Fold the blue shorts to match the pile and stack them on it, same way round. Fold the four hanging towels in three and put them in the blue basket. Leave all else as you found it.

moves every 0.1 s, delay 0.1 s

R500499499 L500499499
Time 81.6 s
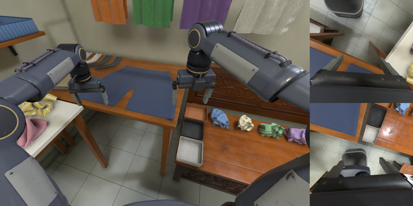C543 R536585343500600500600500507110e573538274 L432604361500600500400500493110e429544283 E496542

E499490
E498465
R500500499 E497432
E495402
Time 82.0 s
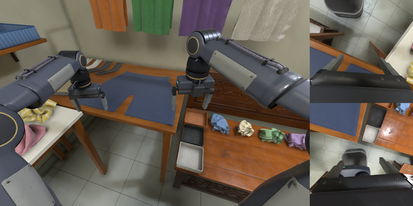C536 R535587342500600500600500508110e573541274 L431606360500600500400500492110e429547282 E496536

E494386
E494390
E496414
hold
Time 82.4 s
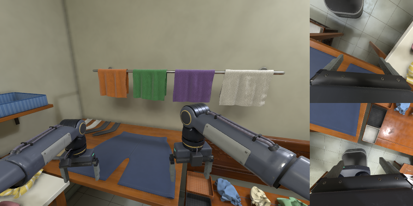C513 R533596341500600500600500510110e572550274 L428615357500600500400500490110e428556279 E495513

hold
hold
hold
hold
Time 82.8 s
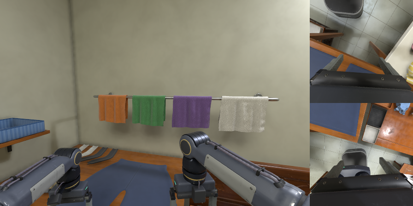C506 R532599342500600500599500510110e572553275 L428618357500600500401500490110e428559279 E494506

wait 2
E505502
E524509
E555520
E590533
E620544
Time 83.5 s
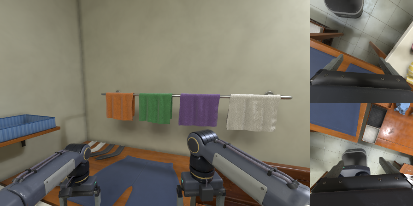C508 R542598339500600500600500502110e575552269 L438618363500600500400500498110e432558284 E499507

E636550
E637551
E624546
E597536
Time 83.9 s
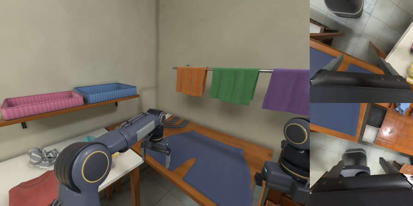C519 R592594305500600500588500452110e586548228 L515613377500600500412500548110e470554312 E529518

E560522
hold
hold
hold
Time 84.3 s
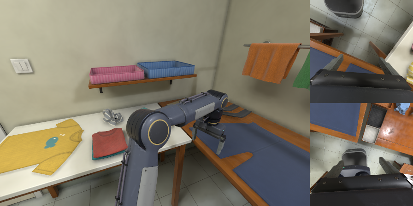C526 R613591271500600500567500426110e582545200 L564610365500600500433500574110e500551319 E548526

hold
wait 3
R499497499 L500497499
R499492499e500493500 L500493499e501493500
R500487499e500487500 L499487499e500487500
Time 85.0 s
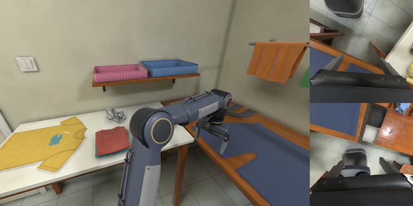C526 R613591271500600500566500425110e582545200 L565610365500600500434500575110e501551319 E549526

R500483499e500481500 L499482499e500482501
R499479499e501480501 L499479500e501480501
R499474500e501478501 L500474500e501478500
R500472500e501478502 L499472499e501478500
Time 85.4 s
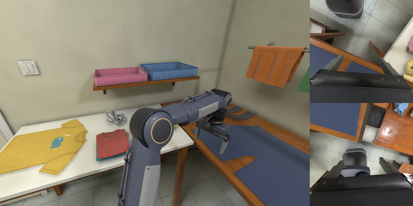C526 R613591271500600500566500425110e582545200 L565610365500600500434500575110e501551319 E549526

R499475499e500478501 L499475499e501479500
R499478499e500478501 L499477499e501479500
R499479499e500479500 L500479499e501479500
R500477499e501478501 L500477499e501479501
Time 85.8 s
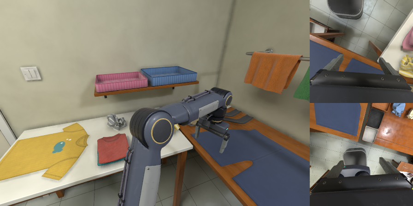C526 R613589271500600500566500425110e582545200 L564609365500600500434500575110e501551319 E549526

R500477499e501479501 L500477499e501479501
R499478499e500478501 L499478499e501478500
R499479499e500479501 L499479500e501479500
R499479499e500479500 L499479500e501479501
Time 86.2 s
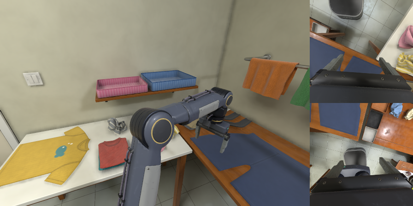C526 R613589271500600500566500425110e582544200 L564609365500600500434500575110e501550319 E549526

R500477500e501478501 L500476499e500478501
R499477499e501478501 L499477499e500478500
R499476499e500478501 L499476499e501478500
R499478499e500478500 L499478499e501479500
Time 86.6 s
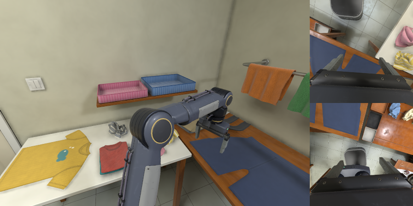C526 R613589271500600500566500425110e582543200 L564609365500600500434500575110e501550319 E549526

R499479499e500479501 L500479499e501479501
R500478499e501479501 L500478499e501479501
R499478499e501479501 L499478499e501479501
R499478499e501478501 L499478499e501479500
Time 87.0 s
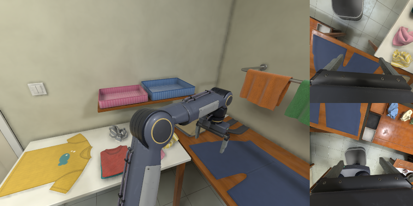C526 R613589271500600500566500425110e582545200 L565609365500600500434500575110e501551319 E549526

R499478499e500478501 L499478500e501478500
R499479499e500479501 L499478499e501479501
R499478500e500478501 L500478499e500479501
R499481499e501479500 L499481499e500479501
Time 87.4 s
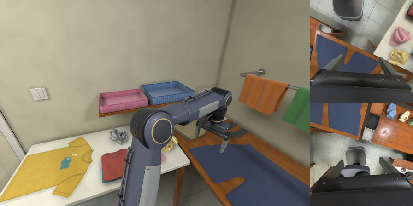C526 R613589271500600500566500425110e582545200 L565609365500600500434500575110e501551319 E549526

R500485499e501480500 L499486500e501480501
R500491499e500487500 L499491499e501487500
L499496499
hold
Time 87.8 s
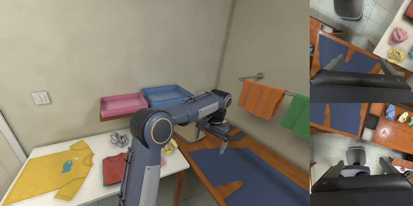C526 R613591271500600500566500425110e582545200 L565611365500600500434500575110e501551319 E549526

hold
hold
B501501499
B504506495
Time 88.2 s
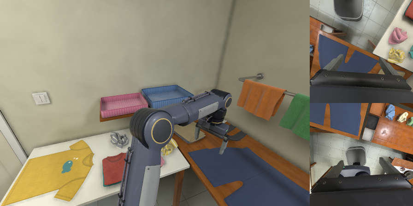C526 R613591271500600500566500425110e582545200 L564610365500600500434500575110e501551319 E549526

B511514487
B520524478
B528532469
B534539462
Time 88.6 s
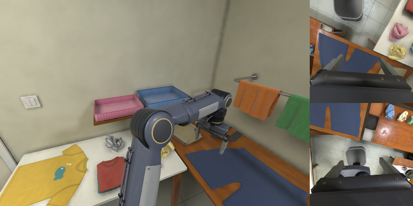C526 R614591271500600500566500425110e582545200 L565610365500600500434500575110e500551318 E549526

B539545456
B542549453
B544551451
B545551450
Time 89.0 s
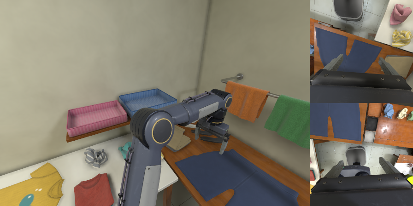C526 R614591271500600500566500425110e583545198 L565610365500600500434500575110e500551316 E549526

B544550451
B540546455
B535540461
B529534468
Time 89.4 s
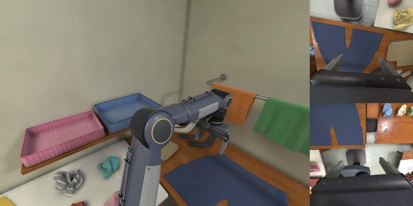C526 R613591271500600500566500425110e582545197 L564611365500600500434500575110e500551315 E549526

B521526476
B512515485
B505506493
hold
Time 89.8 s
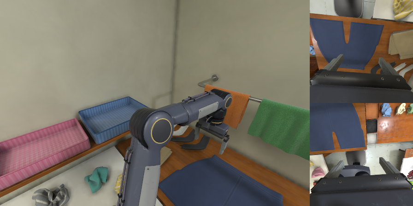C526 R613591270500600500566500425110e582544198 L564610364500600500434500575110e500551317 E549526

hold
hold
hold
B501500505
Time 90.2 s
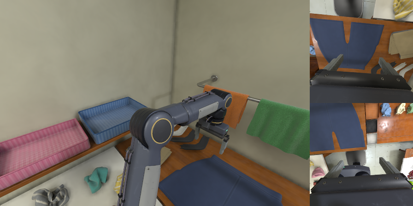C526 R613591271500600500566500425110e582545200 L564610365500600500434500575110e501551319 E549526

B505501517
L499499499 B510503533
B515504548
B518505561
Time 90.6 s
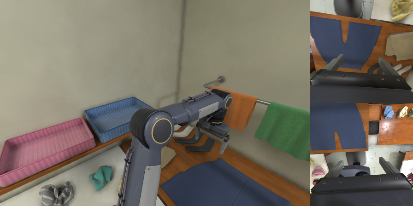C526 R614591271500600500566500425110e581545199 L565610365500600500434500575110e502551319 E549526

B520506568
B521506572
B521506571
B519505564
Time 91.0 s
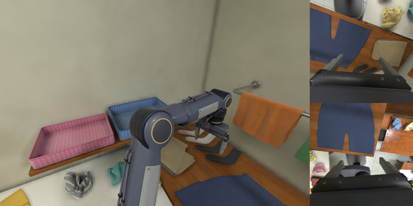C526 R613591271500600500566500425110e582545200 L564610365500600500434500575110e501551319 E549526

B516505553
B512504541
B506502522
R499499497
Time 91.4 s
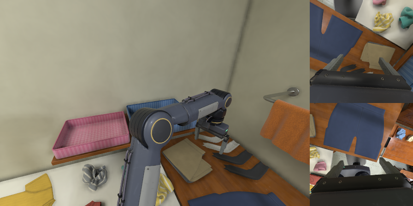C526 R613591270500600500566500425110e582545199 L564610364500600500434500575110e500551318 E549526

hold
hold
hold
hold
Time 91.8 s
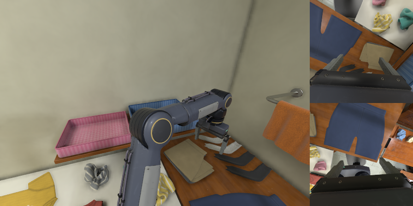C526 R613591271500600500566500425110e582545200 L564610365500600500434500575110e501551319 E549526

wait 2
E494503
E474512
E443526
E408542
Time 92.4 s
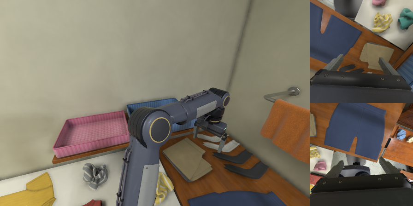C527 R612591274500600500568500427110e582544202 L561610366500600500432500573110e498550319 E547526

E379555
E362562
E359563
E371558
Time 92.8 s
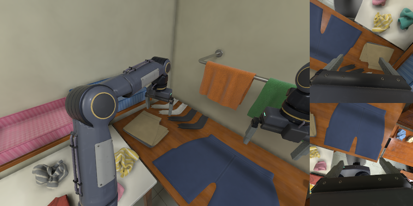C540 R575585323500600500595500470110e585539246 L485605378500600500405500530110e454545306 E518540

E395547
E431531
hold
hold
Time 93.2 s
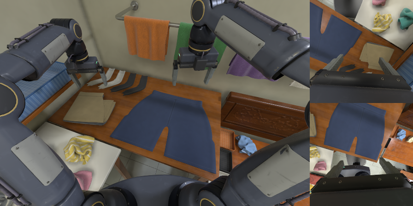C551 R530582346500600500599500512110e570535280 L425601359500600500401500488110e427541281 E493551

hold
hold
hold
hold
R499502500501500500494 L501500498500501500494
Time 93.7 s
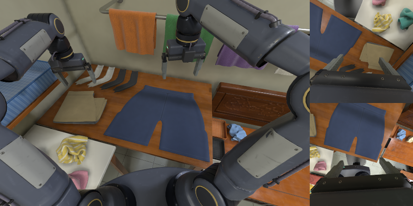C552 R527581347500600500599500515110e569535282 L421601357500600500401500485110e425541278 E491552

R497506502501499501487 L502502498500503500487
R494512505502498501500 L503504497501506500500
R492517508504497501480 L503507495501508499480
R489523511506495502500 L504509493502511499500
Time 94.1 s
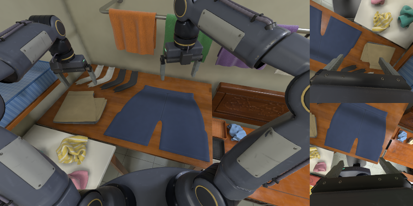C552 R525585349499600502599501517105e569535282 L422602356500600500400500491110e425541278 E491552

R486528514507494503486 L505511493502514499474
R485531516507494503500 L507513493502515499500
R485531518507494503494 L507515493502515499481
R485531519508494503500 L506515492502515500500
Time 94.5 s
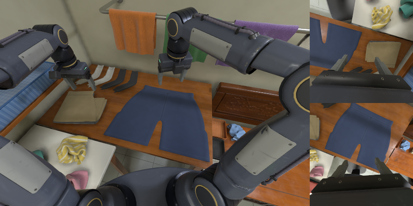C552 R518599356494599512596502526077e568536285 L425608353502600503401502513077e423540274 E491552

R485530519508494503493 L506516493502516500494
R486530519508494503500 L506516493502516499500
R486530520508494503493 L505517494502516499493
R486530520508494503500 L505517494502515499500
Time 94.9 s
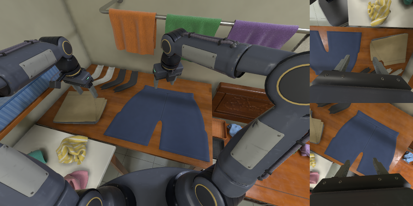C552 R513610364490597521594503534064e566537289 L427615351504600505406502533065e422540272 E491552

R487529521508494503494 L505518494501515499493
R487529521507494503500 L505518494501516499500
R487529521507494503493 L505520494502516499494
R487528522508494503500 L504520495502515499500
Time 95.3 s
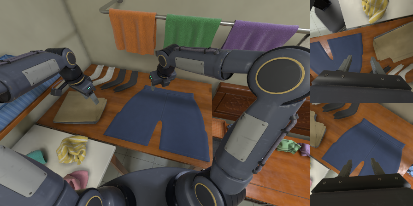C552 R507623373484594529591503542051e563539296 L429623349506600505416502554051e421540271 E491552

R488527522508494503500 L504519495502515499500
R488527522508494503500 L504519495502516499500
R488527522508494503500 L503520495502516499500
R489526523507494503500 L502521496502515499500
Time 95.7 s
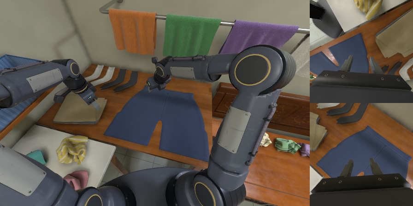C552 R502635382477590537586501550050e559544305 L430631347509599507430502571051e419541272 E491552

R489525523506494503500 L502521497502515499500
R489526523506494503500 L502521497502515499500
R489525523505495504500 L501521497501515499500
R490526524504494504500 L501522498501515499500
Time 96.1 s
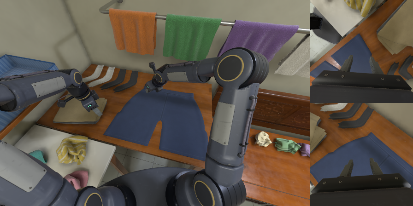C552 R496647393469585543581500558050e555553318 L431641346513599507449501586051e416543275 E491552

R490525525504494504500 L501524498501516498500
R490525525504494503500 L501524497501516497500
R490524526504494503500 L501525497501515497500
R491524527504494504500 L501526497500515498500
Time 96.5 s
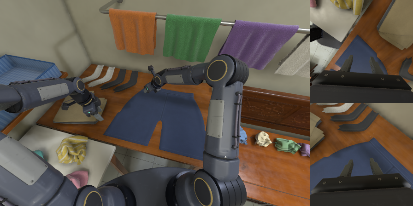C552 R492657402462582544576501565050e556562326 L431650346517598504468501595051e414547279 E491552

R492525528504494504500 L501527498500516498500
R492524527504494504500 L501526498501516498500
R491523528504494504500 L501528498501515497500
R492522528504494503500 L501529497500515497500
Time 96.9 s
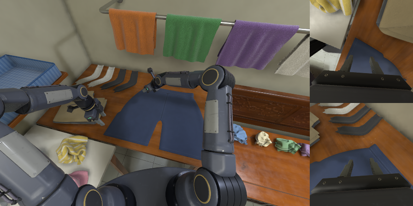C552 R488669416453576544569501572050e559584338 L431664345521598500493501600051e408555286 E491552

R492522529504494503500 L501529498501515498500
R493522529504495504500 L500529497501515498500
R494520528504495504500 L501528498500514498500
R495517524503495503500 L501525498500512498500
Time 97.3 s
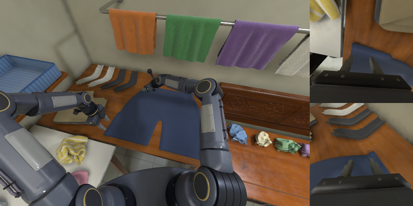C552 R485677427447572544564501577050e559600343 L431675344524597496512501599051e405561291 E491552

R496513519502496502500 L501520499501510498500
R497508513502498502500 L500513498501507499500
R498504507 L500507498500504500500
R500502502 L500503499500502500500
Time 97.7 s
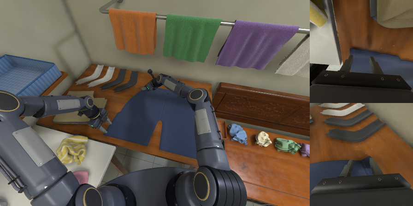C552 R483683434443570543560500580050e555616344 L432682344525597493525500597051e402568296 E491552

R500500500
hold
hold
hold
hold
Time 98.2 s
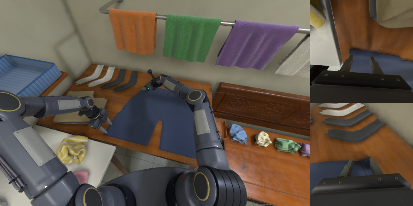C552 R483683435443569543560500580050e553617344 L432683344525597493526500597051e402569296 E491552

R501498498 L501498499
R501497498 L501498498
R501498498
hold
hold
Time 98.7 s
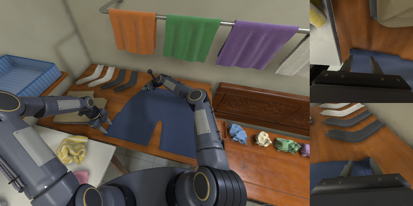C552 R483683435443569543560500580050e554617344 L432683344525597493526500597051e402569296 E491552

hold
L500500499
R500501499 L500501499
R500502499 L500503499
R500503499 L501503499
R501502499 L501503499
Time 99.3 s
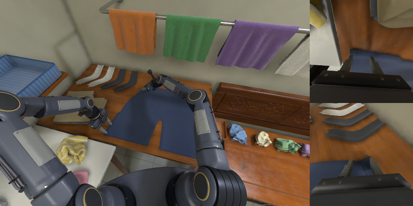C552 R483684435443570543560500580050e553618344 L432684344525597493526500597051e402569296 E491552

R501502498 L501503499
R501502498 L500503500
R500503499 L500503500
R500503499 L500503499
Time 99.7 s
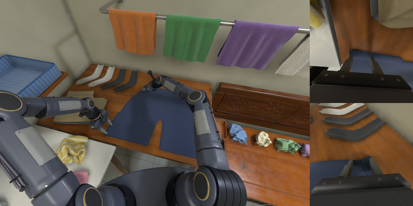C552 R483685435443569543560500580050e554618344 L432685344525597493526500597051e401570297 E491552

R500503499 L500503499
R501502498 L501502499
R501502499 L501502499
R501502499 L501503499
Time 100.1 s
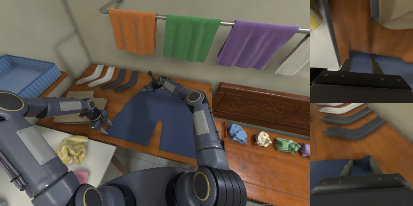C552 R483686435442569543560500580050e553620344 L432687344525597493526500597051e401571298 E491552

R500504499500499500500 L500503499
R500505498 L500503500
R500499499500500500500 L501499500
hold
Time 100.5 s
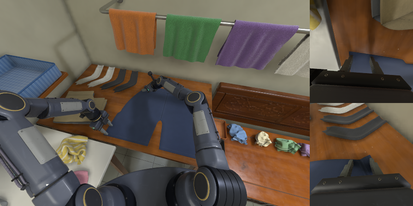C552 R483687435442569544560500580050e553620345 L432688344525597493526500597051e401572299 E491552

hold
L500499499
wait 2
R500500498 L500501499
R500501498 L500502499
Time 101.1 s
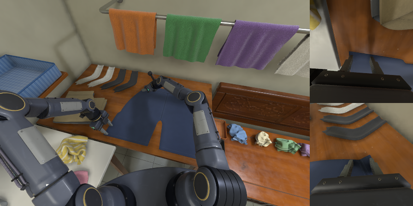C552 R483687435442569543560500580050e553620344 L432687344525597493526500597051e401572298 E491552

hold
hold
L501501499
hold
R500502498 L500502499
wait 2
R499502497499500500494 L501501500500500500494
R499502496499500500490 L501501502500500500490
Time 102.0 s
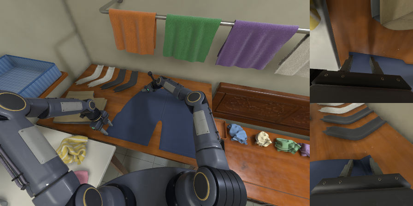C552 R483687435442569544560499580050e553620345 L431688344525597493526500597051e401572299 E491552

R498502495499500500490 L501502503500500500490
R497502495499499500490 L501501503501500500490
R497502495499499500490 L502501502501500500490
R497502495499500500490 L502502503500500500490
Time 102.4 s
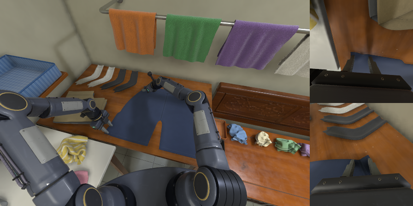C552 R483687434442569544560500580041e553619345 L432688345525597493526500597041e401573299 E491552

R497502495499500500490 L501502503500500500490
R497502494 L501501503500500500490
R497502494 L501501503501500500490
R497502495500500500490 L502502503501500500490
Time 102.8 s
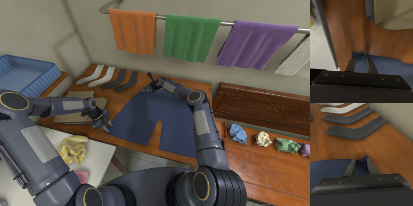C552 R482687433442569544560500580031e554619345 L432688346525597493526501597031e402573300 E491552

R497502495500499500490 L502502503501500500490
R497502494499499500490 L502501503500500500490
R497502495 L501501503500500500490
R497502495499500499490 L501502503500500500490
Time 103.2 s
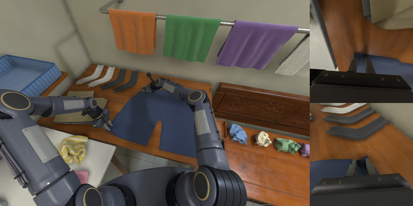C552 R481687432442569544560500580021e554618345 L433688348525597493526501597021e402574301 E491552

R497502495500500500490 L502501503501500500491
R497502495500500500490 L502501503501500500494
R499502496499500500494 L501502502500500500494
R499503496499499500494
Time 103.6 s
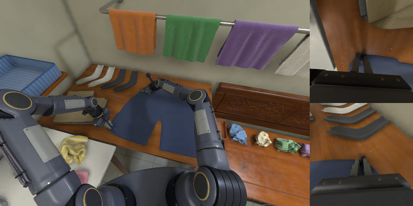C552 R480687431442569544560499580012e554617345 L433688349525597493526500597005e403574302 E491552

R499502497499499500494
hold
hold
hold
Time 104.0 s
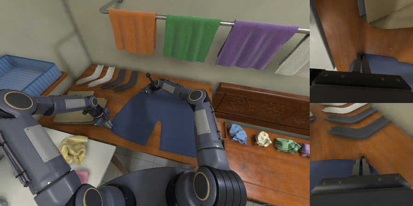C552 R480687431442569543560500580006e554617345 L433688349525597492526501597005e403575302 E491552

R499503498500500499490
hold
hold
R500501498 L501499500
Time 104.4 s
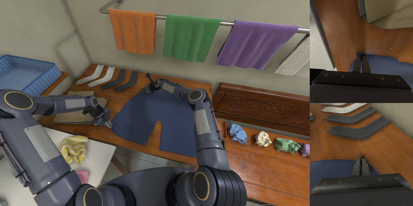C552 R480687431442569544560499580004e554616345 L433688349525597492526501597005e403575302 E491552

R500499498500500501500 L501496500
R500494498500502501500 L502489499501499499500
R501489497501503502500 L503482498
R503483497502503502500 L504476497
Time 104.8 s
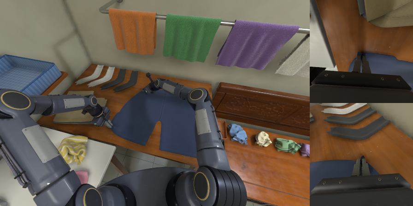C552 R480685430443568545562500579004e555615344 L433685349526596493525500597005e403573300 E491552

R505482498502504503500 L507473497500500499500
R507480498502505503500 L508471497500500498500
R507480497502505503500 L508471497
R508480497503505503500 L510470497500500499500
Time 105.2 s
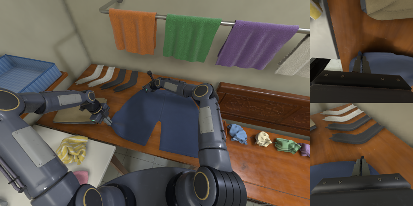C552 R482678430443565550566500575004e559608344 L436674348527596494525499597005e403567296 E491552

R509481497503505503500 L513471496499500498500
R511481497503505503500 L514472496
R511481497503505503500 L516472495
R512482496503505503500 L518472495500500499500
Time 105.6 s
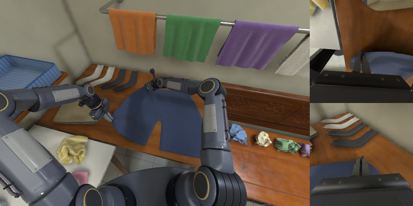C552 R486670429444560557571500570004e562599342 L441662347529595493525499597005e406560291 E491552

R512483496503505502500 L518474494500500498500
R513483496502505502500 L519475494
R513484495502504502500 L519476494499500498500
R515486495503504502500 L521477494
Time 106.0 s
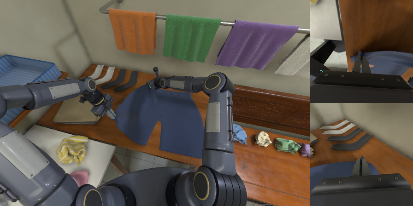C552 R491664427446556562576500565004e565590340 L448652345531595493525499597005e408555287 E491552

R516486496503504502500 L522477493499500498500
R516486496502503502500 L523478492
R515486495502503502500 L523479492500500498500
R516487495502503502500 L524479493
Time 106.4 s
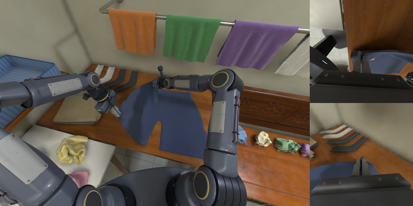C552 R497658426447553567579500562004e569584337 L457643343533594492525500597005e411551284 E491552

R517487494502504501500 L525480493499500498500
R517489495502504501500 L526482492
R516490495502503502500 L525484492
R518491495502502502500 L526486492500500498500
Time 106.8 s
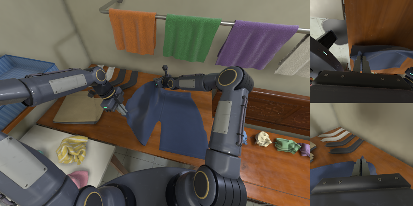C552 R504654424450550571582500558004e572578333 L468635340535593491525500597005e415548282 E491552

R518492494502502501500 L527488492
R517493494 L527489492500500498500
R517493495501502500500 L527488492
R518493495 L528489491499500498500
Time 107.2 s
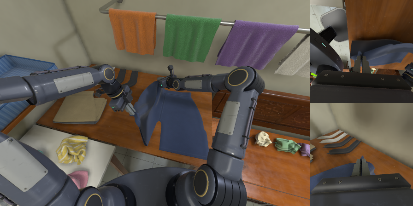C552 R512650422451547573583500555004e579575329 L480630337537593491525499597005e419545281 E491552

R519493494501502501500 L528490491499500498500
R519495494 L528491492
R519494494501501501500 L530491491500500498500
R518495494501501501500 L529493491
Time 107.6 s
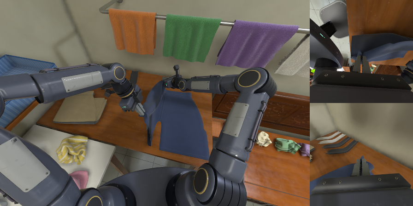C552 R519648420452546575584500554004e584574326 L491626334538592491525500597005e421545282 E491552

R518496495 L528494491500500498500
R515497495501501500500 L524495492
R513498496501501500500 L520497493
R508498497501501500500 L513498495499500499500
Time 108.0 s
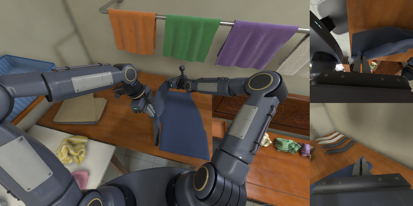C552 R526647418453545576585500553004e592575322 L503624331540591490525499597005e426544285 E491552

R506499498 L508499497
L503499498
hold
hold
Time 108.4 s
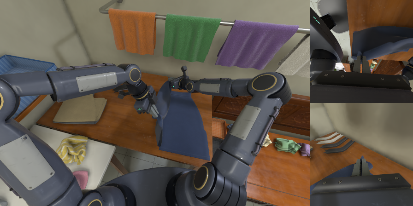C552 R528647418453544576585500553004e593575321 L505624330541591490525500597005e427544286 E491552

hold
hold
hold
R499499499
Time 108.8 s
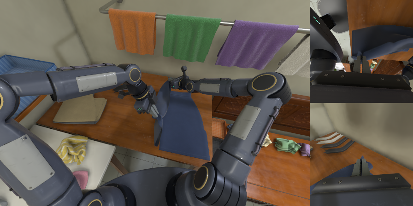C552 R528647418453544576585500553004e593575321 L505624330541591490525500597005e427544286 E491552

hold
hold
hold
hold
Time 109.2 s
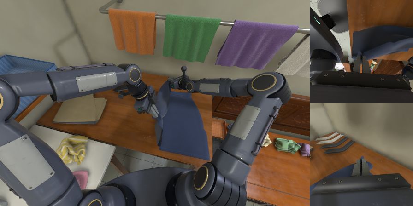C552 R528647418453544576585500553004e593575321 L505624330541591490525500597005e427544286 E491552

hold
hold
hold
hold
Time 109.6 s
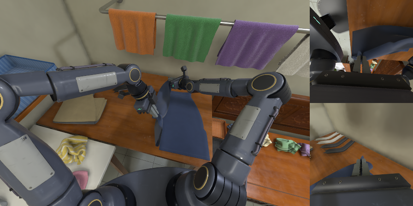C552 R528647418453544576585500553004e593575321 L505624330541591490525500597005e427544286 E491552

hold
hold
hold
hold
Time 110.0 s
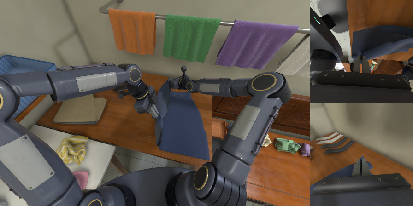C552 R528647418453544576585500553004e593575321 L505624330541591490525500597005e427544286 E491552

hold
hold
hold
hold
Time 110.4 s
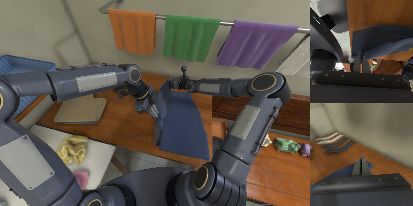C552 R528647418453544576585500553004e593575321 L505624330541591490525500597005e427544286 E491552

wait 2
R501499499 L501499498
R503499498 L504499497
R506499497 L509500496
R509499497 L514501495
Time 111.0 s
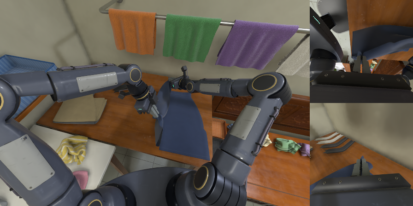C552 R529647417453544576585500553004e594575321 L506624330541591490525500597005e428544286 E491552

R512500496 L519501494
R514500495499499500500 L523502493
R515501495 L525503492
R516501496 L525504492501501500500
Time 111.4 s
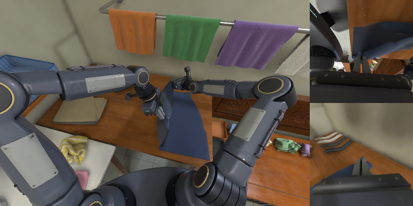C552 R533647416453545576585500553004e598577318 L513625328541591490525500597005e432545288 E491552

R515501496 L525504492
R515502495500499499500 L524505493
R515503495 L524506492
R514503496 L523506493
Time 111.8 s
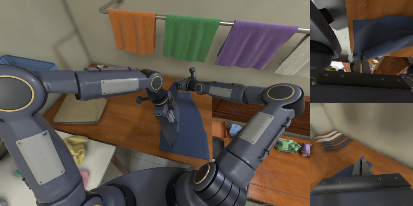C552 R541649415452546575584500554004e607583314 L525628325540591490526499597005e440546293 E491552

R514502496499499500500 L523507493
R514503495499499499500 L523507493
R514504495499498499500 L523509492
R513505495498498499500 L522510492
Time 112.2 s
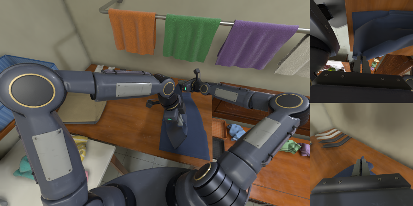C552 R547650413451547574583500555004e614590310 L535631323540591490526499597005e448547296 E491552

R514507496498498499500 L522512494
R513507495499498499500 L522513493
R513508495499498499500 L521514493
R512508495498497499500 L520515493
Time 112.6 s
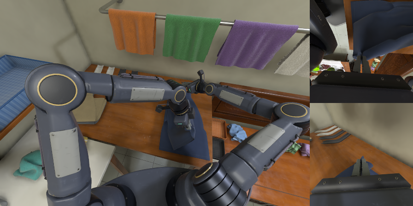C552 R552653412450549571582500558004e618596307 L544636320540591490526499597005e454549299 E491552

R511509496498497498500 L520516494
R512510496499498498500 L520516494
R512510496499498499500 L519516494
R511510496498497499500 L518517494
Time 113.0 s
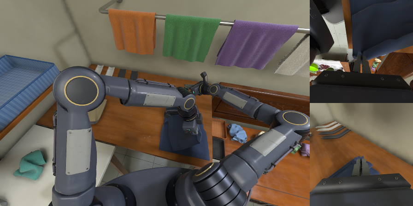C552 R557657410448552568579500561004e621603304 L552643318540591490526499597005e463553301 E491552

R510510496498497498500 L517518495
R510510496498497498500 L517518495
R510511496498496498500 L517518495
R510512496498496498500 L517519494
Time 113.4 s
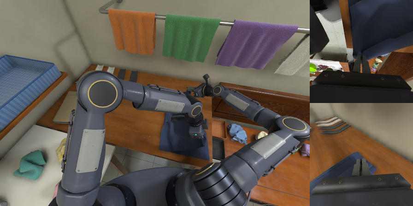C552 R562662409446555564577500564004e623609302 L560650317540591490526499597005e471557303 E491552

R510513497498496498500 L516521495
R509513497498496498500 L514522495
R507513497498496498500 L513521496
R506513497497497497500 L512521496
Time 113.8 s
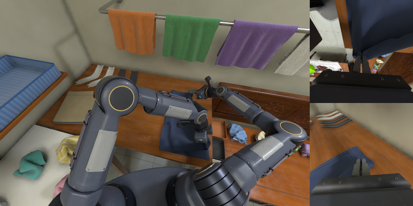C552 R566668408444558559573500569004e623615301 L567659315540591490526499597005e479563305 E491552

R505514497497496497500 L511523496
R504514498498496497500 L509524497
R503514498498496497500 L508523497
R503514498498495497500e496512505 L508522497
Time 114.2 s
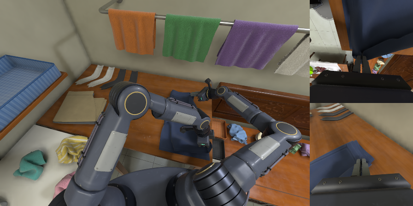C552 R569674407443562554569500572004e622619302 L572669314540591490526499597005e486569306 E491552

R502513498498496498500e496513505 L506519498
R501511499498497498500 L504516499
R500506499 L501511499
R499503499499498499500 L500506499
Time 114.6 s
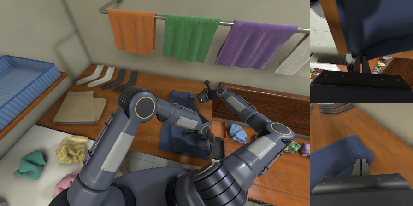C552 R570680407443566549565500576004e621622304 L575678313540591490526499597005e491575307 E491552

R500501499 L500502499
L500500499
hold
hold
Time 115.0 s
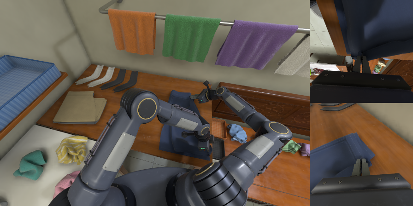C552 R570681407442567547564500577004e620623305 L575680313541591490526499597005e492576308 E491552

R498497499501500500500 L498497499
R497495499501500501500 L496493500500500501500
R495492500502500502500 L494488501500500502500
R493490500502499503500 L491484501501500503500
R490487501503499504500 L487478502501500504500
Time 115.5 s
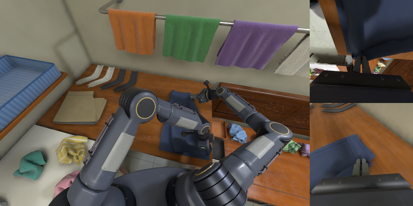C552 R569680407441565548564500577004e621623305 L574677314539591490526500597005e491575307 E491552

R488485502504499504500 L485474502501500505500
R487484503505499505500 L484472503501500506500
R486483502505498505500 L483472503502500506500
R486483502504498505500 L482473503502500506500
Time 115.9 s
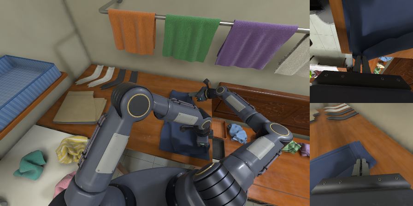C552 R565675409437559551563500578004e621624304 L568668315533594491526500597005e487567304 E491552

R486484502504499505500 L481474503501500506500
R486485503505499506500 L481475504501500506500
R486485502505499506500 L481476505501500506500
R486485502504499505500 L480477504502500508500
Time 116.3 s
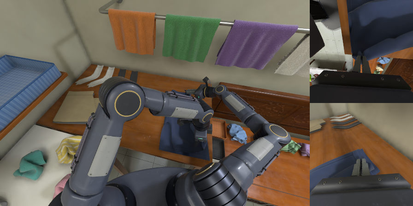C552 R559668410431550553561500579004e620628304 L560656317524597494526500597005e481558299 E491552

R486485502504499505500 L479477504502500509500
R486485503505499506500 L479477504503500510500
R486485503505500506500 L479479504503500511500
R485486502505500506500 L478479505503500512500
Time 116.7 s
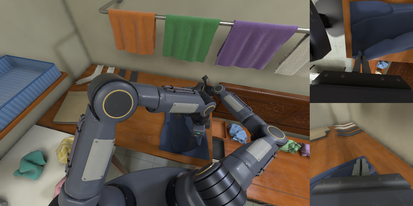C552 R554663411428542555560500580004e620630305 L553648319513599496526500597005e480554296 E491552

R486486502504500505500 L477480505503500512500
R486487503504500505500 L476480505503500512500
R485487503504500506500 L476481505504500512500
R485487503505500506500e494516502 L477481505503500512500
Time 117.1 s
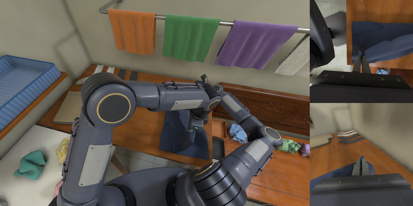C552 R548657413425533557560500580004e618633306 L544639322497600501525500597005e479551292 E491552

R486488502505500505500e494515502 L478483504503500511500
R488490502504500504500e494512502 L480486504503500510500
R490492501503500504500 L483488503502500508500
R493494501502500503500 L488492502501500506500
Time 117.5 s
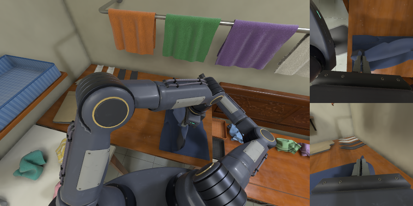C552 R543653414423524559560500580004e616638306 L535632324481598505526500597004e480548288 E491552

R495496500 L493495501501500503500
L497498499
L498499499
hold
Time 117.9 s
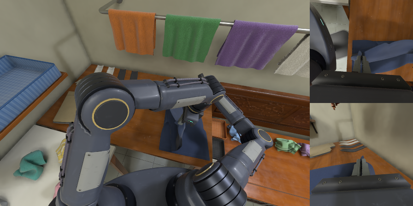C552 R541652415422521559560500580004e615640307 L532631325476597506525500597004e480548287 E491552

L499499499
hold
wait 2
R498499499 L498499499500500501500
R497498500501500501500 L495498499501500502500
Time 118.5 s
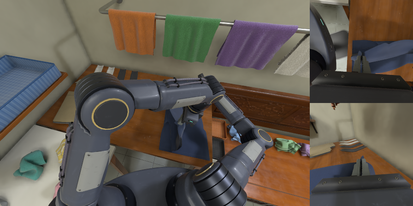C552 R541652415422521559560500580004e615640307 L532631325476597506526500597004e480548288 E491552

R494497501501499502500 L492496500501500503500
R492496502502499502500 L488495501501500505500
R490495502502498502500 L484494502502500507500
R488495503502498503500 L482493502502500508500
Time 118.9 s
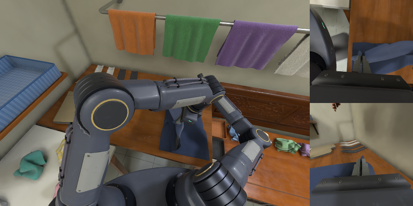C552 R539651415421519559560500580004e614642308 L529629325471596507526500597004e480548287 E491552

R487495503503498504500 L481491502502500508500
R487495503503499504500 L480492502503500508500
R487495503503499504500 L480492502503500509500
R487494503503498503500 L480491502503500509500
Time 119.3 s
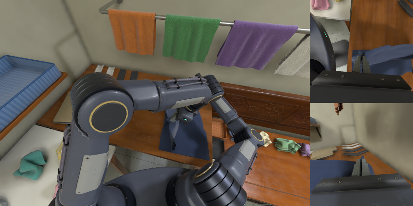C552 R534649417419512557557500582004e609646311 L520626327459591511526500597004e479546285 E491552

R488495504503498503500 L481491503502500508500
R488494504502498503500 L481492502502500508500
R488495502502498503500 L483493501502500508500
R491496502502499502500 L487494501502500506500
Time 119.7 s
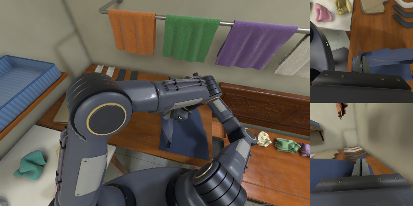C552 R530648419417507555555500583004e606649313 L514624328450586513526500597005e479545284 E491552

R494497501502499502500 L491495500501500504500
R496498500 L493497500
R498499499 L496498499501500501500
L498499499
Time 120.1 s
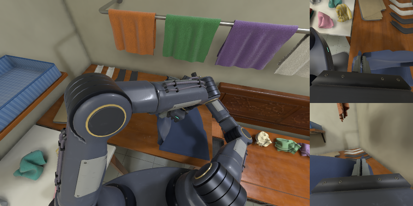C552 R527647420416503554554500584004e603651315 L510622329445582515526500597005e479545283 E491552

hold
hold
hold
hold
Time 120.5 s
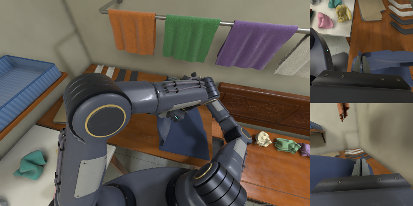C552 R527647420416503554554500584004e603651315 L510622329444582515526500597005e479545283 E491552

hold
hold
hold
hold
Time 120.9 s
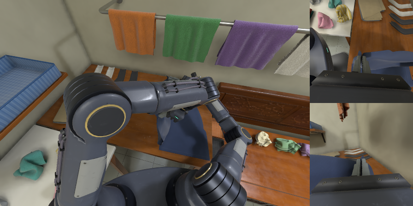C552 R527647420416503554554500584004e603650315 L510622329444582515526500597005e479545283 E491552

hold
hold
hold
hold
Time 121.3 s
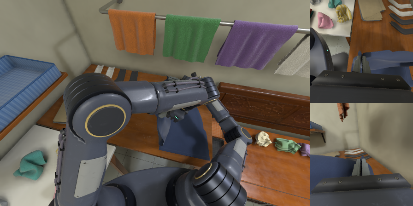C552 R527647420416503554554500584004e603650315 L510622329444582515526500597005e479545283 E491552

hold
hold
hold
hold
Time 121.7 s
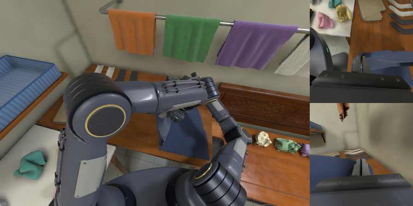C552 R527647420416503554554500584004e603650315 L510622329444582515526500597005e479545283 E491552

hold
hold
hold
hold
hold
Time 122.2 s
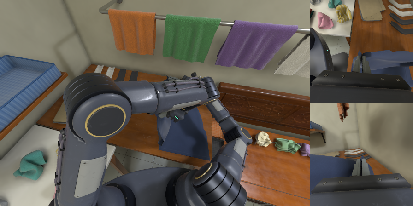C552 R527647420416503554554500584004e603650315 L510622329444582515526500597005e479545283 E491552

hold
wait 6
R500499499 L500501499
R500500499 L501503498
R501502499 L503506497500499501500
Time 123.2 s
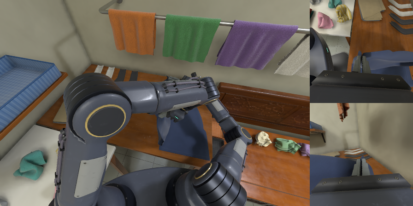C552 R527647420416503554554500584004e603650315 L510622329444582515526500597005e479545283 E491552

R502504499499500499500 L506508497
R504506498 L508512497500500501500
R504507498499500498500 L510515496500500501500
R504508498 L511517495500500502500
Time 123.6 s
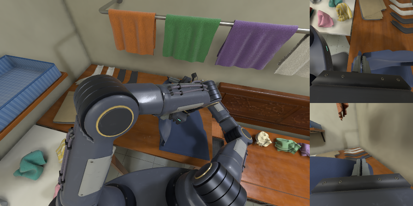C552 R528649420416505554554500584004e604651314 L512626328443581515525500597005e482547284 E491552

R505507498500500498500 L512517496
R505507497 L512516496501500501500
R505506497499500498500 L512515495501500501500
R505507498 L513516495
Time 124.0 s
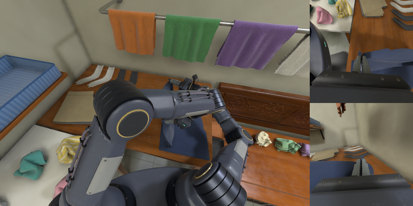C552 R531653419416507554554500584004e604651313 L517633327442580515525500597004e489552286 E491552

R506506498499500499500 L513515496500500501500
R506507497499500499500 L513515496500500501500
R506506497499500498500 L513515495
R506506497499500498500 L514515495
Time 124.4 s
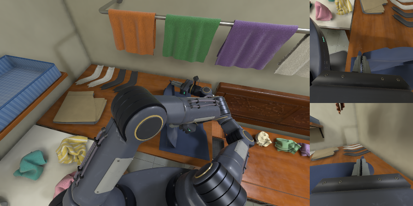C552 R533656418416509554554500584004e605651312 L523640326440579515525501597004e495557287 E491552

R506506498499500498500 L514515495501500501500
R507506498 L515515495
R507505497499499499500 L515515495
R507505497499500498500 L515514495
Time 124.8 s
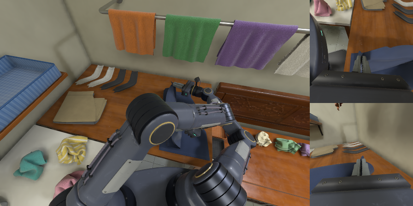C552 R536659418417512554554500584004e606651311 L529646324439578516525500597004e502563287 E491552

R507505497 L514514495500500500500
R507505497500500498500 L515514494
R508505497499499499500 L516514494500500501500
R507504497499499499500e500503498 L516513495
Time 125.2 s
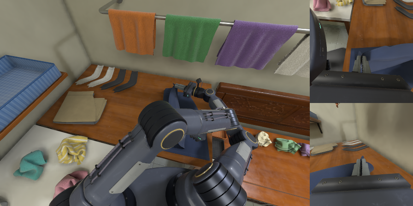C552 R540662417417514554554500584004e608651310 L536652323439577516525501597004e508570287 E491552

R507504497499500499500 L515512495
R506503497 L513510495
R505502497500500498500 L510508496
R504502498 L507506497
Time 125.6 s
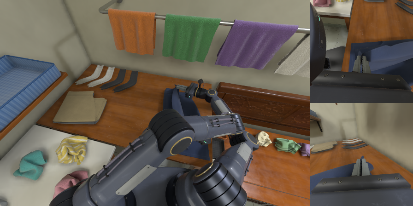C552 R543663416417516553554500584004e608651309 L542657321438577515525501597004e513577286 E491552

R502500498 L504503498
hold
hold
hold
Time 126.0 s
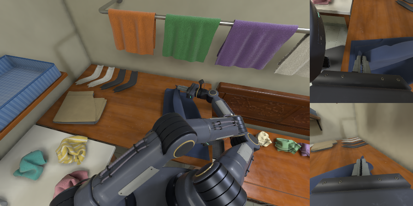C552 R544664416417517553554500584004e609651308 L544659321438577516525501597004e515579286 E491552

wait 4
L498497499
R498498499 L497494499
R496497500500500501500 L494490500
R494495500 L491486500
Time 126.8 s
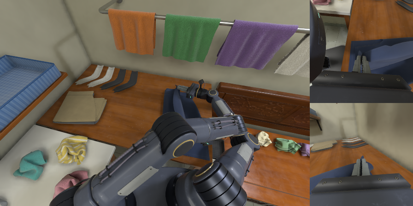C552 R544664416417517553554500584004e609651308 L544658321438577516525501597004e514579286 E491552

R494494500501500501500 L488481501
R493493500501500502500 L486477502
R492493500501500502500 L484476502
R491493500501500502500 L483476502500500499500
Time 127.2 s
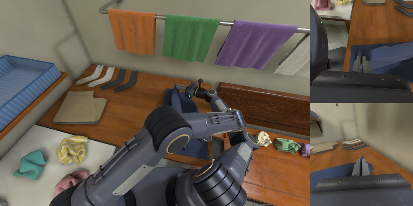C552 R541662417417515554554501584004e608651309 L539650322438577516525501597004e510572286 E491552

R492493500502500502500 L482478502
R492493500 L481478503
R492492500501500501500 L481480503
R492492500501500502500 L481482502500500499500
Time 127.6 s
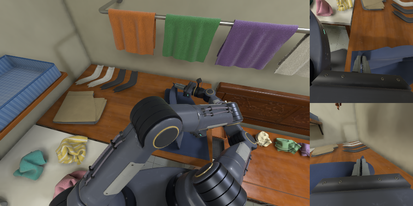C552 R538659417417512554554500584004e607652310 L531640324439578516526500597005e501561285 E491552

R492493500 L480484502
R492493500501500502500 L479485503
R493492500 L478485503
R493492500501500501500 L478486503
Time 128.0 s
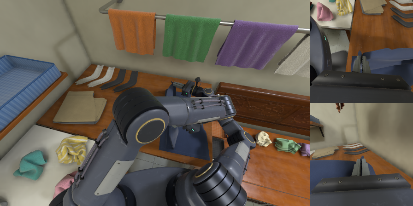C552 R535657417416509554554501584004e606652310 L523634325440578516526500597005e494554285 E491552

R493492499 L477487503
R492493499 L476488504
R492493499 L475488504
R492492499501500500500 L473489504
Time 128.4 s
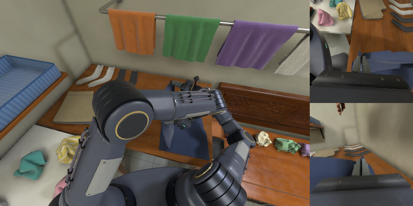C552 R533654418416508554554501584004e606652311 L515630327440578516526500597005e488550285 E491552

R493492499 L473490503
R493493499 L474492503
R494494499500500501500 L477493503
R495495498 L481495502
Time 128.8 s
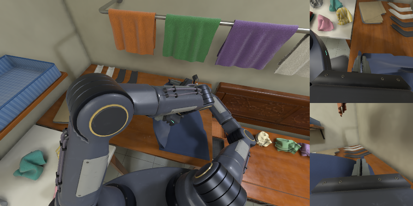C552 R530651418416508554554500584004e606650312 L503626329440578516526500597005e478545283 E491552

R497496499 L487496501
R498497499 L492498500
hold
L498499499
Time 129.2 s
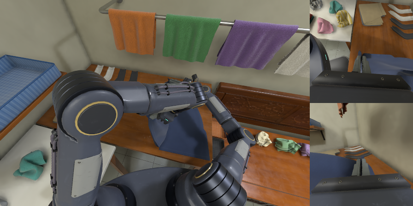C552 R529650418416507554554501584004e606650313 L499625330440578516526500597005e475544283 E491552

hold
hold
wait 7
L499501498
R500500499 L500503498
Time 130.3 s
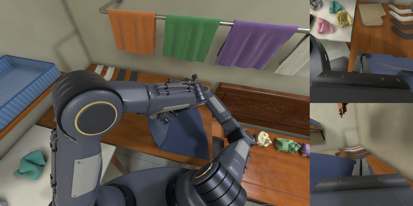C552 R529651418416507554554501584004e606650313 L499625330440578516526500597005e475544283 E491552

R501501499 L503507498
R503503499501500499500 L505510498501499499500
R504504499 L507514497
R504505499500499499500 L508516496
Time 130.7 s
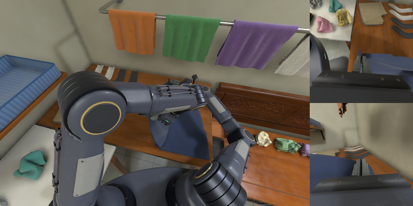C552 R530651418416507554555500584004e606650312 L501628329440579516525500597005e477545284 E491552

R505505499 L511517496
R505505499500500499500 L512516496
R505505499 L513515495
R505505499499500498500 L514515494500500501500
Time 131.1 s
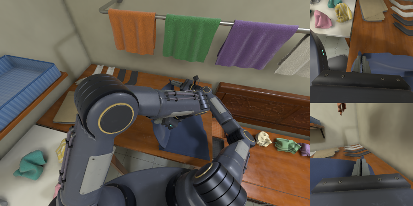C552 R532654418416508554554500584004e606651312 L505635328440579516525499597005e482548286 E491552

R506505499 L516514495
R506505499 L516513495501500501500
R506505498500500499500 L516512495501500501500
R506505498 L516512494
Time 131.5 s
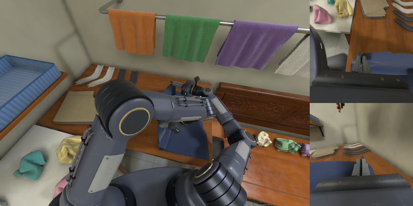C552 R535657418416510554554500584004e606651311 L512642326439577516525499597004e491554287 E491552

R506505498499500498500 L517513494500500501500
R506505498 L516513494
R507504498 L516513494501500501500
R507504498500500499500 L516513494501500501500
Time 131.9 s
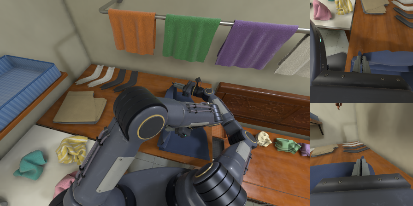C552 R538660417417513554554500584004e607651310 L520648325438576516525500597005e498560287 E491552

R506504498499500499500 L516512495
R506504498499500498500 L516512495500500501500
R506504497 L516512494
R506504497e500503498 L516512494501500502500
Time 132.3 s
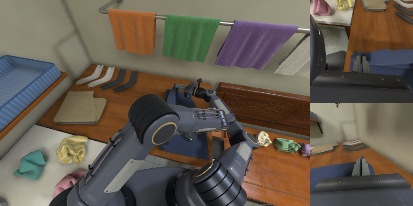C552 R541662417417514554554500584004e608651309 L526652323436575517525500597004e503564287 E491552

R506504497499500499500e500503498 L516512494
R507503498 L515512495
R506502498 L513510495500500501500
R504502498500499499500 L510507496
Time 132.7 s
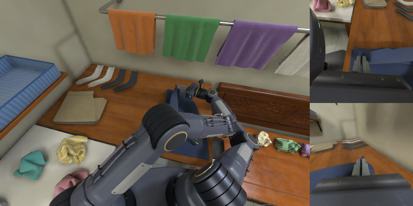C552 R543663416417516554554500584004e608652308 L533658321435574517525499597004e509572287 E491552

R502501498 L507505496
R501500498500500499500 L504502498
L502501498
hold
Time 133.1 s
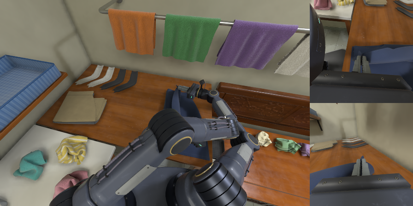C552 R545665416417517553554500584004e609651308 L536660320434573517525500597004e513576286 E491552

hold
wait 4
L500499499
R500499499 L502500498500500499500
R502499498 L506500497500501497500
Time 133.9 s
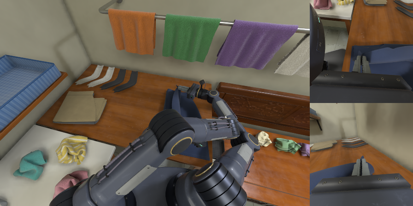C552 R545665416417517553554499584004e609651308 L537660320434574517525500597004e513576286 E491552

R503499497499500499500 L509501496499501496500
R504500497 L512501496499500495500
R504500497 L514502495498500494500
R505500496500500499500 L514502495498500493500
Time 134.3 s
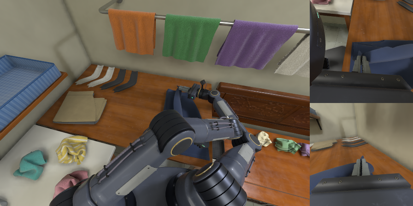C552 R547665415417518553554500584004e610651307 L541661319439577516525499597004e513576286 E491552

R505500496 L514502495499500493500
R505500497499500499500 L515501495499500493500
R505500497 L514501495498500494500
R504500497499500499500 L512502495498500495500
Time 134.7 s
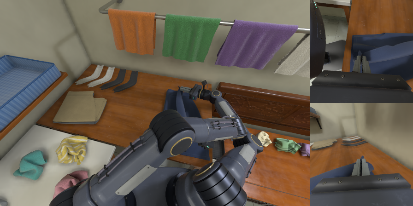C552 R549665414418520553554500584004e611650306 L548662317447584514526499597004e513577286 E491552

R503500497 L511502496499500495500
R502499498 L508501497
L504500497500500498500
R500499499
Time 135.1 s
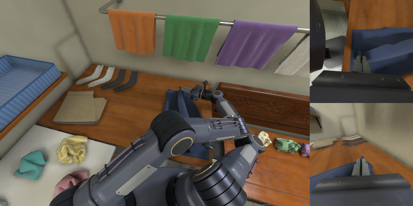C552 R551666413418521553554500584004e612649305 L552663317451586514526499597005e513577286 E491552

hold
L499499499
hold
R499499499500500499540 L499499499499500500540
R499499499500500499540 L499499499500500500540
R499499499500500500540 L499499499500500500540
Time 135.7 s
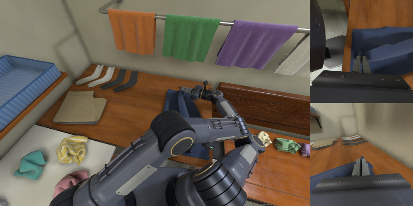C552 R551666413418521553554500584004e612649305 L552663316452587513526499597005e513577286 E491552

R499499499500500500540 L499499498500500500540
R499499499500500500540 L499499498500500500540
R499499499500500500535 L499499499500500500535
hold
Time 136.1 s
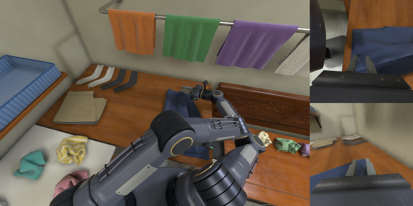C552 R551666413418521553554500584034e612649305 L552663316452586513526500597034e513577286 E491552

hold
hold
hold
hold
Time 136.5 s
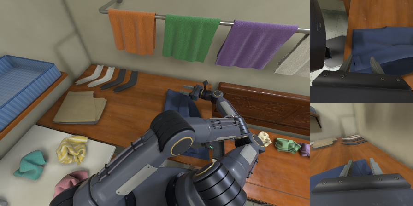C552 R551666413418521553554501584055e612649305 L552663316452586513526500597055e513577286 E491552

R500498499 L500500499500500499500
R502498498 L501500499
R505499498500500499500 L502499498500500498500
R507499497499500498500 L504499497499500496500
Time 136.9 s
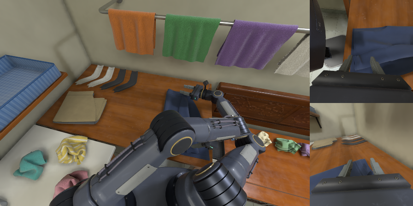C552 R551666413418521553554501584055e612649305 L553663316452587513526500597055e513577286 E491552

R510499496499500497500 L506499497498500494500
R513498495498500496500 L507499497498500493500
R515498494498500496500 L508499497498500493500
R516496494498500496500 L509498496498500493500
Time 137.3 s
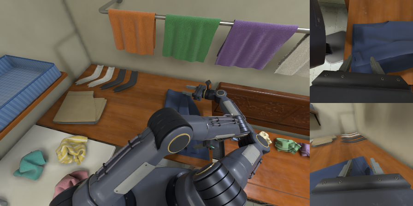C552 R556666412419526552554500584055e614646304 L555663315460591511526500597055e512576287 E491552

R516496494497499495500 L510499496498500492500
R516495494497499495500 L510498496498500492500
R516495494497500496500 L510498496498500492500
R515494494498500496500 L511497496498500492500
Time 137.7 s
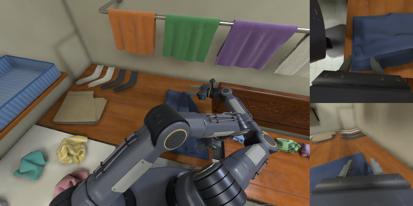C552 R563664410420533551554500584055e618641302 L560662314470595508526500597055e510574288 E491552

R513493494498501496500e506490496 L511496497498500492500
R512493494497502496500e506490495 L511496497498500492500
R511494494497502495500 L510495496498500492500
R511493494497502495500 L509494496498500492500
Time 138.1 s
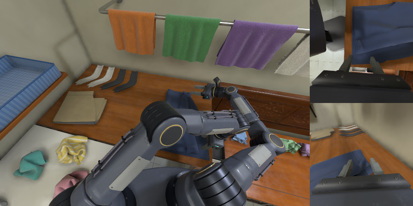C552 R570662408424541551556500583055e621635300 L565661313482598505526500597055e507572290 E491552

R510493493496503495500 L507494498498500492500
R510492493496503495500 L506493499498500492500
R509491492497503495500 L505491499498500492500
R509490491497503495500 L505487499498500492500
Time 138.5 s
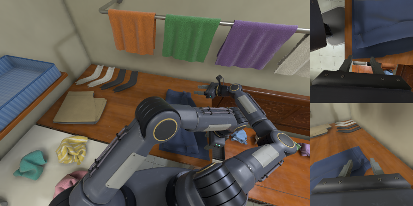C552 R574659405429548552559500581055e624627297 L568658313493600502526500597055e503568292 E491552

R508491491497503496500 L505483500498500492500
R508491491497503496500 L505479502498500492500
R506491492497503496500 L503479502498500493500
R504491493497502496500 L502482502498500494500
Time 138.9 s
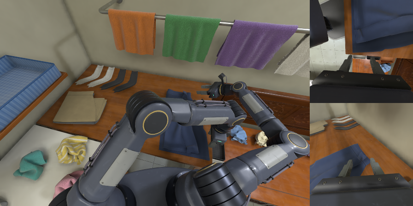C552 R577656402435555552563500578055e627619294 L571651314504600499526500597055e497565294 E491552

R502494494498501497500 L501486501499500496500
R501496495 L501491500499500497500
R500497497500501499500 L500495500
hold
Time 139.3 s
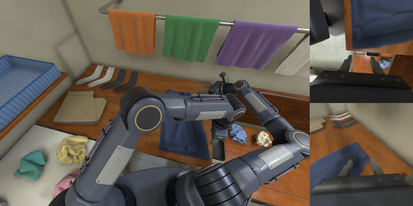C552 R579655400437557552563500577055e627616293 L571647314509600497526500597055e495563294 E491552

R499498499500500500500
L499499499
R499499499500500500507 L499499499501500500505
R497500499 L498500499
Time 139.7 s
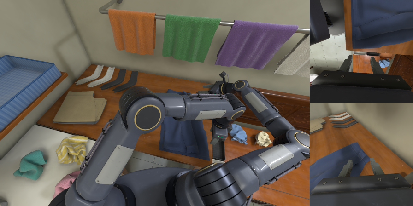C552 R579654400437558552564500577055e627615292 L571647314509600497526500597055e495563294 E491552

R495502498499499499513 L496501499
R492504497498498497500 L493502501
R487508496498497495507 L489504502500500501500
R482512495497495494500 L485507503
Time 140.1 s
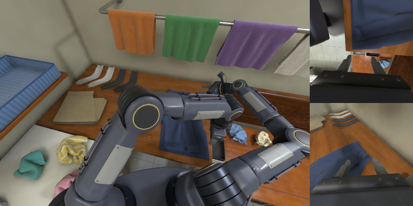C552 R576656400438560550562500578074e627615293 L569648315508600498526500597060e494562295 E491552

R478514494495494493507 L482509503500500501500
R476515493494494492500e492493516 L480511504501500502500
R475516493494493491506 L479512505
R477515494495493491500 L480512505501500502500
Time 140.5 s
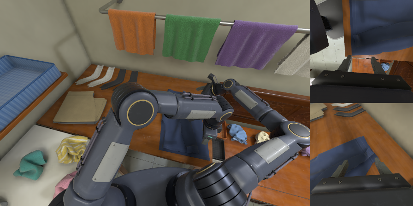C552 R566663397441571539554499584088e624611300 L561653317506600499526500597060e490561296 E491552

R477514495495493490500 L480513505
R477514495494493490500 L481514504501500502500
R478513495494493491500 L481514504501500502500
R481511496494494491500 L482514505500500502500
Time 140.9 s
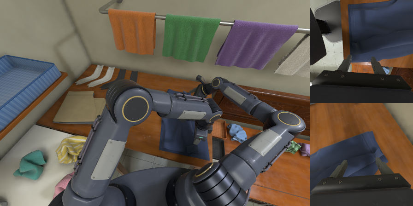C552 R558669396447580528546499589088e619607307 L555658319503600500526499597060e488560298 E491552

R482510497495494490500 L482514505500500502500
R481509498495494489500 L483515505501500502500
R481508498496495489500e480494521 L483515504
R481507499496495489500 L483516505501500501500
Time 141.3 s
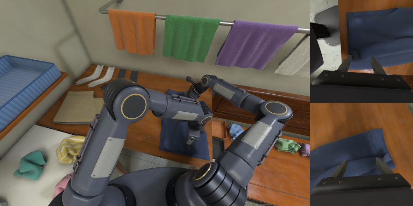C552 R550674395457589518539500592088e612603316 L548664322501600500526500597060e486561300 E491552

R482507499496496489500 L483516505
R484507499496496488500 L483517505
R487507499496495488500 L484517505
R490508499496495489500 L487518505
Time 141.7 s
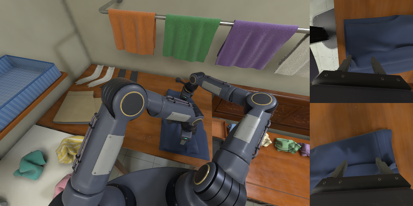C552 R544677395472595510533500595088e603601324 L541671324500600501526499597060e484562302 E491552

R494509499496497489500 L490519503
R497511499496497489500 L494520502
R498513499497497488500 L497521500
R499514499497498489500 L499519499
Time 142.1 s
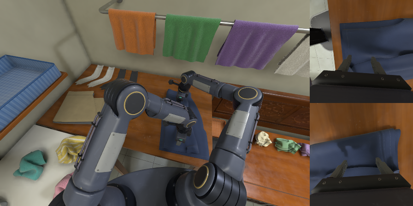C552 R542682395487599503527501596088e593600331 L538680326500600501526499597060e484566305 E491552

R499511499498499491500 L500516499500500500500
R500508499499499493500 L500511499
R500505499499499496500 L500508499
R500502499499500498500 L499503499
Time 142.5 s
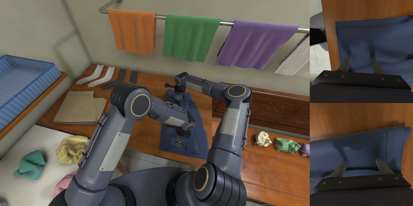C552 R542686395499600500525500597088e586601335 L538686326500600500526500597060e487570307 E491552

hold
hold
hold
R501499499 L501499499
R502499498 L503499499
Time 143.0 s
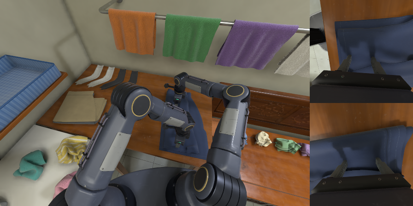C552 R542687395500600499526501597088e585601336 L537687326500600501526500597060e487571307 E491552

R505499498 L506500498
R508499498e506504498 L508500497
R511499497 L510500496
R512499496 L513499496
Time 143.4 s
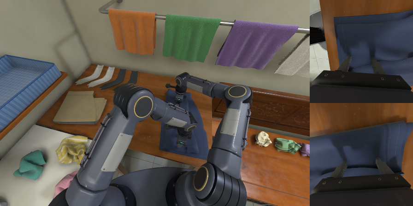C552 R545687394500600499526501597088e587601335 L540687325500600500526500597060e489572307 E491552

R513499497 L515499496
R515499497 L515499496
R515499497 L515500496
R515499497 L515499496
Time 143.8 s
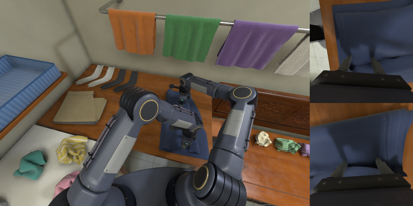C552 R551687394500600500526501597088e590601333 L547687324500600500526500597060e492574305 E491552

R514499497 L515499496
R515499497 L515499496
R515499497 L516500496
R514499497501500499500 L515500496
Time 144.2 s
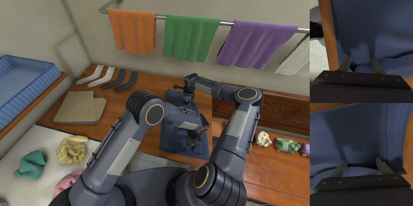C552 R557687393500600499526501597088e594600330 L553687323500600500526500597060e496576304 E491552

R514499496 L515500496
R514499496e510504494 L515499496
R515499497e510505494 L515499496
R514500497e507501495 L514499496
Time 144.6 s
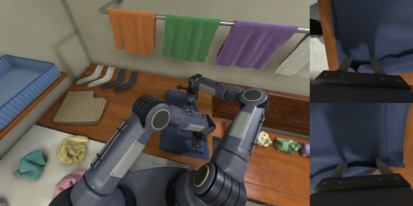C552 R563687392500600500526500597088e598599328 L560687321500600500526500597060e501579303 E491552

R511499498e505500496 L511499496
R509499497e504500497 L509500497
R506499498 L507499498
R504499499 L504499498
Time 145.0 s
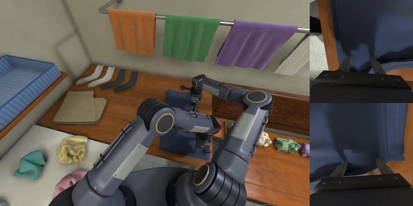C552 R568687391500600500526500597088e600599326 L565687321500600500526500597060e504582301 E491552

R501499499
hold
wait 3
R499498499500500500490 L499498500499499500500
R499498499500500501490 L498496500499497500500
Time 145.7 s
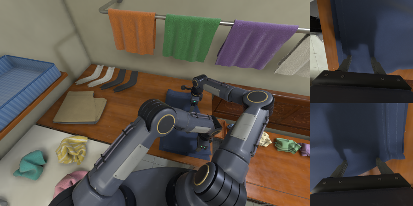C552 R569687391500600500526500597088e601599326 L565687320500600500526500597060e504582301 E491552

R499497498501500501490 L495492501500494500500
R500497498501500502500 L493489502501492500500
R500496497501500502479 L492485504500489499500
R500496497500500503500 L490483504500486499500
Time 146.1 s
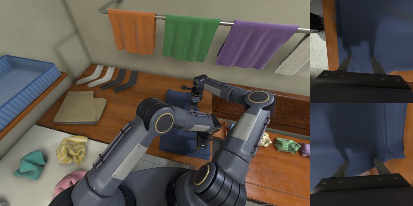C552 R568686391499600501526499597078e601599325 L564684321500600500518500598060e503580301 E491552

R500495497501500503500 L489483505500485500500
R501495497501500503500 L488485505500484500500
R501495497501500504500 L488488505500484500500
R500495497501500504500 L488491505500485500500
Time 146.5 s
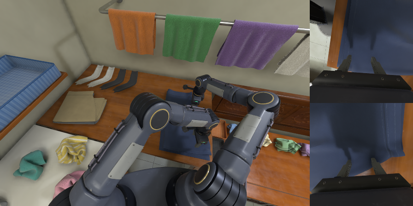C552 R569685390494600502526500597061e604598323 L560678323501600500497500600060e499574300 E491552

R501495496501500503500 L487493505500485500500
R501496496501500503500 L487493506500484500500
R501496496501500503500 L486494506500484499500
R502496496501500503500 L486494505501484499500
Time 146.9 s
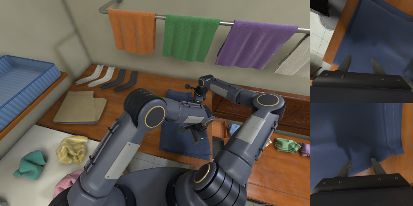C552 R570684389489599503526500597061e606598320 L555675326501600500475500597060e496570300 E491552

R503495495501499503500 L484494505501484500500
R502495495501499504500 L485494505501485500500
R503495495501499504500 L484495506500485499500
R503496495501500503500 L484495505500484499500
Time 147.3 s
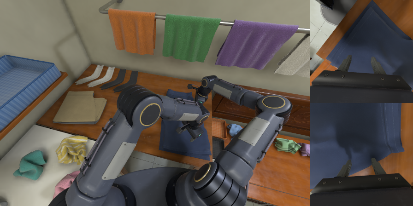C552 R571682387484599504525500597061e610598316 L548673329502600502451499587060e492565299 E491552

R505496495501500503500 L484495505500484500500
R505495495501499503500 L485496505501484500500
R505495494500499503500 L486496505501485499500
R505495494500499503500 L485496505501484499500
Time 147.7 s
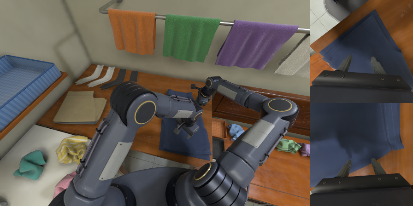C552 R573681386480598505524500597061e612597314 L543671331502600502435500576060e490562298 E491552

R505496494501500503500 L486496506501484499500
R506496494501500504500 L487497505500485500500
R505496494501499504500 L488497505500485500500
R505496494501499503500 L488498505500484500500
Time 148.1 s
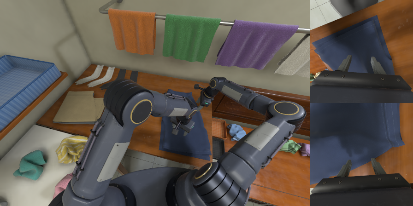C552 R575679384475597506524500597061e615597310 L537670334502600503419500559060e488560297 E491552

R504496494501500503500 L489498505501485499500
R504496493501500503500 L490498505501485499500
R503497493501499503500e507506492 L492498505501484499500
R502498494501499503500 L492499505501484500500
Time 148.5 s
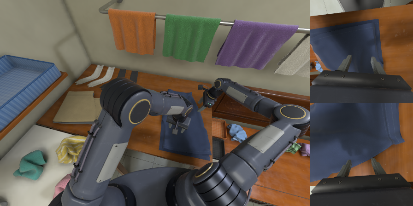C552 R578678381470595507523500597061e619598306 L533669337502600505407501537060e487558295 E491552

R501499494501500503500 L493499505501484500500
R500499493500500502500 L494499505502485501500
R500498493500499502500 L494499505502485501500
R500498492 L495500506503485501500
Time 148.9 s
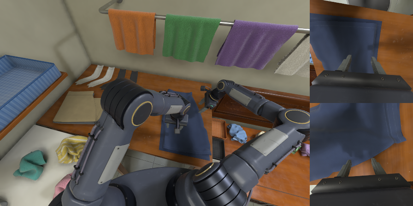C552 R578678379467594508522500598061e620599303 L530669339501600507402500517060e489558294 E491552

R500499491 L494500507503484501500
R499499491 L495500507503485501500
R499499490500499500500 L495500507502485501500
R499499489 L495501508503485501500
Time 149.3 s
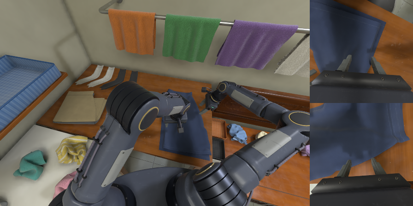C552 R578678376466594507521500598061e622598301 L528669342497599510400498495060e492558292 E491552

R499499489500499501500 L496500507503485501500
R498499489 L496501507503485501500
R498499489 L495501508502484501500
R498499489 L496501509502484501500
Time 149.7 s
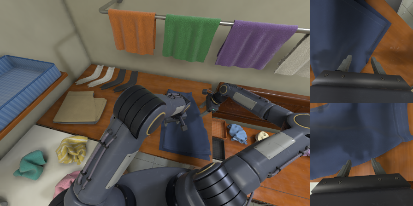C552 R578678372465593507520500598061e623597298 L527670346493599513404497473060e496560291 E491552

R498499489501499501500 L496501509503484501500
R497499489 L497502508503485501500
R497499490 L497502508503485501500
R497499490 L497502509503485501500
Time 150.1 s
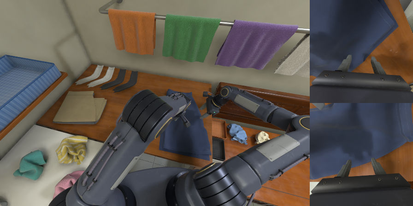C552 R577678367464593507519500598061e624596294 L525671350488598514414497450060e500564290 E491552

R498499490 L498502509503485501500
R498499491500499501500e503503494 L498502508503485501500
R497500491e503504495 L499502508503485501500
R496501491e502501496 L499503508502485501500
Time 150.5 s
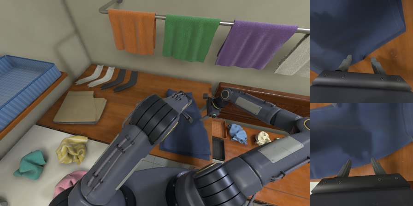C552 R577678364463593507518500598061e626595291 L525672354483597515427498432060e504568290 E491552

R496501491e501499497 L499502509502484501500
R497502492e502500495 L499503509503484501500
R497503492e502502496 L500504508503485501500
R496503492 L501504507503485502500
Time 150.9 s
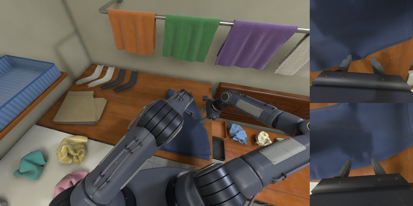C552 R576679361463593507518500598061e626595290 L525673357479597514442499418060e507573291 E491552

R495504492 L501507507502485503500
R496505492 L503510507502485504500
R496505492 L504513508502486505500
R496505493 L505514507502487505500
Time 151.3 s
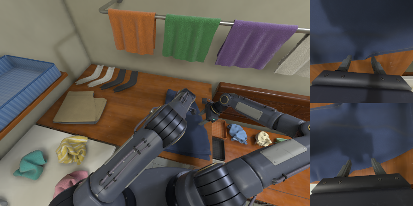C552 R574681358463593507518500598061e626595289 L526677361472595511461500408060e511581294 E491552

R496504494 L505513505502488504500
R496503495 L503511504502490503500
R497501496 L503508502501494502500
R498500497 L501504501501497501500
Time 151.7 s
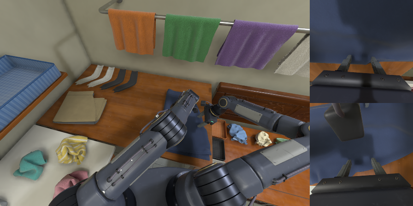C552 R573683356463593507518500598061e627595288 L528683364464593508479500402060e513596298 E491552

R499500498 L500501500501498501500
hold
L499499499500500500500
hold
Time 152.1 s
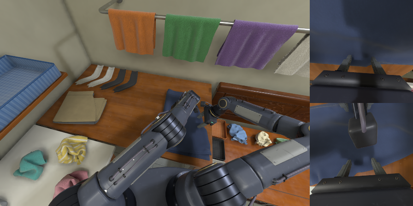C552 R572683355463593507518500598061e627595288 L528684364463592507482500402060e513597298 E491552

L499499499
R499501499 L500501499
R500503499 L500503499
R500504499 L499504499
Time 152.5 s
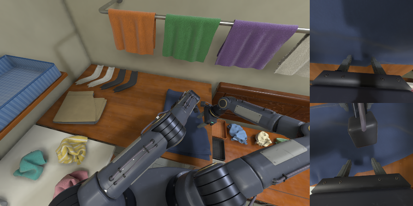C552 R572684355463593507518500598061e627596288 L528684364463593507481500402060e513597298 E491552

R499503499 L499503499
R499503499 L499503499
R499504499 L499504499
R500504499 L499504499
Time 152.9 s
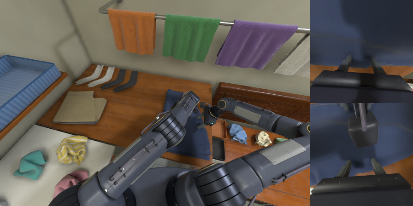C552 R572685355463593507518500598061e627597289 L528685364463593507481500402060e513599298 E491552

R499503499 L499503499
R499502499
hold
hold
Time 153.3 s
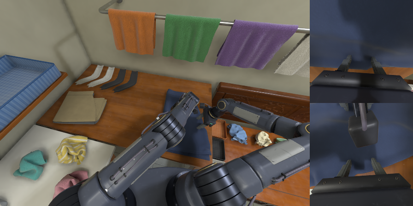C552 R572687355463593507518500598061e627598289 L528687364463593507481500402060e513600299 E491552

L499501499
R499501499 L499502499
hold
hold
hold
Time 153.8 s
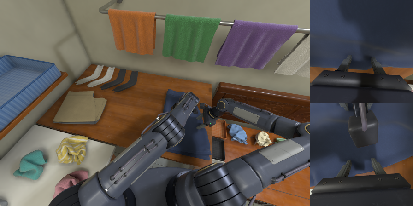C552 R573687356463593507518500598061e627598289 L528687364463592507481500402060e513600299 E491552

hold
L499502499
hold
hold
R499501499
R499502499
hold
hold
R499502499500500500494 L499502499500500500494
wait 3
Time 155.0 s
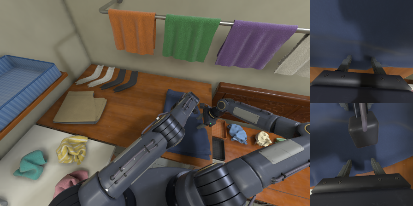C552 R573687356463593507518500598055e627598290 L529687365462592507481500402060e513600299 E491552

hold
hold
R500501499500500500493 L499501499500500499493
hold
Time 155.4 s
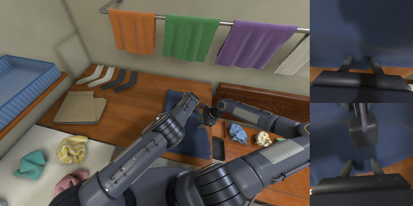C552 R573687356463593507518500598049e627598290 L529687365463592507481500402048e513600299 E491552

hold
hold
R499502499500500499494 L499502499500500500494
hold
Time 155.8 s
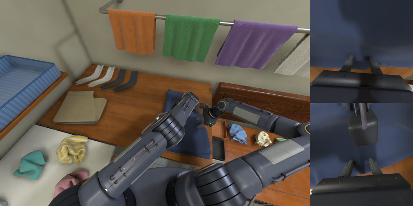C552 R573687356463592507518500598049e627598289 L529687365463593507481500402048e513600299 E491552

hold
hold
R499501498500500500494 L499502499500500500494
hold
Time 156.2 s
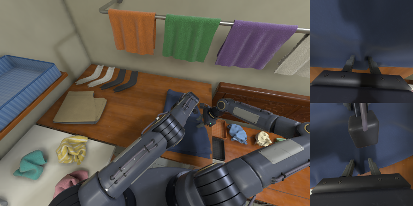C552 R573687356463593507518499598043e627598290 L529687365463593507481500402042e513600299 E491552

R500502499500500500497
hold
R499501499499501500496 L499502499500500500493
hold
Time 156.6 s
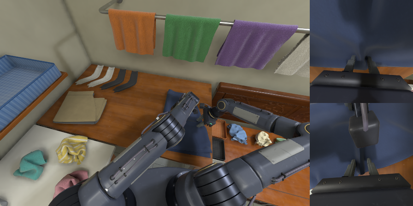C552 R573687356463593507518499598035e627598290 L529687365463593507481500402037e513600299 E491552

R499502499500500500500
hold
R500501498500500500493 L499502498500500500494
hold
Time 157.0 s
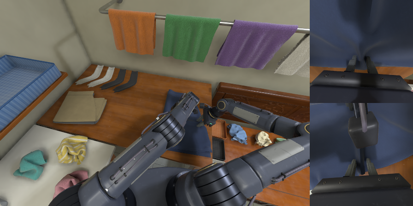C552 R573687356463593507518500598025e627598290 L529687365463592507481500402025e513600299 E491552

hold
hold
R499502499500500500494 L498502499500500499493
hold
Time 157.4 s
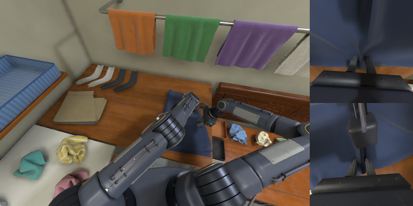C552 R573687356463593507519500598019e627598289 L529687365463592508481500402019e513600299 E491552

hold
hold
R500502499500500499493 L499502498500500500494
hold
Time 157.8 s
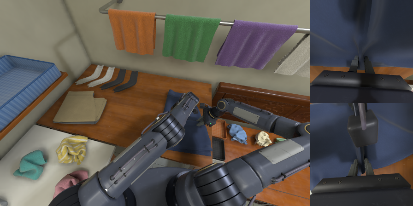C552 R573687356463592507519500598014e627598290 L529687365463593508481501402013e513600299 E491552

hold
hold
R500501499500500500495 L498502498500500500495
hold
hold
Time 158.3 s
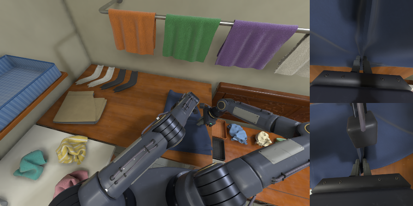C552 R573687356463593507518500598009e627598290 L529687365463593508481501402007e513600299 E491552

hold
R500502498500500500495
R500502498500500500495
hold
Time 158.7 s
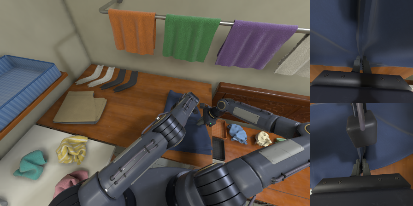C552 R573687356462592507518499598007e627598290 L529687365463593508481501402007e514599299 E491552

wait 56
R500500499 L498500498
R500497499 L498497499
R499492499501501499500 L498493499
R498487499 L497487499501499500495
R498483499502500499500e500490494 L497482498502499500500
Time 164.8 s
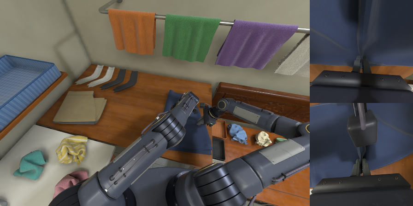C552 R572686355463592508518499598007e627596289 L528686364463593508481501402006e513598298 E491552

R498480499502500499500e499490495 L498479499503500499500
R498479499502500499500e499489494 L497479499
R497479500502500499500 L497479500502500500500
R497479500502500499500 L497479500502500500500
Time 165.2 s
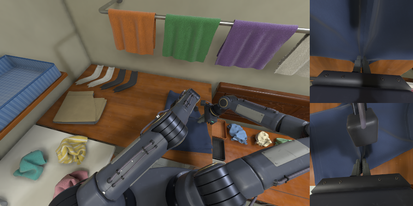C552 R572679356464593510519496598006e626592287 L528678364464593511481504402003e513591296 E491552

R498479500503501499500 L497480499502500500500
R498481499 L497481499502500499500
R498484499502500500500 L497484499502499500500
R499489500 L498489500
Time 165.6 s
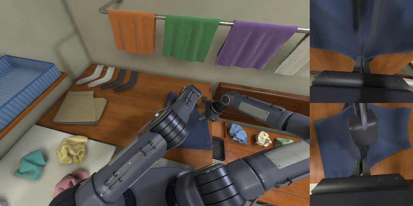C552 R571670356465593514519493598006e625585284 L527670365464593513481507402003e513585293 E491552

R499493500 L499493499501500500500
L499496499
hold
hold
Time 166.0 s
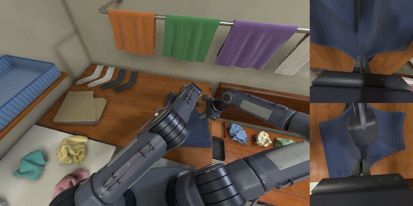C552 R571667356465593514519492598006e625584283 L526667365464592514482508402003e512583292 E491552

hold
R499498499 L499499499
R498496499501500500500 L498497499501500500500
R497493499502500499500 L497494500502500500500
R496489500504500499500 L495488500503500499500
R494484501505500499500 L493484501505500499500
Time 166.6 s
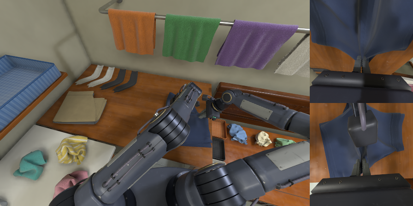C552 R570666356466593516519490598006e624582282 L526666365464592516482509402003e512581291 E491552

R490479501506500499500e497489492 L490478502507500499500
R488474502508500499500e496486490 L488475502508500499500
R486473502509500499500e494483491 L486472503508500498500e498478482
R485472503509500498500e492481492 L484472503509500498500e497479482
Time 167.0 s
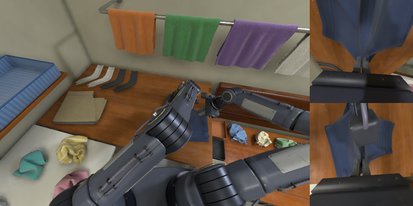C552 R567658357467591523519482597006e623577279 L522658366466591523482518403003e511574287 E491552

R484474504509500498500 L484474503509500499500
R483475504509500499500 L483475503509500499500
R483475504510499499500 L482475503510500498500
R482475504511499498500 L481475503511500498500
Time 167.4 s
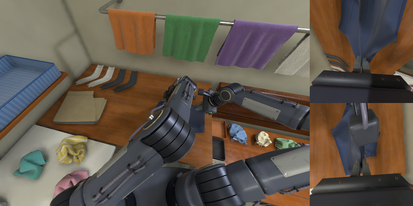C552 R561648359469588535518470594006e619569277 L516648368468588534482530406003e509566280 E491552

R481476505511499498500 L480476503511499499500
R479476505511499498500 L479476504511499499500
R479477505511499498500 L478477504511499498500
R477478504511499498500 L477478504512499498500
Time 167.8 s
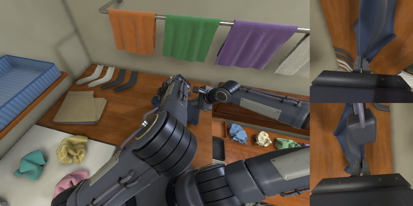C552 R552637362471582549515454587006e611558274 L507637370470582549484546413003e506557270 E491552

R477479505511499498500 L477479503511499498500
R477480505511499499500 L477480503511499499500
R480482504510499499500e477480498 L479482503510499499500
R483486503508499499500 L483486502508499499500
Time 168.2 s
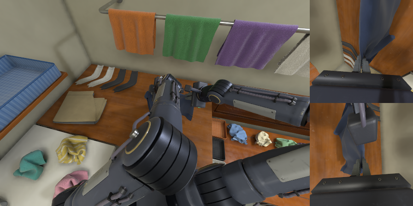C552 R544629364472576559513442581006e603550273 L499629372472576559486558419003e505554266 E491552

R489490502505500499500 L488491501505499499500
R492494501503500499500 L492494500
R496496500 L496497499502500500500
L498498499
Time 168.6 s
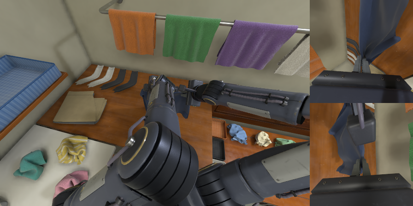C552 R539626365473571564512436576006e596545273 L494626373472572564488564424003e504552263 E491552

R500499499501500500500
hold
hold
hold
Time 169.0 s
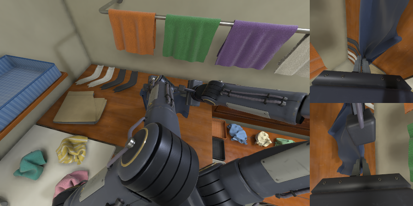C552 R539626365472571565512436575006e596545273 L494626373472571565488565425003e504552263 E491552

hold
hold
hold
hold
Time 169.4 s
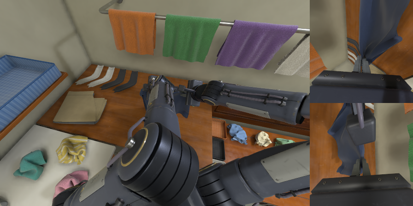C552 R539626365472571565512436575006e596545273 L494626373472571565488564424003e504552263 E491552

hold
hold
hold
hold
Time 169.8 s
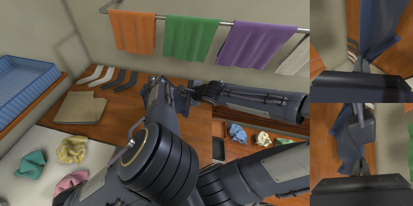C552 R539626365472571565512436576006e596545273 L494626373472571565488564424003e504552263 E491552

hold
hold
hold
hold
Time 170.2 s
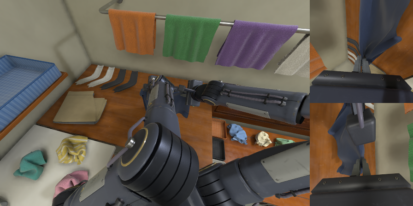C552 R539626365472571565512436576006e596545273 L494626373472571565488564424003e504552263 E491552

hold
hold
hold
hold
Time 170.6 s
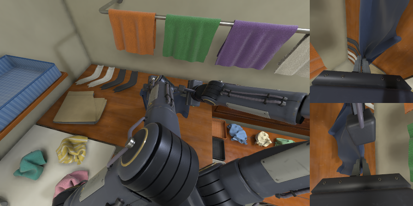C552 R539626365472571565512436576006e596545273 L494626373472571565488564424003e504552263 E491552

hold
hold
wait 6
Le490493505
Le482488508
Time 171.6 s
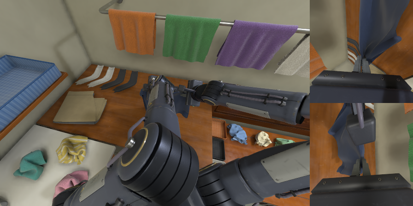C552 R539626365472571565512436576006e596545273 L494626373472571565488564424003e504552263 E491552

Le478487510
Le480489510
Le479489511
Le479490512
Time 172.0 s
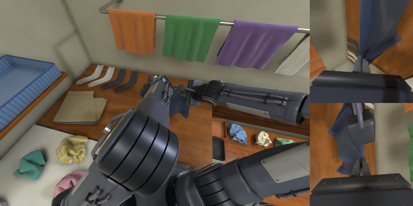C552 R539625365472571565512436576006e596545273 L494625373472571565488564424003e496547266 E491552

Le478491512
hold
Le492497505
hold
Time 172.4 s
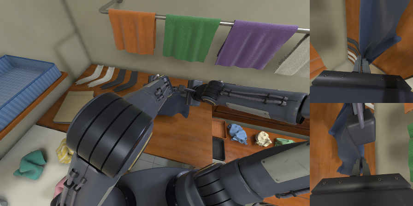C552 R539625365472571565512436576006e596545273 L494626373472571565488564424003e488543271 E491552

hold
hold
hold
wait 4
R497498497501501500500 L497498500
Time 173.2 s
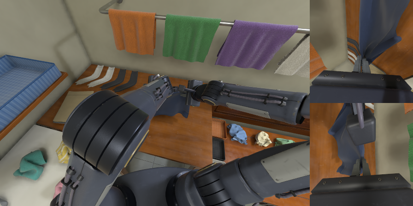C552 R539626365472571565512436576006e596545273 L494626373472571565488564424003e487543271 E491552

R493498496501502500500 L493498501501502500500
R486497494501503499500 L487498502501504500500
R480497492501505499500 L483498503501506499500
R475497489502507499500 L478496506502507499500
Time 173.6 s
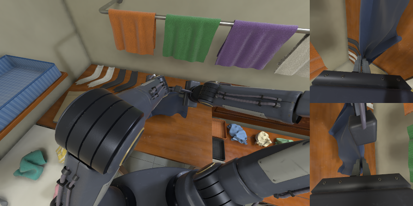C552 R535625364475571566514435575006e592542273 L490625374475570566485565425003e486543271 E491552

R471497489503509500500 L475496507503509499500
R470496490503510500500 L474497507503510499500
R472497492503510500500 L476498507503511499500
R476498494503510499500 L479498506502511499500
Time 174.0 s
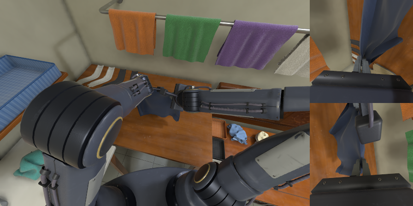C552 R524624360484569571523433570006e590543281 L481625377485569571477567430003e478539272 E491552

R479498496503509499500 L482498505503510499500
R483498499504507498500 L485498505506506498500
R487498501506505497500 L487498505508503497500
R489498504509503496500 L489498506510500496500
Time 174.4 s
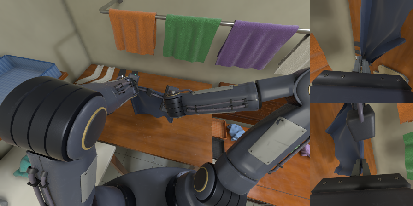C552 R516624359493565576529429564006e587548297 L474624379495565576470572437003e473538273 E491552

R489498506510501496500 L489498507510499496500
R490498507511500495500 L490498509511499496500
R491498507511499495500 L491498510511499495500
R491499508511499495500 L492499511511499495500
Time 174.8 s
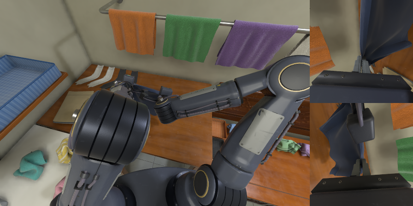C552 R511624363498553585524418552006e578552310 L470624383499552585476583449003e492547274 E491552

R493500510511499495500 L493499512511499496500
R495500512511500495500 L494500512510499496500
R496500513511500495500 L496500512510499496500
R497501515511499495500e491515518 L497501513511499495500e519528517
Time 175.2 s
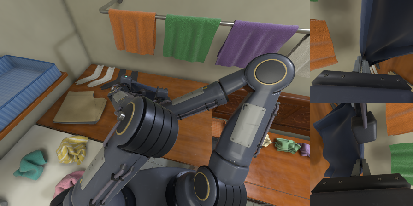C552 R509624367500541591519410540006e574556316 L468624388500541591482589459003e500554278 E491552

R500501516510499495500 L499501512511500496500e517529516
R502501515509500496500 L500501510509500496500e514525514
R501500513507500497500 L500501508507500497500e510519511
R501500509505500498500 L500500505505500498500e507513507
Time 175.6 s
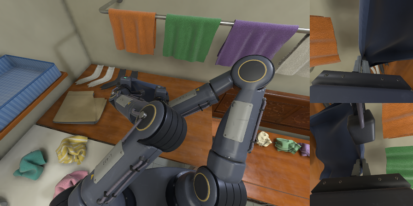C552 R509625374502529596513405528006e570561322 L467625393502529596487595471003e506565284 E491552

R501500505503499498500 L501500502503500498500e504509504
R501499501502500499500 L500499500
hold
hold
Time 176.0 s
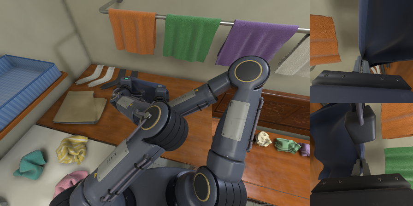C552 R509625376502525597511404525006e570562324 L468625395502526597489596475003e508569286 E491552

R499499499
hold
hold
hold
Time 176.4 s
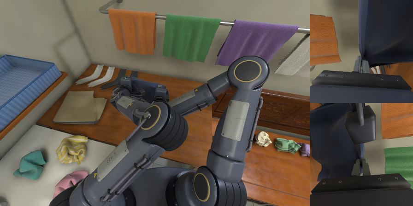C552 R509625376502525597511404525006e570562324 L468625395502526597489596475003e508568286 E491552

hold
hold
hold
hold
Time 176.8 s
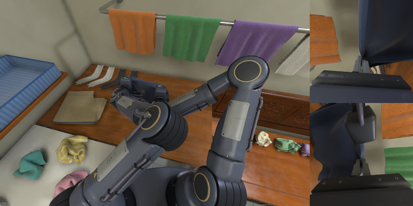C552 R509625376502525597511404525006e570562324 L468625395502526597489596475003e508568286 E491552

hold
hold
hold
hold
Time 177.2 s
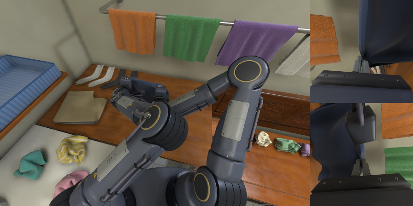C552 R509625376502525597511404525006e570562324 L468625395502526597489596475003e508568286 E491552

hold
hold
hold
hold
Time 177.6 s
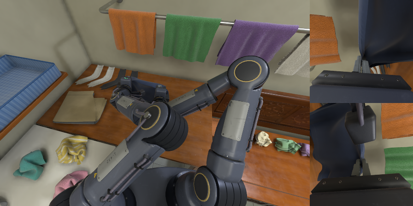C552 R509625376502525597511404525006e570562324 L468625395502526597489596475003e508568286 E491552

hold
hold
hold
hold
hold
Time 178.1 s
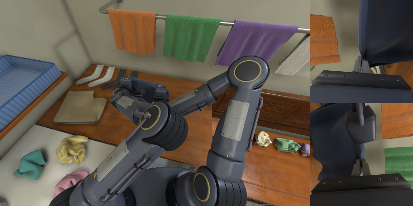C552 R509625376502525597511404525006e570562324 L468625395502526597489596475003e508568286 E491552

hold
hold
hold
Le492491502
Le478478504
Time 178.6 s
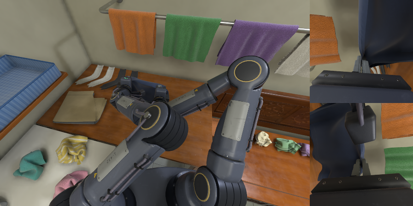C552 R509625376502525597511404525006e569563324 L468625395502526597489596475003e507567286 E491552

L499499499e468471505
Le464471506
Le462474506
Le461477506
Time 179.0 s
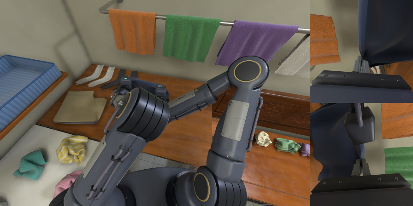C552 R509625376502525597511404525006e570563324 L468626395502526597489596475003e497558288 E491552

Le460480507
Le460483507
Le459486507
Le463490507
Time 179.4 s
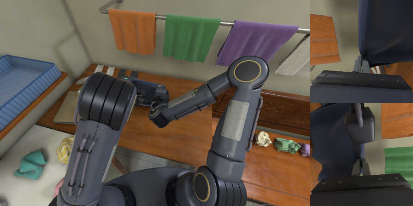C552 R509625376502525597511404525006e570563324 L468625395502526597489596475003e477548290 E491552

Le477495505
hold
L500499499
hold
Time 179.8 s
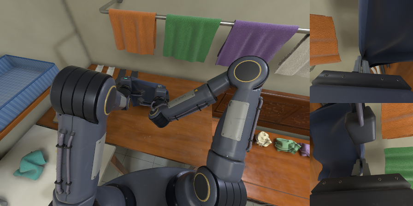C552 R509625376502525597511404525006e570563324 L468625395502526597489596475003e471547291 E491552

hold
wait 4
L500500499e497500502
L500503499500500500500e490500504
L500505498e480500507
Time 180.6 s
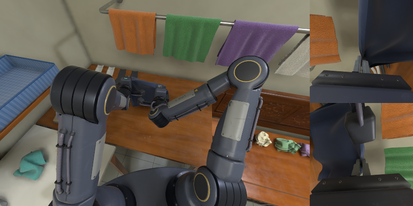C552 R509625376502525597511404525006e570563324 L468626395502526597489596474003e471547292 E491552

L501506498499500500500e471500509
Le465499509
L500498499e462500507
L499494499501501499500e464501505
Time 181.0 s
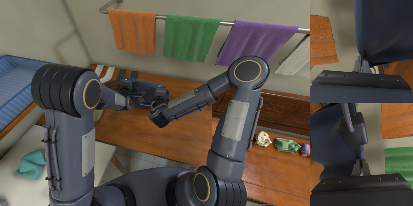C552 R509625376502525597511404525006e570563324 L468628394502527596489596473003e460547294 E491552

L499493499502501500500e470501503
L499493499502500500500e480501502
L499495499e490501501
hold
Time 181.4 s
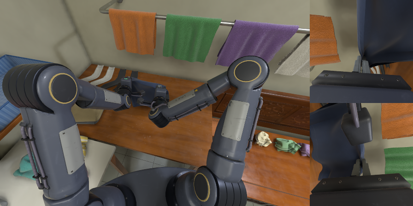C552 R509625376502525597511404525006e570563324 L468626395502526597489596475003e448547295 E491552

hold
hold
Le496501502
Le484504504
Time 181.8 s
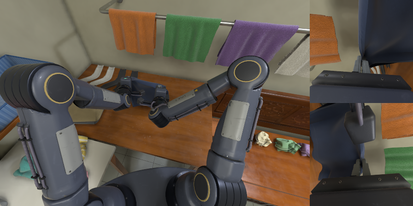C552 R509625376502525597511404525006e570563324 L468625395502526597489596475003e447547296 E491552

Le472508506
Le467510507
Le467512507
L500499499e467514507
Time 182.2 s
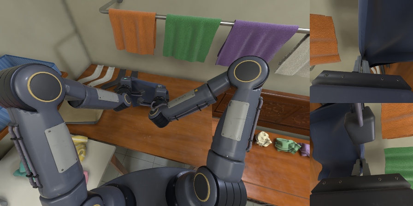C552 R509625376502525597511404525006e570563324 L468626395502526597489596474003e438549297 E491552

Le467517507
Le467519507
Le469520507
Le469523507
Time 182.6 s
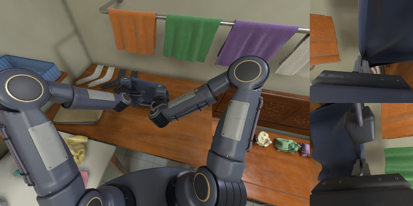C552 R509625376502525597511404525006e570562324 L468626395502526597489596474003e425556300 E491552

Le469526507
Le469530508
Le470533508
Le472537508
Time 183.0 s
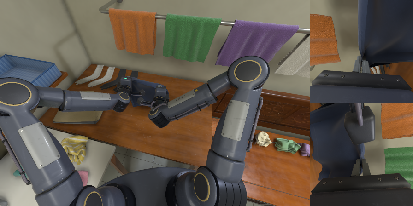C552 R509625376502525597511404525006e570562324 L468626394502526597489596474003e413566302 E491552

Le474540507
L501499499e475544507
Le478546507
Le481548506
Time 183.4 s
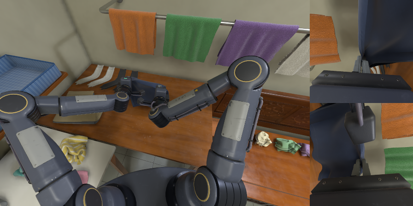C552 R509625376502525597511404525006e570562324 L468625394502526597489596474003e401581305 E491552

Le485553506
Le489555505
Le493556504
Re500501501 Le498557503
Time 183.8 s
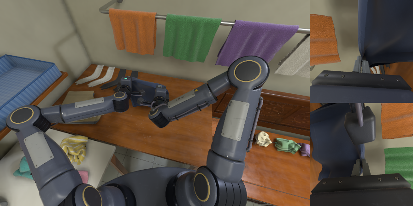C552 R509625376502525597511404525006e570562324 L468626394502526596489596474003e395602307 E491552

Le504558503
L500498499e509555502
Le509539501
hold
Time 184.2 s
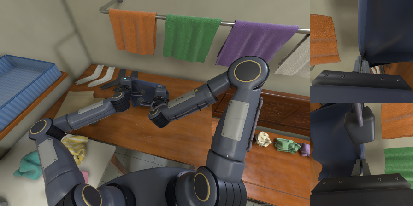C552 R509625376502525597511404525006e570563324 L468626394502526597489596474003e396625308 E491552

hold
hold
B500500501
B501499509
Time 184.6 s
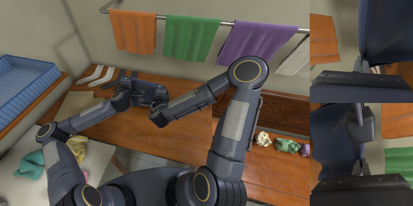C552 R509625376502525597511404525006e570563324 L468626395502526597489596475003e397629308 E491552

B502497525
B504495544
B506493556
B507493561
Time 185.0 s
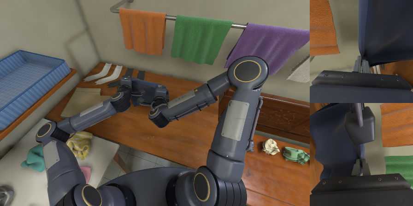C552 R509625376502525597511404525006e570563324 L468625395502526597489596475003e397629309 E491552

B506493558
B504495548
B502497529
hold
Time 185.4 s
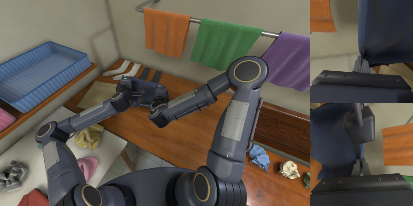C552 R509625376502525597511404525006e571563323 L468626394502526597489596475003e397629309 E491552

hold
hold
hold
hold
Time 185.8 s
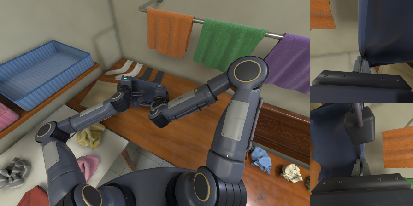C552 R509625376502525597511404525006e570563324 L468625394502526597489596475003e397629308 E491552

E508500
E531500
E560500
E582500
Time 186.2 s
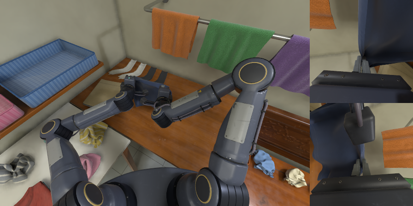C552 R518625376508525596513404524006e575563320 L478626396508526596488596475003e402629315 E495552

E582500
E560500
hold
hold
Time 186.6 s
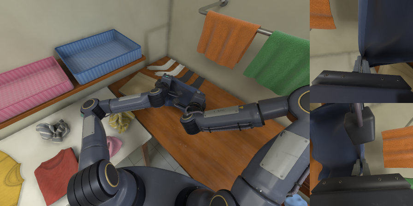C552 R561625364537525589519404519006e599563294 L529626396537526589481596480003e432629342 E513552

hold
hold
hold
hold
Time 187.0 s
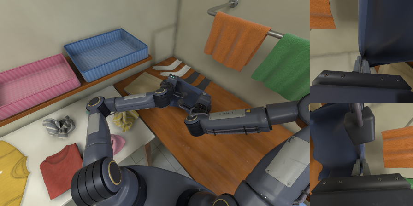C552 R565625363540525588520404519006e601563291 L534626396540526588480596481003e435629344 E514552

hold
hold
hold
hold
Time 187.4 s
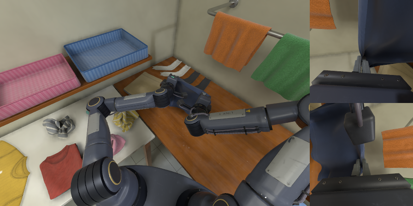C552 R565625363540525588520404519006e601563291 L534626396540526588480596481003e435629344 E514552

hold
hold
hold
hold
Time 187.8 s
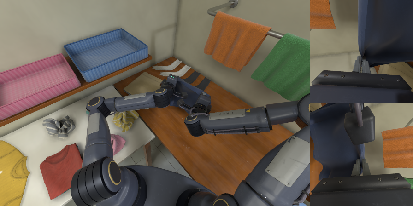C552 R565625363540525588520404519006e601563291 L534626396540526588480596481003e435629344 E514552

hold
hold
hold
R500499500501500499500 L499499500501500499500
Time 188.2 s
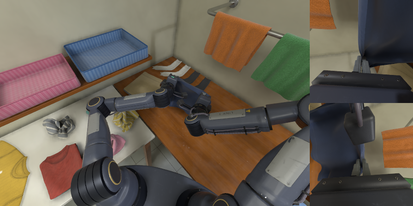C552 R565625363540525588520404519006e601563291 L534626396540526588480596481003e435629344 E514552

R499499502502500498500 L499499501502499498500
R499500505503499497500 L498500504503499497500
R499500507504498496500 L497500506504499496500
R499501510506498495500 L496500509506498495500
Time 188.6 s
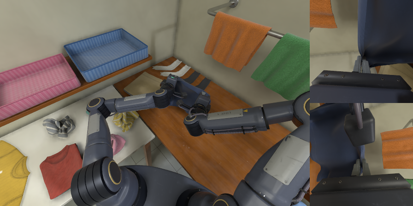C552 R565626364539522589517403516006e600564292 L534626397539522589483597483003e435631343 E514552

R497501512507498494500 L496500510507498494500
R497501514508498493500 L496501511508498493500
R498500515508497492500 L495501511508497492500
R498501514508497492500e490510514 L495501512508497492500
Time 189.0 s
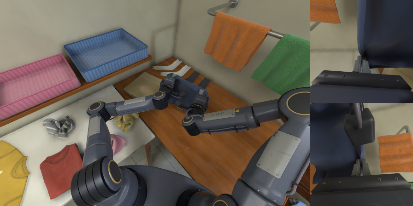C552 R564626370538510592508401507006e598568298 L532626402538510592492599492003e434637342 E514552

R498501514508497492500e483504513 L495500512509497493500
R497501514508498493500e474497513 L494501512509498493500
R497501514508498493500e463491513 L495501511508498493500
R497500514508498493500e454490513 L495501511508497493500
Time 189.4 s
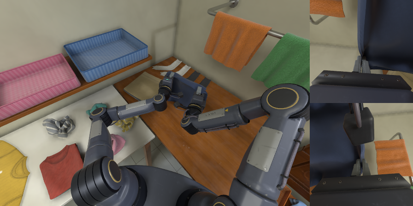C552 R563627376535496594498400497006e591570303 L530627407535496594502600504003e434645339 E514552

R498500513507498493500e454492511 L495500510508497493500e504513495
R498500511506498494500e462497509 L495500508507498493500e502506498
R498500508505498495500e470500507 L497499507505499495500e501501500
R499499505504499497500e481502505 L498499504504499497500e501498501
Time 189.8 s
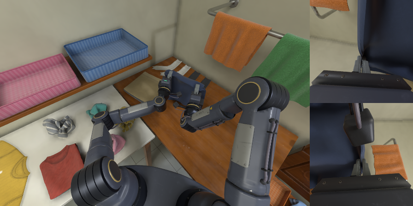C552 R562628382531484594489401487006e574567307 L528628411531484594511598514003e435650337 E514552

R500499503503500498500e490502504 L499499502503499498500e500496502
hold
R500499499
L500498499
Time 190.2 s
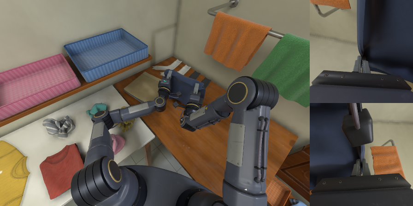C552 R562628384530480593487402484006e568567309 L528628413529480593513598516003e435649337 E514552

hold
hold
hold
hold
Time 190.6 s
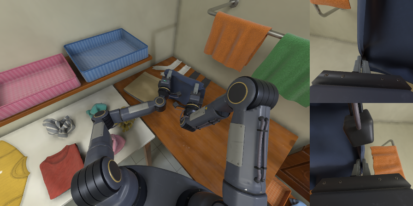C552 R562628383530481593487402484006e568567309 L528628413529480594513598516003e435649337 E514552

R501499499 L501498499
hold
hold
hold
hold
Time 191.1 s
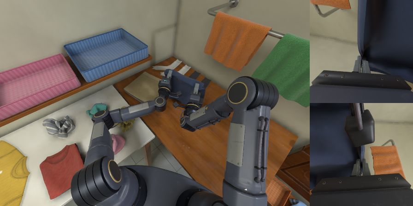C552 R562628384530481593487402484006e569567309 L528628413529480594513598516003e436649337 E514552

hold
hold
hold
hold
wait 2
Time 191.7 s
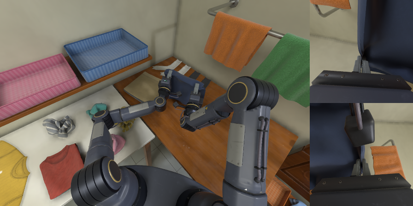C552 R562628384530481593487402484006e569567309 L528628413529480594513598516003e436649337 E514552

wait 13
R500499500 L499498500
R500498503500499500500 L499498503501500499500
R499497507e495497499 L498498507
R499496511499498500500e493497499 L498497510502499498500
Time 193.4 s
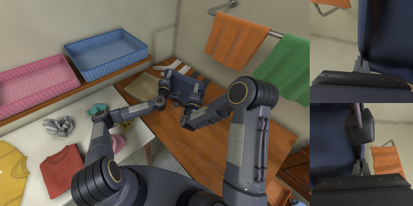C552 R562628385529481594487402484006e569567309 L527628414529480593514598517003e436649337 E514552

R497496515499498500500e492497499 L496496515503498497500
R498495518499498500500e492497499 L496496518503498497500
R496495520499497501500e490498500 L495496520504498497500
R496495520499497501500e490498500 L494495519504499497500
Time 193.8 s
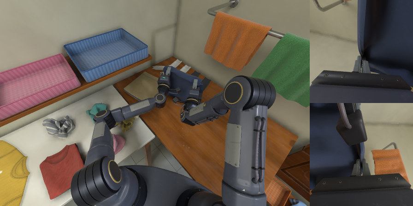C552 R561626392526483595488402486006e565566308 L526627421526476593517597520003e438649338 E514552

R494496520499497501500e490500501 L493496519504499497500
R494496519498497500500e490501501 L493496518503498497500
R493496519498496500500e490501501 L492496518503498497500
R492497518499497500500e491502502 L490497517504498497500
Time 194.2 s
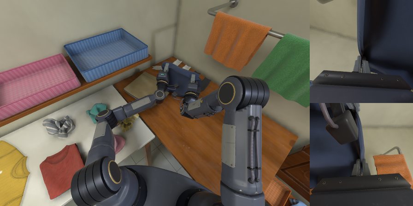C552 R559625401522485596490401487006e561565308 L523625429523470593520595525003e440649338 E514552

R490498516499497501500e493504503 L489497516503498497500
R488498516499497501500 L488498516502499497500
R488498515 L487498515502499498500
R487499515500498500500 L487498515
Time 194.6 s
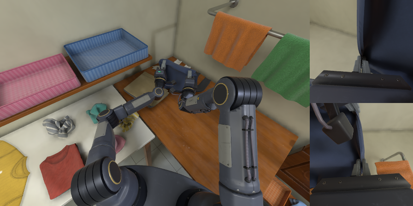C552 R554625408518488598491401489006e558566309 L518625436520466592523593529003e442649339 E514552

R487499514 L487498515
R488499514500499500500 L487498515500499500500
R487499515499498500500 L486498515
R487498515 L487498515
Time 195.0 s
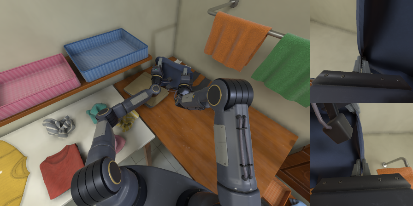C552 R549625415516488598492401489006e556570311 L513625443519466592523593530003e441647340 E514552

R486499514500498500500 L487499514500499499500
R486499514 L487499514
R486499514500499500500 L486498514501499499500
R486498514500498500500 L486498514501499500500
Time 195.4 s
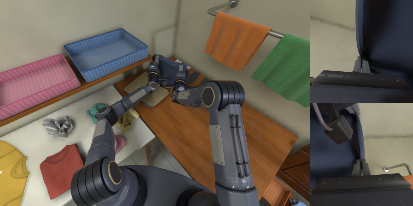C552 R543625422514489598492401490006e553573313 L507625450518466592523593530003e441645340 E514552

R486498514 L485498514
R486499514500498500500 L485498514500499500500
R485499514 L485498513e504497502
R486498514500499500500 L485498513501499499500
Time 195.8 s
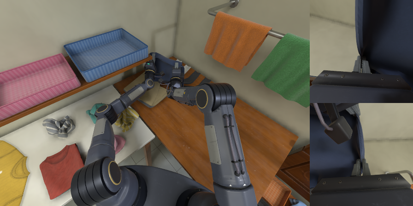C552 R537625428512489599492401490006e550577315 L501625456517466592523592530003e441643341 E514552

R485498513500499500500 L484499513
R485499513500498500500 L485498512500499500500
R483498513500498500500 L483498512500499500500
R483498512500498500500 L483498511
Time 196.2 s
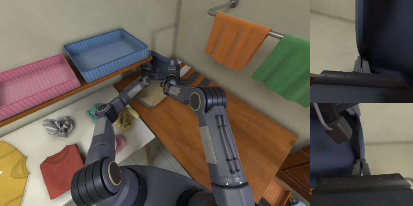C552 R530625435510490599493401491006e545584317 L493625463516465593523592531003e442640342 E514552

R483498512 L483498511501499500500
R484499511500499500500 L484497510
R486499510500499500500 L486498509500499499500
R489499507500499501500 L488498506
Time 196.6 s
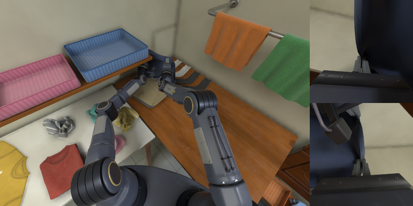C552 R523625440508491599493401491006e542589318 L487625467515465592523592531003e442638343 E514552

R493499504500499500500 L491498503
R496498501500499500500e494506500 L495498501
R498498500 L498498500
hold
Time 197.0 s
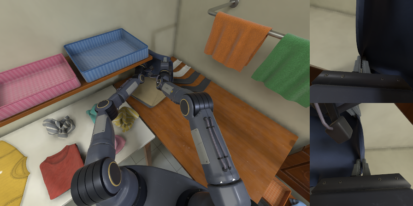C552 R520625442507491599493401492006e540592319 L484625469514465593524592531003e443636344 E514552

hold
hold
hold
hold
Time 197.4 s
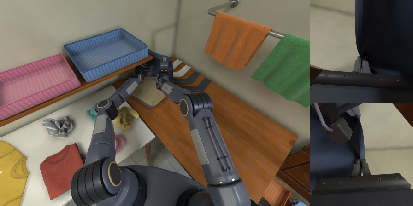C552 R520625443507491599494401492006e539592319 L484625470514465593524592531003e443636344 E514552

R502498498 L501498496
hold
hold
R501498498 L501498498
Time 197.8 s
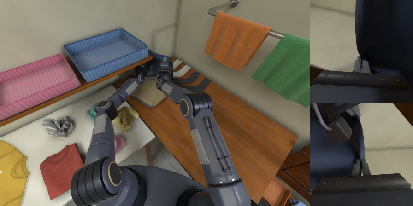C552 R520625442507491599494401492006e539592319 L484625469514465593524592531003e442636344 E514552

hold
hold
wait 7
R501500498 L501499498
R500502498 L501501498500499501500
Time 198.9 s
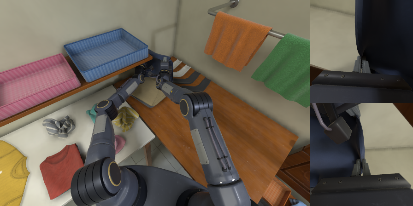C552 R520625442507491599494401492006e539592319 L484625469514465593524592531003e443636344 E514552

R500505497500501501500 L500505497499499502500
R500507497499501501500 L499507496498500502500
R498510495499501501500 L498510495498500502500
R497512494499501502500 L498512494497500503500
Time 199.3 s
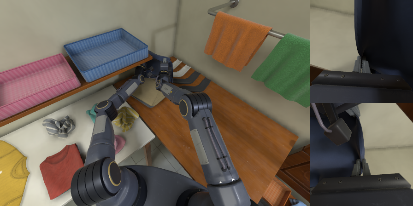C552 R520627442508492599494400492006e539593319 L484627469514467593522593529003e442637343 E514552

R496513493498501502500 L498512493497500503500e493509495
R496511492498501501500 L496510492496500503500
R495510490498501501500 L496510490496501503500
R494509489499502502500 L494509488496501503500
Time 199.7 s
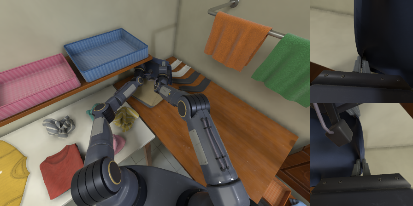C552 R518633440509495599496400495006e538594319 L482633467515473595518595525003e438640341 E514552

R493509488499502502500 L493509487496500504500
R493509488498501501500 L493508488496500504500
R493509488498501501500 L493508488497501503500
R493508488498501502500 L492508488497501503500
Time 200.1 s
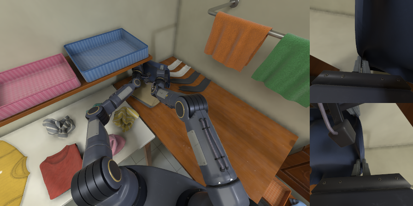C552 R515637436512498599498400498006e536594318 L479637462517479596513597519003e430642338 E514552

R493510488498501502500 L492509488496501503500
R493509488498501502500 L493508488496501504500
R493509488498501502500 L494508488496500504500
R493510488497501502500 L493509489496500503500
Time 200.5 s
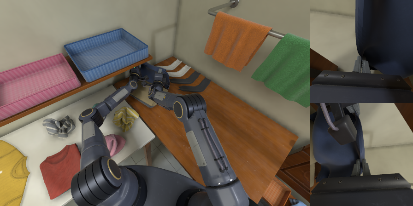C552 R512641431513501599501400501006e534593317 L476641458519485597509599513003e423642335 E514552

R494510489497501502500 L493509489495501503500
R494510489497501502500 L493509489495501504500
R493509489498501502500 L494509489496500504500
R493509489498501502500 L494509490496500503500
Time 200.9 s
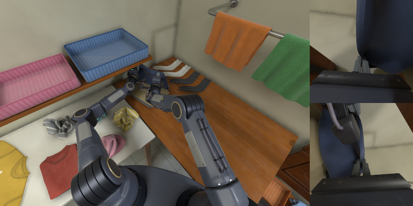C552 R509646427515506599504400505006e532593317 L472646453521494598504600506003e416638332 E514552

R495507491498501501500 L495508491496501502500
R497506492498501501500 L495506492497501502500
R498504494 L498503494498500502500
R499502496 L499501496
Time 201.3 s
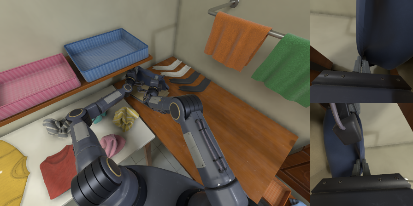C552 R507649424516508598505400508006e531593316 L470650450521498598501600502003e413636330 E514552

R500500498500500501500 L500499498
hold
hold
hold
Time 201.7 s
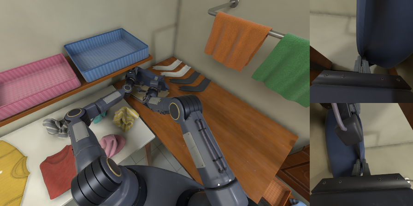C552 R506650423516509598506401508006e530593316 L470650450521499598500600501003e412635330 E514552

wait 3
L501499500
hold
L501498499
hold
Le501504499
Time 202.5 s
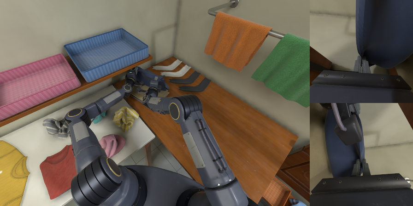C552 R506650423516509598506401508006e530593316 L470650450521499598500600501003e412635330 E514552

Le502515496
Le504526493
Le507530493
Le509529493
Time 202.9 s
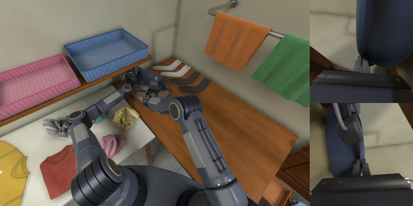C552 R506650423516509598506401508006e530593316 L470650450521500598500600500003e413640329 E514552

Le510527493
Le511526494
Le512524494
Le511519496
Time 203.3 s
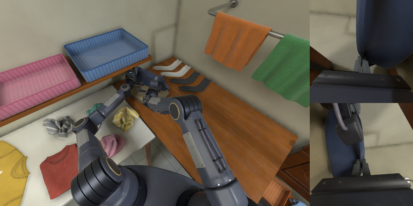C552 R506650423516509598506401508006e530593316 L470650450521500598500600500003e417654325 E514552

hold
hold
hold
hold
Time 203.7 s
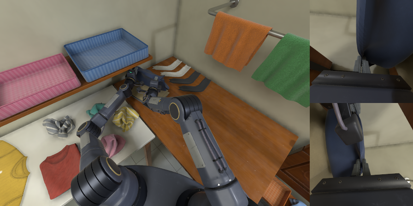C552 R506650423516509598506401508006e530593316 L470650450521499598500600501003e419656325 E514552

hold
R500500498 L500500498499500501500
R500501497499500500500 L499501497
R499503495499501501500 L498503495498500502500
R498505493498501501500 L498505493498501502500
R497509491498501502500 L497508492497501502500
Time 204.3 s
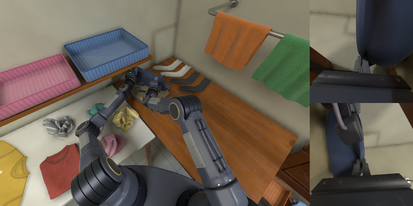C552 R506651422516510598507401509006e530593316 L469651449521501598499600499003e417655324 E514552

R496510490497501502500 L496511490496501503500
R496512489497501502500 L496511489495500503500
R496511489497501502500 L496511489495500503500e490493496
R495512488497501502500 L496512489495500503500e491494495
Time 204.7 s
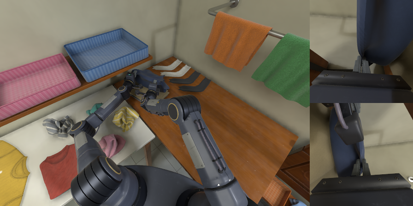C552 R504655419517514597509401513006e529593316 L468655446522507597495600494003e412652323 E514552

R495511489497501502500 L496511489496501504500e490492496
R496512489497501502500 L495511489496501504500
R496512490497501502500 L495512489495501503500
R495511489497501502500 L495511489495500503500
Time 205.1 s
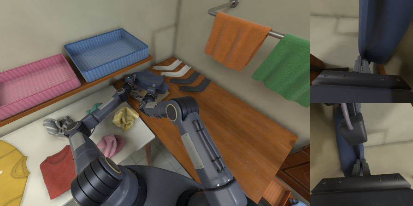C552 R502662414518519596512402517006e527595316 L465662441522515596490599487003e407648320 E514552

R495511489497501502500 L494512489495500503500
R496512489497501502500 L495511490496501503500
R495512489496501502500 L495512490496501503500
R495512489496501503500 L495511489496501503500
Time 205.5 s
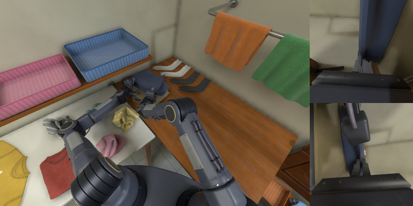C552 R499667410519524595515404522006e526596315 L463667437522522595486597481003e403644318 E514552

R495511489496501503500 L495511489495500503500
R495512489496501502500 L495512489495500504500
R494511489496502502500 L495511489496501504500
R494511489497502502500 L494511489496501503500
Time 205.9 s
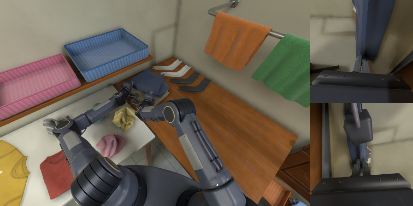C552 R497672406520530593519405527006e525597315 L461672433521529593481595475003e400641317 E514552

R495511490497501502500 L494511490496500503500
R496510491497501502500 L496510491496500502500
R497508493497501502500 L497508493496500502500
R498505494 L497505495
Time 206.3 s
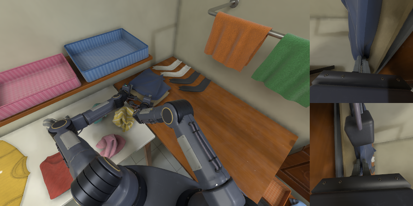C552 R495676403521534592521407530006e524598315 L459676430521534592478593470003e399638316 E514552

R499502496499500501500 L498503496498500502500
hold
hold
L499501499
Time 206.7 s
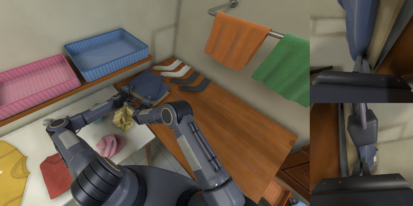C552 R494678402520536591523408531006e523599315 L458678429521537591476592468003e398636316 E514552

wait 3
R500500499
hold
hold
R500498499 L499500499
R500497498 L498499498500499500500
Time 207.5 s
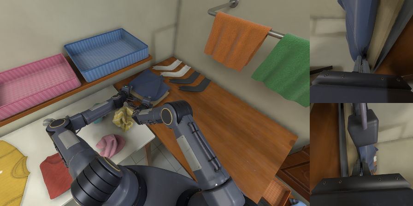C552 R494678402521536591523408531006e523599315 L458678429521537591476592468003e398636317 E514552

R499496496 L497498496
R499496494 L496497495
R498496493e502499501 L496497494501499500500
R498497492 L496499492
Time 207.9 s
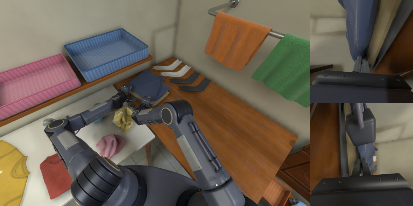C552 R493677400520536591523408532006e524598315 L456677427520536591477592469003e397637315 E514552

R498499491501501500500 L497499491
R497499490 L498499491
R497500491 L499499492
R499499494500500500500 L500499494
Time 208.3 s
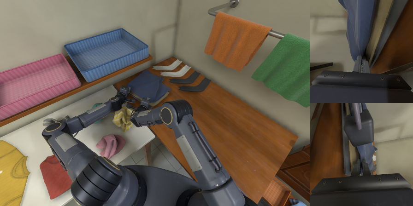C552 R492677397521535591523408531006e523597314 L455677424520536591477592469003e395637312 E514552

R500499496
L500499498501500500500
hold
hold
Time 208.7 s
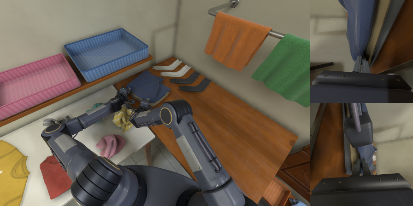C552 R492677396521535591523407530006e522597314 L455677423520535592477593470003e395639311 E514552

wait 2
R501497499500500500513 L500497499500500500516
R501496499 L500495499
R500496498 L501495499
R500497497 L501496498
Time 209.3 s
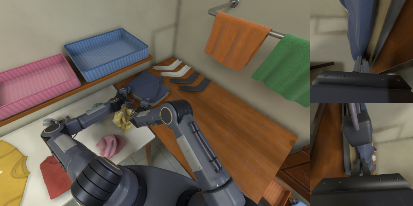C552 R492676397521535591522407531006e523596314 L455676423520535592478593470005e394638311 E514552

R500496496 L501496497499501500500
R499495495499500501500 L499495496
R495495491498500502500 L496494492498501501500
R492496488497500503500 L493495487497500502500
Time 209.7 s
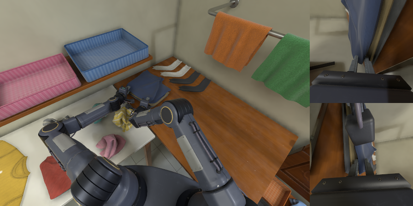C552 R491675395521536591523408532019e523595314 L455675422521536591477592469019e394636311 E514552

R490497485496500503500 L491495485496500503500e491480494
R491496484495500503500 L491496484495500504500
R495494486496500503500 L493495485496500503500
R499493488497500503500 L498493487497500503500
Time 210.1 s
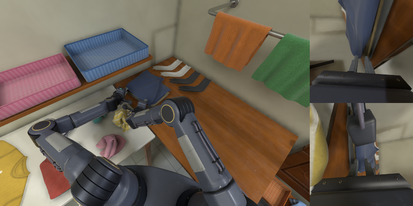C552 R487673389519543588527411537019e523591312 L451673416519542589473589463019e390627309 E514552

R502492489498500502500 L502492489497500502500
R504490489498500502500 L504490489497500502500
R505489489498500502500 L505488488497500502500
R506488488498500501500 L506487488498500502500
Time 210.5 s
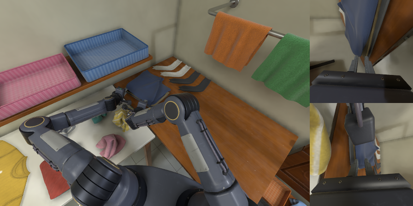C552 R488670385517546587530413540019e525585312 L451670412518546587471587460019e389619308 E514552

R506489489498500501500 L506488490
R505490491498500501500 L505490491499500501500
R504493494 L504493493
R503495496 L504495496499500501500
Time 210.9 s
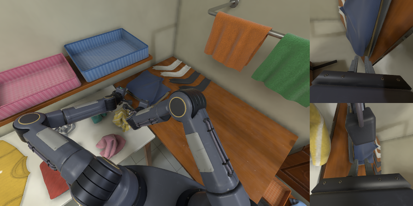C552 R490666381516549586531415542019e528579310 L453666408517548586469585458019e389612308 E514552

L502497498
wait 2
R501499499
R502499499500500500507 L501498499500500500507
R504498498 L503497499501500499500
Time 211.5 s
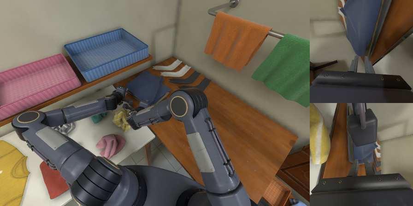C552 R490665381517549586531415543019e529578310 L454665408517549585469585457019e389610309 E514552

R508497497500500501514 L506495498502501498514
R514495496 L511492497504501496500
R520494494500500500509 L515488496506502495518e497522495
R527492491 L522485496508503493500
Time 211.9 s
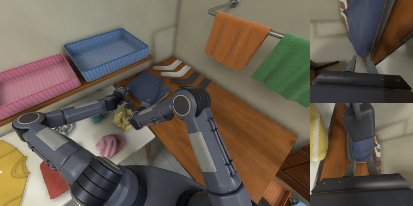C552 R494664380516549586532415543039e533575310 L457663407520545587472588461040e388615307 E514552

R532491489500500500507 L527482496509503492507
R536490489 L530481496509503492500
R536489488500500500508 L531481496509503492507
R536489487 L533482496507502494500
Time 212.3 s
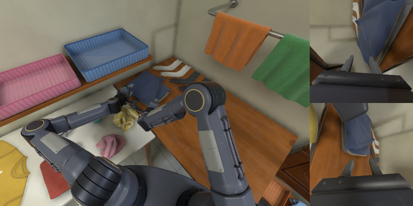C552 R505661376516549586531415543047e539569309 L466657406527534590479593471048e389624307 E514552

R535489487499500501500 L533483496505502496500e513517514
R536489486498500502500 L535482497504502497500e514513517
R535489485497499503500 L534484497503502497500
R535489484496499503500 L536484497504501497500
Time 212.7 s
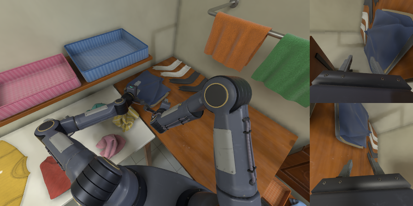C552 R520657371515551585532416544055e551562305 L479650405532524592485597479055e393632312 E514552

R535488485495499503500 L536483498504501497500
R534489484495498503500 L537484498504501496500
R533488484496498503500 L536484499504502496500e524511520
R533488484496498503500 L537485499503502497500e525510520
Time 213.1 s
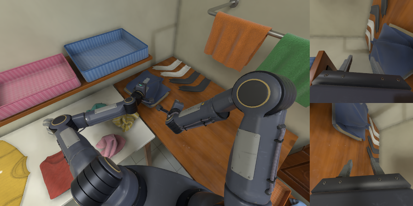C552 R534652365511557582535421550055e565553297 L494644405534518592490598485055e402635321 E514552

R532488483496498503500 L538485499503502497500
R533488483496498503500 L540485499504501497500
R531488483496499502500 L539487500504501497500
R527490485496499502500 L534488500503501497500
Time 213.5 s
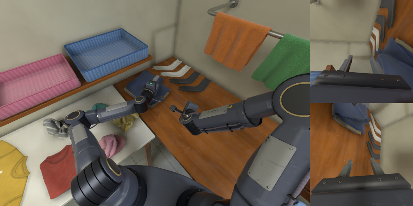C552 R547648359506562579537425556055e578546286 L510638405537512592494599490055e413639330 E514552

R520492488497499502500 L525491500502501498500
R514494491498499501500 L518493499502501499500
R509496494499500501500 L511496499e511505504
R504498497 L506498499e505506501
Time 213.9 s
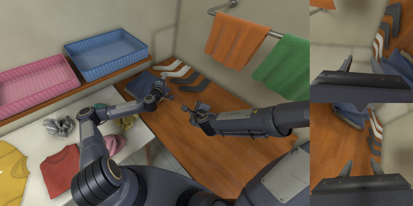C552 R556644354503565576538429559055e584542275 L521634405539508592497600493055e422639336 E514552

Le502503500
hold
hold
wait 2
L499499499
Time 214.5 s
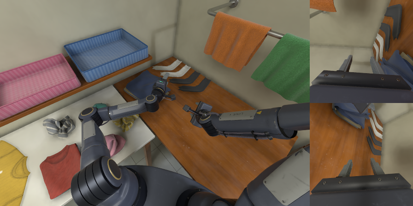C552 R557644353503565576538429560055e584542274 L522634405539507592497600493055e424641336 E514552

hold
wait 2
L500500500 B500500498
B499501489
L500499499 B497502476
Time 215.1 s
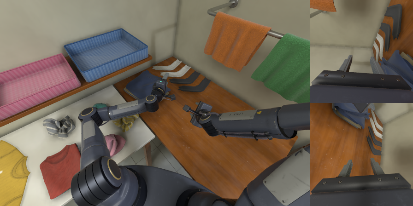C552 R557644353503565576538429560055e585542273 L522634406539507592497600493055e424641336 E514552

B495504462
B494505451
B494506440
B493507432
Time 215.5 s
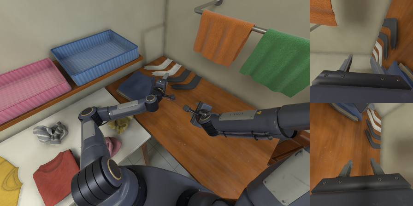C552 R557644353503565576538429560055e584542274 L522634406539507592497600493055e423641336 E514552

B492508427
B492508422
B492508419
B491508421
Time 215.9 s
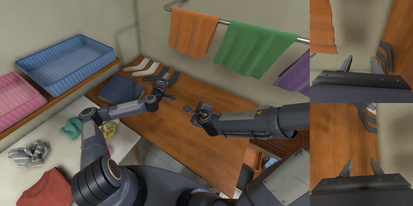C552 R557644353503565576538429560055e584542274 L522634406539507592497600494055e424641336 E514552

B492508425
B492507429
B493506438
B494505448
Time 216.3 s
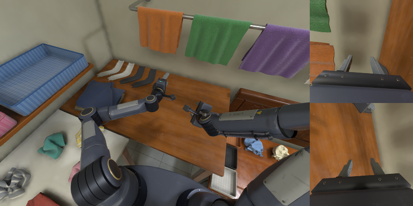C552 R557644353503565576538429560055e584542274 L522634406539507592497600494055e424641336 E514552

B496504459
B497503472
B498502485
hold
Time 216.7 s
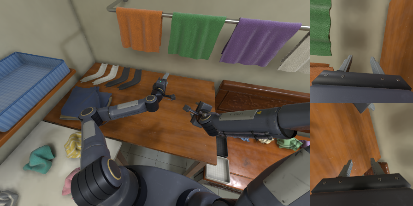C552 R557644353503565576538429560055e584542274 L522634406539507592497600493055e424641336 E514552

hold
hold
hold
E497499
E481489
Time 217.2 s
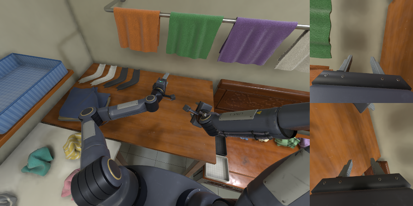C552 R557644353503565576538429560055e584542274 L522634406539507592497600493055e423641336 E514552

E459476
E442465
E446467
hold
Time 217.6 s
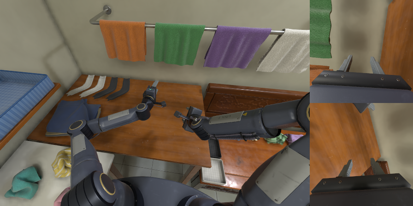C548 R541646358494565575530429564055e578543283 L500636406527507596498600493055e411642324 E507547

hold
hold
hold
hold
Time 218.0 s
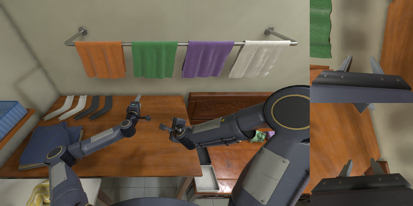C543 R526647361484565574522429567055e572545290 L479637403515507599498600493055e400644312 E500543

hold
hold
Le498492502
Le496474506
Le494458508
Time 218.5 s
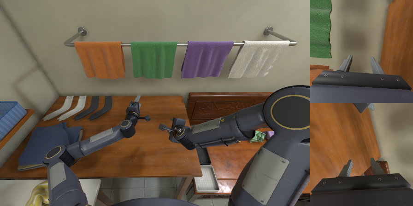C543 R525647361484565574522429567055e571545290 L479637403515507599499600493055e400642312 E500543

Le497451509
Le500453508
Le503453508
Le508451507
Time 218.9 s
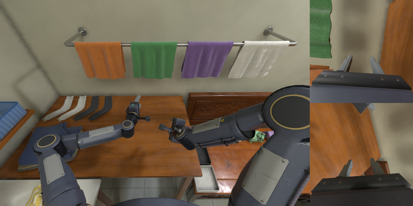C543 R525647361484565574522429567055e571545291 L479637403515507599499600493055e399620315 E500543

Le511450506
Le514455505
Le514464504
hold
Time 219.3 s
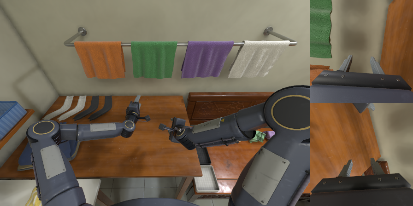C543 R525647361484565574522429567055e571545290 L479637403515507599499600493055e404602317 E500543

hold
hold
hold
L500498499501500500500
L500497500503500500500
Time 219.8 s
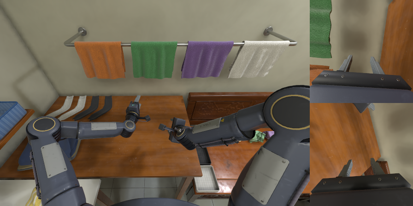C543 R525647361484565574522429567055e571545290 L479637403515507599499600493055e404600318 E500543

L500495501506501500500
L501493502508501501500
L501491503511501501500
L501489504513501500500
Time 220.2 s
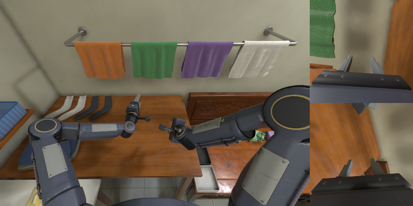C543 R525647361484565574522429567055e571545290 L479635404516496599498600504055e404604318 E500543

L500488504515501500500
L500487504515502501500
L500488504515502501500
L500488504515502500500
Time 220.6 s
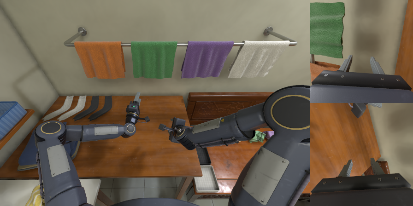C543 R525647361484565574522429567055e571545290 L479630406518479596497597522055e404609319 E500543

L501488503516502500500
L501487503515501501500
L501488502515501501500
L500488502515501500500
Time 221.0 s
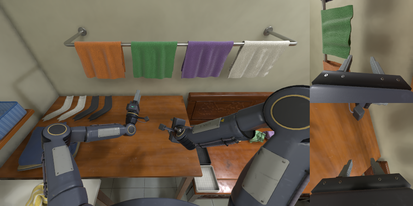C543 R525647361484565574522429567055e571545290 L479625408521456588497589545055e406616321 E500543

L500488503516502500500
L501488503515502501500
L501488502515502501500
L500489501515501500500
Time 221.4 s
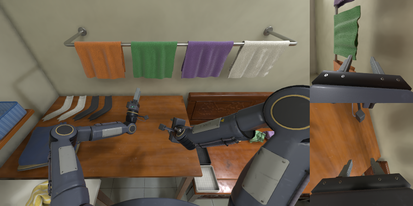C543 R525647361484565574522429567055e571545290 L479621410523441577498579561055e409619323 E500543

L500490502515501500500
L501490502514501501500
L500490501512501501500
L501492500510501500500
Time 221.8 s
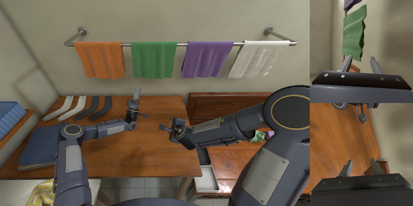C543 R525647361484565574522429567055e571545290 L479617411525425561499563578055e415623326 E500543

L500495500507501500500
L500497500504501500500
L500498499
hold
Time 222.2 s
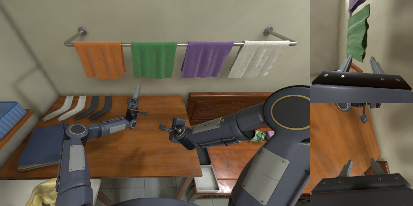C543 R525647361484565574522429567055e571545290 L479615411526421556500557582055e418624327 E500543

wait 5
L501499499
hold
hold
hold
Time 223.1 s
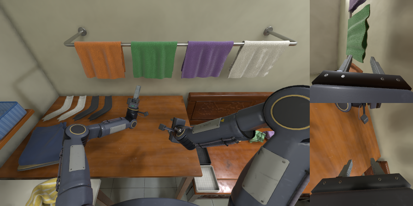C543 R525647361484565574522429567055e571545290 L479615411526421556500558582055e418624327 E500543

hold
R498501497499500501500
R494503493497500502500
R490507487494500504500e504503504
R486509482491500506500e507504505
R484512478488500508500e507505506
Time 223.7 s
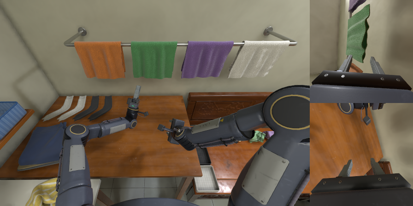C543 R522649357482569570525435571055e573546291 L479615411526421556500558582055e418624327 E500543

R480515474485500510500e507507508
R477519469481501513500e509510511
R475520466478503516500e511512514
R472518465475505520500e513515515
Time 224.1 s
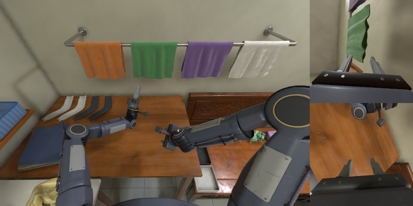C543 R514656346470580552535458584055e576549295 L479616411526421556500558582055e418624327 E500543

R469514466473506524500e516518517
R465506469472508528500e519522518
R463495476472512532500e522525519
R463484488474515535500e524527517
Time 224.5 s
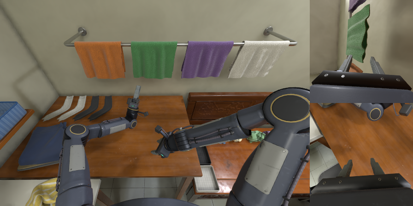C543 R502661334449581528549500587055e582555300 L479615411526421556499558582055e418624327 E500543

R468475503477519538500e526531516
R477469518479522539500
R489463536481528540500e532537511
R505463549483531539500e533539508
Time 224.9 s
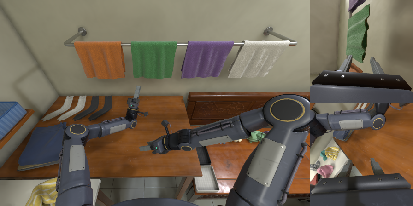C543 R489651335419554522554555564055e592566306 L479615411526421556500558582055e418624327 E500543

R522468559486533536500e531538504
R538475563488535532500e532538499
R551484561490536528500e530537496
R560492556491536524500e527534494
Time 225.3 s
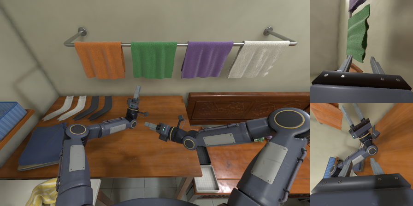C543 R496638358418518553537590525055e605581308 L479616411526421556500558582055e418624327 E500543

R564500548492534520500e521531494
R565506539493531517500e520528492
R560510529493527514500e516524492
R552511520494523511500e513520493
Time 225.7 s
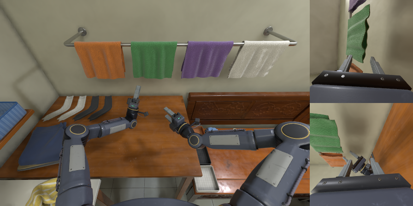C543 R525638380452506587511599499055e616596303 L479616411526421556499558582055e418624327 E500543

R541510513495518507500e508516495
R528508507497513505500
R515504503498507503500
hold
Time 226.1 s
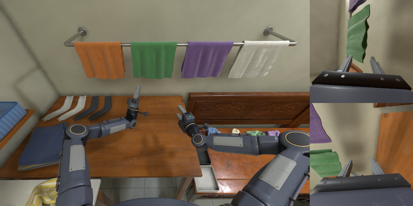C543 R540642386472508596501600492055e619600302 L479616411526421556499558582055e418624327 E500543

R501499499
hold
hold
R498498500502500500500
R497496502503500500500
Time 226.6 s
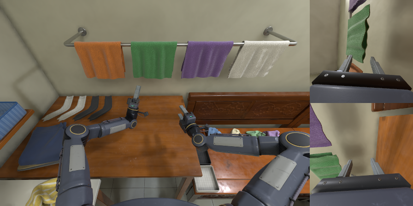C543 R541642386473509596500600491055e619600301 L479616411526421556499558582055e418624327 E500543

R496494505506500500500
R495492507508500500500
R493490509511500500500
R492487511513500500500
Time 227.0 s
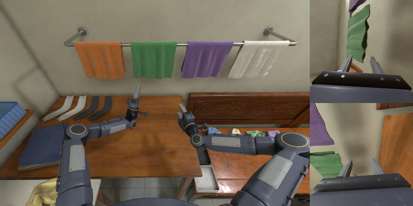C543 R540640388473501596500600499055e619604303 L479616411526421556499558582055e418624327 E500543

R491485512515500500500
R492485513516500500500
R492485512516500500500
R491486512515500500500
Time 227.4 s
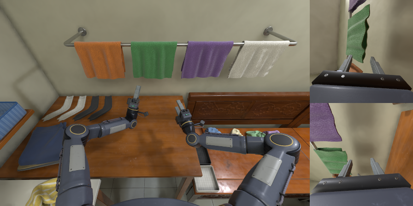C543 R536634394474479594500598521055e615614309 L479616411526421556499558582055e418624327 E500543

R491485512516500500500
R491485512516500500500
R491486512516500500500
R491486511515500500500
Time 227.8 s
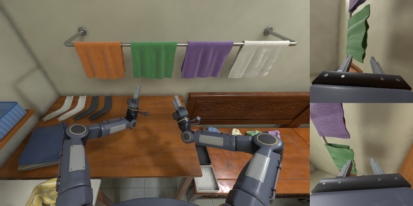C543 R533629399474461588500592540055e611620313 L479616411526421556499558582055e418624327 E500543

R491486511515500500500
R491486511515500500500
R491486511516500500500
R491486510516500500500
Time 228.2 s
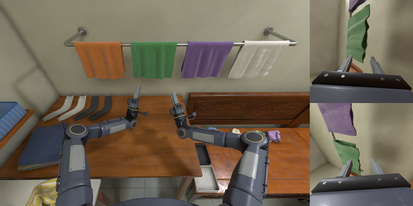C543 R529624404474443578500581559055e604625319 L479616411526421556499558582055e418624327 E500543

R491486510515500500500
R492487510514501500500
R493489508512501500500
R495491506510500501500
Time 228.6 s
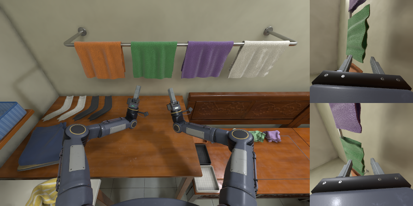C543 R526618409474427564500566575055e595628324 L479616411526421556499558582055e418624327 E500543

R496493503507500500500
R498496501504500500500
R499498500
hold
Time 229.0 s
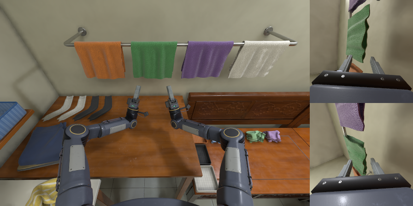C543 R524616411474421555500557582055e589630327 L479616411526421556500558582055e418624327 E500543

hold
hold
R500498500 L500497500
R500496501 L499496501
R500493502 L499493502
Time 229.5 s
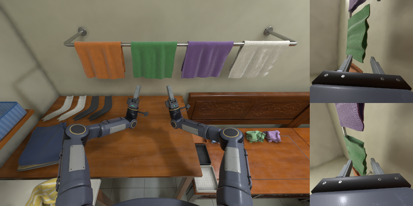C543 R524615411474421555500557582055e588630327 L479615411526421556500558582055e418624327 E500543

R499491504 L498491504
R499489506 L498489506
R498487507 L498488507
R499486507 L499487507
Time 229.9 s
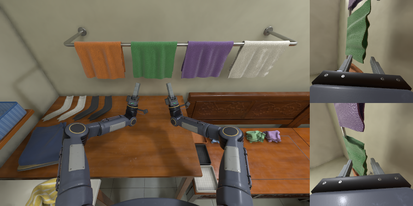C543 R523612414474421555500557582055e587628328 L478612414526421556499558582055e418622327 E500543

R499486507 L498486507
R499487507 L498486507
R499487507 L498487507
R499488506 L498488506
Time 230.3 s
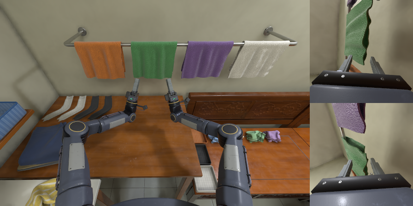C543 R523606417474421555500557582055e586625329 L478606417526421556500558582055e419620328 E500543

R499490505 L498490505
R499492503 L499492503
R499495501 L500495501
R500497500 L500497500
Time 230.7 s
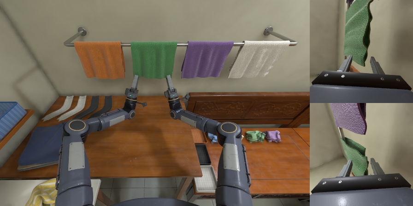C543 R522603420474421555500557582055e584623330 L477603419526421556499558582055e420618328 E500543

hold
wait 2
R500499499500500500486 L500499498501500500487
hold
hold
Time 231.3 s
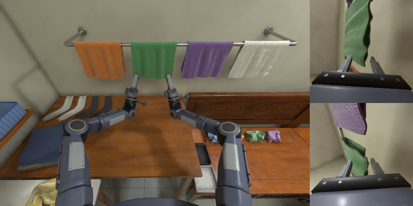C543 R522603420474421555500557582053e584623330 L477603420526421555499557582055e420618328 E500543

hold
hold
hold
R500499498501500500487 L500499499500500500487
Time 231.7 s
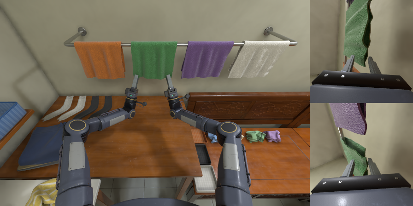C543 R522603420474421555500557582041e584623330 L477603420526421555499557582042e420618328 E500543

hold
hold
hold
R500499499500500500487 L500499498500500500486
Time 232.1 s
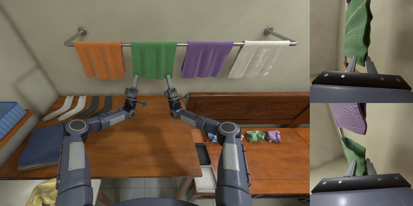C543 R522603420474421555500557582028e584623330 L477603420526421555500557582029e420618328 E500543

hold
hold
hold
R501499498500500500492 L501499499500500500492
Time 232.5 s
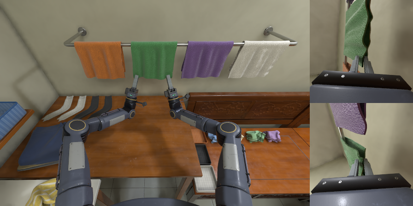C543 R522603420474421555500557582016e584623330 L477603420526421555500557582015e420617328 E500543

hold
R500499499500500500497
Re500505499
L500499499500500500495
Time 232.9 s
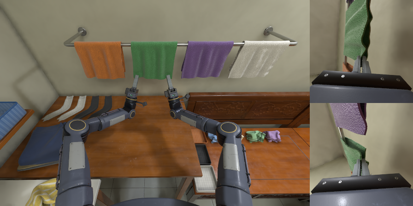C543 R522603420474421555500557582003e584623330 L477603420526421555499557582005e420617328 E500543

hold
L500499498
hold
hold
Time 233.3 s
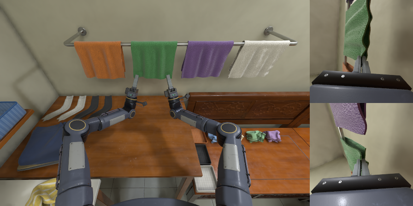C543 R522602420474421555500557582003e584624329 L477602420526421555500557582003e420617328 E500543

hold
L500499499
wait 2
R501499497499500500500 L500499498499500500500
R501498496498500500500 L500498496498500500500
R501497494495500500500 L500497494496500500500
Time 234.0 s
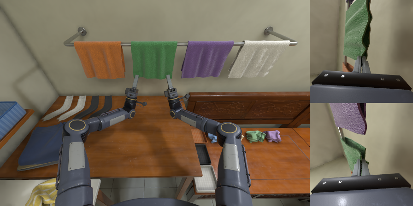C543 R522603420474421556500558581003e585623329 L477602419525421556500558581003e419617328 E500543

R500496492493500500500 L500496492493500500500
R500495490491500500500 L499495490490500500500
R500495488489500500500 L499495487489500500500e480488489
R500495486487500500500 L500495486488500500500
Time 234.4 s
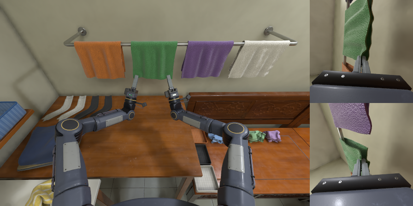C543 R522601417474426563500565576003e590621327 L477601417525427563500565576003e414613325 E500543

R500495485487499500500 L500495485487500500500
R500495485487499500500 L501494485487500501500
R501495485487500500500 L500495485487500500500
R500495484487500500500 L500495485487500500500
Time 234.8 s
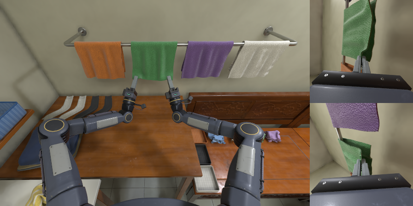C543 R522600411474441576499579561003e600613321 L477599411526441577499579561003e405604319 E500543

R500495484487500500500 L500495485487500500500
R500495484487500500500 L500494484487500500500
R500495484486500500500 L500495483486500500500
R500494483486500500500 L500495483487500500500
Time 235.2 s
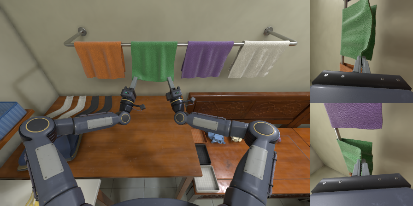C543 R523598405474456586499589545003e605604317 L477598404525457586500589545003e401593312 E500543

R500495483487500500500 L500496484487500500500
R501495482487500500500 L500495483487500500500
R501496482487500500500 L501495482487500500500
R500495482487500500500 L500495481486500500500
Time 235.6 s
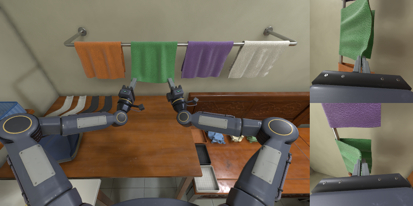C543 R523596398474473593499596527003e608592311 L477596398525473593500596528003e400581305 E500543

R500495482487500499500 L500495481486500500500
R500495481486500500500 L500495481487500500500
R500495480486500500500e499467479 L500495481487500500500
R500495481487500500500e498469478 L499496481487500500500
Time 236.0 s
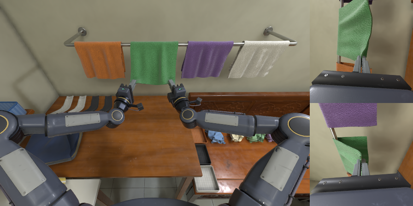C543 R523595391473491596499600509003e608578303 L477595390525491596500600509003e401567295 E500543

R501495481486500500500e496467474 L500495481486500500500
R501496480486500500500 L500495480486500500500
R500495479486500500500 L501495479487500500500
R500495479487500499500 L500495479487500500500
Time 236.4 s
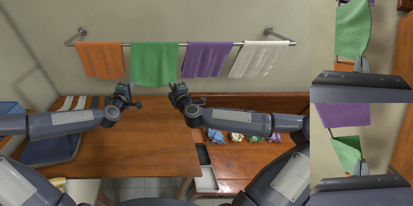C543 R523593384473507596500600492003e607568295 L477593384526507596500600492003e405557284 E500543

R500496480488500499500 L500496480487500500500
R501497483489500500500 L500496483489500500500
R501497486491500500500 L500496486491500500500
R500497490493500500500 L499497490494500500500
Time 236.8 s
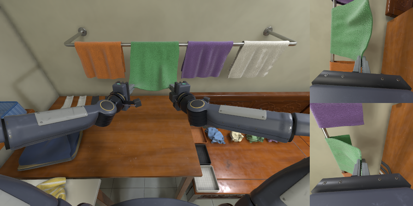C543 R523592376473525593500596474003e601553279 L477591376526525593500597474003e415544267 E500543

R499498493496500500500 L500498493496500500500
R499499496
R500499498 L500499498
hold
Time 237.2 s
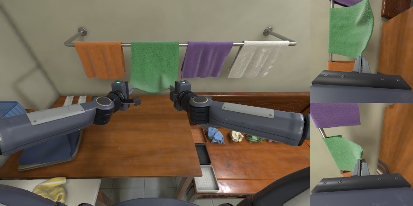C543 R523591374473530592500595469003e599551276 L477591374526530592500595469003e417542263 E500543

hold
hold
hold
hold
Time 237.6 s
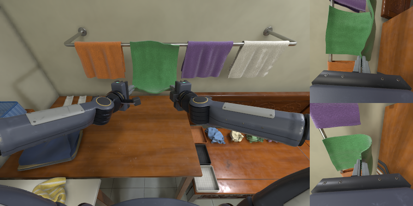C543 R523591374473530592500595469003e599551276 L477591373526530592500595469003e417542263 E500543

L499500499
hold
hold
hold
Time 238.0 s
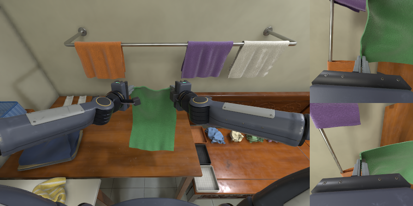C543 R523591374473530592500595469003e599551276 L477591373525530592500595469003e417542263 E500543

hold
hold
hold
hold
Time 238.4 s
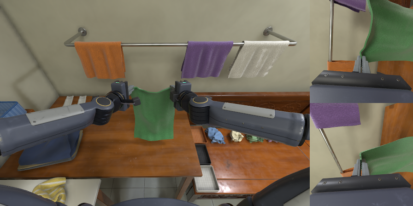C543 R523591374473530592500595469003e599551276 L477591373525530592500595469003e417542263 E500543

hold
hold
hold
hold
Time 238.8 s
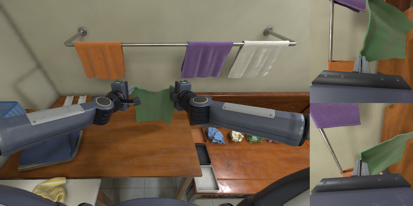C543 R523591374473530592500595469003e599551276 L477591373525530592500595469003e417542263 E500543

hold
hold
hold
hold
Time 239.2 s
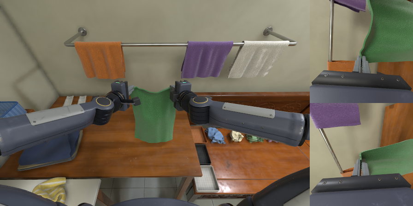C543 R523591374473530592500595469003e599551276 L477591373525530592500595469003e417542263 E500543

hold
hold
hold
hold
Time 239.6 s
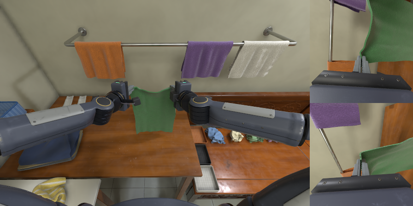C543 R523591374473530592500595469003e599551276 L477591373525530592500595469003e417542263 E500543

hold
hold
hold
hold
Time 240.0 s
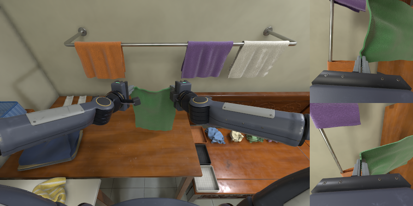C543 R523591374473530592500595469003e599551276 L477591373525530592500595469003e417542263 E500543

hold
hold
hold
hold
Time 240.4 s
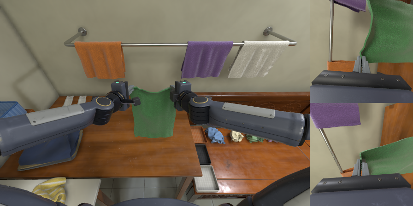C543 R523591374473530592500595469003e599551276 L477591373525530592500595469003e417542263 E500543

hold
hold
hold
hold
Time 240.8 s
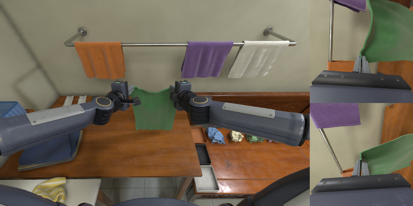C543 R523591374473530592500595469003e599551276 L477591373525530592500595469003e417542263 E500543

hold
hold
hold
hold
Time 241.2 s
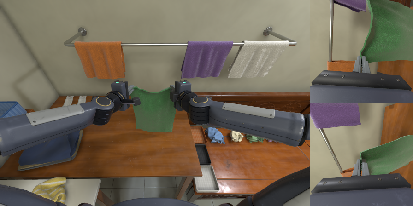C543 R523591374473530592500595469003e599551276 L477591373525530592500595469003e417542263 E500543

hold
hold
hold
B493501500
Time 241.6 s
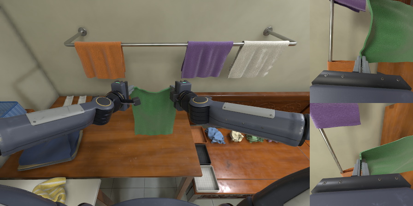C543 R523591374473530592500595469003e599551276 L477591373525530592500595469003e417542263 E500543

B480502500
B464503501
B452503502
B445504502
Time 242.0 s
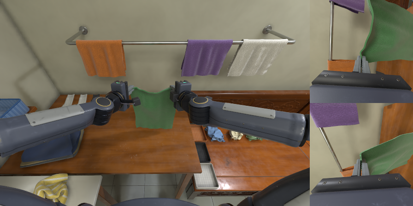C543 R523591373473530592500595469003e599550271 L477591373525530592500595469003e417542258 E500543

B443504502
B448504501
L500501501 B458504501
B472503501
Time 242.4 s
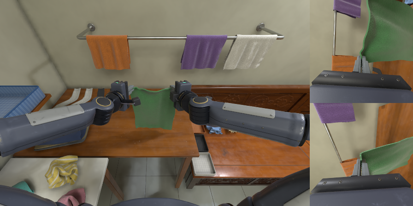C543 R523591374473530592500595469003e599551277 L477591374525529592500595470003e417542264 E500543

B488501501
hold
hold
hold
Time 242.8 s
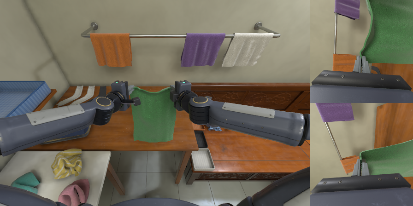C543 R523591374473530592500595469003e599551276 L477591373525530592500595469003e417542263 E500543

hold
hold
hold
hold
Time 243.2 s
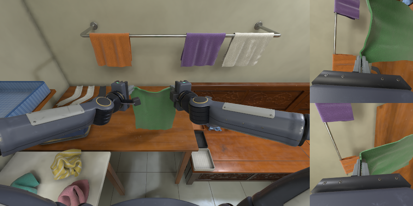C543 R523591374473530592500595469003e599551276 L477591373525530592500595469003e417542263 E500543

hold
hold
hold
hold
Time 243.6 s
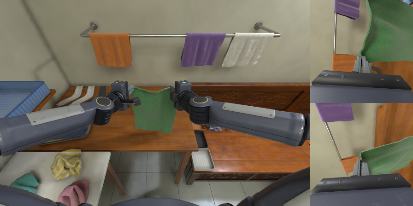C543 R523591374473530592500595469003e599551276 L477591373525530592500595469003e417542263 E500543

hold
R500499498499500500500 L500499498499500500500
R501499496497500500500 L501499496497500500500
R503499493495500500500 L501499493495500500500
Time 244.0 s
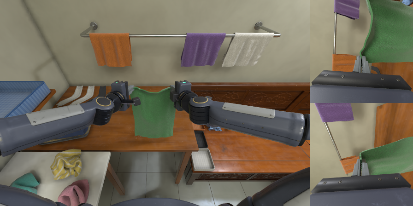C543 R523591374473530592500595469003e599550276 L477591373526530592500595469003e417542263 E500543

R504499490493500500500 L501499490493500500500
R504498488491500500500 L502499489491500500500
R504498487490500500500 L503499488489500500500
R505499487489501500500 L503499487488500500500
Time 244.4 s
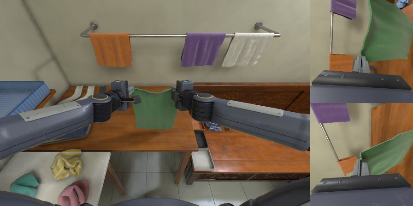C543 R524591370473539588500592460003e595546268 L477591370525538589500592460003e421540258 E500543

R505500486488501500500 L502500486488500500500
R505500485487500500500 L503501485487500500500
R504501484486500500500 L503502484486501500500
R503502485486500500500 L503502484486501500500
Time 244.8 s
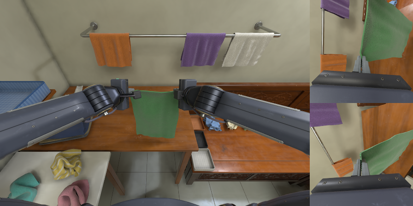C543 R526591365474552581500584446003e591542260 L478591365525552581500584446003e423539254 E500543

R503503484486500500500 L503502484486501500500
R503502484486500500500 L503502484486500500500
R502501484486500500500 L502501484486500500500
R501502484486500500500 L501502484486500500500
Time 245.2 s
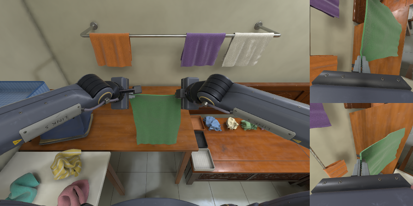C543 R528592359474567570500572431003e595545261 L479592359526567570500572431003e423539253 E500543

R500502484486500500500 L500502484487500500500
R500503483487500500500 L500503484487500500500
R500504482487500500500 L500504483486500500500
R500506482487500500500 L500506482486500500500
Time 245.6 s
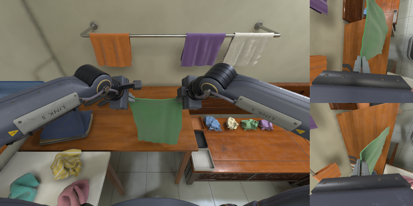C543 R528593353474579556500557418003e598547265 L480593353526579556500558418003e423539255 E500543

R500507483486500500500 L499507483486500500500
R500509484486500500500 L499509484487500500500
R500510486487500500500 L500511486487500500500
R500513489487500500500 L500513489487500500500
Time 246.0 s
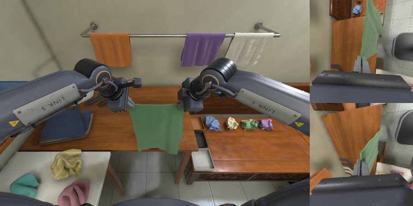C543 R528596346474589537500539408003e600549270 L480596346526589538500539408003e420540260 E500543

R500515493488500500500 L500515493488500500500
R500517499491500500500 L499517498491500500500
R500520502493500500500 L500520502493500500500
R500518503495500500500 L500518503495500500500
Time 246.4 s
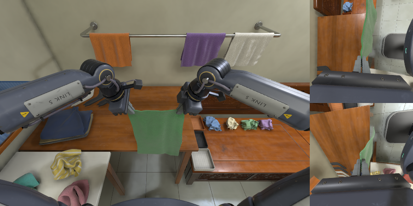C543 R528603344474594524500524403003e601553278 L480603344526594524500525403003e418543269 E500543

R500512502 L500512502497500500500
R500506500499500500500 L499506501
hold
L500500499
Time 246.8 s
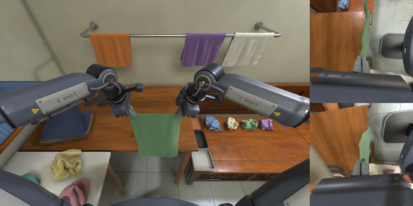C543 R528608345474594520500521402003e601554281 L480608345526594520500521402003e417544272 E500543

hold
hold
hold
hold
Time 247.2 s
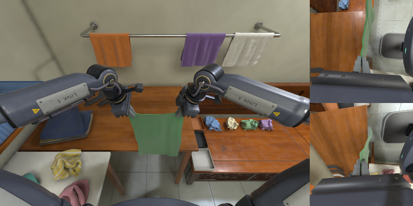C543 R528608345474594520500521402003e601554281 L480608346526594520500521402003e417544272 E500543

hold
hold
hold
hold
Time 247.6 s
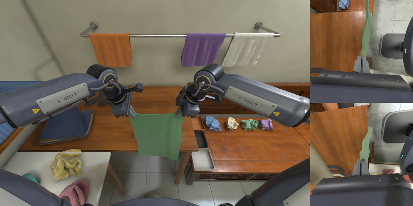C543 R528608345474594520500521402003e601554281 L480608346526594520500521402003e417544272 E500543

hold
hold
hold
hold
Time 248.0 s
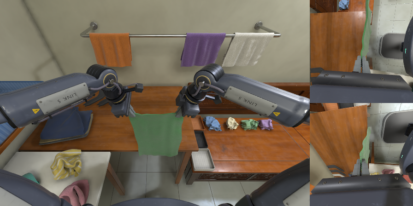C543 R528608345474594520500521402003e601554281 L480608346526594520500521402003e417544272 E500543

hold
hold
hold
hold
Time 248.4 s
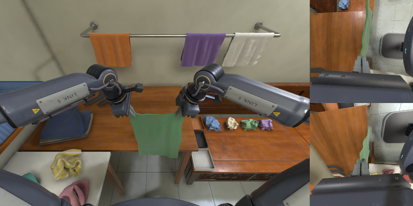C543 R528608345474594520500521402003e601554281 L480608346526594520500521402003e417544272 E500543

hold
hold
hold
hold
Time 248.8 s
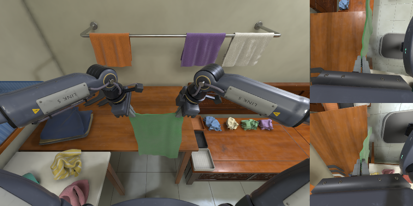C543 R528608345474594520500521402003e601554281 L480608346526594520500521402003e417544272 E500543

hold
hold
hold
hold
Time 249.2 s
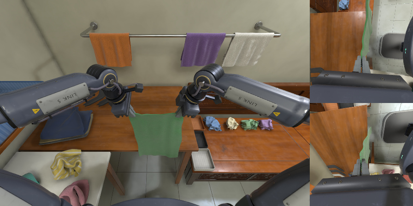C543 R528608345474594520500521402003e601554281 L480608346526594520500521402003e417544272 E500543

hold
hold
hold
hold
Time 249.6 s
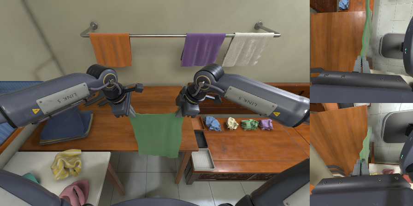C543 R528608345474594520500521402003e601554281 L480608346526594520500521402003e417544272 E500543

hold
hold
hold
hold
R500500501 L500501501
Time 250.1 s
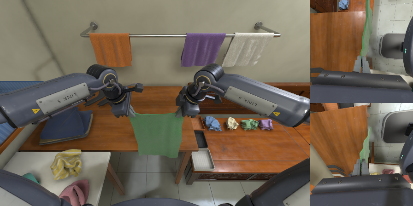C543 R528608345474594520500521402003e601554281 L480608346526594520500521402003e417544272 E500543

R500502504 L500502504
R500505509 L500505508
R500508513 L500507513
R500511518 L500511518
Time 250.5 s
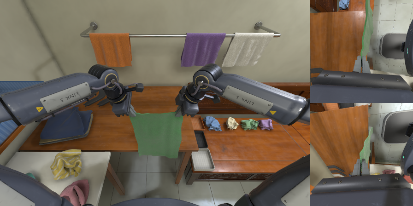C543 R528610348474594520500521402003e601555283 L480610348526594520500521402003e416545274 E500543

R501513521500501500500 L500514521499500500500
R500516522 L500516522
R500517522 L500517521
R500518521 L500518521
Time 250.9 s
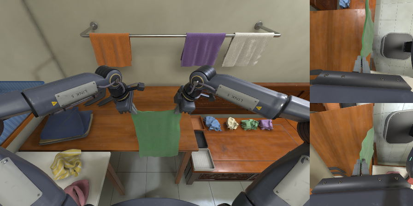C543 R528616357474595520499520402003e601560291 L480616357526595519500520402003e415550284 E500543

R500518520 L500519520
R500519520 L500520520
R500521520 L500520520
R501521519 L500520519
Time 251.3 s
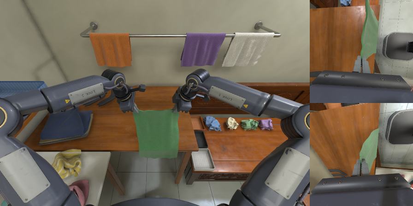C543 R528624366474595520499521402003e600565299 L480624366526595519500520402003e416555294 E500543

R500521519 L500521518
R500521519 L500522519
R500521519 L500521520
R500520519 L500520519
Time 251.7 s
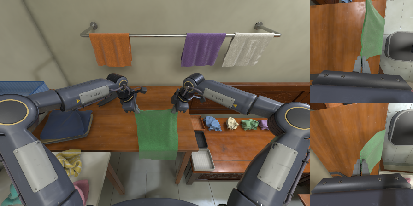C543 R528633374474595520499520402003e599572306 L480633374526595519500520402003e416561302 E500543

R500520520 L500521519
R500520520501500500500 L500520520502500500500
R500520520502500500500 L500520520
R501520520502500500500 L499519520502500501500
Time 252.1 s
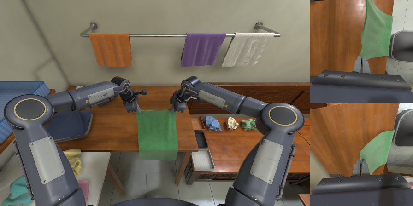C543 R528642383474594521500521402003e596578313 L480642383526594520500521402003e418568309 E500543

R501520520503500500500 L500519520502500500500
R500521521 L500520521503500500500
R499519521502500500500 L500520521
R500519520502500499500 L500519520502500500500
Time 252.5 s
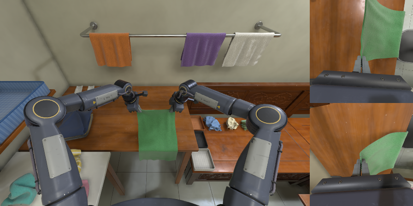C543 R528652393474594523500524403003e593587319 L480652393526594523499524403003e421577317 E500543

R501519520503500499500 L500520520502500500500
R500519520503500500500 L500519520503500500500
R500519520 L500519519
R501516517502501500500 L500516517502500500500
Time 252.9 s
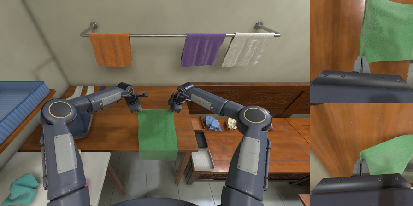C543 R528660402475593526500527404003e589594324 L480660402526593526499527404003e424585323 E500543

R500512513 L500512513502500500500
R500507508502500500500 L500507508
R500504504 L500504504
R500501502 L500502502
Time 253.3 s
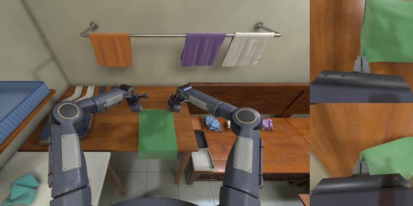C543 R528664406475593528500529404003e587597326 L480664406526593527499528404003e425588325 E500543

R500500500
hold
hold
hold
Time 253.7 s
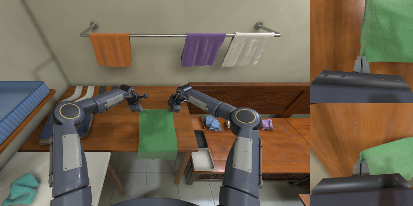C543 R528665407475593528500529404003e587597326 L480665407526593527499529404003e426589325 E500543

hold
hold
L500498498
hold
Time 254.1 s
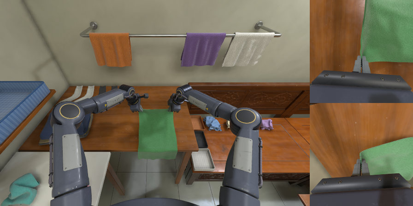C543 R528665407475593528499529404003e587597326 L480665407526593527499529404003e426589325 E500543

hold
hold
hold
hold
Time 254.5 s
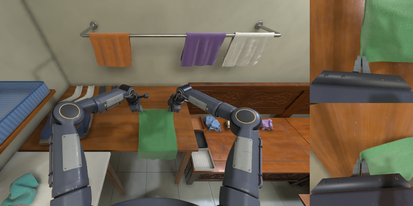C543 R528665407475593528499529404003e587597326 L480664406526593527499529404003e426589325 E500543

hold
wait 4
R500499502501500500500 L500499502501500500500
R500500505 L500500506502500500500
R500500510502500500500 L500501511502500500500
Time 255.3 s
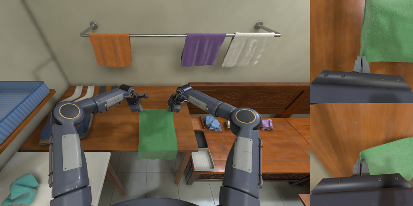C543 R528665407475592529499530405003e586598326 L480664407526592528499529404003e426590326 E500543

R499501514503500500500 L500501515503500500500
R500500518504500500500 L500501517504500500500
R500500518504500500500 L500501518505500500500
R500500518504500500500 L500500519504500500500
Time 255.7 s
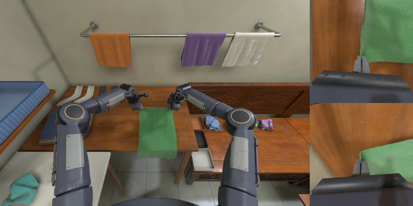C543 R528665414475591532500533406003e583601328 L480665414526591532499533406003e429594328 E500543

R500500517504500500500 L500500518504499500500
R499500512 L500501513503499500500
R499499508502500500500 L499500508503500500500
R500499503502500500500
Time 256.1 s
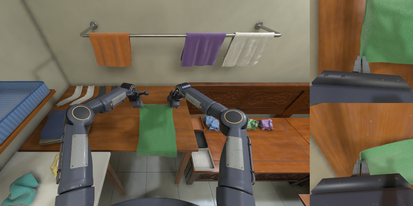C543 R528666420474590535500536407003e580603330 L480666420526590536500537407003e431597329 E500543

hold
R501499499 L500499499
hold
hold
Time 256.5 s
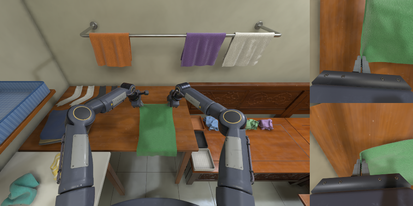C543 R528666421474589537500538407003e579604330 L480666421526589537500538407003e432597330 E500543

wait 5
R500499501 L500499501
R500499503501500500500 L501499504501500500500
R500499505502500501500 L501499505502500500500
R500499505 L501499505
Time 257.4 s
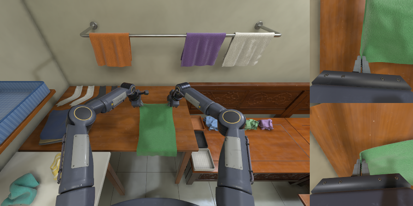C543 R528666422474589537500538407003e579604330 L480666422526589537500538408003e432598330 E500543

R501499504502500500500 L500499504502500500500
R500499504 L501499504502500500500
R500499502502500500500
R500499500
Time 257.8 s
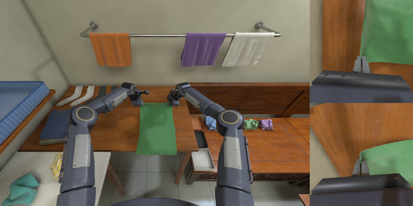C543 R528666424474589538500540408003e578605331 L480666425526588539500540409003e434599331 E500543

hold
hold
hold
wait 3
Le500506502
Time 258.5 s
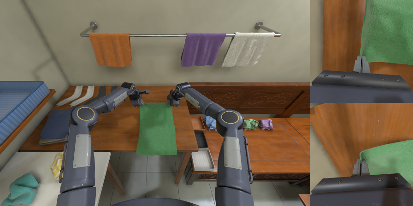C543 R529666424474588539499541409003e578605331 L480666425526588539500540409003e434599331 E500543

Le498510502
R500499497 L500499498501500500500
R500499495501500500500 L500499495
R500499491502500500500 L500498491503500500500
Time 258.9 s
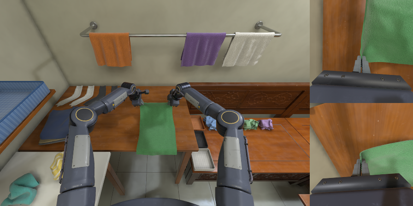C543 R529666424474588539499541409003e578605331 L480666424526588539500540409003e433601331 E500543

R500499487504500500500 L500498487504500500500
R500498482505500500500 L500499481505500500500
R500498477506500499500 L500498477506500500500
R501499474506500500500 L499499474506500500500
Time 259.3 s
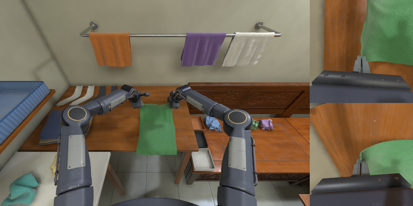C543 R529666419474586543500545411003e584601328 L481666420526586543500545411003e427596328 E500543

R500499474506500500500 L500499474506500500500
R500501475506500500500 L500501475507500500500
R500502475507500500500 L500502475507500500500
R500505475507500500500 L500505476507500500500
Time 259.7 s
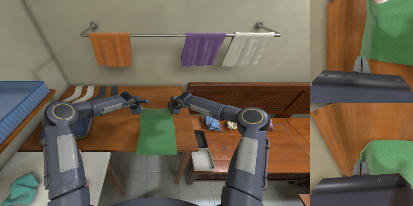C543 R529666409475582551500553415003e592593322 L480666410525582551500553415003e421586322 E500543

R500508476507499500500 L500508477507500500500e506480493
R500512477507499500500 L500511477507500500500e509484495
R500514477506500500500 L500514476506500500500e500496498
R499515477506500500500 L500516477506500500500
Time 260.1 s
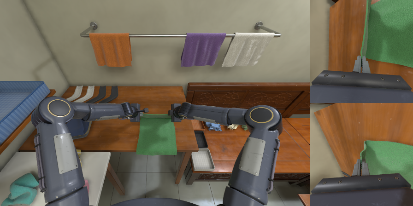C543 R529670400474577559500561421003e595587318 L480669400526576559500561421003e423577319 E500543

R499515479507500500500 L499516479507500500500
R499516479507500500500 L500515480507500499500
R500515481507500500500 L500514481507500499500
R500515482507500500500 L500515482507500500500
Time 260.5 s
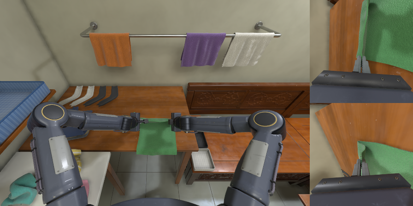C543 R529676391474571565500568426003e600593317 L480676391526571565500568426003e414585319 E500543

R500517482507500500500 L500517483507500500500
R499515485506500500500 L501515485507500500500
R500514487505500500500 L500513487506500500500
R500510491504500500500 L500509491504500500500
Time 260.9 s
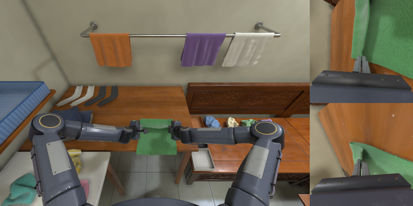C543 R529683384474565571500574433003e607606316 L480683384526565572500574433003e406599319 E500543

R500507494 L500507494
R500503497502500500500 L500503497501500500500
L500501498501500500500
hold
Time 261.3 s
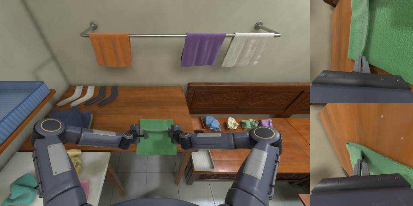C543 R529687382474562574500576435003e609612315 L480686382526562574500576435003e404605319 E500543

hold
hold
R500499499500500500512 L499499499500500500513
hold
hold
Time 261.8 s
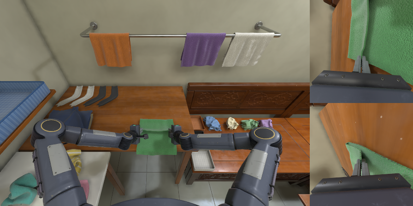C543 R529687381474562574500577436003e609613315 L480686382526562574500576436003e404605318 E500543

hold
hold
hold
hold
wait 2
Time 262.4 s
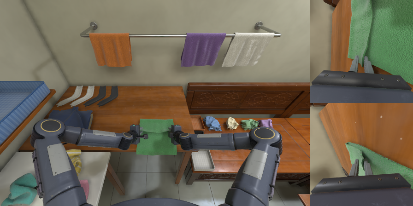C543 R529687381474562574500577436015e609613315 L480686382526562574500577436016e404605318 E500543

R500499497 L500499497
R500498494 L500499494
R500497490 L500498490
R500496486 L500497487
R499496482 L500496482
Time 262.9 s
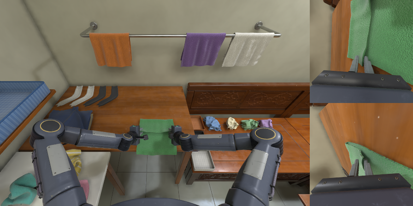C543 R529686379474562574500577436015e609613315 L480686380526562574500577436016e403605318 E500543

R500495480500500500503 L500496479500500500503
R500495478 L500495477
R500494477500500500511 L500494477501500500510
R499494476 L499494477
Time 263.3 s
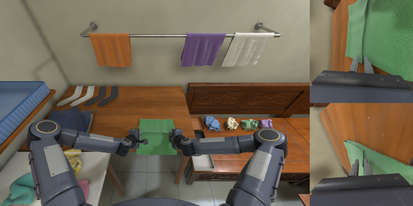C543 R529684372474562574500577436018e611612313 L480685372526562574500577436016e401604316 E500543

R500493477501500499507 L500493477501500500515
R500493477 L500493477e495500496
R500493477501501500507 L500493477500500500507e495500496
R499494477 L499494477e496502496
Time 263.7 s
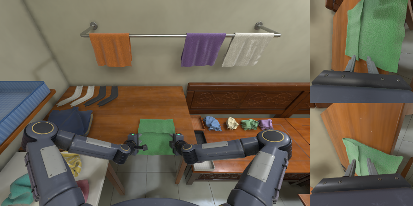C543 R529682361475562575500577436039e614611311 L480682361526561575500577437039e399604314 E500543

R499496477501500500508 L500495477501500500508
R500498476e504510496 L500498477502500500500
R500501475502500500507 L500501475502500500507
R500504475503500500500 L500505475502500500500
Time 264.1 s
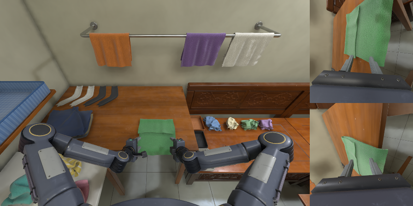C543 R529680353475561575500578437048e615613310 L480680353526560575500578437048e398605313 E500543

R500507475503500500500 L500508475503500500500
R499509481503500500500 L500509481503500500500
R499510489 L500510489503500500500
R500512496502500500500 L500511497
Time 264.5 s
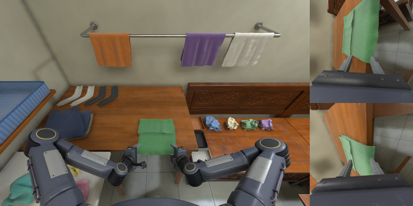C543 R528683344475558578500580440055e616622309 L480683344526558577500580440055e397614314 E500543

R501512501 L500511501502500500500
R500509503501500500500 L500509502
R500505502501500500500 L500505502
L500502501
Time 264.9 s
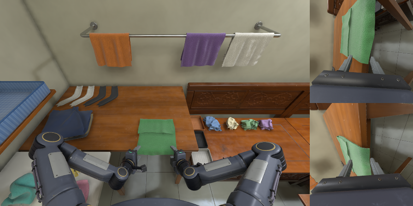C543 R529688343475556579500581442055e616627308 L480688343526556579500582443055e397620314 E500543

hold
hold
R500501500 L500501500
R500503502 L501503501
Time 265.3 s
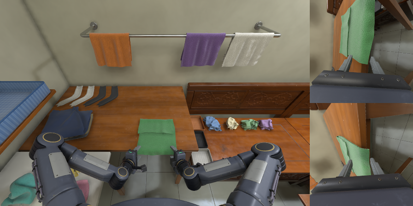C543 R529688344475556579500582442055e616628308 L480688344526556579500582442055e397621314 E500543

R500506504 L501505503
R500507505 L501507504
R500508506 L500508506
R500508508 L500508508
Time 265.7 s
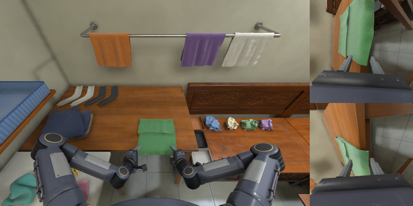C543 R528691346475556579500582443055e615629308 L480691346526556579500582442055e398622315 E500543

R500507509 L500506509
R500505509 L500505509
R500503507 L500503507
R500502505 L500502505
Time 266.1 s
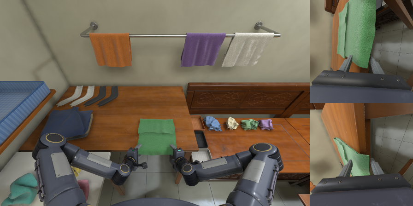C543 R529694350475556579500582443055e615630309 L480694350526556579500582443055e398623315 E500543

hold
hold
hold
R500498498500500500491 L500498498501500500491
R500497497500500500482 L500498497501500500482
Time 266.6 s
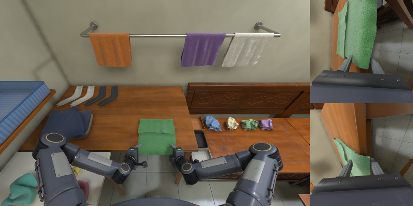C543 R529694351475556579500582442055e615630309 L480694351526555579500582443055e398623315 E500543

R500497496 L500497496
R500497496500500500473 L500497496500500500472
R500497496 L500497496
R500497497501500500490 L500497496500500500490
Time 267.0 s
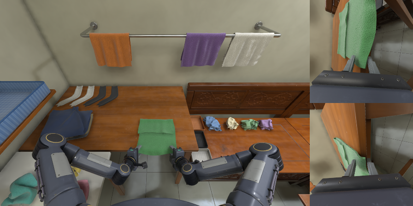C543 R529693349475556579500582442028e615629309 L480693350526555579500582443031e398623315 E500543

R500497497 L500497497500500500490
R500497496500500500491 L500497497500500500490
R500497496 L500497496
R500497496500500500494 L500497496500500500494
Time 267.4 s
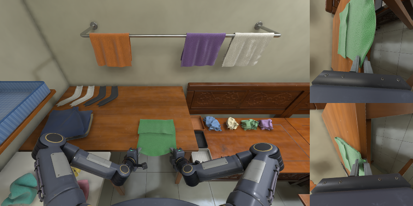C543 R529692348474555579500582443012e615629309 L480692348526555579500582443011e398622315 E500543

R500497496500500500494 L500497496500500500495
R500497496500500500495 L499499496
R499498498500500500495 L499499498
hold
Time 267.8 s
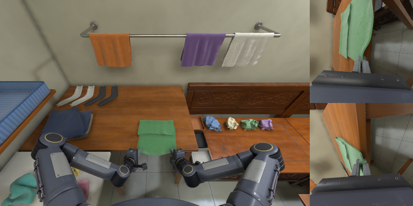C543 R529691347474555579500582443008e615629308 L480691347526555579500582443004e398622315 E500543

R500499499
hold
hold
L500500499
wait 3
R500499498 L500499497
R500499495499500500500 L500499495498500500500
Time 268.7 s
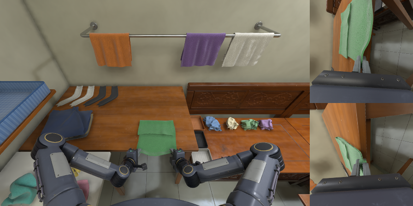C543 R528691347474556579500582443008e615629309 L480691347526555579500582443004e398622315 E500543

R500499491497500500500 L500499491496500500500
R500498488495500500500 L500498488495500500500
R500497485493500501500 L500497484494500500500
R500497481492500501500 L500496482492500501500
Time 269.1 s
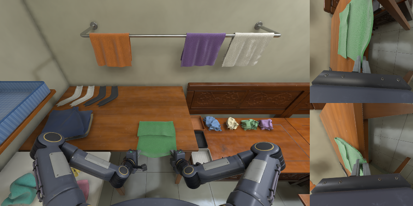C543 R529691344474559577500579439008e615627309 L480691344526559577500579439004e397620315 E500543

R500497480491500500500e503491499 L501496480491500501500
R500496481491500500500e500490500 L501497481490500500500
R500497481490500500500 L500498481490500500500
R500497482491500500500 L499497482491500500500
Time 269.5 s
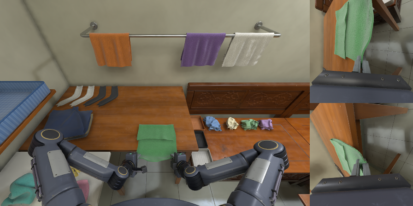C543 R529689336474569568499570429008e616622309 L480689336526569568500570429004e398613315 E500543

R499498483491500500500 L500497482491500500500e499486499
R500497484491500500500 L500497484490500500500e500487497
R500497484490500500500 L500498484490500500500e500485498
R500497484490500500500 L500498484490500500500
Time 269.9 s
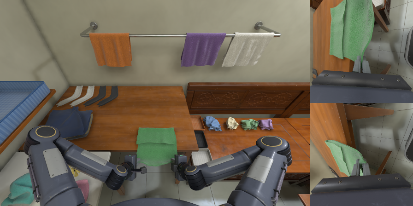C543 R528689329474576559500561421007e616617309 L480689330526576559500561421004e398609314 E500543

R499498485491500500500 L500498485491500500500
R500498485491500500500 L500497485491500500500
R500498486491500500500 L500497485490500500500
R500498487491500500500 L500498487491500500500
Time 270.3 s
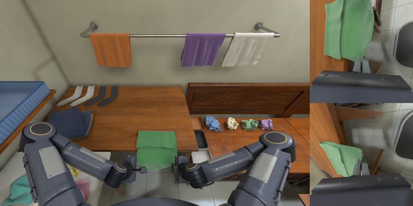C543 R529688323474584547500548412003e615609309 L480688323526585547500548413004e399601314 E500543

R500498490492500500500 L500498490492500500500
R499498492494500500500 L500498491494500500500
R500498494496500500500 L500499494496500500500
R500499496497500500500 L500500496497500500500
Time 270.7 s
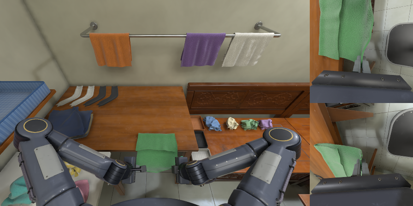C543 R528687319474589538500539408003e614604309 L480687319526589538500539408004e400596313 E500543

hold
hold
hold
R500498499499500500500 L500498500499500500500
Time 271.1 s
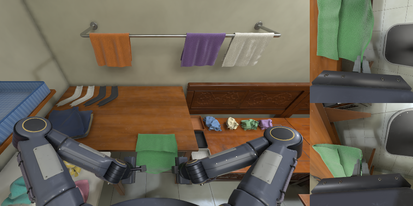C543 R528687318474589536500538407003e614603309 L480687318526590536500537407004e400595313 E500543

R500496500498500500500 L499495500
R500492502497500500500 L499492502497500501500
R500489503495500500500 L499489503495500501500
R501486505493500500500e498470490 L500485506493500500500e505467487
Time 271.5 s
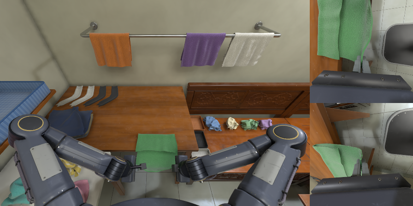C543 R528685319474591533500534406003e613599309 L480685319525591533500534406004e401591312 E500543

R500483507492500500500 L500483507492500500500
R500482509492499500500 L500483509491500500500
R500483510491499500500 L500483510491500500500
R500485511491500501500 L500485511491500499500
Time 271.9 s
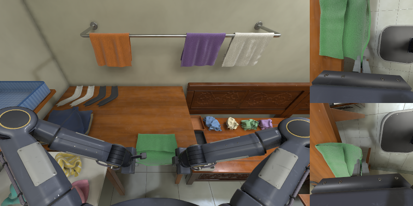C543 R529678323474594521500522402003e611583303 L480678323525595521500522402004e405573304 E500543

R500487511491501500500 L500486512491500500500
R500489512491500500500 L500488512491500500500
R500489513491500500500 L500490513491500500500
R500490514491500500500 L500491514491500500500
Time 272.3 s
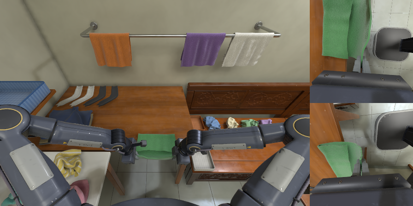C543 R529673328474596510500511401003e610580302 L480673328525596510500511401004e405571302 E500543

R500491515491500500500 L500491515491500500500
R500492517490500500500 L500491516491500500500
R499492517490500500500 L500492517491500500500
R500494517491500500500 L500494517490500500500
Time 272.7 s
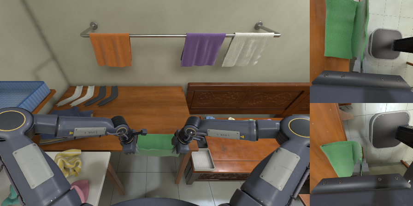C543 R529669336474596496500495400003e609585306 L480669336525597496500496400004e403577306 E500543

R500495516491500500500 L500495516490500500500
R500498515491500500500 L501498515491500500500
R500499515492500500500 L500500515492500500500
R500502515492500500500 L500502515492500500500
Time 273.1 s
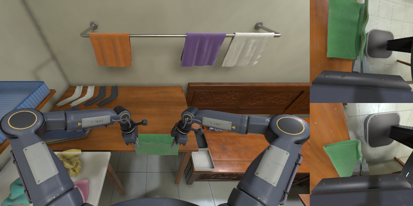C543 R529668342474595485500484401003e608589310 L480668342526595484500484401004e404582310 E500543

R500503515491500500500 L500503515491500500500
R500505515491500500500 L500505514491500500500
R500506514491500500500 L500506514491500500500
R500507513491500500500 L500507514491500500500
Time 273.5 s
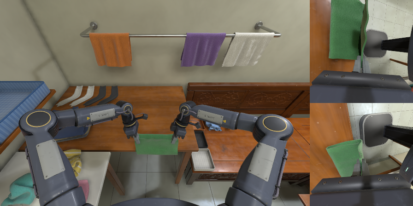C543 R529670349473592471500470405003e602596317 L480670349526592471499470405004e409591318 E500543

R500508513491500500500 L500507513491500500500
R500508512491500500500 L500508512492500501500
R500508512491500500500 L500508511492500501500
R500509511492500499500 L500509511491500500500
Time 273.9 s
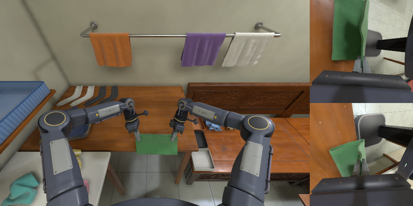C543 R529674355473587459500458409003e596604323 L480673355525588459500458409004e414599323 E500543

R500510510491500499500 L500510511491500500500
R500512509491500500500 L500512510491500500500
R500513509491500500500 L500514509491500500500
R500515509492500500500 L500516508491500500500
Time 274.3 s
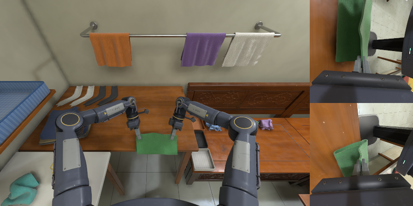C543 R529679359474581448500446416003e588611328 L480679359526581448500446416004e422608329 E500543

R500515508492500500500 L500515507492500500500
R501514506493500500500 L500513506494500500500
R500512504494500500500 L500511505495500500500
R500508502496500500500 L500508502496500501500
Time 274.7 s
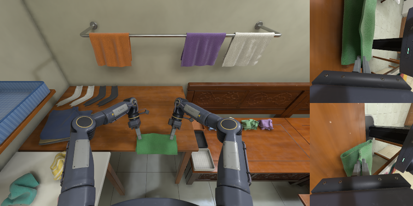C543 R529685362473575440500438422003e581619331 L480684362526576440499438422004e429616332 E500543

R500504501 L500505501
R500501500 L500502500499500500500
R500500499500500499500 L500500499
hold
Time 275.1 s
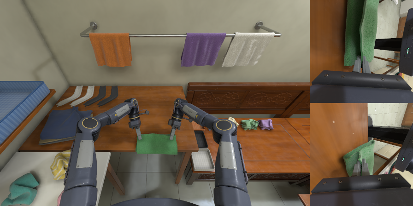C543 R529686363474574438500436423003e579621332 L480686363526574438500436423004e431619332 E500543

hold
hold
R500499499500500501512 L500499499500500500511
hold
hold
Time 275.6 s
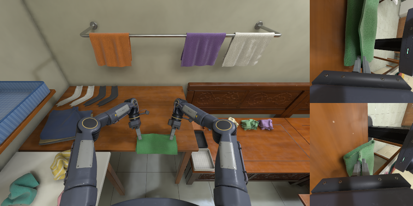C543 R529686363473574438500436423003e579621332 L480686363526574438500436423004e431618332 E500543

hold
hold
hold
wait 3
R500499501 L500499501501500500500
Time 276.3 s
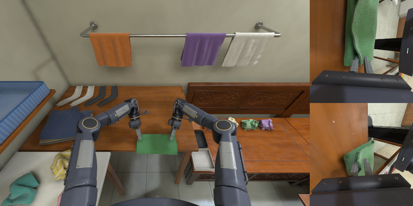C543 R529686363473574438500436423015e579621332 L480686363526574438500436423015e432619332 E500543

R500499504502500499500 L500499504502500500500
R500498510504500499500 L500498510504500500500
R500497515506500500500 L500498514506500500500
R500496518508500500500 L501497517508500500500
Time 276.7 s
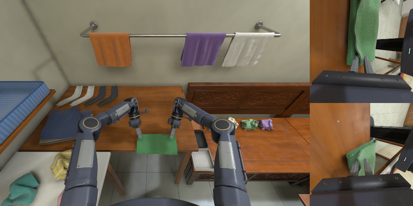C543 R529686366474576441500439421015e577620332 L480686366526576441500439421015e432618333 E500543

R500495518510500500500 L501495518510500500500
R500493512511500500500 L500493512511500500500
R500491505511500500500 L499491506511500500500
R500489501511500500500 L499490501511500500500
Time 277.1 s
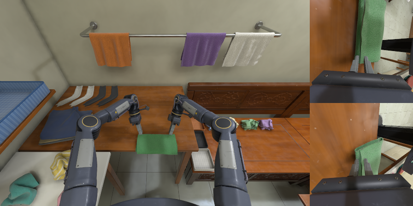C543 R529683372474585453500452412015e579616331 L480683372526585453500452412015e431613332 E500543

R500487500511500500500 L500487500511500500500
R500487499511500500500 L500487499511500500500
R500486498511500500500 L500486499511500500500
R500487498511500500500 L500487498511500500500
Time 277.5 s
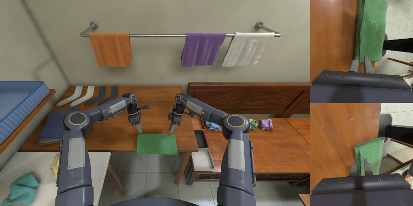C543 R529678372474591468500466406015e587608328 L480678373525591467500466406015e423605329 E500543

R500489498511500500504 L500488498511500500504
R500492497510500501500 L500492497511500499500
R500495496511500500509 L500494496511500499509
R500496494511500500500 L500496494510500500500
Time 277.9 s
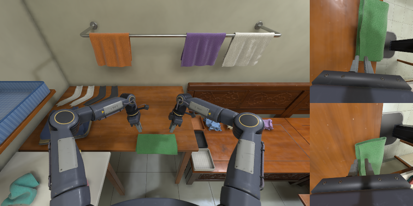C543 R529675372474594480500479402024e592603325 L480675372526595480499480402015e418599325 E500543

R500497493511500500504 L501496493511500500511
R500497491511500500500 L501497491511500500500
R500497489511500500505 L501497489511500500505
R500497488511500500500 L501497488511500500500
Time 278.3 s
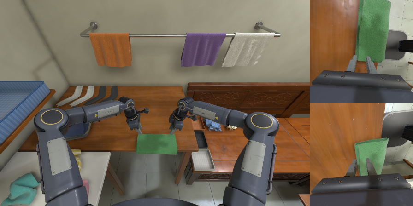C543 R528674369474596496500496400033e598597320 L481674369526597495499495400033e413593321 E500543

R500497487511500500505 L501497487511500500505
R500497486510500500500 L501497486511500500500
R500497484510500500505 L501498485511500500505
R500498484511500500500 L501498485510500500500
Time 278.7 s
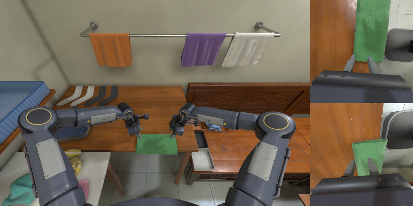C543 R528673364474596510500511401043e603591315 L481673364525596511500511401043e409586316 E500543

R500498484511500500504 L501498484511500500504
R500497485511500500500 L501497485511500500500
R500497486511500500505e503488490 L501497485511500499505
R500498486511500500500e502488491 L501498486511500499500
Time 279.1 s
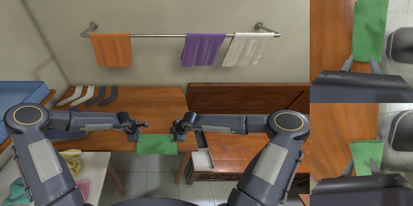C543 R529672358474593526500527404052e605583309 L482672358525593526500527404052e409577311 E500543

R500499487510500500503 L500499487510500500503
R500499488511500500500 L500499488510500500500
R499500487511500500500 L500500487511500500500
R500500486511500500500 L500501486511500500500
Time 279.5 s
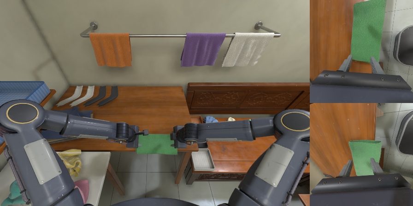C543 R528672352474587542500543410055e605579306 L482672353526587541499543410055e411571307 E500543

R500502486511500500500 L501501487511500500500
R500503487511500500500 L501502487511500500500
R499504487511500500500 L500503487512500500500
R499504488511500500500 L500504488512500500500
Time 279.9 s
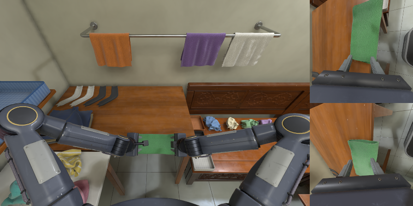C543 R529673348474581553500555416055e608583306 L482673348526581552499554416055e407575308 E500543

R499505488511500500500 L500505488511500500500
R500506489511500500500 L500506489511500500500
R500507490511500500500 L500507490511500500500
R500508492511500500500 L501508492511500500500
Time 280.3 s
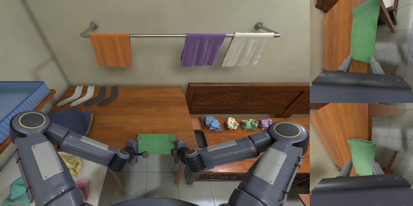C543 R528676343474571565500567426055e612595308 L482676343526571565499567426055e403587312 E500543

R499508495511500500500 L500509495511500500500
R499510497511500500500 L500511497511500500500
R500512499509500500500e502538501 L500512499509500500500
R500515501507500500500 L500514500507500500500
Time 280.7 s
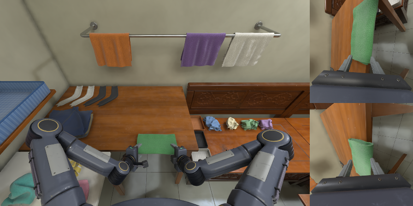C543 R528680342474560576500578438055e614614311 L482680342526560576499579438055e403606318 E500543

R500517502505500500500 L500516501505500500500
R500513502503500500500 L500513502503500500500
R500508501502500500500 L500509502
R500503500 L500504500501500500500
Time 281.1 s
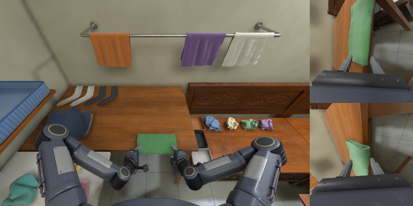C543 R528686343474556579500581442055e614622311 L482685343526556579499581442055e403613319 E500543

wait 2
R500500499
hold
R500501500 L500501500
R500503501 L499503501
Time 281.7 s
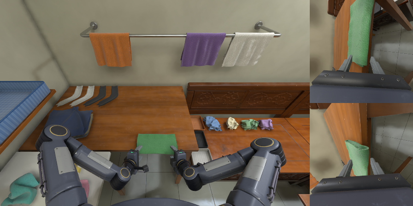C543 R528686343474555579500582442055e614623311 L482686343526556579499582443055e403615319 E500543

R500506503500501499500 L499506504
R500509505 L499509506
R500510507 L500510507500499500500
R500509508 L500509508
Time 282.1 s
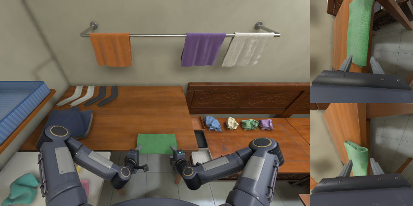C543 R528689345475556579500582442055e613625311 L482689345526556579499582442055e403617319 E500543

R500508509 L500508509
R500507510 L500507510
R500504508 L500504508
R500502505 L500502505
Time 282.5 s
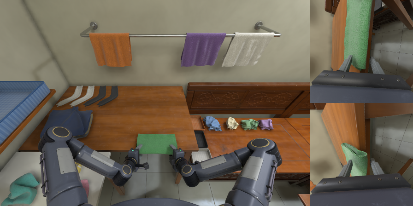C543 R528693348475556579500582442055e613626312 L482693349525556579500582442055e404618320 E500543

L500501502
R500500500
hold
L500499499
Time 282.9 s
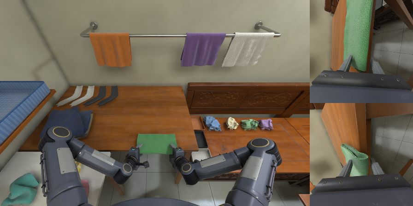C543 R528693350475556579500582442055e612626312 L482693350525556579500582442055e404618320 E500543

R500499499500500500492 L500499499500500500492
R500499498 L500499498
R500499497500500500484 L500498497500501499484
R500499496 L500498496
R499499496500500500490 L500498496501500500476
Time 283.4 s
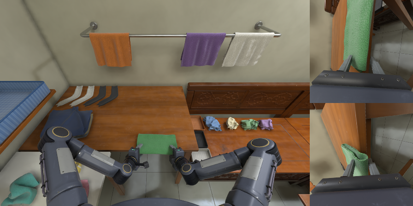C543 R528693349475556579500582442039e612626312 L482693350526556579500582442048e403618319 E500543

R499499496 L500499496
R500500495500499501494 L500500495500500500492
R500499496 L500499496
R500500496499500500493 L500500496499500500493
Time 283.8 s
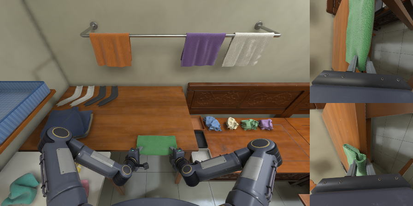C543 R528692348474555580500582443025e613626311 L482692348526554580500582443024e403618319 E500543

R500499496 L500499496
R500500496499500500492 L500500496499500500493
R500499497 L500499496
R500499497499500500492 L499499496499500500494
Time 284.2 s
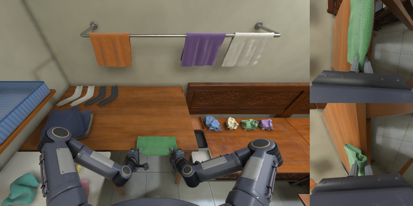C543 R528691347474555580500582443016e613626311 L482691348526554580500583444013e403618319 E500543

R500498497 L499498496
R500498497 L500499497
hold
R500499498500500500495 L500500498
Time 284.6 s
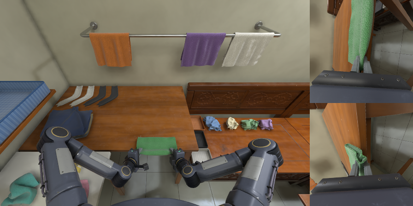C543 R528691347474555579500582443013e613625311 L482690347527554580500583444010e403617319 E500543

hold
L499500498499500500495
hold
L500501499
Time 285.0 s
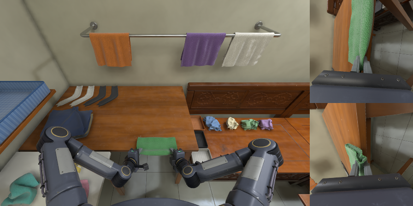C543 R528691347474555579500582443013e613625311 L482690347527555579500582443010e403617319 E500543

L500501499
hold
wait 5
R500496499 L500498498
R500491499499500499500 L500493498499500501500
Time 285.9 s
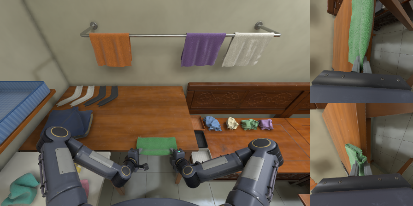C543 R528690347474555579500582443013e613625311 L482690347527555579500582443008e403617319 E500543

R500484498498500499500 L500485498498500501500
R500476499 L499476499498500501500
R500468500499500500500 L499468500498500500500
R500461502499500500500e502459496 L500461502
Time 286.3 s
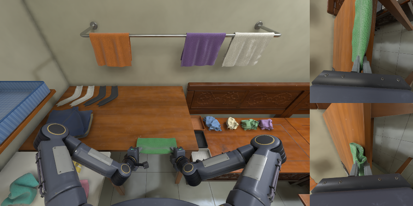C543 R528685346474557578500581441013e613619312 L482684346526557578500581441008e403610319 E500543

R500458504e500454493 L500459504499500500500
R500457507499500500500e499450489 L500458507499500501500
R500456510499500500495 L500456510
R500457511499500500495 L500457511499500500500
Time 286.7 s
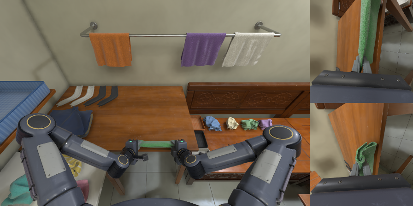C543 R528668348474558577500580440010e613600309 L482668348526558577499580440008e403590313 E500543

R500457512499500500495 L499458512
R500457512e493451473 L499457513499500500500
R500456512e492454470 L500456512
R501457511e490458468 L500457511
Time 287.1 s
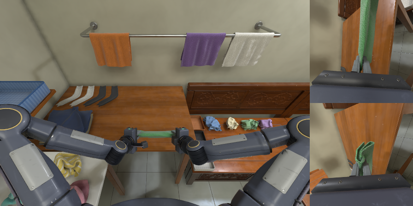C543 R528651353475559576501579439008e611577299 L482651353526560576499579439008e406568300 E500543

R501456511e488460466 L500457511
R500456511e486463466 L500456511
R500456511501500500500e484467467 L500457510501500500500
R500457510e484471468 L499457510
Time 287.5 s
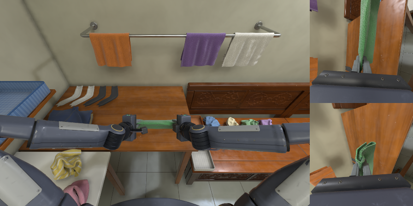C543 R528633358475560576501579439008e606560286 L482633359526560576499579438008e411552284 E500543

R500457510501500500500 L499457511501500500500
R500456511502501500500 L500456511
R501457512 L500458511501500500500
R500457511501500501500e493492484 L500457511
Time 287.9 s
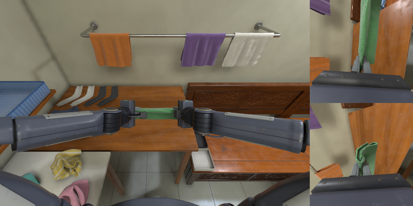C543 R528615363475558577501580440008e599549273 L482615363526559577499580439008e417543271 E500543

R500456511e498497490 L500457511501500500500
R501456511502500500500e501500496 L500457511501500500500
R500457511e502501501 L500458511
R500460511 L499460510501500500500
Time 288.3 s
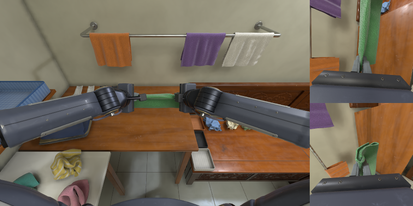C543 R528597368475557578500581441008e597547268 L482597368526558578499580441008e419542265 E500543

R500465509501500500500 L500465509
R500471507 L500471507502500500500
R500481504 L500481504
R500488503 L499488502
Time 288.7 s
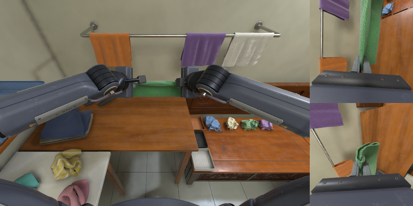C543 R528582373475556579500581442008e598548271 L482582373526556578499581442008e418542266 E500543

R500494501501500500500 L499494501
hold
L500499499
hold
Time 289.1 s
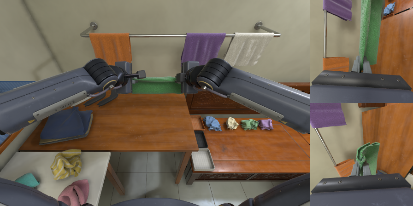C543 R528580374475556579500582442008e598549272 L482580374526556579499581442008e418542266 E500543

hold
R500496499 L500496499
R500489499e500491500 L500490499e497493503
R500480498e500482500 L500481498e497484502
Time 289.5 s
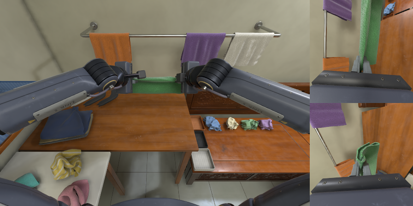C543 R528580374475556579500582442008e598548272 L482580374526556579499582442008e418542266 E500543

R500474498e500477500 L499475498e498478501
R501473498e500478500 L500473498e500478500
R501475499e500478500 L500475499e500478501
R500481499e500478500 L500480499e500479501
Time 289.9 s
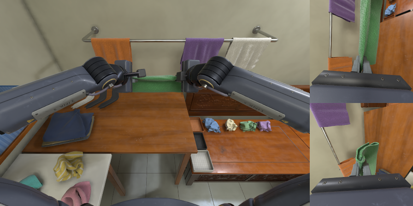C543 R528578373474556579500582442008e598548271 L482578373526556579499582442008e417543267 E500543

R500488499e500481501 L499488499e499482501
Le500491501
hold
hold
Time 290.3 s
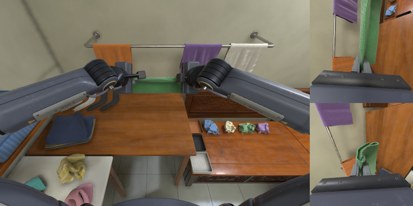C543 R528580373475556579501582442008e598549272 L482581373526556579499582442008e417543267 E500543

hold
hold
hold
hold
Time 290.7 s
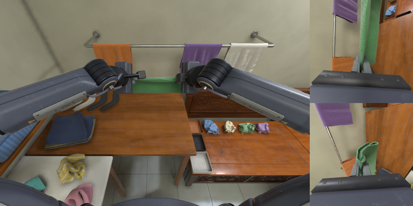C543 R528580373475556579500582442008e598549271 L482580373526556579499582442008e417543267 E500543

hold
B500500501
B500501506
B501501515
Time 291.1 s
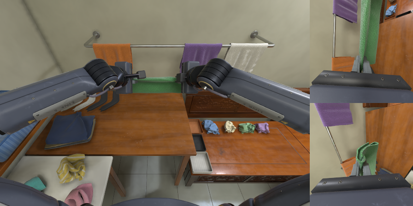C543 R528580373475556579500582442008e598548271 L482580373526556579499582442008e417543267 E500543

B501502525
L499499499 B502503535
B502504543
B502505551
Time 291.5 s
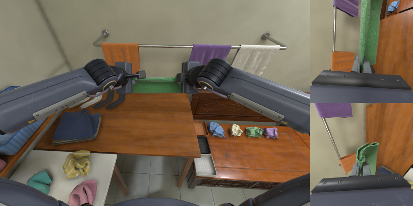C543 R528580374474556579500582442008e598549272 L482580373526556579499582442008e417543267 E500543

B502506560
B503506567
B504507574
B504507578
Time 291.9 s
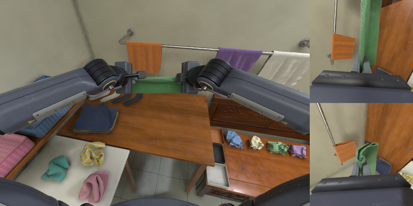C543 R528580373475556579500582442008e598548271 L482580373526556579499582442008e417543267 E500543

B503508581
B503508584
B504508586
B504508587
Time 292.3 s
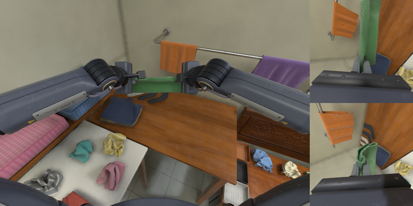C543 R528580373475556579500582442008e598548271 L482580373526556579499582442008e417543267 E500543

B504508585
B503508582
B503507580
B503507576
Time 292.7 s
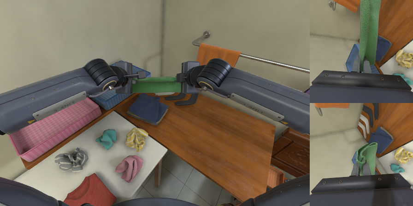C543 R528580373475556579500582442008e597548274 L482580373526556579499582442008e416543264 E500543

B504506571
B503506563
B502505555
B502505549
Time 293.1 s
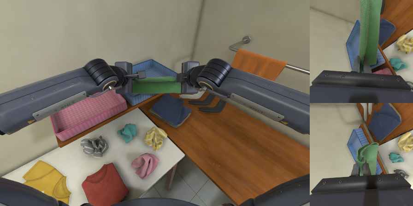C543 R528580373475556579500582442008e597548273 L482580373526556579499582442008e416543265 E500543

B502504540
B502503530
B501502521
B500501511
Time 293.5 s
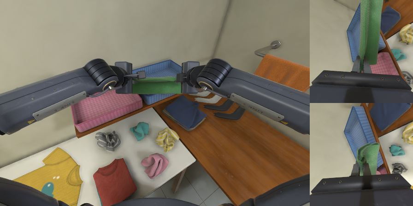C543 R528580373475556579500582442008e598548271 L482580373526556579499582442008e418543267 E500543

B503500508
B511499518
B521498534
B531498551
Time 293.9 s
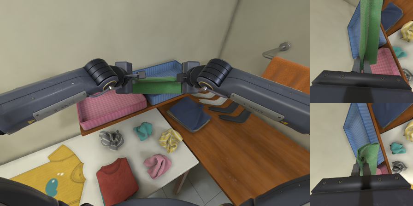C543 R528579374475555579500582443008e598548273 L482580374526556579499582442008e417543268 E500543

B538498562
B542498568
B541498568
B538499563
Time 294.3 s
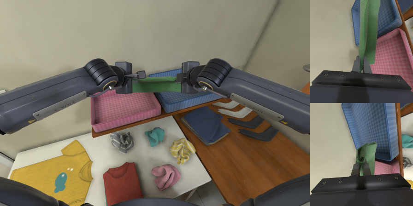C543 R528580374475556579500582442008e598548271 L482580374526556579499582442008e417543267 E500543

B531499552
B522499537
B512499521
hold
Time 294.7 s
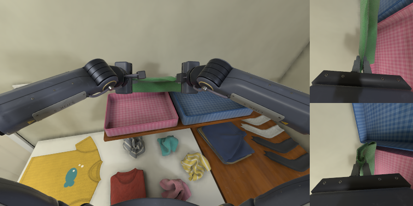C543 R528580373475556579500582442008e598548270 L482580373526556579499582442008e418543265 E500543

hold
hold
hold
hold
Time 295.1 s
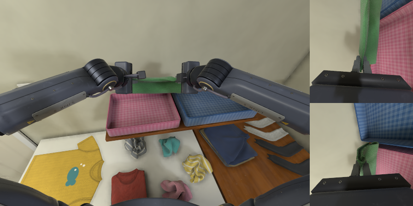C543 R528580373475556579500582443008e598548271 L482580373526556579499582442008e417543267 E500543

L500499499
hold
hold
hold
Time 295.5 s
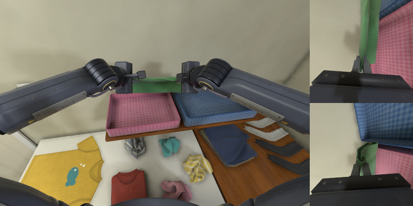C543 R528580373475556579500582442008e598548271 L482580373526556579499582442008e417543267 E500543

hold
hold
hold
R503499500 L503499499
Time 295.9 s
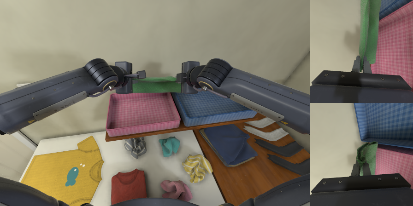C543 R528580373475556579500582442008e598548271 L482580373526556579499582442008e417543267 E500543

R506499501 L506499501
R512499504500499500500 L512499503500499500500
R518499507499498500500 L518498504499498499500
R525499511499497500500 L525499507499497499500
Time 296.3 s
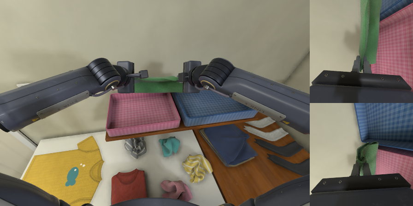C543 R531580375474556579500582442008e600549271 L485580374526556579499582442008e418543270 E500543

R529500513499497499500 L529498509499497499500
R531499514499497499500 L531499510499497500500
R532499515 L532499510499497500500
R532499515499498500500 L532499511500497499500
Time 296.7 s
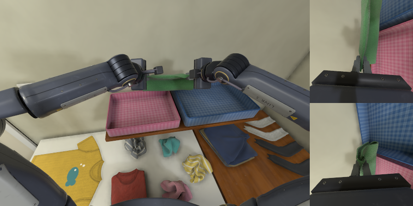C543 R542580380471557577503581441008e606555273 L496580378523558578501580441008e422546283 E500543

R531499515499497500500 L532498511500497499500
R531500516499497499500 L531499512499497499500
R530500516499497499500 L530499512499497499500
R531499517499497499500 L530499513499497499500
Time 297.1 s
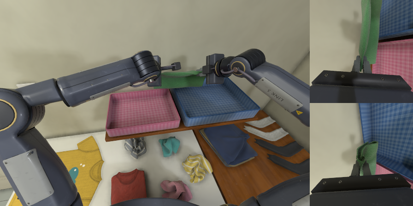C543 R555580387468558575504580440008e613563277 L510580383520559579504580440008e431549296 E500543

R530499516499497500500 L530499513499497499500
R529500517498498500500 L530500513499497499500
R529501517497498499500 L530501513498498499500
R529502518497499498500 L529502514497498499500
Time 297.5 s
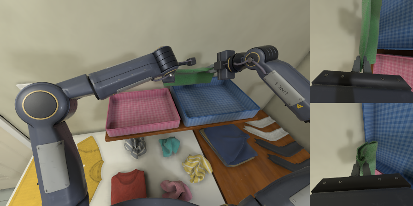C543 R568580394465560572507579439008e616571284 L523580389517560578507578438008e444553305 E500543

R528503518497499499500 L528502515497498499500
R529503518497499499500 L529503516498498500500
R529504518497498499500 L528504516498499499500
R528505519497499499500 L528505516497499499500
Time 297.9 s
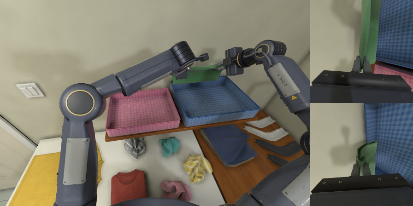C543 R581581403464563569509576435008e615576292 L535581396515563576509576435008e460559312 E500543

R526505519497499499500 L526505517497498499500
R522504516498499499500 L522505514
R518504512498499499500 L517503511499499499500
R511502507 L511501507499499499500
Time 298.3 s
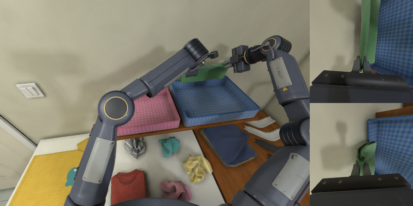C543 R592584410463566566510573433008e610580302 L546584403515566573510573432008e478568314 E500543

R505501504499500499500 L506501503
R502500500 L501500500
R499499499
L498499499
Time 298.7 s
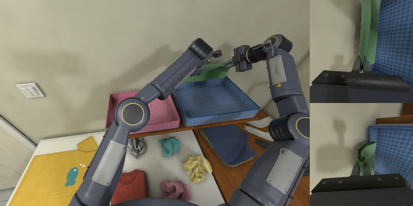C543 R595585413463567565511572432008e606581306 L550585406514567573511572432008e486573314 E500543

hold
hold
hold
hold
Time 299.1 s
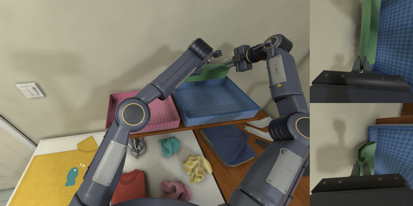C543 R596585413463567565511572432008e606581306 L550585406514567573511572432008e487573314 E500543

R498499498 L497499497
R497499498 L496499497
hold
L498500498499500500500
hold
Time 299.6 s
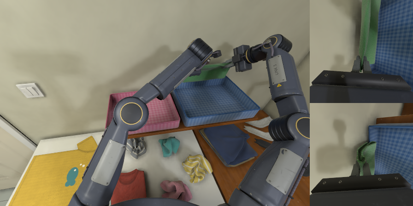C543 R595585413463567565511572432008e606581306 L550585406514567573511572432008e486572314 E500543

hold
hold
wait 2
R499500498 L498500499
R499502498 L497502499
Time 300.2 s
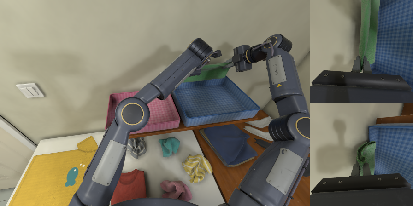C543 R595585413463567565511572432008e606581306 L550585406514567573511572431008e486573314 E500543

R498505499499499500500 L497505499
R498508499 L497508499
R498511499 L497511499
R498513499499500499500 L498514499499500500500
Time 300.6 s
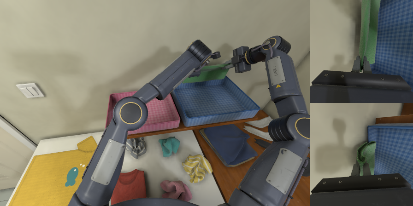C543 R595588414463567564511572431008e607583306 L550588406514567573511572431008e484573315 E500543

R498515499 L498515499
R498516499 L498516498498500499500
R499516498499500500500 L498515498
R499515497498500500500 L498516498
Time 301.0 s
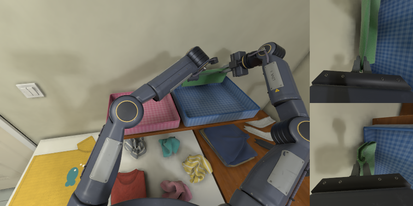C543 R595593414463568564512571431008e610585305 L549593406514568572511571430008e481573317 E500543

R499515497 L498516497499499500500
R499516497 L498516497498499500500
R499514496498500499500 L499515496
R500512493497500499500 L499513494498500499500
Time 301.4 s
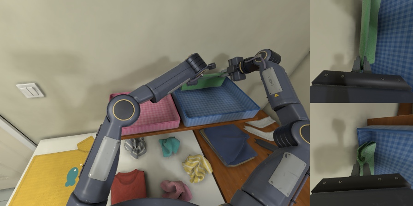C543 R595600414463569563511570430008e613588303 L549600406514569571512570430008e479574318 E500543

R500510488497500499500 L499510489497500499500
R501509484497500499500 L500509484496500499500
R502508484497499499500 L501508483
R502509485497499500500 L501508484497500500500
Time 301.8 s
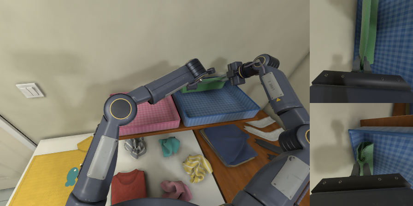C543 R595605410464571560512568427008e616589300 L550605403515571568512567427008e476574319 E500543

R501510486497500500500 L501510486497500500500
R501510486 L501511487497500499500
R500510487498500499500 L500511487498500499500
R500511488497500499500 L499511488498500499500
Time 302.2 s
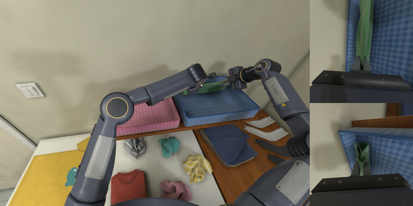C543 R596610404464573558512565425008e620590294 L551610397515574566512565425008e473572319 E500543

R500511489 L500511489497500500500
R501512490498499500500 L500512491
R501511492498499500500 L500511491498500500500
R500509494498500500500 L499509493498500499500
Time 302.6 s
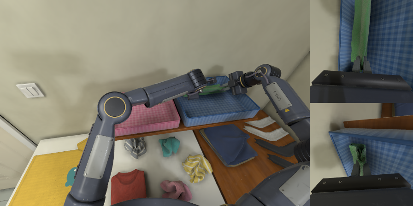C543 R597615400464575556513563423008e622590292 L552615393516575564512563423008e472572320 E500543

R499505495 L498506495
R499503496499500499500 L499504497
hold
hold
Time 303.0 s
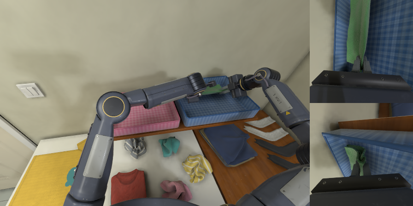C543 R597618399464576555513562423008e623591291 L552618392516576563513562422008e471572320 E500543

hold
R499499499
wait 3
R499500499
hold
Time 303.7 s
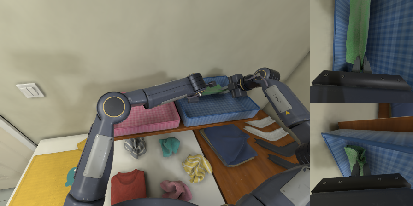C543 R597618399465576554513562422008e623591291 L552618392516576563513562422008e471573320 E500543

hold
hold
R499499499500500500514 L499499499500500500514
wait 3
R499499498
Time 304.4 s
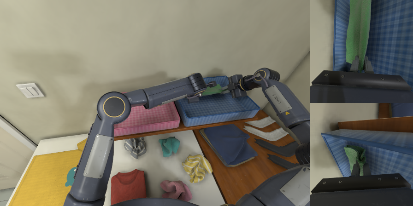C543 R597618399464576555513562423008e623592291 L552618392516576563512562422022e472573320 E500543

hold
hold
hold
R499497498 L499498498
R499496497 L499497497
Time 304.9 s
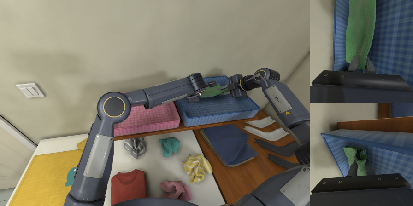C543 R597618399464576554513562422022e623591291 L552618392516576563513562422022e472573320 E500543

R500493494 L499493494
R500489491 L500489491
R500484488 L500485488
R500481485500501500500 L501482485
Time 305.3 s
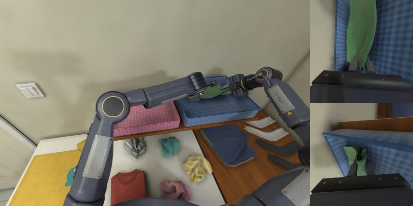C543 R598616397465576554513561422022e624590289 L552616390516576563513562422022e471571319 E500543

R501479483 L501480483
R501478482 L502479482
R501477482502500500500 L501478482501499501500
R501477482503500501500 L501477482503499501500
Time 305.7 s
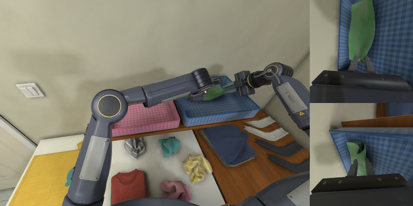C543 R599608391465576555512562422022e624585284 L553608384516576563512562422022e471567316 E500543

R502476481503500501504 L502477481504500500504
R502477481503500501500e502490481 L501478482504500500500
R501480483504500500510e502491480 L501480483504500501511
R499484484506500500500 L499483485505501501500
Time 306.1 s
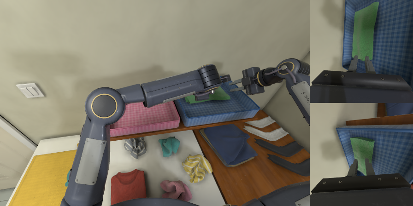C543 R600598384464573558511565425026e626581276 L554599377515573567513565425025e471562312 E500543

R495486484507501501507 L495486487506502501506
R490486484507502501500 L490487487507502501500
R485486484506502501506 L484487487507502501506
R480487484506502501500 L479488487507502500500
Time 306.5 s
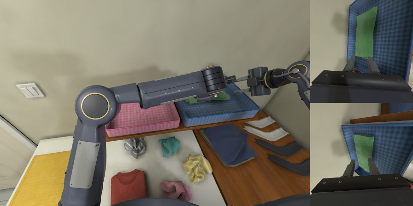C543 R598592377465567566509572432045e627578264 L552592371516567573509573432044e465555307 E500543

R476490484507502501506 L475489488507502500507
R472492485507502501500 L471491487506502501500
R473493486506501501507 L472493489505502501506
R475495488505501501500 L474495491505501501500
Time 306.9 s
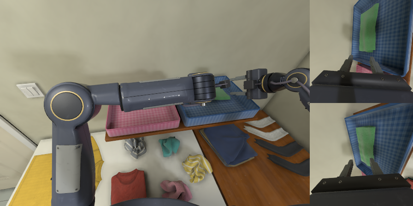C543 R589589372466561572507578438051e627576257 L543589366517560578507578438052e457551303 E500543

R482497491504501500500e496493489 L480497494504501501503
R487498494503501500500e496493492 L486498496
R492498496e498496496 L492498497501500500500
R496499498e499499500
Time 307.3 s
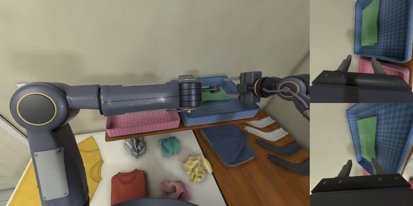C543 R582587368467556576505582442058e626573252 L535587364518556581505582442061e449547298 E500543

R498499499500500500503
hold
hold
hold
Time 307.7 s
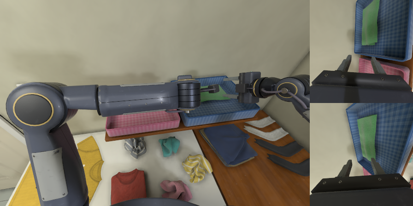C543 R581587368467556576505582443058e625573251 L535587364518556581505582443061e448547298 E500543

hold
hold
B498500496
B491500485
B482500468
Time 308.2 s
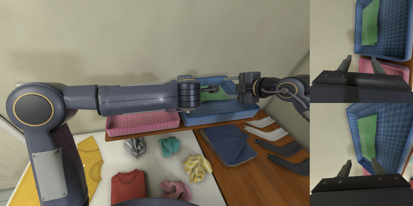C543 R581587368467556576505582442061e625573249 L535587364518556581505582443061e449547297 E500543

B473501452
B466502440
L498499498 B462502432
B460502429
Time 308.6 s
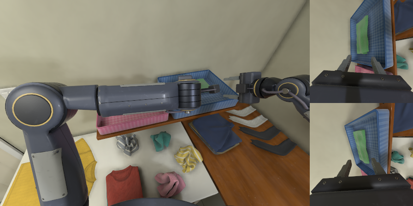C543 R581587367467556576505582443061e625573250 L535587363518556581505582443061e448547297 E500543

B461502431
B465502438
B473502450
B481501465
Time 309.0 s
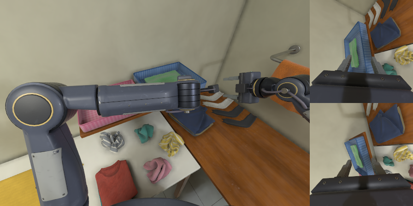C543 R581587368467555576505582443061e625573249 L534587364518556581505582443061e448547298 E500543

B490500481
B497499490
B501498488
B502495477
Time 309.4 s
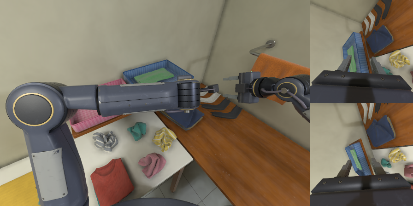C543 R581587368467555576505582443061e625573252 L534587364518556581505582443061e448547298 E500543

B502492465
B503490454
B504489445
B504487437
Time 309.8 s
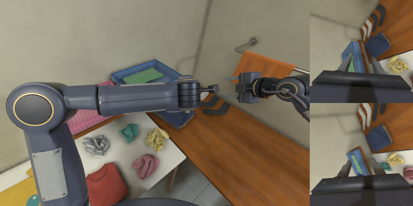C543 R581587368467556576505582443061e626573249 L535587364518556581505582443061e450547299 E500543

B504485430
B505484422
B505484420
B505483416
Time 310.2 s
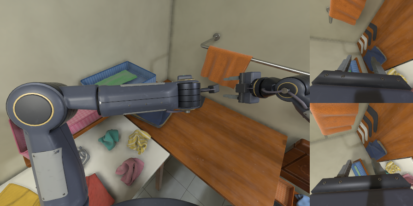C543 R581587368467556576505582443061e625573251 L535587364518556581505582443061e448547298 E500543

B505482416
B505483419
B505484424
B505486429
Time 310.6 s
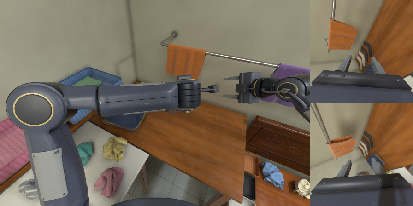C543 R581587368467556576505582443061e625573251 L534587364518556581505582443061e448547298 E500543

B504486434
B503488443
B503490451
B503493462
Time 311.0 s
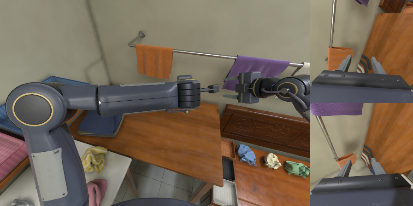C543 R581587368467556576505582443061e625573251 L534587364518556581505582443061e448547298 E500543

B502495474
B501497485
B505498491
B517496486
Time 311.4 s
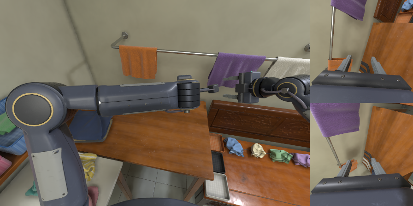C543 R581587368467556576505582443061e625573252 L534587364518556581505582443061e448547298 E500543

B531492475
B541489467
B539490469
B530493476
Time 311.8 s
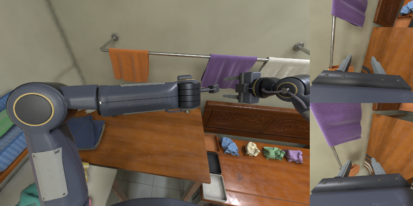C543 R581587368467556576505582443061e625573252 L535587364518556581505582443061e448547298 E500543

B514497489
hold
hold
hold
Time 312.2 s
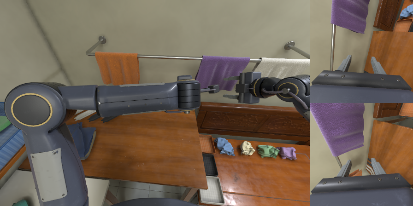C543 R581587367467555576505582443061e625573251 L534587363518555581505582443061e448547297 E500543

hold
hold
hold
hold
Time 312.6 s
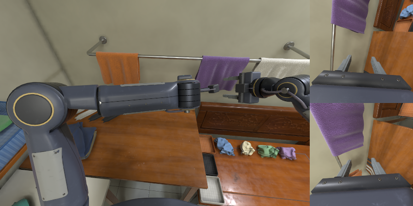C543 R581587368467556576505582442061e625573251 L534587364518556581505582443061e448547298 E500543

hold
hold
R497503498 L497503499
R494508497500501500500 L495508499500501500500
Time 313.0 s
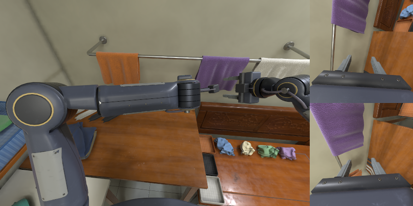C543 R581587368467556576505582443061e625573251 L534587364518556581505582443061e448547298 E500543

R490516495499502500500 L491516500499502500500
R487523494499503500500 L487523501499503500500
R483531493499504500500 L483532502498504500500
R479537493498504500500e485480496 L480538502498505500500
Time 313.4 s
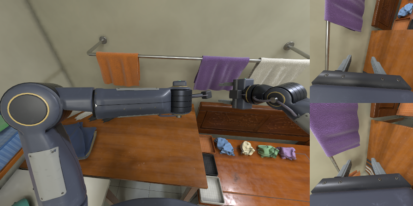C543 R577595366470556577503581442061e624571250 L531595364520557580503581442061e445547298 E500543

R477540494498504500500e478471501 L478541503498505499500
R476541496498505500500e471465508 L477542504498505499500
R477538498498505500500e464462514 L479538504498505500500
R479535499497504500500 L481535504498505500500
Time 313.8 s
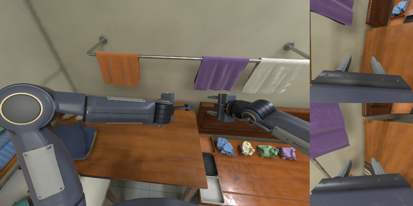C543 R567614365476559577498579439061e612556252 L521614367527559576499579439061e436550300 E500543

R483527499498503499500 L483528504498504500500
R487518498499503499500e466476516 L487519502498503500500
R491513498e478487513 L490514501
R492514498499502501500e491496514 L492513501499502500500
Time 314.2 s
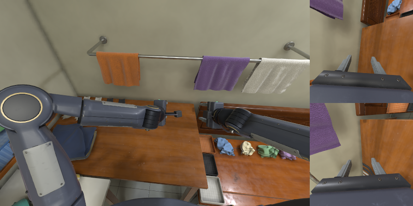C543 R562623365479561577497578437061e599547257 L517623368530561573496578437061e434552301 E500543

R491515499498502501500e507506515 L492514502499502500500
R489518500499502500500 L489516504501502500500
R485524501503502499500 L484522506504502500500
R482527504507503499500 L481527508507502499500
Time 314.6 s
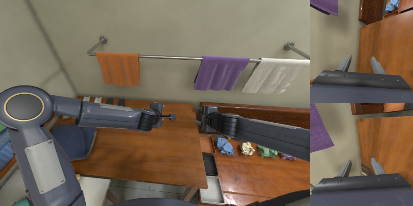C543 R557630365481562576495577437061e601549264 L512630370532560573494578438061e431554303 E500543

R479529508512502499500e541563551 L478531511511501499500e479533525
R476531512516500498500e529570558 L477533514515500498500
R474531516518500498500 L476533516517500498500
R475532518519500498500 L476532517519501498500
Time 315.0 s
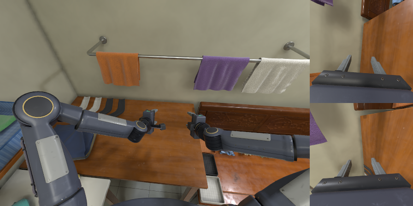C543 R549643369483547586496587451061e619573283 L503643375534547581495587451061e423566311 E500543

R475529519519500498500 L476528518519501498500
R475525520518500498500 L476524518519500498500
R475518520518500498500 L476517518519500498500
R476512519519500498500 L476511518519500498500
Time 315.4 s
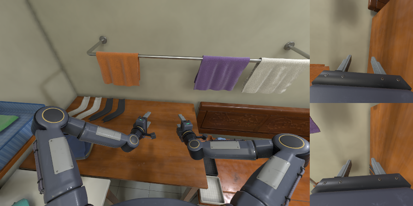C543 R539655378484524596498597475061e619607304 L494655382535524591497597475061e413590320 E500543

R476504519519500498500 L476503518519500498500
R477497518518500498500 L477497518518500498500
R478493518518500498500 L478493518518500498500
R478492519518500498500 L479491519518500498500
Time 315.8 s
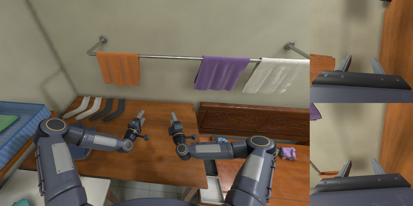C543 R529656386484499599500600501061e610625314 L484656390535499594500600501061e406605320 E500543

R479490520518500498500 L480490520518501498500
R479489520518500499500 L479489520518501498500
R480488519518500499500 L479489519518500498500
R478488518518499498500 L478487518519500498500
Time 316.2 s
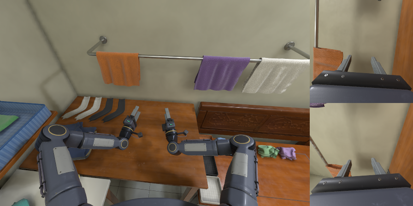C543 R520652395484474595503596527061e600634320 L475652399536474590503596527061e403614319 E500543

R478487517518500498500 L478487517518500498500
R476487515518500498500 L476487515518500498500
R474486513518500498500 L474486513518500498500
R472486511517500498500 L472486511517500498500
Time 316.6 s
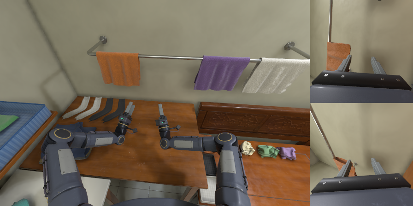C543 R509646402483448583506584554061e583639327 L464646407534448578506584554061e405623319 E500543

R469486510513500499500 L469485510514499499500
R466486509509500499500 L466486509510499499500
R463483508508500499500 L462483509508500499500
R460481508508500499500 L459482509507500499500
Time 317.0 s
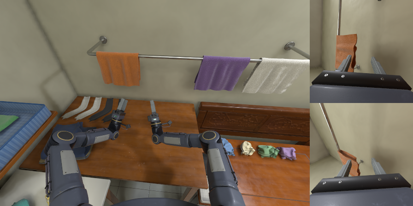C543 R497641406482436575507575566061e571641330 L452642411533436569507575566061e405626319 E500543

R458481507507500499500 L458480508507500499500
R458480506506500500500 L458480506507499499500
R463482505506500500500 L463481505506499499500
R469485503505500499500 L469484503505500499500
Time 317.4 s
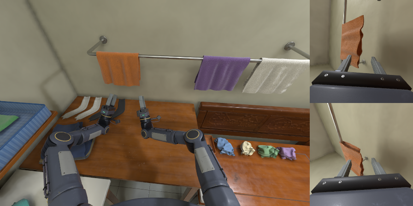C543 R478633410481428567507567574061e547640332 L433633414532428562508567574061e403626318 E500543

R480490501503500499500 L480489501504500500500
R488493500 L488493500
L495496499
R499498499
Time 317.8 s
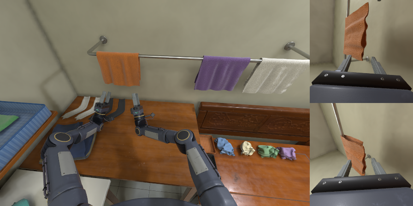C543 R471630411481426565508565576061e541640331 L427630415533426559508565576061e403626318 E500543

hold
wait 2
R501499498501500500500
L502499499
L504499499
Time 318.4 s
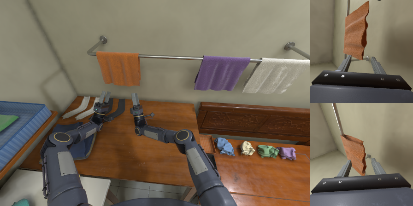C543 R471630411481426564508564576061e540639331 L426630415532426559508565576061e403626317 E500543

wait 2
L501498499
hold
R502498499
R502497500 L501497500
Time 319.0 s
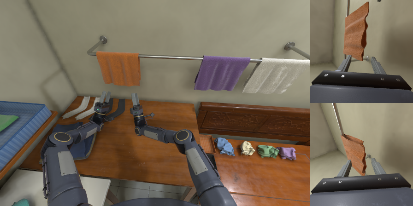C543 R471630411480426564508564576061e540640331 L427630415532426559508565576061e403626318 E500543

R502496502 L501496501
R502494503 L502493503
R502491505 L502490505
R502488506 L502488507501500500500
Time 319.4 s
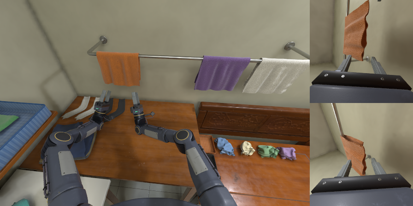C543 R471628412481426564508564576061e540638331 L427628417532426559508565576061e404625318 E500543

R503487507 L502487507
R503486508 L503487508
R503486508 L502486508
R503487508 L502486508
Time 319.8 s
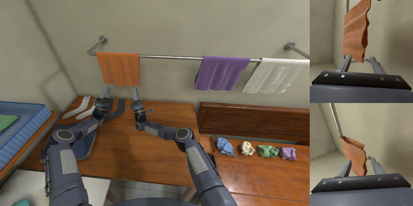C543 R472623416480426564508564576061e539636332 L428623421532426559508564576061e406624320 E500543

R504487508 L502486508
R504488507 L502488507
R503490505 L502490505500500499500
R502493503 L502492503
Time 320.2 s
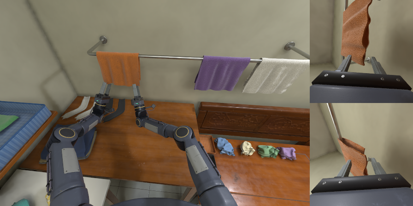C543 R473619419481426564508564576061e539634332 L428619424532426559508564576061e407623321 E500543

R501495502 L502495501
R501497500 L501497500
hold
hold
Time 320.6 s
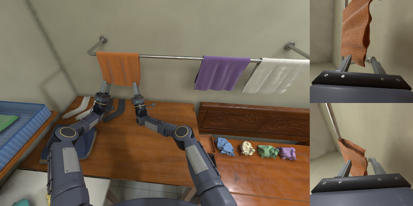C543 R473617420480426564508564576061e538633332 L428617425532425559508564577061e408622322 E500543

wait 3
R502499498
R503499498
R503498498
hold
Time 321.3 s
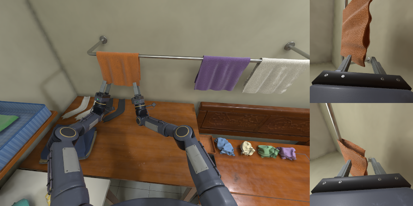C543 R473617420480426564508564576061e539633332 L428617425532425559508564576061e408622322 E500543

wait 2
R502499499500500501485 L501499498500500500486
hold
R501499498
hold
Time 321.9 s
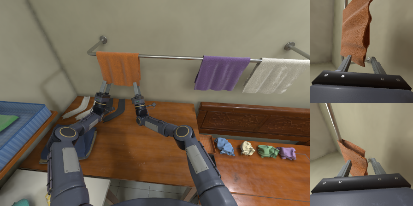C543 R474617420481426564508564576061e539633332 L428617425531426559508564576061e408622322 E500543

hold
hold
R501499499500500500486 L502498499500500501485
Re500504498
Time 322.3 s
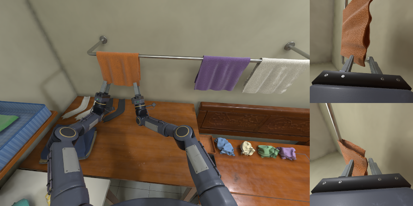C543 R474617420481426564508564576046e539633332 L428617425531426559508564576047e408622322 E500543

R501499498
hold
hold
R502498499500500500486 L501499498500500500486
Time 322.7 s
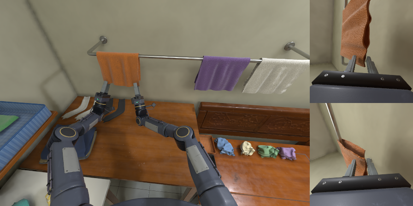C543 R473618420481426565508564576032e539634332 L428617425532426559508564576032e408622322 E500543

hold
hold
hold
R501499498500500500489 L501499499500500500491
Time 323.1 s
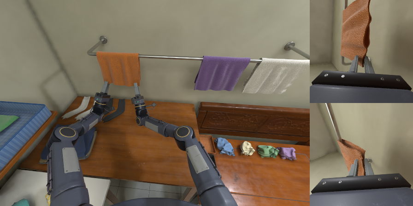C543 R473617420481426565508564576018e539634332 L428617425532426559508564576018e408622322 E500543

hold
L501499499500500500497
hold
R502499499500500500495
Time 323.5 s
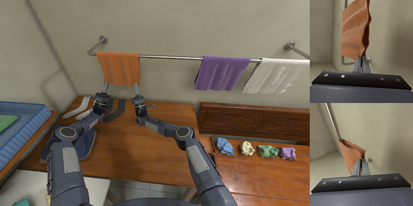C543 R473617420481426565508565576005e539634332 L428618425532426559508564576003e408622322 E500543

hold
hold
R501499498 L502498498501500500490
hold
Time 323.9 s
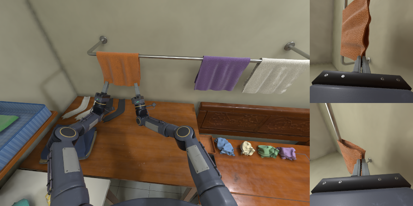C543 R474617420481426565508565576003e539634332 L428618425532426559508564576003e408622322 E500543

hold
hold
hold
hold
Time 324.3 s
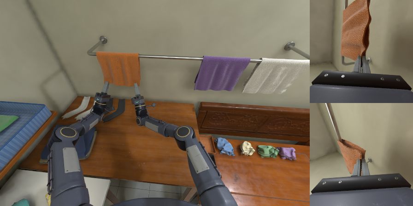C543 R473618420481426565508565576003e539634332 L428617425532425559508564577003e409622322 E500543

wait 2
R501498497499500500500 L501498497499500500500
R502498495498500500500 L501498496497500500500
R503497493496500501500 L501497493495500501500
R503496490494500501500 L502496490494500501500
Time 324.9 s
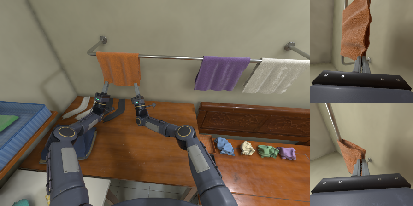C543 R474617419481428566508566574003e543633333 L428617424532427561508566575003e406619320 E500543

R504495487491500501500 L503495487491500501500e481477486
R505494485489500501500 L504494486489500502500e479472481
R506493484488500501500 L506493484488500502500
R507493483488499501500 L507493483488500502500
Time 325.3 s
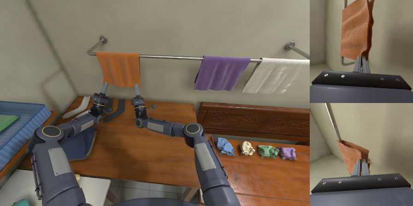C543 R475616415482436574507575566003e551630334 L429616420532435569507574567003e399611315 E500543

R508494483487500502500 L508494483487501502500
R509493483488500502500 L507493483487501502500
R509493483488500502500 L508493483487500502500
R511493483487500501500 L509493483487500502500
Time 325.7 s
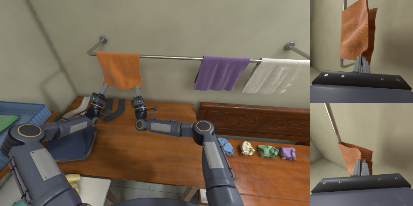C543 R477614409483449584505585552003e560626335 L431614414534449579506585553003e394597307 E500543

R512492484487500501500 L511492484487500501500
R512492484488500501500e517494498 L511492484487500501500
R514492483487500502500 L513492483487500502500
R516492483487500502500 L514492483487500502500
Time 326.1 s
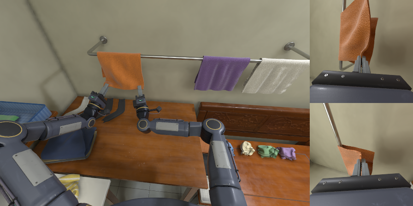C543 R482610401483467593504594534003e570622334 L435611406535467588504594534003e394579296 E500543

R517491482487500502500 L516491482487500502500
R518492483488501501500 L517491482487501501500
R519492483488500501500 L518491483488500501500
R519492484488500501500 L518491484488500501500
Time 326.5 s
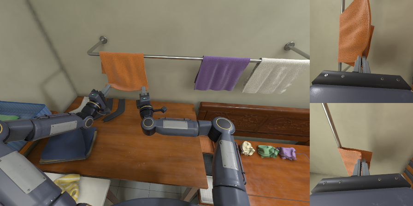C543 R488608395484482597502598519003e576618333 L440608400535482592502598518003e397568290 E500543

R517492486490500501500 L517492485489500502500
R514493488491501501500 L514493487491500501500
R510496492494500501500 L509496491494500501500
R506497495497500501500 L505498495
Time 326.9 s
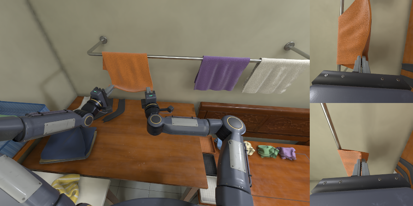C543 R495605390484496599500600504003e582613331 L447605395535497594500600503003e403558283 E500543

R503499498498500500500 L503498498498501500500
R501499498
hold
hold
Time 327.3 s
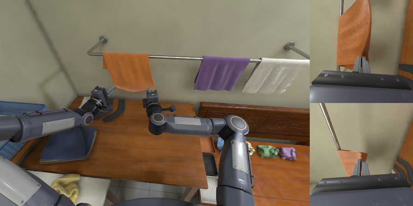C543 R496605389484500599500600500003e584612330 L448604394536500593500600500003e404556281 E500543

hold
B498500499
B488500496
B473501491
R501497495 B458502485
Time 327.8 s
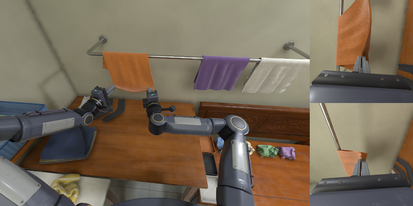C544 R496605388484500599500600500003e584612329 L448605393536501593500600499003e404556280 E500543

B448503481
B442503479
B443503480
B447503481
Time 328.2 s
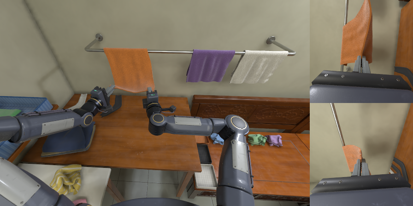C543 R496604388484499599500600501003e583612330 L448604393536500593500600500003e404556281 E500543

B457503485
B471502489
B488500495
hold
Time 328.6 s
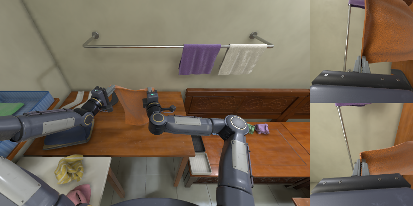C543 R496604390484499599500600501003e584612332 L448604394536500593500600500003e404557283 E500543

hold
hold
hold
hold
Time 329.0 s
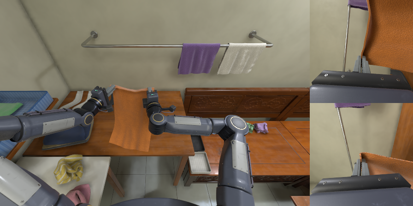C543 R496605389484500599500600500003e584612330 L448605394536500593500600500003e404556281 E500543

R501500499
R501500500 L501500500
hold
R504499498499500500500 L504499497499500500500
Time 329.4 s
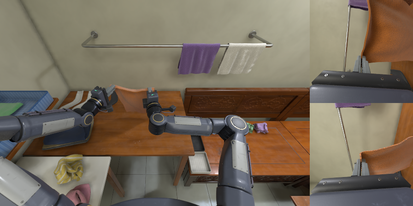C543 R496605389484500599500600500003e584612330 L448605394536500593500600500003e404556281 E500543

R508499496498499500500 L507499495498499500500
R513499494497499500500 L513498492497498500500
R519499493495498500500 L519498489495498501500
R523499491494498501500 L523499487494498501500
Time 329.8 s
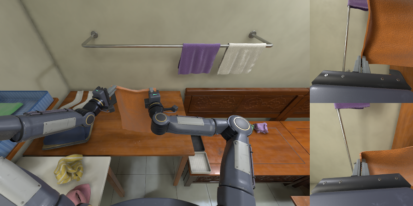C543 R499605388483502599500600498003e587611329 L451605392535502594500600497003e406555281 E500543

R526499490493497501500 L526499485493497500500
R527499490493497500500e529499483 L527499485493497500500
R527499490493497500500 L527499485493497501500
R527499490493497501500 L527499485493497501500
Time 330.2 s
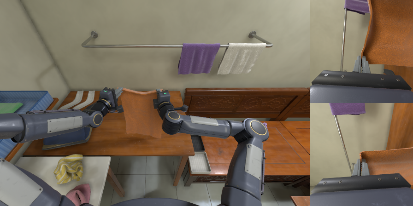C543 R509604385479511597500599489003e598610323 L461604387531511594500599488003e412549278 E500543

R526498490493498501500 L525499485493497501500
R522499490494498500500 L522499486494498500500
R517499492495498500500 L518499489495498500500
R512500495496499500500 L511499493
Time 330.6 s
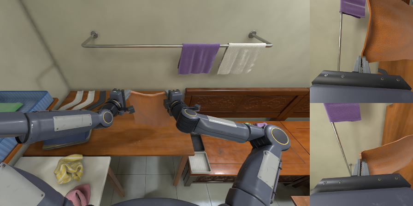C543 R519604381475520595500598480003e609608314 L471604382528520594500598479003e419544276 E500543

R508499497 L507499495498499500500
R503499498499500500500e503503498 L502500497
hold
hold
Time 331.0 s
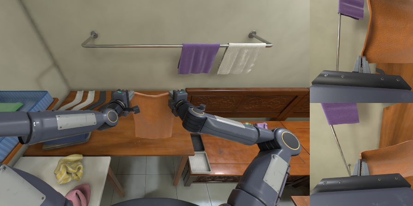C543 R523604380474523594500597476003e613607311 L475604380526523594500597476003e422543275 E500543

hold
hold
hold
R499500499 L499499499
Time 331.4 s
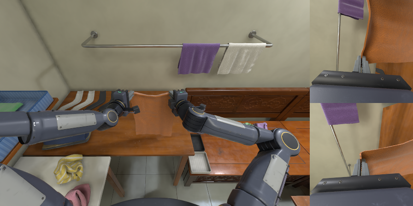C543 R523604380474523594500597476003e613607311 L475604380526523594500597476003e422543275 E500543

hold
R499500500
hold
hold
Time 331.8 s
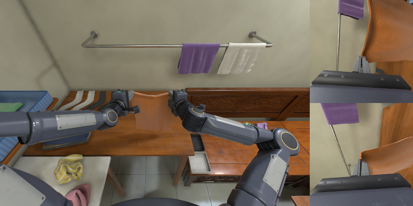C543 R523604380474523594500597476003e613607311 L475604380526523594500597476003e422543275 E500543

hold
hold
Le492504504
L499500499e485508506
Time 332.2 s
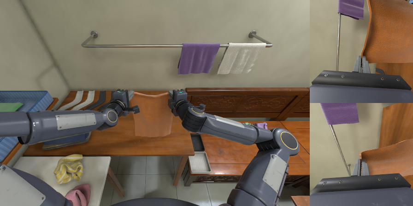C543 R523604380474523594500597476003e613607311 L475604380526523594500597476003e421543275 E500543

Le482510506
Le483511506
Le482512507
Le481514508
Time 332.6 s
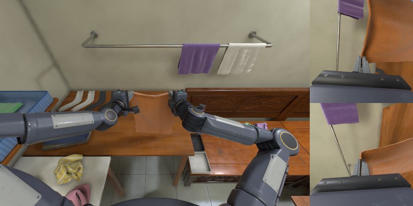C543 R523604380474523594500597476003e613608311 L474604380526523594500597476003e415547277 E500543

Le480516508
Le479519509
Le478521510
Le477524512
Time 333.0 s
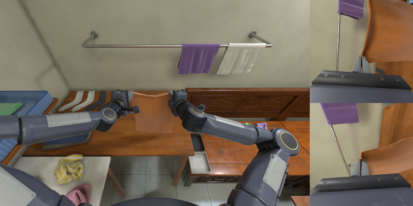C543 R523604380474523594500597476003e613607311 L474604380526523594500597476003e407553280 E500543

Le481522511
hold
hold
R500499498 L501499498
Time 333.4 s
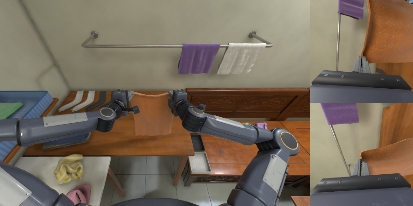C543 R523604380474523594500597476003e613607311 L474604380526523594500597476003e400561283 E500543

hold
hold
Re502495498
Re504478492
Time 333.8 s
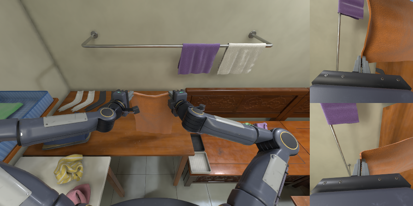C543 R523604380474523594500597476003e613607311 L474604380526523594500597476003e400561283 E500543

Re504461486
Re501451482
Re498451481
Re494454481
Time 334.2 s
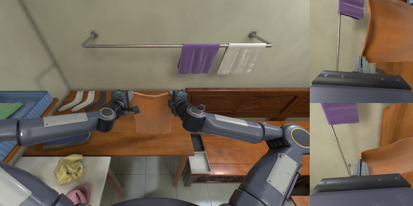C543 R523604380475523594500597476003e613589305 L474604380526523594500597476003e400561283 E500543

Re491456481
Re488458481
Re485460482
Re483462482
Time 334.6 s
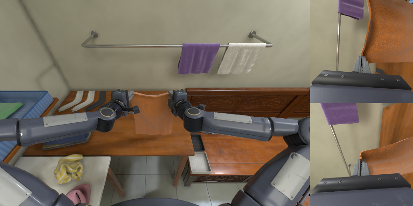C543 R523604380474523594500597476003e608572297 L474604380526523594500597476003e400560283 E500543

Re481465483
Re482472486
hold
hold
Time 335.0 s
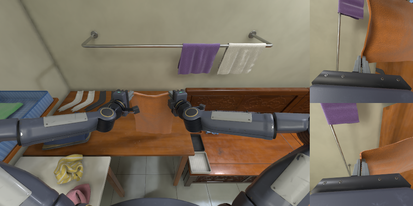C543 R523604380474523594500597476003e602561291 L474604380526523594500597476003e400561283 E500543

hold
hold
hold
hold
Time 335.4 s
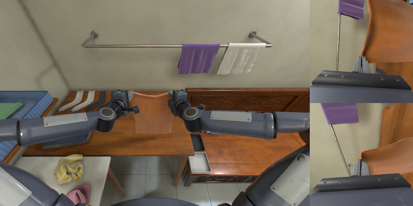C543 R523604380474523594500597476003e602561291 L474604380526523594500597476003e400561283 E500543

hold
hold
hold
hold
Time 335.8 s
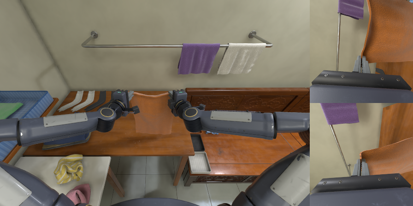C543 R523604380474523594500597476003e602561291 L474604380526523594500597476003e400561283 E500543

hold
hold
hold
hold
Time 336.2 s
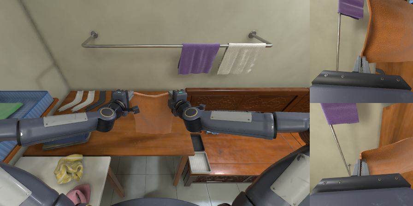C543 R523604380474523594500597476003e602561291 L474604380526523594500597476003e400561283 E500543

hold
hold
hold
hold
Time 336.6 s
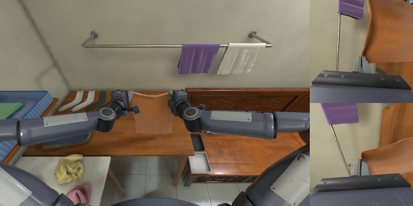C543 R523604380474523594500597476003e602561291 L474604380526523594500597476003e400561283 E500543

hold
hold
hold
R501500497499500500500 L500499497499500500500
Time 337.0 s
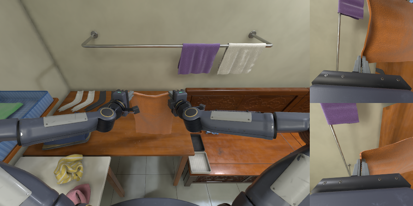C543 R523604380474523594500597476003e602561291 L474604380526523594500597476003e400561283 E500543

R501500495497500500500 L501500495497500500500
R502500492495500500500 L501500492495500500500
R502501489493499500500 L502501489493500500500
R502501485490500500500 L502502485490500500500
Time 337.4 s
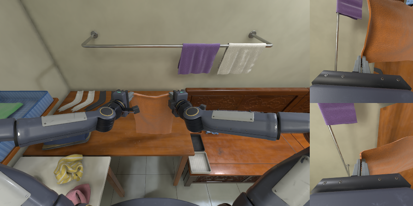C543 R523605378474527593500596472003e601559289 L475605378526527593500596472003e401558281 E500543

R502502482488500500500 L503502482488500501500
R503502481488500500500 L502502481488500501500e522476474
R503503481487500500500 L502502481487500500500e522479474
R503502481487500500500 L502503481486500500500
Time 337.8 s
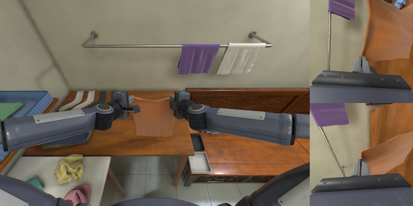C543 R524606371474542587500590457003e597550279 L476606371526542587500590457003e409549272 E500543

R502501481487500500500 L502501481487500500500
R502502482487500500500 L502501482487500500500
R501502482487500500500 L501502483487499500500
R501502483487500500500 L502503483487500500500
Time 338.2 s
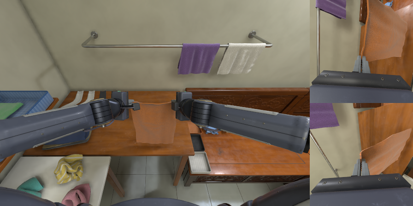C543 R525607364474557578500581441003e592544268 L476606364525557578500581441003e417542262 E500543

R501502483487500500500 L502503482487500500500
R501503482486499500500 L502503482486500500500
R501502482486500500500 L501502482486500500500
R500502483487500500500 L501502483487500500500
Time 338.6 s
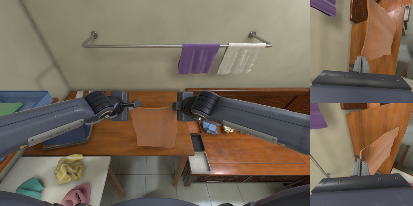C543 R526608357474570566500569427003e592543264 L477607358525571566500568427003e418541259 E500543

R499502483487500500500 L501502483487500499500
R500503483487500500500 L501503483487500499500
R500504483487500500500 L500504482487500500500
R500506482486500500500 L499506482487500501500
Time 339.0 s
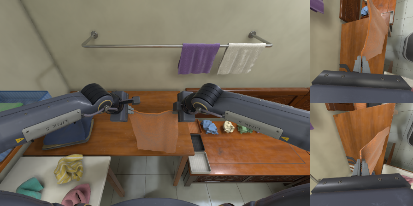C543 R526609350474583550500552415003e594545266 L477609350526583550500552415003e416542260 E500543

R500507483487500500500 L499507483487500500500
R500509484487500500500 L500509485486500500500
R500510487487500500500 L500510486487501500500
R500512491488500500500 L500512490488500500500
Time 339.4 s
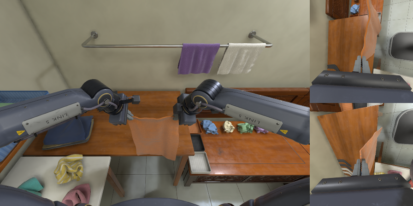C543 R526612344474590536500537407003e596546269 L477612345526590536500537407003e413544264 E500543

R500515494489500500500 L500515494489500500500
R500518498491500500500 L500518499491500500500
R500519502493500500500 L500519503494500500500
R500515503496500500500 L500515502496500500500
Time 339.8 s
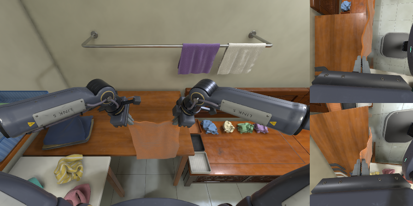C543 R525619343474594523500524403003e599551277 L477619343526594523500524403003e409549273 E500543

R501509502498500500500 L500509501497500500500
L500503500
hold
R500500499
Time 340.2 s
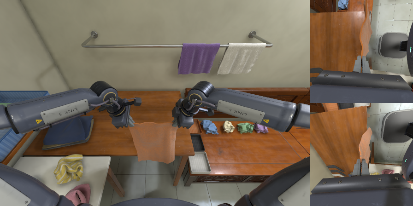C543 R526623344474594520500521402003e599553282 L477623344526595519500520402003e408552278 E500543

hold
hold
hold
R500499498
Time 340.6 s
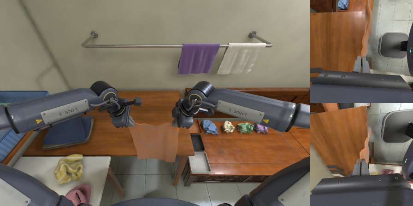C543 R526623344474594520500521402003e599553282 L477623344526595520500520402003e408552278 E500543

hold
hold
hold
R500500502 L500500501
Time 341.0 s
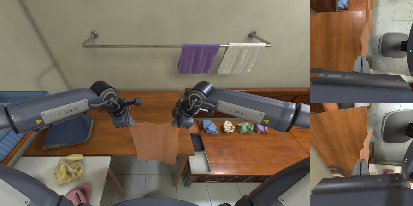C543 R526623344474594520500521402003e599553282 L477623344526595520500520402003e408552278 E500543

R500501505 L500501505
R500503511 L500503511501500500500
R500504516 L500504516
R500506522 L500507521501500500500
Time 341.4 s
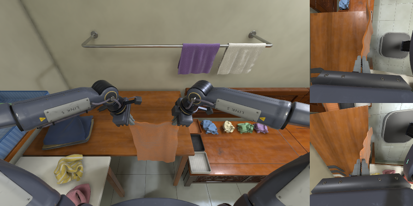C543 R526624348474594520500521402003e599554285 L477624348526594520500521402003e408553281 E500543

R500508527501500500500 L500509526501500500500
R500511528 L500511528
R500512528502500500500 L500512529502500500500
R500513528 L500513528
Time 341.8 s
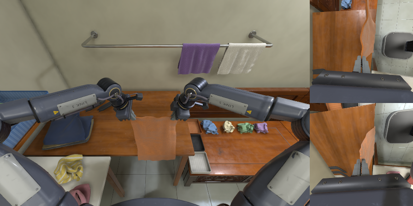C543 R526628359474594521500521402003e599560294 L477628359526594521500522402003e408558290 E500543

R500514528 L500514527502500500500
R500516527501501500500 L500516526
R500517526502501500500 L500517526
R500517525502500500500 L500518526502500500500
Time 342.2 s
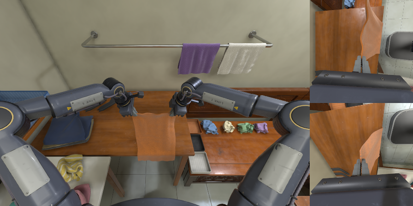C543 R525635371474594522500523403003e597566303 L477635370526594523500524403003e409564299 E500543

R501519525 L500519525
R501519525502500501500 L500519525502500500500
R500519525 L500519525
R500519524502500500500 L500519524502500500500
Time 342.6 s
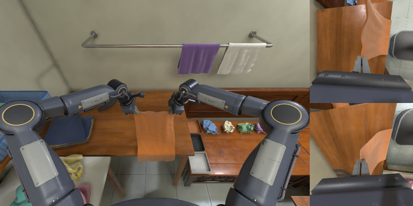C543 R526643381474593525500525403003e595573310 L477643381526593525500526403003e411572308 E500543

R500520524502500499500 L500520524503500500500
R500520523503500500500 L500520523503500500500
R500521523503500500500 L500521523503500500500
R500522524503500500500 L500521523503500500500
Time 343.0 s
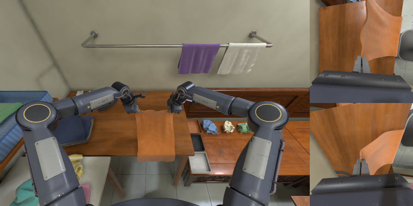C543 R526651392474593527500528404003e592581317 L477651392526593528500529404003e413579315 E500543

R500521524503500500500 L500521523503500500500
R500521523503500500500 L500522523503500500500
R500521522503500500500 L500522523503499500500
R500522523503501500500 L500521523503499500500
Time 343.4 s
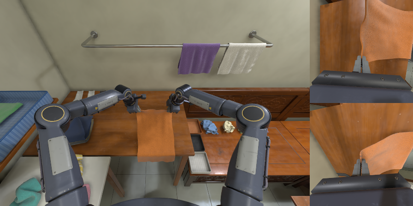C543 R525661402474592530500531405003e588589323 L477661402526591531500532405003e417588321 E500543

R501522523504501500500 L500521523503500500500
R500522523504500500500 L500522523504500500500
R500521522504500500500 L500522522504500500500
R500521522503500500500 L500521522504500500500
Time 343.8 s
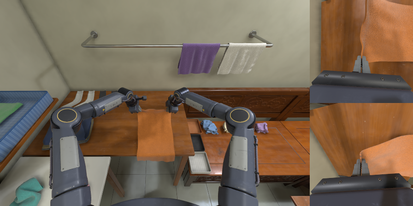C543 R525670412474590534500535406003e584598327 L477670412526590535500536407003e421597326 E500543

R501520521504500500500 L500519521504500500500
R500518518 L500517518
R500513514503500500500 L500513514503500500500
R500508509 L501509509
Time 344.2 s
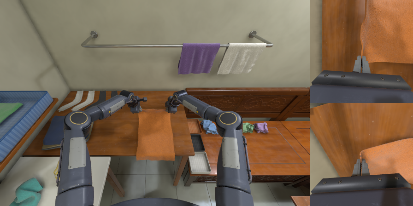C543 R525679420474589537500539408003e579607331 L477678420526589538500539408003e426606330 E500543

R500505505 L501505505
hold
R499500500501500500500 L500500500
hold
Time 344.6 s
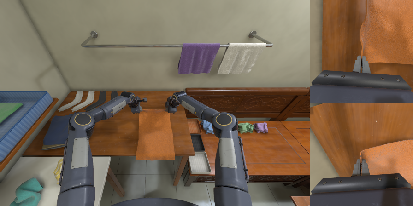C543 R525681423474589538500540408003e576611332 L477681423526588539500541409003e428610331 E500543

L500499499501500500500
hold
hold
hold
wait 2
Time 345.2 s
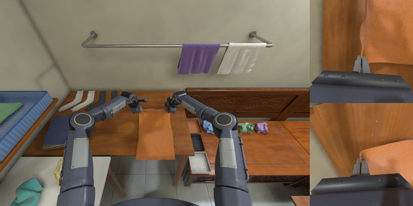C543 R525681423474588539500540408003e576611332 L477681423526588540500541409003e428610331 E500543

R501498501502501500500 L500499502501500500500
R501498504503501500500 L500498504502499500500
R501498503503500500500
hold
R500499499 L499499499
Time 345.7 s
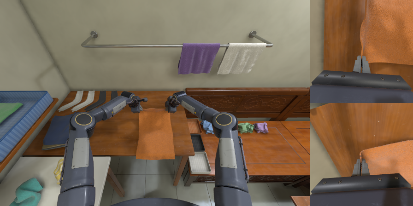C543 R526681424474587541500542409003e576611332 L477681424526588541501542409003e429610331 E500543

hold
hold
hold
hold
R500499497 L501499497
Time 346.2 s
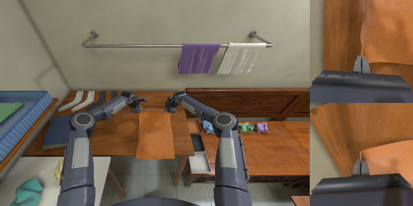C543 R526681424474587541500543410003e576611332 L477681424526588541501542409003e429610331 E500543

R500499494501500500500 L501499494501500500500
R501498489503500500500 L500498490503500501500
R502498484504500500500 L500498485504501501500
R502498480504500500500 L502499480505501500500
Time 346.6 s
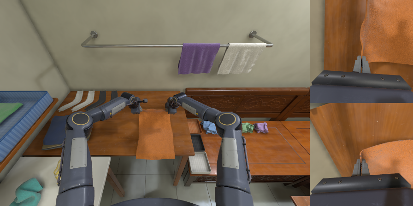C543 R526681421474586543500545411003e579609331 L477681421525587543500544410003e427608330 E500543

R501499477504500500500 L502500477505500499500
R501500474505500500500 L502500474505500500500
R501500473506500500500 L501499474506500500500e494475492
R502501475506500500500 L502501475506500500500
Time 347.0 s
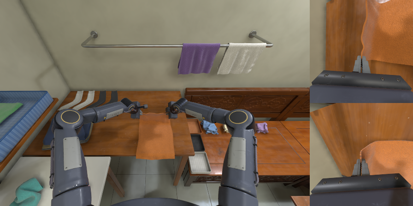C543 R526681412474583549500551414003e586601327 L478681412525583549500551414003e421600327 E500543

R502503476506500500500e499475493 L502503476506501500500
R502507476506500500500e495478495 L502507476507500500500
R502510476507500500500e499487496 L501509476507500500500
R502513476506500500500 L502513476506500500500
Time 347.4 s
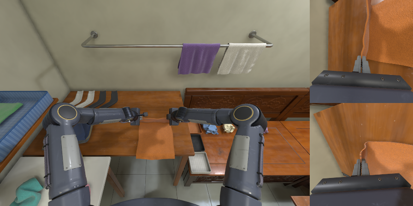C543 R527683402474579556500558419003e586591324 L479683402525578557499559419003e422589324 E500543

R501515477506500500500 L501515478506500500500
R500515479507500500500 L501515479507500500500
R501514481508500500500 L501514480508500500500
R501514481508500500500 L501514481508500500500
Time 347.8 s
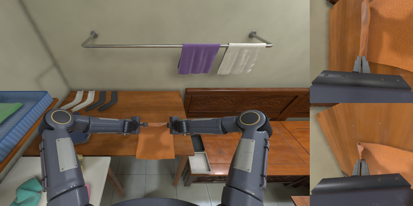C543 R528690392474573564500566425003e596600322 L479690392525573564499566425003e412599322 E500543

R500515481508500500500 L501515482507500499500
R499516483507500500500 L500516483507500500500
R500517484507500500500 L500517483507500500500
R500515486506500500500 L500515486506500500500
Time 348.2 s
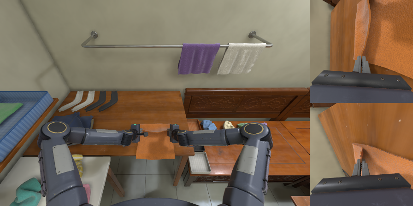C543 R528697385474566571500573432003e604615319 L479697385525566571499573432003e404614320 E500543

R500512488505500500500 L500512489505500500500
R500509492503500500500 L500509492504500500500
R500506495502500500500 L500506495
hold
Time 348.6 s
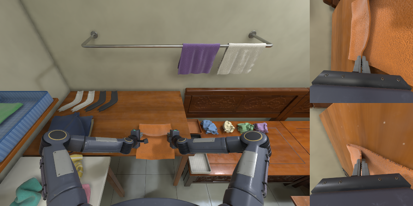C543 R528701382474563574500576435003e606623318 L479701382525562574500576435003e402622318 E500543

R500500498501500500500 L500500499
hold
hold
L500499499
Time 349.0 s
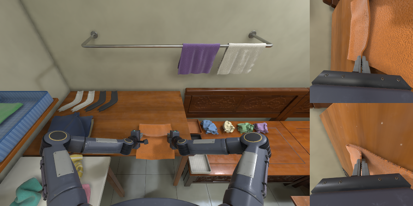C543 R528701382474562574500577436003e606624317 L479702382525563574500576435003e402623318 E500543

R500499500500500500513 L500499499500500500513
hold
hold
L500499499501500500500
hold
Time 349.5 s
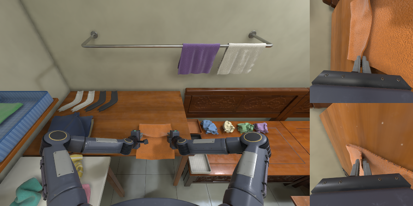C543 R528701382474562574500576436016e606624317 L479701382525562574500576435016e402623318 E500543

hold
hold
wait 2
R500499497 L500499498
R500499495 L500499495
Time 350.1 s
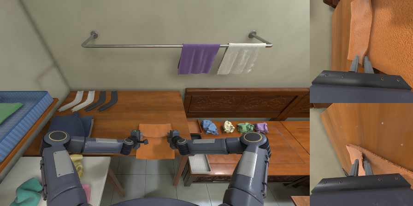C543 R528701382474562574500577436016e606624317 L479701382525562574500577436016e402623318 E500543

R500498491 L500498491
R500497487 L500497487
R500496482 L499496483
R500496479500500500503 L500496479500500499503
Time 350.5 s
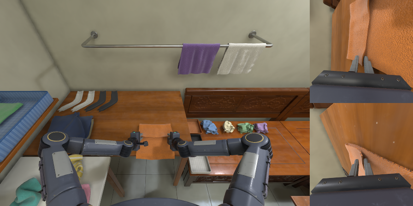C543 R528701377474562574500577436016e608624316 L479701377526562574500577436016e400623316 E500543

R500495477 L500495476
R499494476501499500510 L500494476501500500510
R499493476 L499493476
R499493476501500500507 L499493476501500500508
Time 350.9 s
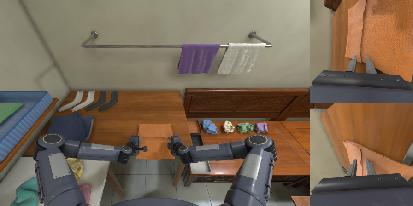C543 R528699369474562574500577436026e610624314 L479699369526561574500577436026e398623314 E500543

R499493476e506505494 L498493476
R498493476500500500508 L498493476501500500507
R499494477 L499494476
R498495477501500500507 L499495476500500500507
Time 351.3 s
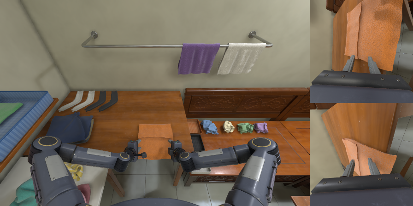C543 R527696358474561574500577436041e613625312 L479696358526561575500578437040e394624311 E500543

R499498476502500500500 L500498476501500500500e494511493
R499500474502500500507 L500500475502500500508
R500503473502500500500 L500503473502500500500
R500506473503500500500 L500506473503500500500
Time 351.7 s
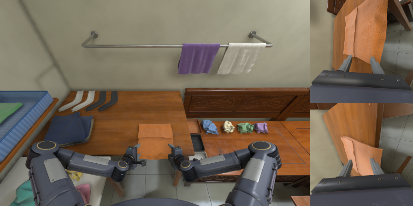C543 R527695349474560576500579438055e614629310 L479695349526559576500579438055e392628309 E500543

R500509479503500500500 L500509478503500500500
R499510486503500500500 L500510485503500500500
R500512494 L500511494502500500500
R500513499502500500500 L500513499502500500500
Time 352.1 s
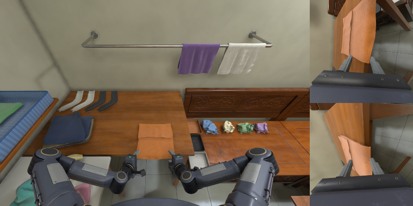C543 R527700342474557578500581441055e614639307 L478700342526556579500581442055e392637306 E500543

R500510502 L500511502
R500507502 L500507502
R500503501 L500503501
hold
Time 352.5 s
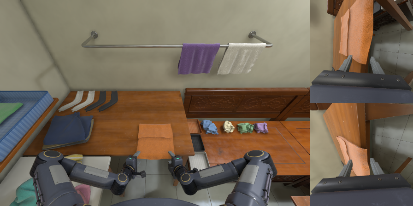C543 R527703343474556579500582442055e614641306 L479703342526555579500582443055e392640305 E500543

hold
hold
R500501500 L500500501
R500502502 L500502502
R500504504501501500500 L500504504
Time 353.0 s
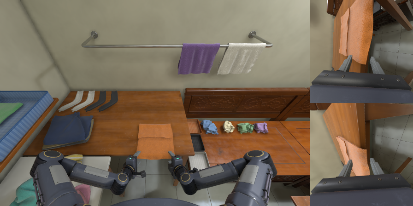C543 R527704343474556579500582442055e614641307 L478704343526555579500582443055e392640305 E500543

R500506506 L500506506501499500500
R500507507 L500506508
R500507509 L500506509500500500500
R500505509 L500506509
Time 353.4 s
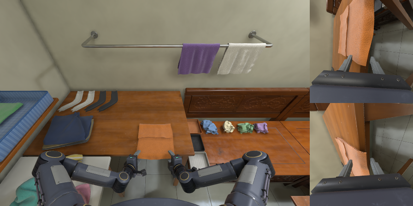C543 R527706346474555579500582443055e613642307 L478706346525555580500582443055e393641305 E500543

R500505509 L500505509
R500503506 L500503506
R500502504 L500502504
hold
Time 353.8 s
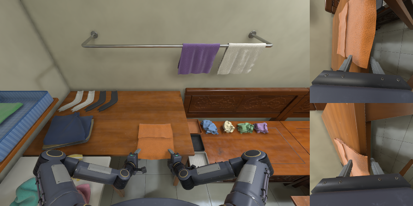C543 R527708349474555579500582443055e612642307 L478708349526555579500582443055e394641306 E500543

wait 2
R500498498500500500491 L500498498500500500491
R500497497500500500482 L500497497500500500481
R500497496 L500497497
R501497496500500500473 L500497496500500500472
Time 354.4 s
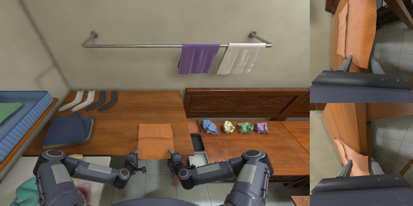C543 R527708349474555579500582443055e612642308 L478708349526555579500582443055e393641306 E500543

R501497497 L500497496
R500497497500500500475 L500497496500500500480
R500497497 L500497497
R500497496500500500491 L500497497500500500491
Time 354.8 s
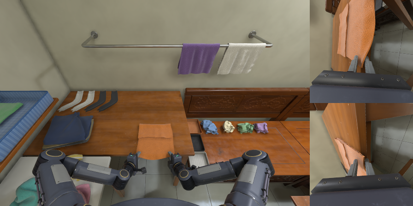C543 R527707348474555579500582443019e612642307 L478707348526555579500582443018e393640306 E500543

R500497496 L500497497
R500497496500500500495 L500497496500500500495
R500497496500500500495 L500497496
R500497497 L500498496
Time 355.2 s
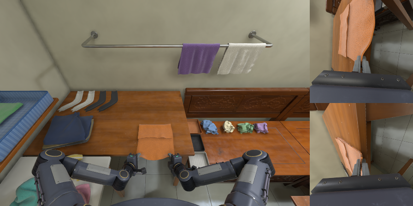C543 R527706347474555579500582443003e613641307 L479706347526555579500582443003e393640306 E500543

R500498498
hold
L500499499500500500490
R500499499
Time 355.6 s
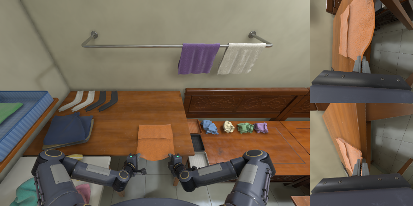C543 R527706346474555579500582443003e613641307 L478705346526555579500582443003e393640306 E500543

hold
hold
R500499498499500500500 L500500497
R500499495498500500500 L500500495499500500500
R500498491497500500500 L500499491497500500500
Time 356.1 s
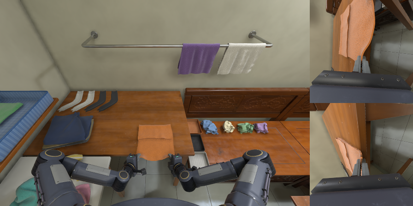C543 R527705346474556578500581442003e613641307 L478705346526556579500582442003e393640306 E500543

R500498488495500500500 L500498488494500500500
R500497485493500500500 L500498484493500500500
R499497482492499500500 L501497482492500500500
R500497480491499500500 L501497480491500500500
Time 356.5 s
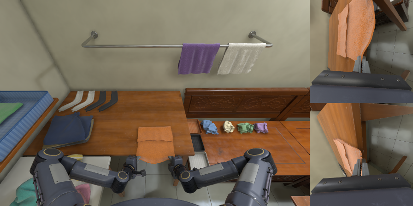C543 R527705341474562574500577436003e613639308 L478705341526562574500577436003e392638306 E500543

R500498480490500500500e501492501 L500497481490500500500
R500498482490500500500 L500498482490500500500
R500497482491500500500 L500498482490500500500
R500497483491500500500 L500498482490500500500
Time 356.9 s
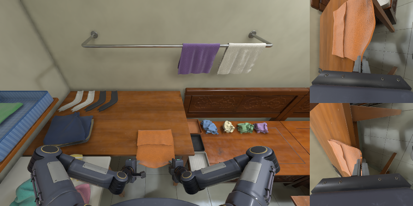C543 R527704333474572565500567426003e614635308 L479704333526571565500568426003e392633307 E500543

R500498483490500500500 L500498483491500500500e500490502
R500498484490500500500 L500498484491500500500e501490502
R499497484491500500500 L500498484490501500500e501487502
R500498484491500500500 L500498484490501501500
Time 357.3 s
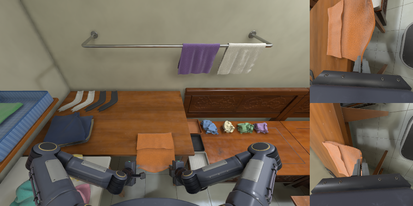C543 R527703326474580553500555417003e614629310 L479703326526580554500556417003e392628309 E500543

R500498485490500500500 L500498485490500500500
R500498486490500500500 L500498486491500500500
R499498486491500500500 L500498486491500500500
R500498489493500500500 L500498489492500500500
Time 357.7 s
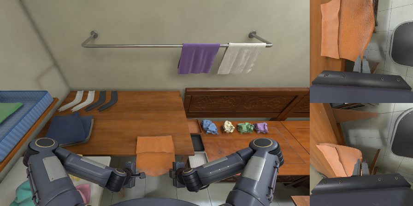C543 R527702321474586543500545411003e613624311 L479702321526586544500546411003e393623310 E500543

R500498491494500500500e501493500 L500498491494500500500
R500499494495500500500 L500499494496500500500
R500500496 L500499496497500500500
R500500498
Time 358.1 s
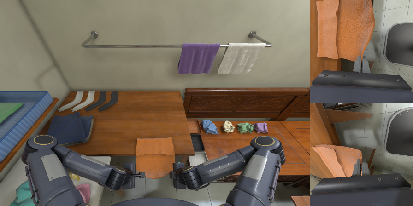C543 R527702318474589536500537407003e613622311 L479702318526589537500539408003e393619311 E500543

hold
hold
L500500499
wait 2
R500499498499500500500 L500499498499500500500
R500498496498500500500 L500499496498500500500
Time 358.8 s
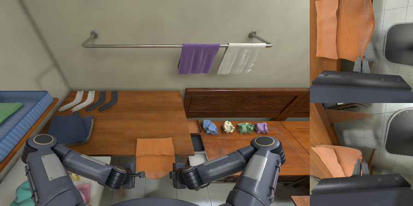C543 R527702317474590536500537407003e613621311 L479702317526589536500538407003e393618311 E500543

R500497494496500500500 L500498494496500500500
R500496493494500499500 L500496493495500500500
R500493496493500499500 L499492496493500500500
R500488500492500500500 L499488499491500500500e504469500
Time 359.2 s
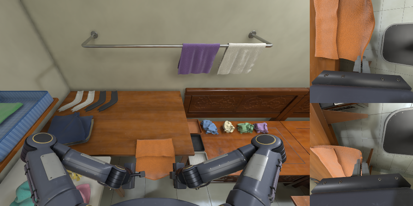C543 R527701316474591531500532405003e613618312 L478701316526591532500534406003e394616311 E500543

R501482506491500500500 L500483505490500501500e507458501
R501478510490500500500 L501478509490500500500
R500476513490500500500 L501476513490500500500
R499477515491500500500e493462494 L500477515491500500500
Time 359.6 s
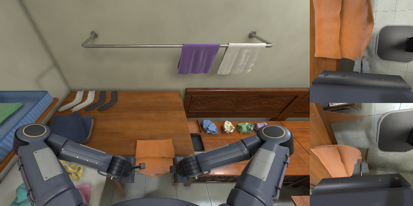C543 R527695318475595520500520402003e611602312 L478695317525595520500521402003e396600311 E500543

R499480517491500500500e494474495 L500480517491500500500
R500485517490500500500 L500485517490499500500
R500487519490499500500 L501487519490499500500
R500489521490499501500 L501488520490500499500
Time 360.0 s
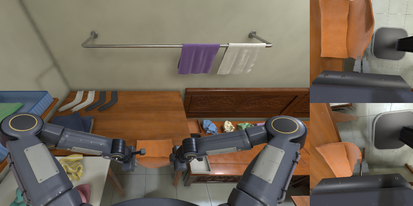C543 R527686326475597505500505400003e608590310 L478686326525597506501506400003e401585309 E500543

R500490522491500501500 L500490521490500499500
R500492522491500500500 L500492521490499500500
R500494521491499500500 L500494521490499500500
R500496521491499500500 L500496520490500500500
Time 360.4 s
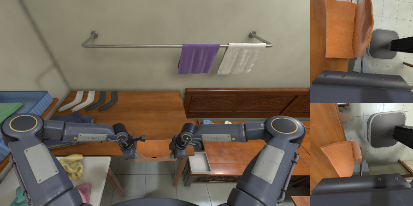C543 R527682334474596494501494400003e608592311 L479683334526596495501494400003e400588310 E500543

R500498520491500500500 L500498519490500500500
R500501519490500499500 L500501518490500500500
R500503518490499499500 L500503517490499500500
R500505518490499500500 L500505517490499500500
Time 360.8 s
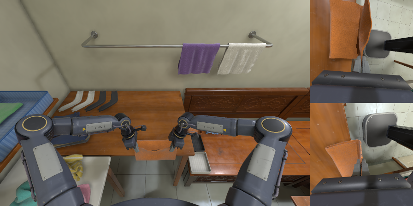C543 R527682344475594479502478402003e603600318 L478682343526594479501478402003e404597316 E500543

R500507518490500500500 L500507517491500500500
R500508517490500500500 L500508516491500500500
R500509516490500499500 L500509515490500500500
R500509515491500499500 L500509514490499500500
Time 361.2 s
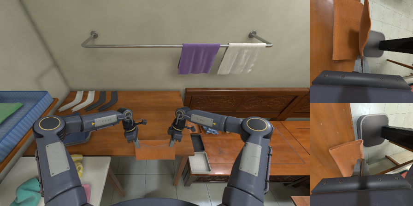C543 R527685351475590465502464407003e596608323 L479685350527590466502465406003e409605322 E500543

R500510515491499500500 L500510514490499500500
R500511513491500500500 L500511513491500500500
R500513512490500499500 L500513512491500500500
R500515512490500499500 L500515512490500500500
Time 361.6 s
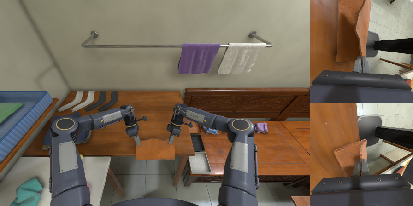C543 R527689357475585454503453412003e590614327 L478689356527585455502453412003e415611326 E500543

R500517511491500500500 L500517511490500500500
R500519509491500500500 L501518509491500500500
R500517507492500500500 L500517507492500500500
R500514505494500499500 L500514505494500500500
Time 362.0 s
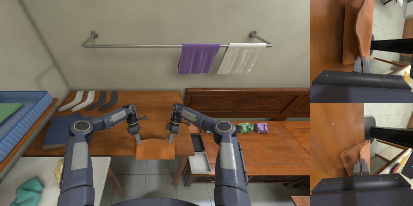C543 R527696362475578442502441419003e578624331 L478696361528578444502441419003e425622330 E500543

R500509503496500499500 L500510503496500500500
R500506501 L500506501498500501500
R500502500499500500500
L500500499499500500500
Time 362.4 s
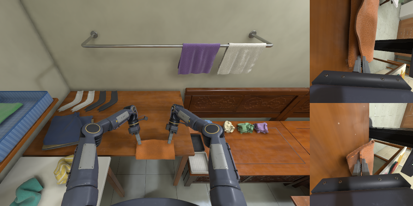C543 R527701364476574437502436423003e570630333 L479701363528574439502436423003e432628332 E500543

L500499499
hold
R500499499500500500512 L500499499500500500513
hold
hold
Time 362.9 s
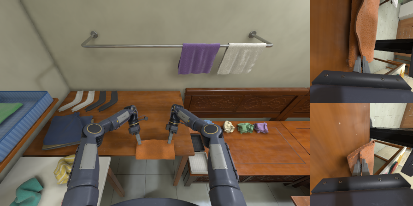C543 R527701364476574437502435424003e569631333 L479701363528574438502435424003e433629332 E500543

hold
hold
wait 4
R500499500501500500500 L500499500501500500500
R501499502502500500500 L500499503502501500500
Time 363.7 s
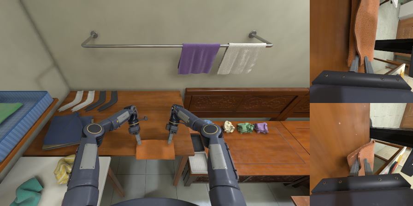C543 R527701364476574437502435424015e569631333 L478701363528574438502435424016e433629332 E500543

R501499506504500500500 L500498508504501500500
R500498511505501500500 L501497513505501500500
R500497515507501500500 L501496517507501500500
R500496515509501500500 L501496518509502500500
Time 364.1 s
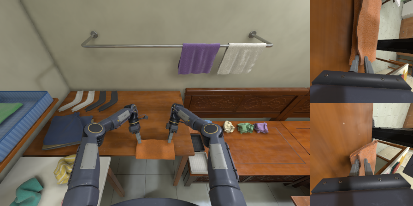C543 R527700368475577441501440420015e568629333 L479700367527577442501440420016e436628333 E500543

R501495512511501500500 L500494514511501500500
R500493506511501500500 L500492508512501500500
R500490502511501500500 L499490502511500501500
R500488500511501500500 L499488500511500500500
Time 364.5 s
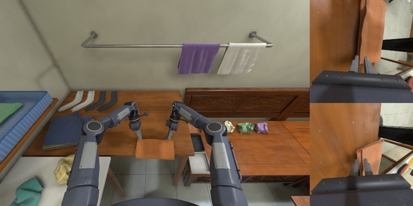C543 R527699372475584452501450413015e573625333 L479699372526584453500451413016e433624332 E500543

R500486499512500501500 L500486499511500500500
R500486498511500501500 L500485498511500500500
R500486498511500500500 L500487497511500500500
R500488497511500500504 L500488497511500500503
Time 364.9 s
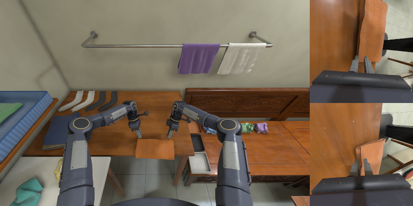C543 R527694373474591466501465406015e583617330 L479694373525591466500465406016e423615330 E500543

R500490496511500500500 L500491497511500499500
R501493496511500500509 L500493497511500499508
R500496495511500500500 L500496495511500500500
R500497493511500500505 L501496493511500500513
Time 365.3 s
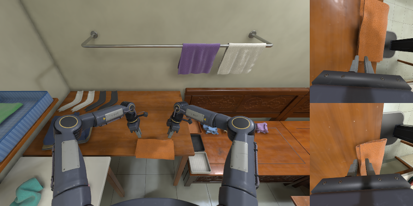C543 R527690372475595481501481402024e591610327 L479690372526595481500481402016e416608326 E500543

R500497491511500500500 L501497491511500500500
R500497490511500500504 L501497490511500500504
R500497488510500501500 L501497488511500500500
R500497486511500501505 L501497486511500500505
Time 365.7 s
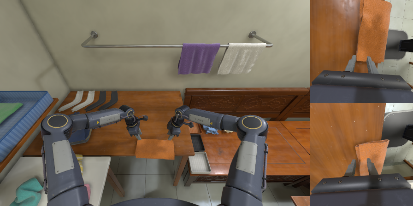C543 R527689369475597496501497400033e597604323 L479689369526597496500496400033e411601322 E500543

R500497485511500500500 L501497485511500500500
R499497485511500500505 L502497485511500500505
R499497485511500500500 L502498485511500500500
R500498484511500500504 L502498484510500500505
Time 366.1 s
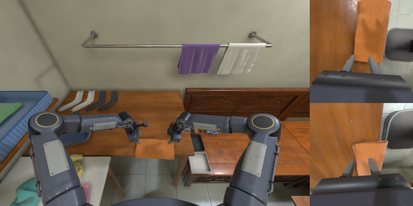C543 R527688363474596512500512401043e601597318 L480688363525596512500513401043e408594318 E500543

R499497484511500500500 L501498484510500500500
R499498485510500500505 L501498485511500500504
R500498486510500500500 L501498486511500500500
R500499486511500500503 L502498486511500500503
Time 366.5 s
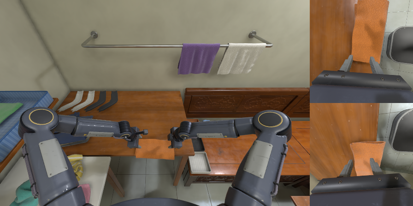C543 R526687357474592528501529404052e601588315 L480687357525592529499530404052e409584315 E500543

R500499486511500500500 L502499487511500500500
R499500487511500500500 L501499487511500500500
R499500487511500500500 L501500487511500500500
R499501487511500500500 L501501487511500500500
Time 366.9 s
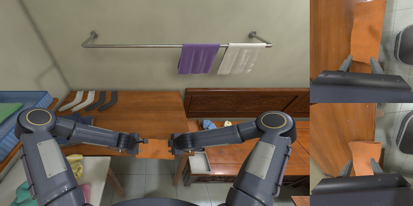C543 R526687352474588541501542409055e603590314 L481687352525588541499542409055e407586314 E500543

R498502486511500500500 L501502486511500499500
R498503486511500500500 L501503486511500500500
R499504486512500500500 L501504487512500500500
R500505487512500500500 L501505488512500500500
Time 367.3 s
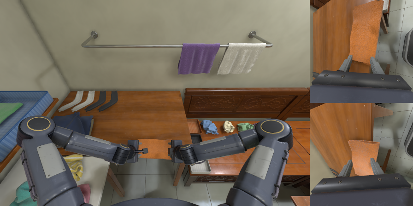C543 R526688346474579555501557418055e609604314 L481688346526579555499557418055e401601315 E500543

R499506489511500500500 L500506488511500500500
R499507490511500500500 L500507489511500500500
R499508492511500500500 L501508492511500500500
R499509493511500500500 L501509493511500500500
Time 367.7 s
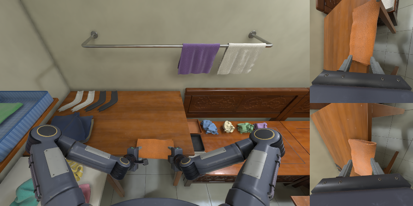C543 R525691342474570566501569427055e610615315 L481691342526571566499568427055e399612316 E500543

R499510496511500500500 L500510496511500500500
R500512498509501500500 L500512498510500500500
R500514500507500500500 L500514501507500500500
R500516502505500500500 L500516502505500500500
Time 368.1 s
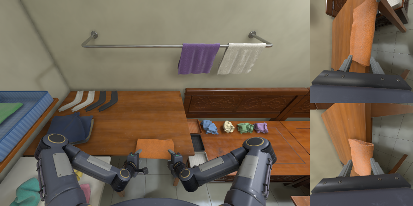C543 R525696341474559576500579439055e610631313 L482696340526559577499579439055e399628315 E500543

R500515502504500500500 L500515502503500500500
R500509501 L500510501502500500500
R500504500
hold
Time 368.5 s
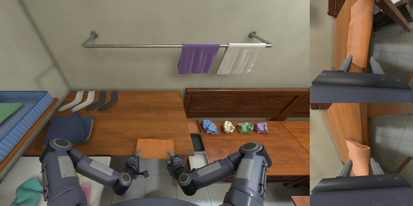C543 R525701342474555579500582443055e609636313 L482701342526556579499582443055e400633314 E500543

L500500499
hold
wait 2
R500501501 L500501500
R500503502 L500503502
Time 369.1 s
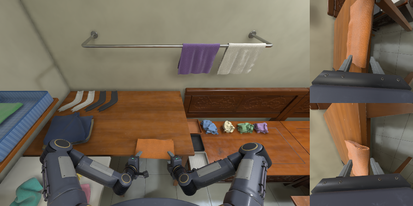C543 R525701342474556579500582442055e609636313 L482701342526556579499582443055e400634314 E500543

R500505505501500500500 L500506505
R500507507 L500507507
R500509508 L499508508
R500508509 L500508509
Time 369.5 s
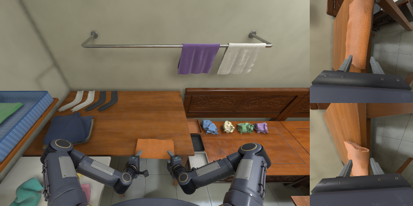C543 R525704344474555579500582443055e609637313 L482704344526556579499582442055e400634315 E500543

R500507510e498503500 L500508510
R500506510e499502500 L500506510
R500504507e499502500 L500504507500499499500
R500502505 L500502505
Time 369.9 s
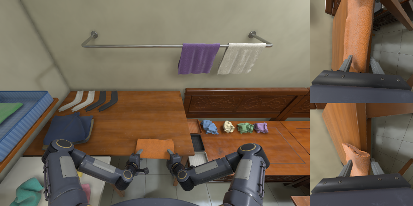C543 R525707348474555579500582443055e608638313 L482707348526556579499582442055e401635315 E500543

L500501502500500500500
hold
hold
R500498498500500500491 L500498498501500500491
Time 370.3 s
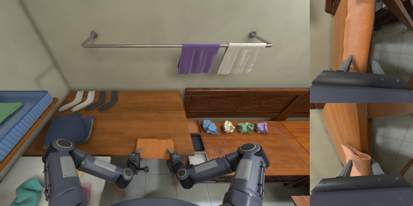C543 R525708350474555579500582443055e608638313 L482708350526556579500582442055e401635315 E500543

R500498497500500500482 L500497497501500500482
R500497496 L500497496500500500500
R500497496500500500479 L500497496500500500473
R500497497 L500497496
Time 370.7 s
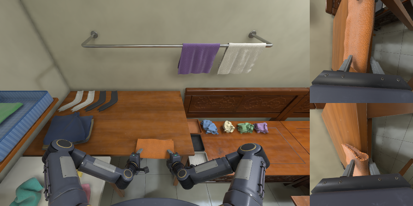C543 R525707349474555579500582443030e608638313 L482707349526555579500582443048e401635315 E500543

R500497497500500500490 L499497497500500500478
R500497497 L499497497
R500498496500500500491 L500497496500500500490
R500498496 L500497496
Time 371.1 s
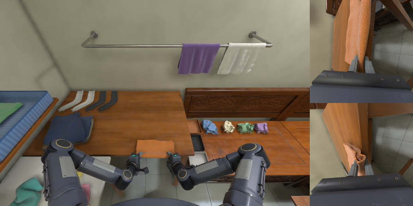C543 R525706348474555579500582443015e609637313 L482706348526555579500582443014e400634315 E500543

R500498496499500500493 L500498496500500500494
R500497496499500500493 L499498496500500500494
R500498497500501500495 L499499496
R500498497500501500495
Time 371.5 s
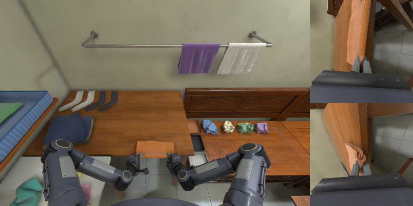C543 R525705347474555579500582443011e609637313 L482705347526555580500582443008e400634315 E500543

hold
hold
hold
hold
R501496499 L500495499
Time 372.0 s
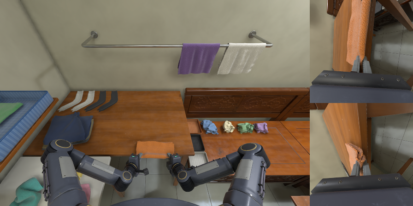C543 R525704346474555579500582443009e609637313 L482705346526555580500582443008e400634315 E500543

R501491499 L500491498499500500500
R501483498499499499500 L500482498498500500500
R501475498 L499475499
R501466500499500500500 L499466500499500500500e496472500
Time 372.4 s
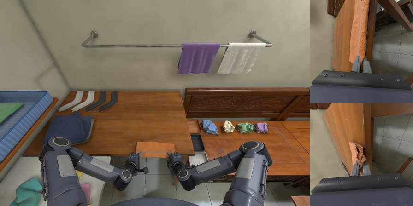C543 R525700346474556578501581442009e609634313 L482700346526556578500581442008e400631315 E500543

R502460502 L500460502499499500500
R502455505499500500500 L500455505499499500500
R502454508 L501454508499500501500
R502454511499500500500 L501454510499500500500
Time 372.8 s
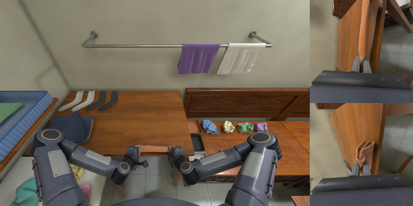C543 R526681348474558577501580440009e610614314 L482681348526558577500580440008e399611315 E500543

R502454512e500447490 L501454512499500500500
R502454513499500500500e499448485 L500454513
R502454514e499447481 L501454514499500500500
R502453514499500500500e497446476 L501453514
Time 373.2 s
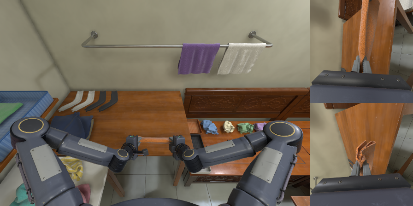C543 R526665353474559577501579439009e611597310 L482665352526559577499579439008e399594312 E500543

R502454512 L501454513e506451474
R502454511 L501454512e507455472
R503453512 L502453512e509457470
R504454511501501500500 L502454511e511460468
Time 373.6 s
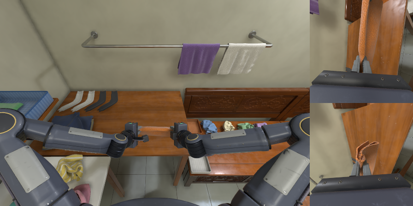C543 R527646358474559576501579439009e609576300 L483646358526559576500579438008e402573301 E500543

R504454511 L502454511e512464468
R503453511501500500500 L502453511501499500500e513467468
R504453512 L503453511e514471470
R505453512501500500500 L503453511501500500500e513476472
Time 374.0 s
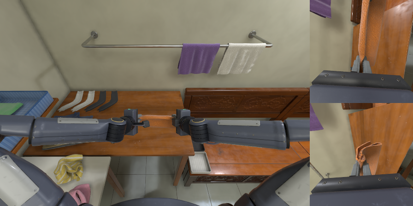C543 R528628363474559577501579439009e604558285 L484628362525559577500579439008e407558288 E500543

R505452512 L503452512501500500500e511481476
R505452511 L503453512e509486481
R505454511501500500500 L503454511501500500500e506491488
R505454512 L504453511e503495493
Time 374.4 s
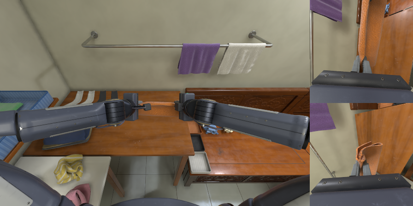C543 R530606368474558577501580440009e597547270 L486606368526558577500580440008e412549277 E500543

R506455512501500500500 L504454512e501499499
R506455510 L504456511501500500500e501501503
R505457509501500500500 L503457510
R504463508 L503463508
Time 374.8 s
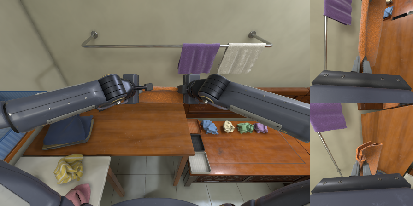C543 R531590372474558577501580440009e598547268 L488590372526558577499580440008e412548277 E500543

R504470507 L503470507
R503480504501501500500 L501480504501499500500
R502488502 L500487502
R501493500 L499493500
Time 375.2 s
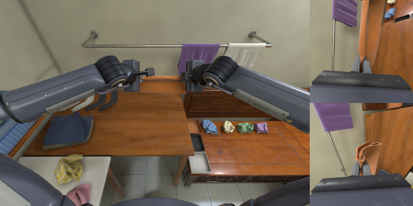C543 R532579375474557578501581441009e599548270 L489579375525557578500580441008e413549280 E500543

hold
hold
hold
B500500501
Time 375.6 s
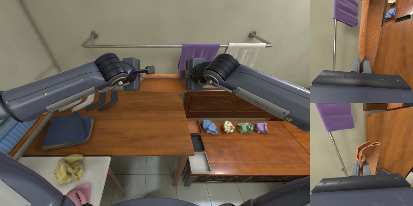C543 R533578375474557578501581441009e599548270 L489578375525557578500581441008e414549280 E500543

B500501506
B501501515
B502502525
B502503534
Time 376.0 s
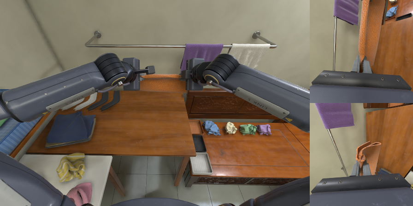C543 R533578376474557578500581441008e599548269 L489578375525557578500581441008e414549281 E500543

B503505543
B503506553
L498500499 B504506560
B504506566
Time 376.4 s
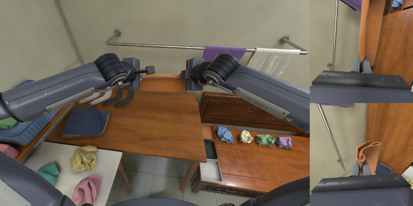C543 R533578376474557578500581441008e600548268 L489578375525557578500581441008e415549282 E500543

B504507573
B504508578
B505508580
B505508584
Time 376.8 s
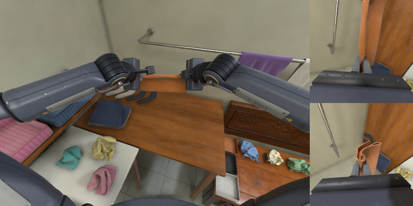C543 R533578376474557578500581441008e599548270 L489578375526557578500581441008e414549280 E500543

B505509585
B505509584
B505509585
B504508581
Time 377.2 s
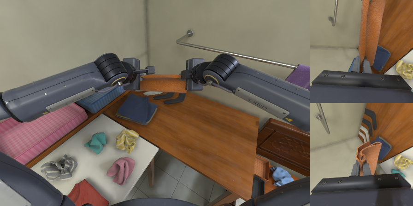C543 R533578375474557578500581441008e600548267 L489578375526557578500581441008e415549282 E500543

B504508580
B504507574
B504507569
B504506562
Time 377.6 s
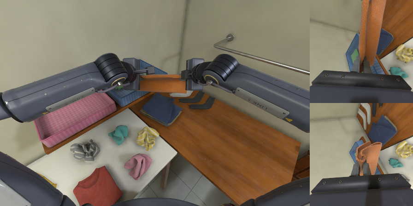C543 R533578375474557578500581441008e600548267 L489578375526557578500581441008e415549282 E500543

B504505556
B503504547
B502504538
B502503531
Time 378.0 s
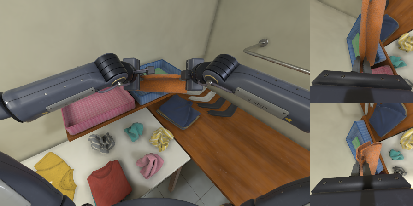C543 R533578375474557578500581441008e599548268 L489578375526557578500581441008e414549281 E500543

B501502520
B501501510
B504500508
B512499519
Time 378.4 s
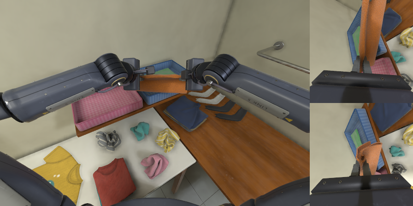C543 R533578375474557578500581441008e599548270 L489578375526557578500581441008e414549280 E500543

B523499537
B533498552
B540498563
B543498569
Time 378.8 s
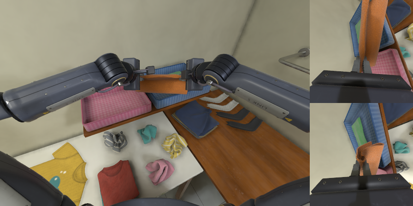C543 R533578376474557578500581441008e598548271 L489578376525557578500581441008e413549280 E500543

B542499569
B538499562
B531499551
B522498536
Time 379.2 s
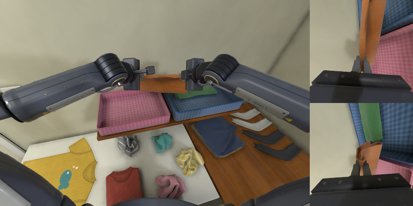C543 R533578375474557578500581441008e599548269 L489578375526557578500581441008e414549279 E500543

B511499518
hold
hold
hold
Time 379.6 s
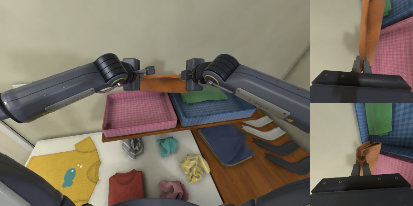C543 R533578375474557578500581441008e598548269 L489578375526557578500581441008e414548279 E500543

hold
hold
hold
hold
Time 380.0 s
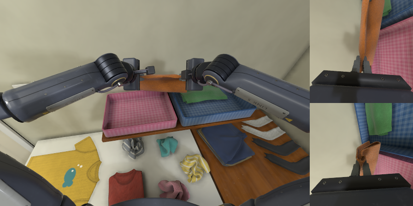C543 R533578375474557578500581441008e598548270 L489578375526557578500581441008e414549280 E500543

R500499498500500500500 L500499498500500500500
hold
hold
hold
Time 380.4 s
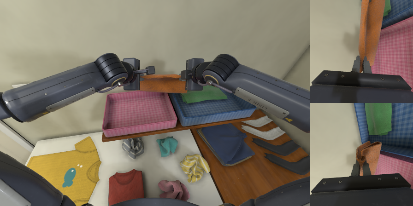C543 R533578375474557578500581441008e598548270 L489578375526557578499581441008e414549280 E500543

hold
R503499499 L502499499
R507499500499499500500 L506499499499499500500
R513499501498498500500 L513499498498498500500
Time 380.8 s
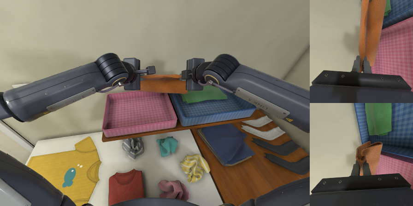C543 R533578376474557578500581441008e599548270 L490578375526557578499581441008e414549280 E500543

R519499501498498499500 L519499498498498500500
R527499502497497499500 L526498498497497499500
R531498503496497499500 L531499497496496499500
R535499503495496500500 L534499497496496499500
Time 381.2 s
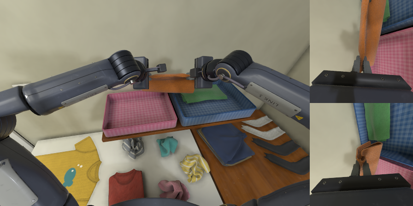C543 R544578377472561574502578437008e605553270 L501578375523561576502577437008e421550290 E500543

R535499503495496500500 L535499498496496500500
R535500503495496499500 L534499498496496500500
R534500503495496499500 L534500498495496499500
R535500502495497499500 L535500497495497499500
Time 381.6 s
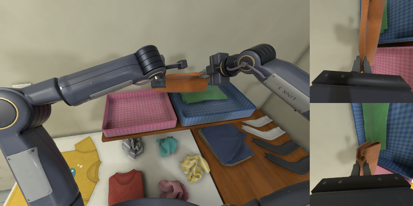C543 R558578379468566568506573432008e613561272 L515578375519566573506573432008e433551300 E500543

R535500502495497499500 L535500498495497499500
R535501502495497499500 L535501498495497499500
R534502502495498499500 L533502498495498499500
R534503502495499499500 L533503498495498499500
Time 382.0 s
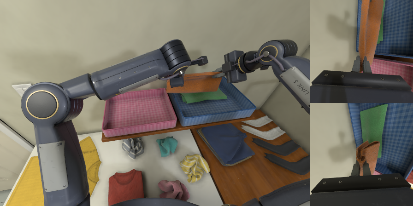C543 R573579380465570562509568428008e617566275 L530579374517571568510568427008e449554306 E500543

R534504502494498499500 L533504499495498499500
R534506502494498499500 L534506499495498499500
R532506501495498498500 L531506499495498499500
R528506500495499498500 L527506499496498499500
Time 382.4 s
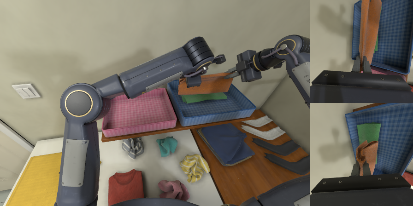C543 R587581381465575555512563423008e618571278 L544582374516576563512562422008e464558310 E500543

R522504500496499499500 L522505499497499499500
R514503500 L513503499
R508501499499500499500 L507501499499500500500
R503500498499500499500
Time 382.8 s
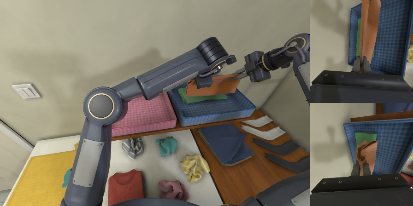C543 R595583382464577552513560421008e618572281 L552583374516578561513559421008e473561310 E500543

hold
hold
hold
hold
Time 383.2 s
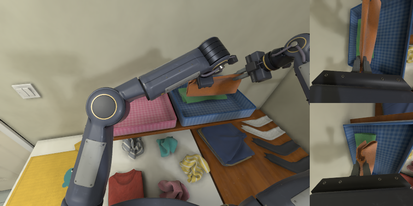C543 R595583382465578552514559421008e618572281 L552583374516578561513559421008e473561310 E500543

L499499498
hold
R499500498
R499501498499500500500 L498501498499499499500
R499503497 L498504497
R499507497498500499500 L499507497498500499500
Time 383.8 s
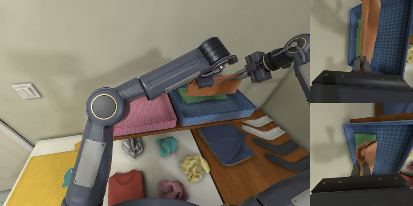C543 R595584382465578552513559420008e618573281 L552584374516578560514559420008e473561311 E500543

R499510496497500499500 L499510496497500500500
R499513495496500499500 L498514495496500499500
R499515495496500499500 L498516495496500499500
R499517495496500499500 L498516495496500499500
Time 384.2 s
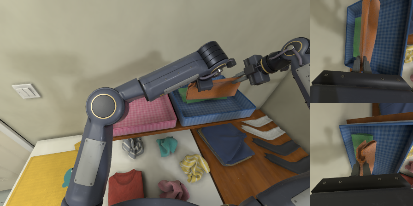C543 R595588381465580549514556418008e619573281 L552588373516580558514556418008e472562312 E500543

R500517495496500499500e501502500 L499517495496499499500
R500517495496500499500e501501501 L499517495496499499500
R500517496495500499500 L499517496496500499500
R499517497495500499500 L499517497495500499500
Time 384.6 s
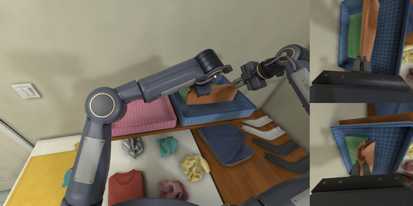C543 R595595379466583545514551415008e620574280 L552595372517583554515551416008e470564314 E500543

R499515495495500499500 L499516495495500499500
R500513490495499499500 L500513490495500499500
R501511486495499499500 L500511486495500499500
R502510484495500499500 L501510484494500499500
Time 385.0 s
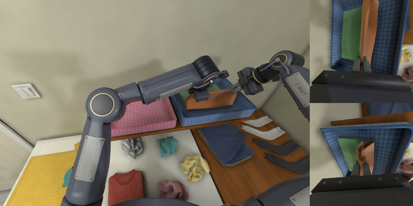C543 R595602377467586539515545412008e621576280 L553602370518586548516546412008e469566315 E500543

R502510484495500499500 L501511484494500499500
R501512485495500499500 L501512485495500499500
R501513486495500499500 L500513486496500500500
R501512487495500499500 L500513487496500500500
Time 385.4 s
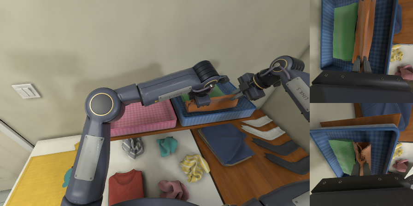C543 R596607372468589533516539409008e622576277 L554607364519589542516539409008e468566317 E500543

R501513488495500499500 L500513488496500499500e499508506
R501514489496500499500 L500514490496500499500e498508506
R500513491497500499500 L500513491496500499500
R500510492497500499500 L500510492
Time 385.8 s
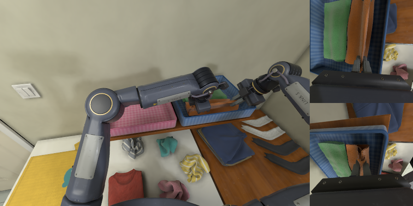C543 R597614367469591527516533407008e624576274 L554614359520591536517533407008e467569318 E500543

R500508494 L499508494498500500500
R500505496 L499505496498500500500
R499502497499500500500
L499500498
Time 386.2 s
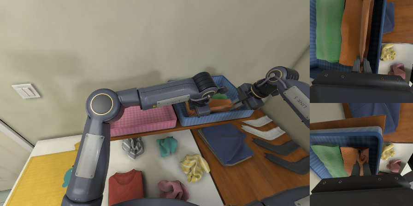C543 R598617365470592525516531406008e624577274 L555617358520592534517531406008e467569319 E500543

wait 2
L498499499
R499499499
hold
R498498499 L497499499
hold
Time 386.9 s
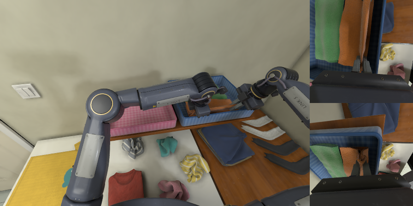C543 R597617365469592525516531406008e624577274 L555617358520592534517531406008e466569319 E500543

hold
hold
R500500497 L499499497
R501500495501500500500 L500499495501500500500
R501500494 L500499494
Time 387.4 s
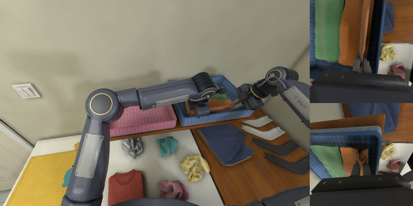C543 R598617364469592525516531406008e624577273 L555617357520592534517531406008e466569319 E500543

R501499494501500500500 L500499494501500500500
L499500496501500500500
L499500498
hold
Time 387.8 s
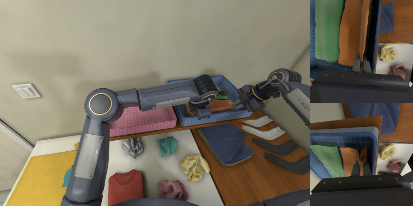C543 R598617363469591527516533407008e625577271 L555617356520591536516533407008e466569319 E500543

hold
R499499498500500500511 L499499498500500500511
hold
hold
hold
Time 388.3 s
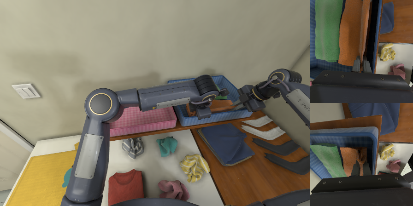C543 R598617363469591527516533407008e625577271 L555617356520591536517533407008e466568318 E500543

R499499499
hold
hold
hold
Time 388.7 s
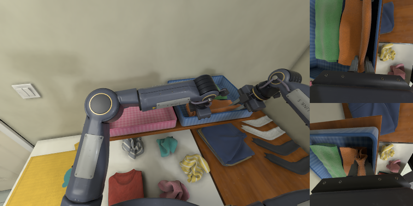C543 R598617363469591527516533407019e625577271 L555617356520591536517533407019e466568318 E500543

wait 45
R499497498 L499498498
R499495497 L499495498
R500491496 L499491496
R500488495 L499487495
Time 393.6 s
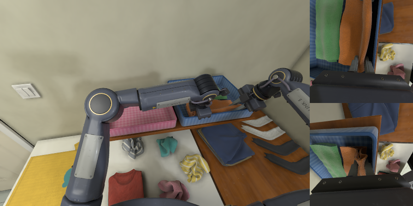C543 R598616363469591526516532407019e625577271 L555616355520591536517533407019e466568318 E500543

R500484494501500500500 L500484493501501501500
R500481493502500500500 L500481493
R500479492503500500500 L500479493502500501500
R500479493504500501500 L499479493504500500500
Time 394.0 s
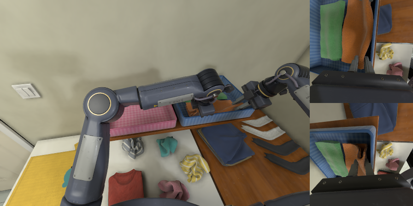C543 R599609360469591529516535408019e624573267 L555608353519591537516534407019e468565316 E500543

R499478494506500501500 L500479493506500501500
R499479494507500501500 L500479494508500501500
R499480494508500501500 L500481495508500501500
R499483496508500501503 L499483496508500501504
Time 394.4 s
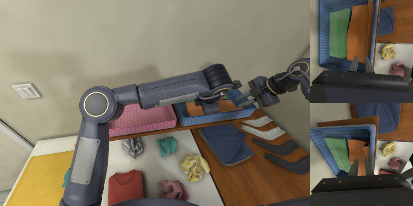C543 R599601359468588536516542411019e623572263 L556601351519588544515542411019e468562313 E500543

R498485497508501501500 L496485499508500501500
R495487496508501502510 L494487499508501501511
R492488495508502502500 L491488500509502501500
R489488495508502501507e499497483 L488489499509502501507
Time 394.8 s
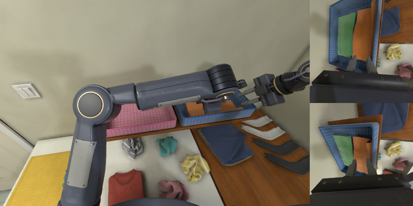C543 R597595357466581547513554417029e624571255 L554595351518581555513554417030e466557309 E500543

R486489495508502501500e498497483 L484489498508502501500
R483490495508501501508e499499484 L482490497508501501507
R481491495508501501500 L480491498508501501500
R479491495508501501507 L478492497508502501507
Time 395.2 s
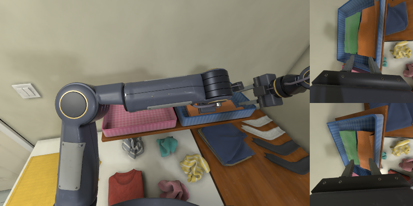C543 R592591356467576556511562422044e623570250 L549591351518575563511563423043e461554306 E500543

R477492495508502501500 L474493496508502501500
R476493495508502501507 L474493496508501501507
R478495495507501501500 L476495496506501501500
R482497496506501501500 L480497497505501501503
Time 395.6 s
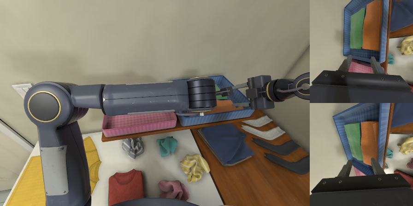C543 R583589354467569565508571430058e623570245 L539589350518568571508571430057e451550302 E500543

R487498497504501501500e498498494 L486498498e488498496
R491498498e498497496 L491498498502500501500
R495499498501500500500e499498499
R497499499501499500503
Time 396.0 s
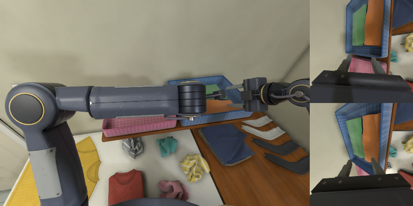C543 R579588354467565569507574433058e623570242 L534588349518565574506574433060e446548299 E500543

hold
R499499499500500500500
L498499499
hold
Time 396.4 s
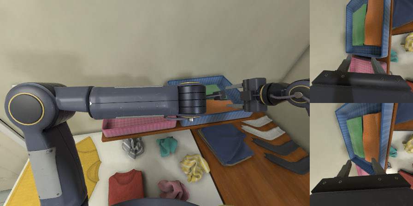C543 R579588354467565569507574433061e623570242 L534588349518565574506574433060e445548299 E500543

hold
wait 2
R500499499499500500491 L501500499499500499492
R502500500498500500483 L504500500498500499484
R506500503496499499500 L509500502496500499500
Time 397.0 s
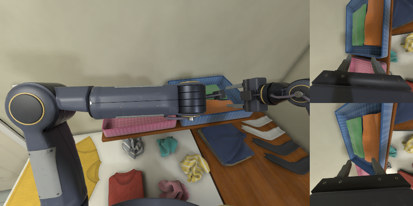C543 R579589354467565568507573432061e623570242 L534588349518566573507573432060e445548299 E500543

R510501505494499499475 L513501503494500499480
R513501506491499499500 L517502504492499498500
R515502506489498499492 L519503505490499497492
R516503507488498499500e495493523 L521504505489499497500
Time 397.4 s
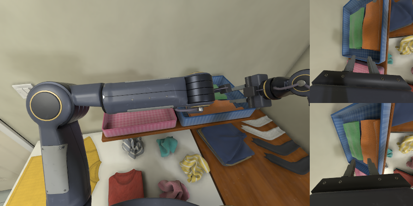C543 R584589356467572560508566425029e622569247 L541589351519572566509566425030e451551303 E500543

R515504506488498499492e495494524 L520505504488500497491
R514504505488498499500e495496525 L518505503488500497500
R512505505488499499492 L517505503489499497492
R511506504488499499500 L515506502489499497500
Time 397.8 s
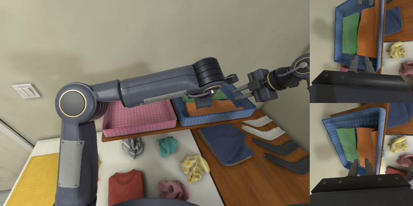C543 R591592360466583544512550414012e620566260 L550592354522583552512550414012e461557309 E500543

R510507503488498499495 L514507502489499497495
R508508502489498499500 L511507501489499497500
R506508501488498499500 L509508500489499497500
R504507500488499499500 L506508500488500497500
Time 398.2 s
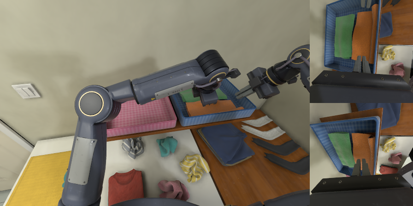C543 R595595361465590528515534407004e619568271 L556595354525589538515535407003e467562313 E500543

R503508500488499499500 L504509499488500497500
R501510499488499498500 L502511499488499498500
R500513498488499498505 L500513498489499498500
R499518497488499498505 L499518497489500498500
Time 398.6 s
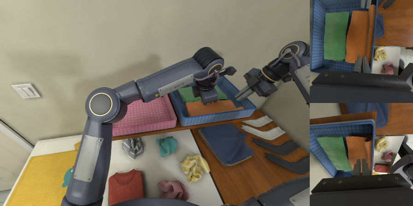C543 R596600361467594511517517403004e617570281 L557600354528594522517518403003e470567316 E500543

R499521497489500498505 L498521497489500498500
R499521497491500498497 L499521497490500498500
R500519497492500498500 L499519497492500498500
R499513497495500499500 L499512497495500499500
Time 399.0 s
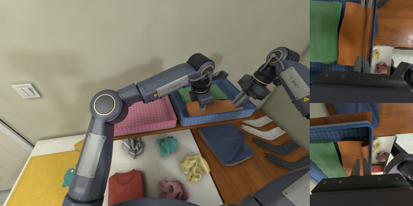C543 R597608360469595499517504402008e616573285 L557608354530595510517505402003e469571320 E500543

R499507497497500499500 L499507498497500499500
R499503498 L499503498
hold
hold
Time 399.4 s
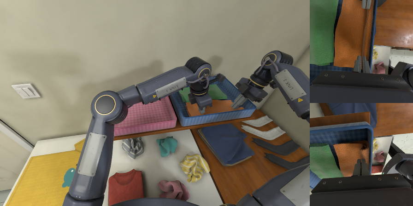C543 R597611360470595495517500402001e616574287 L557611353531595506517501401003e468574321 E500543

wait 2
R499501498499500500500 L499501498499500500500
R499504497 L499504498
R499505498499500500500 L499506498499500500500
R499505498 L499505497499500500500
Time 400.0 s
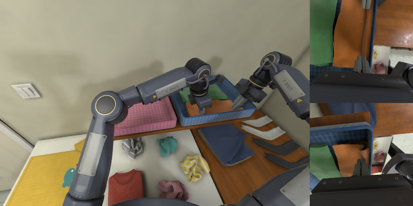C543 R597612360470595494517499402001e617575287 L557612353531595505517500401003e468574322 E500543

R499505497499500500500 L499505497498500500500
R499505497 L499505497
R499505497499500500500 L499505498499500500500
R499505497 L499505498499500500500
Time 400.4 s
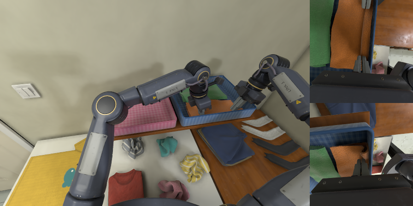C543 R597614359470595492517498402001e617576287 L558614352531595503517498402003e468575322 E500543

R500505497499500499500 L499506498
R499505497499500499500 L499505497499500499497
R499505497498500500500 L499505497499500499500
R499505497 L499505497499500500500
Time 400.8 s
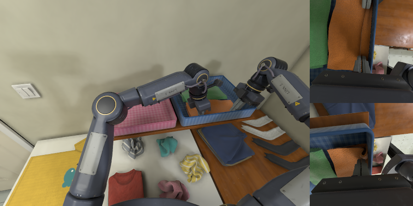C543 R597617359470595491517496402001e618576287 L558617352531595502517496402003e467576323 E500543

R500504498 L499505497499500500500
R499502498 L499502498499500500506
hold
hold
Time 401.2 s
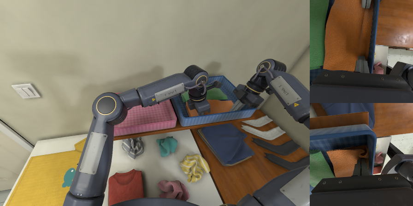C543 R597619358470595490517495402001e618577287 L558619351531595500517494402000e467577324 E500543

hold
hold
hold
R499496499 L498495499501500500500
R499492499501500500500 L498491499
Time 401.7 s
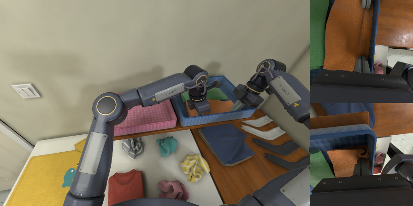C543 R597618358470595490517495402001e618577287 L558619351531595500517494402002e467577324 E500543

R498484500502500500500 L499484500503500500500
R498477500503500500500 L499477500504500501500
R498472500505500500500 L499472500505500501500
R499471500506501500500 L498471501506500501500
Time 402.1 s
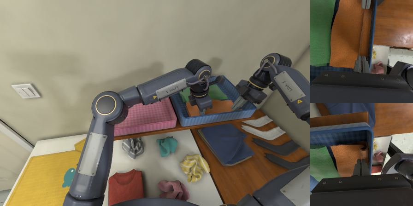C543 R597611359470595493517498402001e617575287 L558611352530595504517499402002e468574322 E500543

R498474500508501501500 L497473501508500501500
R497478501510501501507 L495479500511501502507
R495483499512501501500 L492482499513501503500
R492484497513501501513 L489484498513501503513
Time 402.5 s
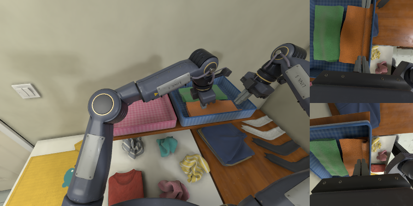C543 R596601360469595506516511402001e616571283 L556601353528595516516512402003e469568318 E500543

R490485496514501501500 L486486497513500503500
R488486495514501501518 L483487497514500503507
R485488494513501501500 L481488496514501503500
R484489494513501501507 L480489496513501503507
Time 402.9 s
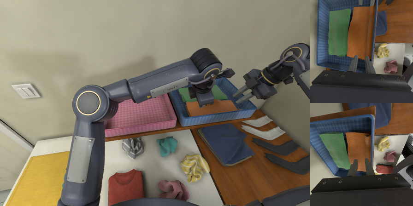C543 R592596358468591526514532406022e618565268 L550595352524590536514534407022e462560313 E500543

R483490496513501502500 L479490496513501503500
R482491496513501502507e504500475 L478491496513501503507
R480492497513502501500e505502478 L477492497512501502500
R478492497513502501507e503501479 L475492498512501502507
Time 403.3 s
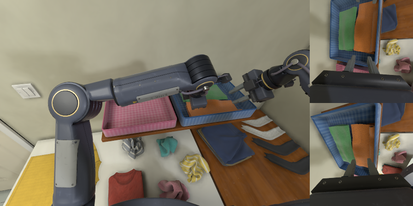C543 R585592357467584543511549414036e619564258 L541592351521583552511551415036e452554307 E500543

R475492497512502501500e500499481 L472492498512501501500
R472492496512502501507e498497482 L469493498512502501506
R468492496512502501500 L465493498511502502500e466491482
R465493495512502501507 L463494499511501502507
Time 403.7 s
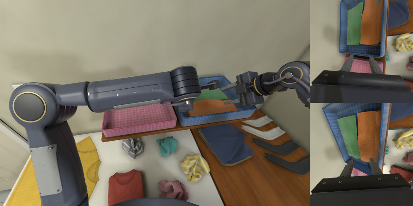C543 R575590356467576556508562422050e619564252 L531589351521574564509563423049e443551302 E500543

R463494495512503501500 L461494499511501502500
R462495494511503501504 L461495499511502501505
R465496494510502501500e489489491 L464496498509502501500
R471497495508501500500e489490493 L471497499507501501500
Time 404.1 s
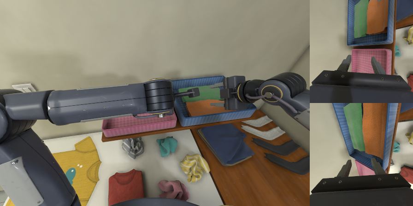C543 R559588354469564570505575434061e615560245 L514587351521563575505576435061e426546287 E500543

R481498497505500500500e492493496 L481498499505500501500
R488498498504500501500 L488499499503500501500
R494499498 L494499499
hold
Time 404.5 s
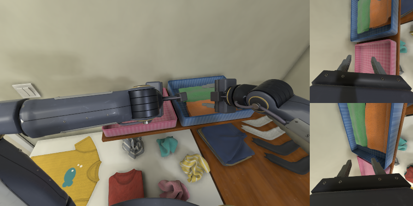C543 R554587354469559574504579438061e613558244 L509587351521559578504579439061e423544281 E500543

hold
R500499499
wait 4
L500499499
hold
hold
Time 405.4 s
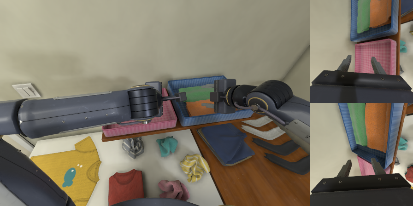C543 R553587354469559574504579439061e613558244 L509587351520560578504579439061e423544280 E500543

hold
B497500496
B489501484
B478503466
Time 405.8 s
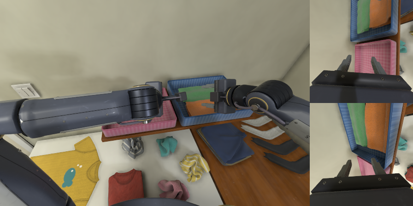C543 R553587354469559574504579438061e613558244 L509587351520560578504579438061e423544280 E500543

B467506449
B458507438
B454508432
B454508431
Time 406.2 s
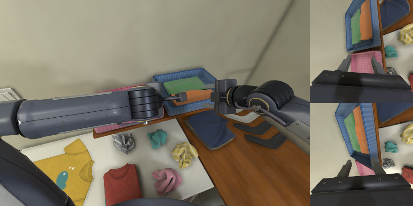C543 R553587353469559574504579439061e613558243 L509587350520560578504579439061e423544280 E500543

B460507438
B466505449
B476504463
B488502481
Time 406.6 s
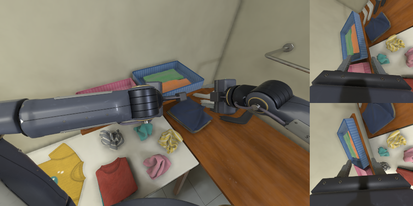C543 R553587354469559574504579439061e613558248 L509587351520560578504579439061e422544281 E500543

B496498491
B498493488
B496487477
B493481466
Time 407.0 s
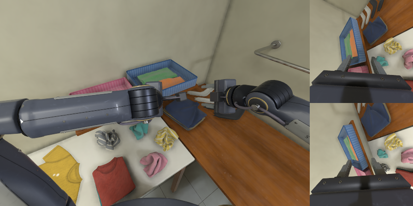C543 R554587354469560574504579438061e613558245 L509587351521560578504579438061e422544279 E500543

L502499496 B490476456
B488472447
B486467438
B484463431
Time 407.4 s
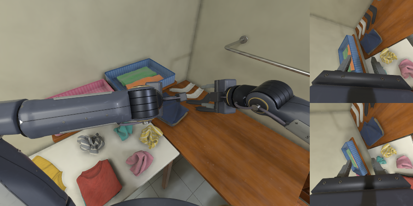C543 R554587354469559574504579438061e614558244 L509587350521560578504579438061e423544280 E500543

B483461427
B482459422
B481457416
B480456415
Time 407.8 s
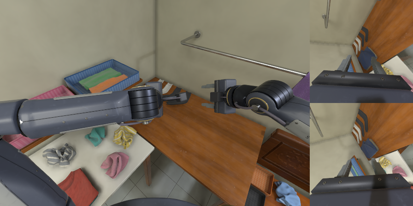C543 R553587354469559574504579438061e611558248 L509587350520560578504579438061e419544278 E500543

B480455416
B480456418
B481458420
B483462426
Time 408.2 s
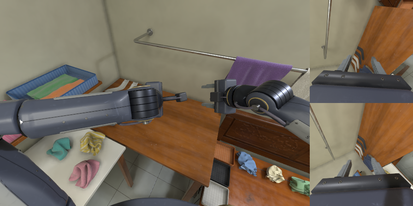C543 R553587354469559574504579438061e613558244 L509587351520560578504579438061e422544280 E500543

B485465433
B487468440
B488472448
B491478459
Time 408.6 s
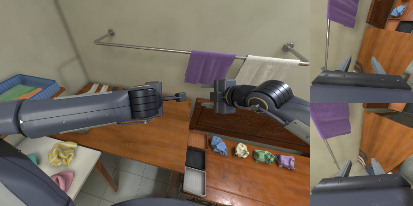C543 R553587354469559574504579439061e612558244 L508587351520560578504579439061e422544280 E500543

B493483468
B496489479
B498494489
B504493491
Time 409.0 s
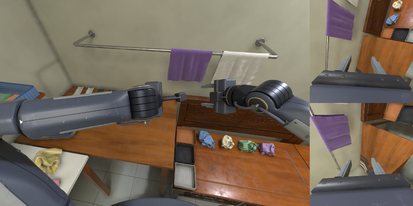C543 R553587354469559574504579439061e612558245 L508587351520560578504579439061e422544280 E500543

B513483483
B522470470
B527461462
B527460461
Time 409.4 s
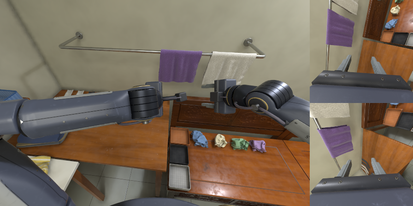C543 R554587354469559574504579439061e614558244 L509587351521560578504579439061e424544281 E500543

R501499499500500500500 B523467468
B514480480
hold
R493498496
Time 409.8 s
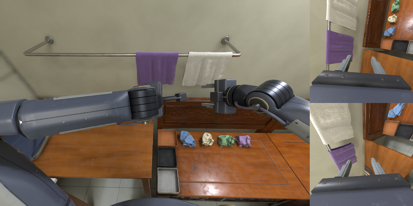C543 R553587353469559574504579438061e611558243 L508587350520560578504579438061e421544278 E500543

hold
hold
hold
hold
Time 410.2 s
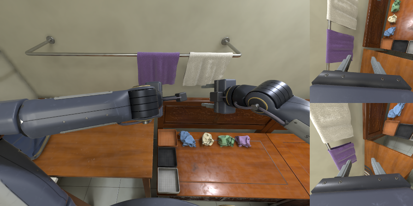C543 R553587354469560574504579438061e613557244 L509587351520560578504579438061e423544280 E500543

hold
hold
hold
hold
hold
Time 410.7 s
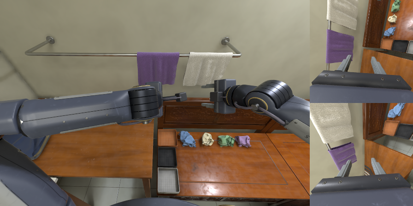C543 R553587354469559574504579438061e613558244 L509587351520560578504579439061e423544280 E500543

Re507506505
Re513513510
Re516516513
Re516517515
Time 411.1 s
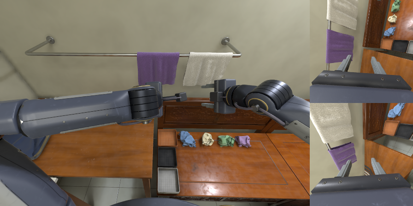C543 R553587354469559574504579439061e615560246 L509587351520560578504579438061e423544280 E500543

R499501499e514515514 L499501500
R497505501e508510510 L498505502
R495512504501501500500e501502507 L495512505501501500500
R493520508502501500500e495494505 L493520510
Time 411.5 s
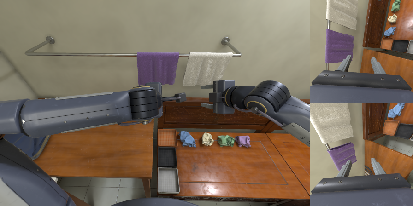C543 R553589355469559574503579439061e620566251 L508588352520559578504579439061e423544281 E500543

R491528511502502500500 L490527515502502500500
R488536515503502500500 L489534519503503500500
R487538517503502500500 L487537520503502500500
R488536516503502500500e460465514 L488536519503502499500
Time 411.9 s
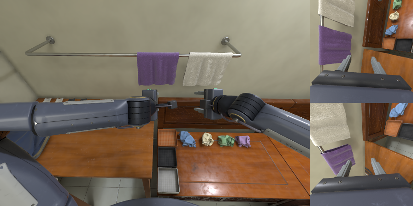C543 R549604362471556577502581442061e612557255 L504603360523557579502581441061e421548286 E500543

R490533514503503500500e471478521 L489532518503502499500
R490531513503503500500e496502534 L489531518503503500500
R489531515503502500500 L490531518503503500500
R489530517504502500500 L490530519503503500500
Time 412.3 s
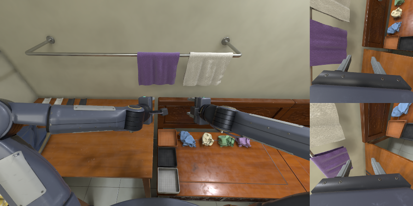C543 R545616367474554580500583444061e607553263 L500615367526554580500583444061e419552292 E500543

R489528516505502500500e521543550 L490528518503502500500e489524523
R489525516510501499500 L488525518508501500500e487530526
R488523516515501499500 L488523517514500500500e486538529
R489522516518500500500 L489522517518500500500
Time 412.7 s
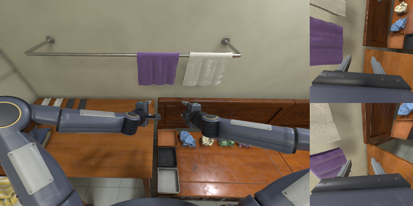C543 R541628375476545586499589454061e616571284 L496627375528547584499588452061e414562301 E500543

R488521515518500500500 L489522516519500499500
R489518514518500499500 L489519514519500499500
R488518513519500499500 L489520513519500499500
R490517513519500499500 L489518514519500500500
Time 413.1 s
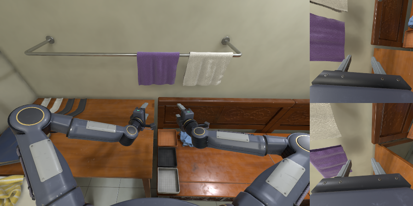C543 R535637382476519595500598481061e621606302 L491637382528520594500598479061e408586315 E500543

R490515513518500500500 L490516514518500500500
R491512512518500500500 L491513512518501499500
R492510512518500499500 L491511512518501499500
R493506513518500499500 L493507513518500500500
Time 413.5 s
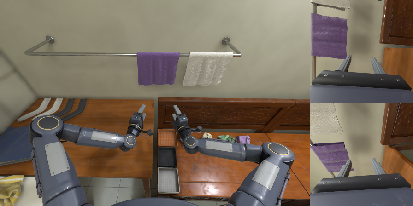C543 R532643387477497597500600503061e618624305 L487643388528499596501600501061e405600318 E500543

R494502514518500499500 L494503513519500500500
R495499514518500500500 L496500514519500499500
R496496514518500500500 L496497514518500499500
R497494515518500499500 L497494515518500500500
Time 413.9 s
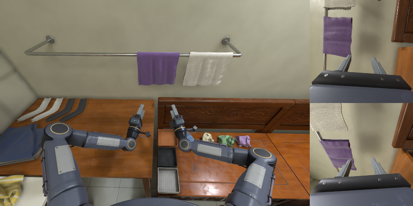C543 R530644393477473593500596528061e613639307 L485644394528473592501596527061e406614321 E500543

R497493515518500499500 L497492515518500500500
R497491516518500499500 L498491516518500499500
R498490517518500500500 L497490517518500499500
R498487516517500500500 L498488517518500500500
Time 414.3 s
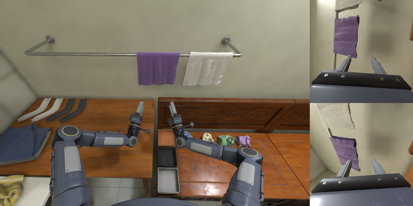C543 R529641400476450583502586552061e606645311 L484641401528451582502586551061e411622324 E500543

R498486516518500499500 L498486517518500500500
R499484517518500499500 L499484517517500499500
R499483517516500500500 L499483517516500499500
R499483514514500500500 L500484514515500500500
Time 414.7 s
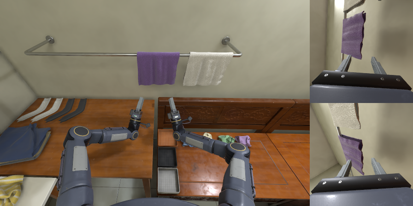C543 R528635408476429566502568573061e594646319 L483635409528429565502568573061e421629328 E500543

R500486511512500500500 L499486511512500500500
R501489507508500500500 L499489507508500499500
R500492504505500500500 L500492504505500499500
R500495501 L500495502
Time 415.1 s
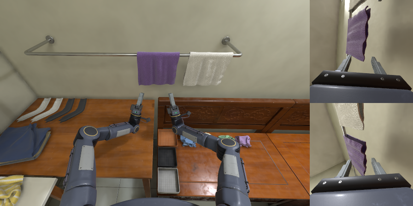C543 R528631412475422557502559581061e589645323 L483631413527422556503559581061e426631330 E500543

hold
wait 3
R500499499
R501499499
hold
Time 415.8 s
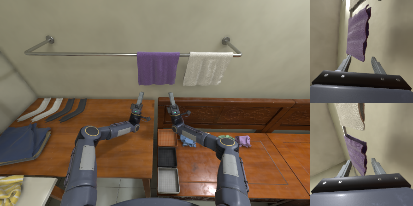C543 R528630412475421556502558582061e588645323 L483630414527421555503558582061e428631330 E500543

hold
hold
R500497500 L501498500
R500495501 L501496501
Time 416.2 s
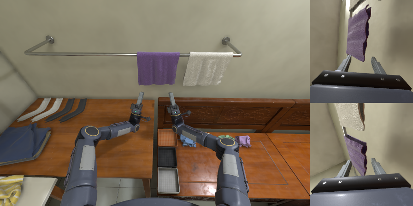C543 R528630412475421556502558582061e588645323 L483630414527421555503558582061e428631330 E500543

R500491503 L500492504
R500488505 L499488506501499500500
R500485507501500500500 L500486508
R500485508 L500486509
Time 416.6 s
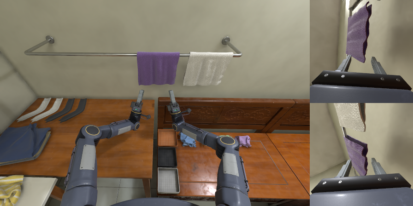C543 R528625415475421556502557582061e587642325 L483626417527421554502557582061e429630331 E500543

R500484508e496497502 L500485509
R500483507e496496503 L500484508
R500485507 L500486508
R500486506 L500488507
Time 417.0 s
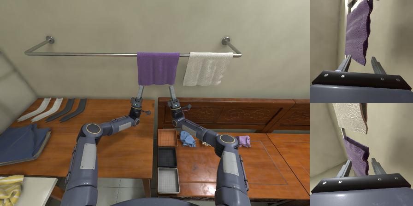C543 R528620419475421556502557582061e586640326 L483621421527421554502557582061e431627332 E500543

R500490504 L500491505
R500493502 L500493502500500501500
hold
hold
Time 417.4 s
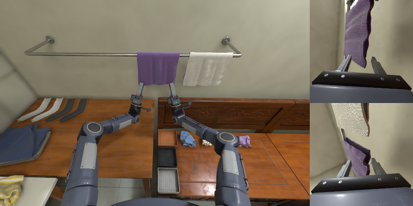C543 R528617420475421556502557582061e585638326 L483618422528421554501557582061e431626332 E500543

R500499499
L500499499
R500499499500500500485 L500499499500500500485
hold
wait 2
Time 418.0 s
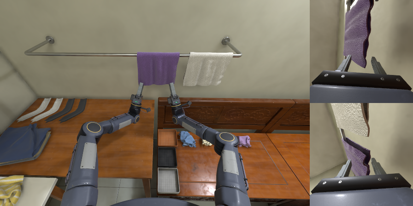C543 R528617420475421556502557582054e585638326 L483618422528421555501557582060e431626332 E500543

hold
hold
R500499498500500500486 L500499499500500500486
hold
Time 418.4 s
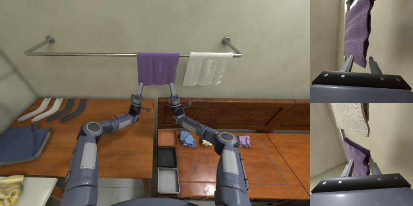C543 R528617420475421556502557582039e585638326 L483618422528421555501557582039e431626332 E500543

hold
hold
R499499499500500500486 L499499498500500500486
hold
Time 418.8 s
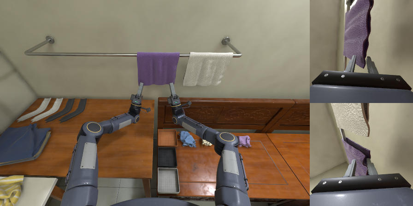C543 R528617420475421556502557582025e585638326 L483618423528421555501557582025e431626332 E500543

hold
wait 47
R500499499501500500491 L500499499500500500491
R500499499501500500491 L500499499500500500491
R500499498500500500491 L500499499500500500491
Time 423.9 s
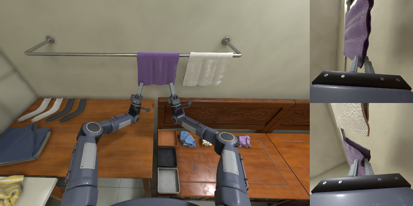C543 R528617420476421556502557582018e585638327 L483618423528421555501557582018e431626332 E500543

hold
R500499499500500500497 L500499498500500500492
R500499499
R500499499500500500504
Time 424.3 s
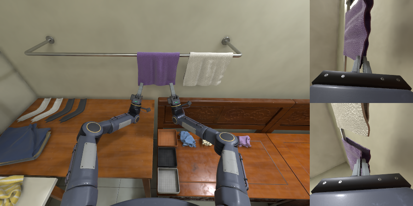C543 R528617420476421556502557582003e585638327 L483618422528421555501557582008e431626332 E500543

L500498499501500500497
hold
L500499498500500500504
hold
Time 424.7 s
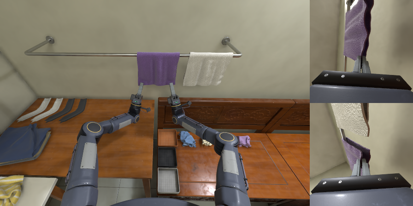C543 R528617420476421556502557582005e585638327 L483618423528421554501557582003e431626332 E500543

R500499498500500500495 L500499499500500499495
L500499499
L500499499500500500500
hold
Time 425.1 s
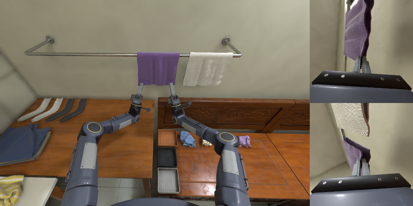C543 R528617420476421556502557582003e585638326 L483618422527421555502557582003e431626332 E500543

hold
L500499498
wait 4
R499498498499500500500 L500499498499500500500
R499498497498500500500 L500498496498500500500
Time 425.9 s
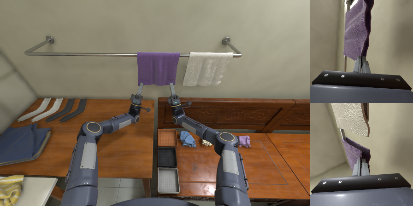C543 R528617420476421556502557582003e585638326 L483618422527421555502557582003e431626332 E500543

R500498494496500500500 L499497494496500500500
R501498492493500500500 L499496492493500500500
R501496490491500500500 L499495489491500500500e478486493
R500496488489500500500 L499495487489500500500e476485492
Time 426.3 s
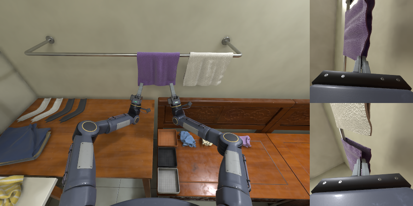C543 R528616419476424561502562578003e590637325 L483617421527424560502562578003e427622331 E500543

R500495487488500500500 L499495486488500501500
R499495486487500500500 L500494486487500501500
R500495486487500500500 L499494485487501500500
R500496486487500500500 L499495485487501500500
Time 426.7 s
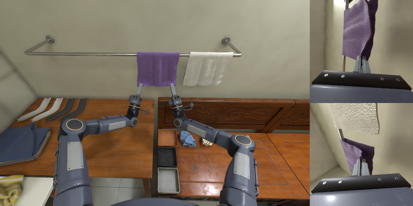C543 R528614413476437574502576565003e601633319 L483615415527437573501576565003e415612326 E500543

R500496485487500500500 L499495484487500501500
R500495485487500501500 L499494484487500501500
R500495485487500501500 L499494484487500500500
R500495485487500500500 L499494485487500500500
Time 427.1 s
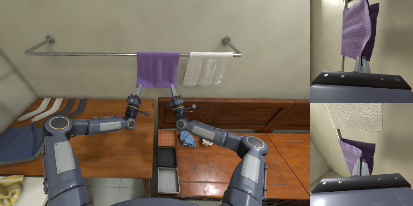C543 R528613408476450583501586552003e606630316 L482613410528450582501586551003e409604322 E500543

R499494483487500500500 L499494484487500500500
R500494483487500500500 L498494483487500500500
R500495483486500500500 L499494482487500500500
R500494483487500501500 L499493483487500501500
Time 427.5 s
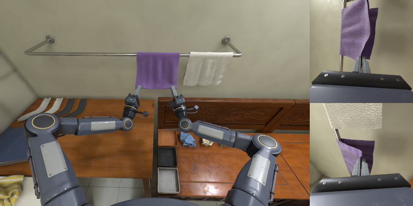C543 R528611402476466591501594535003e611621313 L482611403528466590501594535003e405594316 E500543

R500494483487500501500e506475493 L499494483487500501500
R500494483487500500500e505471492 L499494482487500500500
R500494482487500500500 L499494481487500500500
R500494481487500500500 L499494481487500501500
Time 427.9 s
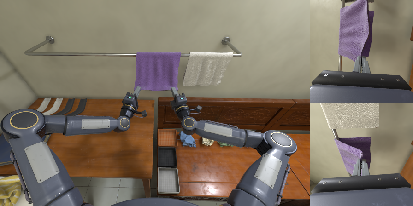C543 R528609395476484596501599517003e614610310 L481609396528484595500599517003e403582309 E500543

R501494480486500500500 L499493481487500501500
R501494480486500501500 L499493481487500500500
R500493480487500501500 L499493480487500500500
R500493481488500500500 L498494481487500501500
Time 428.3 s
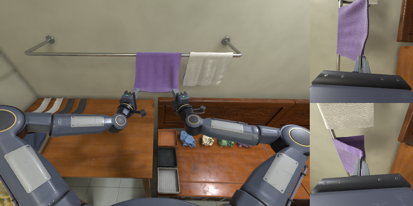C543 R529607388476502597500600498003e615594304 L481607389528501596500600499003e405568299 E500543

R500494484489500500500e498472485 L499494484489500501500
R500495486491500500500e498478487 L500495486491500500500
R499497490494500500500e498485492 L500497490494500500500
R500498494496500500500e498490495 L499498494496500500500
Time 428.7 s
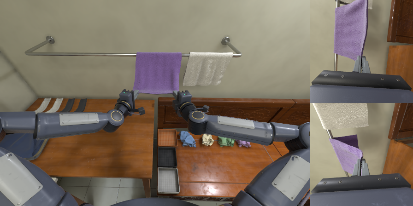C543 R528605381476516596500599483003e615583298 L481605382528516595499599483003e408556288 E500543

R500498497e499496498
Re500499499
hold
hold
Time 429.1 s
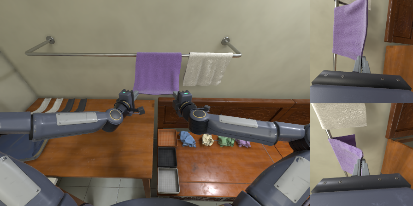C543 R528604380476520595500598480003e615580297 L480605381528520594499598480003e409554285 E500543

hold
B493503500
B480508499
B466514498
R498497494 B458518498
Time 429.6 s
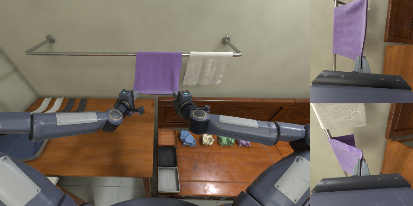C544 R528605379476520595500598479003e614580295 L480605380528520594499598479003e408554284 E500543

L498498496 B460517498
B470512499
B485507499
B495508499
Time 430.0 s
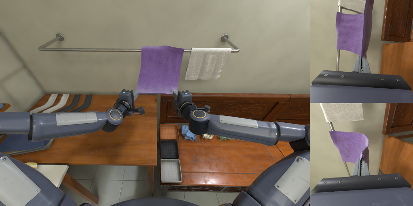C543 R529604380476519595500598480003e615581298 L481604382528519594500598480003e409554287 E500543

B497516499
B494528499
B491540499
B489551498
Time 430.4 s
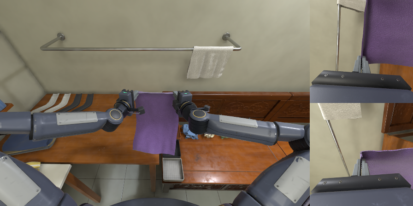C543 R528605380476520595499598480003e613580296 L480605381528520594499598480003e408554285 E500543

B487559497
B486563497
B485565498
B486563498
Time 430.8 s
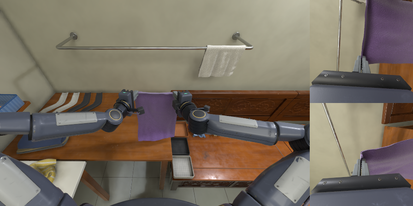C543 R528604380476520595500598480003e612580296 L480604381528520594500598480003e406554284 E500543

B487562497
B488554498
B489547498
B492535499
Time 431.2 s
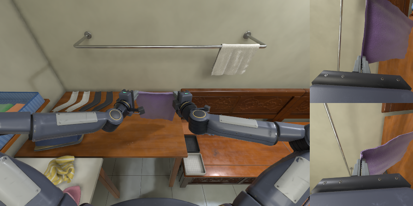C543 R529604380476520595500598480003e615580297 L481604381528520594500598480003e410554285 E500543

B495524499
B498511500
hold
hold
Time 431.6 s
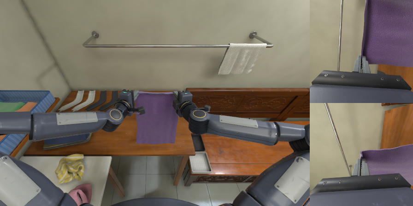C543 R529604380476520595500598480003e616580297 L481604381528519594500598480003e410554286 E500543

hold
hold
hold
hold
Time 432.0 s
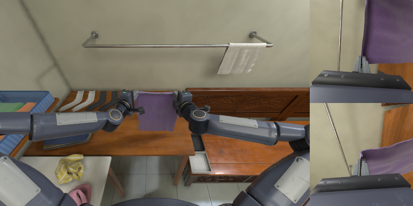C543 R528604380476520595500598480003e615580297 L480604381528520594499598480003e409554285 E500543

hold
hold
Le493508504
Le486515508
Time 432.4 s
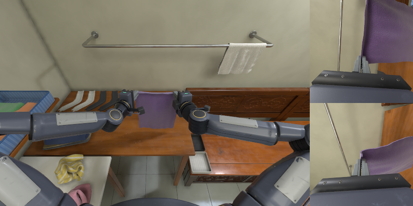C543 R528604380476520595500598480003e615580297 L480604381528520594499598480003e409554285 E500543

Le483519510
Le484519510
hold
hold
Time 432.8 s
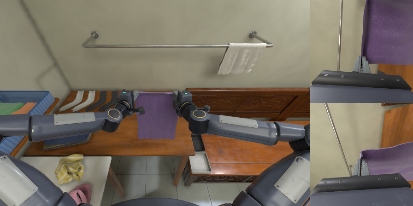C543 R529605380476520595500598480003e615580297 L480605381528520594500598480003e402562289 E500543

hold
hold
Re495487495
Re489473489
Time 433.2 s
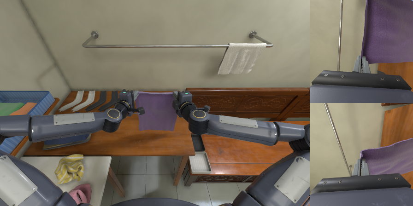C543 R528605380476520595500598480003e614579296 L480605381528520594499598480003e402562289 E500543

Re485468487
Re484468487
Re484472488
hold
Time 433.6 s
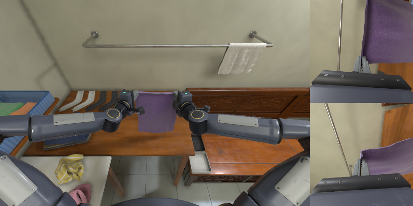C543 R528604380476519595500598480003e610569292 L480604381528520594499598480003e402562289 E500543

Re495493497
hold
hold
hold
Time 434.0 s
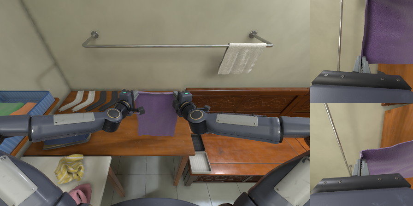C543 R528604380476520595500598480003e607564290 L480604381528520594499598480003e402562289 E500543

hold
hold
hold
hold
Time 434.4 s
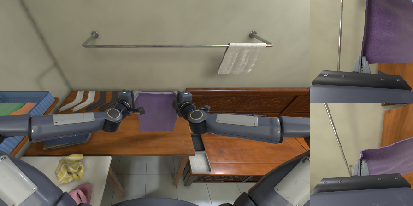C543 R528604380476520595500598480003e607564290 L480604381528520594499598480003e402562289 E500543

hold
hold
hold
hold
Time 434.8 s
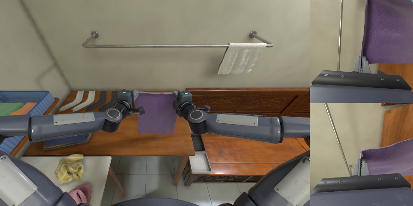C543 R528604380476520595500598480003e607564290 L480604381528520594499598480003e402562289 E500543

hold
hold
hold
hold
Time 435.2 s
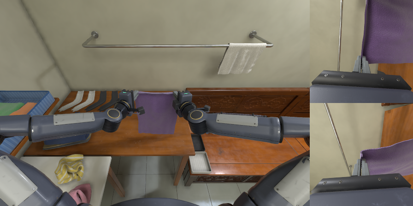C543 R528604380476520595500598480003e607564290 L480604381528520594499598480003e402562289 E500543

hold
hold
hold
hold
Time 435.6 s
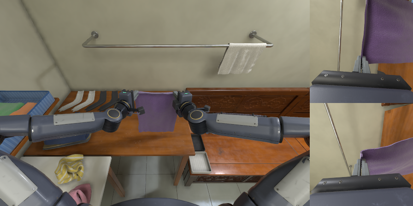C543 R528604380476520595500598480003e607564290 L480604381528520594499598480003e402562289 E500543

hold
hold
hold
hold
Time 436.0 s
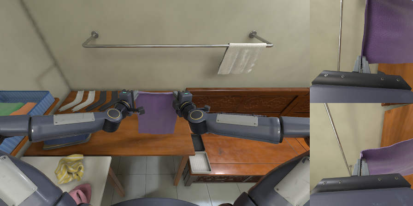C543 R528604380476520595500598480003e607564290 L480604381528520594499598480003e402562289 E500543

hold
hold
hold
R500499497499500500500 L500499497499500500500
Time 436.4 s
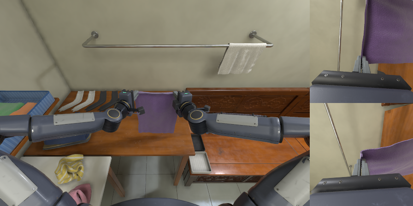C543 R528604380476520595500598480003e607564290 L480604381528520594499598480003e402562289 E500543

R500500495497500500500 L499500495497500500500
R499500492495500500500 L499500492495500500500
R499501489493500500500 L499501488493500500500
R499501486490500500500 L498501485490500500500e509481479
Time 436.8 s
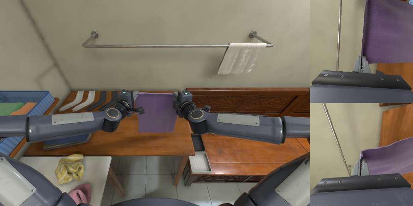C543 R528605378476524594500597475003e605560286 L480605379528524593500597475003e404558285 E500543

R499501483488500500500 L498502482488499501500e514477473
R498501482487499500500 L498502481487499501500e519475470
R498502481487499500500 L499502480486500500500e522474468
R498502481486500500500 L498502480486500500500
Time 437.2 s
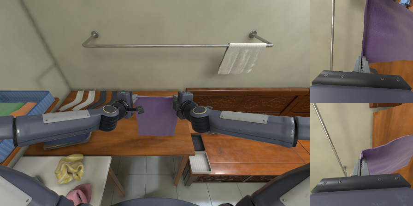C543 R528605372476537590500592462003e601553278 L480605373527537589499592462003e409550276 E500543

R499503482486500500500 L498502481487500500500
R499502483486500501500 L498502482486499500500
R499502483487500501500 L498502482486499500500
R499502483487500500500 L499503482486499500500
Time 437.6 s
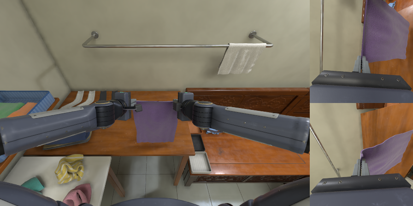C543 R527607366475553581500583445003e594545268 L479606366527553580500584445003e417542265 E500543

R499503483486499500500 L499503482487500500500
R499502483486499500500 L499503482486500500500
R499502482486500500500 L499503482486500500500
R499502482486500500500 L500502483486500500500
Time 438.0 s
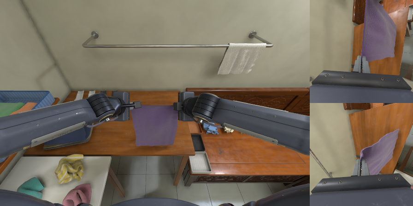C543 R527608359475568569500572430003e594544265 L478608359526567569500572430003e418541260 E500543

R499502483486500500500 L500502482486500500500
R500503483486500500500 L500502482486500500500
R500504482487499500500 L500503482487500500500
R500505482487499500500 L501505482487500500500
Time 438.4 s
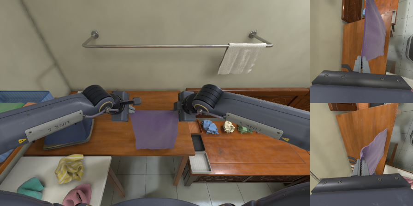C543 R526609352475580555500557418003e596546267 L478609352526579555500557418003e417542260 E500543

R500507482487500500500 L500507482486500501500
R500509484486500500500 L500509484486500500500
R500511486486500500500 L499511486487500500500
R500513490487500500500 L499513490487500500500
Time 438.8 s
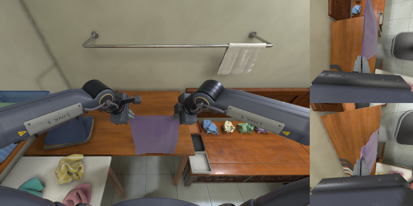C543 R526612346474588539500540408003e599548270 L478612346526588539500540408003e415543263 E500543

R500515493489500500500 L500515493488500500500
R500518498491500500500 L500518498491500500500
R500519502493500500500 L500519502494500500500
R500515503496500500500 L500515503496500500500
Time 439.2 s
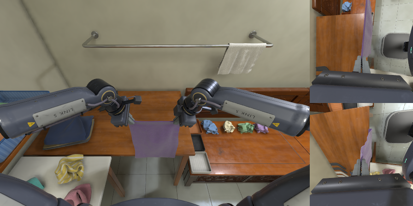C543 R527618343474594524501525403003e601553279 L478618343526593524500525403003e411548272 E500543

R500510502498500500500 L500510502497500500500
hold
hold
hold
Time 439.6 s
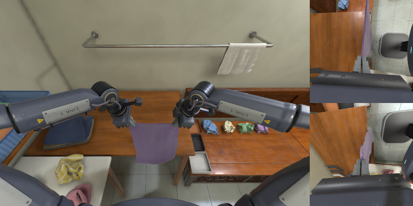C543 R526623344474594520501521402003e601555283 L478623344526594520500521402003e409550278 E500543

L500500499
hold
hold
hold
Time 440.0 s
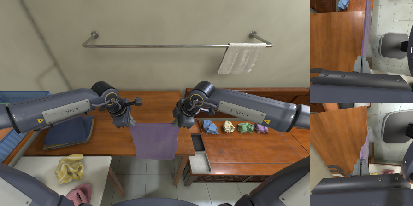C543 R526623344474594520501521402003e601555283 L478623344526594520500521402003e409550278 E500543

hold
hold
hold
R500500502 L500500501
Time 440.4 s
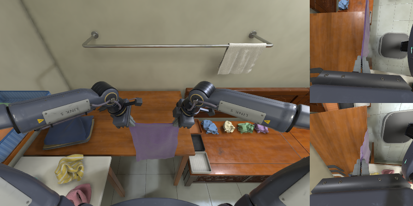C543 R526623344474594520501521402003e601555283 L478623344526594520500521402003e409550278 E500543

R500501505 L500501505
R500503511 L500503511
R500504516500501500500 L500504516
R500506522 L500506522501500501500
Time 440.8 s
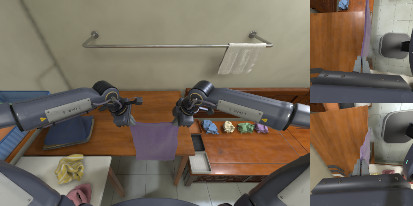C543 R526624347474594520501521402003e601556286 L478624347526594520500521402003e409552281 E500543

R500509527 L500508527
R500511528501500500500 L500510528501500500500
R500512529 L500512529501500500500
R500512528502500500500 L500513528502499500500
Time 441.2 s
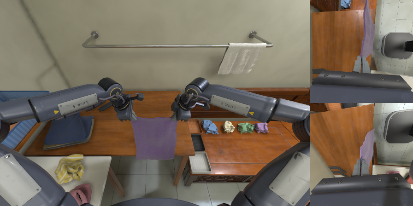C543 R526628359474594521500522402003e600563297 L478628359526594521500522402003e409559293 E500543

R500514528 L500515528
R500516527 L500516527502500500500
R500517526501501500500 L500518526
R500518525502500500500 L500518525502500500500
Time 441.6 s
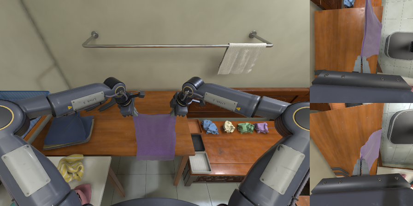C543 R526634370474594522500523403003e598568304 L478634370525594523500523403003e411564300 E500543

R501519526502500500500 L500519526
R500519525502500500500 L500518525502500500500
R500519525502500500500 L500519525
R500519524502501500500 L500520524502500500500
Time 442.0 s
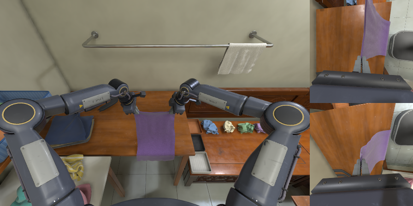C543 R526643382474594524500525403003e595577313 L478643382525593525500526403003e413573310 E500543

R500520524503501500500 L500521524503500500500
R500521524503500500500 L500521524503500500500
R501521523503500500500 L500520523503500500500
R500522524503500500500 L500521523503500500500
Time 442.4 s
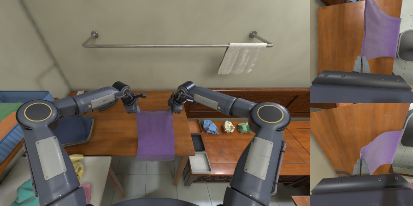C543 R526652392474593527500528404003e592584319 L478652392526593528500529404003e416581317 E500543

R500521523503500500500 L500521523503499500500
R500521523503500500500 L500522523503500500500
R500521523503500500500 L500522523503500500500
R500522523503500500500 L500522523503500500500
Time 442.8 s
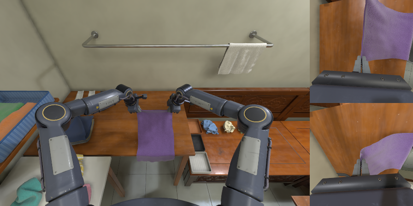C543 R526660401474592530500531405003e589591323 L478660401525592531500532405003e418587321 E500543

R500522524503500500500 L500521524503500500500
R501521524504501500500 L500521523504500500500
R500520523504500500500 L500521523504500500500
R500520523504500500500 L500521523504499500500
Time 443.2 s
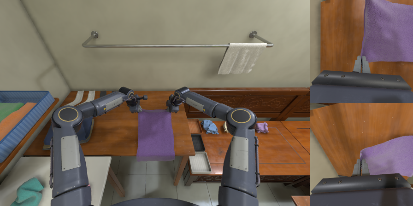C543 R526670411474591534500535406003e584600328 L478670411526591534500535406003e423597327 E500543

R500520523503500500500 L500520523503499500500
R501517519503501500500 L500517519503500500500
R500513514503500500500 L500513515503500500500
R500508509 L500508509
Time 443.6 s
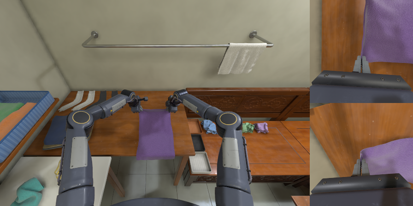C543 R526678421474589537500538408003e578609331 L478678421525589537500538408003e429606330 E500543

R500505506 L501504505
R500502502501501500500 L500502502501500500500
hold
R500499499501500500500 L500499499501500500500
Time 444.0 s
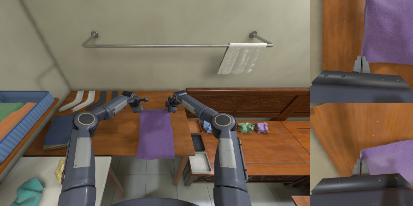C543 R526681424474589538500540408003e575612332 L478681424525589539500540408003e431610332 E500543

hold
R500499499
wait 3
R499498498
hold
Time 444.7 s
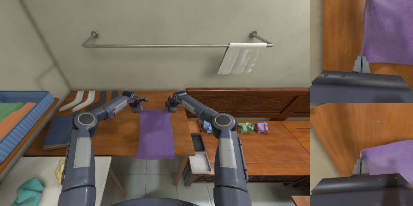C543 R526681424474589539500540408003e576612332 L478681424525588539500540409003e431610332 E500543

hold
hold
R501499497501500500500 L500499497501500500500
R501499494502500500500 L500499494502500500500
R501498489503500500500 L500498489503500500500
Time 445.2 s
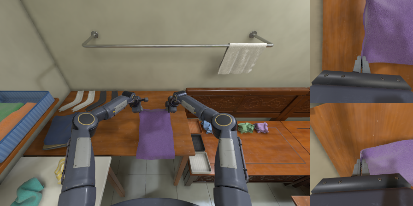C543 R526681423474588539500541409003e577611332 L478681423525588540500541409003e430609331 E500543

R501498485504500500500 L500498485504500500500
R502499480505500500500 L501498480505500500500
R502499477506500500500 L501498477506500499500
R502499475507499500500 L501498475507500499500
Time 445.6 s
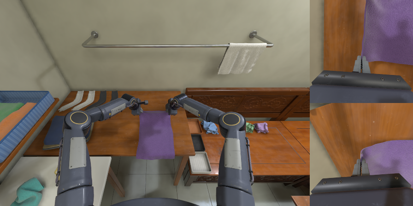C543 R527681418475586544500545411003e583607329 L479681418525586544500545411003e425604329 E500543

R502500475507499500500 L501499474507500500500e494474491
R502501475507500501500 L502501475507500500500e502473493
R503503476507500500500 L502502476507500500500e508473494
R502506478506500500500 L501505478506500500500e513476496
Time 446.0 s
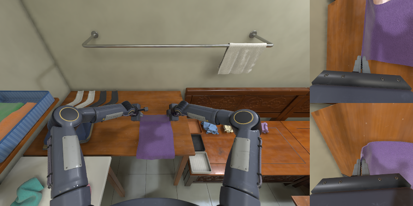C543 R528681407474581553500555416003e590596324 L479681407526581553500555417003e422590324 E500543

R501508480506500500500 L501508479505500500500e508486498
R501511480506500500500 L501512479505500500500e493504499
R501514478506500500500 L501514478506500500500
R501515478506500500500 L501515479507500500500
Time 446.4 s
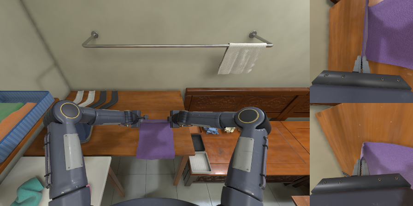C543 R528684400474577559500561421003e591594323 L480684400526577558500560420003e423587324 E500543

R501514479507500500500 L501513480508500500500
R500515480508500500500 L500514481508500500500
R500515481508500500500 L500515481508500500500
R500515483507500500500 L500516483507500500500
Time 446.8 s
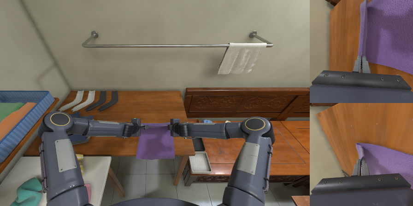C543 R529691391474571565500568427003e601606320 L480691391526571565500568426003e411601322 E500543

R500517482507500500500 L500517482507500500500
R500516485506500500500 L500515485506500500500
R500514487505500500500 L500514487505500499500
R500510491504500500500 L500510491504500500500
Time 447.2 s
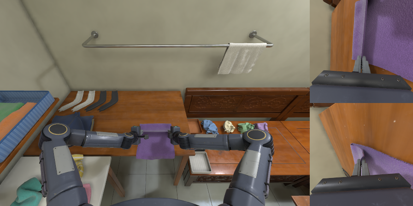C543 R529698385474565572500574433003e607621317 L480697385526565571500574433003e404615320 E500543

R500506494 L500506494503500500500
R500504496502500500500 L500503496
R500501498501500500500 L500502498501500500500
L500500499
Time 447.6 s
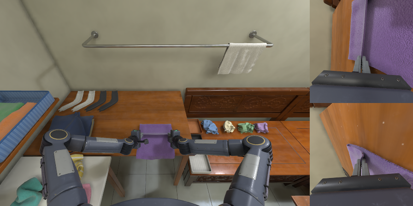C543 R529701382474562574500577436003e608627315 L480701382526562574500577436003e402622318 E500543

R500499499
hold
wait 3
R500500500
hold
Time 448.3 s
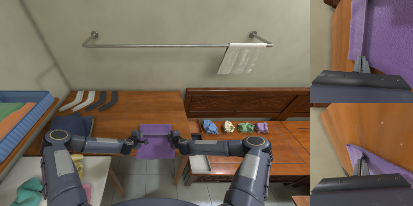C543 R529701382474562574500577436003e608627315 L480701382526562574500577436003e402622318 E500543

hold
hold
R500499499500500500513 L500499499500500500513
hold
hold
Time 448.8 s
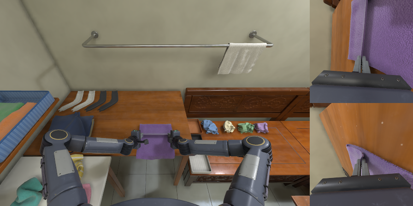C543 R528701382474562574500576436004e608627315 L480701382526562574500576436003e403622318 E500543

hold
hold
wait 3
R500499498 L500499498
R500499496 L500499496
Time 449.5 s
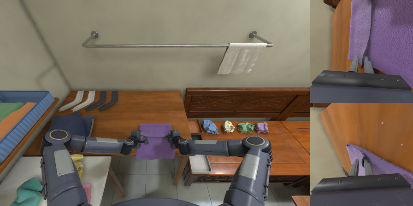C543 R528701382474562574500577436016e608627315 L480701382526562574500577436016e402622318 E500543

R500498493 L500498493
R500497489 L500498489
R500496484 L499497485
R500496480 L500496480
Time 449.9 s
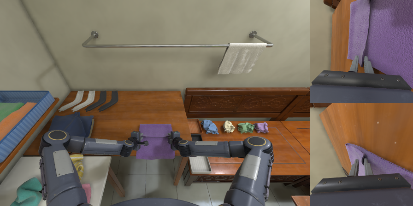C543 R529701378474562574500577436016e610627314 L480700378526562574500577436016e401622317 E500543

R500495478500501500503 L500495478500500500503
R500494477 L500495476
R499494476501500499510 L499494477501500500510e491506492
R498493476 L498493477e491504492
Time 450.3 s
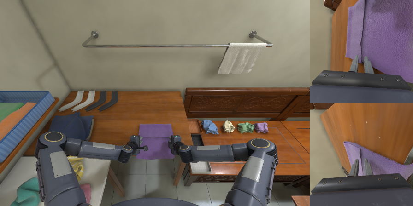C543 R528698369474562574500577436018e612628311 L480698369526562574500577436016e398622315 E500543

R497493476501500500515 L498493476501500500517
R498492476 L498493476
R498494476500500500507 L498494476500500500508
R498495477501500500500e505508494 L498495477501500500500
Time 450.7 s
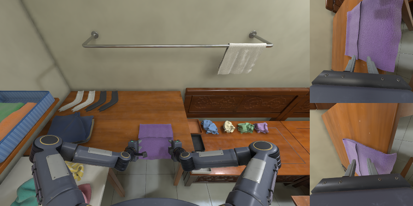C543 R528696359474561575500577437040e614629310 L479696359526561575500577437041e395623312 E500543

R498497476501500500508 L499497476501500500507
R499499475501500500500 L500499475502500500500
R499502474502500500507 L500502474502500500507
R500505473503500500500 L499506474502500500500
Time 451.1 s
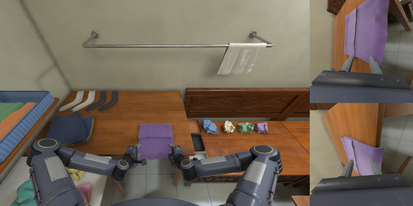C543 R527695350474560576500578438054e615632308 L479695350526560576500579438054e393626310 E500543

R500508475503500500500 L500507476503500500500
R500509482503500500500 L500509482503500500500
R499511491503500500500 L501511490503500500500
R500513498 L500513498
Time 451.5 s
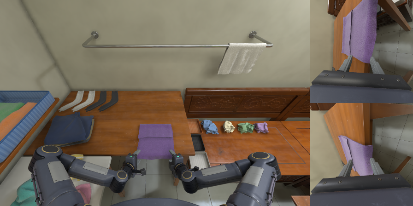C543 R527699342474557578500581441055e616640304 L479699342526557578500581441055e392634308 E500543

R500512501501500500500 L500511502501500500500
R500508502 L500508503501500500500
R500504501501500500500 L500504501
hold
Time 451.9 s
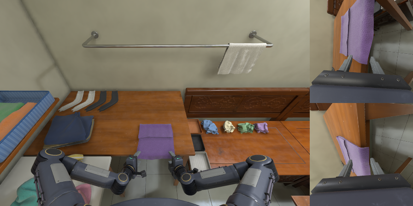C543 R527703343474555579500582443055e615644303 L479703343526555579500582443055e393639307 E500543

hold
hold
R500501501 L500501501
R500503502 L500503502
R500506504 L500506504
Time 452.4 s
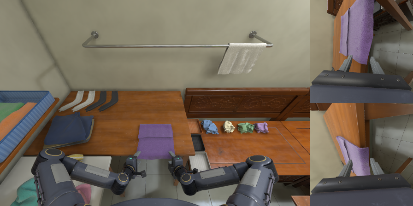C543 R527703343474555579500582443055e615645303 L479703343526555579500582443055e393639307 E500543

R500507506 L500508505
R500508509 L500508508
R501507510 L500508509
R500506510 L500507510
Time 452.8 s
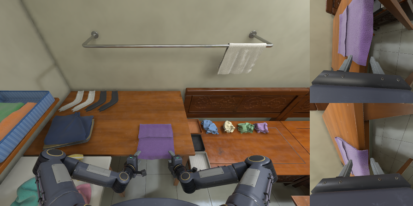C543 R527707346475555579500582443055e615645303 L479707346526555579500582443055e394640307 E500543

R500505510 L500505510
R500504508 L500503508
R500502505e501500500 L500502505
R500500502e501501499 L500500502
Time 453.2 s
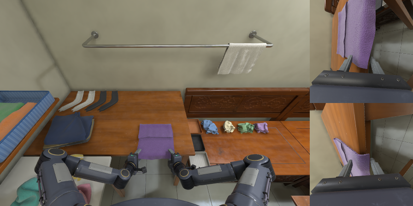C543 R527709350474555579500582443055e614645304 L479709350526555579500582443055e395640308 E500543

Re501501499
hold
hold
R500498497499500500491 L500498498500500501491
R500497496499499500482 L500497496500499501482
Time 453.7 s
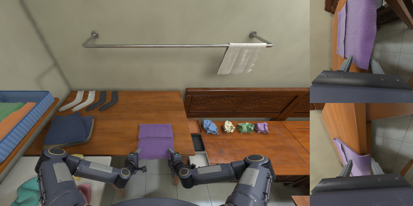C543 R527709351474555579500582443055e614645304 L479709350526555579500582443055e395640308 E500543

R500497496 L500497495
R500497496501500500473 L500497495500500500473
R500496495 L500497496
R500496495500500500490 L500496496500500500483
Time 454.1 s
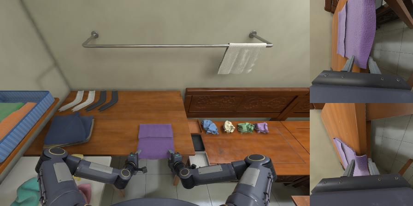C543 R527708349474556579500582442032e614645304 L479708349525556579500582443035e395640308 E500543

R500496495500500500490 L500496496
R500497496500500500490 L499496496500500500491e498502496
R500497495500500500491 L499497496e497502496
R500496495500500500493 L500497495500500500495e499501498
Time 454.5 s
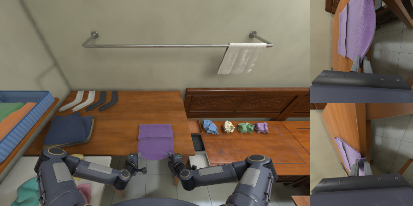C543 R527707348474556579500582442011e615645303 L479707348525556579500582443008e394640307 E500543

R500496495500500500495 L500497495
R500497496 L500498495500500500500
hold
L500499498
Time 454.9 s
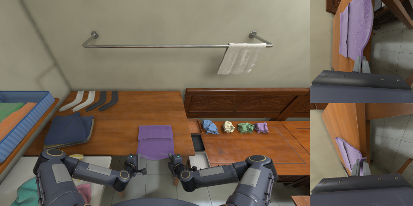C543 R527706346474556579500582442008e615645303 L479706346525555579500582443003e394640307 E500543

hold
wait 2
R500499497499500500500 L500499498499500500500
R500498495498500500500 L500499495498500500500
R500498491496500500500 L500498491497500500500
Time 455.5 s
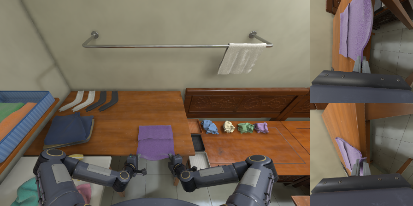C543 R527706346474556579500581442008e615644303 L479706346525556579500582442003e394640307 E500543

R499497488495500500500 L500498487495500500500
R500497484493500500500 L500497484493500500500
R500497481491500500500 L501497482491500500500
R500497481490500500500 L501497481490500500500
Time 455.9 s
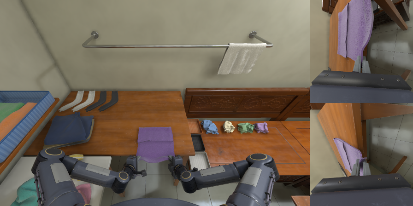C543 R527705341474562574500577436008e616642304 L479705341525561575500578437003e393638307 E500543

R499497481490501500500 L500497481490500500500
R500497482491501500500 L500497481490500499500
R500497482491500500500 L500497482490500500500
R500497483490500500500 L500497483490500500500
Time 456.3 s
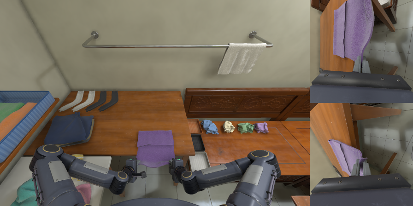C543 R527704333474572564500566425008e616637306 L479704333526572565500567426003e393632309 E500543

R500497483490500500500 L500497483490500500500
R500497484490500500500e501490502 L500498484489500500500
R500497484490500500500e501489502 L500498484489500500500
R500498485490500500500 L500497485490500500500
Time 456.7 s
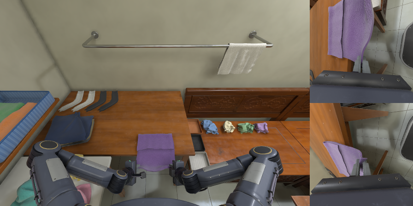C543 R527703327474580554500556417008e616633307 L479703327526580555500557418003e393627310 E500543

R500498486490500500500 L500497485490500500500
R500498486490500500500 L500498485490500500500
R500497487491500500500 L500498487491500500500
R500498489492500500500 L500498489492500500500
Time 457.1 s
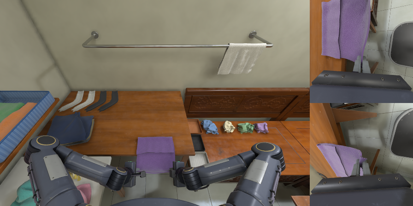C543 R527702320474588541500542409007e615626309 L479702320526587541500543410003e394619311 E500543

R499498492494500500500 L500498492493500500500
R500499495496500500500 L500499494495500500500
R500499496497500500500 L500499497497501500500
hold
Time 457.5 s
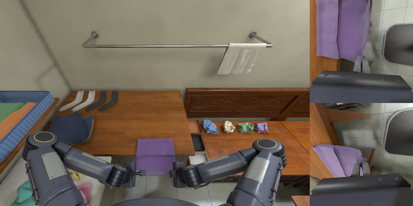C543 R527702318474590534500535406007e615623310 L479702318526590534500535406003e395616312 E500543

L500500499499500500500
hold
hold
L500499499
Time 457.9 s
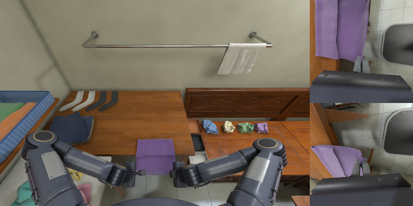C543 R527702317474591533500534406007e615623310 L479702317526591533500534406003e395615312 E500543

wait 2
R500498499499500500500 L500498499
R500496500498500500500 L500496500498500500500
R500492502496500500500 L500492501496500500500
R500489503495500500500 L500488503494500500500
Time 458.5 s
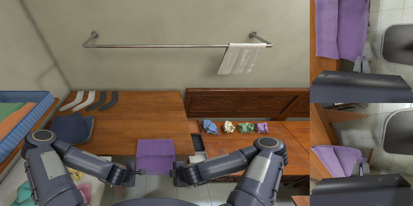C543 R527701318474592531500532405007e615621310 L479701318526591531500532405003e395613312 E500543

R501485505493500500500 L500485505493500500500e506466499
R501483507491500501500 L500482507491500500500e506461496
R500483509490500501500 L499482509490500500500e510459495
R500483510490500500500 L500483510490500500500e513459496
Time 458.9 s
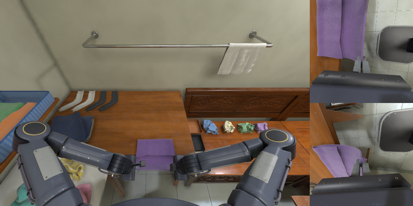C543 R527694320474594521500521402007e614609310 L479694320526594521500522402003e397600312 E500543

R500485512490499500500 L500485512490500500500e511467496
R500487513490499500500 L500487513490500500500
R500488516490500500500 L500488516490499500500
R500489519491500500500e498500502 L500489518490499500500
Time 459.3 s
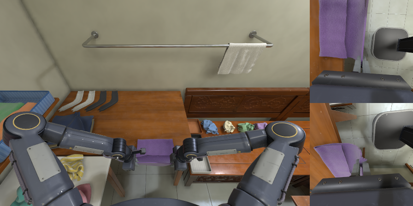C543 R527688326474596507500507400007e611597310 L479688326526596508500508400003e401586310 E500543

R500490521490500500500 L500490520490500500500
R500491522490500500500 L500491521490500500500
R500492522490500500500 L500493521490500500500
R500495521490500500500 L500496520490500500500
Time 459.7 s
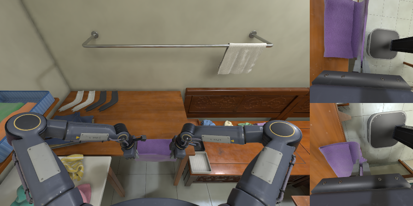C543 R527685335474596493500493400007e610598311 L479684335526596494501494400003e402588311 E500543

R500498520490500500500 L500498519490499500500
R500501518490499500500 L500500517490499500500
R500503516491499500500 L500503515490500500500
R500504516491500500500 L501505515490500500500
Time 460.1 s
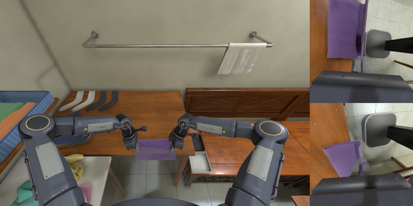C543 R527684343474594479501478402007e606603316 L479684343526594480502479402003e403594315 E500543

R500506516491500500500 L500506515490500500500
R500507515490500500500 L500507515490500500500
R500508514490500499500 L500508514490500500500
R500508514490500499500 L500508513490499500500
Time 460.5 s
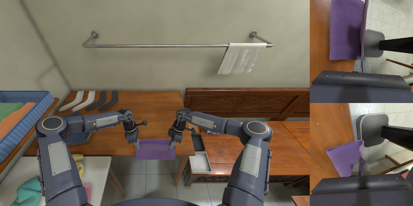C543 R527687350474590466501465406007e601610321 L479687349526590467501465406003e408603321 E500543

R500509513491500500500 L500509512491499500500
R500510511491500500500 L500510511491500500500
R500512511491500499500 L500511511490500500500
R500513511490500499500 L500513511490500500500
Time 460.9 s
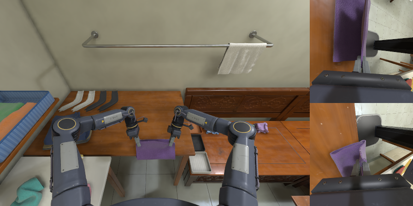C543 R527691356474585453501452412007e593617326 L479691355527585455502452412003e414611325 E500543

R500515510490500500500 L500515510490500500500
R500515509491500500500 L500516508491500501500
R500515507493500500500 L500515506492500501500
R500512505494500500500 L500512505494500500500
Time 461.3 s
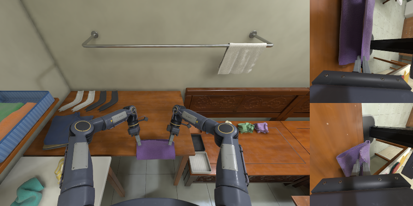C543 R527697360475577442501440420007e582626330 L479697359527578443502441420003e424621330 E500543

R500508502496500500500 L500508503496500500500
R500504501498500499500 L500504501498500500500
R500502500
L500500499
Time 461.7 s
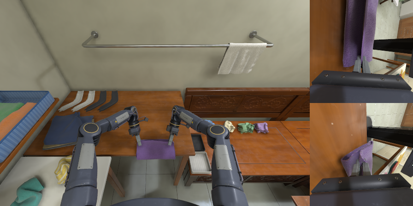C543 R527701361475574438501436423007e575631332 L479701360527575439502436423003e430627331 E500543

R500499499
hold
R500499499500500500508 L500499499500500500512
hold
hold
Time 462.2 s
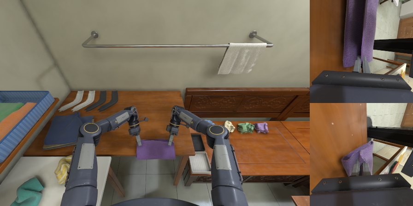C543 R527701362475574438501436423015e575631332 L479701361527575439502436423003e430627331 E500543

hold
hold
hold
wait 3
R501499500 L500499501
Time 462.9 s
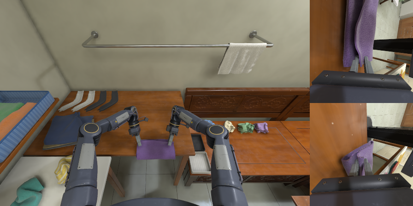C543 R527701362475574438501436423015e575631332 L479701361527575439502436423015e430627331 E500543

R501499503502500501500 L500499504501500500500
R500499508504500501500 L500499509503501500500
R500498514505500500500 L500498515506501500500
R500497517507500500500 L501497519508501500500
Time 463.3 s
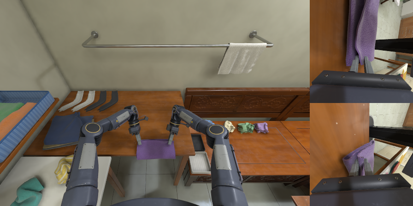C543 R527701364474576440501438421015e574630332 L479701364527576441501438421015e432627332 E500543

R500496518509501500500 L500496521509501500500
R501494514511501500500 L500495515510501500500
R500493507511501500500 L500492507511501500500
R500490501511500500500 L499490501512500500500
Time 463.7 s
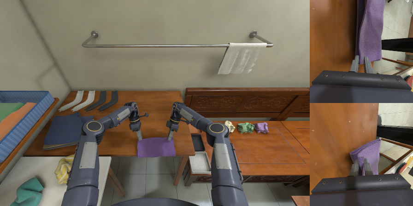C543 R527699371474584452500451413015e576626332 L479699371526584453500451413015e431623332 E500543

R500487499511500500500 L500487499511500500500
R500486499511500500500 L500486498511500500500
R500486498511500500500 L500486498511500500500
R500487498511500500500 L500487498511500499500
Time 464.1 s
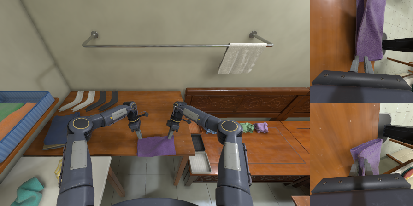C543 R527694371474590465501463407015e584620330 L479694371525590465500464407015e424616330 E500543

R500488497511500500504 L500488498510500500504
R500491497511500500500 L500490497511500500500
R500493497511500500509 L500494496511500500509
R500495495511500501500 L500496495511500499500
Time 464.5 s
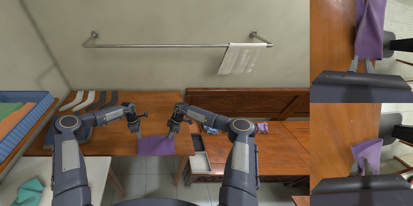C543 R527690371474594479501479402015e591613326 L479690370526595480500479402024e417608326 E500543

R500497494511500501513 L500497494510500500504
R500497492511500500500 L501497492511500500500
R500497490510500500505 L501497490511500500505
R500497488511500500500 L501497488511500500500
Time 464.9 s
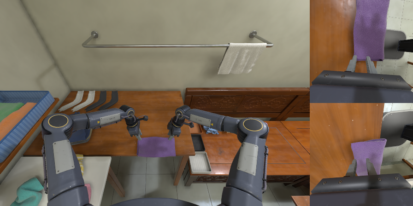C543 R527689368474596495501495400033e597608323 L479689368526596495500495400033e412602323 E500543

R500498488511500500505 L502497487511500500505
R500497487511500500500 L502497487511500500500
R500497486511500500504 L501497487511500500505
R500497486511500500500 L502497486511500500500
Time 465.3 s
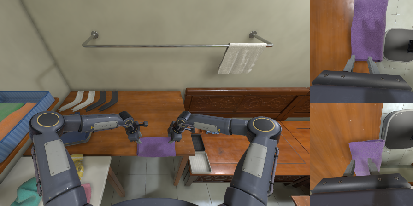C543 R527688363474596510501510401042e602602319 L480688363525596510500511401043e408595319 E500543

R500498486510500500505 L502498486511500500504
R500498486511500500500 L502498486511500500500
R500498485511500500505 L502498486511500500505
R499498486511500500500e504495495 L502498486510500499500
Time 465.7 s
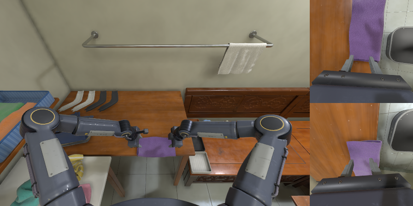C543 R527688358474593525501526403052e604595315 L481687358525593525500526403052e409587316 E500543

R499498487510500500503 L501498487510500500503
R499499488510500500500 L500499488511500500500
R500499488511500500500 L501500488511500500500
R499501487511500500500 L501501487511500500500
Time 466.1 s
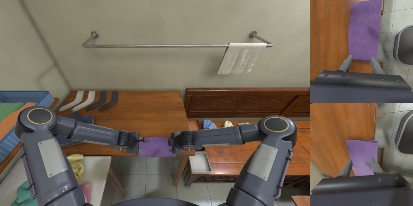C543 R527687352474588540501542409055e607595313 L481687352526588540499542409055e407586314 E500543

R499501486511500500500 L501501487511500500500
R499502486511500500500 L501502487511500500500
R499503486511500500500 L501503486511500500500
R499505487511500500500 L501504487511500500500
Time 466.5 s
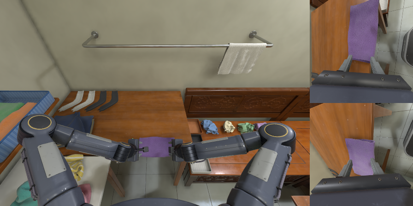C543 R527688348474581552501554416055e610602312 L482688348526581552499554416055e403594315 E500543

R499505487511500500500 L501505488511500500500
R499506488512500500500 L501506488511500500500
R499507490512500500500 L501507489512500500500
R499508492511500500500 L500508491512500500500
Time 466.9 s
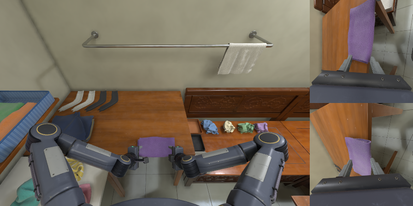C543 R526690343474572565501567426055e613616312 L482690343526572564499566425055e400608316 E500543

R499508493511500500500 L501508494511500500500
R499510496510500500500 L501510496510500500500
R500512499509500500500 L500512499509500500500
R500514501508500500500 L500514500507500500500
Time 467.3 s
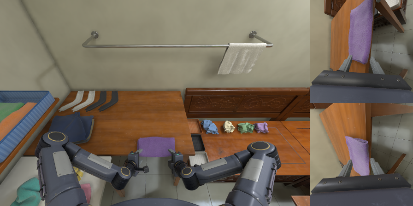C543 R526694341473561574501577436055e613630310 L482694341526562574499577436055e400622316 E500543

R500516501505500500500 L500516502505500500500
R500514502503500500500 L500514502504500500500
R500509502502500500500 L499510502
R500505500 L500504500
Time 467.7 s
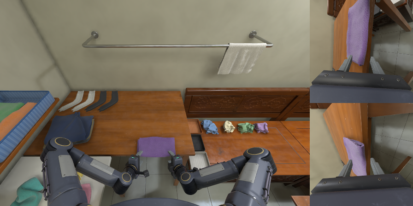C543 R526701342473556579500582442055e613639308 L482701342526556579500582442055e400633315 E500543

hold
L500500499
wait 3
R500501500 L500501500
R500503502 L501503501
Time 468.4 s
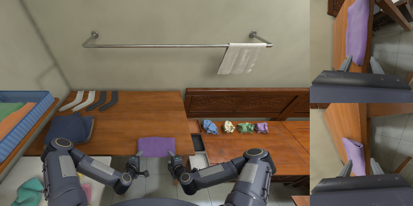C543 R526701342473556579500582442055e613639308 L482701342526556579499582442055e400633315 E500543

R500505505501501500500 L501506504501500499500
R500507507 L501507507
R501509508 L500508509
R501508509 L500508509
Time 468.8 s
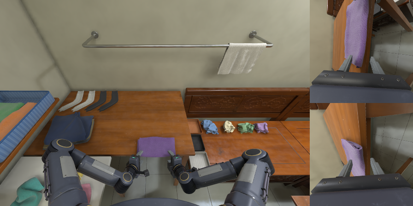C543 R526704345474555579500582443055e612641308 L483704344526555579500582443055e401634315 E500543

R501507510 L500507509
R499506510 L500506510
R500504507 L500504508
R500502504 L500502505
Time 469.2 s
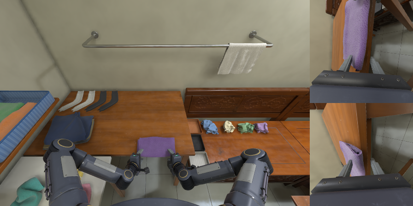C543 R526707349474555579500582443055e611641309 L483708349526555579500582443055e402635316 E500543

R500500502
hold
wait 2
R500499498500500500491 L500499498500499500491
R500498497500500500481 L500498497500499500481
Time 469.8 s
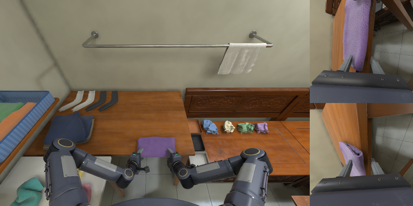C543 R526708350474555579500582443055e611641309 L483708350526555579500582443055e402635316 E500543

R500497496 L500498496
R500497496500500500472 L500497497500500500472
R500497497 L500497497
R500498497500500500489 L500497497500500500474
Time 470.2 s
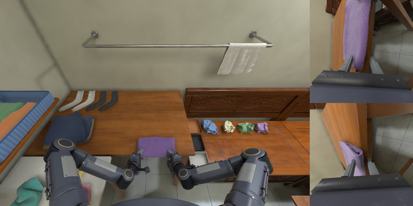C543 R526707349474555579500582443030e611641309 L483707349526555579501582443044e402635316 E500543

R500498497 L499498496
R500498496500500500490 L499499496500500501491
R500498496 L500498496
R500499495499500500495 L500499496500500500494
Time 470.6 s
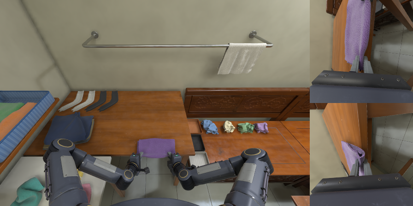C543 R526706348474555580500582443010e612641309 L482706348525555580500582443012e402635316 E500543

R500499496499501500495 L500498496500500500494
R500499496 L500499496
hold
hold
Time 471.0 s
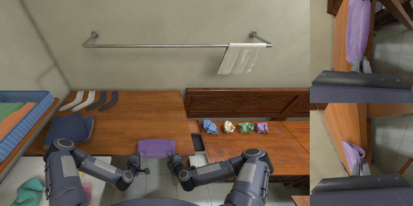C543 R526705347475555579499582443007e612641309 L483705347525555580500582443008e402635316 E500543

hold
R500499499
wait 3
R500496499e502499499 L500497498499500500500
R500491498500499500500e503495499 L499492498
R500483498499499500500e503487501 L499483498498500500500
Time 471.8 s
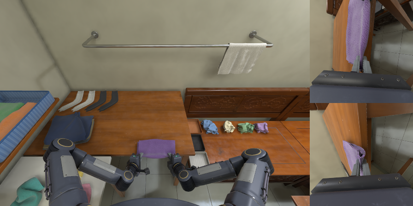C543 R526703346474556579500582442007e612640308 L482704346525556579500582442008e401633316 E500543

R500475498 L500474498498501500500
R500465500499500499500 L500465499
R501459501 L500460502499500500500
R501456505499500500500 L500457505
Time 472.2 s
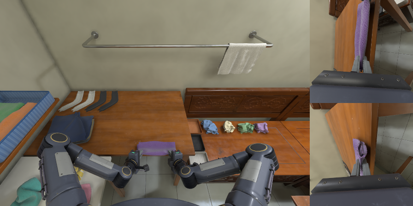C543 R526693346474557578501581441007e613633310 L482693346526557578500580441008e400625317 E500543

R501456508 L501455508499500500500
R501455510 L501455510
R501454512500500500500e501449494 L501454512499500500500e500449489
R502454513499500500500e502447489 L501454513
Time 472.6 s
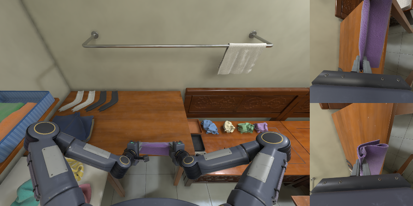C543 R526674350474558577500580440007e614614311 L483675350526559577500579439008e400605316 E500543

R502455514e501447485 L502454513
R502455513e497447482 L502455513499500500500
R502454512500500500500e496448478 L502454512
R502454511e495451475 L502454511
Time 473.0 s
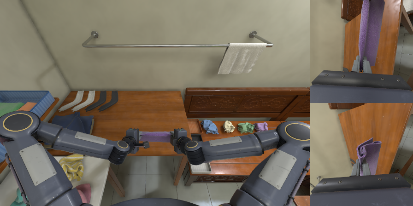C543 R527653356474559576500579439007e613586303 L484653356526560576500578438008e402577305 E500543

R502455511e494455473 L502455510
R502453511e492457470 L502454512501500500500
R503454510501500500500e491460468 L502454511
R503455510e489464468 L503455510501500499500
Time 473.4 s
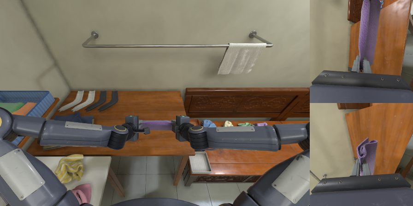C543 R528637361474559576500579439007e611572294 L485637361526560576500579438008e405564296 E500543

R503454511e488467468 L503453510
R504454511501500500500e487471469 L503454510501500500500
R504453511e488476472 L504454511
R504454510501500500500e491483477 L504455511501500500500
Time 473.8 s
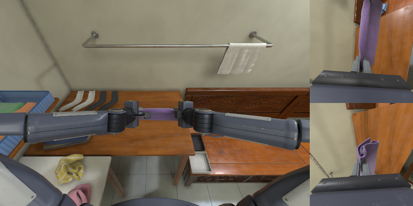C543 R529618366474558577500580440007e606558280 L486618365526559577500579439008e410552283 E500543

R504455510e495490483 L504455511
R505455510501500500500e499495490 L504455510501500500500
R505454511 L504454510
R505455511 L504455510501500500500
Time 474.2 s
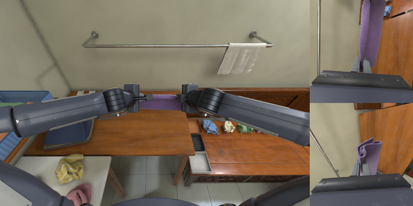C543 R532597371474557578500580441007e604553273 L488597371526558577500580440008e413548277 E500543

R504458510501500500500 L504458510
R504463508 L504463508501500500500
R504470506 L503470506
R502480504 L502480504
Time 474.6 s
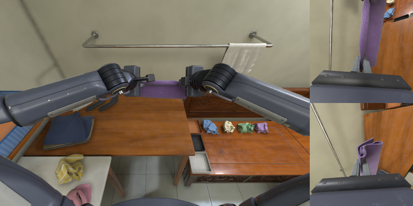C543 R533583374474557578500581441007e604553273 L489583374526558578500580440008e414548278 E500543

R501487502 L501487502
R501494500 L500494501
R500497499501500500500
R500499499
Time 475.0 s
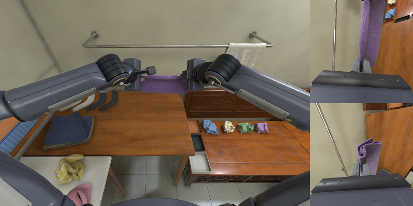C543 R534579376474557578500581441007e604553275 L490579376526557578500580441008e414548280 E500543

hold
hold
B500500503
B501501510
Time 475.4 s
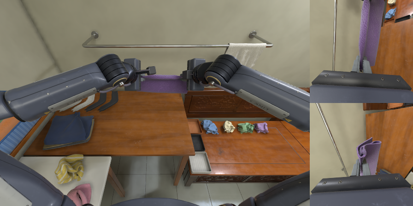C543 R534579376474557578500581441007e604553274 L490579376526557578500581441008e414548280 E500543

L499499498 B501502520
B502503530
B503504539
B503504547
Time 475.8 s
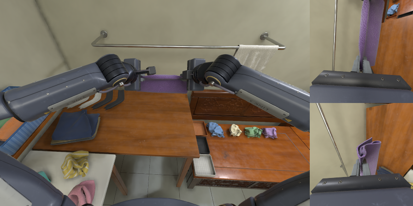C543 R534579376474557578500581441007e604554273 L490579376526557578500581441008e415548281 E500543

B503505556
B504506564
B505507570
B505507574
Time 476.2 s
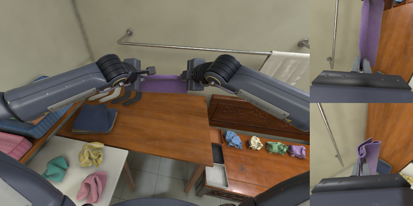C543 R533579376474557578500581441007e605553272 L490579376526557578500581441008e415548282 E500543

B505508580
B505508583
B505508585
B505508585
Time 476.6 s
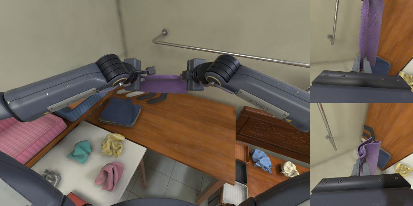C543 R534579376474556578500581441007e605553271 L490579375526557578500581441008e416548282 E500543

B505508584
B505508583
B505508582
B505508578
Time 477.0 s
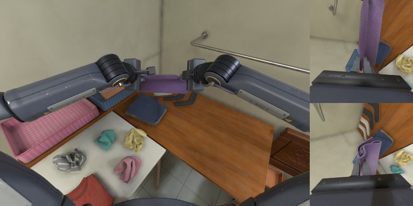C543 R533579376474556578500581441007e605553271 L490579375526557578500581441008e416548282 E500543

B505507574
B504506566
B504505559
B503505553
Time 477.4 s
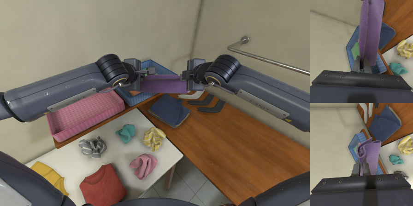C543 R534579376474557578500581441007e605553272 L490579375526557578500581441008e416548281 E500543

L500499499 B503504546
B502504536
B502503526
B501502517
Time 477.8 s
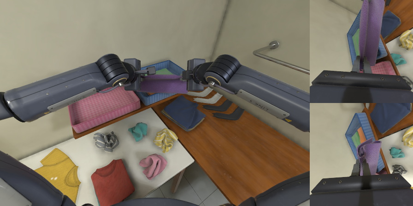C543 R534579376474556578500581441007e604553273 L490579375526557578500581441008e415548281 E500543

B501500508
B506499511
B516498524
B527498542
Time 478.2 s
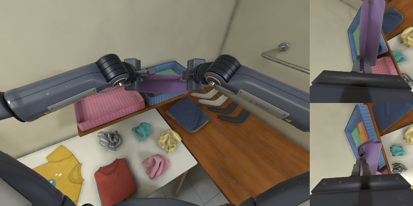C543 R534578376474556578500581442007e604553274 L490578376526557578500581441008e414548281 E500543

B535498556
B540499564
B543499568
B541499566
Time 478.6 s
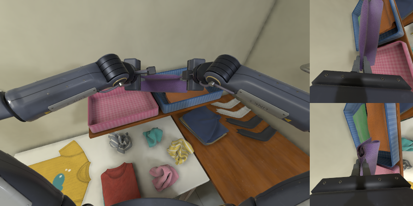C543 R533579376474556578500581442007e604554270 L490579376526557578500581441008e415548280 E500543

B535498558
R500498496500500499500 B528498546
B517499527
hold
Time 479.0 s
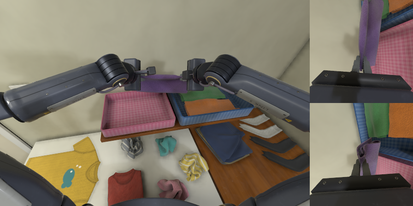C544 R534579375474557578500581441007e604553273 L490579375526557578500580441008e414548278 E500543

R500498496
hold
hold
hold
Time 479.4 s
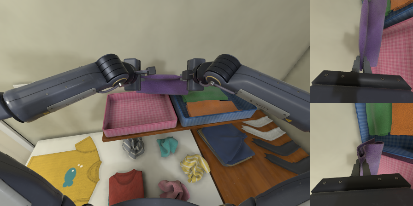C543 R534578376474557578500581441007e604553275 L490579375526557578500581441008e414548280 E500543

hold
hold
hold
hold
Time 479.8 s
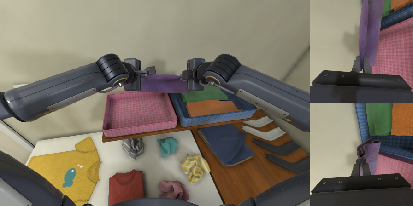C543 R534579376474557578500581441007e604553275 L490579376526557578500581441008e414548280 E500543

hold
hold
hold
R500499499 L500499499
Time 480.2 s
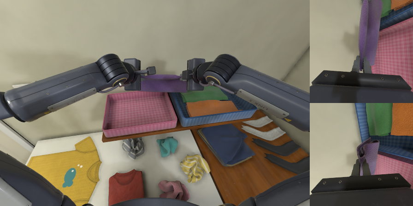C543 R534579376474557578500581441007e604553275 L490579376526557578500581441008e414548280 E500543

R502499500 L502499500
R506499503 L506499501500499500500
R512499506499498500500 L512499504499498500500
R518499509 L518498507499498500500
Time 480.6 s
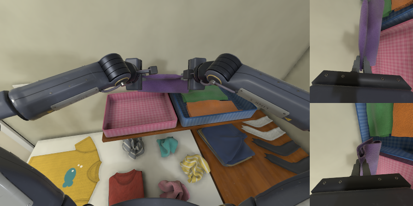C543 R535578377474557578500581441007e604554275 L492579376525558578500580441008e415549282 E500543

R524499514498497500500 L525498510499497499500
R529499517498496499500 L530498512499496499500
R532499519498496499500 L532499513498496500500
R532499519498497500500 L532499513498496500500
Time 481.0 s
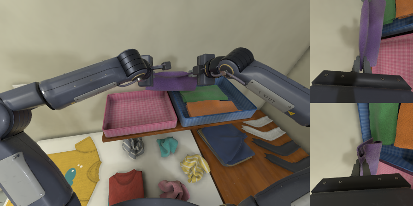C543 R545578383470559575503579439007e609560279 L502578381522559577503579439008e422551292 E500543

R532499519498497500500 L532498514499496500500
R531500519498496499500 L532499515499496499500
R531499520498496499500 L532499515498496499500
R531500520498497500500 L531500515498497499500
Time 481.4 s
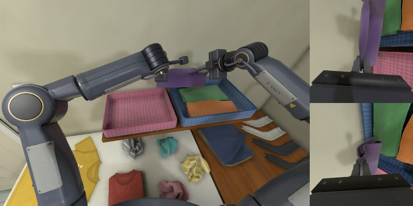C543 R559578392467561572507577437007e614568284 L516578388518562577506577437008e436554304 E500543

R530500519498498500500 L530500515499497500500
R530500520498498499500 L530500516499498500500
R530501520498498499500 L531501516498498499500
R531502521498499499500 L530502518498498499500
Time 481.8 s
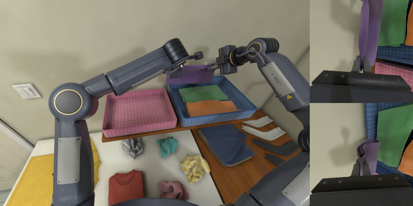C543 R572579401464564568509575435007e614575292 L529579395516564575508575435008e452559312 E500543

R530502520498499499500 L529502518498498499500
R528502520498499499500 L528502517498498499500
R524502517498499499500 L524501514
R519502513498499499500 L519501511499499500500
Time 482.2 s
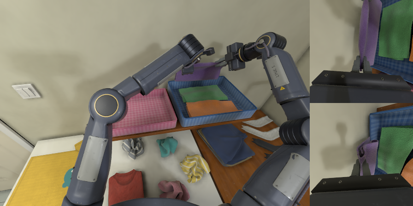C543 R584580410463566566510573433007e610579301 L542580403514566573511573432008e471566315 E500543

R512501507499499499500 L511500507
R507500504 L506500504
R503499501 L501499501
hold
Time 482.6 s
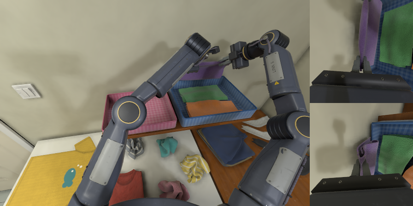C543 R590581413463567564512572432007e604580307 L547581406514567573511572432008e485572314 E500543

hold
L498499498500499499500
hold
hold
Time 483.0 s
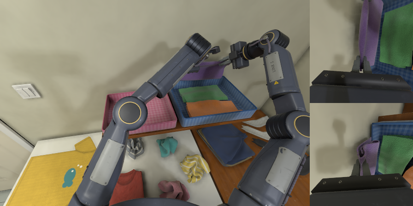C543 R590581413463567564512572432007e604580307 L547581406513567573512572432008e485572314 E500543

hold
hold
R498499498 L497499498
L496499498
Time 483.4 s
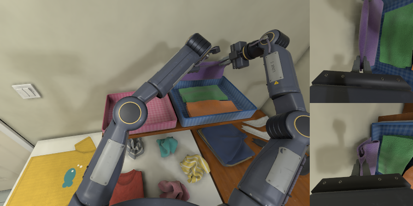C543 R590581413463567564512572432007e604580307 L547581406513567573512572432008e485572314 E500543

R498498498
hold
hold
hold
R499501499 L498501498
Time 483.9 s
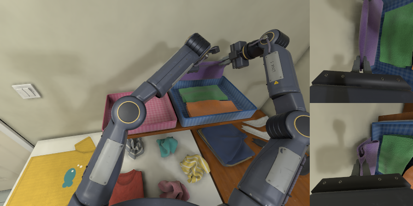C543 R589581413463567564511572432007e604580307 L547581406514567573512572432008e485572314 E500543

R499502499 L498503499
R499505500499500499500 L497505500
R499508501 L498508500
R498512501 L497511501499500500500
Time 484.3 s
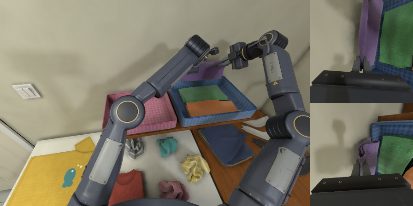C543 R589583414463567564512572431007e604581308 L547583406514567573512572432008e483572315 E500543

R498514501499500500500 L497514502
R499515501 L498516501499500500500
R499515500499499499500 L498515500499500500500
R499516499499499499500 L498516499
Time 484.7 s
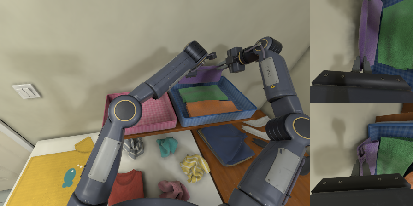C543 R589589415463568563512571431007e606583308 L546589407513568572512571431008e481573317 E500543

R499516498499500499500 L498516498499500499500
R499516497498500500500 L498516497498500499500
R499516496 L498515496
R500513493498500499500 L499514493498500500500
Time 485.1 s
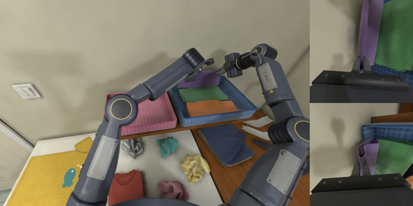C543 R589596415463569562512570429007e609586307 L546596407514569571512570430008e478574319 E500543

R501511489497500499500 L499512489497500500500
R501509486497500499500 L500509485497500499500
R501509484497500499500 L501509483497500499500
R501509483497500499500 L501509484
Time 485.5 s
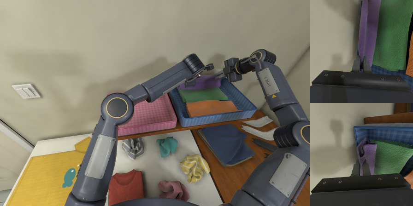C543 R590601411464572560513567427007e612588303 L547601403515571569512568427008e474574320 E500543

R502509484 L501509485498500500500
R502509485498500500500 L501510485497500499500
R502509485498500500500 L500510485
R501510485497500499500 L500510485498500500500
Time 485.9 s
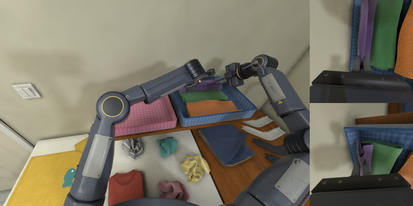C543 R591605405464573558513565425007e617588298 L548605397515573566513565425008e472573320 E500543

R501510486 L500510486498500500500
R501510487498500499500 L501511487497500500500
R501510488498500500500 L500511488
R501509489498500500500 L500510489498500499500
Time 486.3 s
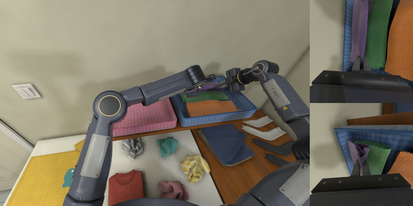C543 R592610400465575556513563423007e621589293 L549610392515575564512563423008e469572320 E500543

R500507491 L499507491
R500505493 L499505494
R500503496499500499500 L499502496499499500500
L499501497
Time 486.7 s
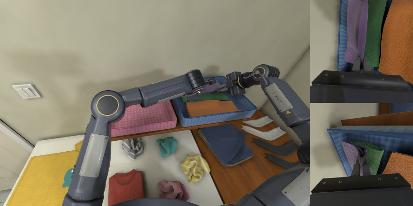C543 R592613397464576555513562423007e623590290 L549613390516576564513562423008e468572320 E500543

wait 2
L498499499
R499499498
R499499496500500500500 L499499497500500500500
R500500494 L499500495
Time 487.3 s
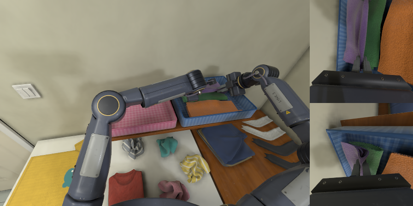C543 R592613397465576554513561422007e623590290 L549613389515576563514562423008e468572320 E500543

R500500494501499501500 L499500494501500500500
R500500495 L499500495
R500500496
L498499498500500500500
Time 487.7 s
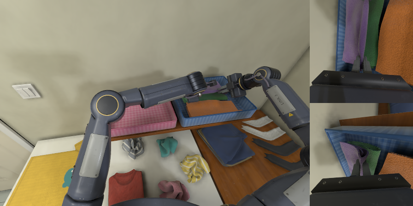C543 R593614395463575555513563423007e624591288 L550614388515575564513563423008e468571320 E500543

L498499499
hold
R499499499500500500515 L499499499500500500514
hold
hold
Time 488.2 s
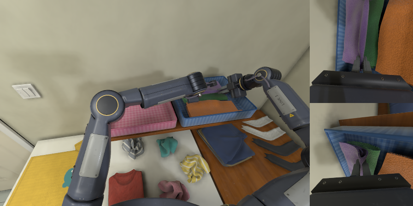C543 R593614395463575555513563423007e625591288 L550614388515575564513563423008e468571320 E500543

hold
hold
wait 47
R499498498
R499496497 L499498497
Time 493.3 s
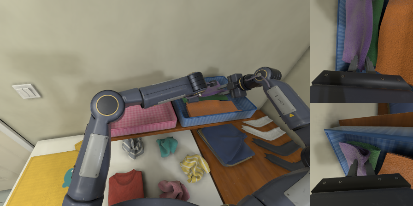C543 R593614395463575555513562423022e625591288 L550614388515575564513563423022e468571320 E500543

R499494495 L499495495
R500490492 L500490492
R500486489501501500500 L501486489
R501482486 L501482485
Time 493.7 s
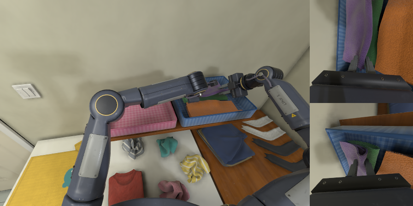C543 R593612393463575555513563423022e625590286 L550612386515575564513563423022e468570319 E500543

R501478483 L502479482
R502475481501500499500 L502475480501500500500
R502474480502500500500 L502474480502500501500
R502472480503500500500 L502472479503500501500
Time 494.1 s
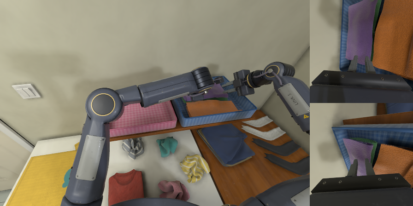C543 R594602386464574556513564424022e626584279 L551603379515575565513563424022e468565315 E500543

R502471480504500501504 L503472479504501501504
R501477481504500501500 L501477482504500501500
R501484482504500501510 L501483484504500500510
R499490484503501500500 L499490486503501500500
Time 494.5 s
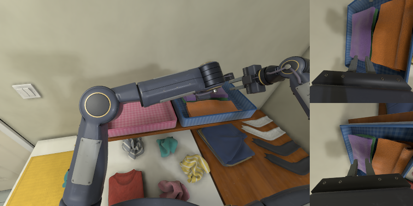C543 R595593380464571560512567427022e627581273 L552593372515572568512567427022e469561311 E500543

R496493485503501500516 L496494486503502500506
R491494485503501500500 L491495486503502500500
R489495483502502500505 L488495486503502500506
R485495483502502500500 L484495485502501501500e482494497
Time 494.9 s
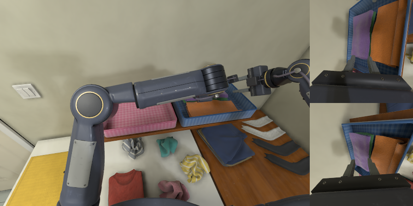C543 R594590373465568564511571430043e628580263 L551590366516568571510571430044e464556308 E500543

R481496483503502501506 L480496485502501501505
R477496483503502501500 L477497486503502500500
R475497483503502500506e496491482 L473496486503502500506
R471496483503501500500e494489484 L469496486502502500500
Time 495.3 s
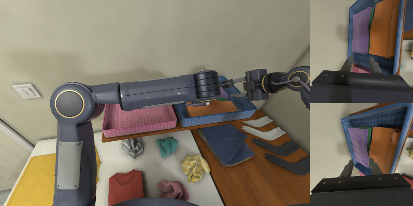C543 R587589367466566567508573432049e628578257 L544589361517566573508573432049e456554306 E500543

R468497483503501500506 L467497486502502500506
R465497483502501501500 L464498486503502501500
R463497484502502501500 L462498486
R461498485503502501500 L459498488502501500500
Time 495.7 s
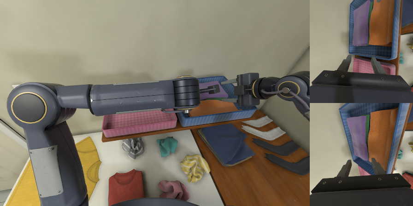C543 R575588361468563571506576435061e625573251 L531588356519563575506576435061e442549299 E500543

R460498486503501500500e487481492 L458498489502502500500
R464498488502501500500e486481494 L462498491502502500500
R469499489502501500500e487483496 L468499493502501500500
R479499492 L478500495
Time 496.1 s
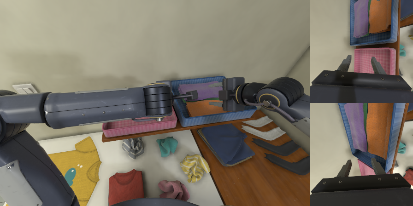C543 R560587355469560574504578438061e620566248 L515587352521560577504578438061e428545286 E500543

R487499495 L487500496
R494499498 L494499498500500501500
hold
hold
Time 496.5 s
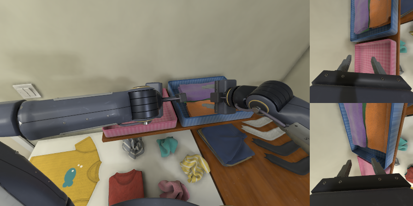C543 R554587354470559574504579439061e618563248 L509587351521560577504579438061e424543278 E500543

R499499498
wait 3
L500499499
hold
hold
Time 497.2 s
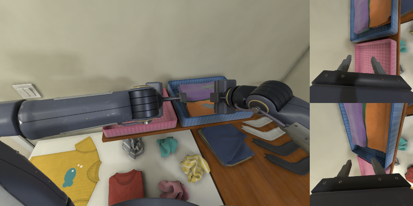C543 R554587353469559574504579439061e618563248 L509587351521560577503579438061e424543279 E500543

hold
B498500496
B490502484
B479504467
B468506450
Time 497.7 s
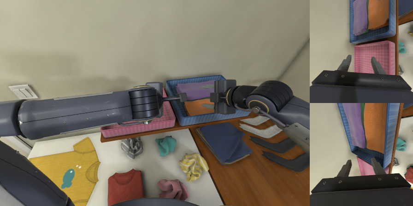C544 R554587353469560574504579438061e618563246 L509588350521560577503578438061e424543277 E500543

B461507438
B458508433
B458508432
B460508435
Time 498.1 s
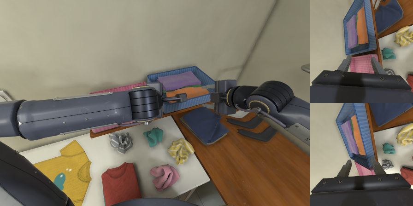C543 R554587353469559574504579439061e618563248 L509587351520560577503579438061e423543279 E500543

B466506444
B475504460
B486502477
B494500490
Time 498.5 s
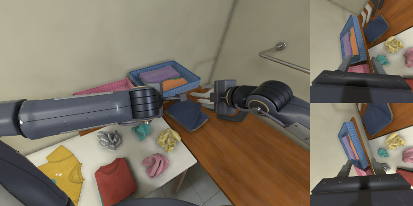C543 R554587354469559575504579439061e618563250 L509587351520560578503579439061e423543280 E500543

B497495490
B495488481
B492481470
B489474460
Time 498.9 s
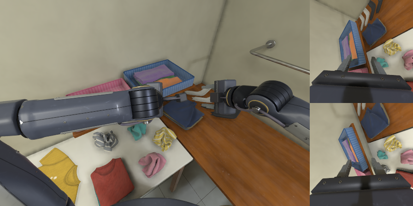C543 R554587353470560574504579439061e618563249 L509587351521560577503579438061e423543278 E500543

B485469450
B483465442
B480460433
B478456427
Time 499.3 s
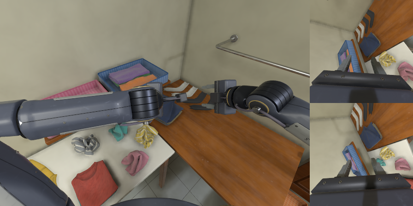C543 R554587353470560574504579439061e616563251 L509587350521560577503579438061e421543277 E500543

B477454424
B475452418
B475451417
B474450416
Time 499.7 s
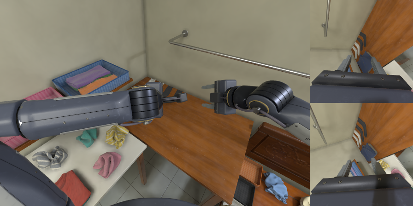C543 R554587353469559574504579439061e615563252 L509587350521560577503579438061e420543277 E500543

B474450416
B475452419
B477454423
B478457428
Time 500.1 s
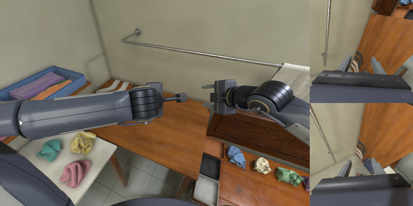C543 R554587353469559574504579439061e615563252 L509587351520560577503579438061e420543277 E500543

B481461436
B483466443
B486471451
B489476460
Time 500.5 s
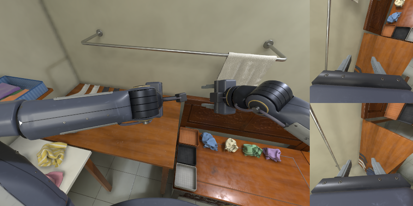C543 R553587353469559574504579439061e615563251 L509587351520560577503579438061e421543278 E500543

B492482471
B495488481
hold
B500493497
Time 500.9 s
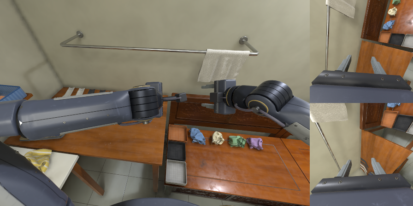C543 R553587354469559574504579439061e617563249 L509587351520560578503579438061e422543279 E500543

B502484496
B503471492
B504459489
B505450487
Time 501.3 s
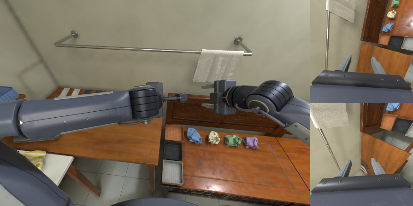C543 R554587353470560574504579439061e617563248 L509587351521560577503579438061e423543278 E500543

B506441484
B506436482
B506433481
B507432482
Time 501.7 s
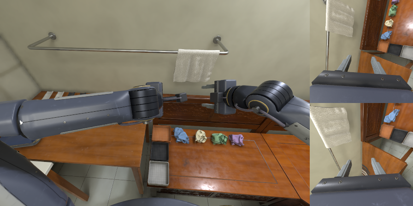C543 R554587353469559574504579439061e614563248 L509587351521560577503579438061e420543278 E500543

B507432482
B506438483
B505445484
B504453487
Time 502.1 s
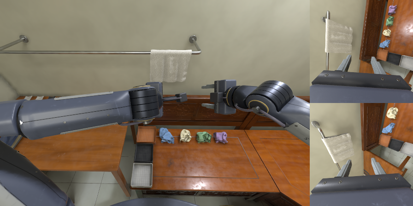C543 R553587353469559574504579439061e617563247 L509587351520560577503579438061e423543278 E500543

B504462490
B503474493
B501487496
hold
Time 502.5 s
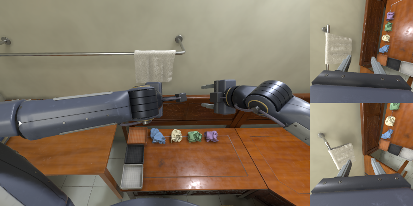C543 R553587353469559574504579439061e616562248 L508587351520560577503579438061e421543278 E500543

hold
hold
hold
hold
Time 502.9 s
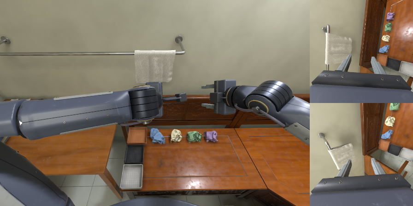C543 R554587353469559574504579439061e618563248 L509587351521560577503579438061e424543279 E500543

hold
hold
R498502501 L498502501
R497507504 L496507504
R493514509501501500500 L493514510501501500500
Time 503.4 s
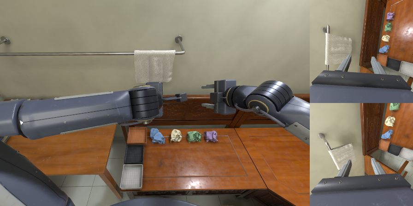C543 R554588354469559574504579439061e618562248 L509588351521560577503579438061e424543279 E500543

R491521514502501500500 L491521516502501500500
R488528520503501500500 L488528522502501500500
R486534523 L487532525503501500500
R487532522502501500500e467472520 L486531523503501499500
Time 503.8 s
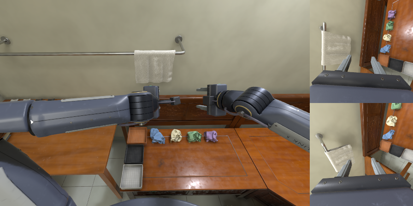C543 R550596360470558576503580440061e612557252 L506596358521558578502580440061e422545282 E500543

R488528520503501500500e473481524 L488529520502501499500
R489527519503501500500e484492530 L488528520502501500500
R489528519503501500500e498505537 L489527521503501500500
R488529519502501500500 L488528522503501500500
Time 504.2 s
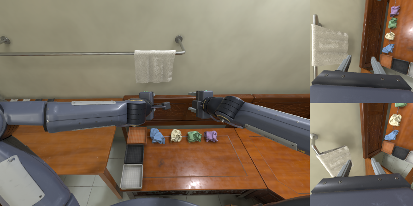C543 R546609369471555578502582443061e602549262 L501609367523556580502582442061e421549289 E500543

R487529520502501500500 L488528521503502500500
R488529520504502500500 L487528521503502500500e490522523
R488526520507502500500 L488526520506501500500
R488523518510501500500 L488524519509500500500
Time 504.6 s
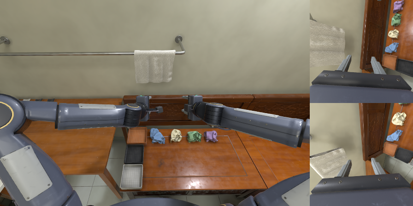C543 R540623379473551581501585447061e611566285 L495622378525552582501585447061e416559300 E500543

R488521516513500500500 L488522517513500500500
R488521515516500500500 L487521516516500500500
R488520515518500500500 L489520515518500500500
R488519514518500500500 L489519514518500500500e485551524
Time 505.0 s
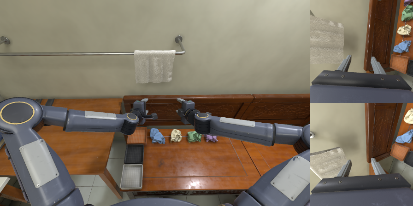C543 R536631385473538589501592461061e616584297 L491631384524538589500592461061e413570308 E500543

R489518513518500501500 L489518513518500500500
R489517512518500501500 L488518513518500500500
R490515512518500500500 L490515512518501500500
R491513512518500500500e491561507 L491514511518500500500
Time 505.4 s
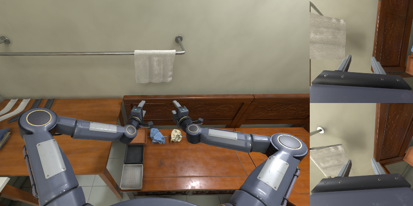C543 R531639391473514595500599485061e618612306 L486639390524515596500599484061e407590316 E500543

R491511512518500500500e490558503 L491511511518500500500
R493508511518500500500e488549501 L493508511518500500500
R493504511518500500500e486542501 L493504512518500501500
R494500512517500500500 L495501513517500500500
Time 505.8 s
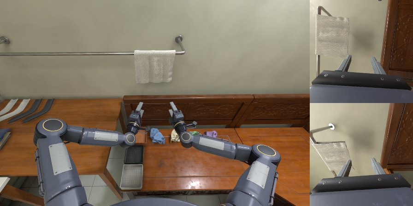C543 R528644397473490596500599510061e613636308 L483644396524490596500600510061e406607320 E500543

R495497513517500500500 L495498514517500500500
R496495514518500500500 L496495514518500500500
R497493515518500500500 L497493515518500501500
R497492516518500500500 L497492515518500500500
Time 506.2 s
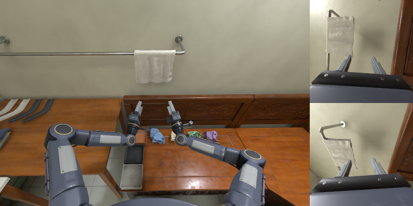C543 R526644403474464589500593538061e605649311 L480644403525464590500593537061e410620323 E500543

R497490515517500500500 L497491515517500500500
R497489515517500500500 L497490516517500500500
R498487516517500500500 L498487516517500500500
R498486517517500500500 L498486517517500500500
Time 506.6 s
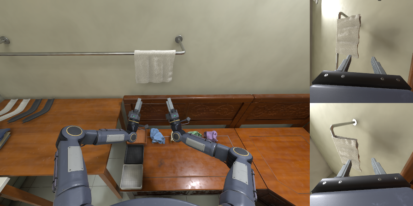C543 R524640410474443578499581559061e596650317 L479640410525443578499581559061e416626326 E500543

R498484517517500500500 L498484517517500500500
R498484515516500500500 L498484515516500500500
R499485512513500500500 L499485512513500500500
R499486510510500500500 L500486509510500500500
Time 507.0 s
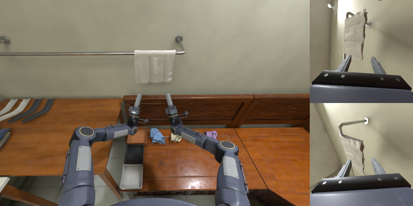C543 R524635417473428564499566575061e586649322 L479635416525428564499566575061e424631329 E500543

R500490506507500501500 L500490506507500500500
R500493503504500501500 L500493503504500500500
L499497501
L500498499
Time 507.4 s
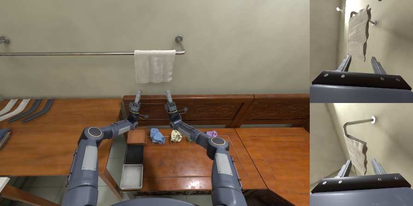C543 R524631420473421555499558582061e578647326 L479631419525421556499557582061e430633330 E500543

hold
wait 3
R501499499 L501499499
hold
L501499499
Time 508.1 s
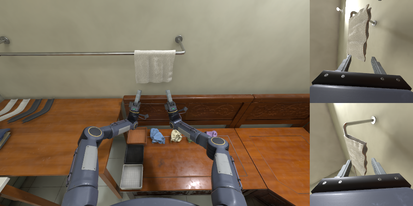C543 R524631420474421555499558582061e578647326 L479631419525421556499558582061e430633330 E500543

R501499499
hold
hold
L500498499
R500497500 L500497500
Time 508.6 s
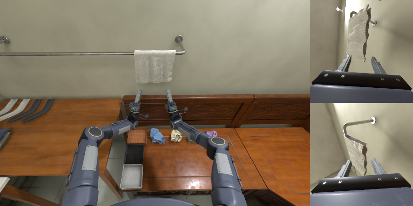C543 R524631420474421555499558582061e578647326 L479631420525421556499558582061e431633330 E500543

R500494501 L500495502
R500490503501500500500 L500492504
R500488505 L500489505
R500486506 L500488506501499500500
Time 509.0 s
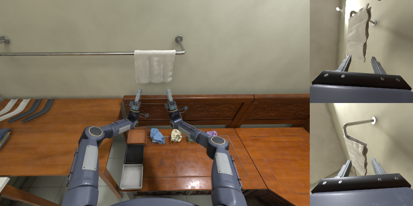C543 R524629421474421555499557582061e578646327 L479629421525421556499558582061e431632331 E500543

R500485506 L500488507
R500484506e496496503 L500487508
R500485506 L500487508
R500485506 L500487507
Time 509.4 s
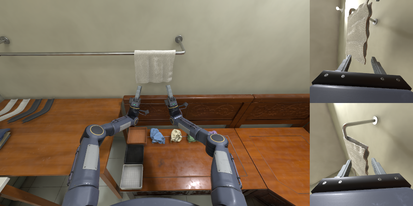C543 R524623424474421555499557582061e577643328 L479624424525421555499557582061e433631332 E500543

R500486506 L500488507
R500488505 L500489505
R500491503 L500492504
R500493501 L500495502
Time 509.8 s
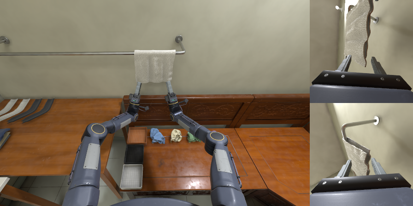C543 R524618427474421555499557582061e575641329 L479620428525421555499557582061e435629332 E500543

hold
R500498499
hold
hold
R500499498500500499485 L500499499500500500485
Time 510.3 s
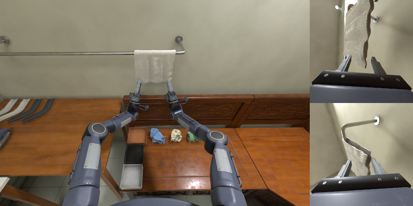C543 R524616428474421555499557582061e575640329 L479619429525421555499557582061e435629332 E500543

hold
hold
hold
hold
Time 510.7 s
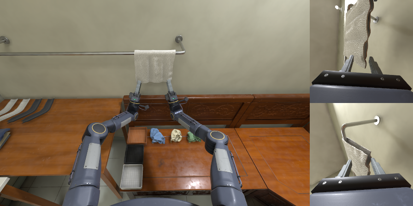C543 R524616428473421555499557582046e575640329 L479619429525421556499557582046e435629332 E500543

hold
R500499499500500500486 L500499498500500500486
hold
hold
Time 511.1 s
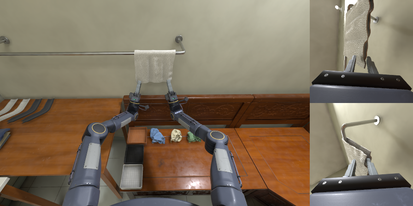C543 R524616428473421555499557582032e575640329 L479619429525421556499557582032e435629332 E500543

R500499498501500500486 L500498498500500500486
hold
hold
R500498499500500500489 L499499499500500500491
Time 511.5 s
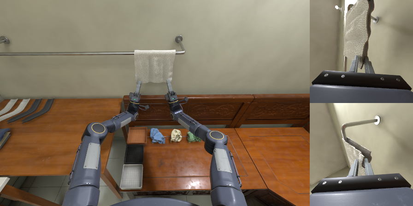C543 R524616428473421554499557582018e575640330 L479618428525421556499557582018e435628332 E500543

L500499499500500500491
L500499499500500500497
hold
R500499498500500500495
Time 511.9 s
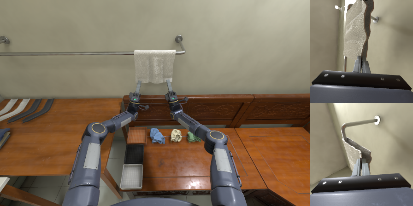C543 R524616428473421554499557582004e575639330 L479618429525421556499557582003e435628332 E500543

L500499498
hold
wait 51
R501499497499501500500 L500499497
R501499496497501500500 L500498496498500500500
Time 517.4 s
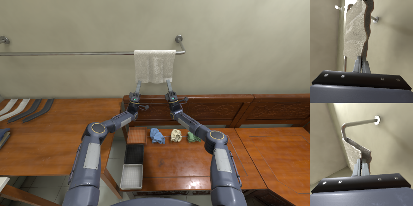C543 R524616428473421555499557582003e575639330 L479618429525421556499557582003e435628332 E500543

R501498495495500500500 L499497494495500500500
R500497493493500500500 L499495492493500500500
R500497490491500500500 L499495489491500500500
R501497488489500500500 L500494487489500500500
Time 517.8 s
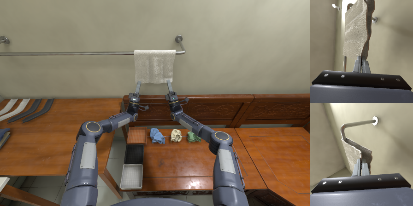C543 R524616427473424560500562578003e581639328 L479618427525424561499562578003e430624331 E500543

R501497487488500500500 L500494486488500500500e473482491
R501496486487500500500e525501487 L500494485487500500500e475481488
R500496486487500500500 L499494485487500500500
R501496485487499500500 L500494485487500500500
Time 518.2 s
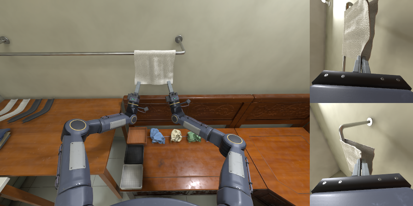C543 R525615421474437574500576565003e595639322 L479616421524438574499576564003e416613326 E500543

R500496485487499500500 L499494485488500500500
R501495485487500500500 L499494484488501500500
R500495484487500500500 L499494484487501500500
R501495484487500500500 L500494484487500500500
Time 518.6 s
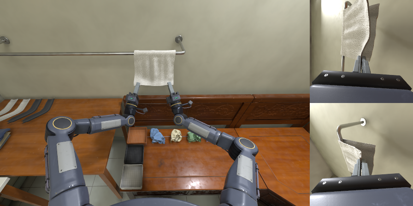C543 R525614416474450583499586552003e601637318 L478614416525450583499586552003e411606323 E500543

R501495484487500500500 L500494483487500500500
R501495484487500500500 L500494483487500500500
R501495484487500500500 L499494483488500500500
R500495483487500500500 L500493483488500500500
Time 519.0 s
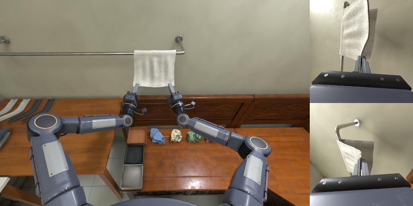C543 R525612410473466590499594535003e607628316 L478612409525467591499594534003e406595317 E500543

R500495483486500500500 L500493482487500500500
R501495482486500500500 L499493482487500500500
R501494482487500499500 L499494482487500500500
R501494482487500499500e504465491 L499494482487500500500
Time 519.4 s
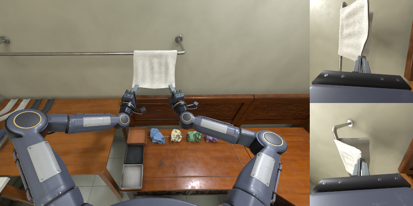C543 R525610403473484595499599516003e611614313 L478610402525484595499599517003e404583310 E500543

R501493481486500500500 L500493481487500500500
R501493480486500500500 L500493480487500500500
R501493480487500500500 L499493480487500500500
R501493480488500500500 L499494481487500500500
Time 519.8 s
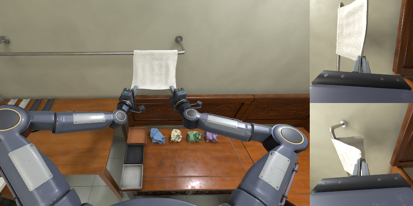C543 R526607395473504596500600495003e613594307 L478607394525504597500600496003e406565298 E500543

R501494484489501500500 L500495484489500500500
R501495486490501500500 L500495487492500500500
R500496490494500500500 L499497490494500500500
R500497493496500500500e500492495 L499497493
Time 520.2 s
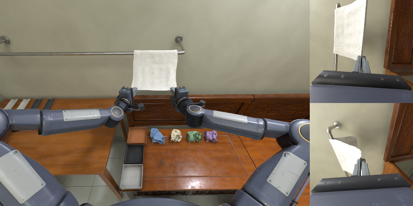C543 R526605389474517595500598482003e613585302 L478605389525516595500599483003e408558291 E500543

L500498496498499500500
hold
hold
hold
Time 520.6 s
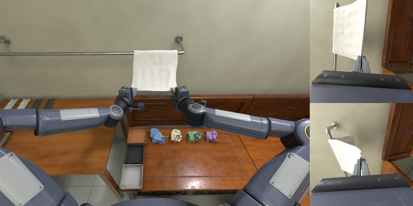C543 R526605388474520594500598479003e613583301 L478605387524520595500598480003e410555288 E500543

L499499499
hold
hold
L499499499
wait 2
L499500499
hold
B496500500
B483501501
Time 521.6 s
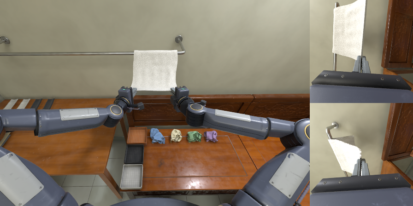C543 R526605388474520594500598479003e613583301 L478605387524520595500598480003e410556288 E500543

B467501503
B454502504
B452502504
B457502503
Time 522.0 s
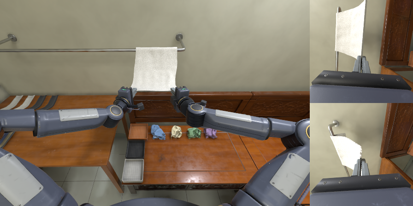C543 R526604387474520594500598479003e613582301 L478604386524520595500598480003e409555288 E500543

B472501502
hold
hold
hold
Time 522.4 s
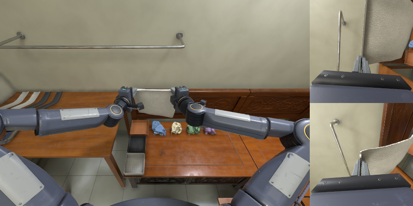C543 R526604388474520594500598479003e613583302 L478605388524520595500598480003e410556290 E500543

hold
hold
hold
hold
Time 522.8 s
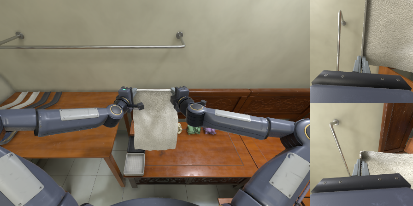C543 R526605388474520594500598479003e613583301 L478605387524520595500598480003e410556288 E500543

hold
hold
L500499498 B500502500
B500507500
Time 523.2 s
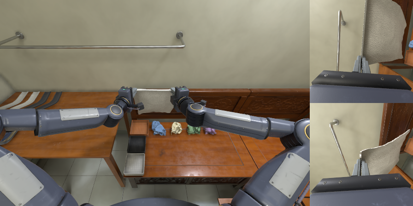C543 R526605388474520594500598479003e613583301 L478605387524520595500598480003e409556288 E500543

B500514500
B499523500
B499531500
B499538500
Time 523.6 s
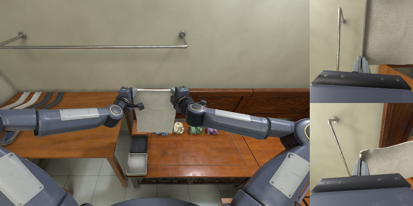C543 R526605387473520594500598479003e613583301 L477605387524520595500598480003e410555288 E500543

B499545500
B499552500
B499557500
B498562500
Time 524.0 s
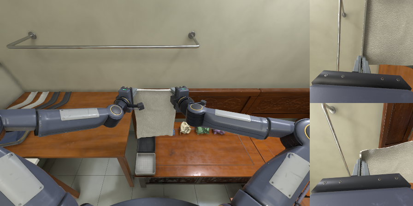C543 R526605388473520594500598479003e615583301 L477605387524520595500598480003e412555288 E500543

B498566499
B498569499
B498572500
B498574500
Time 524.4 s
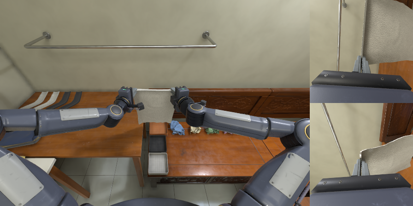C543 R526605388474520594500598479003e616583301 L478605387524520595500598480003e413555288 E500543

B499574500
B499574500
B498573500
B498571500
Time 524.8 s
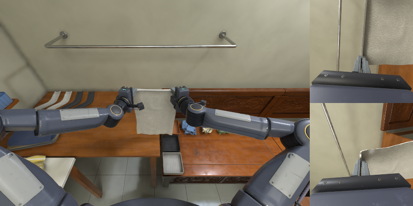C543 R526605388474520594500598479003e617583301 L478605387524520595500598480003e414555288 E500543

B498570500
B498564500
B498561499
B499555500
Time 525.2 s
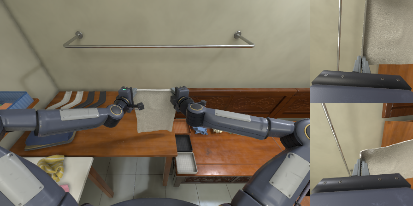C543 R526605388474520594500598479003e613583301 L478605387524520595500598480003e410555288 E500543

B499550500
B499543500
B499536500
B499529500
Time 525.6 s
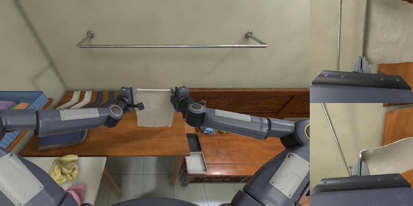C543 R526605388474520594500598479003e613583301 L478605387524520595500598480003e410555288 E500543

B500521500
B500513500
hold
hold
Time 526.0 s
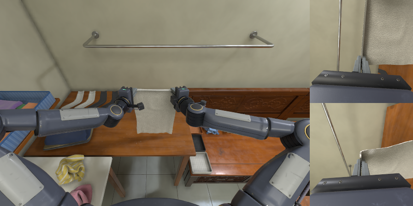C543 R526605388474520594500598479003e613583301 L478605387524520595500598480003e410555288 E500543

hold
hold
hold
hold
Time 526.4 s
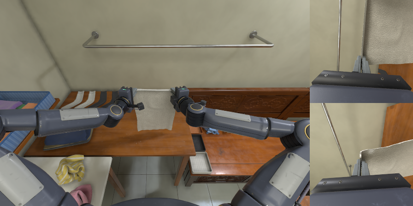C543 R526605388474520594500598479003e613583301 L478605387524520595500598480003e409555288 E500543

Le497503502
Le491510505
Le486516508
L500499499e484519509
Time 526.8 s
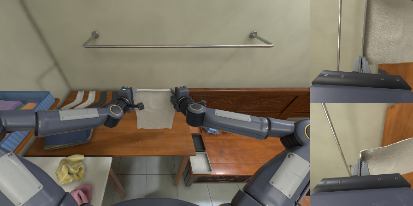C543 R526605388474520594500598479003e613583301 L478605387524520595500598479003e406559290 E500543

Le485518508
hold
hold
hold
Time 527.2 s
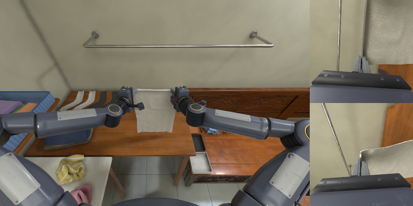C543 R526605388474520594500598479003e613583301 L478605387524520595500598479003e403563292 E500543

hold
hold
Re496490497
Re491476492
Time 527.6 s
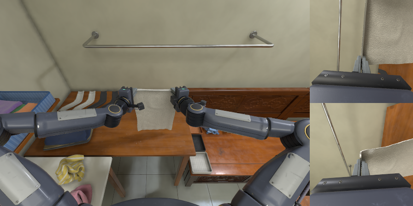C543 R526605388474520594500598479003e613583301 L478605387524520595500598480003e403563292 E500543

Re487467488
Re484467488
Re483469488
Re483473489
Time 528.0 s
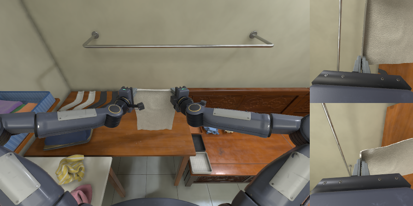C543 R526605388474520594500598479003e608572297 L478605387524520595500598480003e403563292 E500543

hold
hold
hold
hold
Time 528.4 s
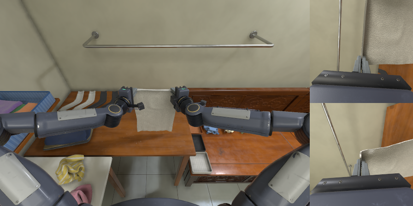C543 R526605388474520594500598479003e604565294 L478605387524520595500598480003e403563292 E500543

hold
hold
hold
hold
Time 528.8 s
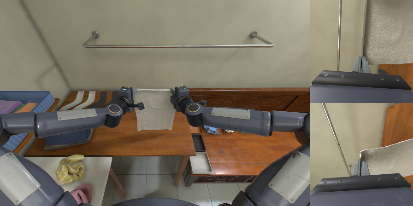C543 R526605388474520594500598479003e604565294 L478605387524520595500598480003e403563292 E500543

hold
hold
hold
R500499497499500500500 L500500496499500500500
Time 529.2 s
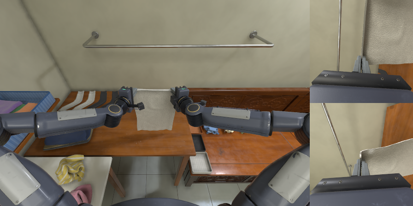C543 R526605388474520594500598479003e604565294 L478605387524520595500598480003e403563292 E500543

R500500494497500500500 L500500494498500500500
R501500489495500500500 L500500489495500500500
R501501484493500500500 L500500485493500500500
R502501479490500500500 L501500480491500500500
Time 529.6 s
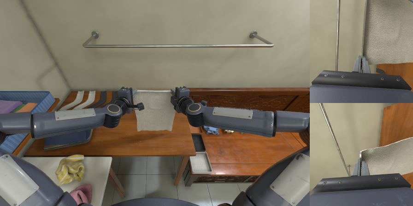C543 R526605385473525593500597475003e603562292 L478605384524524594500597475003e404561289 E500543

R502501476488500500500 L501501477488500500500
R502501475487500500500 L501502476487500500500
R502502475487500500500 L501502475486500500500
R501502476486500499500 L501502476486500500500e517479470
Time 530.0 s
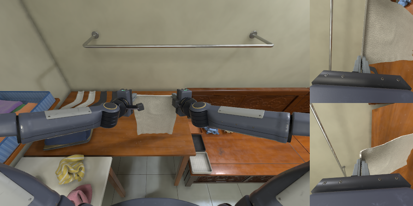C543 R527606376473540588500591459003e598552280 L478606375525539589500591459003e409551279 E500543

R502502476486501499500 L501501476487500500500
R501501477487501500500 L500502477487500500500
R502502477487500500500 L500502478486500500500
R502503478486500500500 L501502479486500500500
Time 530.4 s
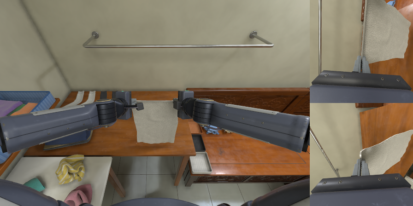C543 R527607366474555579500582443003e591543268 L479607366525555580500582443003e416543267 E500543

R501503479486500500500 L501503480486500500500
R500503480486500500500 L500504480486500500500
R501503480486500500500 L500503480486500500500
R501502481486500500500 L500502480486500500500
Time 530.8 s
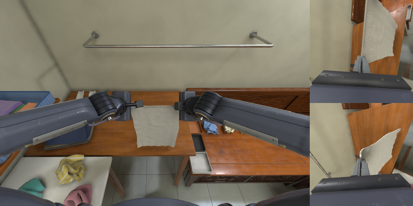C543 R528608359474569568500570429003e590542261 L479608358525569568500570429003e418542262 E500543

R500502481486500500500 L500502481486500499500
R500503481486500500500 L499503481486500499500
R500504481486500500500 L500504481486501500500
R500505481486500500500 L500505481487501500500
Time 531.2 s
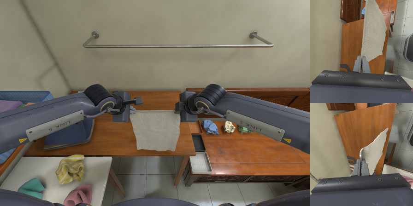C543 R528609351474581553500555416003e590542261 L479609351526581553501555416003e417542260 E500543

R500507482486500500500 L499507482487500500500
R500509484487500500500 L499509484487499501500
R501511486487500500500 L500511487487500501500
R501513490487500500500 L500513490487500500500
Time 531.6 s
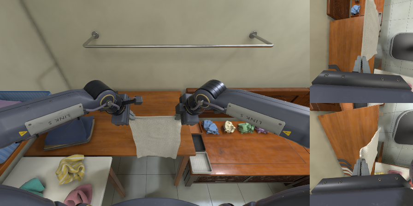C543 R528612345474589537501538408003e593543264 L479612344526589537500538408003e415543264 E500543

R500515494488500500500 L500515494488500500500
R500518499491500499500 L500518498491500500500
R500519502494500500500 L499519502493500500500
R500515502496500500500 L499515502496500500500
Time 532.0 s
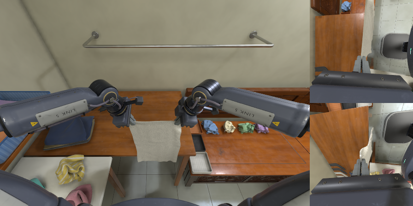C543 R528620343474594522501523403003e597549276 L479620343526594522500523403003e410549275 E500543

R500509501 L500509502498500500500
R501504500 L500504500
R501501499499500500500
hold
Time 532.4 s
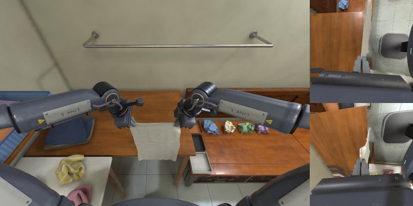C543 R528623344474594520501521402003e597550278 L479623344526594520500521402003e409551278 E500543

hold
hold
hold
hold
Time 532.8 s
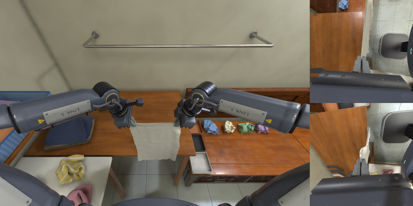C543 R528623344474595520501521402003e598550279 L479623344526594520500521402003e409551278 E500543

hold
hold
hold
hold
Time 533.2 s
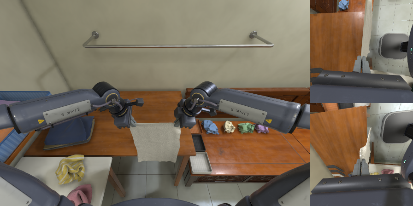C543 R528623344474595520501521402003e598550279 L479623344526594520500521402003e409551278 E500543

hold
R500500502 L500500501
R500501505 L500501505
R500503511 L500503511
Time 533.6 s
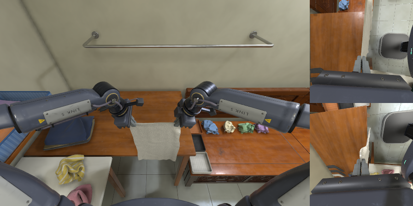C543 R528623345474595520501521402003e598551279 L480623345526594520500521402003e409551279 E500543

R500504516501501500500 L499504516500500501500
R500506522 L499507522
R500508527 L500508527501500501500
R500511529501500500500 L500511529
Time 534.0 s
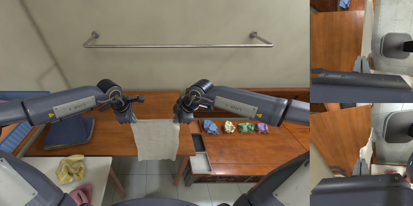C543 R528625353474594521500521402003e598554285 L479626353526594520500521402003e409554286 E500543

R500512529502500500500 L500512528501499500500
R500512527 L499513527502499500500
R500514527502500500500 L499514527
R500516527 L500516527502500500500
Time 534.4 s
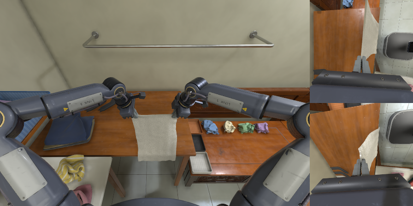C543 R528632366474594522500523403003e597562298 L479632366525594522500523403003e410562298 E500543

R501518526 L500517527
R501519526501500500500 L500518527502500500500
R501519526502500500500 L500519526
R500518525 L500519524502500500500
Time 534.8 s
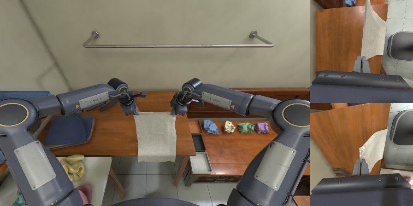C543 R528639376474594523500524403003e595567305 L479639376525594524500524403003e412567305 E500543

R500519525502500499500 L499520524502500500500
R500519524503501500500 L499519525503500500500
R500520524503501500500 L500520524
R501520523503500500500 L500520523503500500500
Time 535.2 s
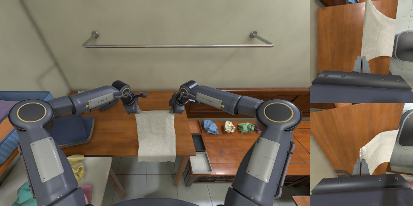C543 R528647387474593526500527404003e593575312 L479647387526593526500527404003e414575312 E500543

R501521523503500500500 L500521523503500500500
R500522523503500500500 L500522523503500500500
R500522523503500500500 L500522523503500500500
R500522523503500500500 L499522523503500500500
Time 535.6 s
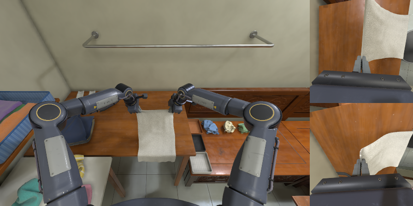C543 R528657397474592529500530405003e590583319 L479657397526592529500530405003e417583319 E500543

R500521523503500500500 L499521523503500500500
R500521523503500500500 L500521523503499500500
R501521523503500499500 L500521523503499500500
R501521524504501500500 L500521524503500501500
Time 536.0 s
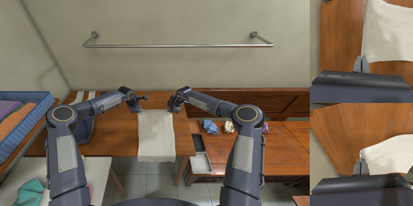C543 R528667408474591533500534406003e585594326 L479667408526591533501534406003e422594326 E500543

R500521524504501500500 L499521524504500501500
R500520523504500500500 L500521523504500500500
R500519522503500500500 L500520522504500500500
R500516519503500500500 L500517519503500500500
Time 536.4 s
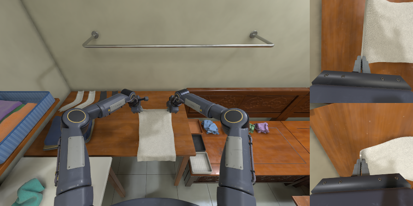C543 R527675417474589536500538407003e581601329 L479675417526590536500537407003e426602329 E500543

R501513515503500500500 L500513515
R501509510 L500508510502500500500
R500505506 L500504505
L499501502
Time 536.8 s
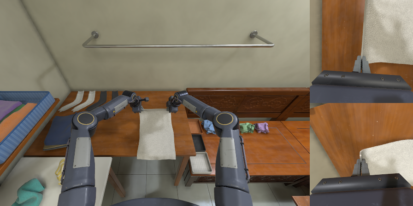C543 R528681423474589538500540408003e577609332 L479681423526589538500540408003e431609331 E500543

hold
hold
hold
R501499499501500500500
hold
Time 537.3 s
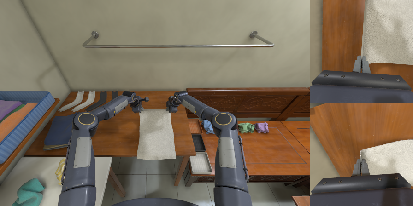C543 R528681424474588539500540408003e576610332 L479681424526589539500540408003e431610332 E500543

hold
R500499497501500500500 L500499497501500500500
R500499494502500500500 L500499494502500500500
R501498489503500500500 L500499490503500500500
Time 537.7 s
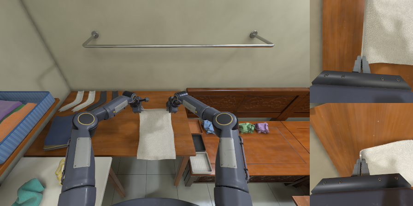C543 R528681423474588539500541409003e576610332 L479681423526588539500541409003e431610332 E500543

R501498486504500499500 L500498485504500500500
R502498481505500500500 L501498480505499500500
R501499477506500500500 L501498477506500500500
R502499474507500500500 L502499475507500500500
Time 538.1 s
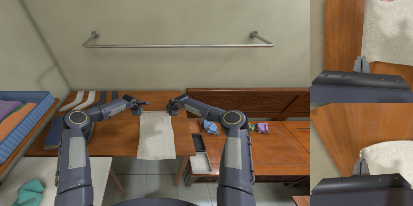C543 R528681417474586545500546411003e582604329 L480681417525586545501546411003e425604329 E500543

R501499475507500500500 L501500475507500500500e495474492
R502500475507500500500 L501501475507500500500
R502502476507500500500 L501502476507500500500
R502506476506500500500 L501505476506500500500
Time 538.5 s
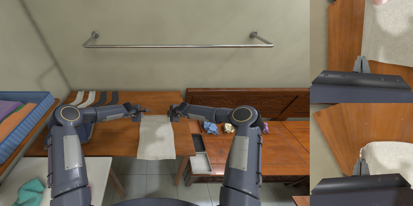C543 R529681407474581553500555416003e586594325 L480681407525581553500555416003e422593325 E500543

R502508477506500500500 L501508477505500500500e504489497
R502512478506500500500 L501512478505500500500e488508498
R501514477506500500500 L500515477507500500500e477524499
R501515479507501500500 L501514479508499500500e471533498
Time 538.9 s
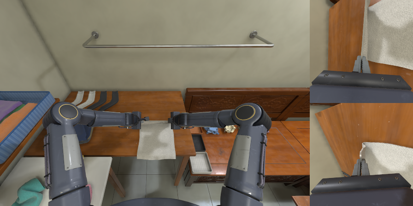C543 R529685398474576560500562421003e587588323 L481685398526576559500561421003e422588324 E500543

R501514480508501500500 L501514480508499500500e472537497
R501514481508500500500 L500514481507500500500e476537496
R500515482507500500500 L500515482507500500500
R500516483507500500500 L500516483507500500500
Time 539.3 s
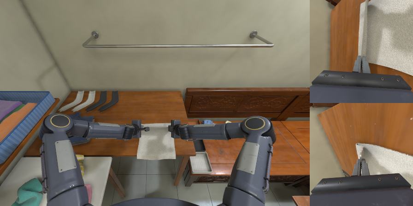C543 R530692390474570567500569428003e600603321 L481692390525570567500569428003e411602322 E500543

R500517484507500500500 L500517483507500500500
R500516485506500500500 L500516485506500500500
R500513487505500500500 L500514488505500500500
R500510491504500500500 L500510491504500500500
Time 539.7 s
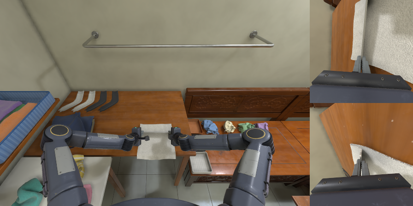C543 R529698384474564573500575434003e606618318 L481698384525564573500575434003e405616320 E500543

R500507494503500500500 L499507494
hold
hold
L500500499
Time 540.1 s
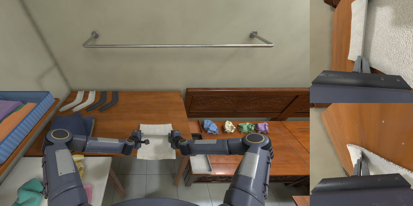C543 R529701382474561575500577436003e608624316 L481701382525562574500577436003e404622319 E500543

hold
hold
hold
R500500499501500500513 L500499499500500500512
hold
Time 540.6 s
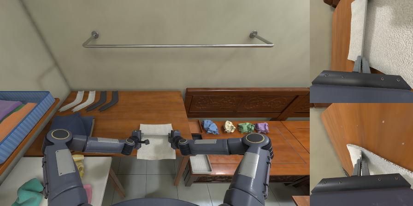C543 R529701382474561575500577436003e608624316 L481701382525562574500577436003e404622319 E500543

R500499499500500500500
hold
R500499499
hold
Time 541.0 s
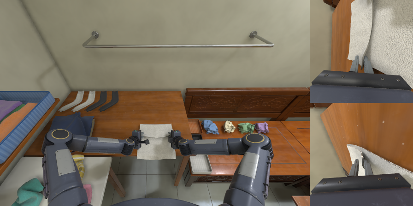C543 R529701382474561575500577436016e608624316 L481701382525562574500577436015e404622319 E500543

L500499499
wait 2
R500499497 L500499497
R500499494 L500498494
R500498490 L499497490
R500497486 L499497486
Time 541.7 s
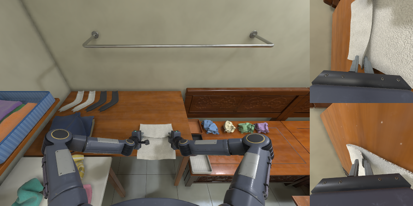C543 R530701381474562574500577436016e608624316 L481701381525562574500577436015e403622319 E500543

R499496481 L500496482
R499496478500500500503 L500495479501500500503
R500495476 L500495476
R500494477500500500510 L499495476500500500510
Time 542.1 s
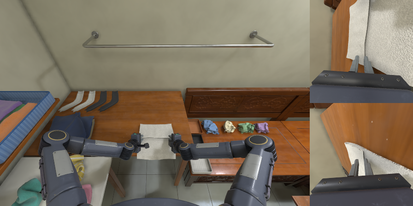C543 R529700373474562574500577436016e611624313 L481699373525561575500577436015e400622317 E500543

R499494476 L500494476e493503494
R499493476501500499507 L499493476501500500518
R499493476 L499493476
R499494477501500500508 L499493476501500500507
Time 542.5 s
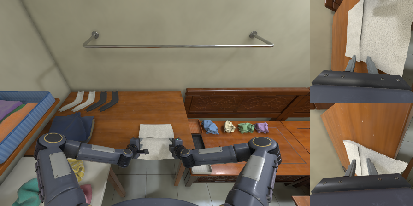C543 R529697363474561575500578437033e613625311 L481697363526561575500578437033e397623314 E500543

R500495477 L500494476
R500495476501500500507 L500496476501500500508
R499497475 L500498475
R499501474502500500507 L500500475502500500507
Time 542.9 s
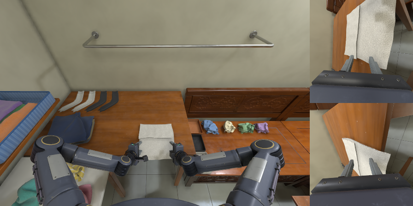C543 R529695355474560575500578438048e614626310 L480695355526560575500578437048e396624313 E500543

R500504472502500500500 L500504473502500500500
R500506474503500500500 L500507474503500500500
R499509480503500500500 L500509480503500500500
R499511487503500500500e503522491 L500510487503500500500
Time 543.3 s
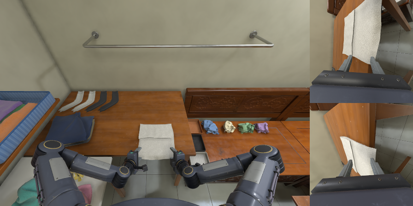C543 R529697343474558578500580440055e616635306 L480697343526558578500580440055e395634310 E500543

R500512495502500500500 L500512495502500500500
R501512500502500500500 L500512500502500500500
R500509502 L500510502
R500506502 L500506502
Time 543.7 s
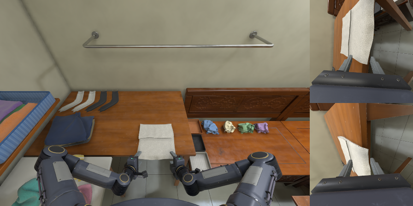C543 R529702342474555579500582443055e616640304 L480702342526555579500582443055e395638309 E500543

R500503501
L500500500
hold
hold
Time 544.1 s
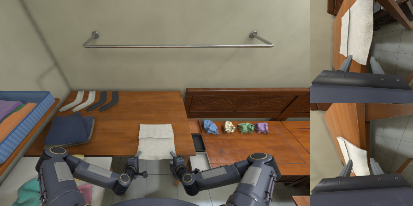C543 R529704342474555579500582443055e616641304 L481703342526555579500582443055e395639309 E500543

R500500500 L500501500
R500502502 L500503502
R499504504 L500505504
R499506506 L500506506
R500506508 L500507508
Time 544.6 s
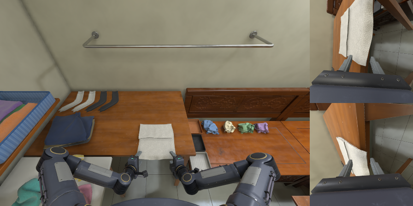C543 R529705344474555579500582443055e615641304 L481705344526555579500582443055e396640309 E500543

R500506509 L500507509
R500506509 L500506509
R500505509 L500505509
R500503507 L500503507
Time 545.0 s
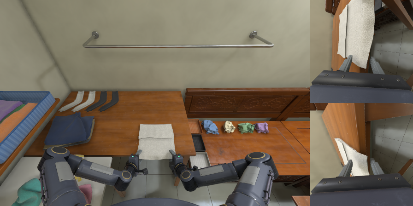C543 R529708348474555579500582443055e614642305 L481708348526555579500582443055e397640310 E500543

R500502504 L500501504
L500500501
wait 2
R500498498500500500491 L500499498500500500491
R500497497500500500482 L500497497500500500482
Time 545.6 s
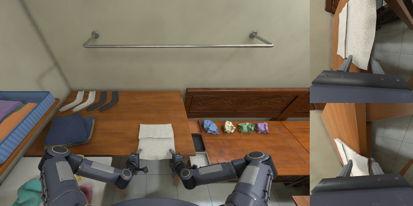C543 R529709349474555579500582443055e614642305 L481709349526555579500582443055e397640310 E500543

R500496497 L500497496
R500497497500500500474 L500497497500500500472
R500497497 L500497496
R500497496500500500491 L500497496500500500487
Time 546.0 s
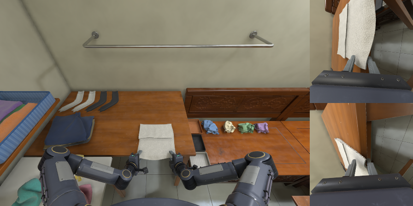C543 R529708349474555579500582443028e614641305 L481708349526555579500582443031e397640310 E500543

R500497496 L500497496
R500497496500500500491 L500497497500500500491
R500497497 L500497497
R500497497500500500495 L500497496500500500495
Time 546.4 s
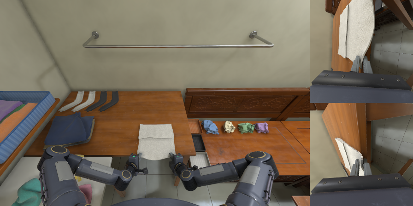C543 R529707347474555579500582443010e615641305 L481707347526555579500582443008e396639310 E500543

R500497497500500500495 L500497496
R500497496 L500499496
hold
hold
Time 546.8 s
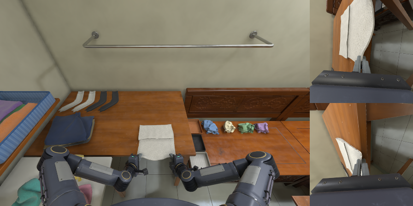C543 R529706346474556579500582443003e615641305 L481706346526555579500582443003e396639310 E500543

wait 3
R500499497499500500500 L500499497499500500500
R500499495498500500500 L500499494498500500500
R500498491497500500500 L499499491496500500500
R500498487495500500500 L499498487494500500500e497496498
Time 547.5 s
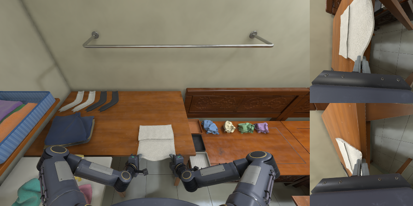C543 R529706345474557578500581441003e615640305 L481706345526556579500581442003e396639310 E500543

R500497483493500500500 L500497483493500500500
R499497481491500500500 L500496480491500500500
R499497480490500500500 L500497480490500500500
R500497480490500500500 L500497480490500500500
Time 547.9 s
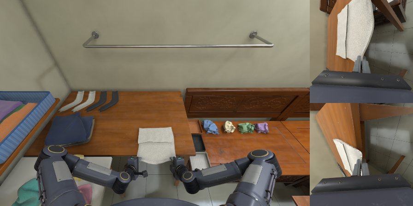C543 R529705339474564572500575434003e616637306 L481705339526564573500575434003e395636309 E500543

R500498479490500500500 L501497480490500500500
R500498480490500500500 L500497481490500500500
R500497482490501500500 L500497482490500500500
R500497482490500500500 L500497481490500500500
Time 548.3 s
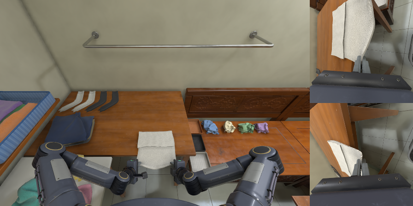C543 R529704331474573563500565424003e616632307 L481704331526573563500565424003e395632311 E500543

R500498482490500500500e500489502 L500497482490500500500
R500498483490500500500e501488502 L500498483490500500500
R500497484490500500500e499486503 L500498484490500500500
R500497484490500500500 L500498483489500500500
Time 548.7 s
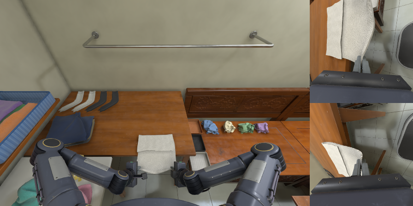C543 R529703323474582550500552415003e615626309 L480703323526582550501552415003e395625312 E500543

R500498485490500500500 L500498484490500500500
R500498486490500500500 L500498486491500500500
R500498488492500500500 L500498489492501500500
R499498490494500500500 L500498491493501500500
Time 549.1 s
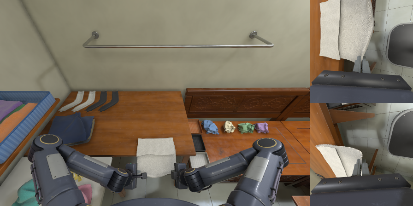C543 R529702318474588540500541409003e615621310 L481702318526588540501541409003e396621313 E500543

R500498493495500500500 L500499493495500500500
R500499496 L500499495497500500500
L500499497498500500500
hold
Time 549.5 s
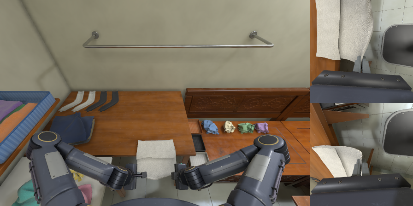C543 R529702316474591534500535406003e614618310 L481702315526591533500535406003e396617313 E500543

hold
hold
R500497499499500500500 L500498500e499499499
R500495500498500500500 L500496500499500500500e499495499
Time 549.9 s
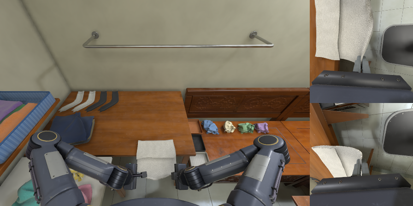C543 R529702315474591533500535406003e614618310 L481702315526591533500534406003e396617314 E500543

R500492501496500500500 L500492502496500501500e501484501
R500488503495500500500 L500488503494500501500e504472502
R500484505493500500500 L500484505493500500500
R501483506491500500500 L500482507492500500500
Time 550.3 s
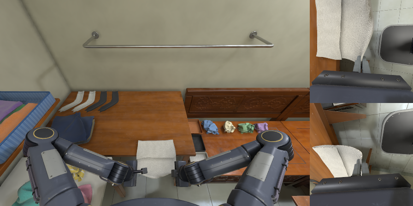C543 R529698316474592528500529404003e613611311 L481698316525593527500528404003e397611314 E500543

R500481509491500500500e491457497 L500481510491500500500
R500482510491500500500e490461496 L500482511490500500500
R500484512490500500500e492467495 L500484512490500500500
R500486513490500500500 L501486513491500500500
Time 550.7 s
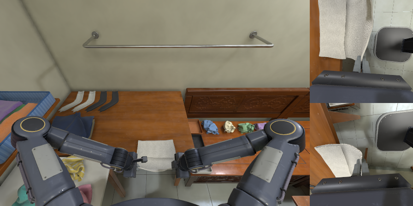C543 R529691321475595516500516401003e610594310 L480691321525596515500516401003e400594312 E500543

R499488514491500500500 L500488515491499500500
R499488517491499500500 L500488517491499500500
R499489519491499500500 L499489519490499500500
R499490520491500500500 L499490520490500500500
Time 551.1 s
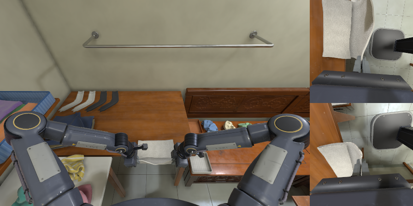C543 R529685329475597501501502400003e607587309 L480685329525597502501501400003e402586311 E500543

R499492521491500500500 L499492521490500499500
R499493521491499500500 L500494520491500500500
R499495520491499500500 L500496519491499500500
R500498519490499500500 L500498517491499500500
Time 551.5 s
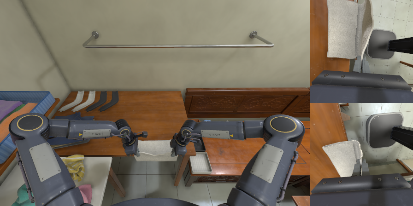C543 R528682337474596490501490401003e607591311 L480683337525596490501489401003e402590312 E500543

R499501518490500500500 L499501516491500500500
R499502517491500500500 L499503516491500500500
R500504516491500500500 L500504515491500500500
R500505517491500500500 L499505515491499500500
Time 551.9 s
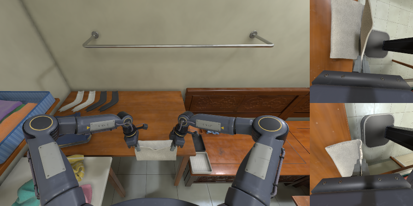C543 R528683345474593475502474403003e603599318 L480683345526593476502474403003e405599318 E500543

R499507516491499499500 L499507515491499500500
R499508515491499499500 L499508514491500500500
R499509515491500500500 L500509513490500500500
R500509514491500500500 L500509513491499500500
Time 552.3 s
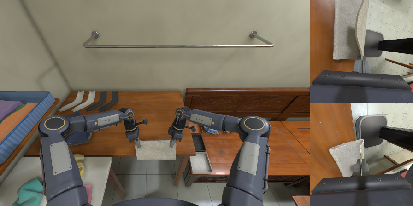C543 R528686351475590464502463407003e598605322 L480686351526590465502463407003e409604321 E500543

R500509512491500499500 L500509512491499500500
R500510512490500499500 L500510512491500500500
R500513512490500500500 L500513511491500500500
R500515511491500500500 L500514510491500500500
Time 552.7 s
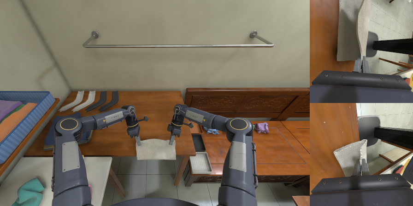C543 R528690357475584451502450413003e590613327 L480691356527584453503451413003e416613326 E500543

R500516509492500500500 L500516509491500500500
R500517509492500499500 L500517509491500500500
R500516507492500499500 L500515507493500500500
R500513505494500500500 L500512505494500500500
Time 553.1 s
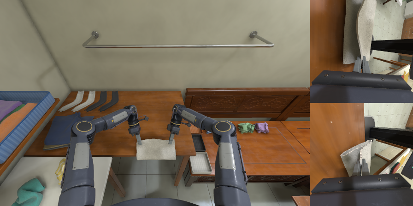C543 R528697362476577441502440420003e580623331 L480698360527577443503440420003e425622330 E500543

R500508502496500500500 L500508502496500500500
R500504500 L500505500
R500502499499499500500 L500502500499501500500
hold
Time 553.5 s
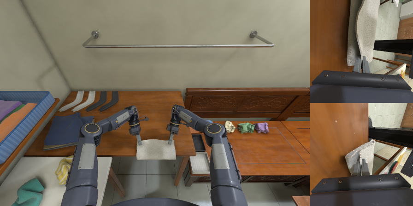C543 R528701363476574437502436423003e573629332 L480701362527575439502436423003e431628331 E500543

L500499499500500500500
hold
hold
hold
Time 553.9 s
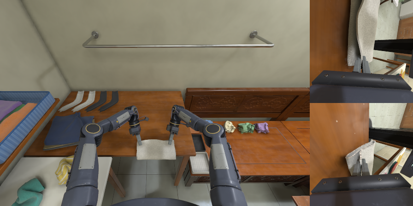C543 R528701363476574437503435424003e572630333 L480701362527574439502436423003e432628332 E500543

R500499499500501500512 L500499499500500500512
hold
R500499499500500500500
hold
hold
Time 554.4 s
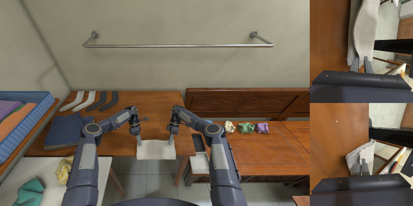C543 R528701363476574437502435424015e572630333 L480701362527574439502436423015e432628332 E500543

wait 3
R500499499
R500499501501500500500 L500499501501500500500
R500499504502500500500 L500499505502500500500
R500498509504500500500 L500499510504500500500
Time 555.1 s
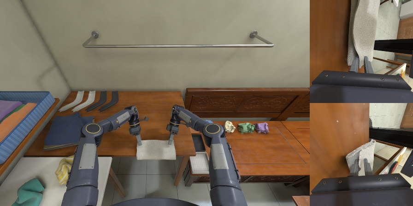C543 R528701363476574437502436423015e571630333 L480701362527575439502437423015e432628332 E500543

R500498514506500500500 L500498514506500500500
R501497517508500500500 L500497516508500500500
R500496516510500500500 L500495516510500500500
R500494511511501500500 L500493510511500500500
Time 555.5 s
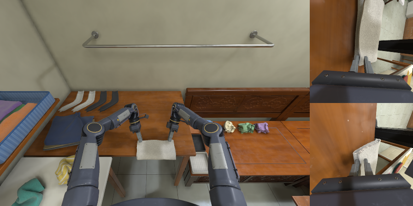C543 R528700370476579444502443418015e569628333 L480700369527580446502444417015e434627332 E500543

R500492505511501500500 L500492504511500500500
R500489501512501500500 L500489501511500500500
R500487499511500500500 L500487500511500500500
R501486498511500500500 L500485499511500500500
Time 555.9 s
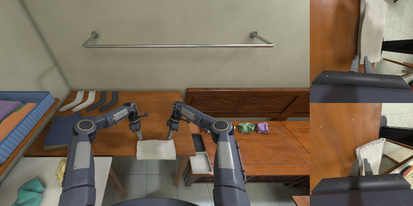C543 R528697372475587458501457410015e577622332 L480697371527587460502458409015e427621331 E500543

R500486498511501501500 L500486498511500500500
R500486497511501501500 L500487498511500500500
R500488497511500500504 L500489498511500500504
R500491496511500500500 L500492497511500500500
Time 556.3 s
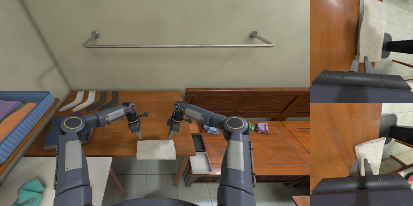C543 R528692372475593473501472404015e587613329 L480692371527593474502473404015e419612328 E500543

R500494495511501500509 L500494496511501500509
R500496494511501501500 L500496495510501500500
R500497493511500500504 L501497493511500500504
R500497491511500500500 L501497491511500500500
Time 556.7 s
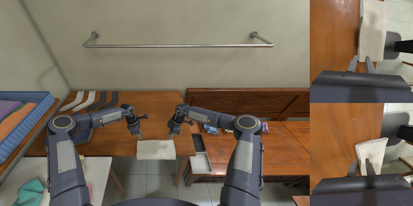C543 R528690370474596488500488401028e593606325 L480690369526596488501488401028e413606324 E500543

R500497489511500500505 L501497490511500500505
R501497488511500500500 L502497489511500500500
R500497487511500500505 L502497487511500500505
R500497486511500500500 L502497486511500500500
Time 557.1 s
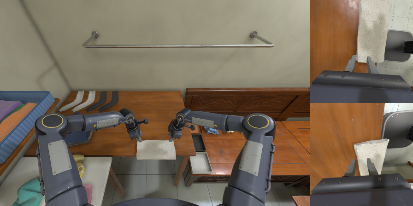C543 R528689365475597505501506400038e599598320 L481689365526596506501506400038e408597320 E500543

R500497485510501500505 L502497486511500500505
R500497485511501501500 L502497485511501501500
R500498484511500501504 L502497485511501500504
R500498485511500500500 L502498485510500500500
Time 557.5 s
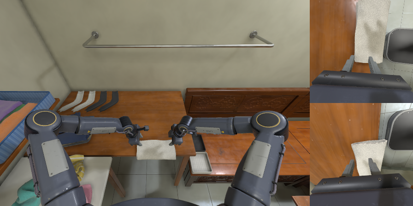C543 R528688360474594521500521402047e601590316 L481688359526594521500522402047e408589317 E500543

R500498486510500500505 L502499486510500500505
R500498486510500500500 L502498487511500500500
R500499486511500500503 L501498487511500500503
R499499487511500500500 L501499487511500500500
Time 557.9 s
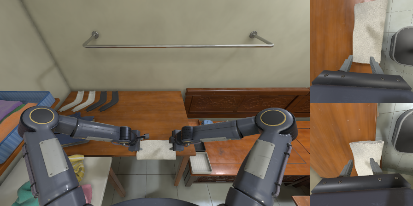C543 R528687354474590535500536407055e601585314 L482687354526590535500536407055e409585315 E500543

R499500487511500500500 L501500488511500500500
R499500487511500500500 L501501487511500500500
R499501487511500500500 L501501487511500500500
R499502487511500500500 L501502487511500500500
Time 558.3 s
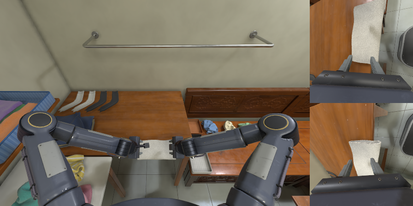C543 R528687349474585547500548412055e605591313 L482688349526585547500548413055e405591315 E500543

R499504486511500500500 L501504487511500500500
R499505486511500500500 L502505487511500500500
R499505488511500500500 L501505487511500500500e493538502
R499506489512500500500 L501506488511500500500e495538502
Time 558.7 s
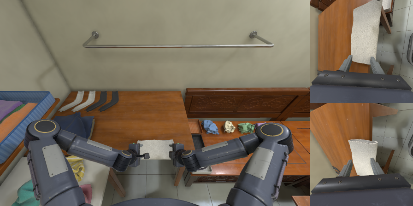C543 R527689344474576559500561421055e610603313 L483689344526576560500562421055e402603316 E500543

R498507490512500500500 L500507490511500500500
R499509492511500500500 L501508492512500500500
R500509494511500500500 L501509494511500500500
R500510497510500500500 L500511497510500500500
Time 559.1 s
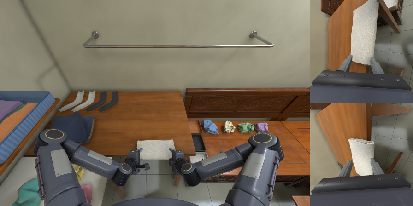C543 R527693341474566571500573432055e611619313 L483693341526566571500573432055e400618317 E500543

R500512499509500500500 L500512500509500500500
R500515501507500500500 L500514501507500500500
R500516502505500500500 L500516502505500500500
R500513502 L500513501
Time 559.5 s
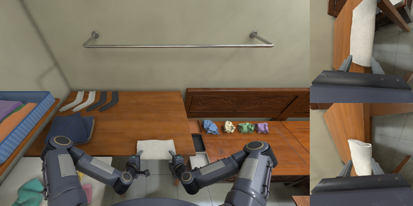C543 R527698341474557578500581441055e611631312 L483698341526557578500581441055e401630316 E500543

R500508501501500500500 L500508501501500500500
hold
R500501499
hold
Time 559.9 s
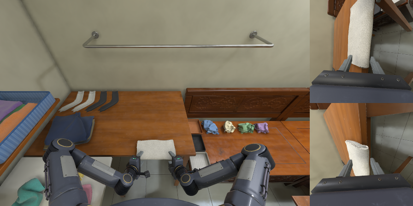C543 R527701342474555579500582442055e611635311 L483701342526556579500582442055e401634316 E500543

hold
R499501500 L499502499
R499504501 L499504500
R499507503501500499500 L499507503501500500500
R499509505 L499509505
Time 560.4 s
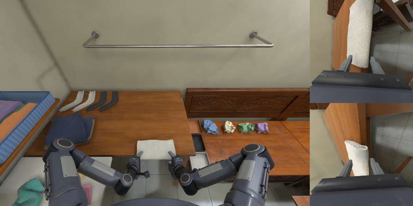C543 R527703342474555579500582442055e611636311 L483703342526556579500582442055e401635316 E500543

R498509507 L499510507
R499507509 L499508508
R500505511 L499505510
R500504511 L500503511
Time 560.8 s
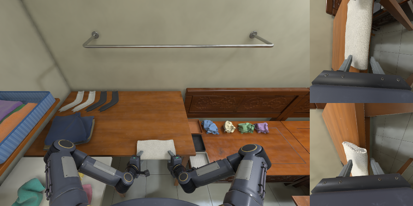C543 R526707346474555579500582443055e609638312 L483707346526555579500582443055e402636315 E500543

R501502509 L500502510
R500501506 L500501506
L500500503
hold
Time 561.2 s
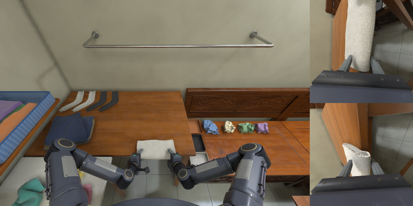C543 R526708349474555579500582443055e609637313 L483708349526555579500582443055e402635316 E500543

hold
R500499499
R500499499500500500491 L500499499500500500491
R500498498 L500498498
R500498497500500500481 L500497497500500500481
R500497497 L500497496
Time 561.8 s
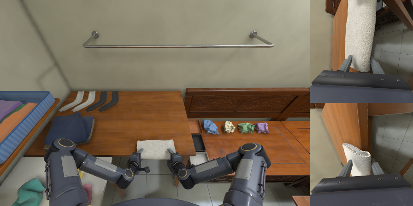C543 R526707349474555579500582443044e609637313 L483707349526555579500582443046e402635316 E500543

R501497497500500500490 L500497496500500500490
R500497497 L500498496
R500497496500500500490 L500498497500500500490
R500497496 L500497497
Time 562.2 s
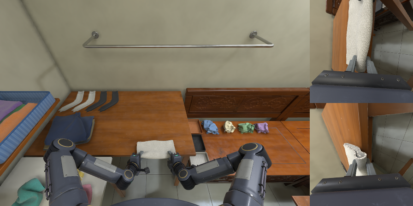C543 R526706348474555579500582443027e609636312 L483706348526555579500582443029e402635316 E500543

R501498496500500500491 L500497496500500500490
R500498496 L500497496
R500498496500500500493 L500498496500500500493
R500497497500500500493 L500498497500499500493
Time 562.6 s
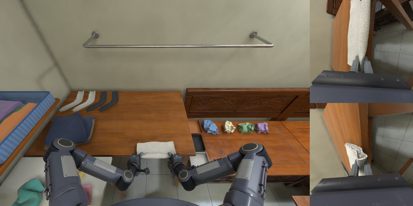C543 R526705347474555579500582443014e609636312 L483705347526555579500582443014e402634316 E500543

R501498497500501500495 L500498497500499500494
R501498498500501500495 L500498498500500500494
R500499498499500500495 L500499498500500500494
R500499499500500500495
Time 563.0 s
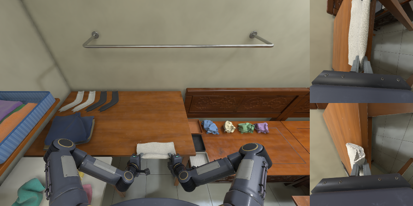C543 R526705346474555579500582443009e609636312 L483705346526555579500582443012e402635316 E500543

R500500499500500500495
hold
hold
hold
R500495499 L499496499
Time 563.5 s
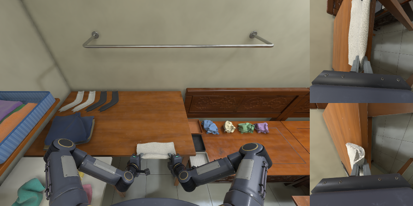C543 R526705346474555579500582443009e609636312 L483705346526555579500582443012e402635316 E500543

R500491498499500500500 L499491499499500500500
R500483498498500500500 L499483499498500500500
R500475498 L499474499
R500466499498500501500 L499466500499500500500
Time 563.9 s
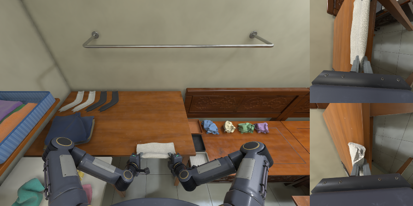C543 R526701346474556579500581442009e610633313 L483701346526556579500581442011e401631316 E500543

R501459502 L500459502499500500500
R501456505499500500500 L501456505499500500500
R501455508e502453498 L501455508499500500500
R501454511499500500500e501450493 L500454511
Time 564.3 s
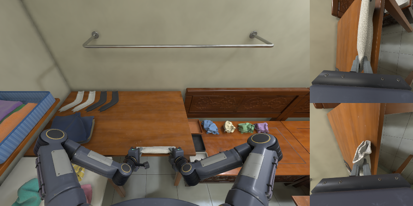C543 R526683347474558577500580440009e611613313 L483683347526558577500580440011e400610317 E500543

R502455512 L501455512499500500500
R502455513499500500500 L501455513e500449485
R502455513 L501455513499499500500e501450481
R502454513499501500500 L501454513e503450478
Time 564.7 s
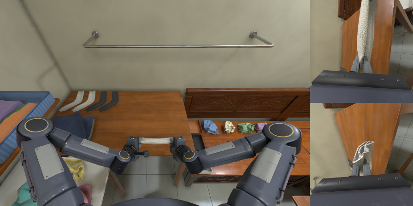C543 R527667352474559577500579439009e611596310 L483667352526559577500579439011e401594313 E500543

R502454512 L502454512499500500500
R502454511 L502455511
R503455511e492455466 L501455511500500499500
R503455511 L501454511
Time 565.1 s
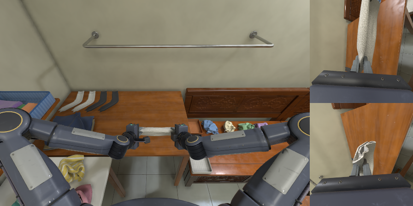C543 R528646358474559576500579439009e607569295 L484646358526560576500579438011e404569299 E500543

R503454511 L502454511501500500500
R503455510501500500500 L503455510e511470471
R504455510 L503455511
R505455511e482472464 L503454511
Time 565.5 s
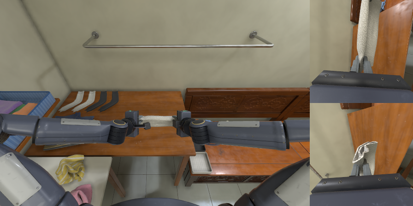C543 R529628363474559577500579439009e600553279 L485627363526559577500579439011e408555286 E500543

R504454511e484479469 L503455510501500500500
R504455511501500501500e488485475 L503455510
R504455510e493491480 L503455511
R506455510e499496487 L504454511
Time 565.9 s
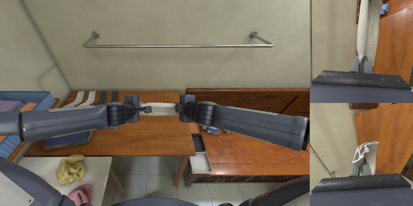C543 R530611367474558577500580440009e596546270 L487611367526558577499580440011e412550279 E500543

R505455510500500500500 L504455510501499500500
R505455510 L504456510
R505458509501500500500 L504459509e500503506
R505463508 L503463509
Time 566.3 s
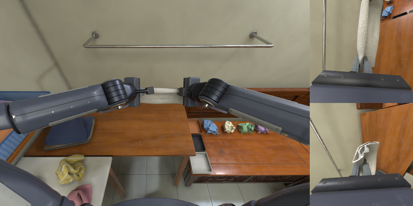C543 R532593372474558577500580440009e596546266 L489593372525558578500580440011e413548278 E500543

R504471507 L503470507501500499500
R503479505 L502478504
R502486502 L500487502
L500494500
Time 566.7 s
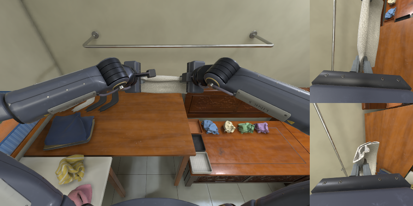C543 R533580375473557578500581441009e598547268 L490580375526557578500581441011e413549280 E500543

hold
hold
hold
B500500501
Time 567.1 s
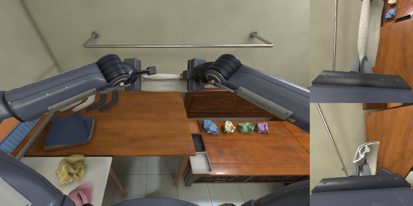C543 R534579375473557578500581441009e598547268 L490578375526557578500581441011e414549281 E500543

B500501506
B501501515
B501502525
B502503535
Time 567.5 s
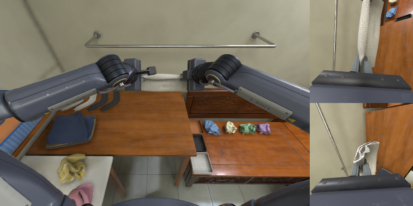C543 R534579375473557578500581441009e597547269 L490579375526557578500581441011e413549280 E500543

B502504544
B503505553
B503506560
B503506567
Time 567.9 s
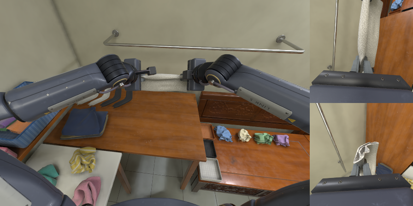C543 R534579375473557578500581441009e596547270 L490579375526557578500581441011e412549279 E500543

B503506573
B504507578
B504507580
B504508584
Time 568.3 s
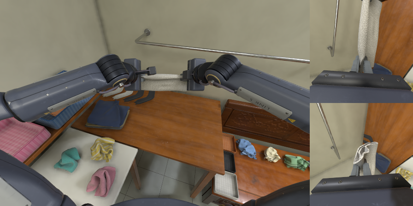C543 R534579375474557578500581441009e597547268 L490579375526557578500581441011e413549281 E500543

B503508585
B504508586
B504507582
B504507580
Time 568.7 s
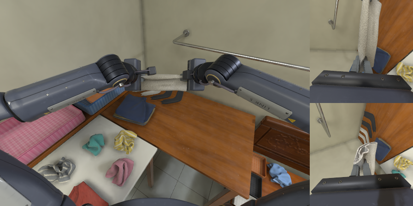C543 R534579375474557578500581441009e598547268 L490579375526557578500581441011e414549281 E500543

B503507577
B503507575
B503506569
B503505560
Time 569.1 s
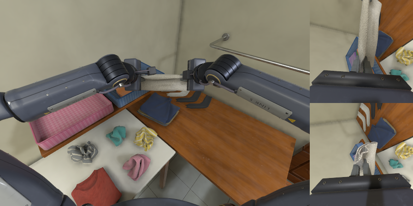C543 R534579375473557578500581441009e598547268 L490579375526557578500581441011e414549281 E500543

B503505552
B502504544
B502503536
B501502527
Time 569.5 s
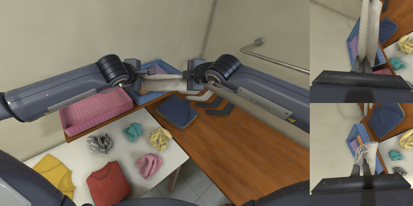C543 R534579375474557578500581441009e598547268 L490579375526557578500581441011e414549281 E500543

B501502516
B501501508
B507499512
B516498526
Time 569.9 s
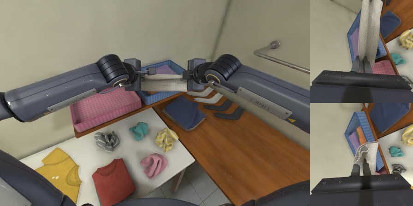C543 R534579375474557578500581441009e598547268 L490579375526557578500581441011e414549281 E500543

L499500501 B527498543
B535498556
B541498565
B542499567
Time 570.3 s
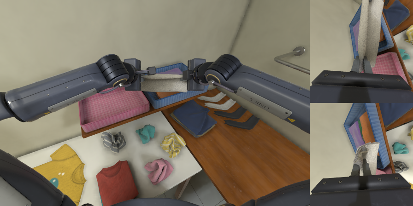C543 R534579375473557578499581441009e597547273 L490579375526557578500581441011e413549281 E500543

B541499566
B535498557
B526498543
R501498496 B515499525
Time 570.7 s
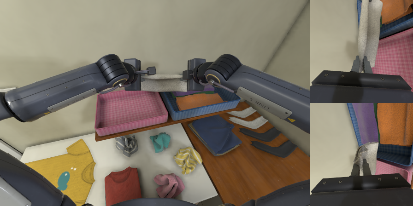C543 R534579375473557578500580441009e597547269 L490579375526557578500581441010e413549279 E500543

hold
hold
hold
hold
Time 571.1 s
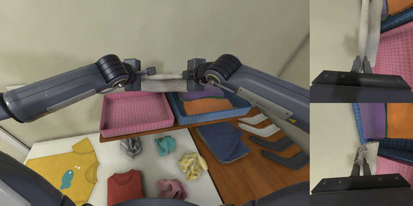C543 R533578375473557578500581441009e598547267 L490578375526557578500581441010e414549280 E500543

hold
hold
hold
R500499498500500500500 L500499498500500500500
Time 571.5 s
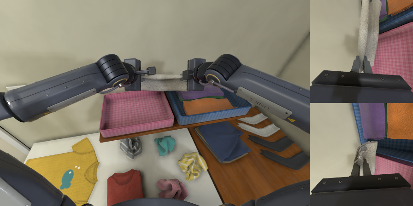C543 R534579375473557578499581441009e598547268 L490579375526557578500581441010e414549281 E500543

hold
hold
hold
hold
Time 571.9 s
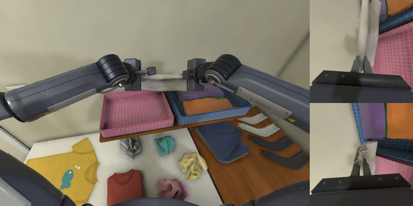C543 R534579375473557578499581441009e598547268 L490579375526557578500581441010e414549281 E500543

R503499500 L502499499
R507499501500499500500 L506499499499499500500
R513499503499498500500 L513499500499497500500
R520499505498497499500 L520498500498496500500
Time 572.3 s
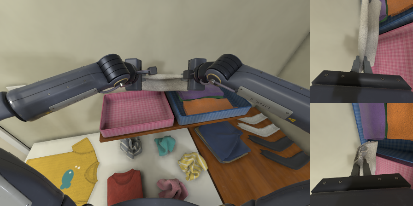C543 R535578376473557578499581441009e598548268 L492579375526557578500581441010e414549282 E500543

R527499508497496499500 L527498500497496500500
R532498509497495499500 L532499500497495499500
R534499509497495499500 L535499501497494499500
R536499509496495499500 L537499501496494500500
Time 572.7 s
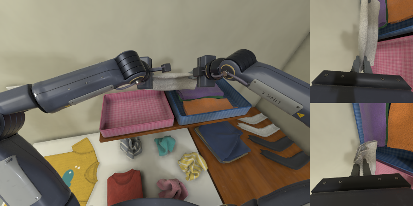C543 R545578379469560574503578438009e605553271 L502578376522560577503578438010e422550291 E500543

R536500508496495499500 L536499500496494500500
R536500507496495499500 L536500500496495499500
R536501506497496499500 L536500500497496499500
R536501505496497499500 L535501501497497499500
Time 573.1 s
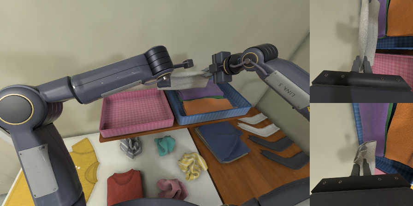C543 R560578383465564568509575434009e613562275 L517578377516564575509575434010e437552302 E500543

R536502505496498499500 L535502501496498499500
R536503505496498499500 L536503501496498499500
R536504504496498499500 L535504501496498499500
R534504503496498499500 L533504500497498499500
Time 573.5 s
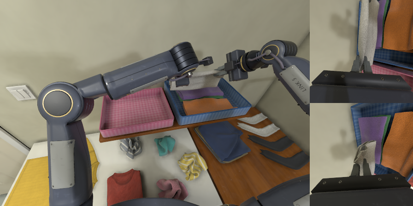C543 R577580386462568563512571431009e618570279 L535580378514569571512570430010e457556309 E500543

R528504502497499499500 L527504500497498499500
R524504501497499499500 L522504500498498499500
R516502500 L514502500498499499500
R509501500 L508501500
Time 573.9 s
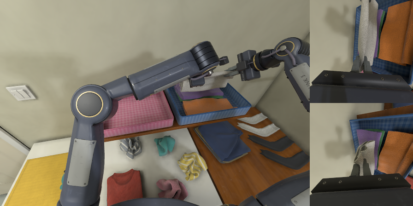C543 R588582387461570559514568428009e618573281 L545582378512571569514568428010e467559310 E500543

R504500499499500499500
hold
hold
hold
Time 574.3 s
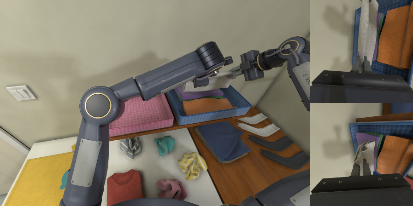C543 R590582387461571558514567427009e618573282 L548582379513572569514567427010e470560310 E500543

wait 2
L497499499
hold
R499500499 L497500499
R499501499 L497501499
R498504499 L496504499
R498507498 L496507498499499499500
R498510498499500499500e501500497 L495510499
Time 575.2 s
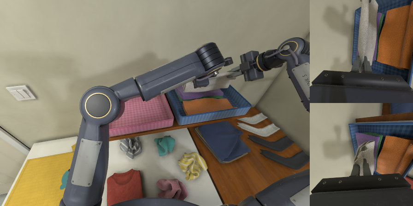C543 R590583387461571558514567427009e619574282 L548583379513572569514567427010e470560311 E500543

R499513498 L496513499
R499514498499500499500 L496515499498500500500
R499516498499500499500 L496516498
R500516498 L496517498498499499500
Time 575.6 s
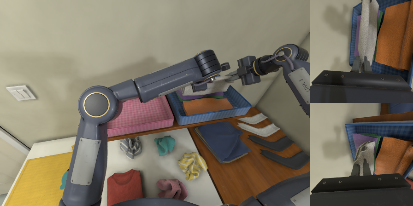C543 R590590387462572558515566427009e620575280 L548590378512573568515566426010e468561312 E500543

R500517497498500499500 L496517498
R500516497 L497517497498500499500
R500516496 L497516497
R501514492498501499500 L498513493497500499500e497506505
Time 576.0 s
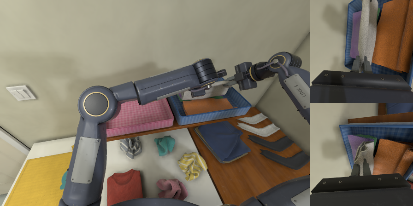C543 R590596387462573556516565426009e622577280 L548596378513573567516565426010e466562313 E500543

R502511487496501499500 L499511488497500499500e497504504
R502509485496500499500 L499509485496500499500
R502508484497500499500 L499509484
R502509484497500499500 L499509485497499500500
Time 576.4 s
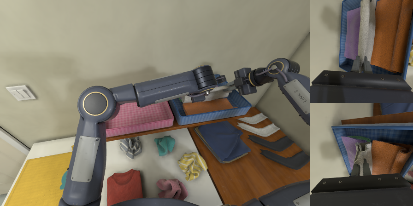C543 R591601383463576554516562423009e623577276 L549601374514575564516562423010e465563314 E500543

R502509484 L499509485497499500500
R503510485498500499500 L499510486497500499500
R503510485498500499500 L499510485497500499500
R502510486498500500500 L499510486
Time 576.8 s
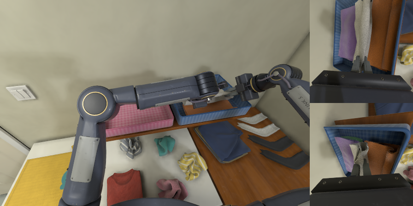C543 R592605377464577552516560422009e625577271 L550605368514577562516560422010e465563314 E500543

R502510487498500500500 L499510487498500500500
R502509488 L499510489
R501508490 L498508490
R501505493499501499500 L498505492
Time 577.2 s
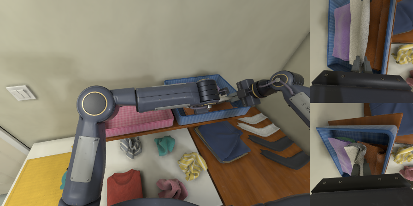C543 R593610372463579550517558421009e626578267 L551610364514578560517558420010e465563314 E500543

R500503495 L497503495
R500501497 L497502497
R500500498499500500500
hold
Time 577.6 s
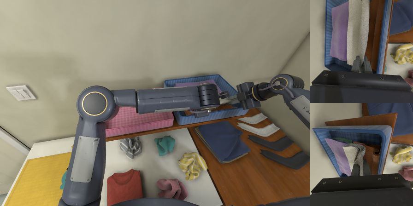C543 R593612371464579550516558420008e627578265 L551612362514579560517558420010e465563314 E500543

hold
R499499499500500500500 L499499499500500500500
hold
hold
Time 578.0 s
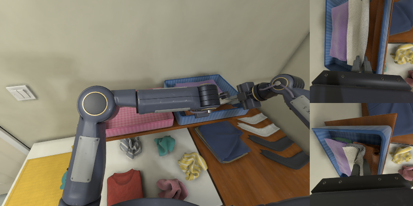C543 R593612371464579549517558420008e627579265 L551612362514578561517559421010e466563314 E500543

hold
hold
R499499499500500500500 L499499499500500500500
hold
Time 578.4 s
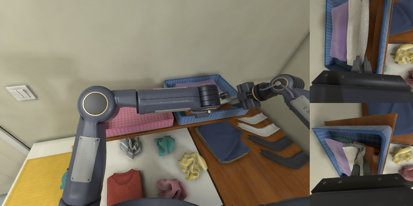C543 R593612371463579549516558420008e627578265 L551612362514578561516559421010e466563314 E500543

hold
hold
R499499498500500500515 L498499498500500500513
hold
hold
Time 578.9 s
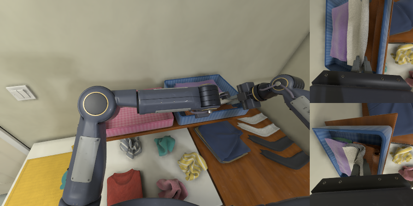C543 R593612371463579550516558420008e627579265 L551612362514578561516559421010e466563314 E500543

R499499499 L499499499
hold
hold
hold
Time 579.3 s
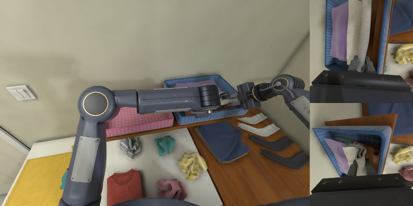C543 R593612371463579550516558420024e627579265 L551612362514578561516559421023e466563314 E500543

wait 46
R499497498500500499500 L498498498499500499500
R500496496 L496496497498500499500
R500493494 L496492494
R500490492499500500500 L498489492
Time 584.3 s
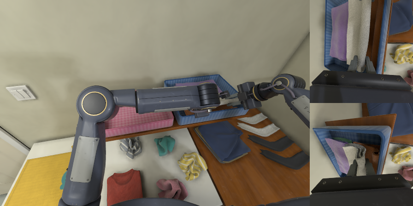C543 R594611370464579549517558420024e627578265 L551611361514579559517557420023e465563314 E500543

R501485490 L500485489
R502482487 L501482487499500500500
R502480486 L502479485
R501479485 L502478485
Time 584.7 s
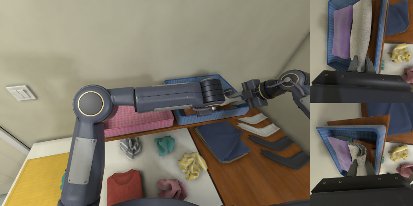C543 R595605366464579549517557420024e626576262 L551605357514580559517557419023e465560312 E500543

R501479486501500500500 L501478486501500500500
R501479486503501500505 L501478485503500500505
R501479486504500501500 L501477485504500501500
R502479486503500501516 L502477485504500501516
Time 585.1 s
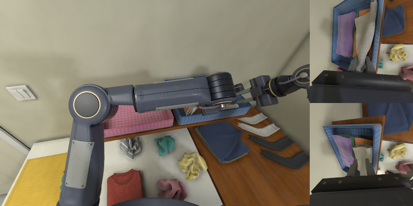C543 R596596360464578552516560422028e625573255 L553595351514578561516559421023e467556307 E500543

R502478487503500501500 L501477487504500501500
R501478488504500501511e497496486 L500478489505500501519
R500476488506501501500 L497478491507501501500
R501476489508501501510 L493477491508501501511
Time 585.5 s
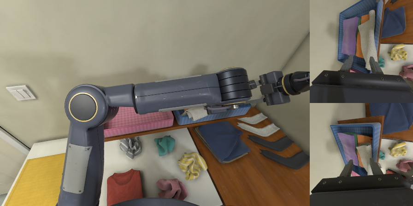C543 R597588356463575555515564424051e624572251 L553587347513574565515564424050e468553304 E500543

R501476490509501501500 L489477491508502501500
R502476491509501502511 L487478491508502501510
R501479493507501502500 L486481493507501501500
R500482494506501501505 L487483494506501501505
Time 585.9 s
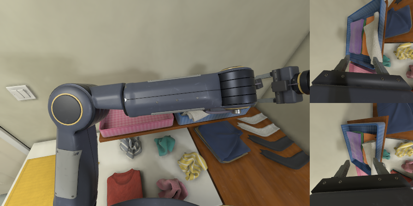C543 R598577352462566565512573433072e625573244 L549577344514566574512573433072e463548299 E500543

R499487496504501500500 L490488496
R499491497503501500500 L493492497502500501500
R499495498 L495496498
L498498498501500500500
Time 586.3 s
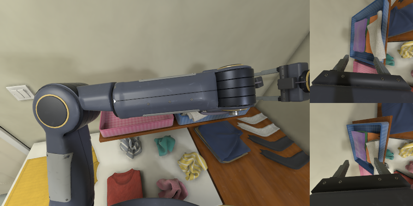C543 R598573351463563569511576436077e625574242 L546573343513563576511576435077e461547297 E500543

hold
hold
L498500499
hold
hold
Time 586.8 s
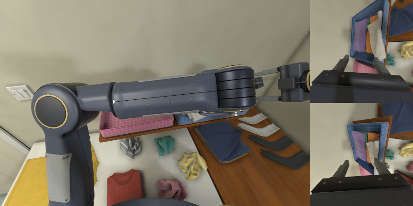C543 R598573351463563569511576436077e625574242 L546573342513563577511576436077e460547297 E500543

R497499498
hold
hold
hold
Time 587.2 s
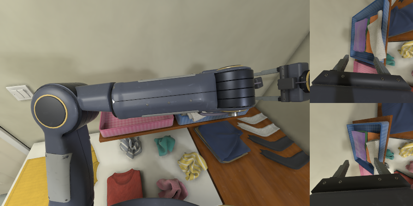C543 R598573351463563569511576436077e625574242 L546573343513563577511576436077e460547297 E500543

L499501497500500500492
L500503495501499500484
L502506491502498500500
R499499499 L503510488503497501478
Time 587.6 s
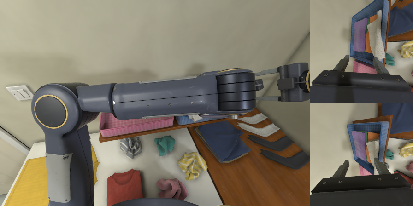C543 R598573351463563569511576436077e625574242 L546574342513562577512576436067e460546296 E500543

L504514486503496501500
L504518485504495501500
L504520486504495501500
L503521490504495501500
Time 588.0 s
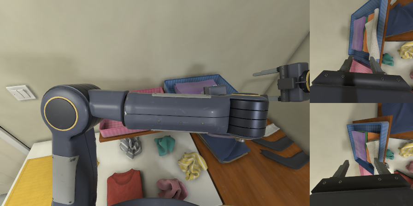C543 R598573351463563569511576436077e625574242 L548581336507559581514580441052e465547295 E500543

L502523494505495501500e517506504
L501523498505495501500
L502524500505496501500
L501524501504497502500
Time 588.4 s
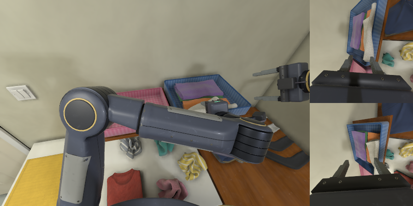C543 R598574351463563569511576436077e625574242 L550591335500553585517583447052e472549296 E500543

L501524501504497502500
L501524502504496501500
L501520502504497501500
L500517502503498501500
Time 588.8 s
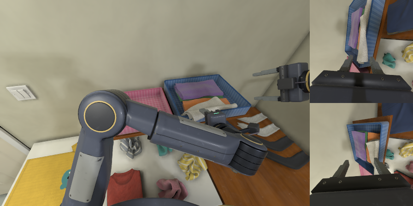C543 R598574351463563569511576436077e625574242 L551602336495547588517587454052e480553298 E500543

L499511501502499501500
L498507500501499500500
hold
hold
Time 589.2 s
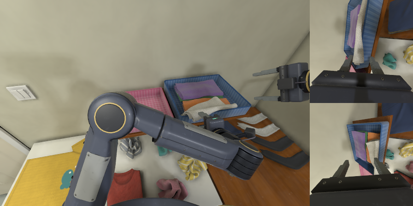C543 R598573351463563569511576436077e625574242 L551606337493546589517588456052e481554299 E500543

L499499499
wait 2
L499501500501500500500
L499503502
L498504505
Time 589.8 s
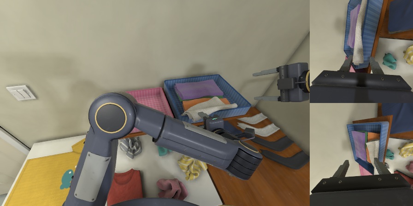C543 R598573351463563569511576436077e625574242 L551606337493545589517588456052e482554299 E500543

L497505508
L496503510
L496501511
L495499511
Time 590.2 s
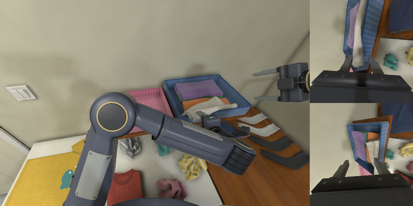C543 R598574351463563569511576436077e625574242 L550608341493545589517588457052e481555300 E500543

L495499511
L496499508
L497499505
hold
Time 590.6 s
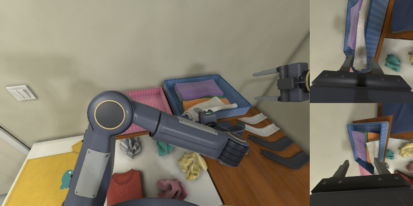C543 R598573351463563569511576436077e625574242 L549608345493545589517588456052e479555302 E500543

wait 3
L499499499500500500492
L499498499500500500483
L498497499
L498497499500500500474
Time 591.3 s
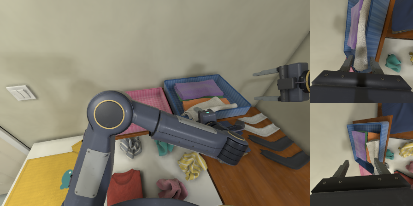C543 R598574351463563569511576436077e625574242 L549608346493545589517588456052e479555302 E500543

L498497500
L499497500500500500490
L499497499500500500490
L499497499500500500490
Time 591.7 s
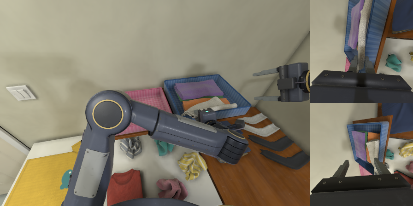C543 R598574351463563569511576436077e625574242 L548607346493545589517588456017e479555302 E500543

hold
L498498499500500500493
L498497499500500500493
hold
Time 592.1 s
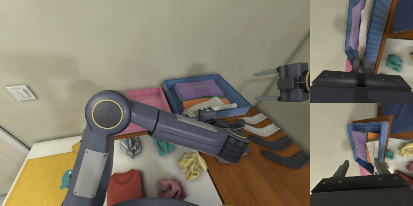C543 R598574351463563569511576436077e625574242 L548606346493545589517588456009e478555301 E500543

hold
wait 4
R498499499500500500493 L499498499
R498501499499500500486 L499497499499501500500
R497503499497499500500 L499495499497501499500
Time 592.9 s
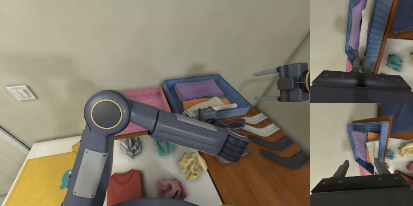C543 R598574351463563569511576436074e625574242 L548605346493545589517588456009e478554301 E500543

R496505500495499499489e496493505 L499493499496502498500
R495509500493499499500e495491507 L499491500495502498500
R494511501492499499493 L499489501494502498500
R495512501492499499500 L500489501493503498500
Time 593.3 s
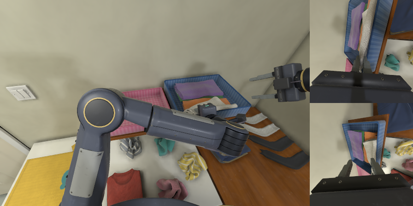C543 R596577351463568563512571430050e624571244 L548602347496551586518585451009e475553301 E500543

R495513501492498498500 L500489501493503497500
R495514501492498498500 L499490501493503497500
R494515502491499498500 L499490501492503498500
R495516502491500498500 L499490503492503498500
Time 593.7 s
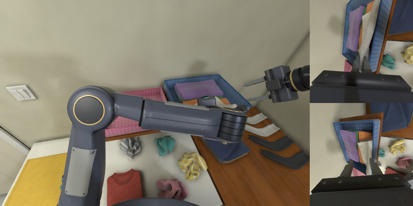C543 R595583352463576553515562423049e623569249 L549598348501559581519579442009e471552302 E500543

R495516503492500498500 L499490503493503498500
R495517503492500498500e496495513 L499491503493503497500
R495517503492500498500e496495514 L500492503493503497500
R496515502493500499500e497497513 L499493504494503498500
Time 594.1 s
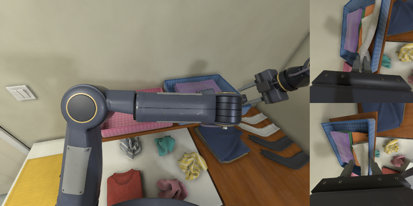C543 R593591354465584542517550415049e621567256 L549594350507568573518571432009e466552303 E500543

R497512502494500499500 L499495502495503499500
R498508501496500499500 L499497501
R498504500498500499500 L499497500498501499500
R498502499
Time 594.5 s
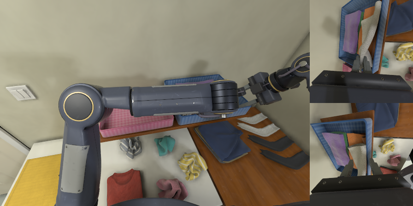C543 R592595355466587537518544412049e620566259 L549593351510571569517567428009e465553304 E500543

hold
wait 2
R499499499500500500496
R499499499499500500500
R498499500498500499500
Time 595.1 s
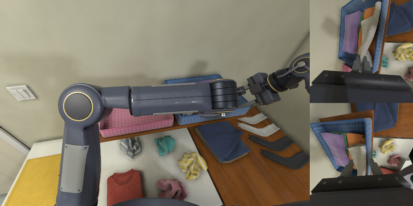C543 R592596356466587536518544412049e620566259 L549593351510572569517567428009e465553304 E500543

R498499500497500498500
R497499500497500498500
R498500500496501498500
R498501501495501497500
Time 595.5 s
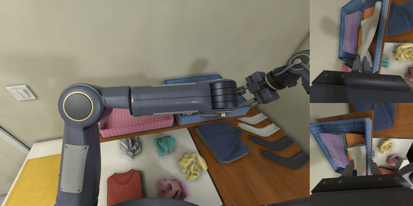C543 R592596356468589533518540410045e619565262 L549593351510572569517567428009e465553304 E500543

R497502501495500497500
R497502501496500498500
R498502501496501498500
R498502500495501497500
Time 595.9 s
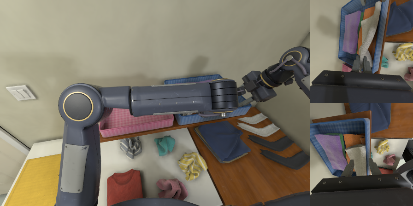C543 R592597357471592526519532407045e617564267 L549593351510572569517567428009e465553304 E500543

R497503501495500497500
R497503501495500498500
R498503500495501498500
R498503500495501497500
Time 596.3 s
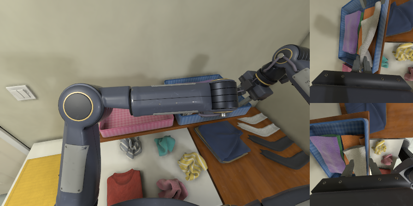C543 R591599358475595519519524405045e616564272 L549593351510572569517567428009e465553304 E500543

R497504500495500497500
R497504500495500497500
R498505500495500498500
R498507500496500498500
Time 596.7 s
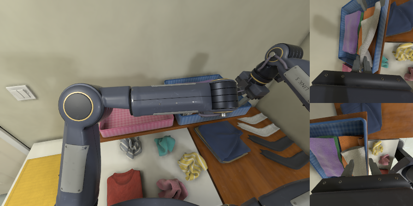C543 R590601358479597512520516403045e614565277 L549593351510572569517567428009e465553304 E500543

R498508500496500498500
R497508500495500497500
R497508500495500497500
R498508499496500498500
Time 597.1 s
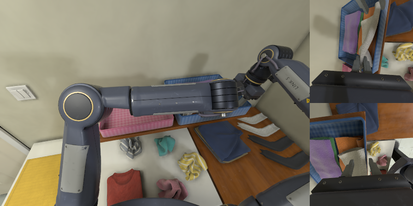C543 R590604359481598506520510403045e614566280 L549593351510572569517567428009e465553304 E500543

R498507499497500499500
R498504499498500499500
R499502499
hold
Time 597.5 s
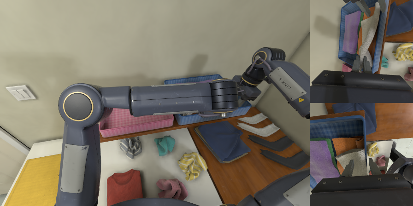C543 R590607359483599502520506402045e613567283 L549593350510572569517567428009e465553304 E500543

hold
hold
R498499499500500499492
R498499500500500499485
hold
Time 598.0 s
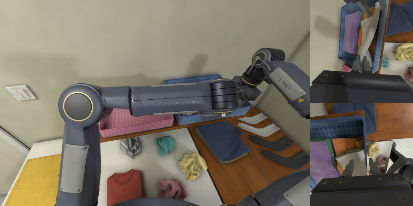C543 R590607359483599502520505402045e613567283 L549593350510572569517567428009e465553304 E500543

R499499499500501500480
R498499499
R498499499500500500492
R498500500
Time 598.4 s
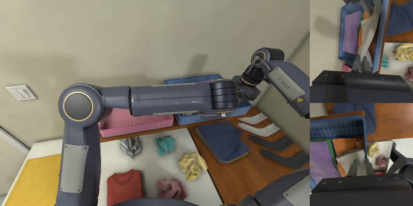C543 R590607359484599502519505402023e613567283 L549593351510572569517567428009e465553304 E500543

R499500500500500500494
hold
R498499499500500500495
R498499499500500500495
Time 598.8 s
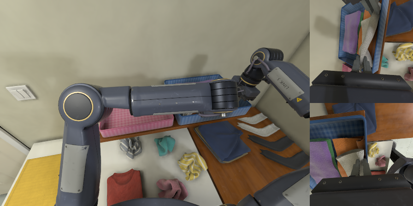C543 R589607360484599502520505402007e613567283 L549593350510572569517567428009e465553304 E500543

R498499500
hold
R499499499
hold
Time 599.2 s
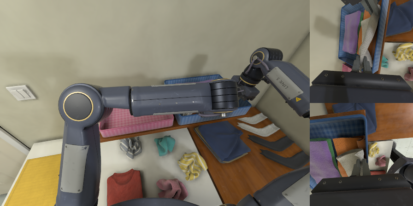C543 R589607360484599502520505402006e613567284 L549593350510572569517567428009e465553304 E500543

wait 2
R500496499501500499500 L499498499
R500492500502500498500 L499496499499501499500
R500488500503500498500 L498494500
R500487500503500498500 L498493501500502498500
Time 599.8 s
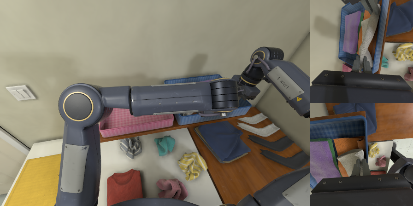C543 R590606360485599503520506402006e613567283 L549592351511572569517567428009e464553304 E500543

R502486501503500498500 L498493502500502498500
R502485502504500499500 L498493502500502498500e495502504
R502483503505500499500 L498492504499502498500
R502482503505501498500 L499493505499503498500
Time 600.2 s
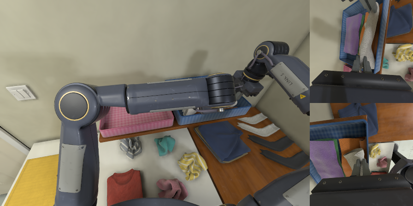C543 R590601361487599508520510403006e611565282 L549590352514572568517566427009e462553305 E500543

R502481504506501498500 L499492506500503498500
R502479506507500498500 L498491507500502498500
R503476509507500498500 L498490510499502497500
R503474513508501498500 L499490513499503497500
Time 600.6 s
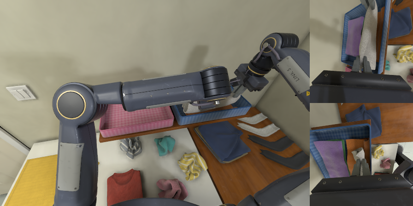C543 R592592364489598517520519404006e609562282 L549587355519572567516565426009e460554306 E500543

R502476516509501498500 L499491516500503498500
R501478518509501498500 L499493517500502498500
R501484517508501499500 L499495517
R499491516507501499500 L497497516499501499500
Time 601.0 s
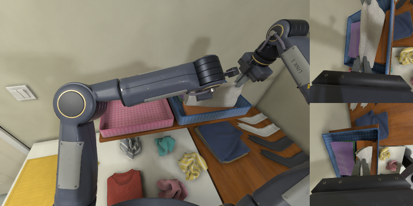C543 R593584370492596527519528406006e607561284 L549584361523571566516565425009e459555307 E500543

R499495515506501499500 L497498515
R498497514505500500500 L496499515
R498498514504500500500 L496500515
R498499513504500500500 L496501514
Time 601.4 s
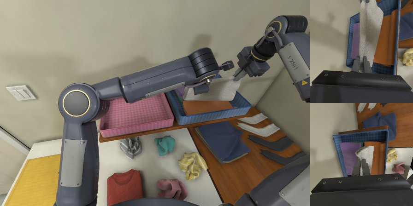C543 R593581377492593535518536408006e606562287 L549583369525571565515564425009e460557309 E500543

R497498512 L496501512
R498498511503501500500 L495500511
R497499510 L496501509
R498499508502500500500 L496501508
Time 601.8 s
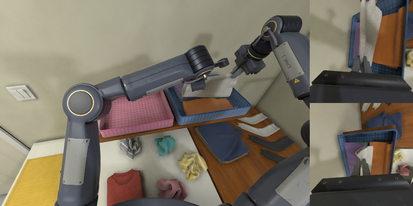C543 R592581382492592538518539410006e605563291 L548584374525571565515564425009e460559311 E500543

L497501504
R499498500
hold
hold
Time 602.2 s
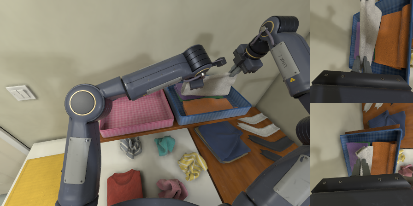C543 R592581385492592539518540410006e604564292 L547584377525571565515564425009e461560312 E500543

hold
hold
hold
hold
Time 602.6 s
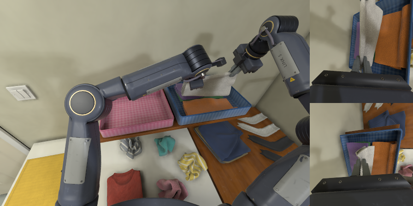C543 R592581385492592540518540410006e604564292 L547584377525571566515564425009e461560312 E500543

hold
hold
hold
hold
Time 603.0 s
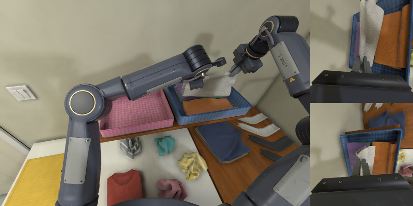C543 R592581385492592540518540410006e604564292 L547584377525571566515564425009e461560312 E500543

hold
hold
hold
hold
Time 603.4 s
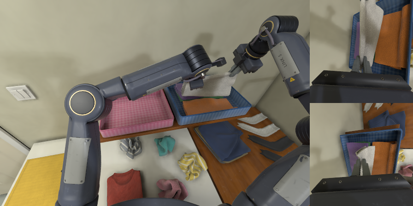C543 R592581385492592540518540410006e604564292 L547584377525571566515564425009e461560312 E500543

hold
hold
R499499504501500500500 L498499500
R498499510502500501500 L497499501
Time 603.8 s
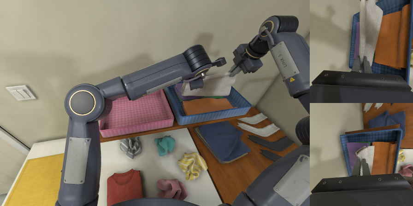C543 R592581385492592540518540410006e604564292 L547584377525571566515564425009e461560312 E500543

R497500514 L497499502501500500500
R497500513502500501500 L497500502
R497499512502499501500 L497500501
R498500510502499501500 L497500501
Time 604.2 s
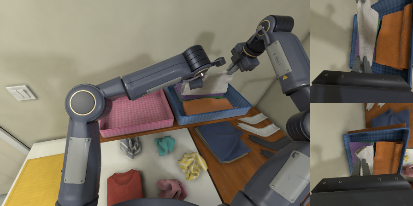C543 R591581390490591541518542411006e601566298 L547585378525571566515565425009e461560312 E500543

R499501507502500501500 L497501500
R500503504 L497503499
R501506500 L497506497499500500500
R501509497 L497509496
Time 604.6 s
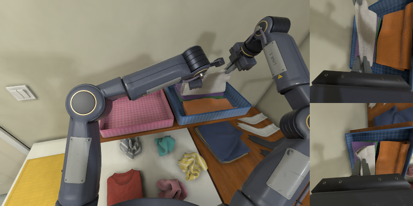C543 R590582393488590542518544412006e601567300 L547585379525571566515565425009e461560313 E500543

R502511495 L497512496499500500500
R502512494 L498512495498500500500
R502511492 L498511493
R503509489 L498510491498500500500
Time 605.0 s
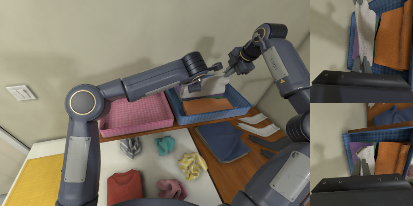C543 R591587392488590542518544412006e604568297 L547590378525572565515564424009e459561313 E500543

R503508486499500500500 L499509489498500500500
R504508484 L499508488497500500500
R503509484499500499500 L499508487
R503510484 L499509487498500500500
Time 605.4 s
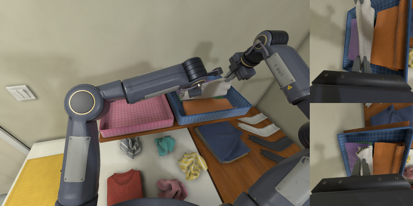C543 R592591387488590541518543412006e610567289 L548595374525574563515561422009e458561313 E500543

R503510485 L499510488498500499500
R503511485499501500500 L500510489498500499500
R503512485 L500511488498500500500
R503512485 L500511488498500500500
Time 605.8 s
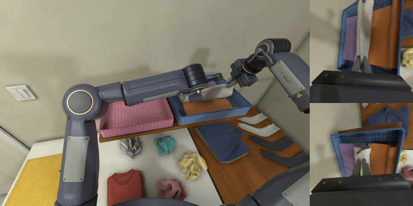C543 R593596382489591541518542411006e612567284 L548598371526574561516559421009e457561314 E500543

R503512485499500499500 L499511488498500500500
R503512485 L499510488
R502513486 L499509489498500500500
R503513485 L500509489
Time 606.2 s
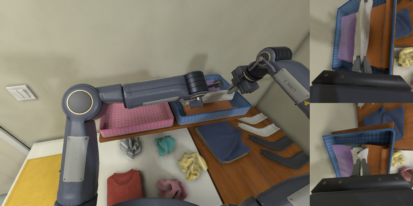C543 R594601376489591539518541410006e615566278 L549603367526576560516558420009e457561314 E500543

R503512486499500500500 L499509490
R502511487 L499509490
R502510488499500499500 L499507491499499500500
R502509489 L499507491
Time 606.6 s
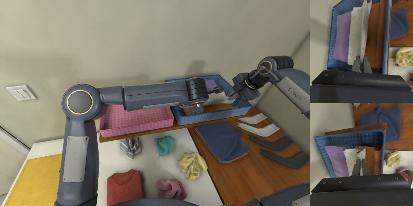C543 R595607371489592538518540410006e617566272 L550608363526576559516557419009e457561314 E500543

R502508490499500499500 L499506491498500500500e500504503
R501507490 L499505492
R501506491499500500500 L498505493
R501504493 L498504493499500500500
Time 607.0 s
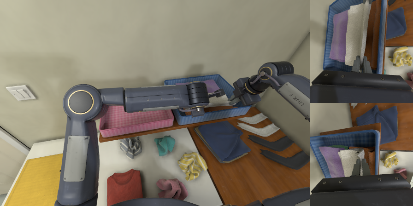C543 R596610368489592537518539410006e618566269 L550610361526577558516556418009e457562314 E500543

R501502495
hold
L498500498
hold
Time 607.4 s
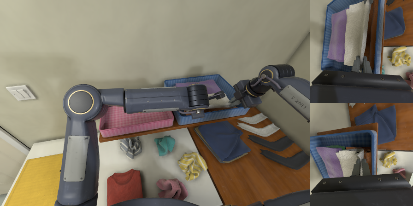C543 R596611366489592537518538410006e618566268 L551611359527577557516555418009e457562314 E500543

R499499499 L499499499500500500500
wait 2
L498499498
L499499499
hold
R499499499
hold
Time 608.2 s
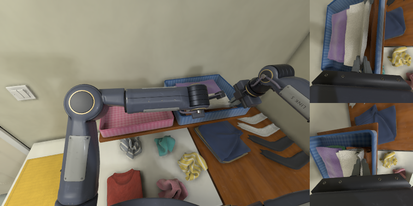C543 R596611366489592537518538409006e618566268 L551611360527577558516555418009e458562315 E500543

R499499499500500500510 L498499498500500500507
hold
hold
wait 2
L499499499500500500497
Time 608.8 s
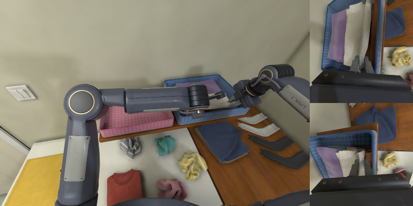C543 R596611366489592537518538409016e618566268 L551611360526577558516555418016e458562314 E500543

hold
L499499498500500500496
L499499498500500500509
hold
hold
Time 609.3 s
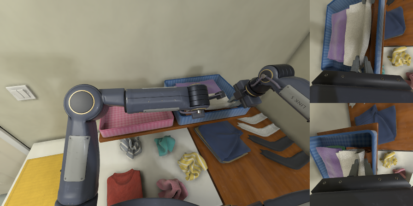C543 R596611366489592537518538409016e618566268 L551611360526577558516555418013e458562314 E500543

hold
hold
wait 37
R499499498500500500510 L499499499500500499510
R499498499 L498499500
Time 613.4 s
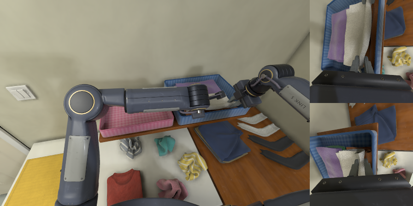C543 R596611366489592537518538409016e618566268 L551611360526577558516555418015e458562314 E500543

R499498501500500499519 L496498501500500500520
R499498503499500499500 L496497501499499500500
R499497504499500499526 L497496502499499500527
R499497504 L498496503
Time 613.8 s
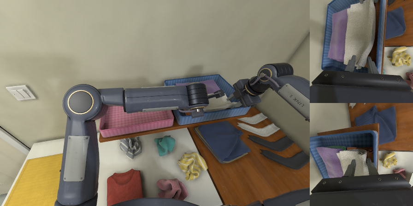C543 R596611367490593536518537409041e618566269 L550610360526578557517555418041e457562315 E500543

R498497504500500500500 L498497503
R498497503 L498497503
R498496504 L498496503
L499497502
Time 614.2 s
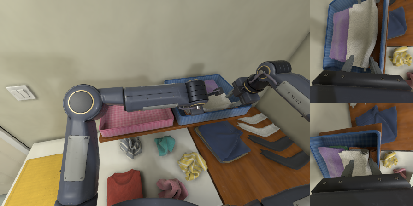C543 R596610369490593536518537409046e617566272 L550609362526578557517554418046e457562315 E500543

R498498500 L499498501
L499499499
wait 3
R499497499 L499498498500500499500
R499496498 L499496496
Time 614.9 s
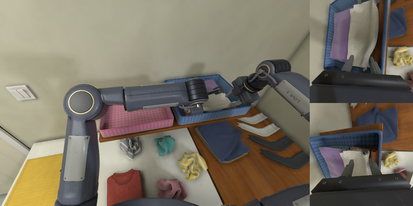C543 R596610370490593536518537409046e617566273 L550609363526578557517554418046e457562315 E500543

R499494497 L499495495
R500493496 L500494494
R500492495 L500493494
R500491495 L500491493
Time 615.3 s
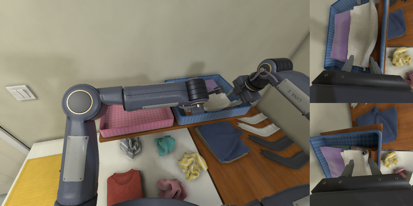C543 R596608369490593536519537409046e617566272 L550607361527578557517554418046e457561314 E500543

R499490494500500501500 L499490493
R500489494 L499489492
R500488493 L500489491
R500487493500499501500 L501488491
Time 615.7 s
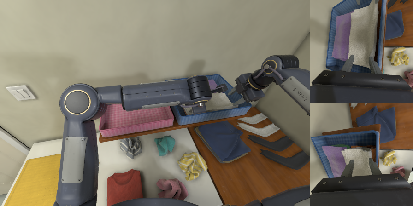C543 R596604367489593536518537409046e616564271 L550604359527578557517554418046e457560313 E500543

R500487492 L500488491
R500487492501499502500 L499487491501500500500
R500486492503499502500 L499486491
R500485492504499503500 L499485491502500501500
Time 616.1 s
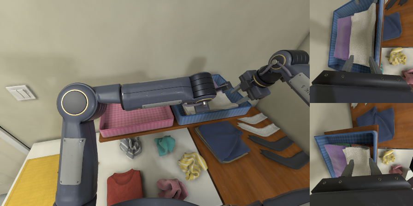C543 R597599365487592536519538409046e616563268 L551599356527578557517555418046e457558311 E500543

R500485492504499503500 L499486491502499501500
R500486492504500502500 L498487492502499501500
R500488493504500502500 L498488493502499501500
R500489494503499502500 L498489493502500501500
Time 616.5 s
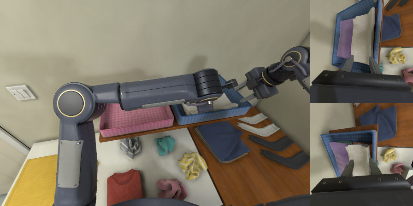C543 R597593362483590541518544412046e616562263 L551593353525576559517557419046e458555308 E500543

hold
R499497498
hold
hold
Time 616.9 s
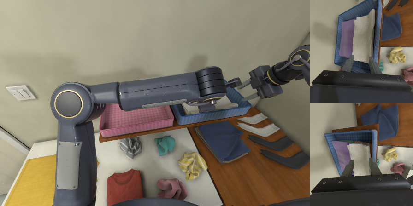C543 R598591361481588543518546413046e616562261 L550591351525576561516558420046e458554307 E500543

B499500500
B492500500
B480500500
B465500500
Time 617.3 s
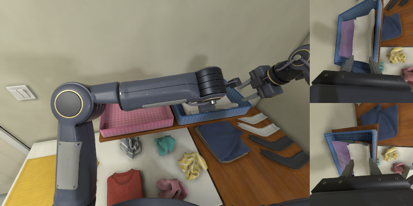C543 R598591361481588543518546413046e616562260 L550591351525576560517558420046e458554306 E500543

B453500500
B442500500
B438500500
B438500500
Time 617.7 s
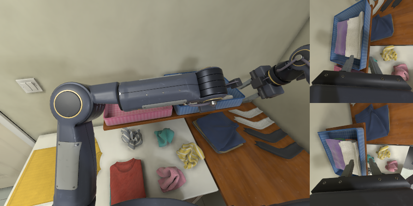C543 R598591360481588543518546413046e616562259 L550591350525576561516558420046e458554306 E500543

B440500500
L499499499 B449500500
B458500500
B472500500
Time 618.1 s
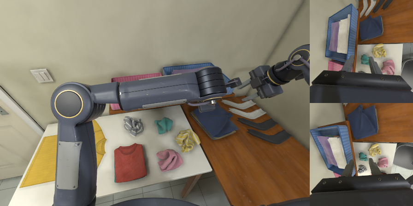C543 R598591361481588543518546413046e616562262 L550591351525576561517558420046e458554308 E500543

B486500500
hold
hold
hold
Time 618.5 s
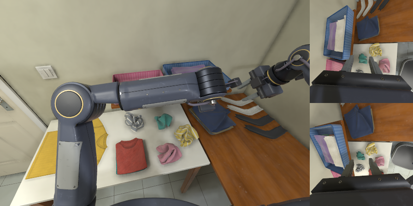C543 R598591361481588543518546413046e616562261 L550591351525576561517558420046e458554307 E500543

hold
hold
hold
hold
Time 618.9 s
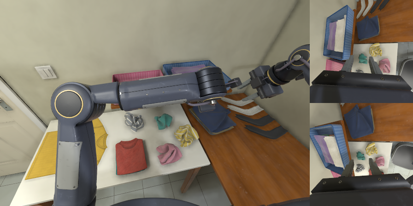C543 R598591361481588543518546413046e616562261 L551591351525576561517558420046e458554307 E500543

hold
hold
hold
hold
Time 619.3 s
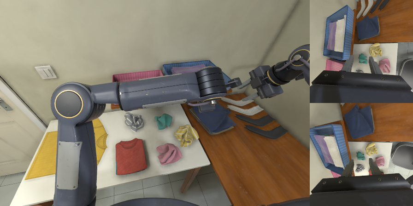C543 R598591361481588543518546413046e616562261 L550591351525576561517558420046e458554307 E500543

hold
hold
hold
hold
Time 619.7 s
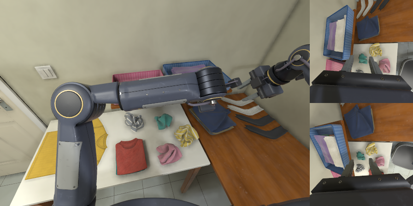C543 R598591361481588543518546413046e616562261 L550591351525576561517558420046e458554307 E500543

done
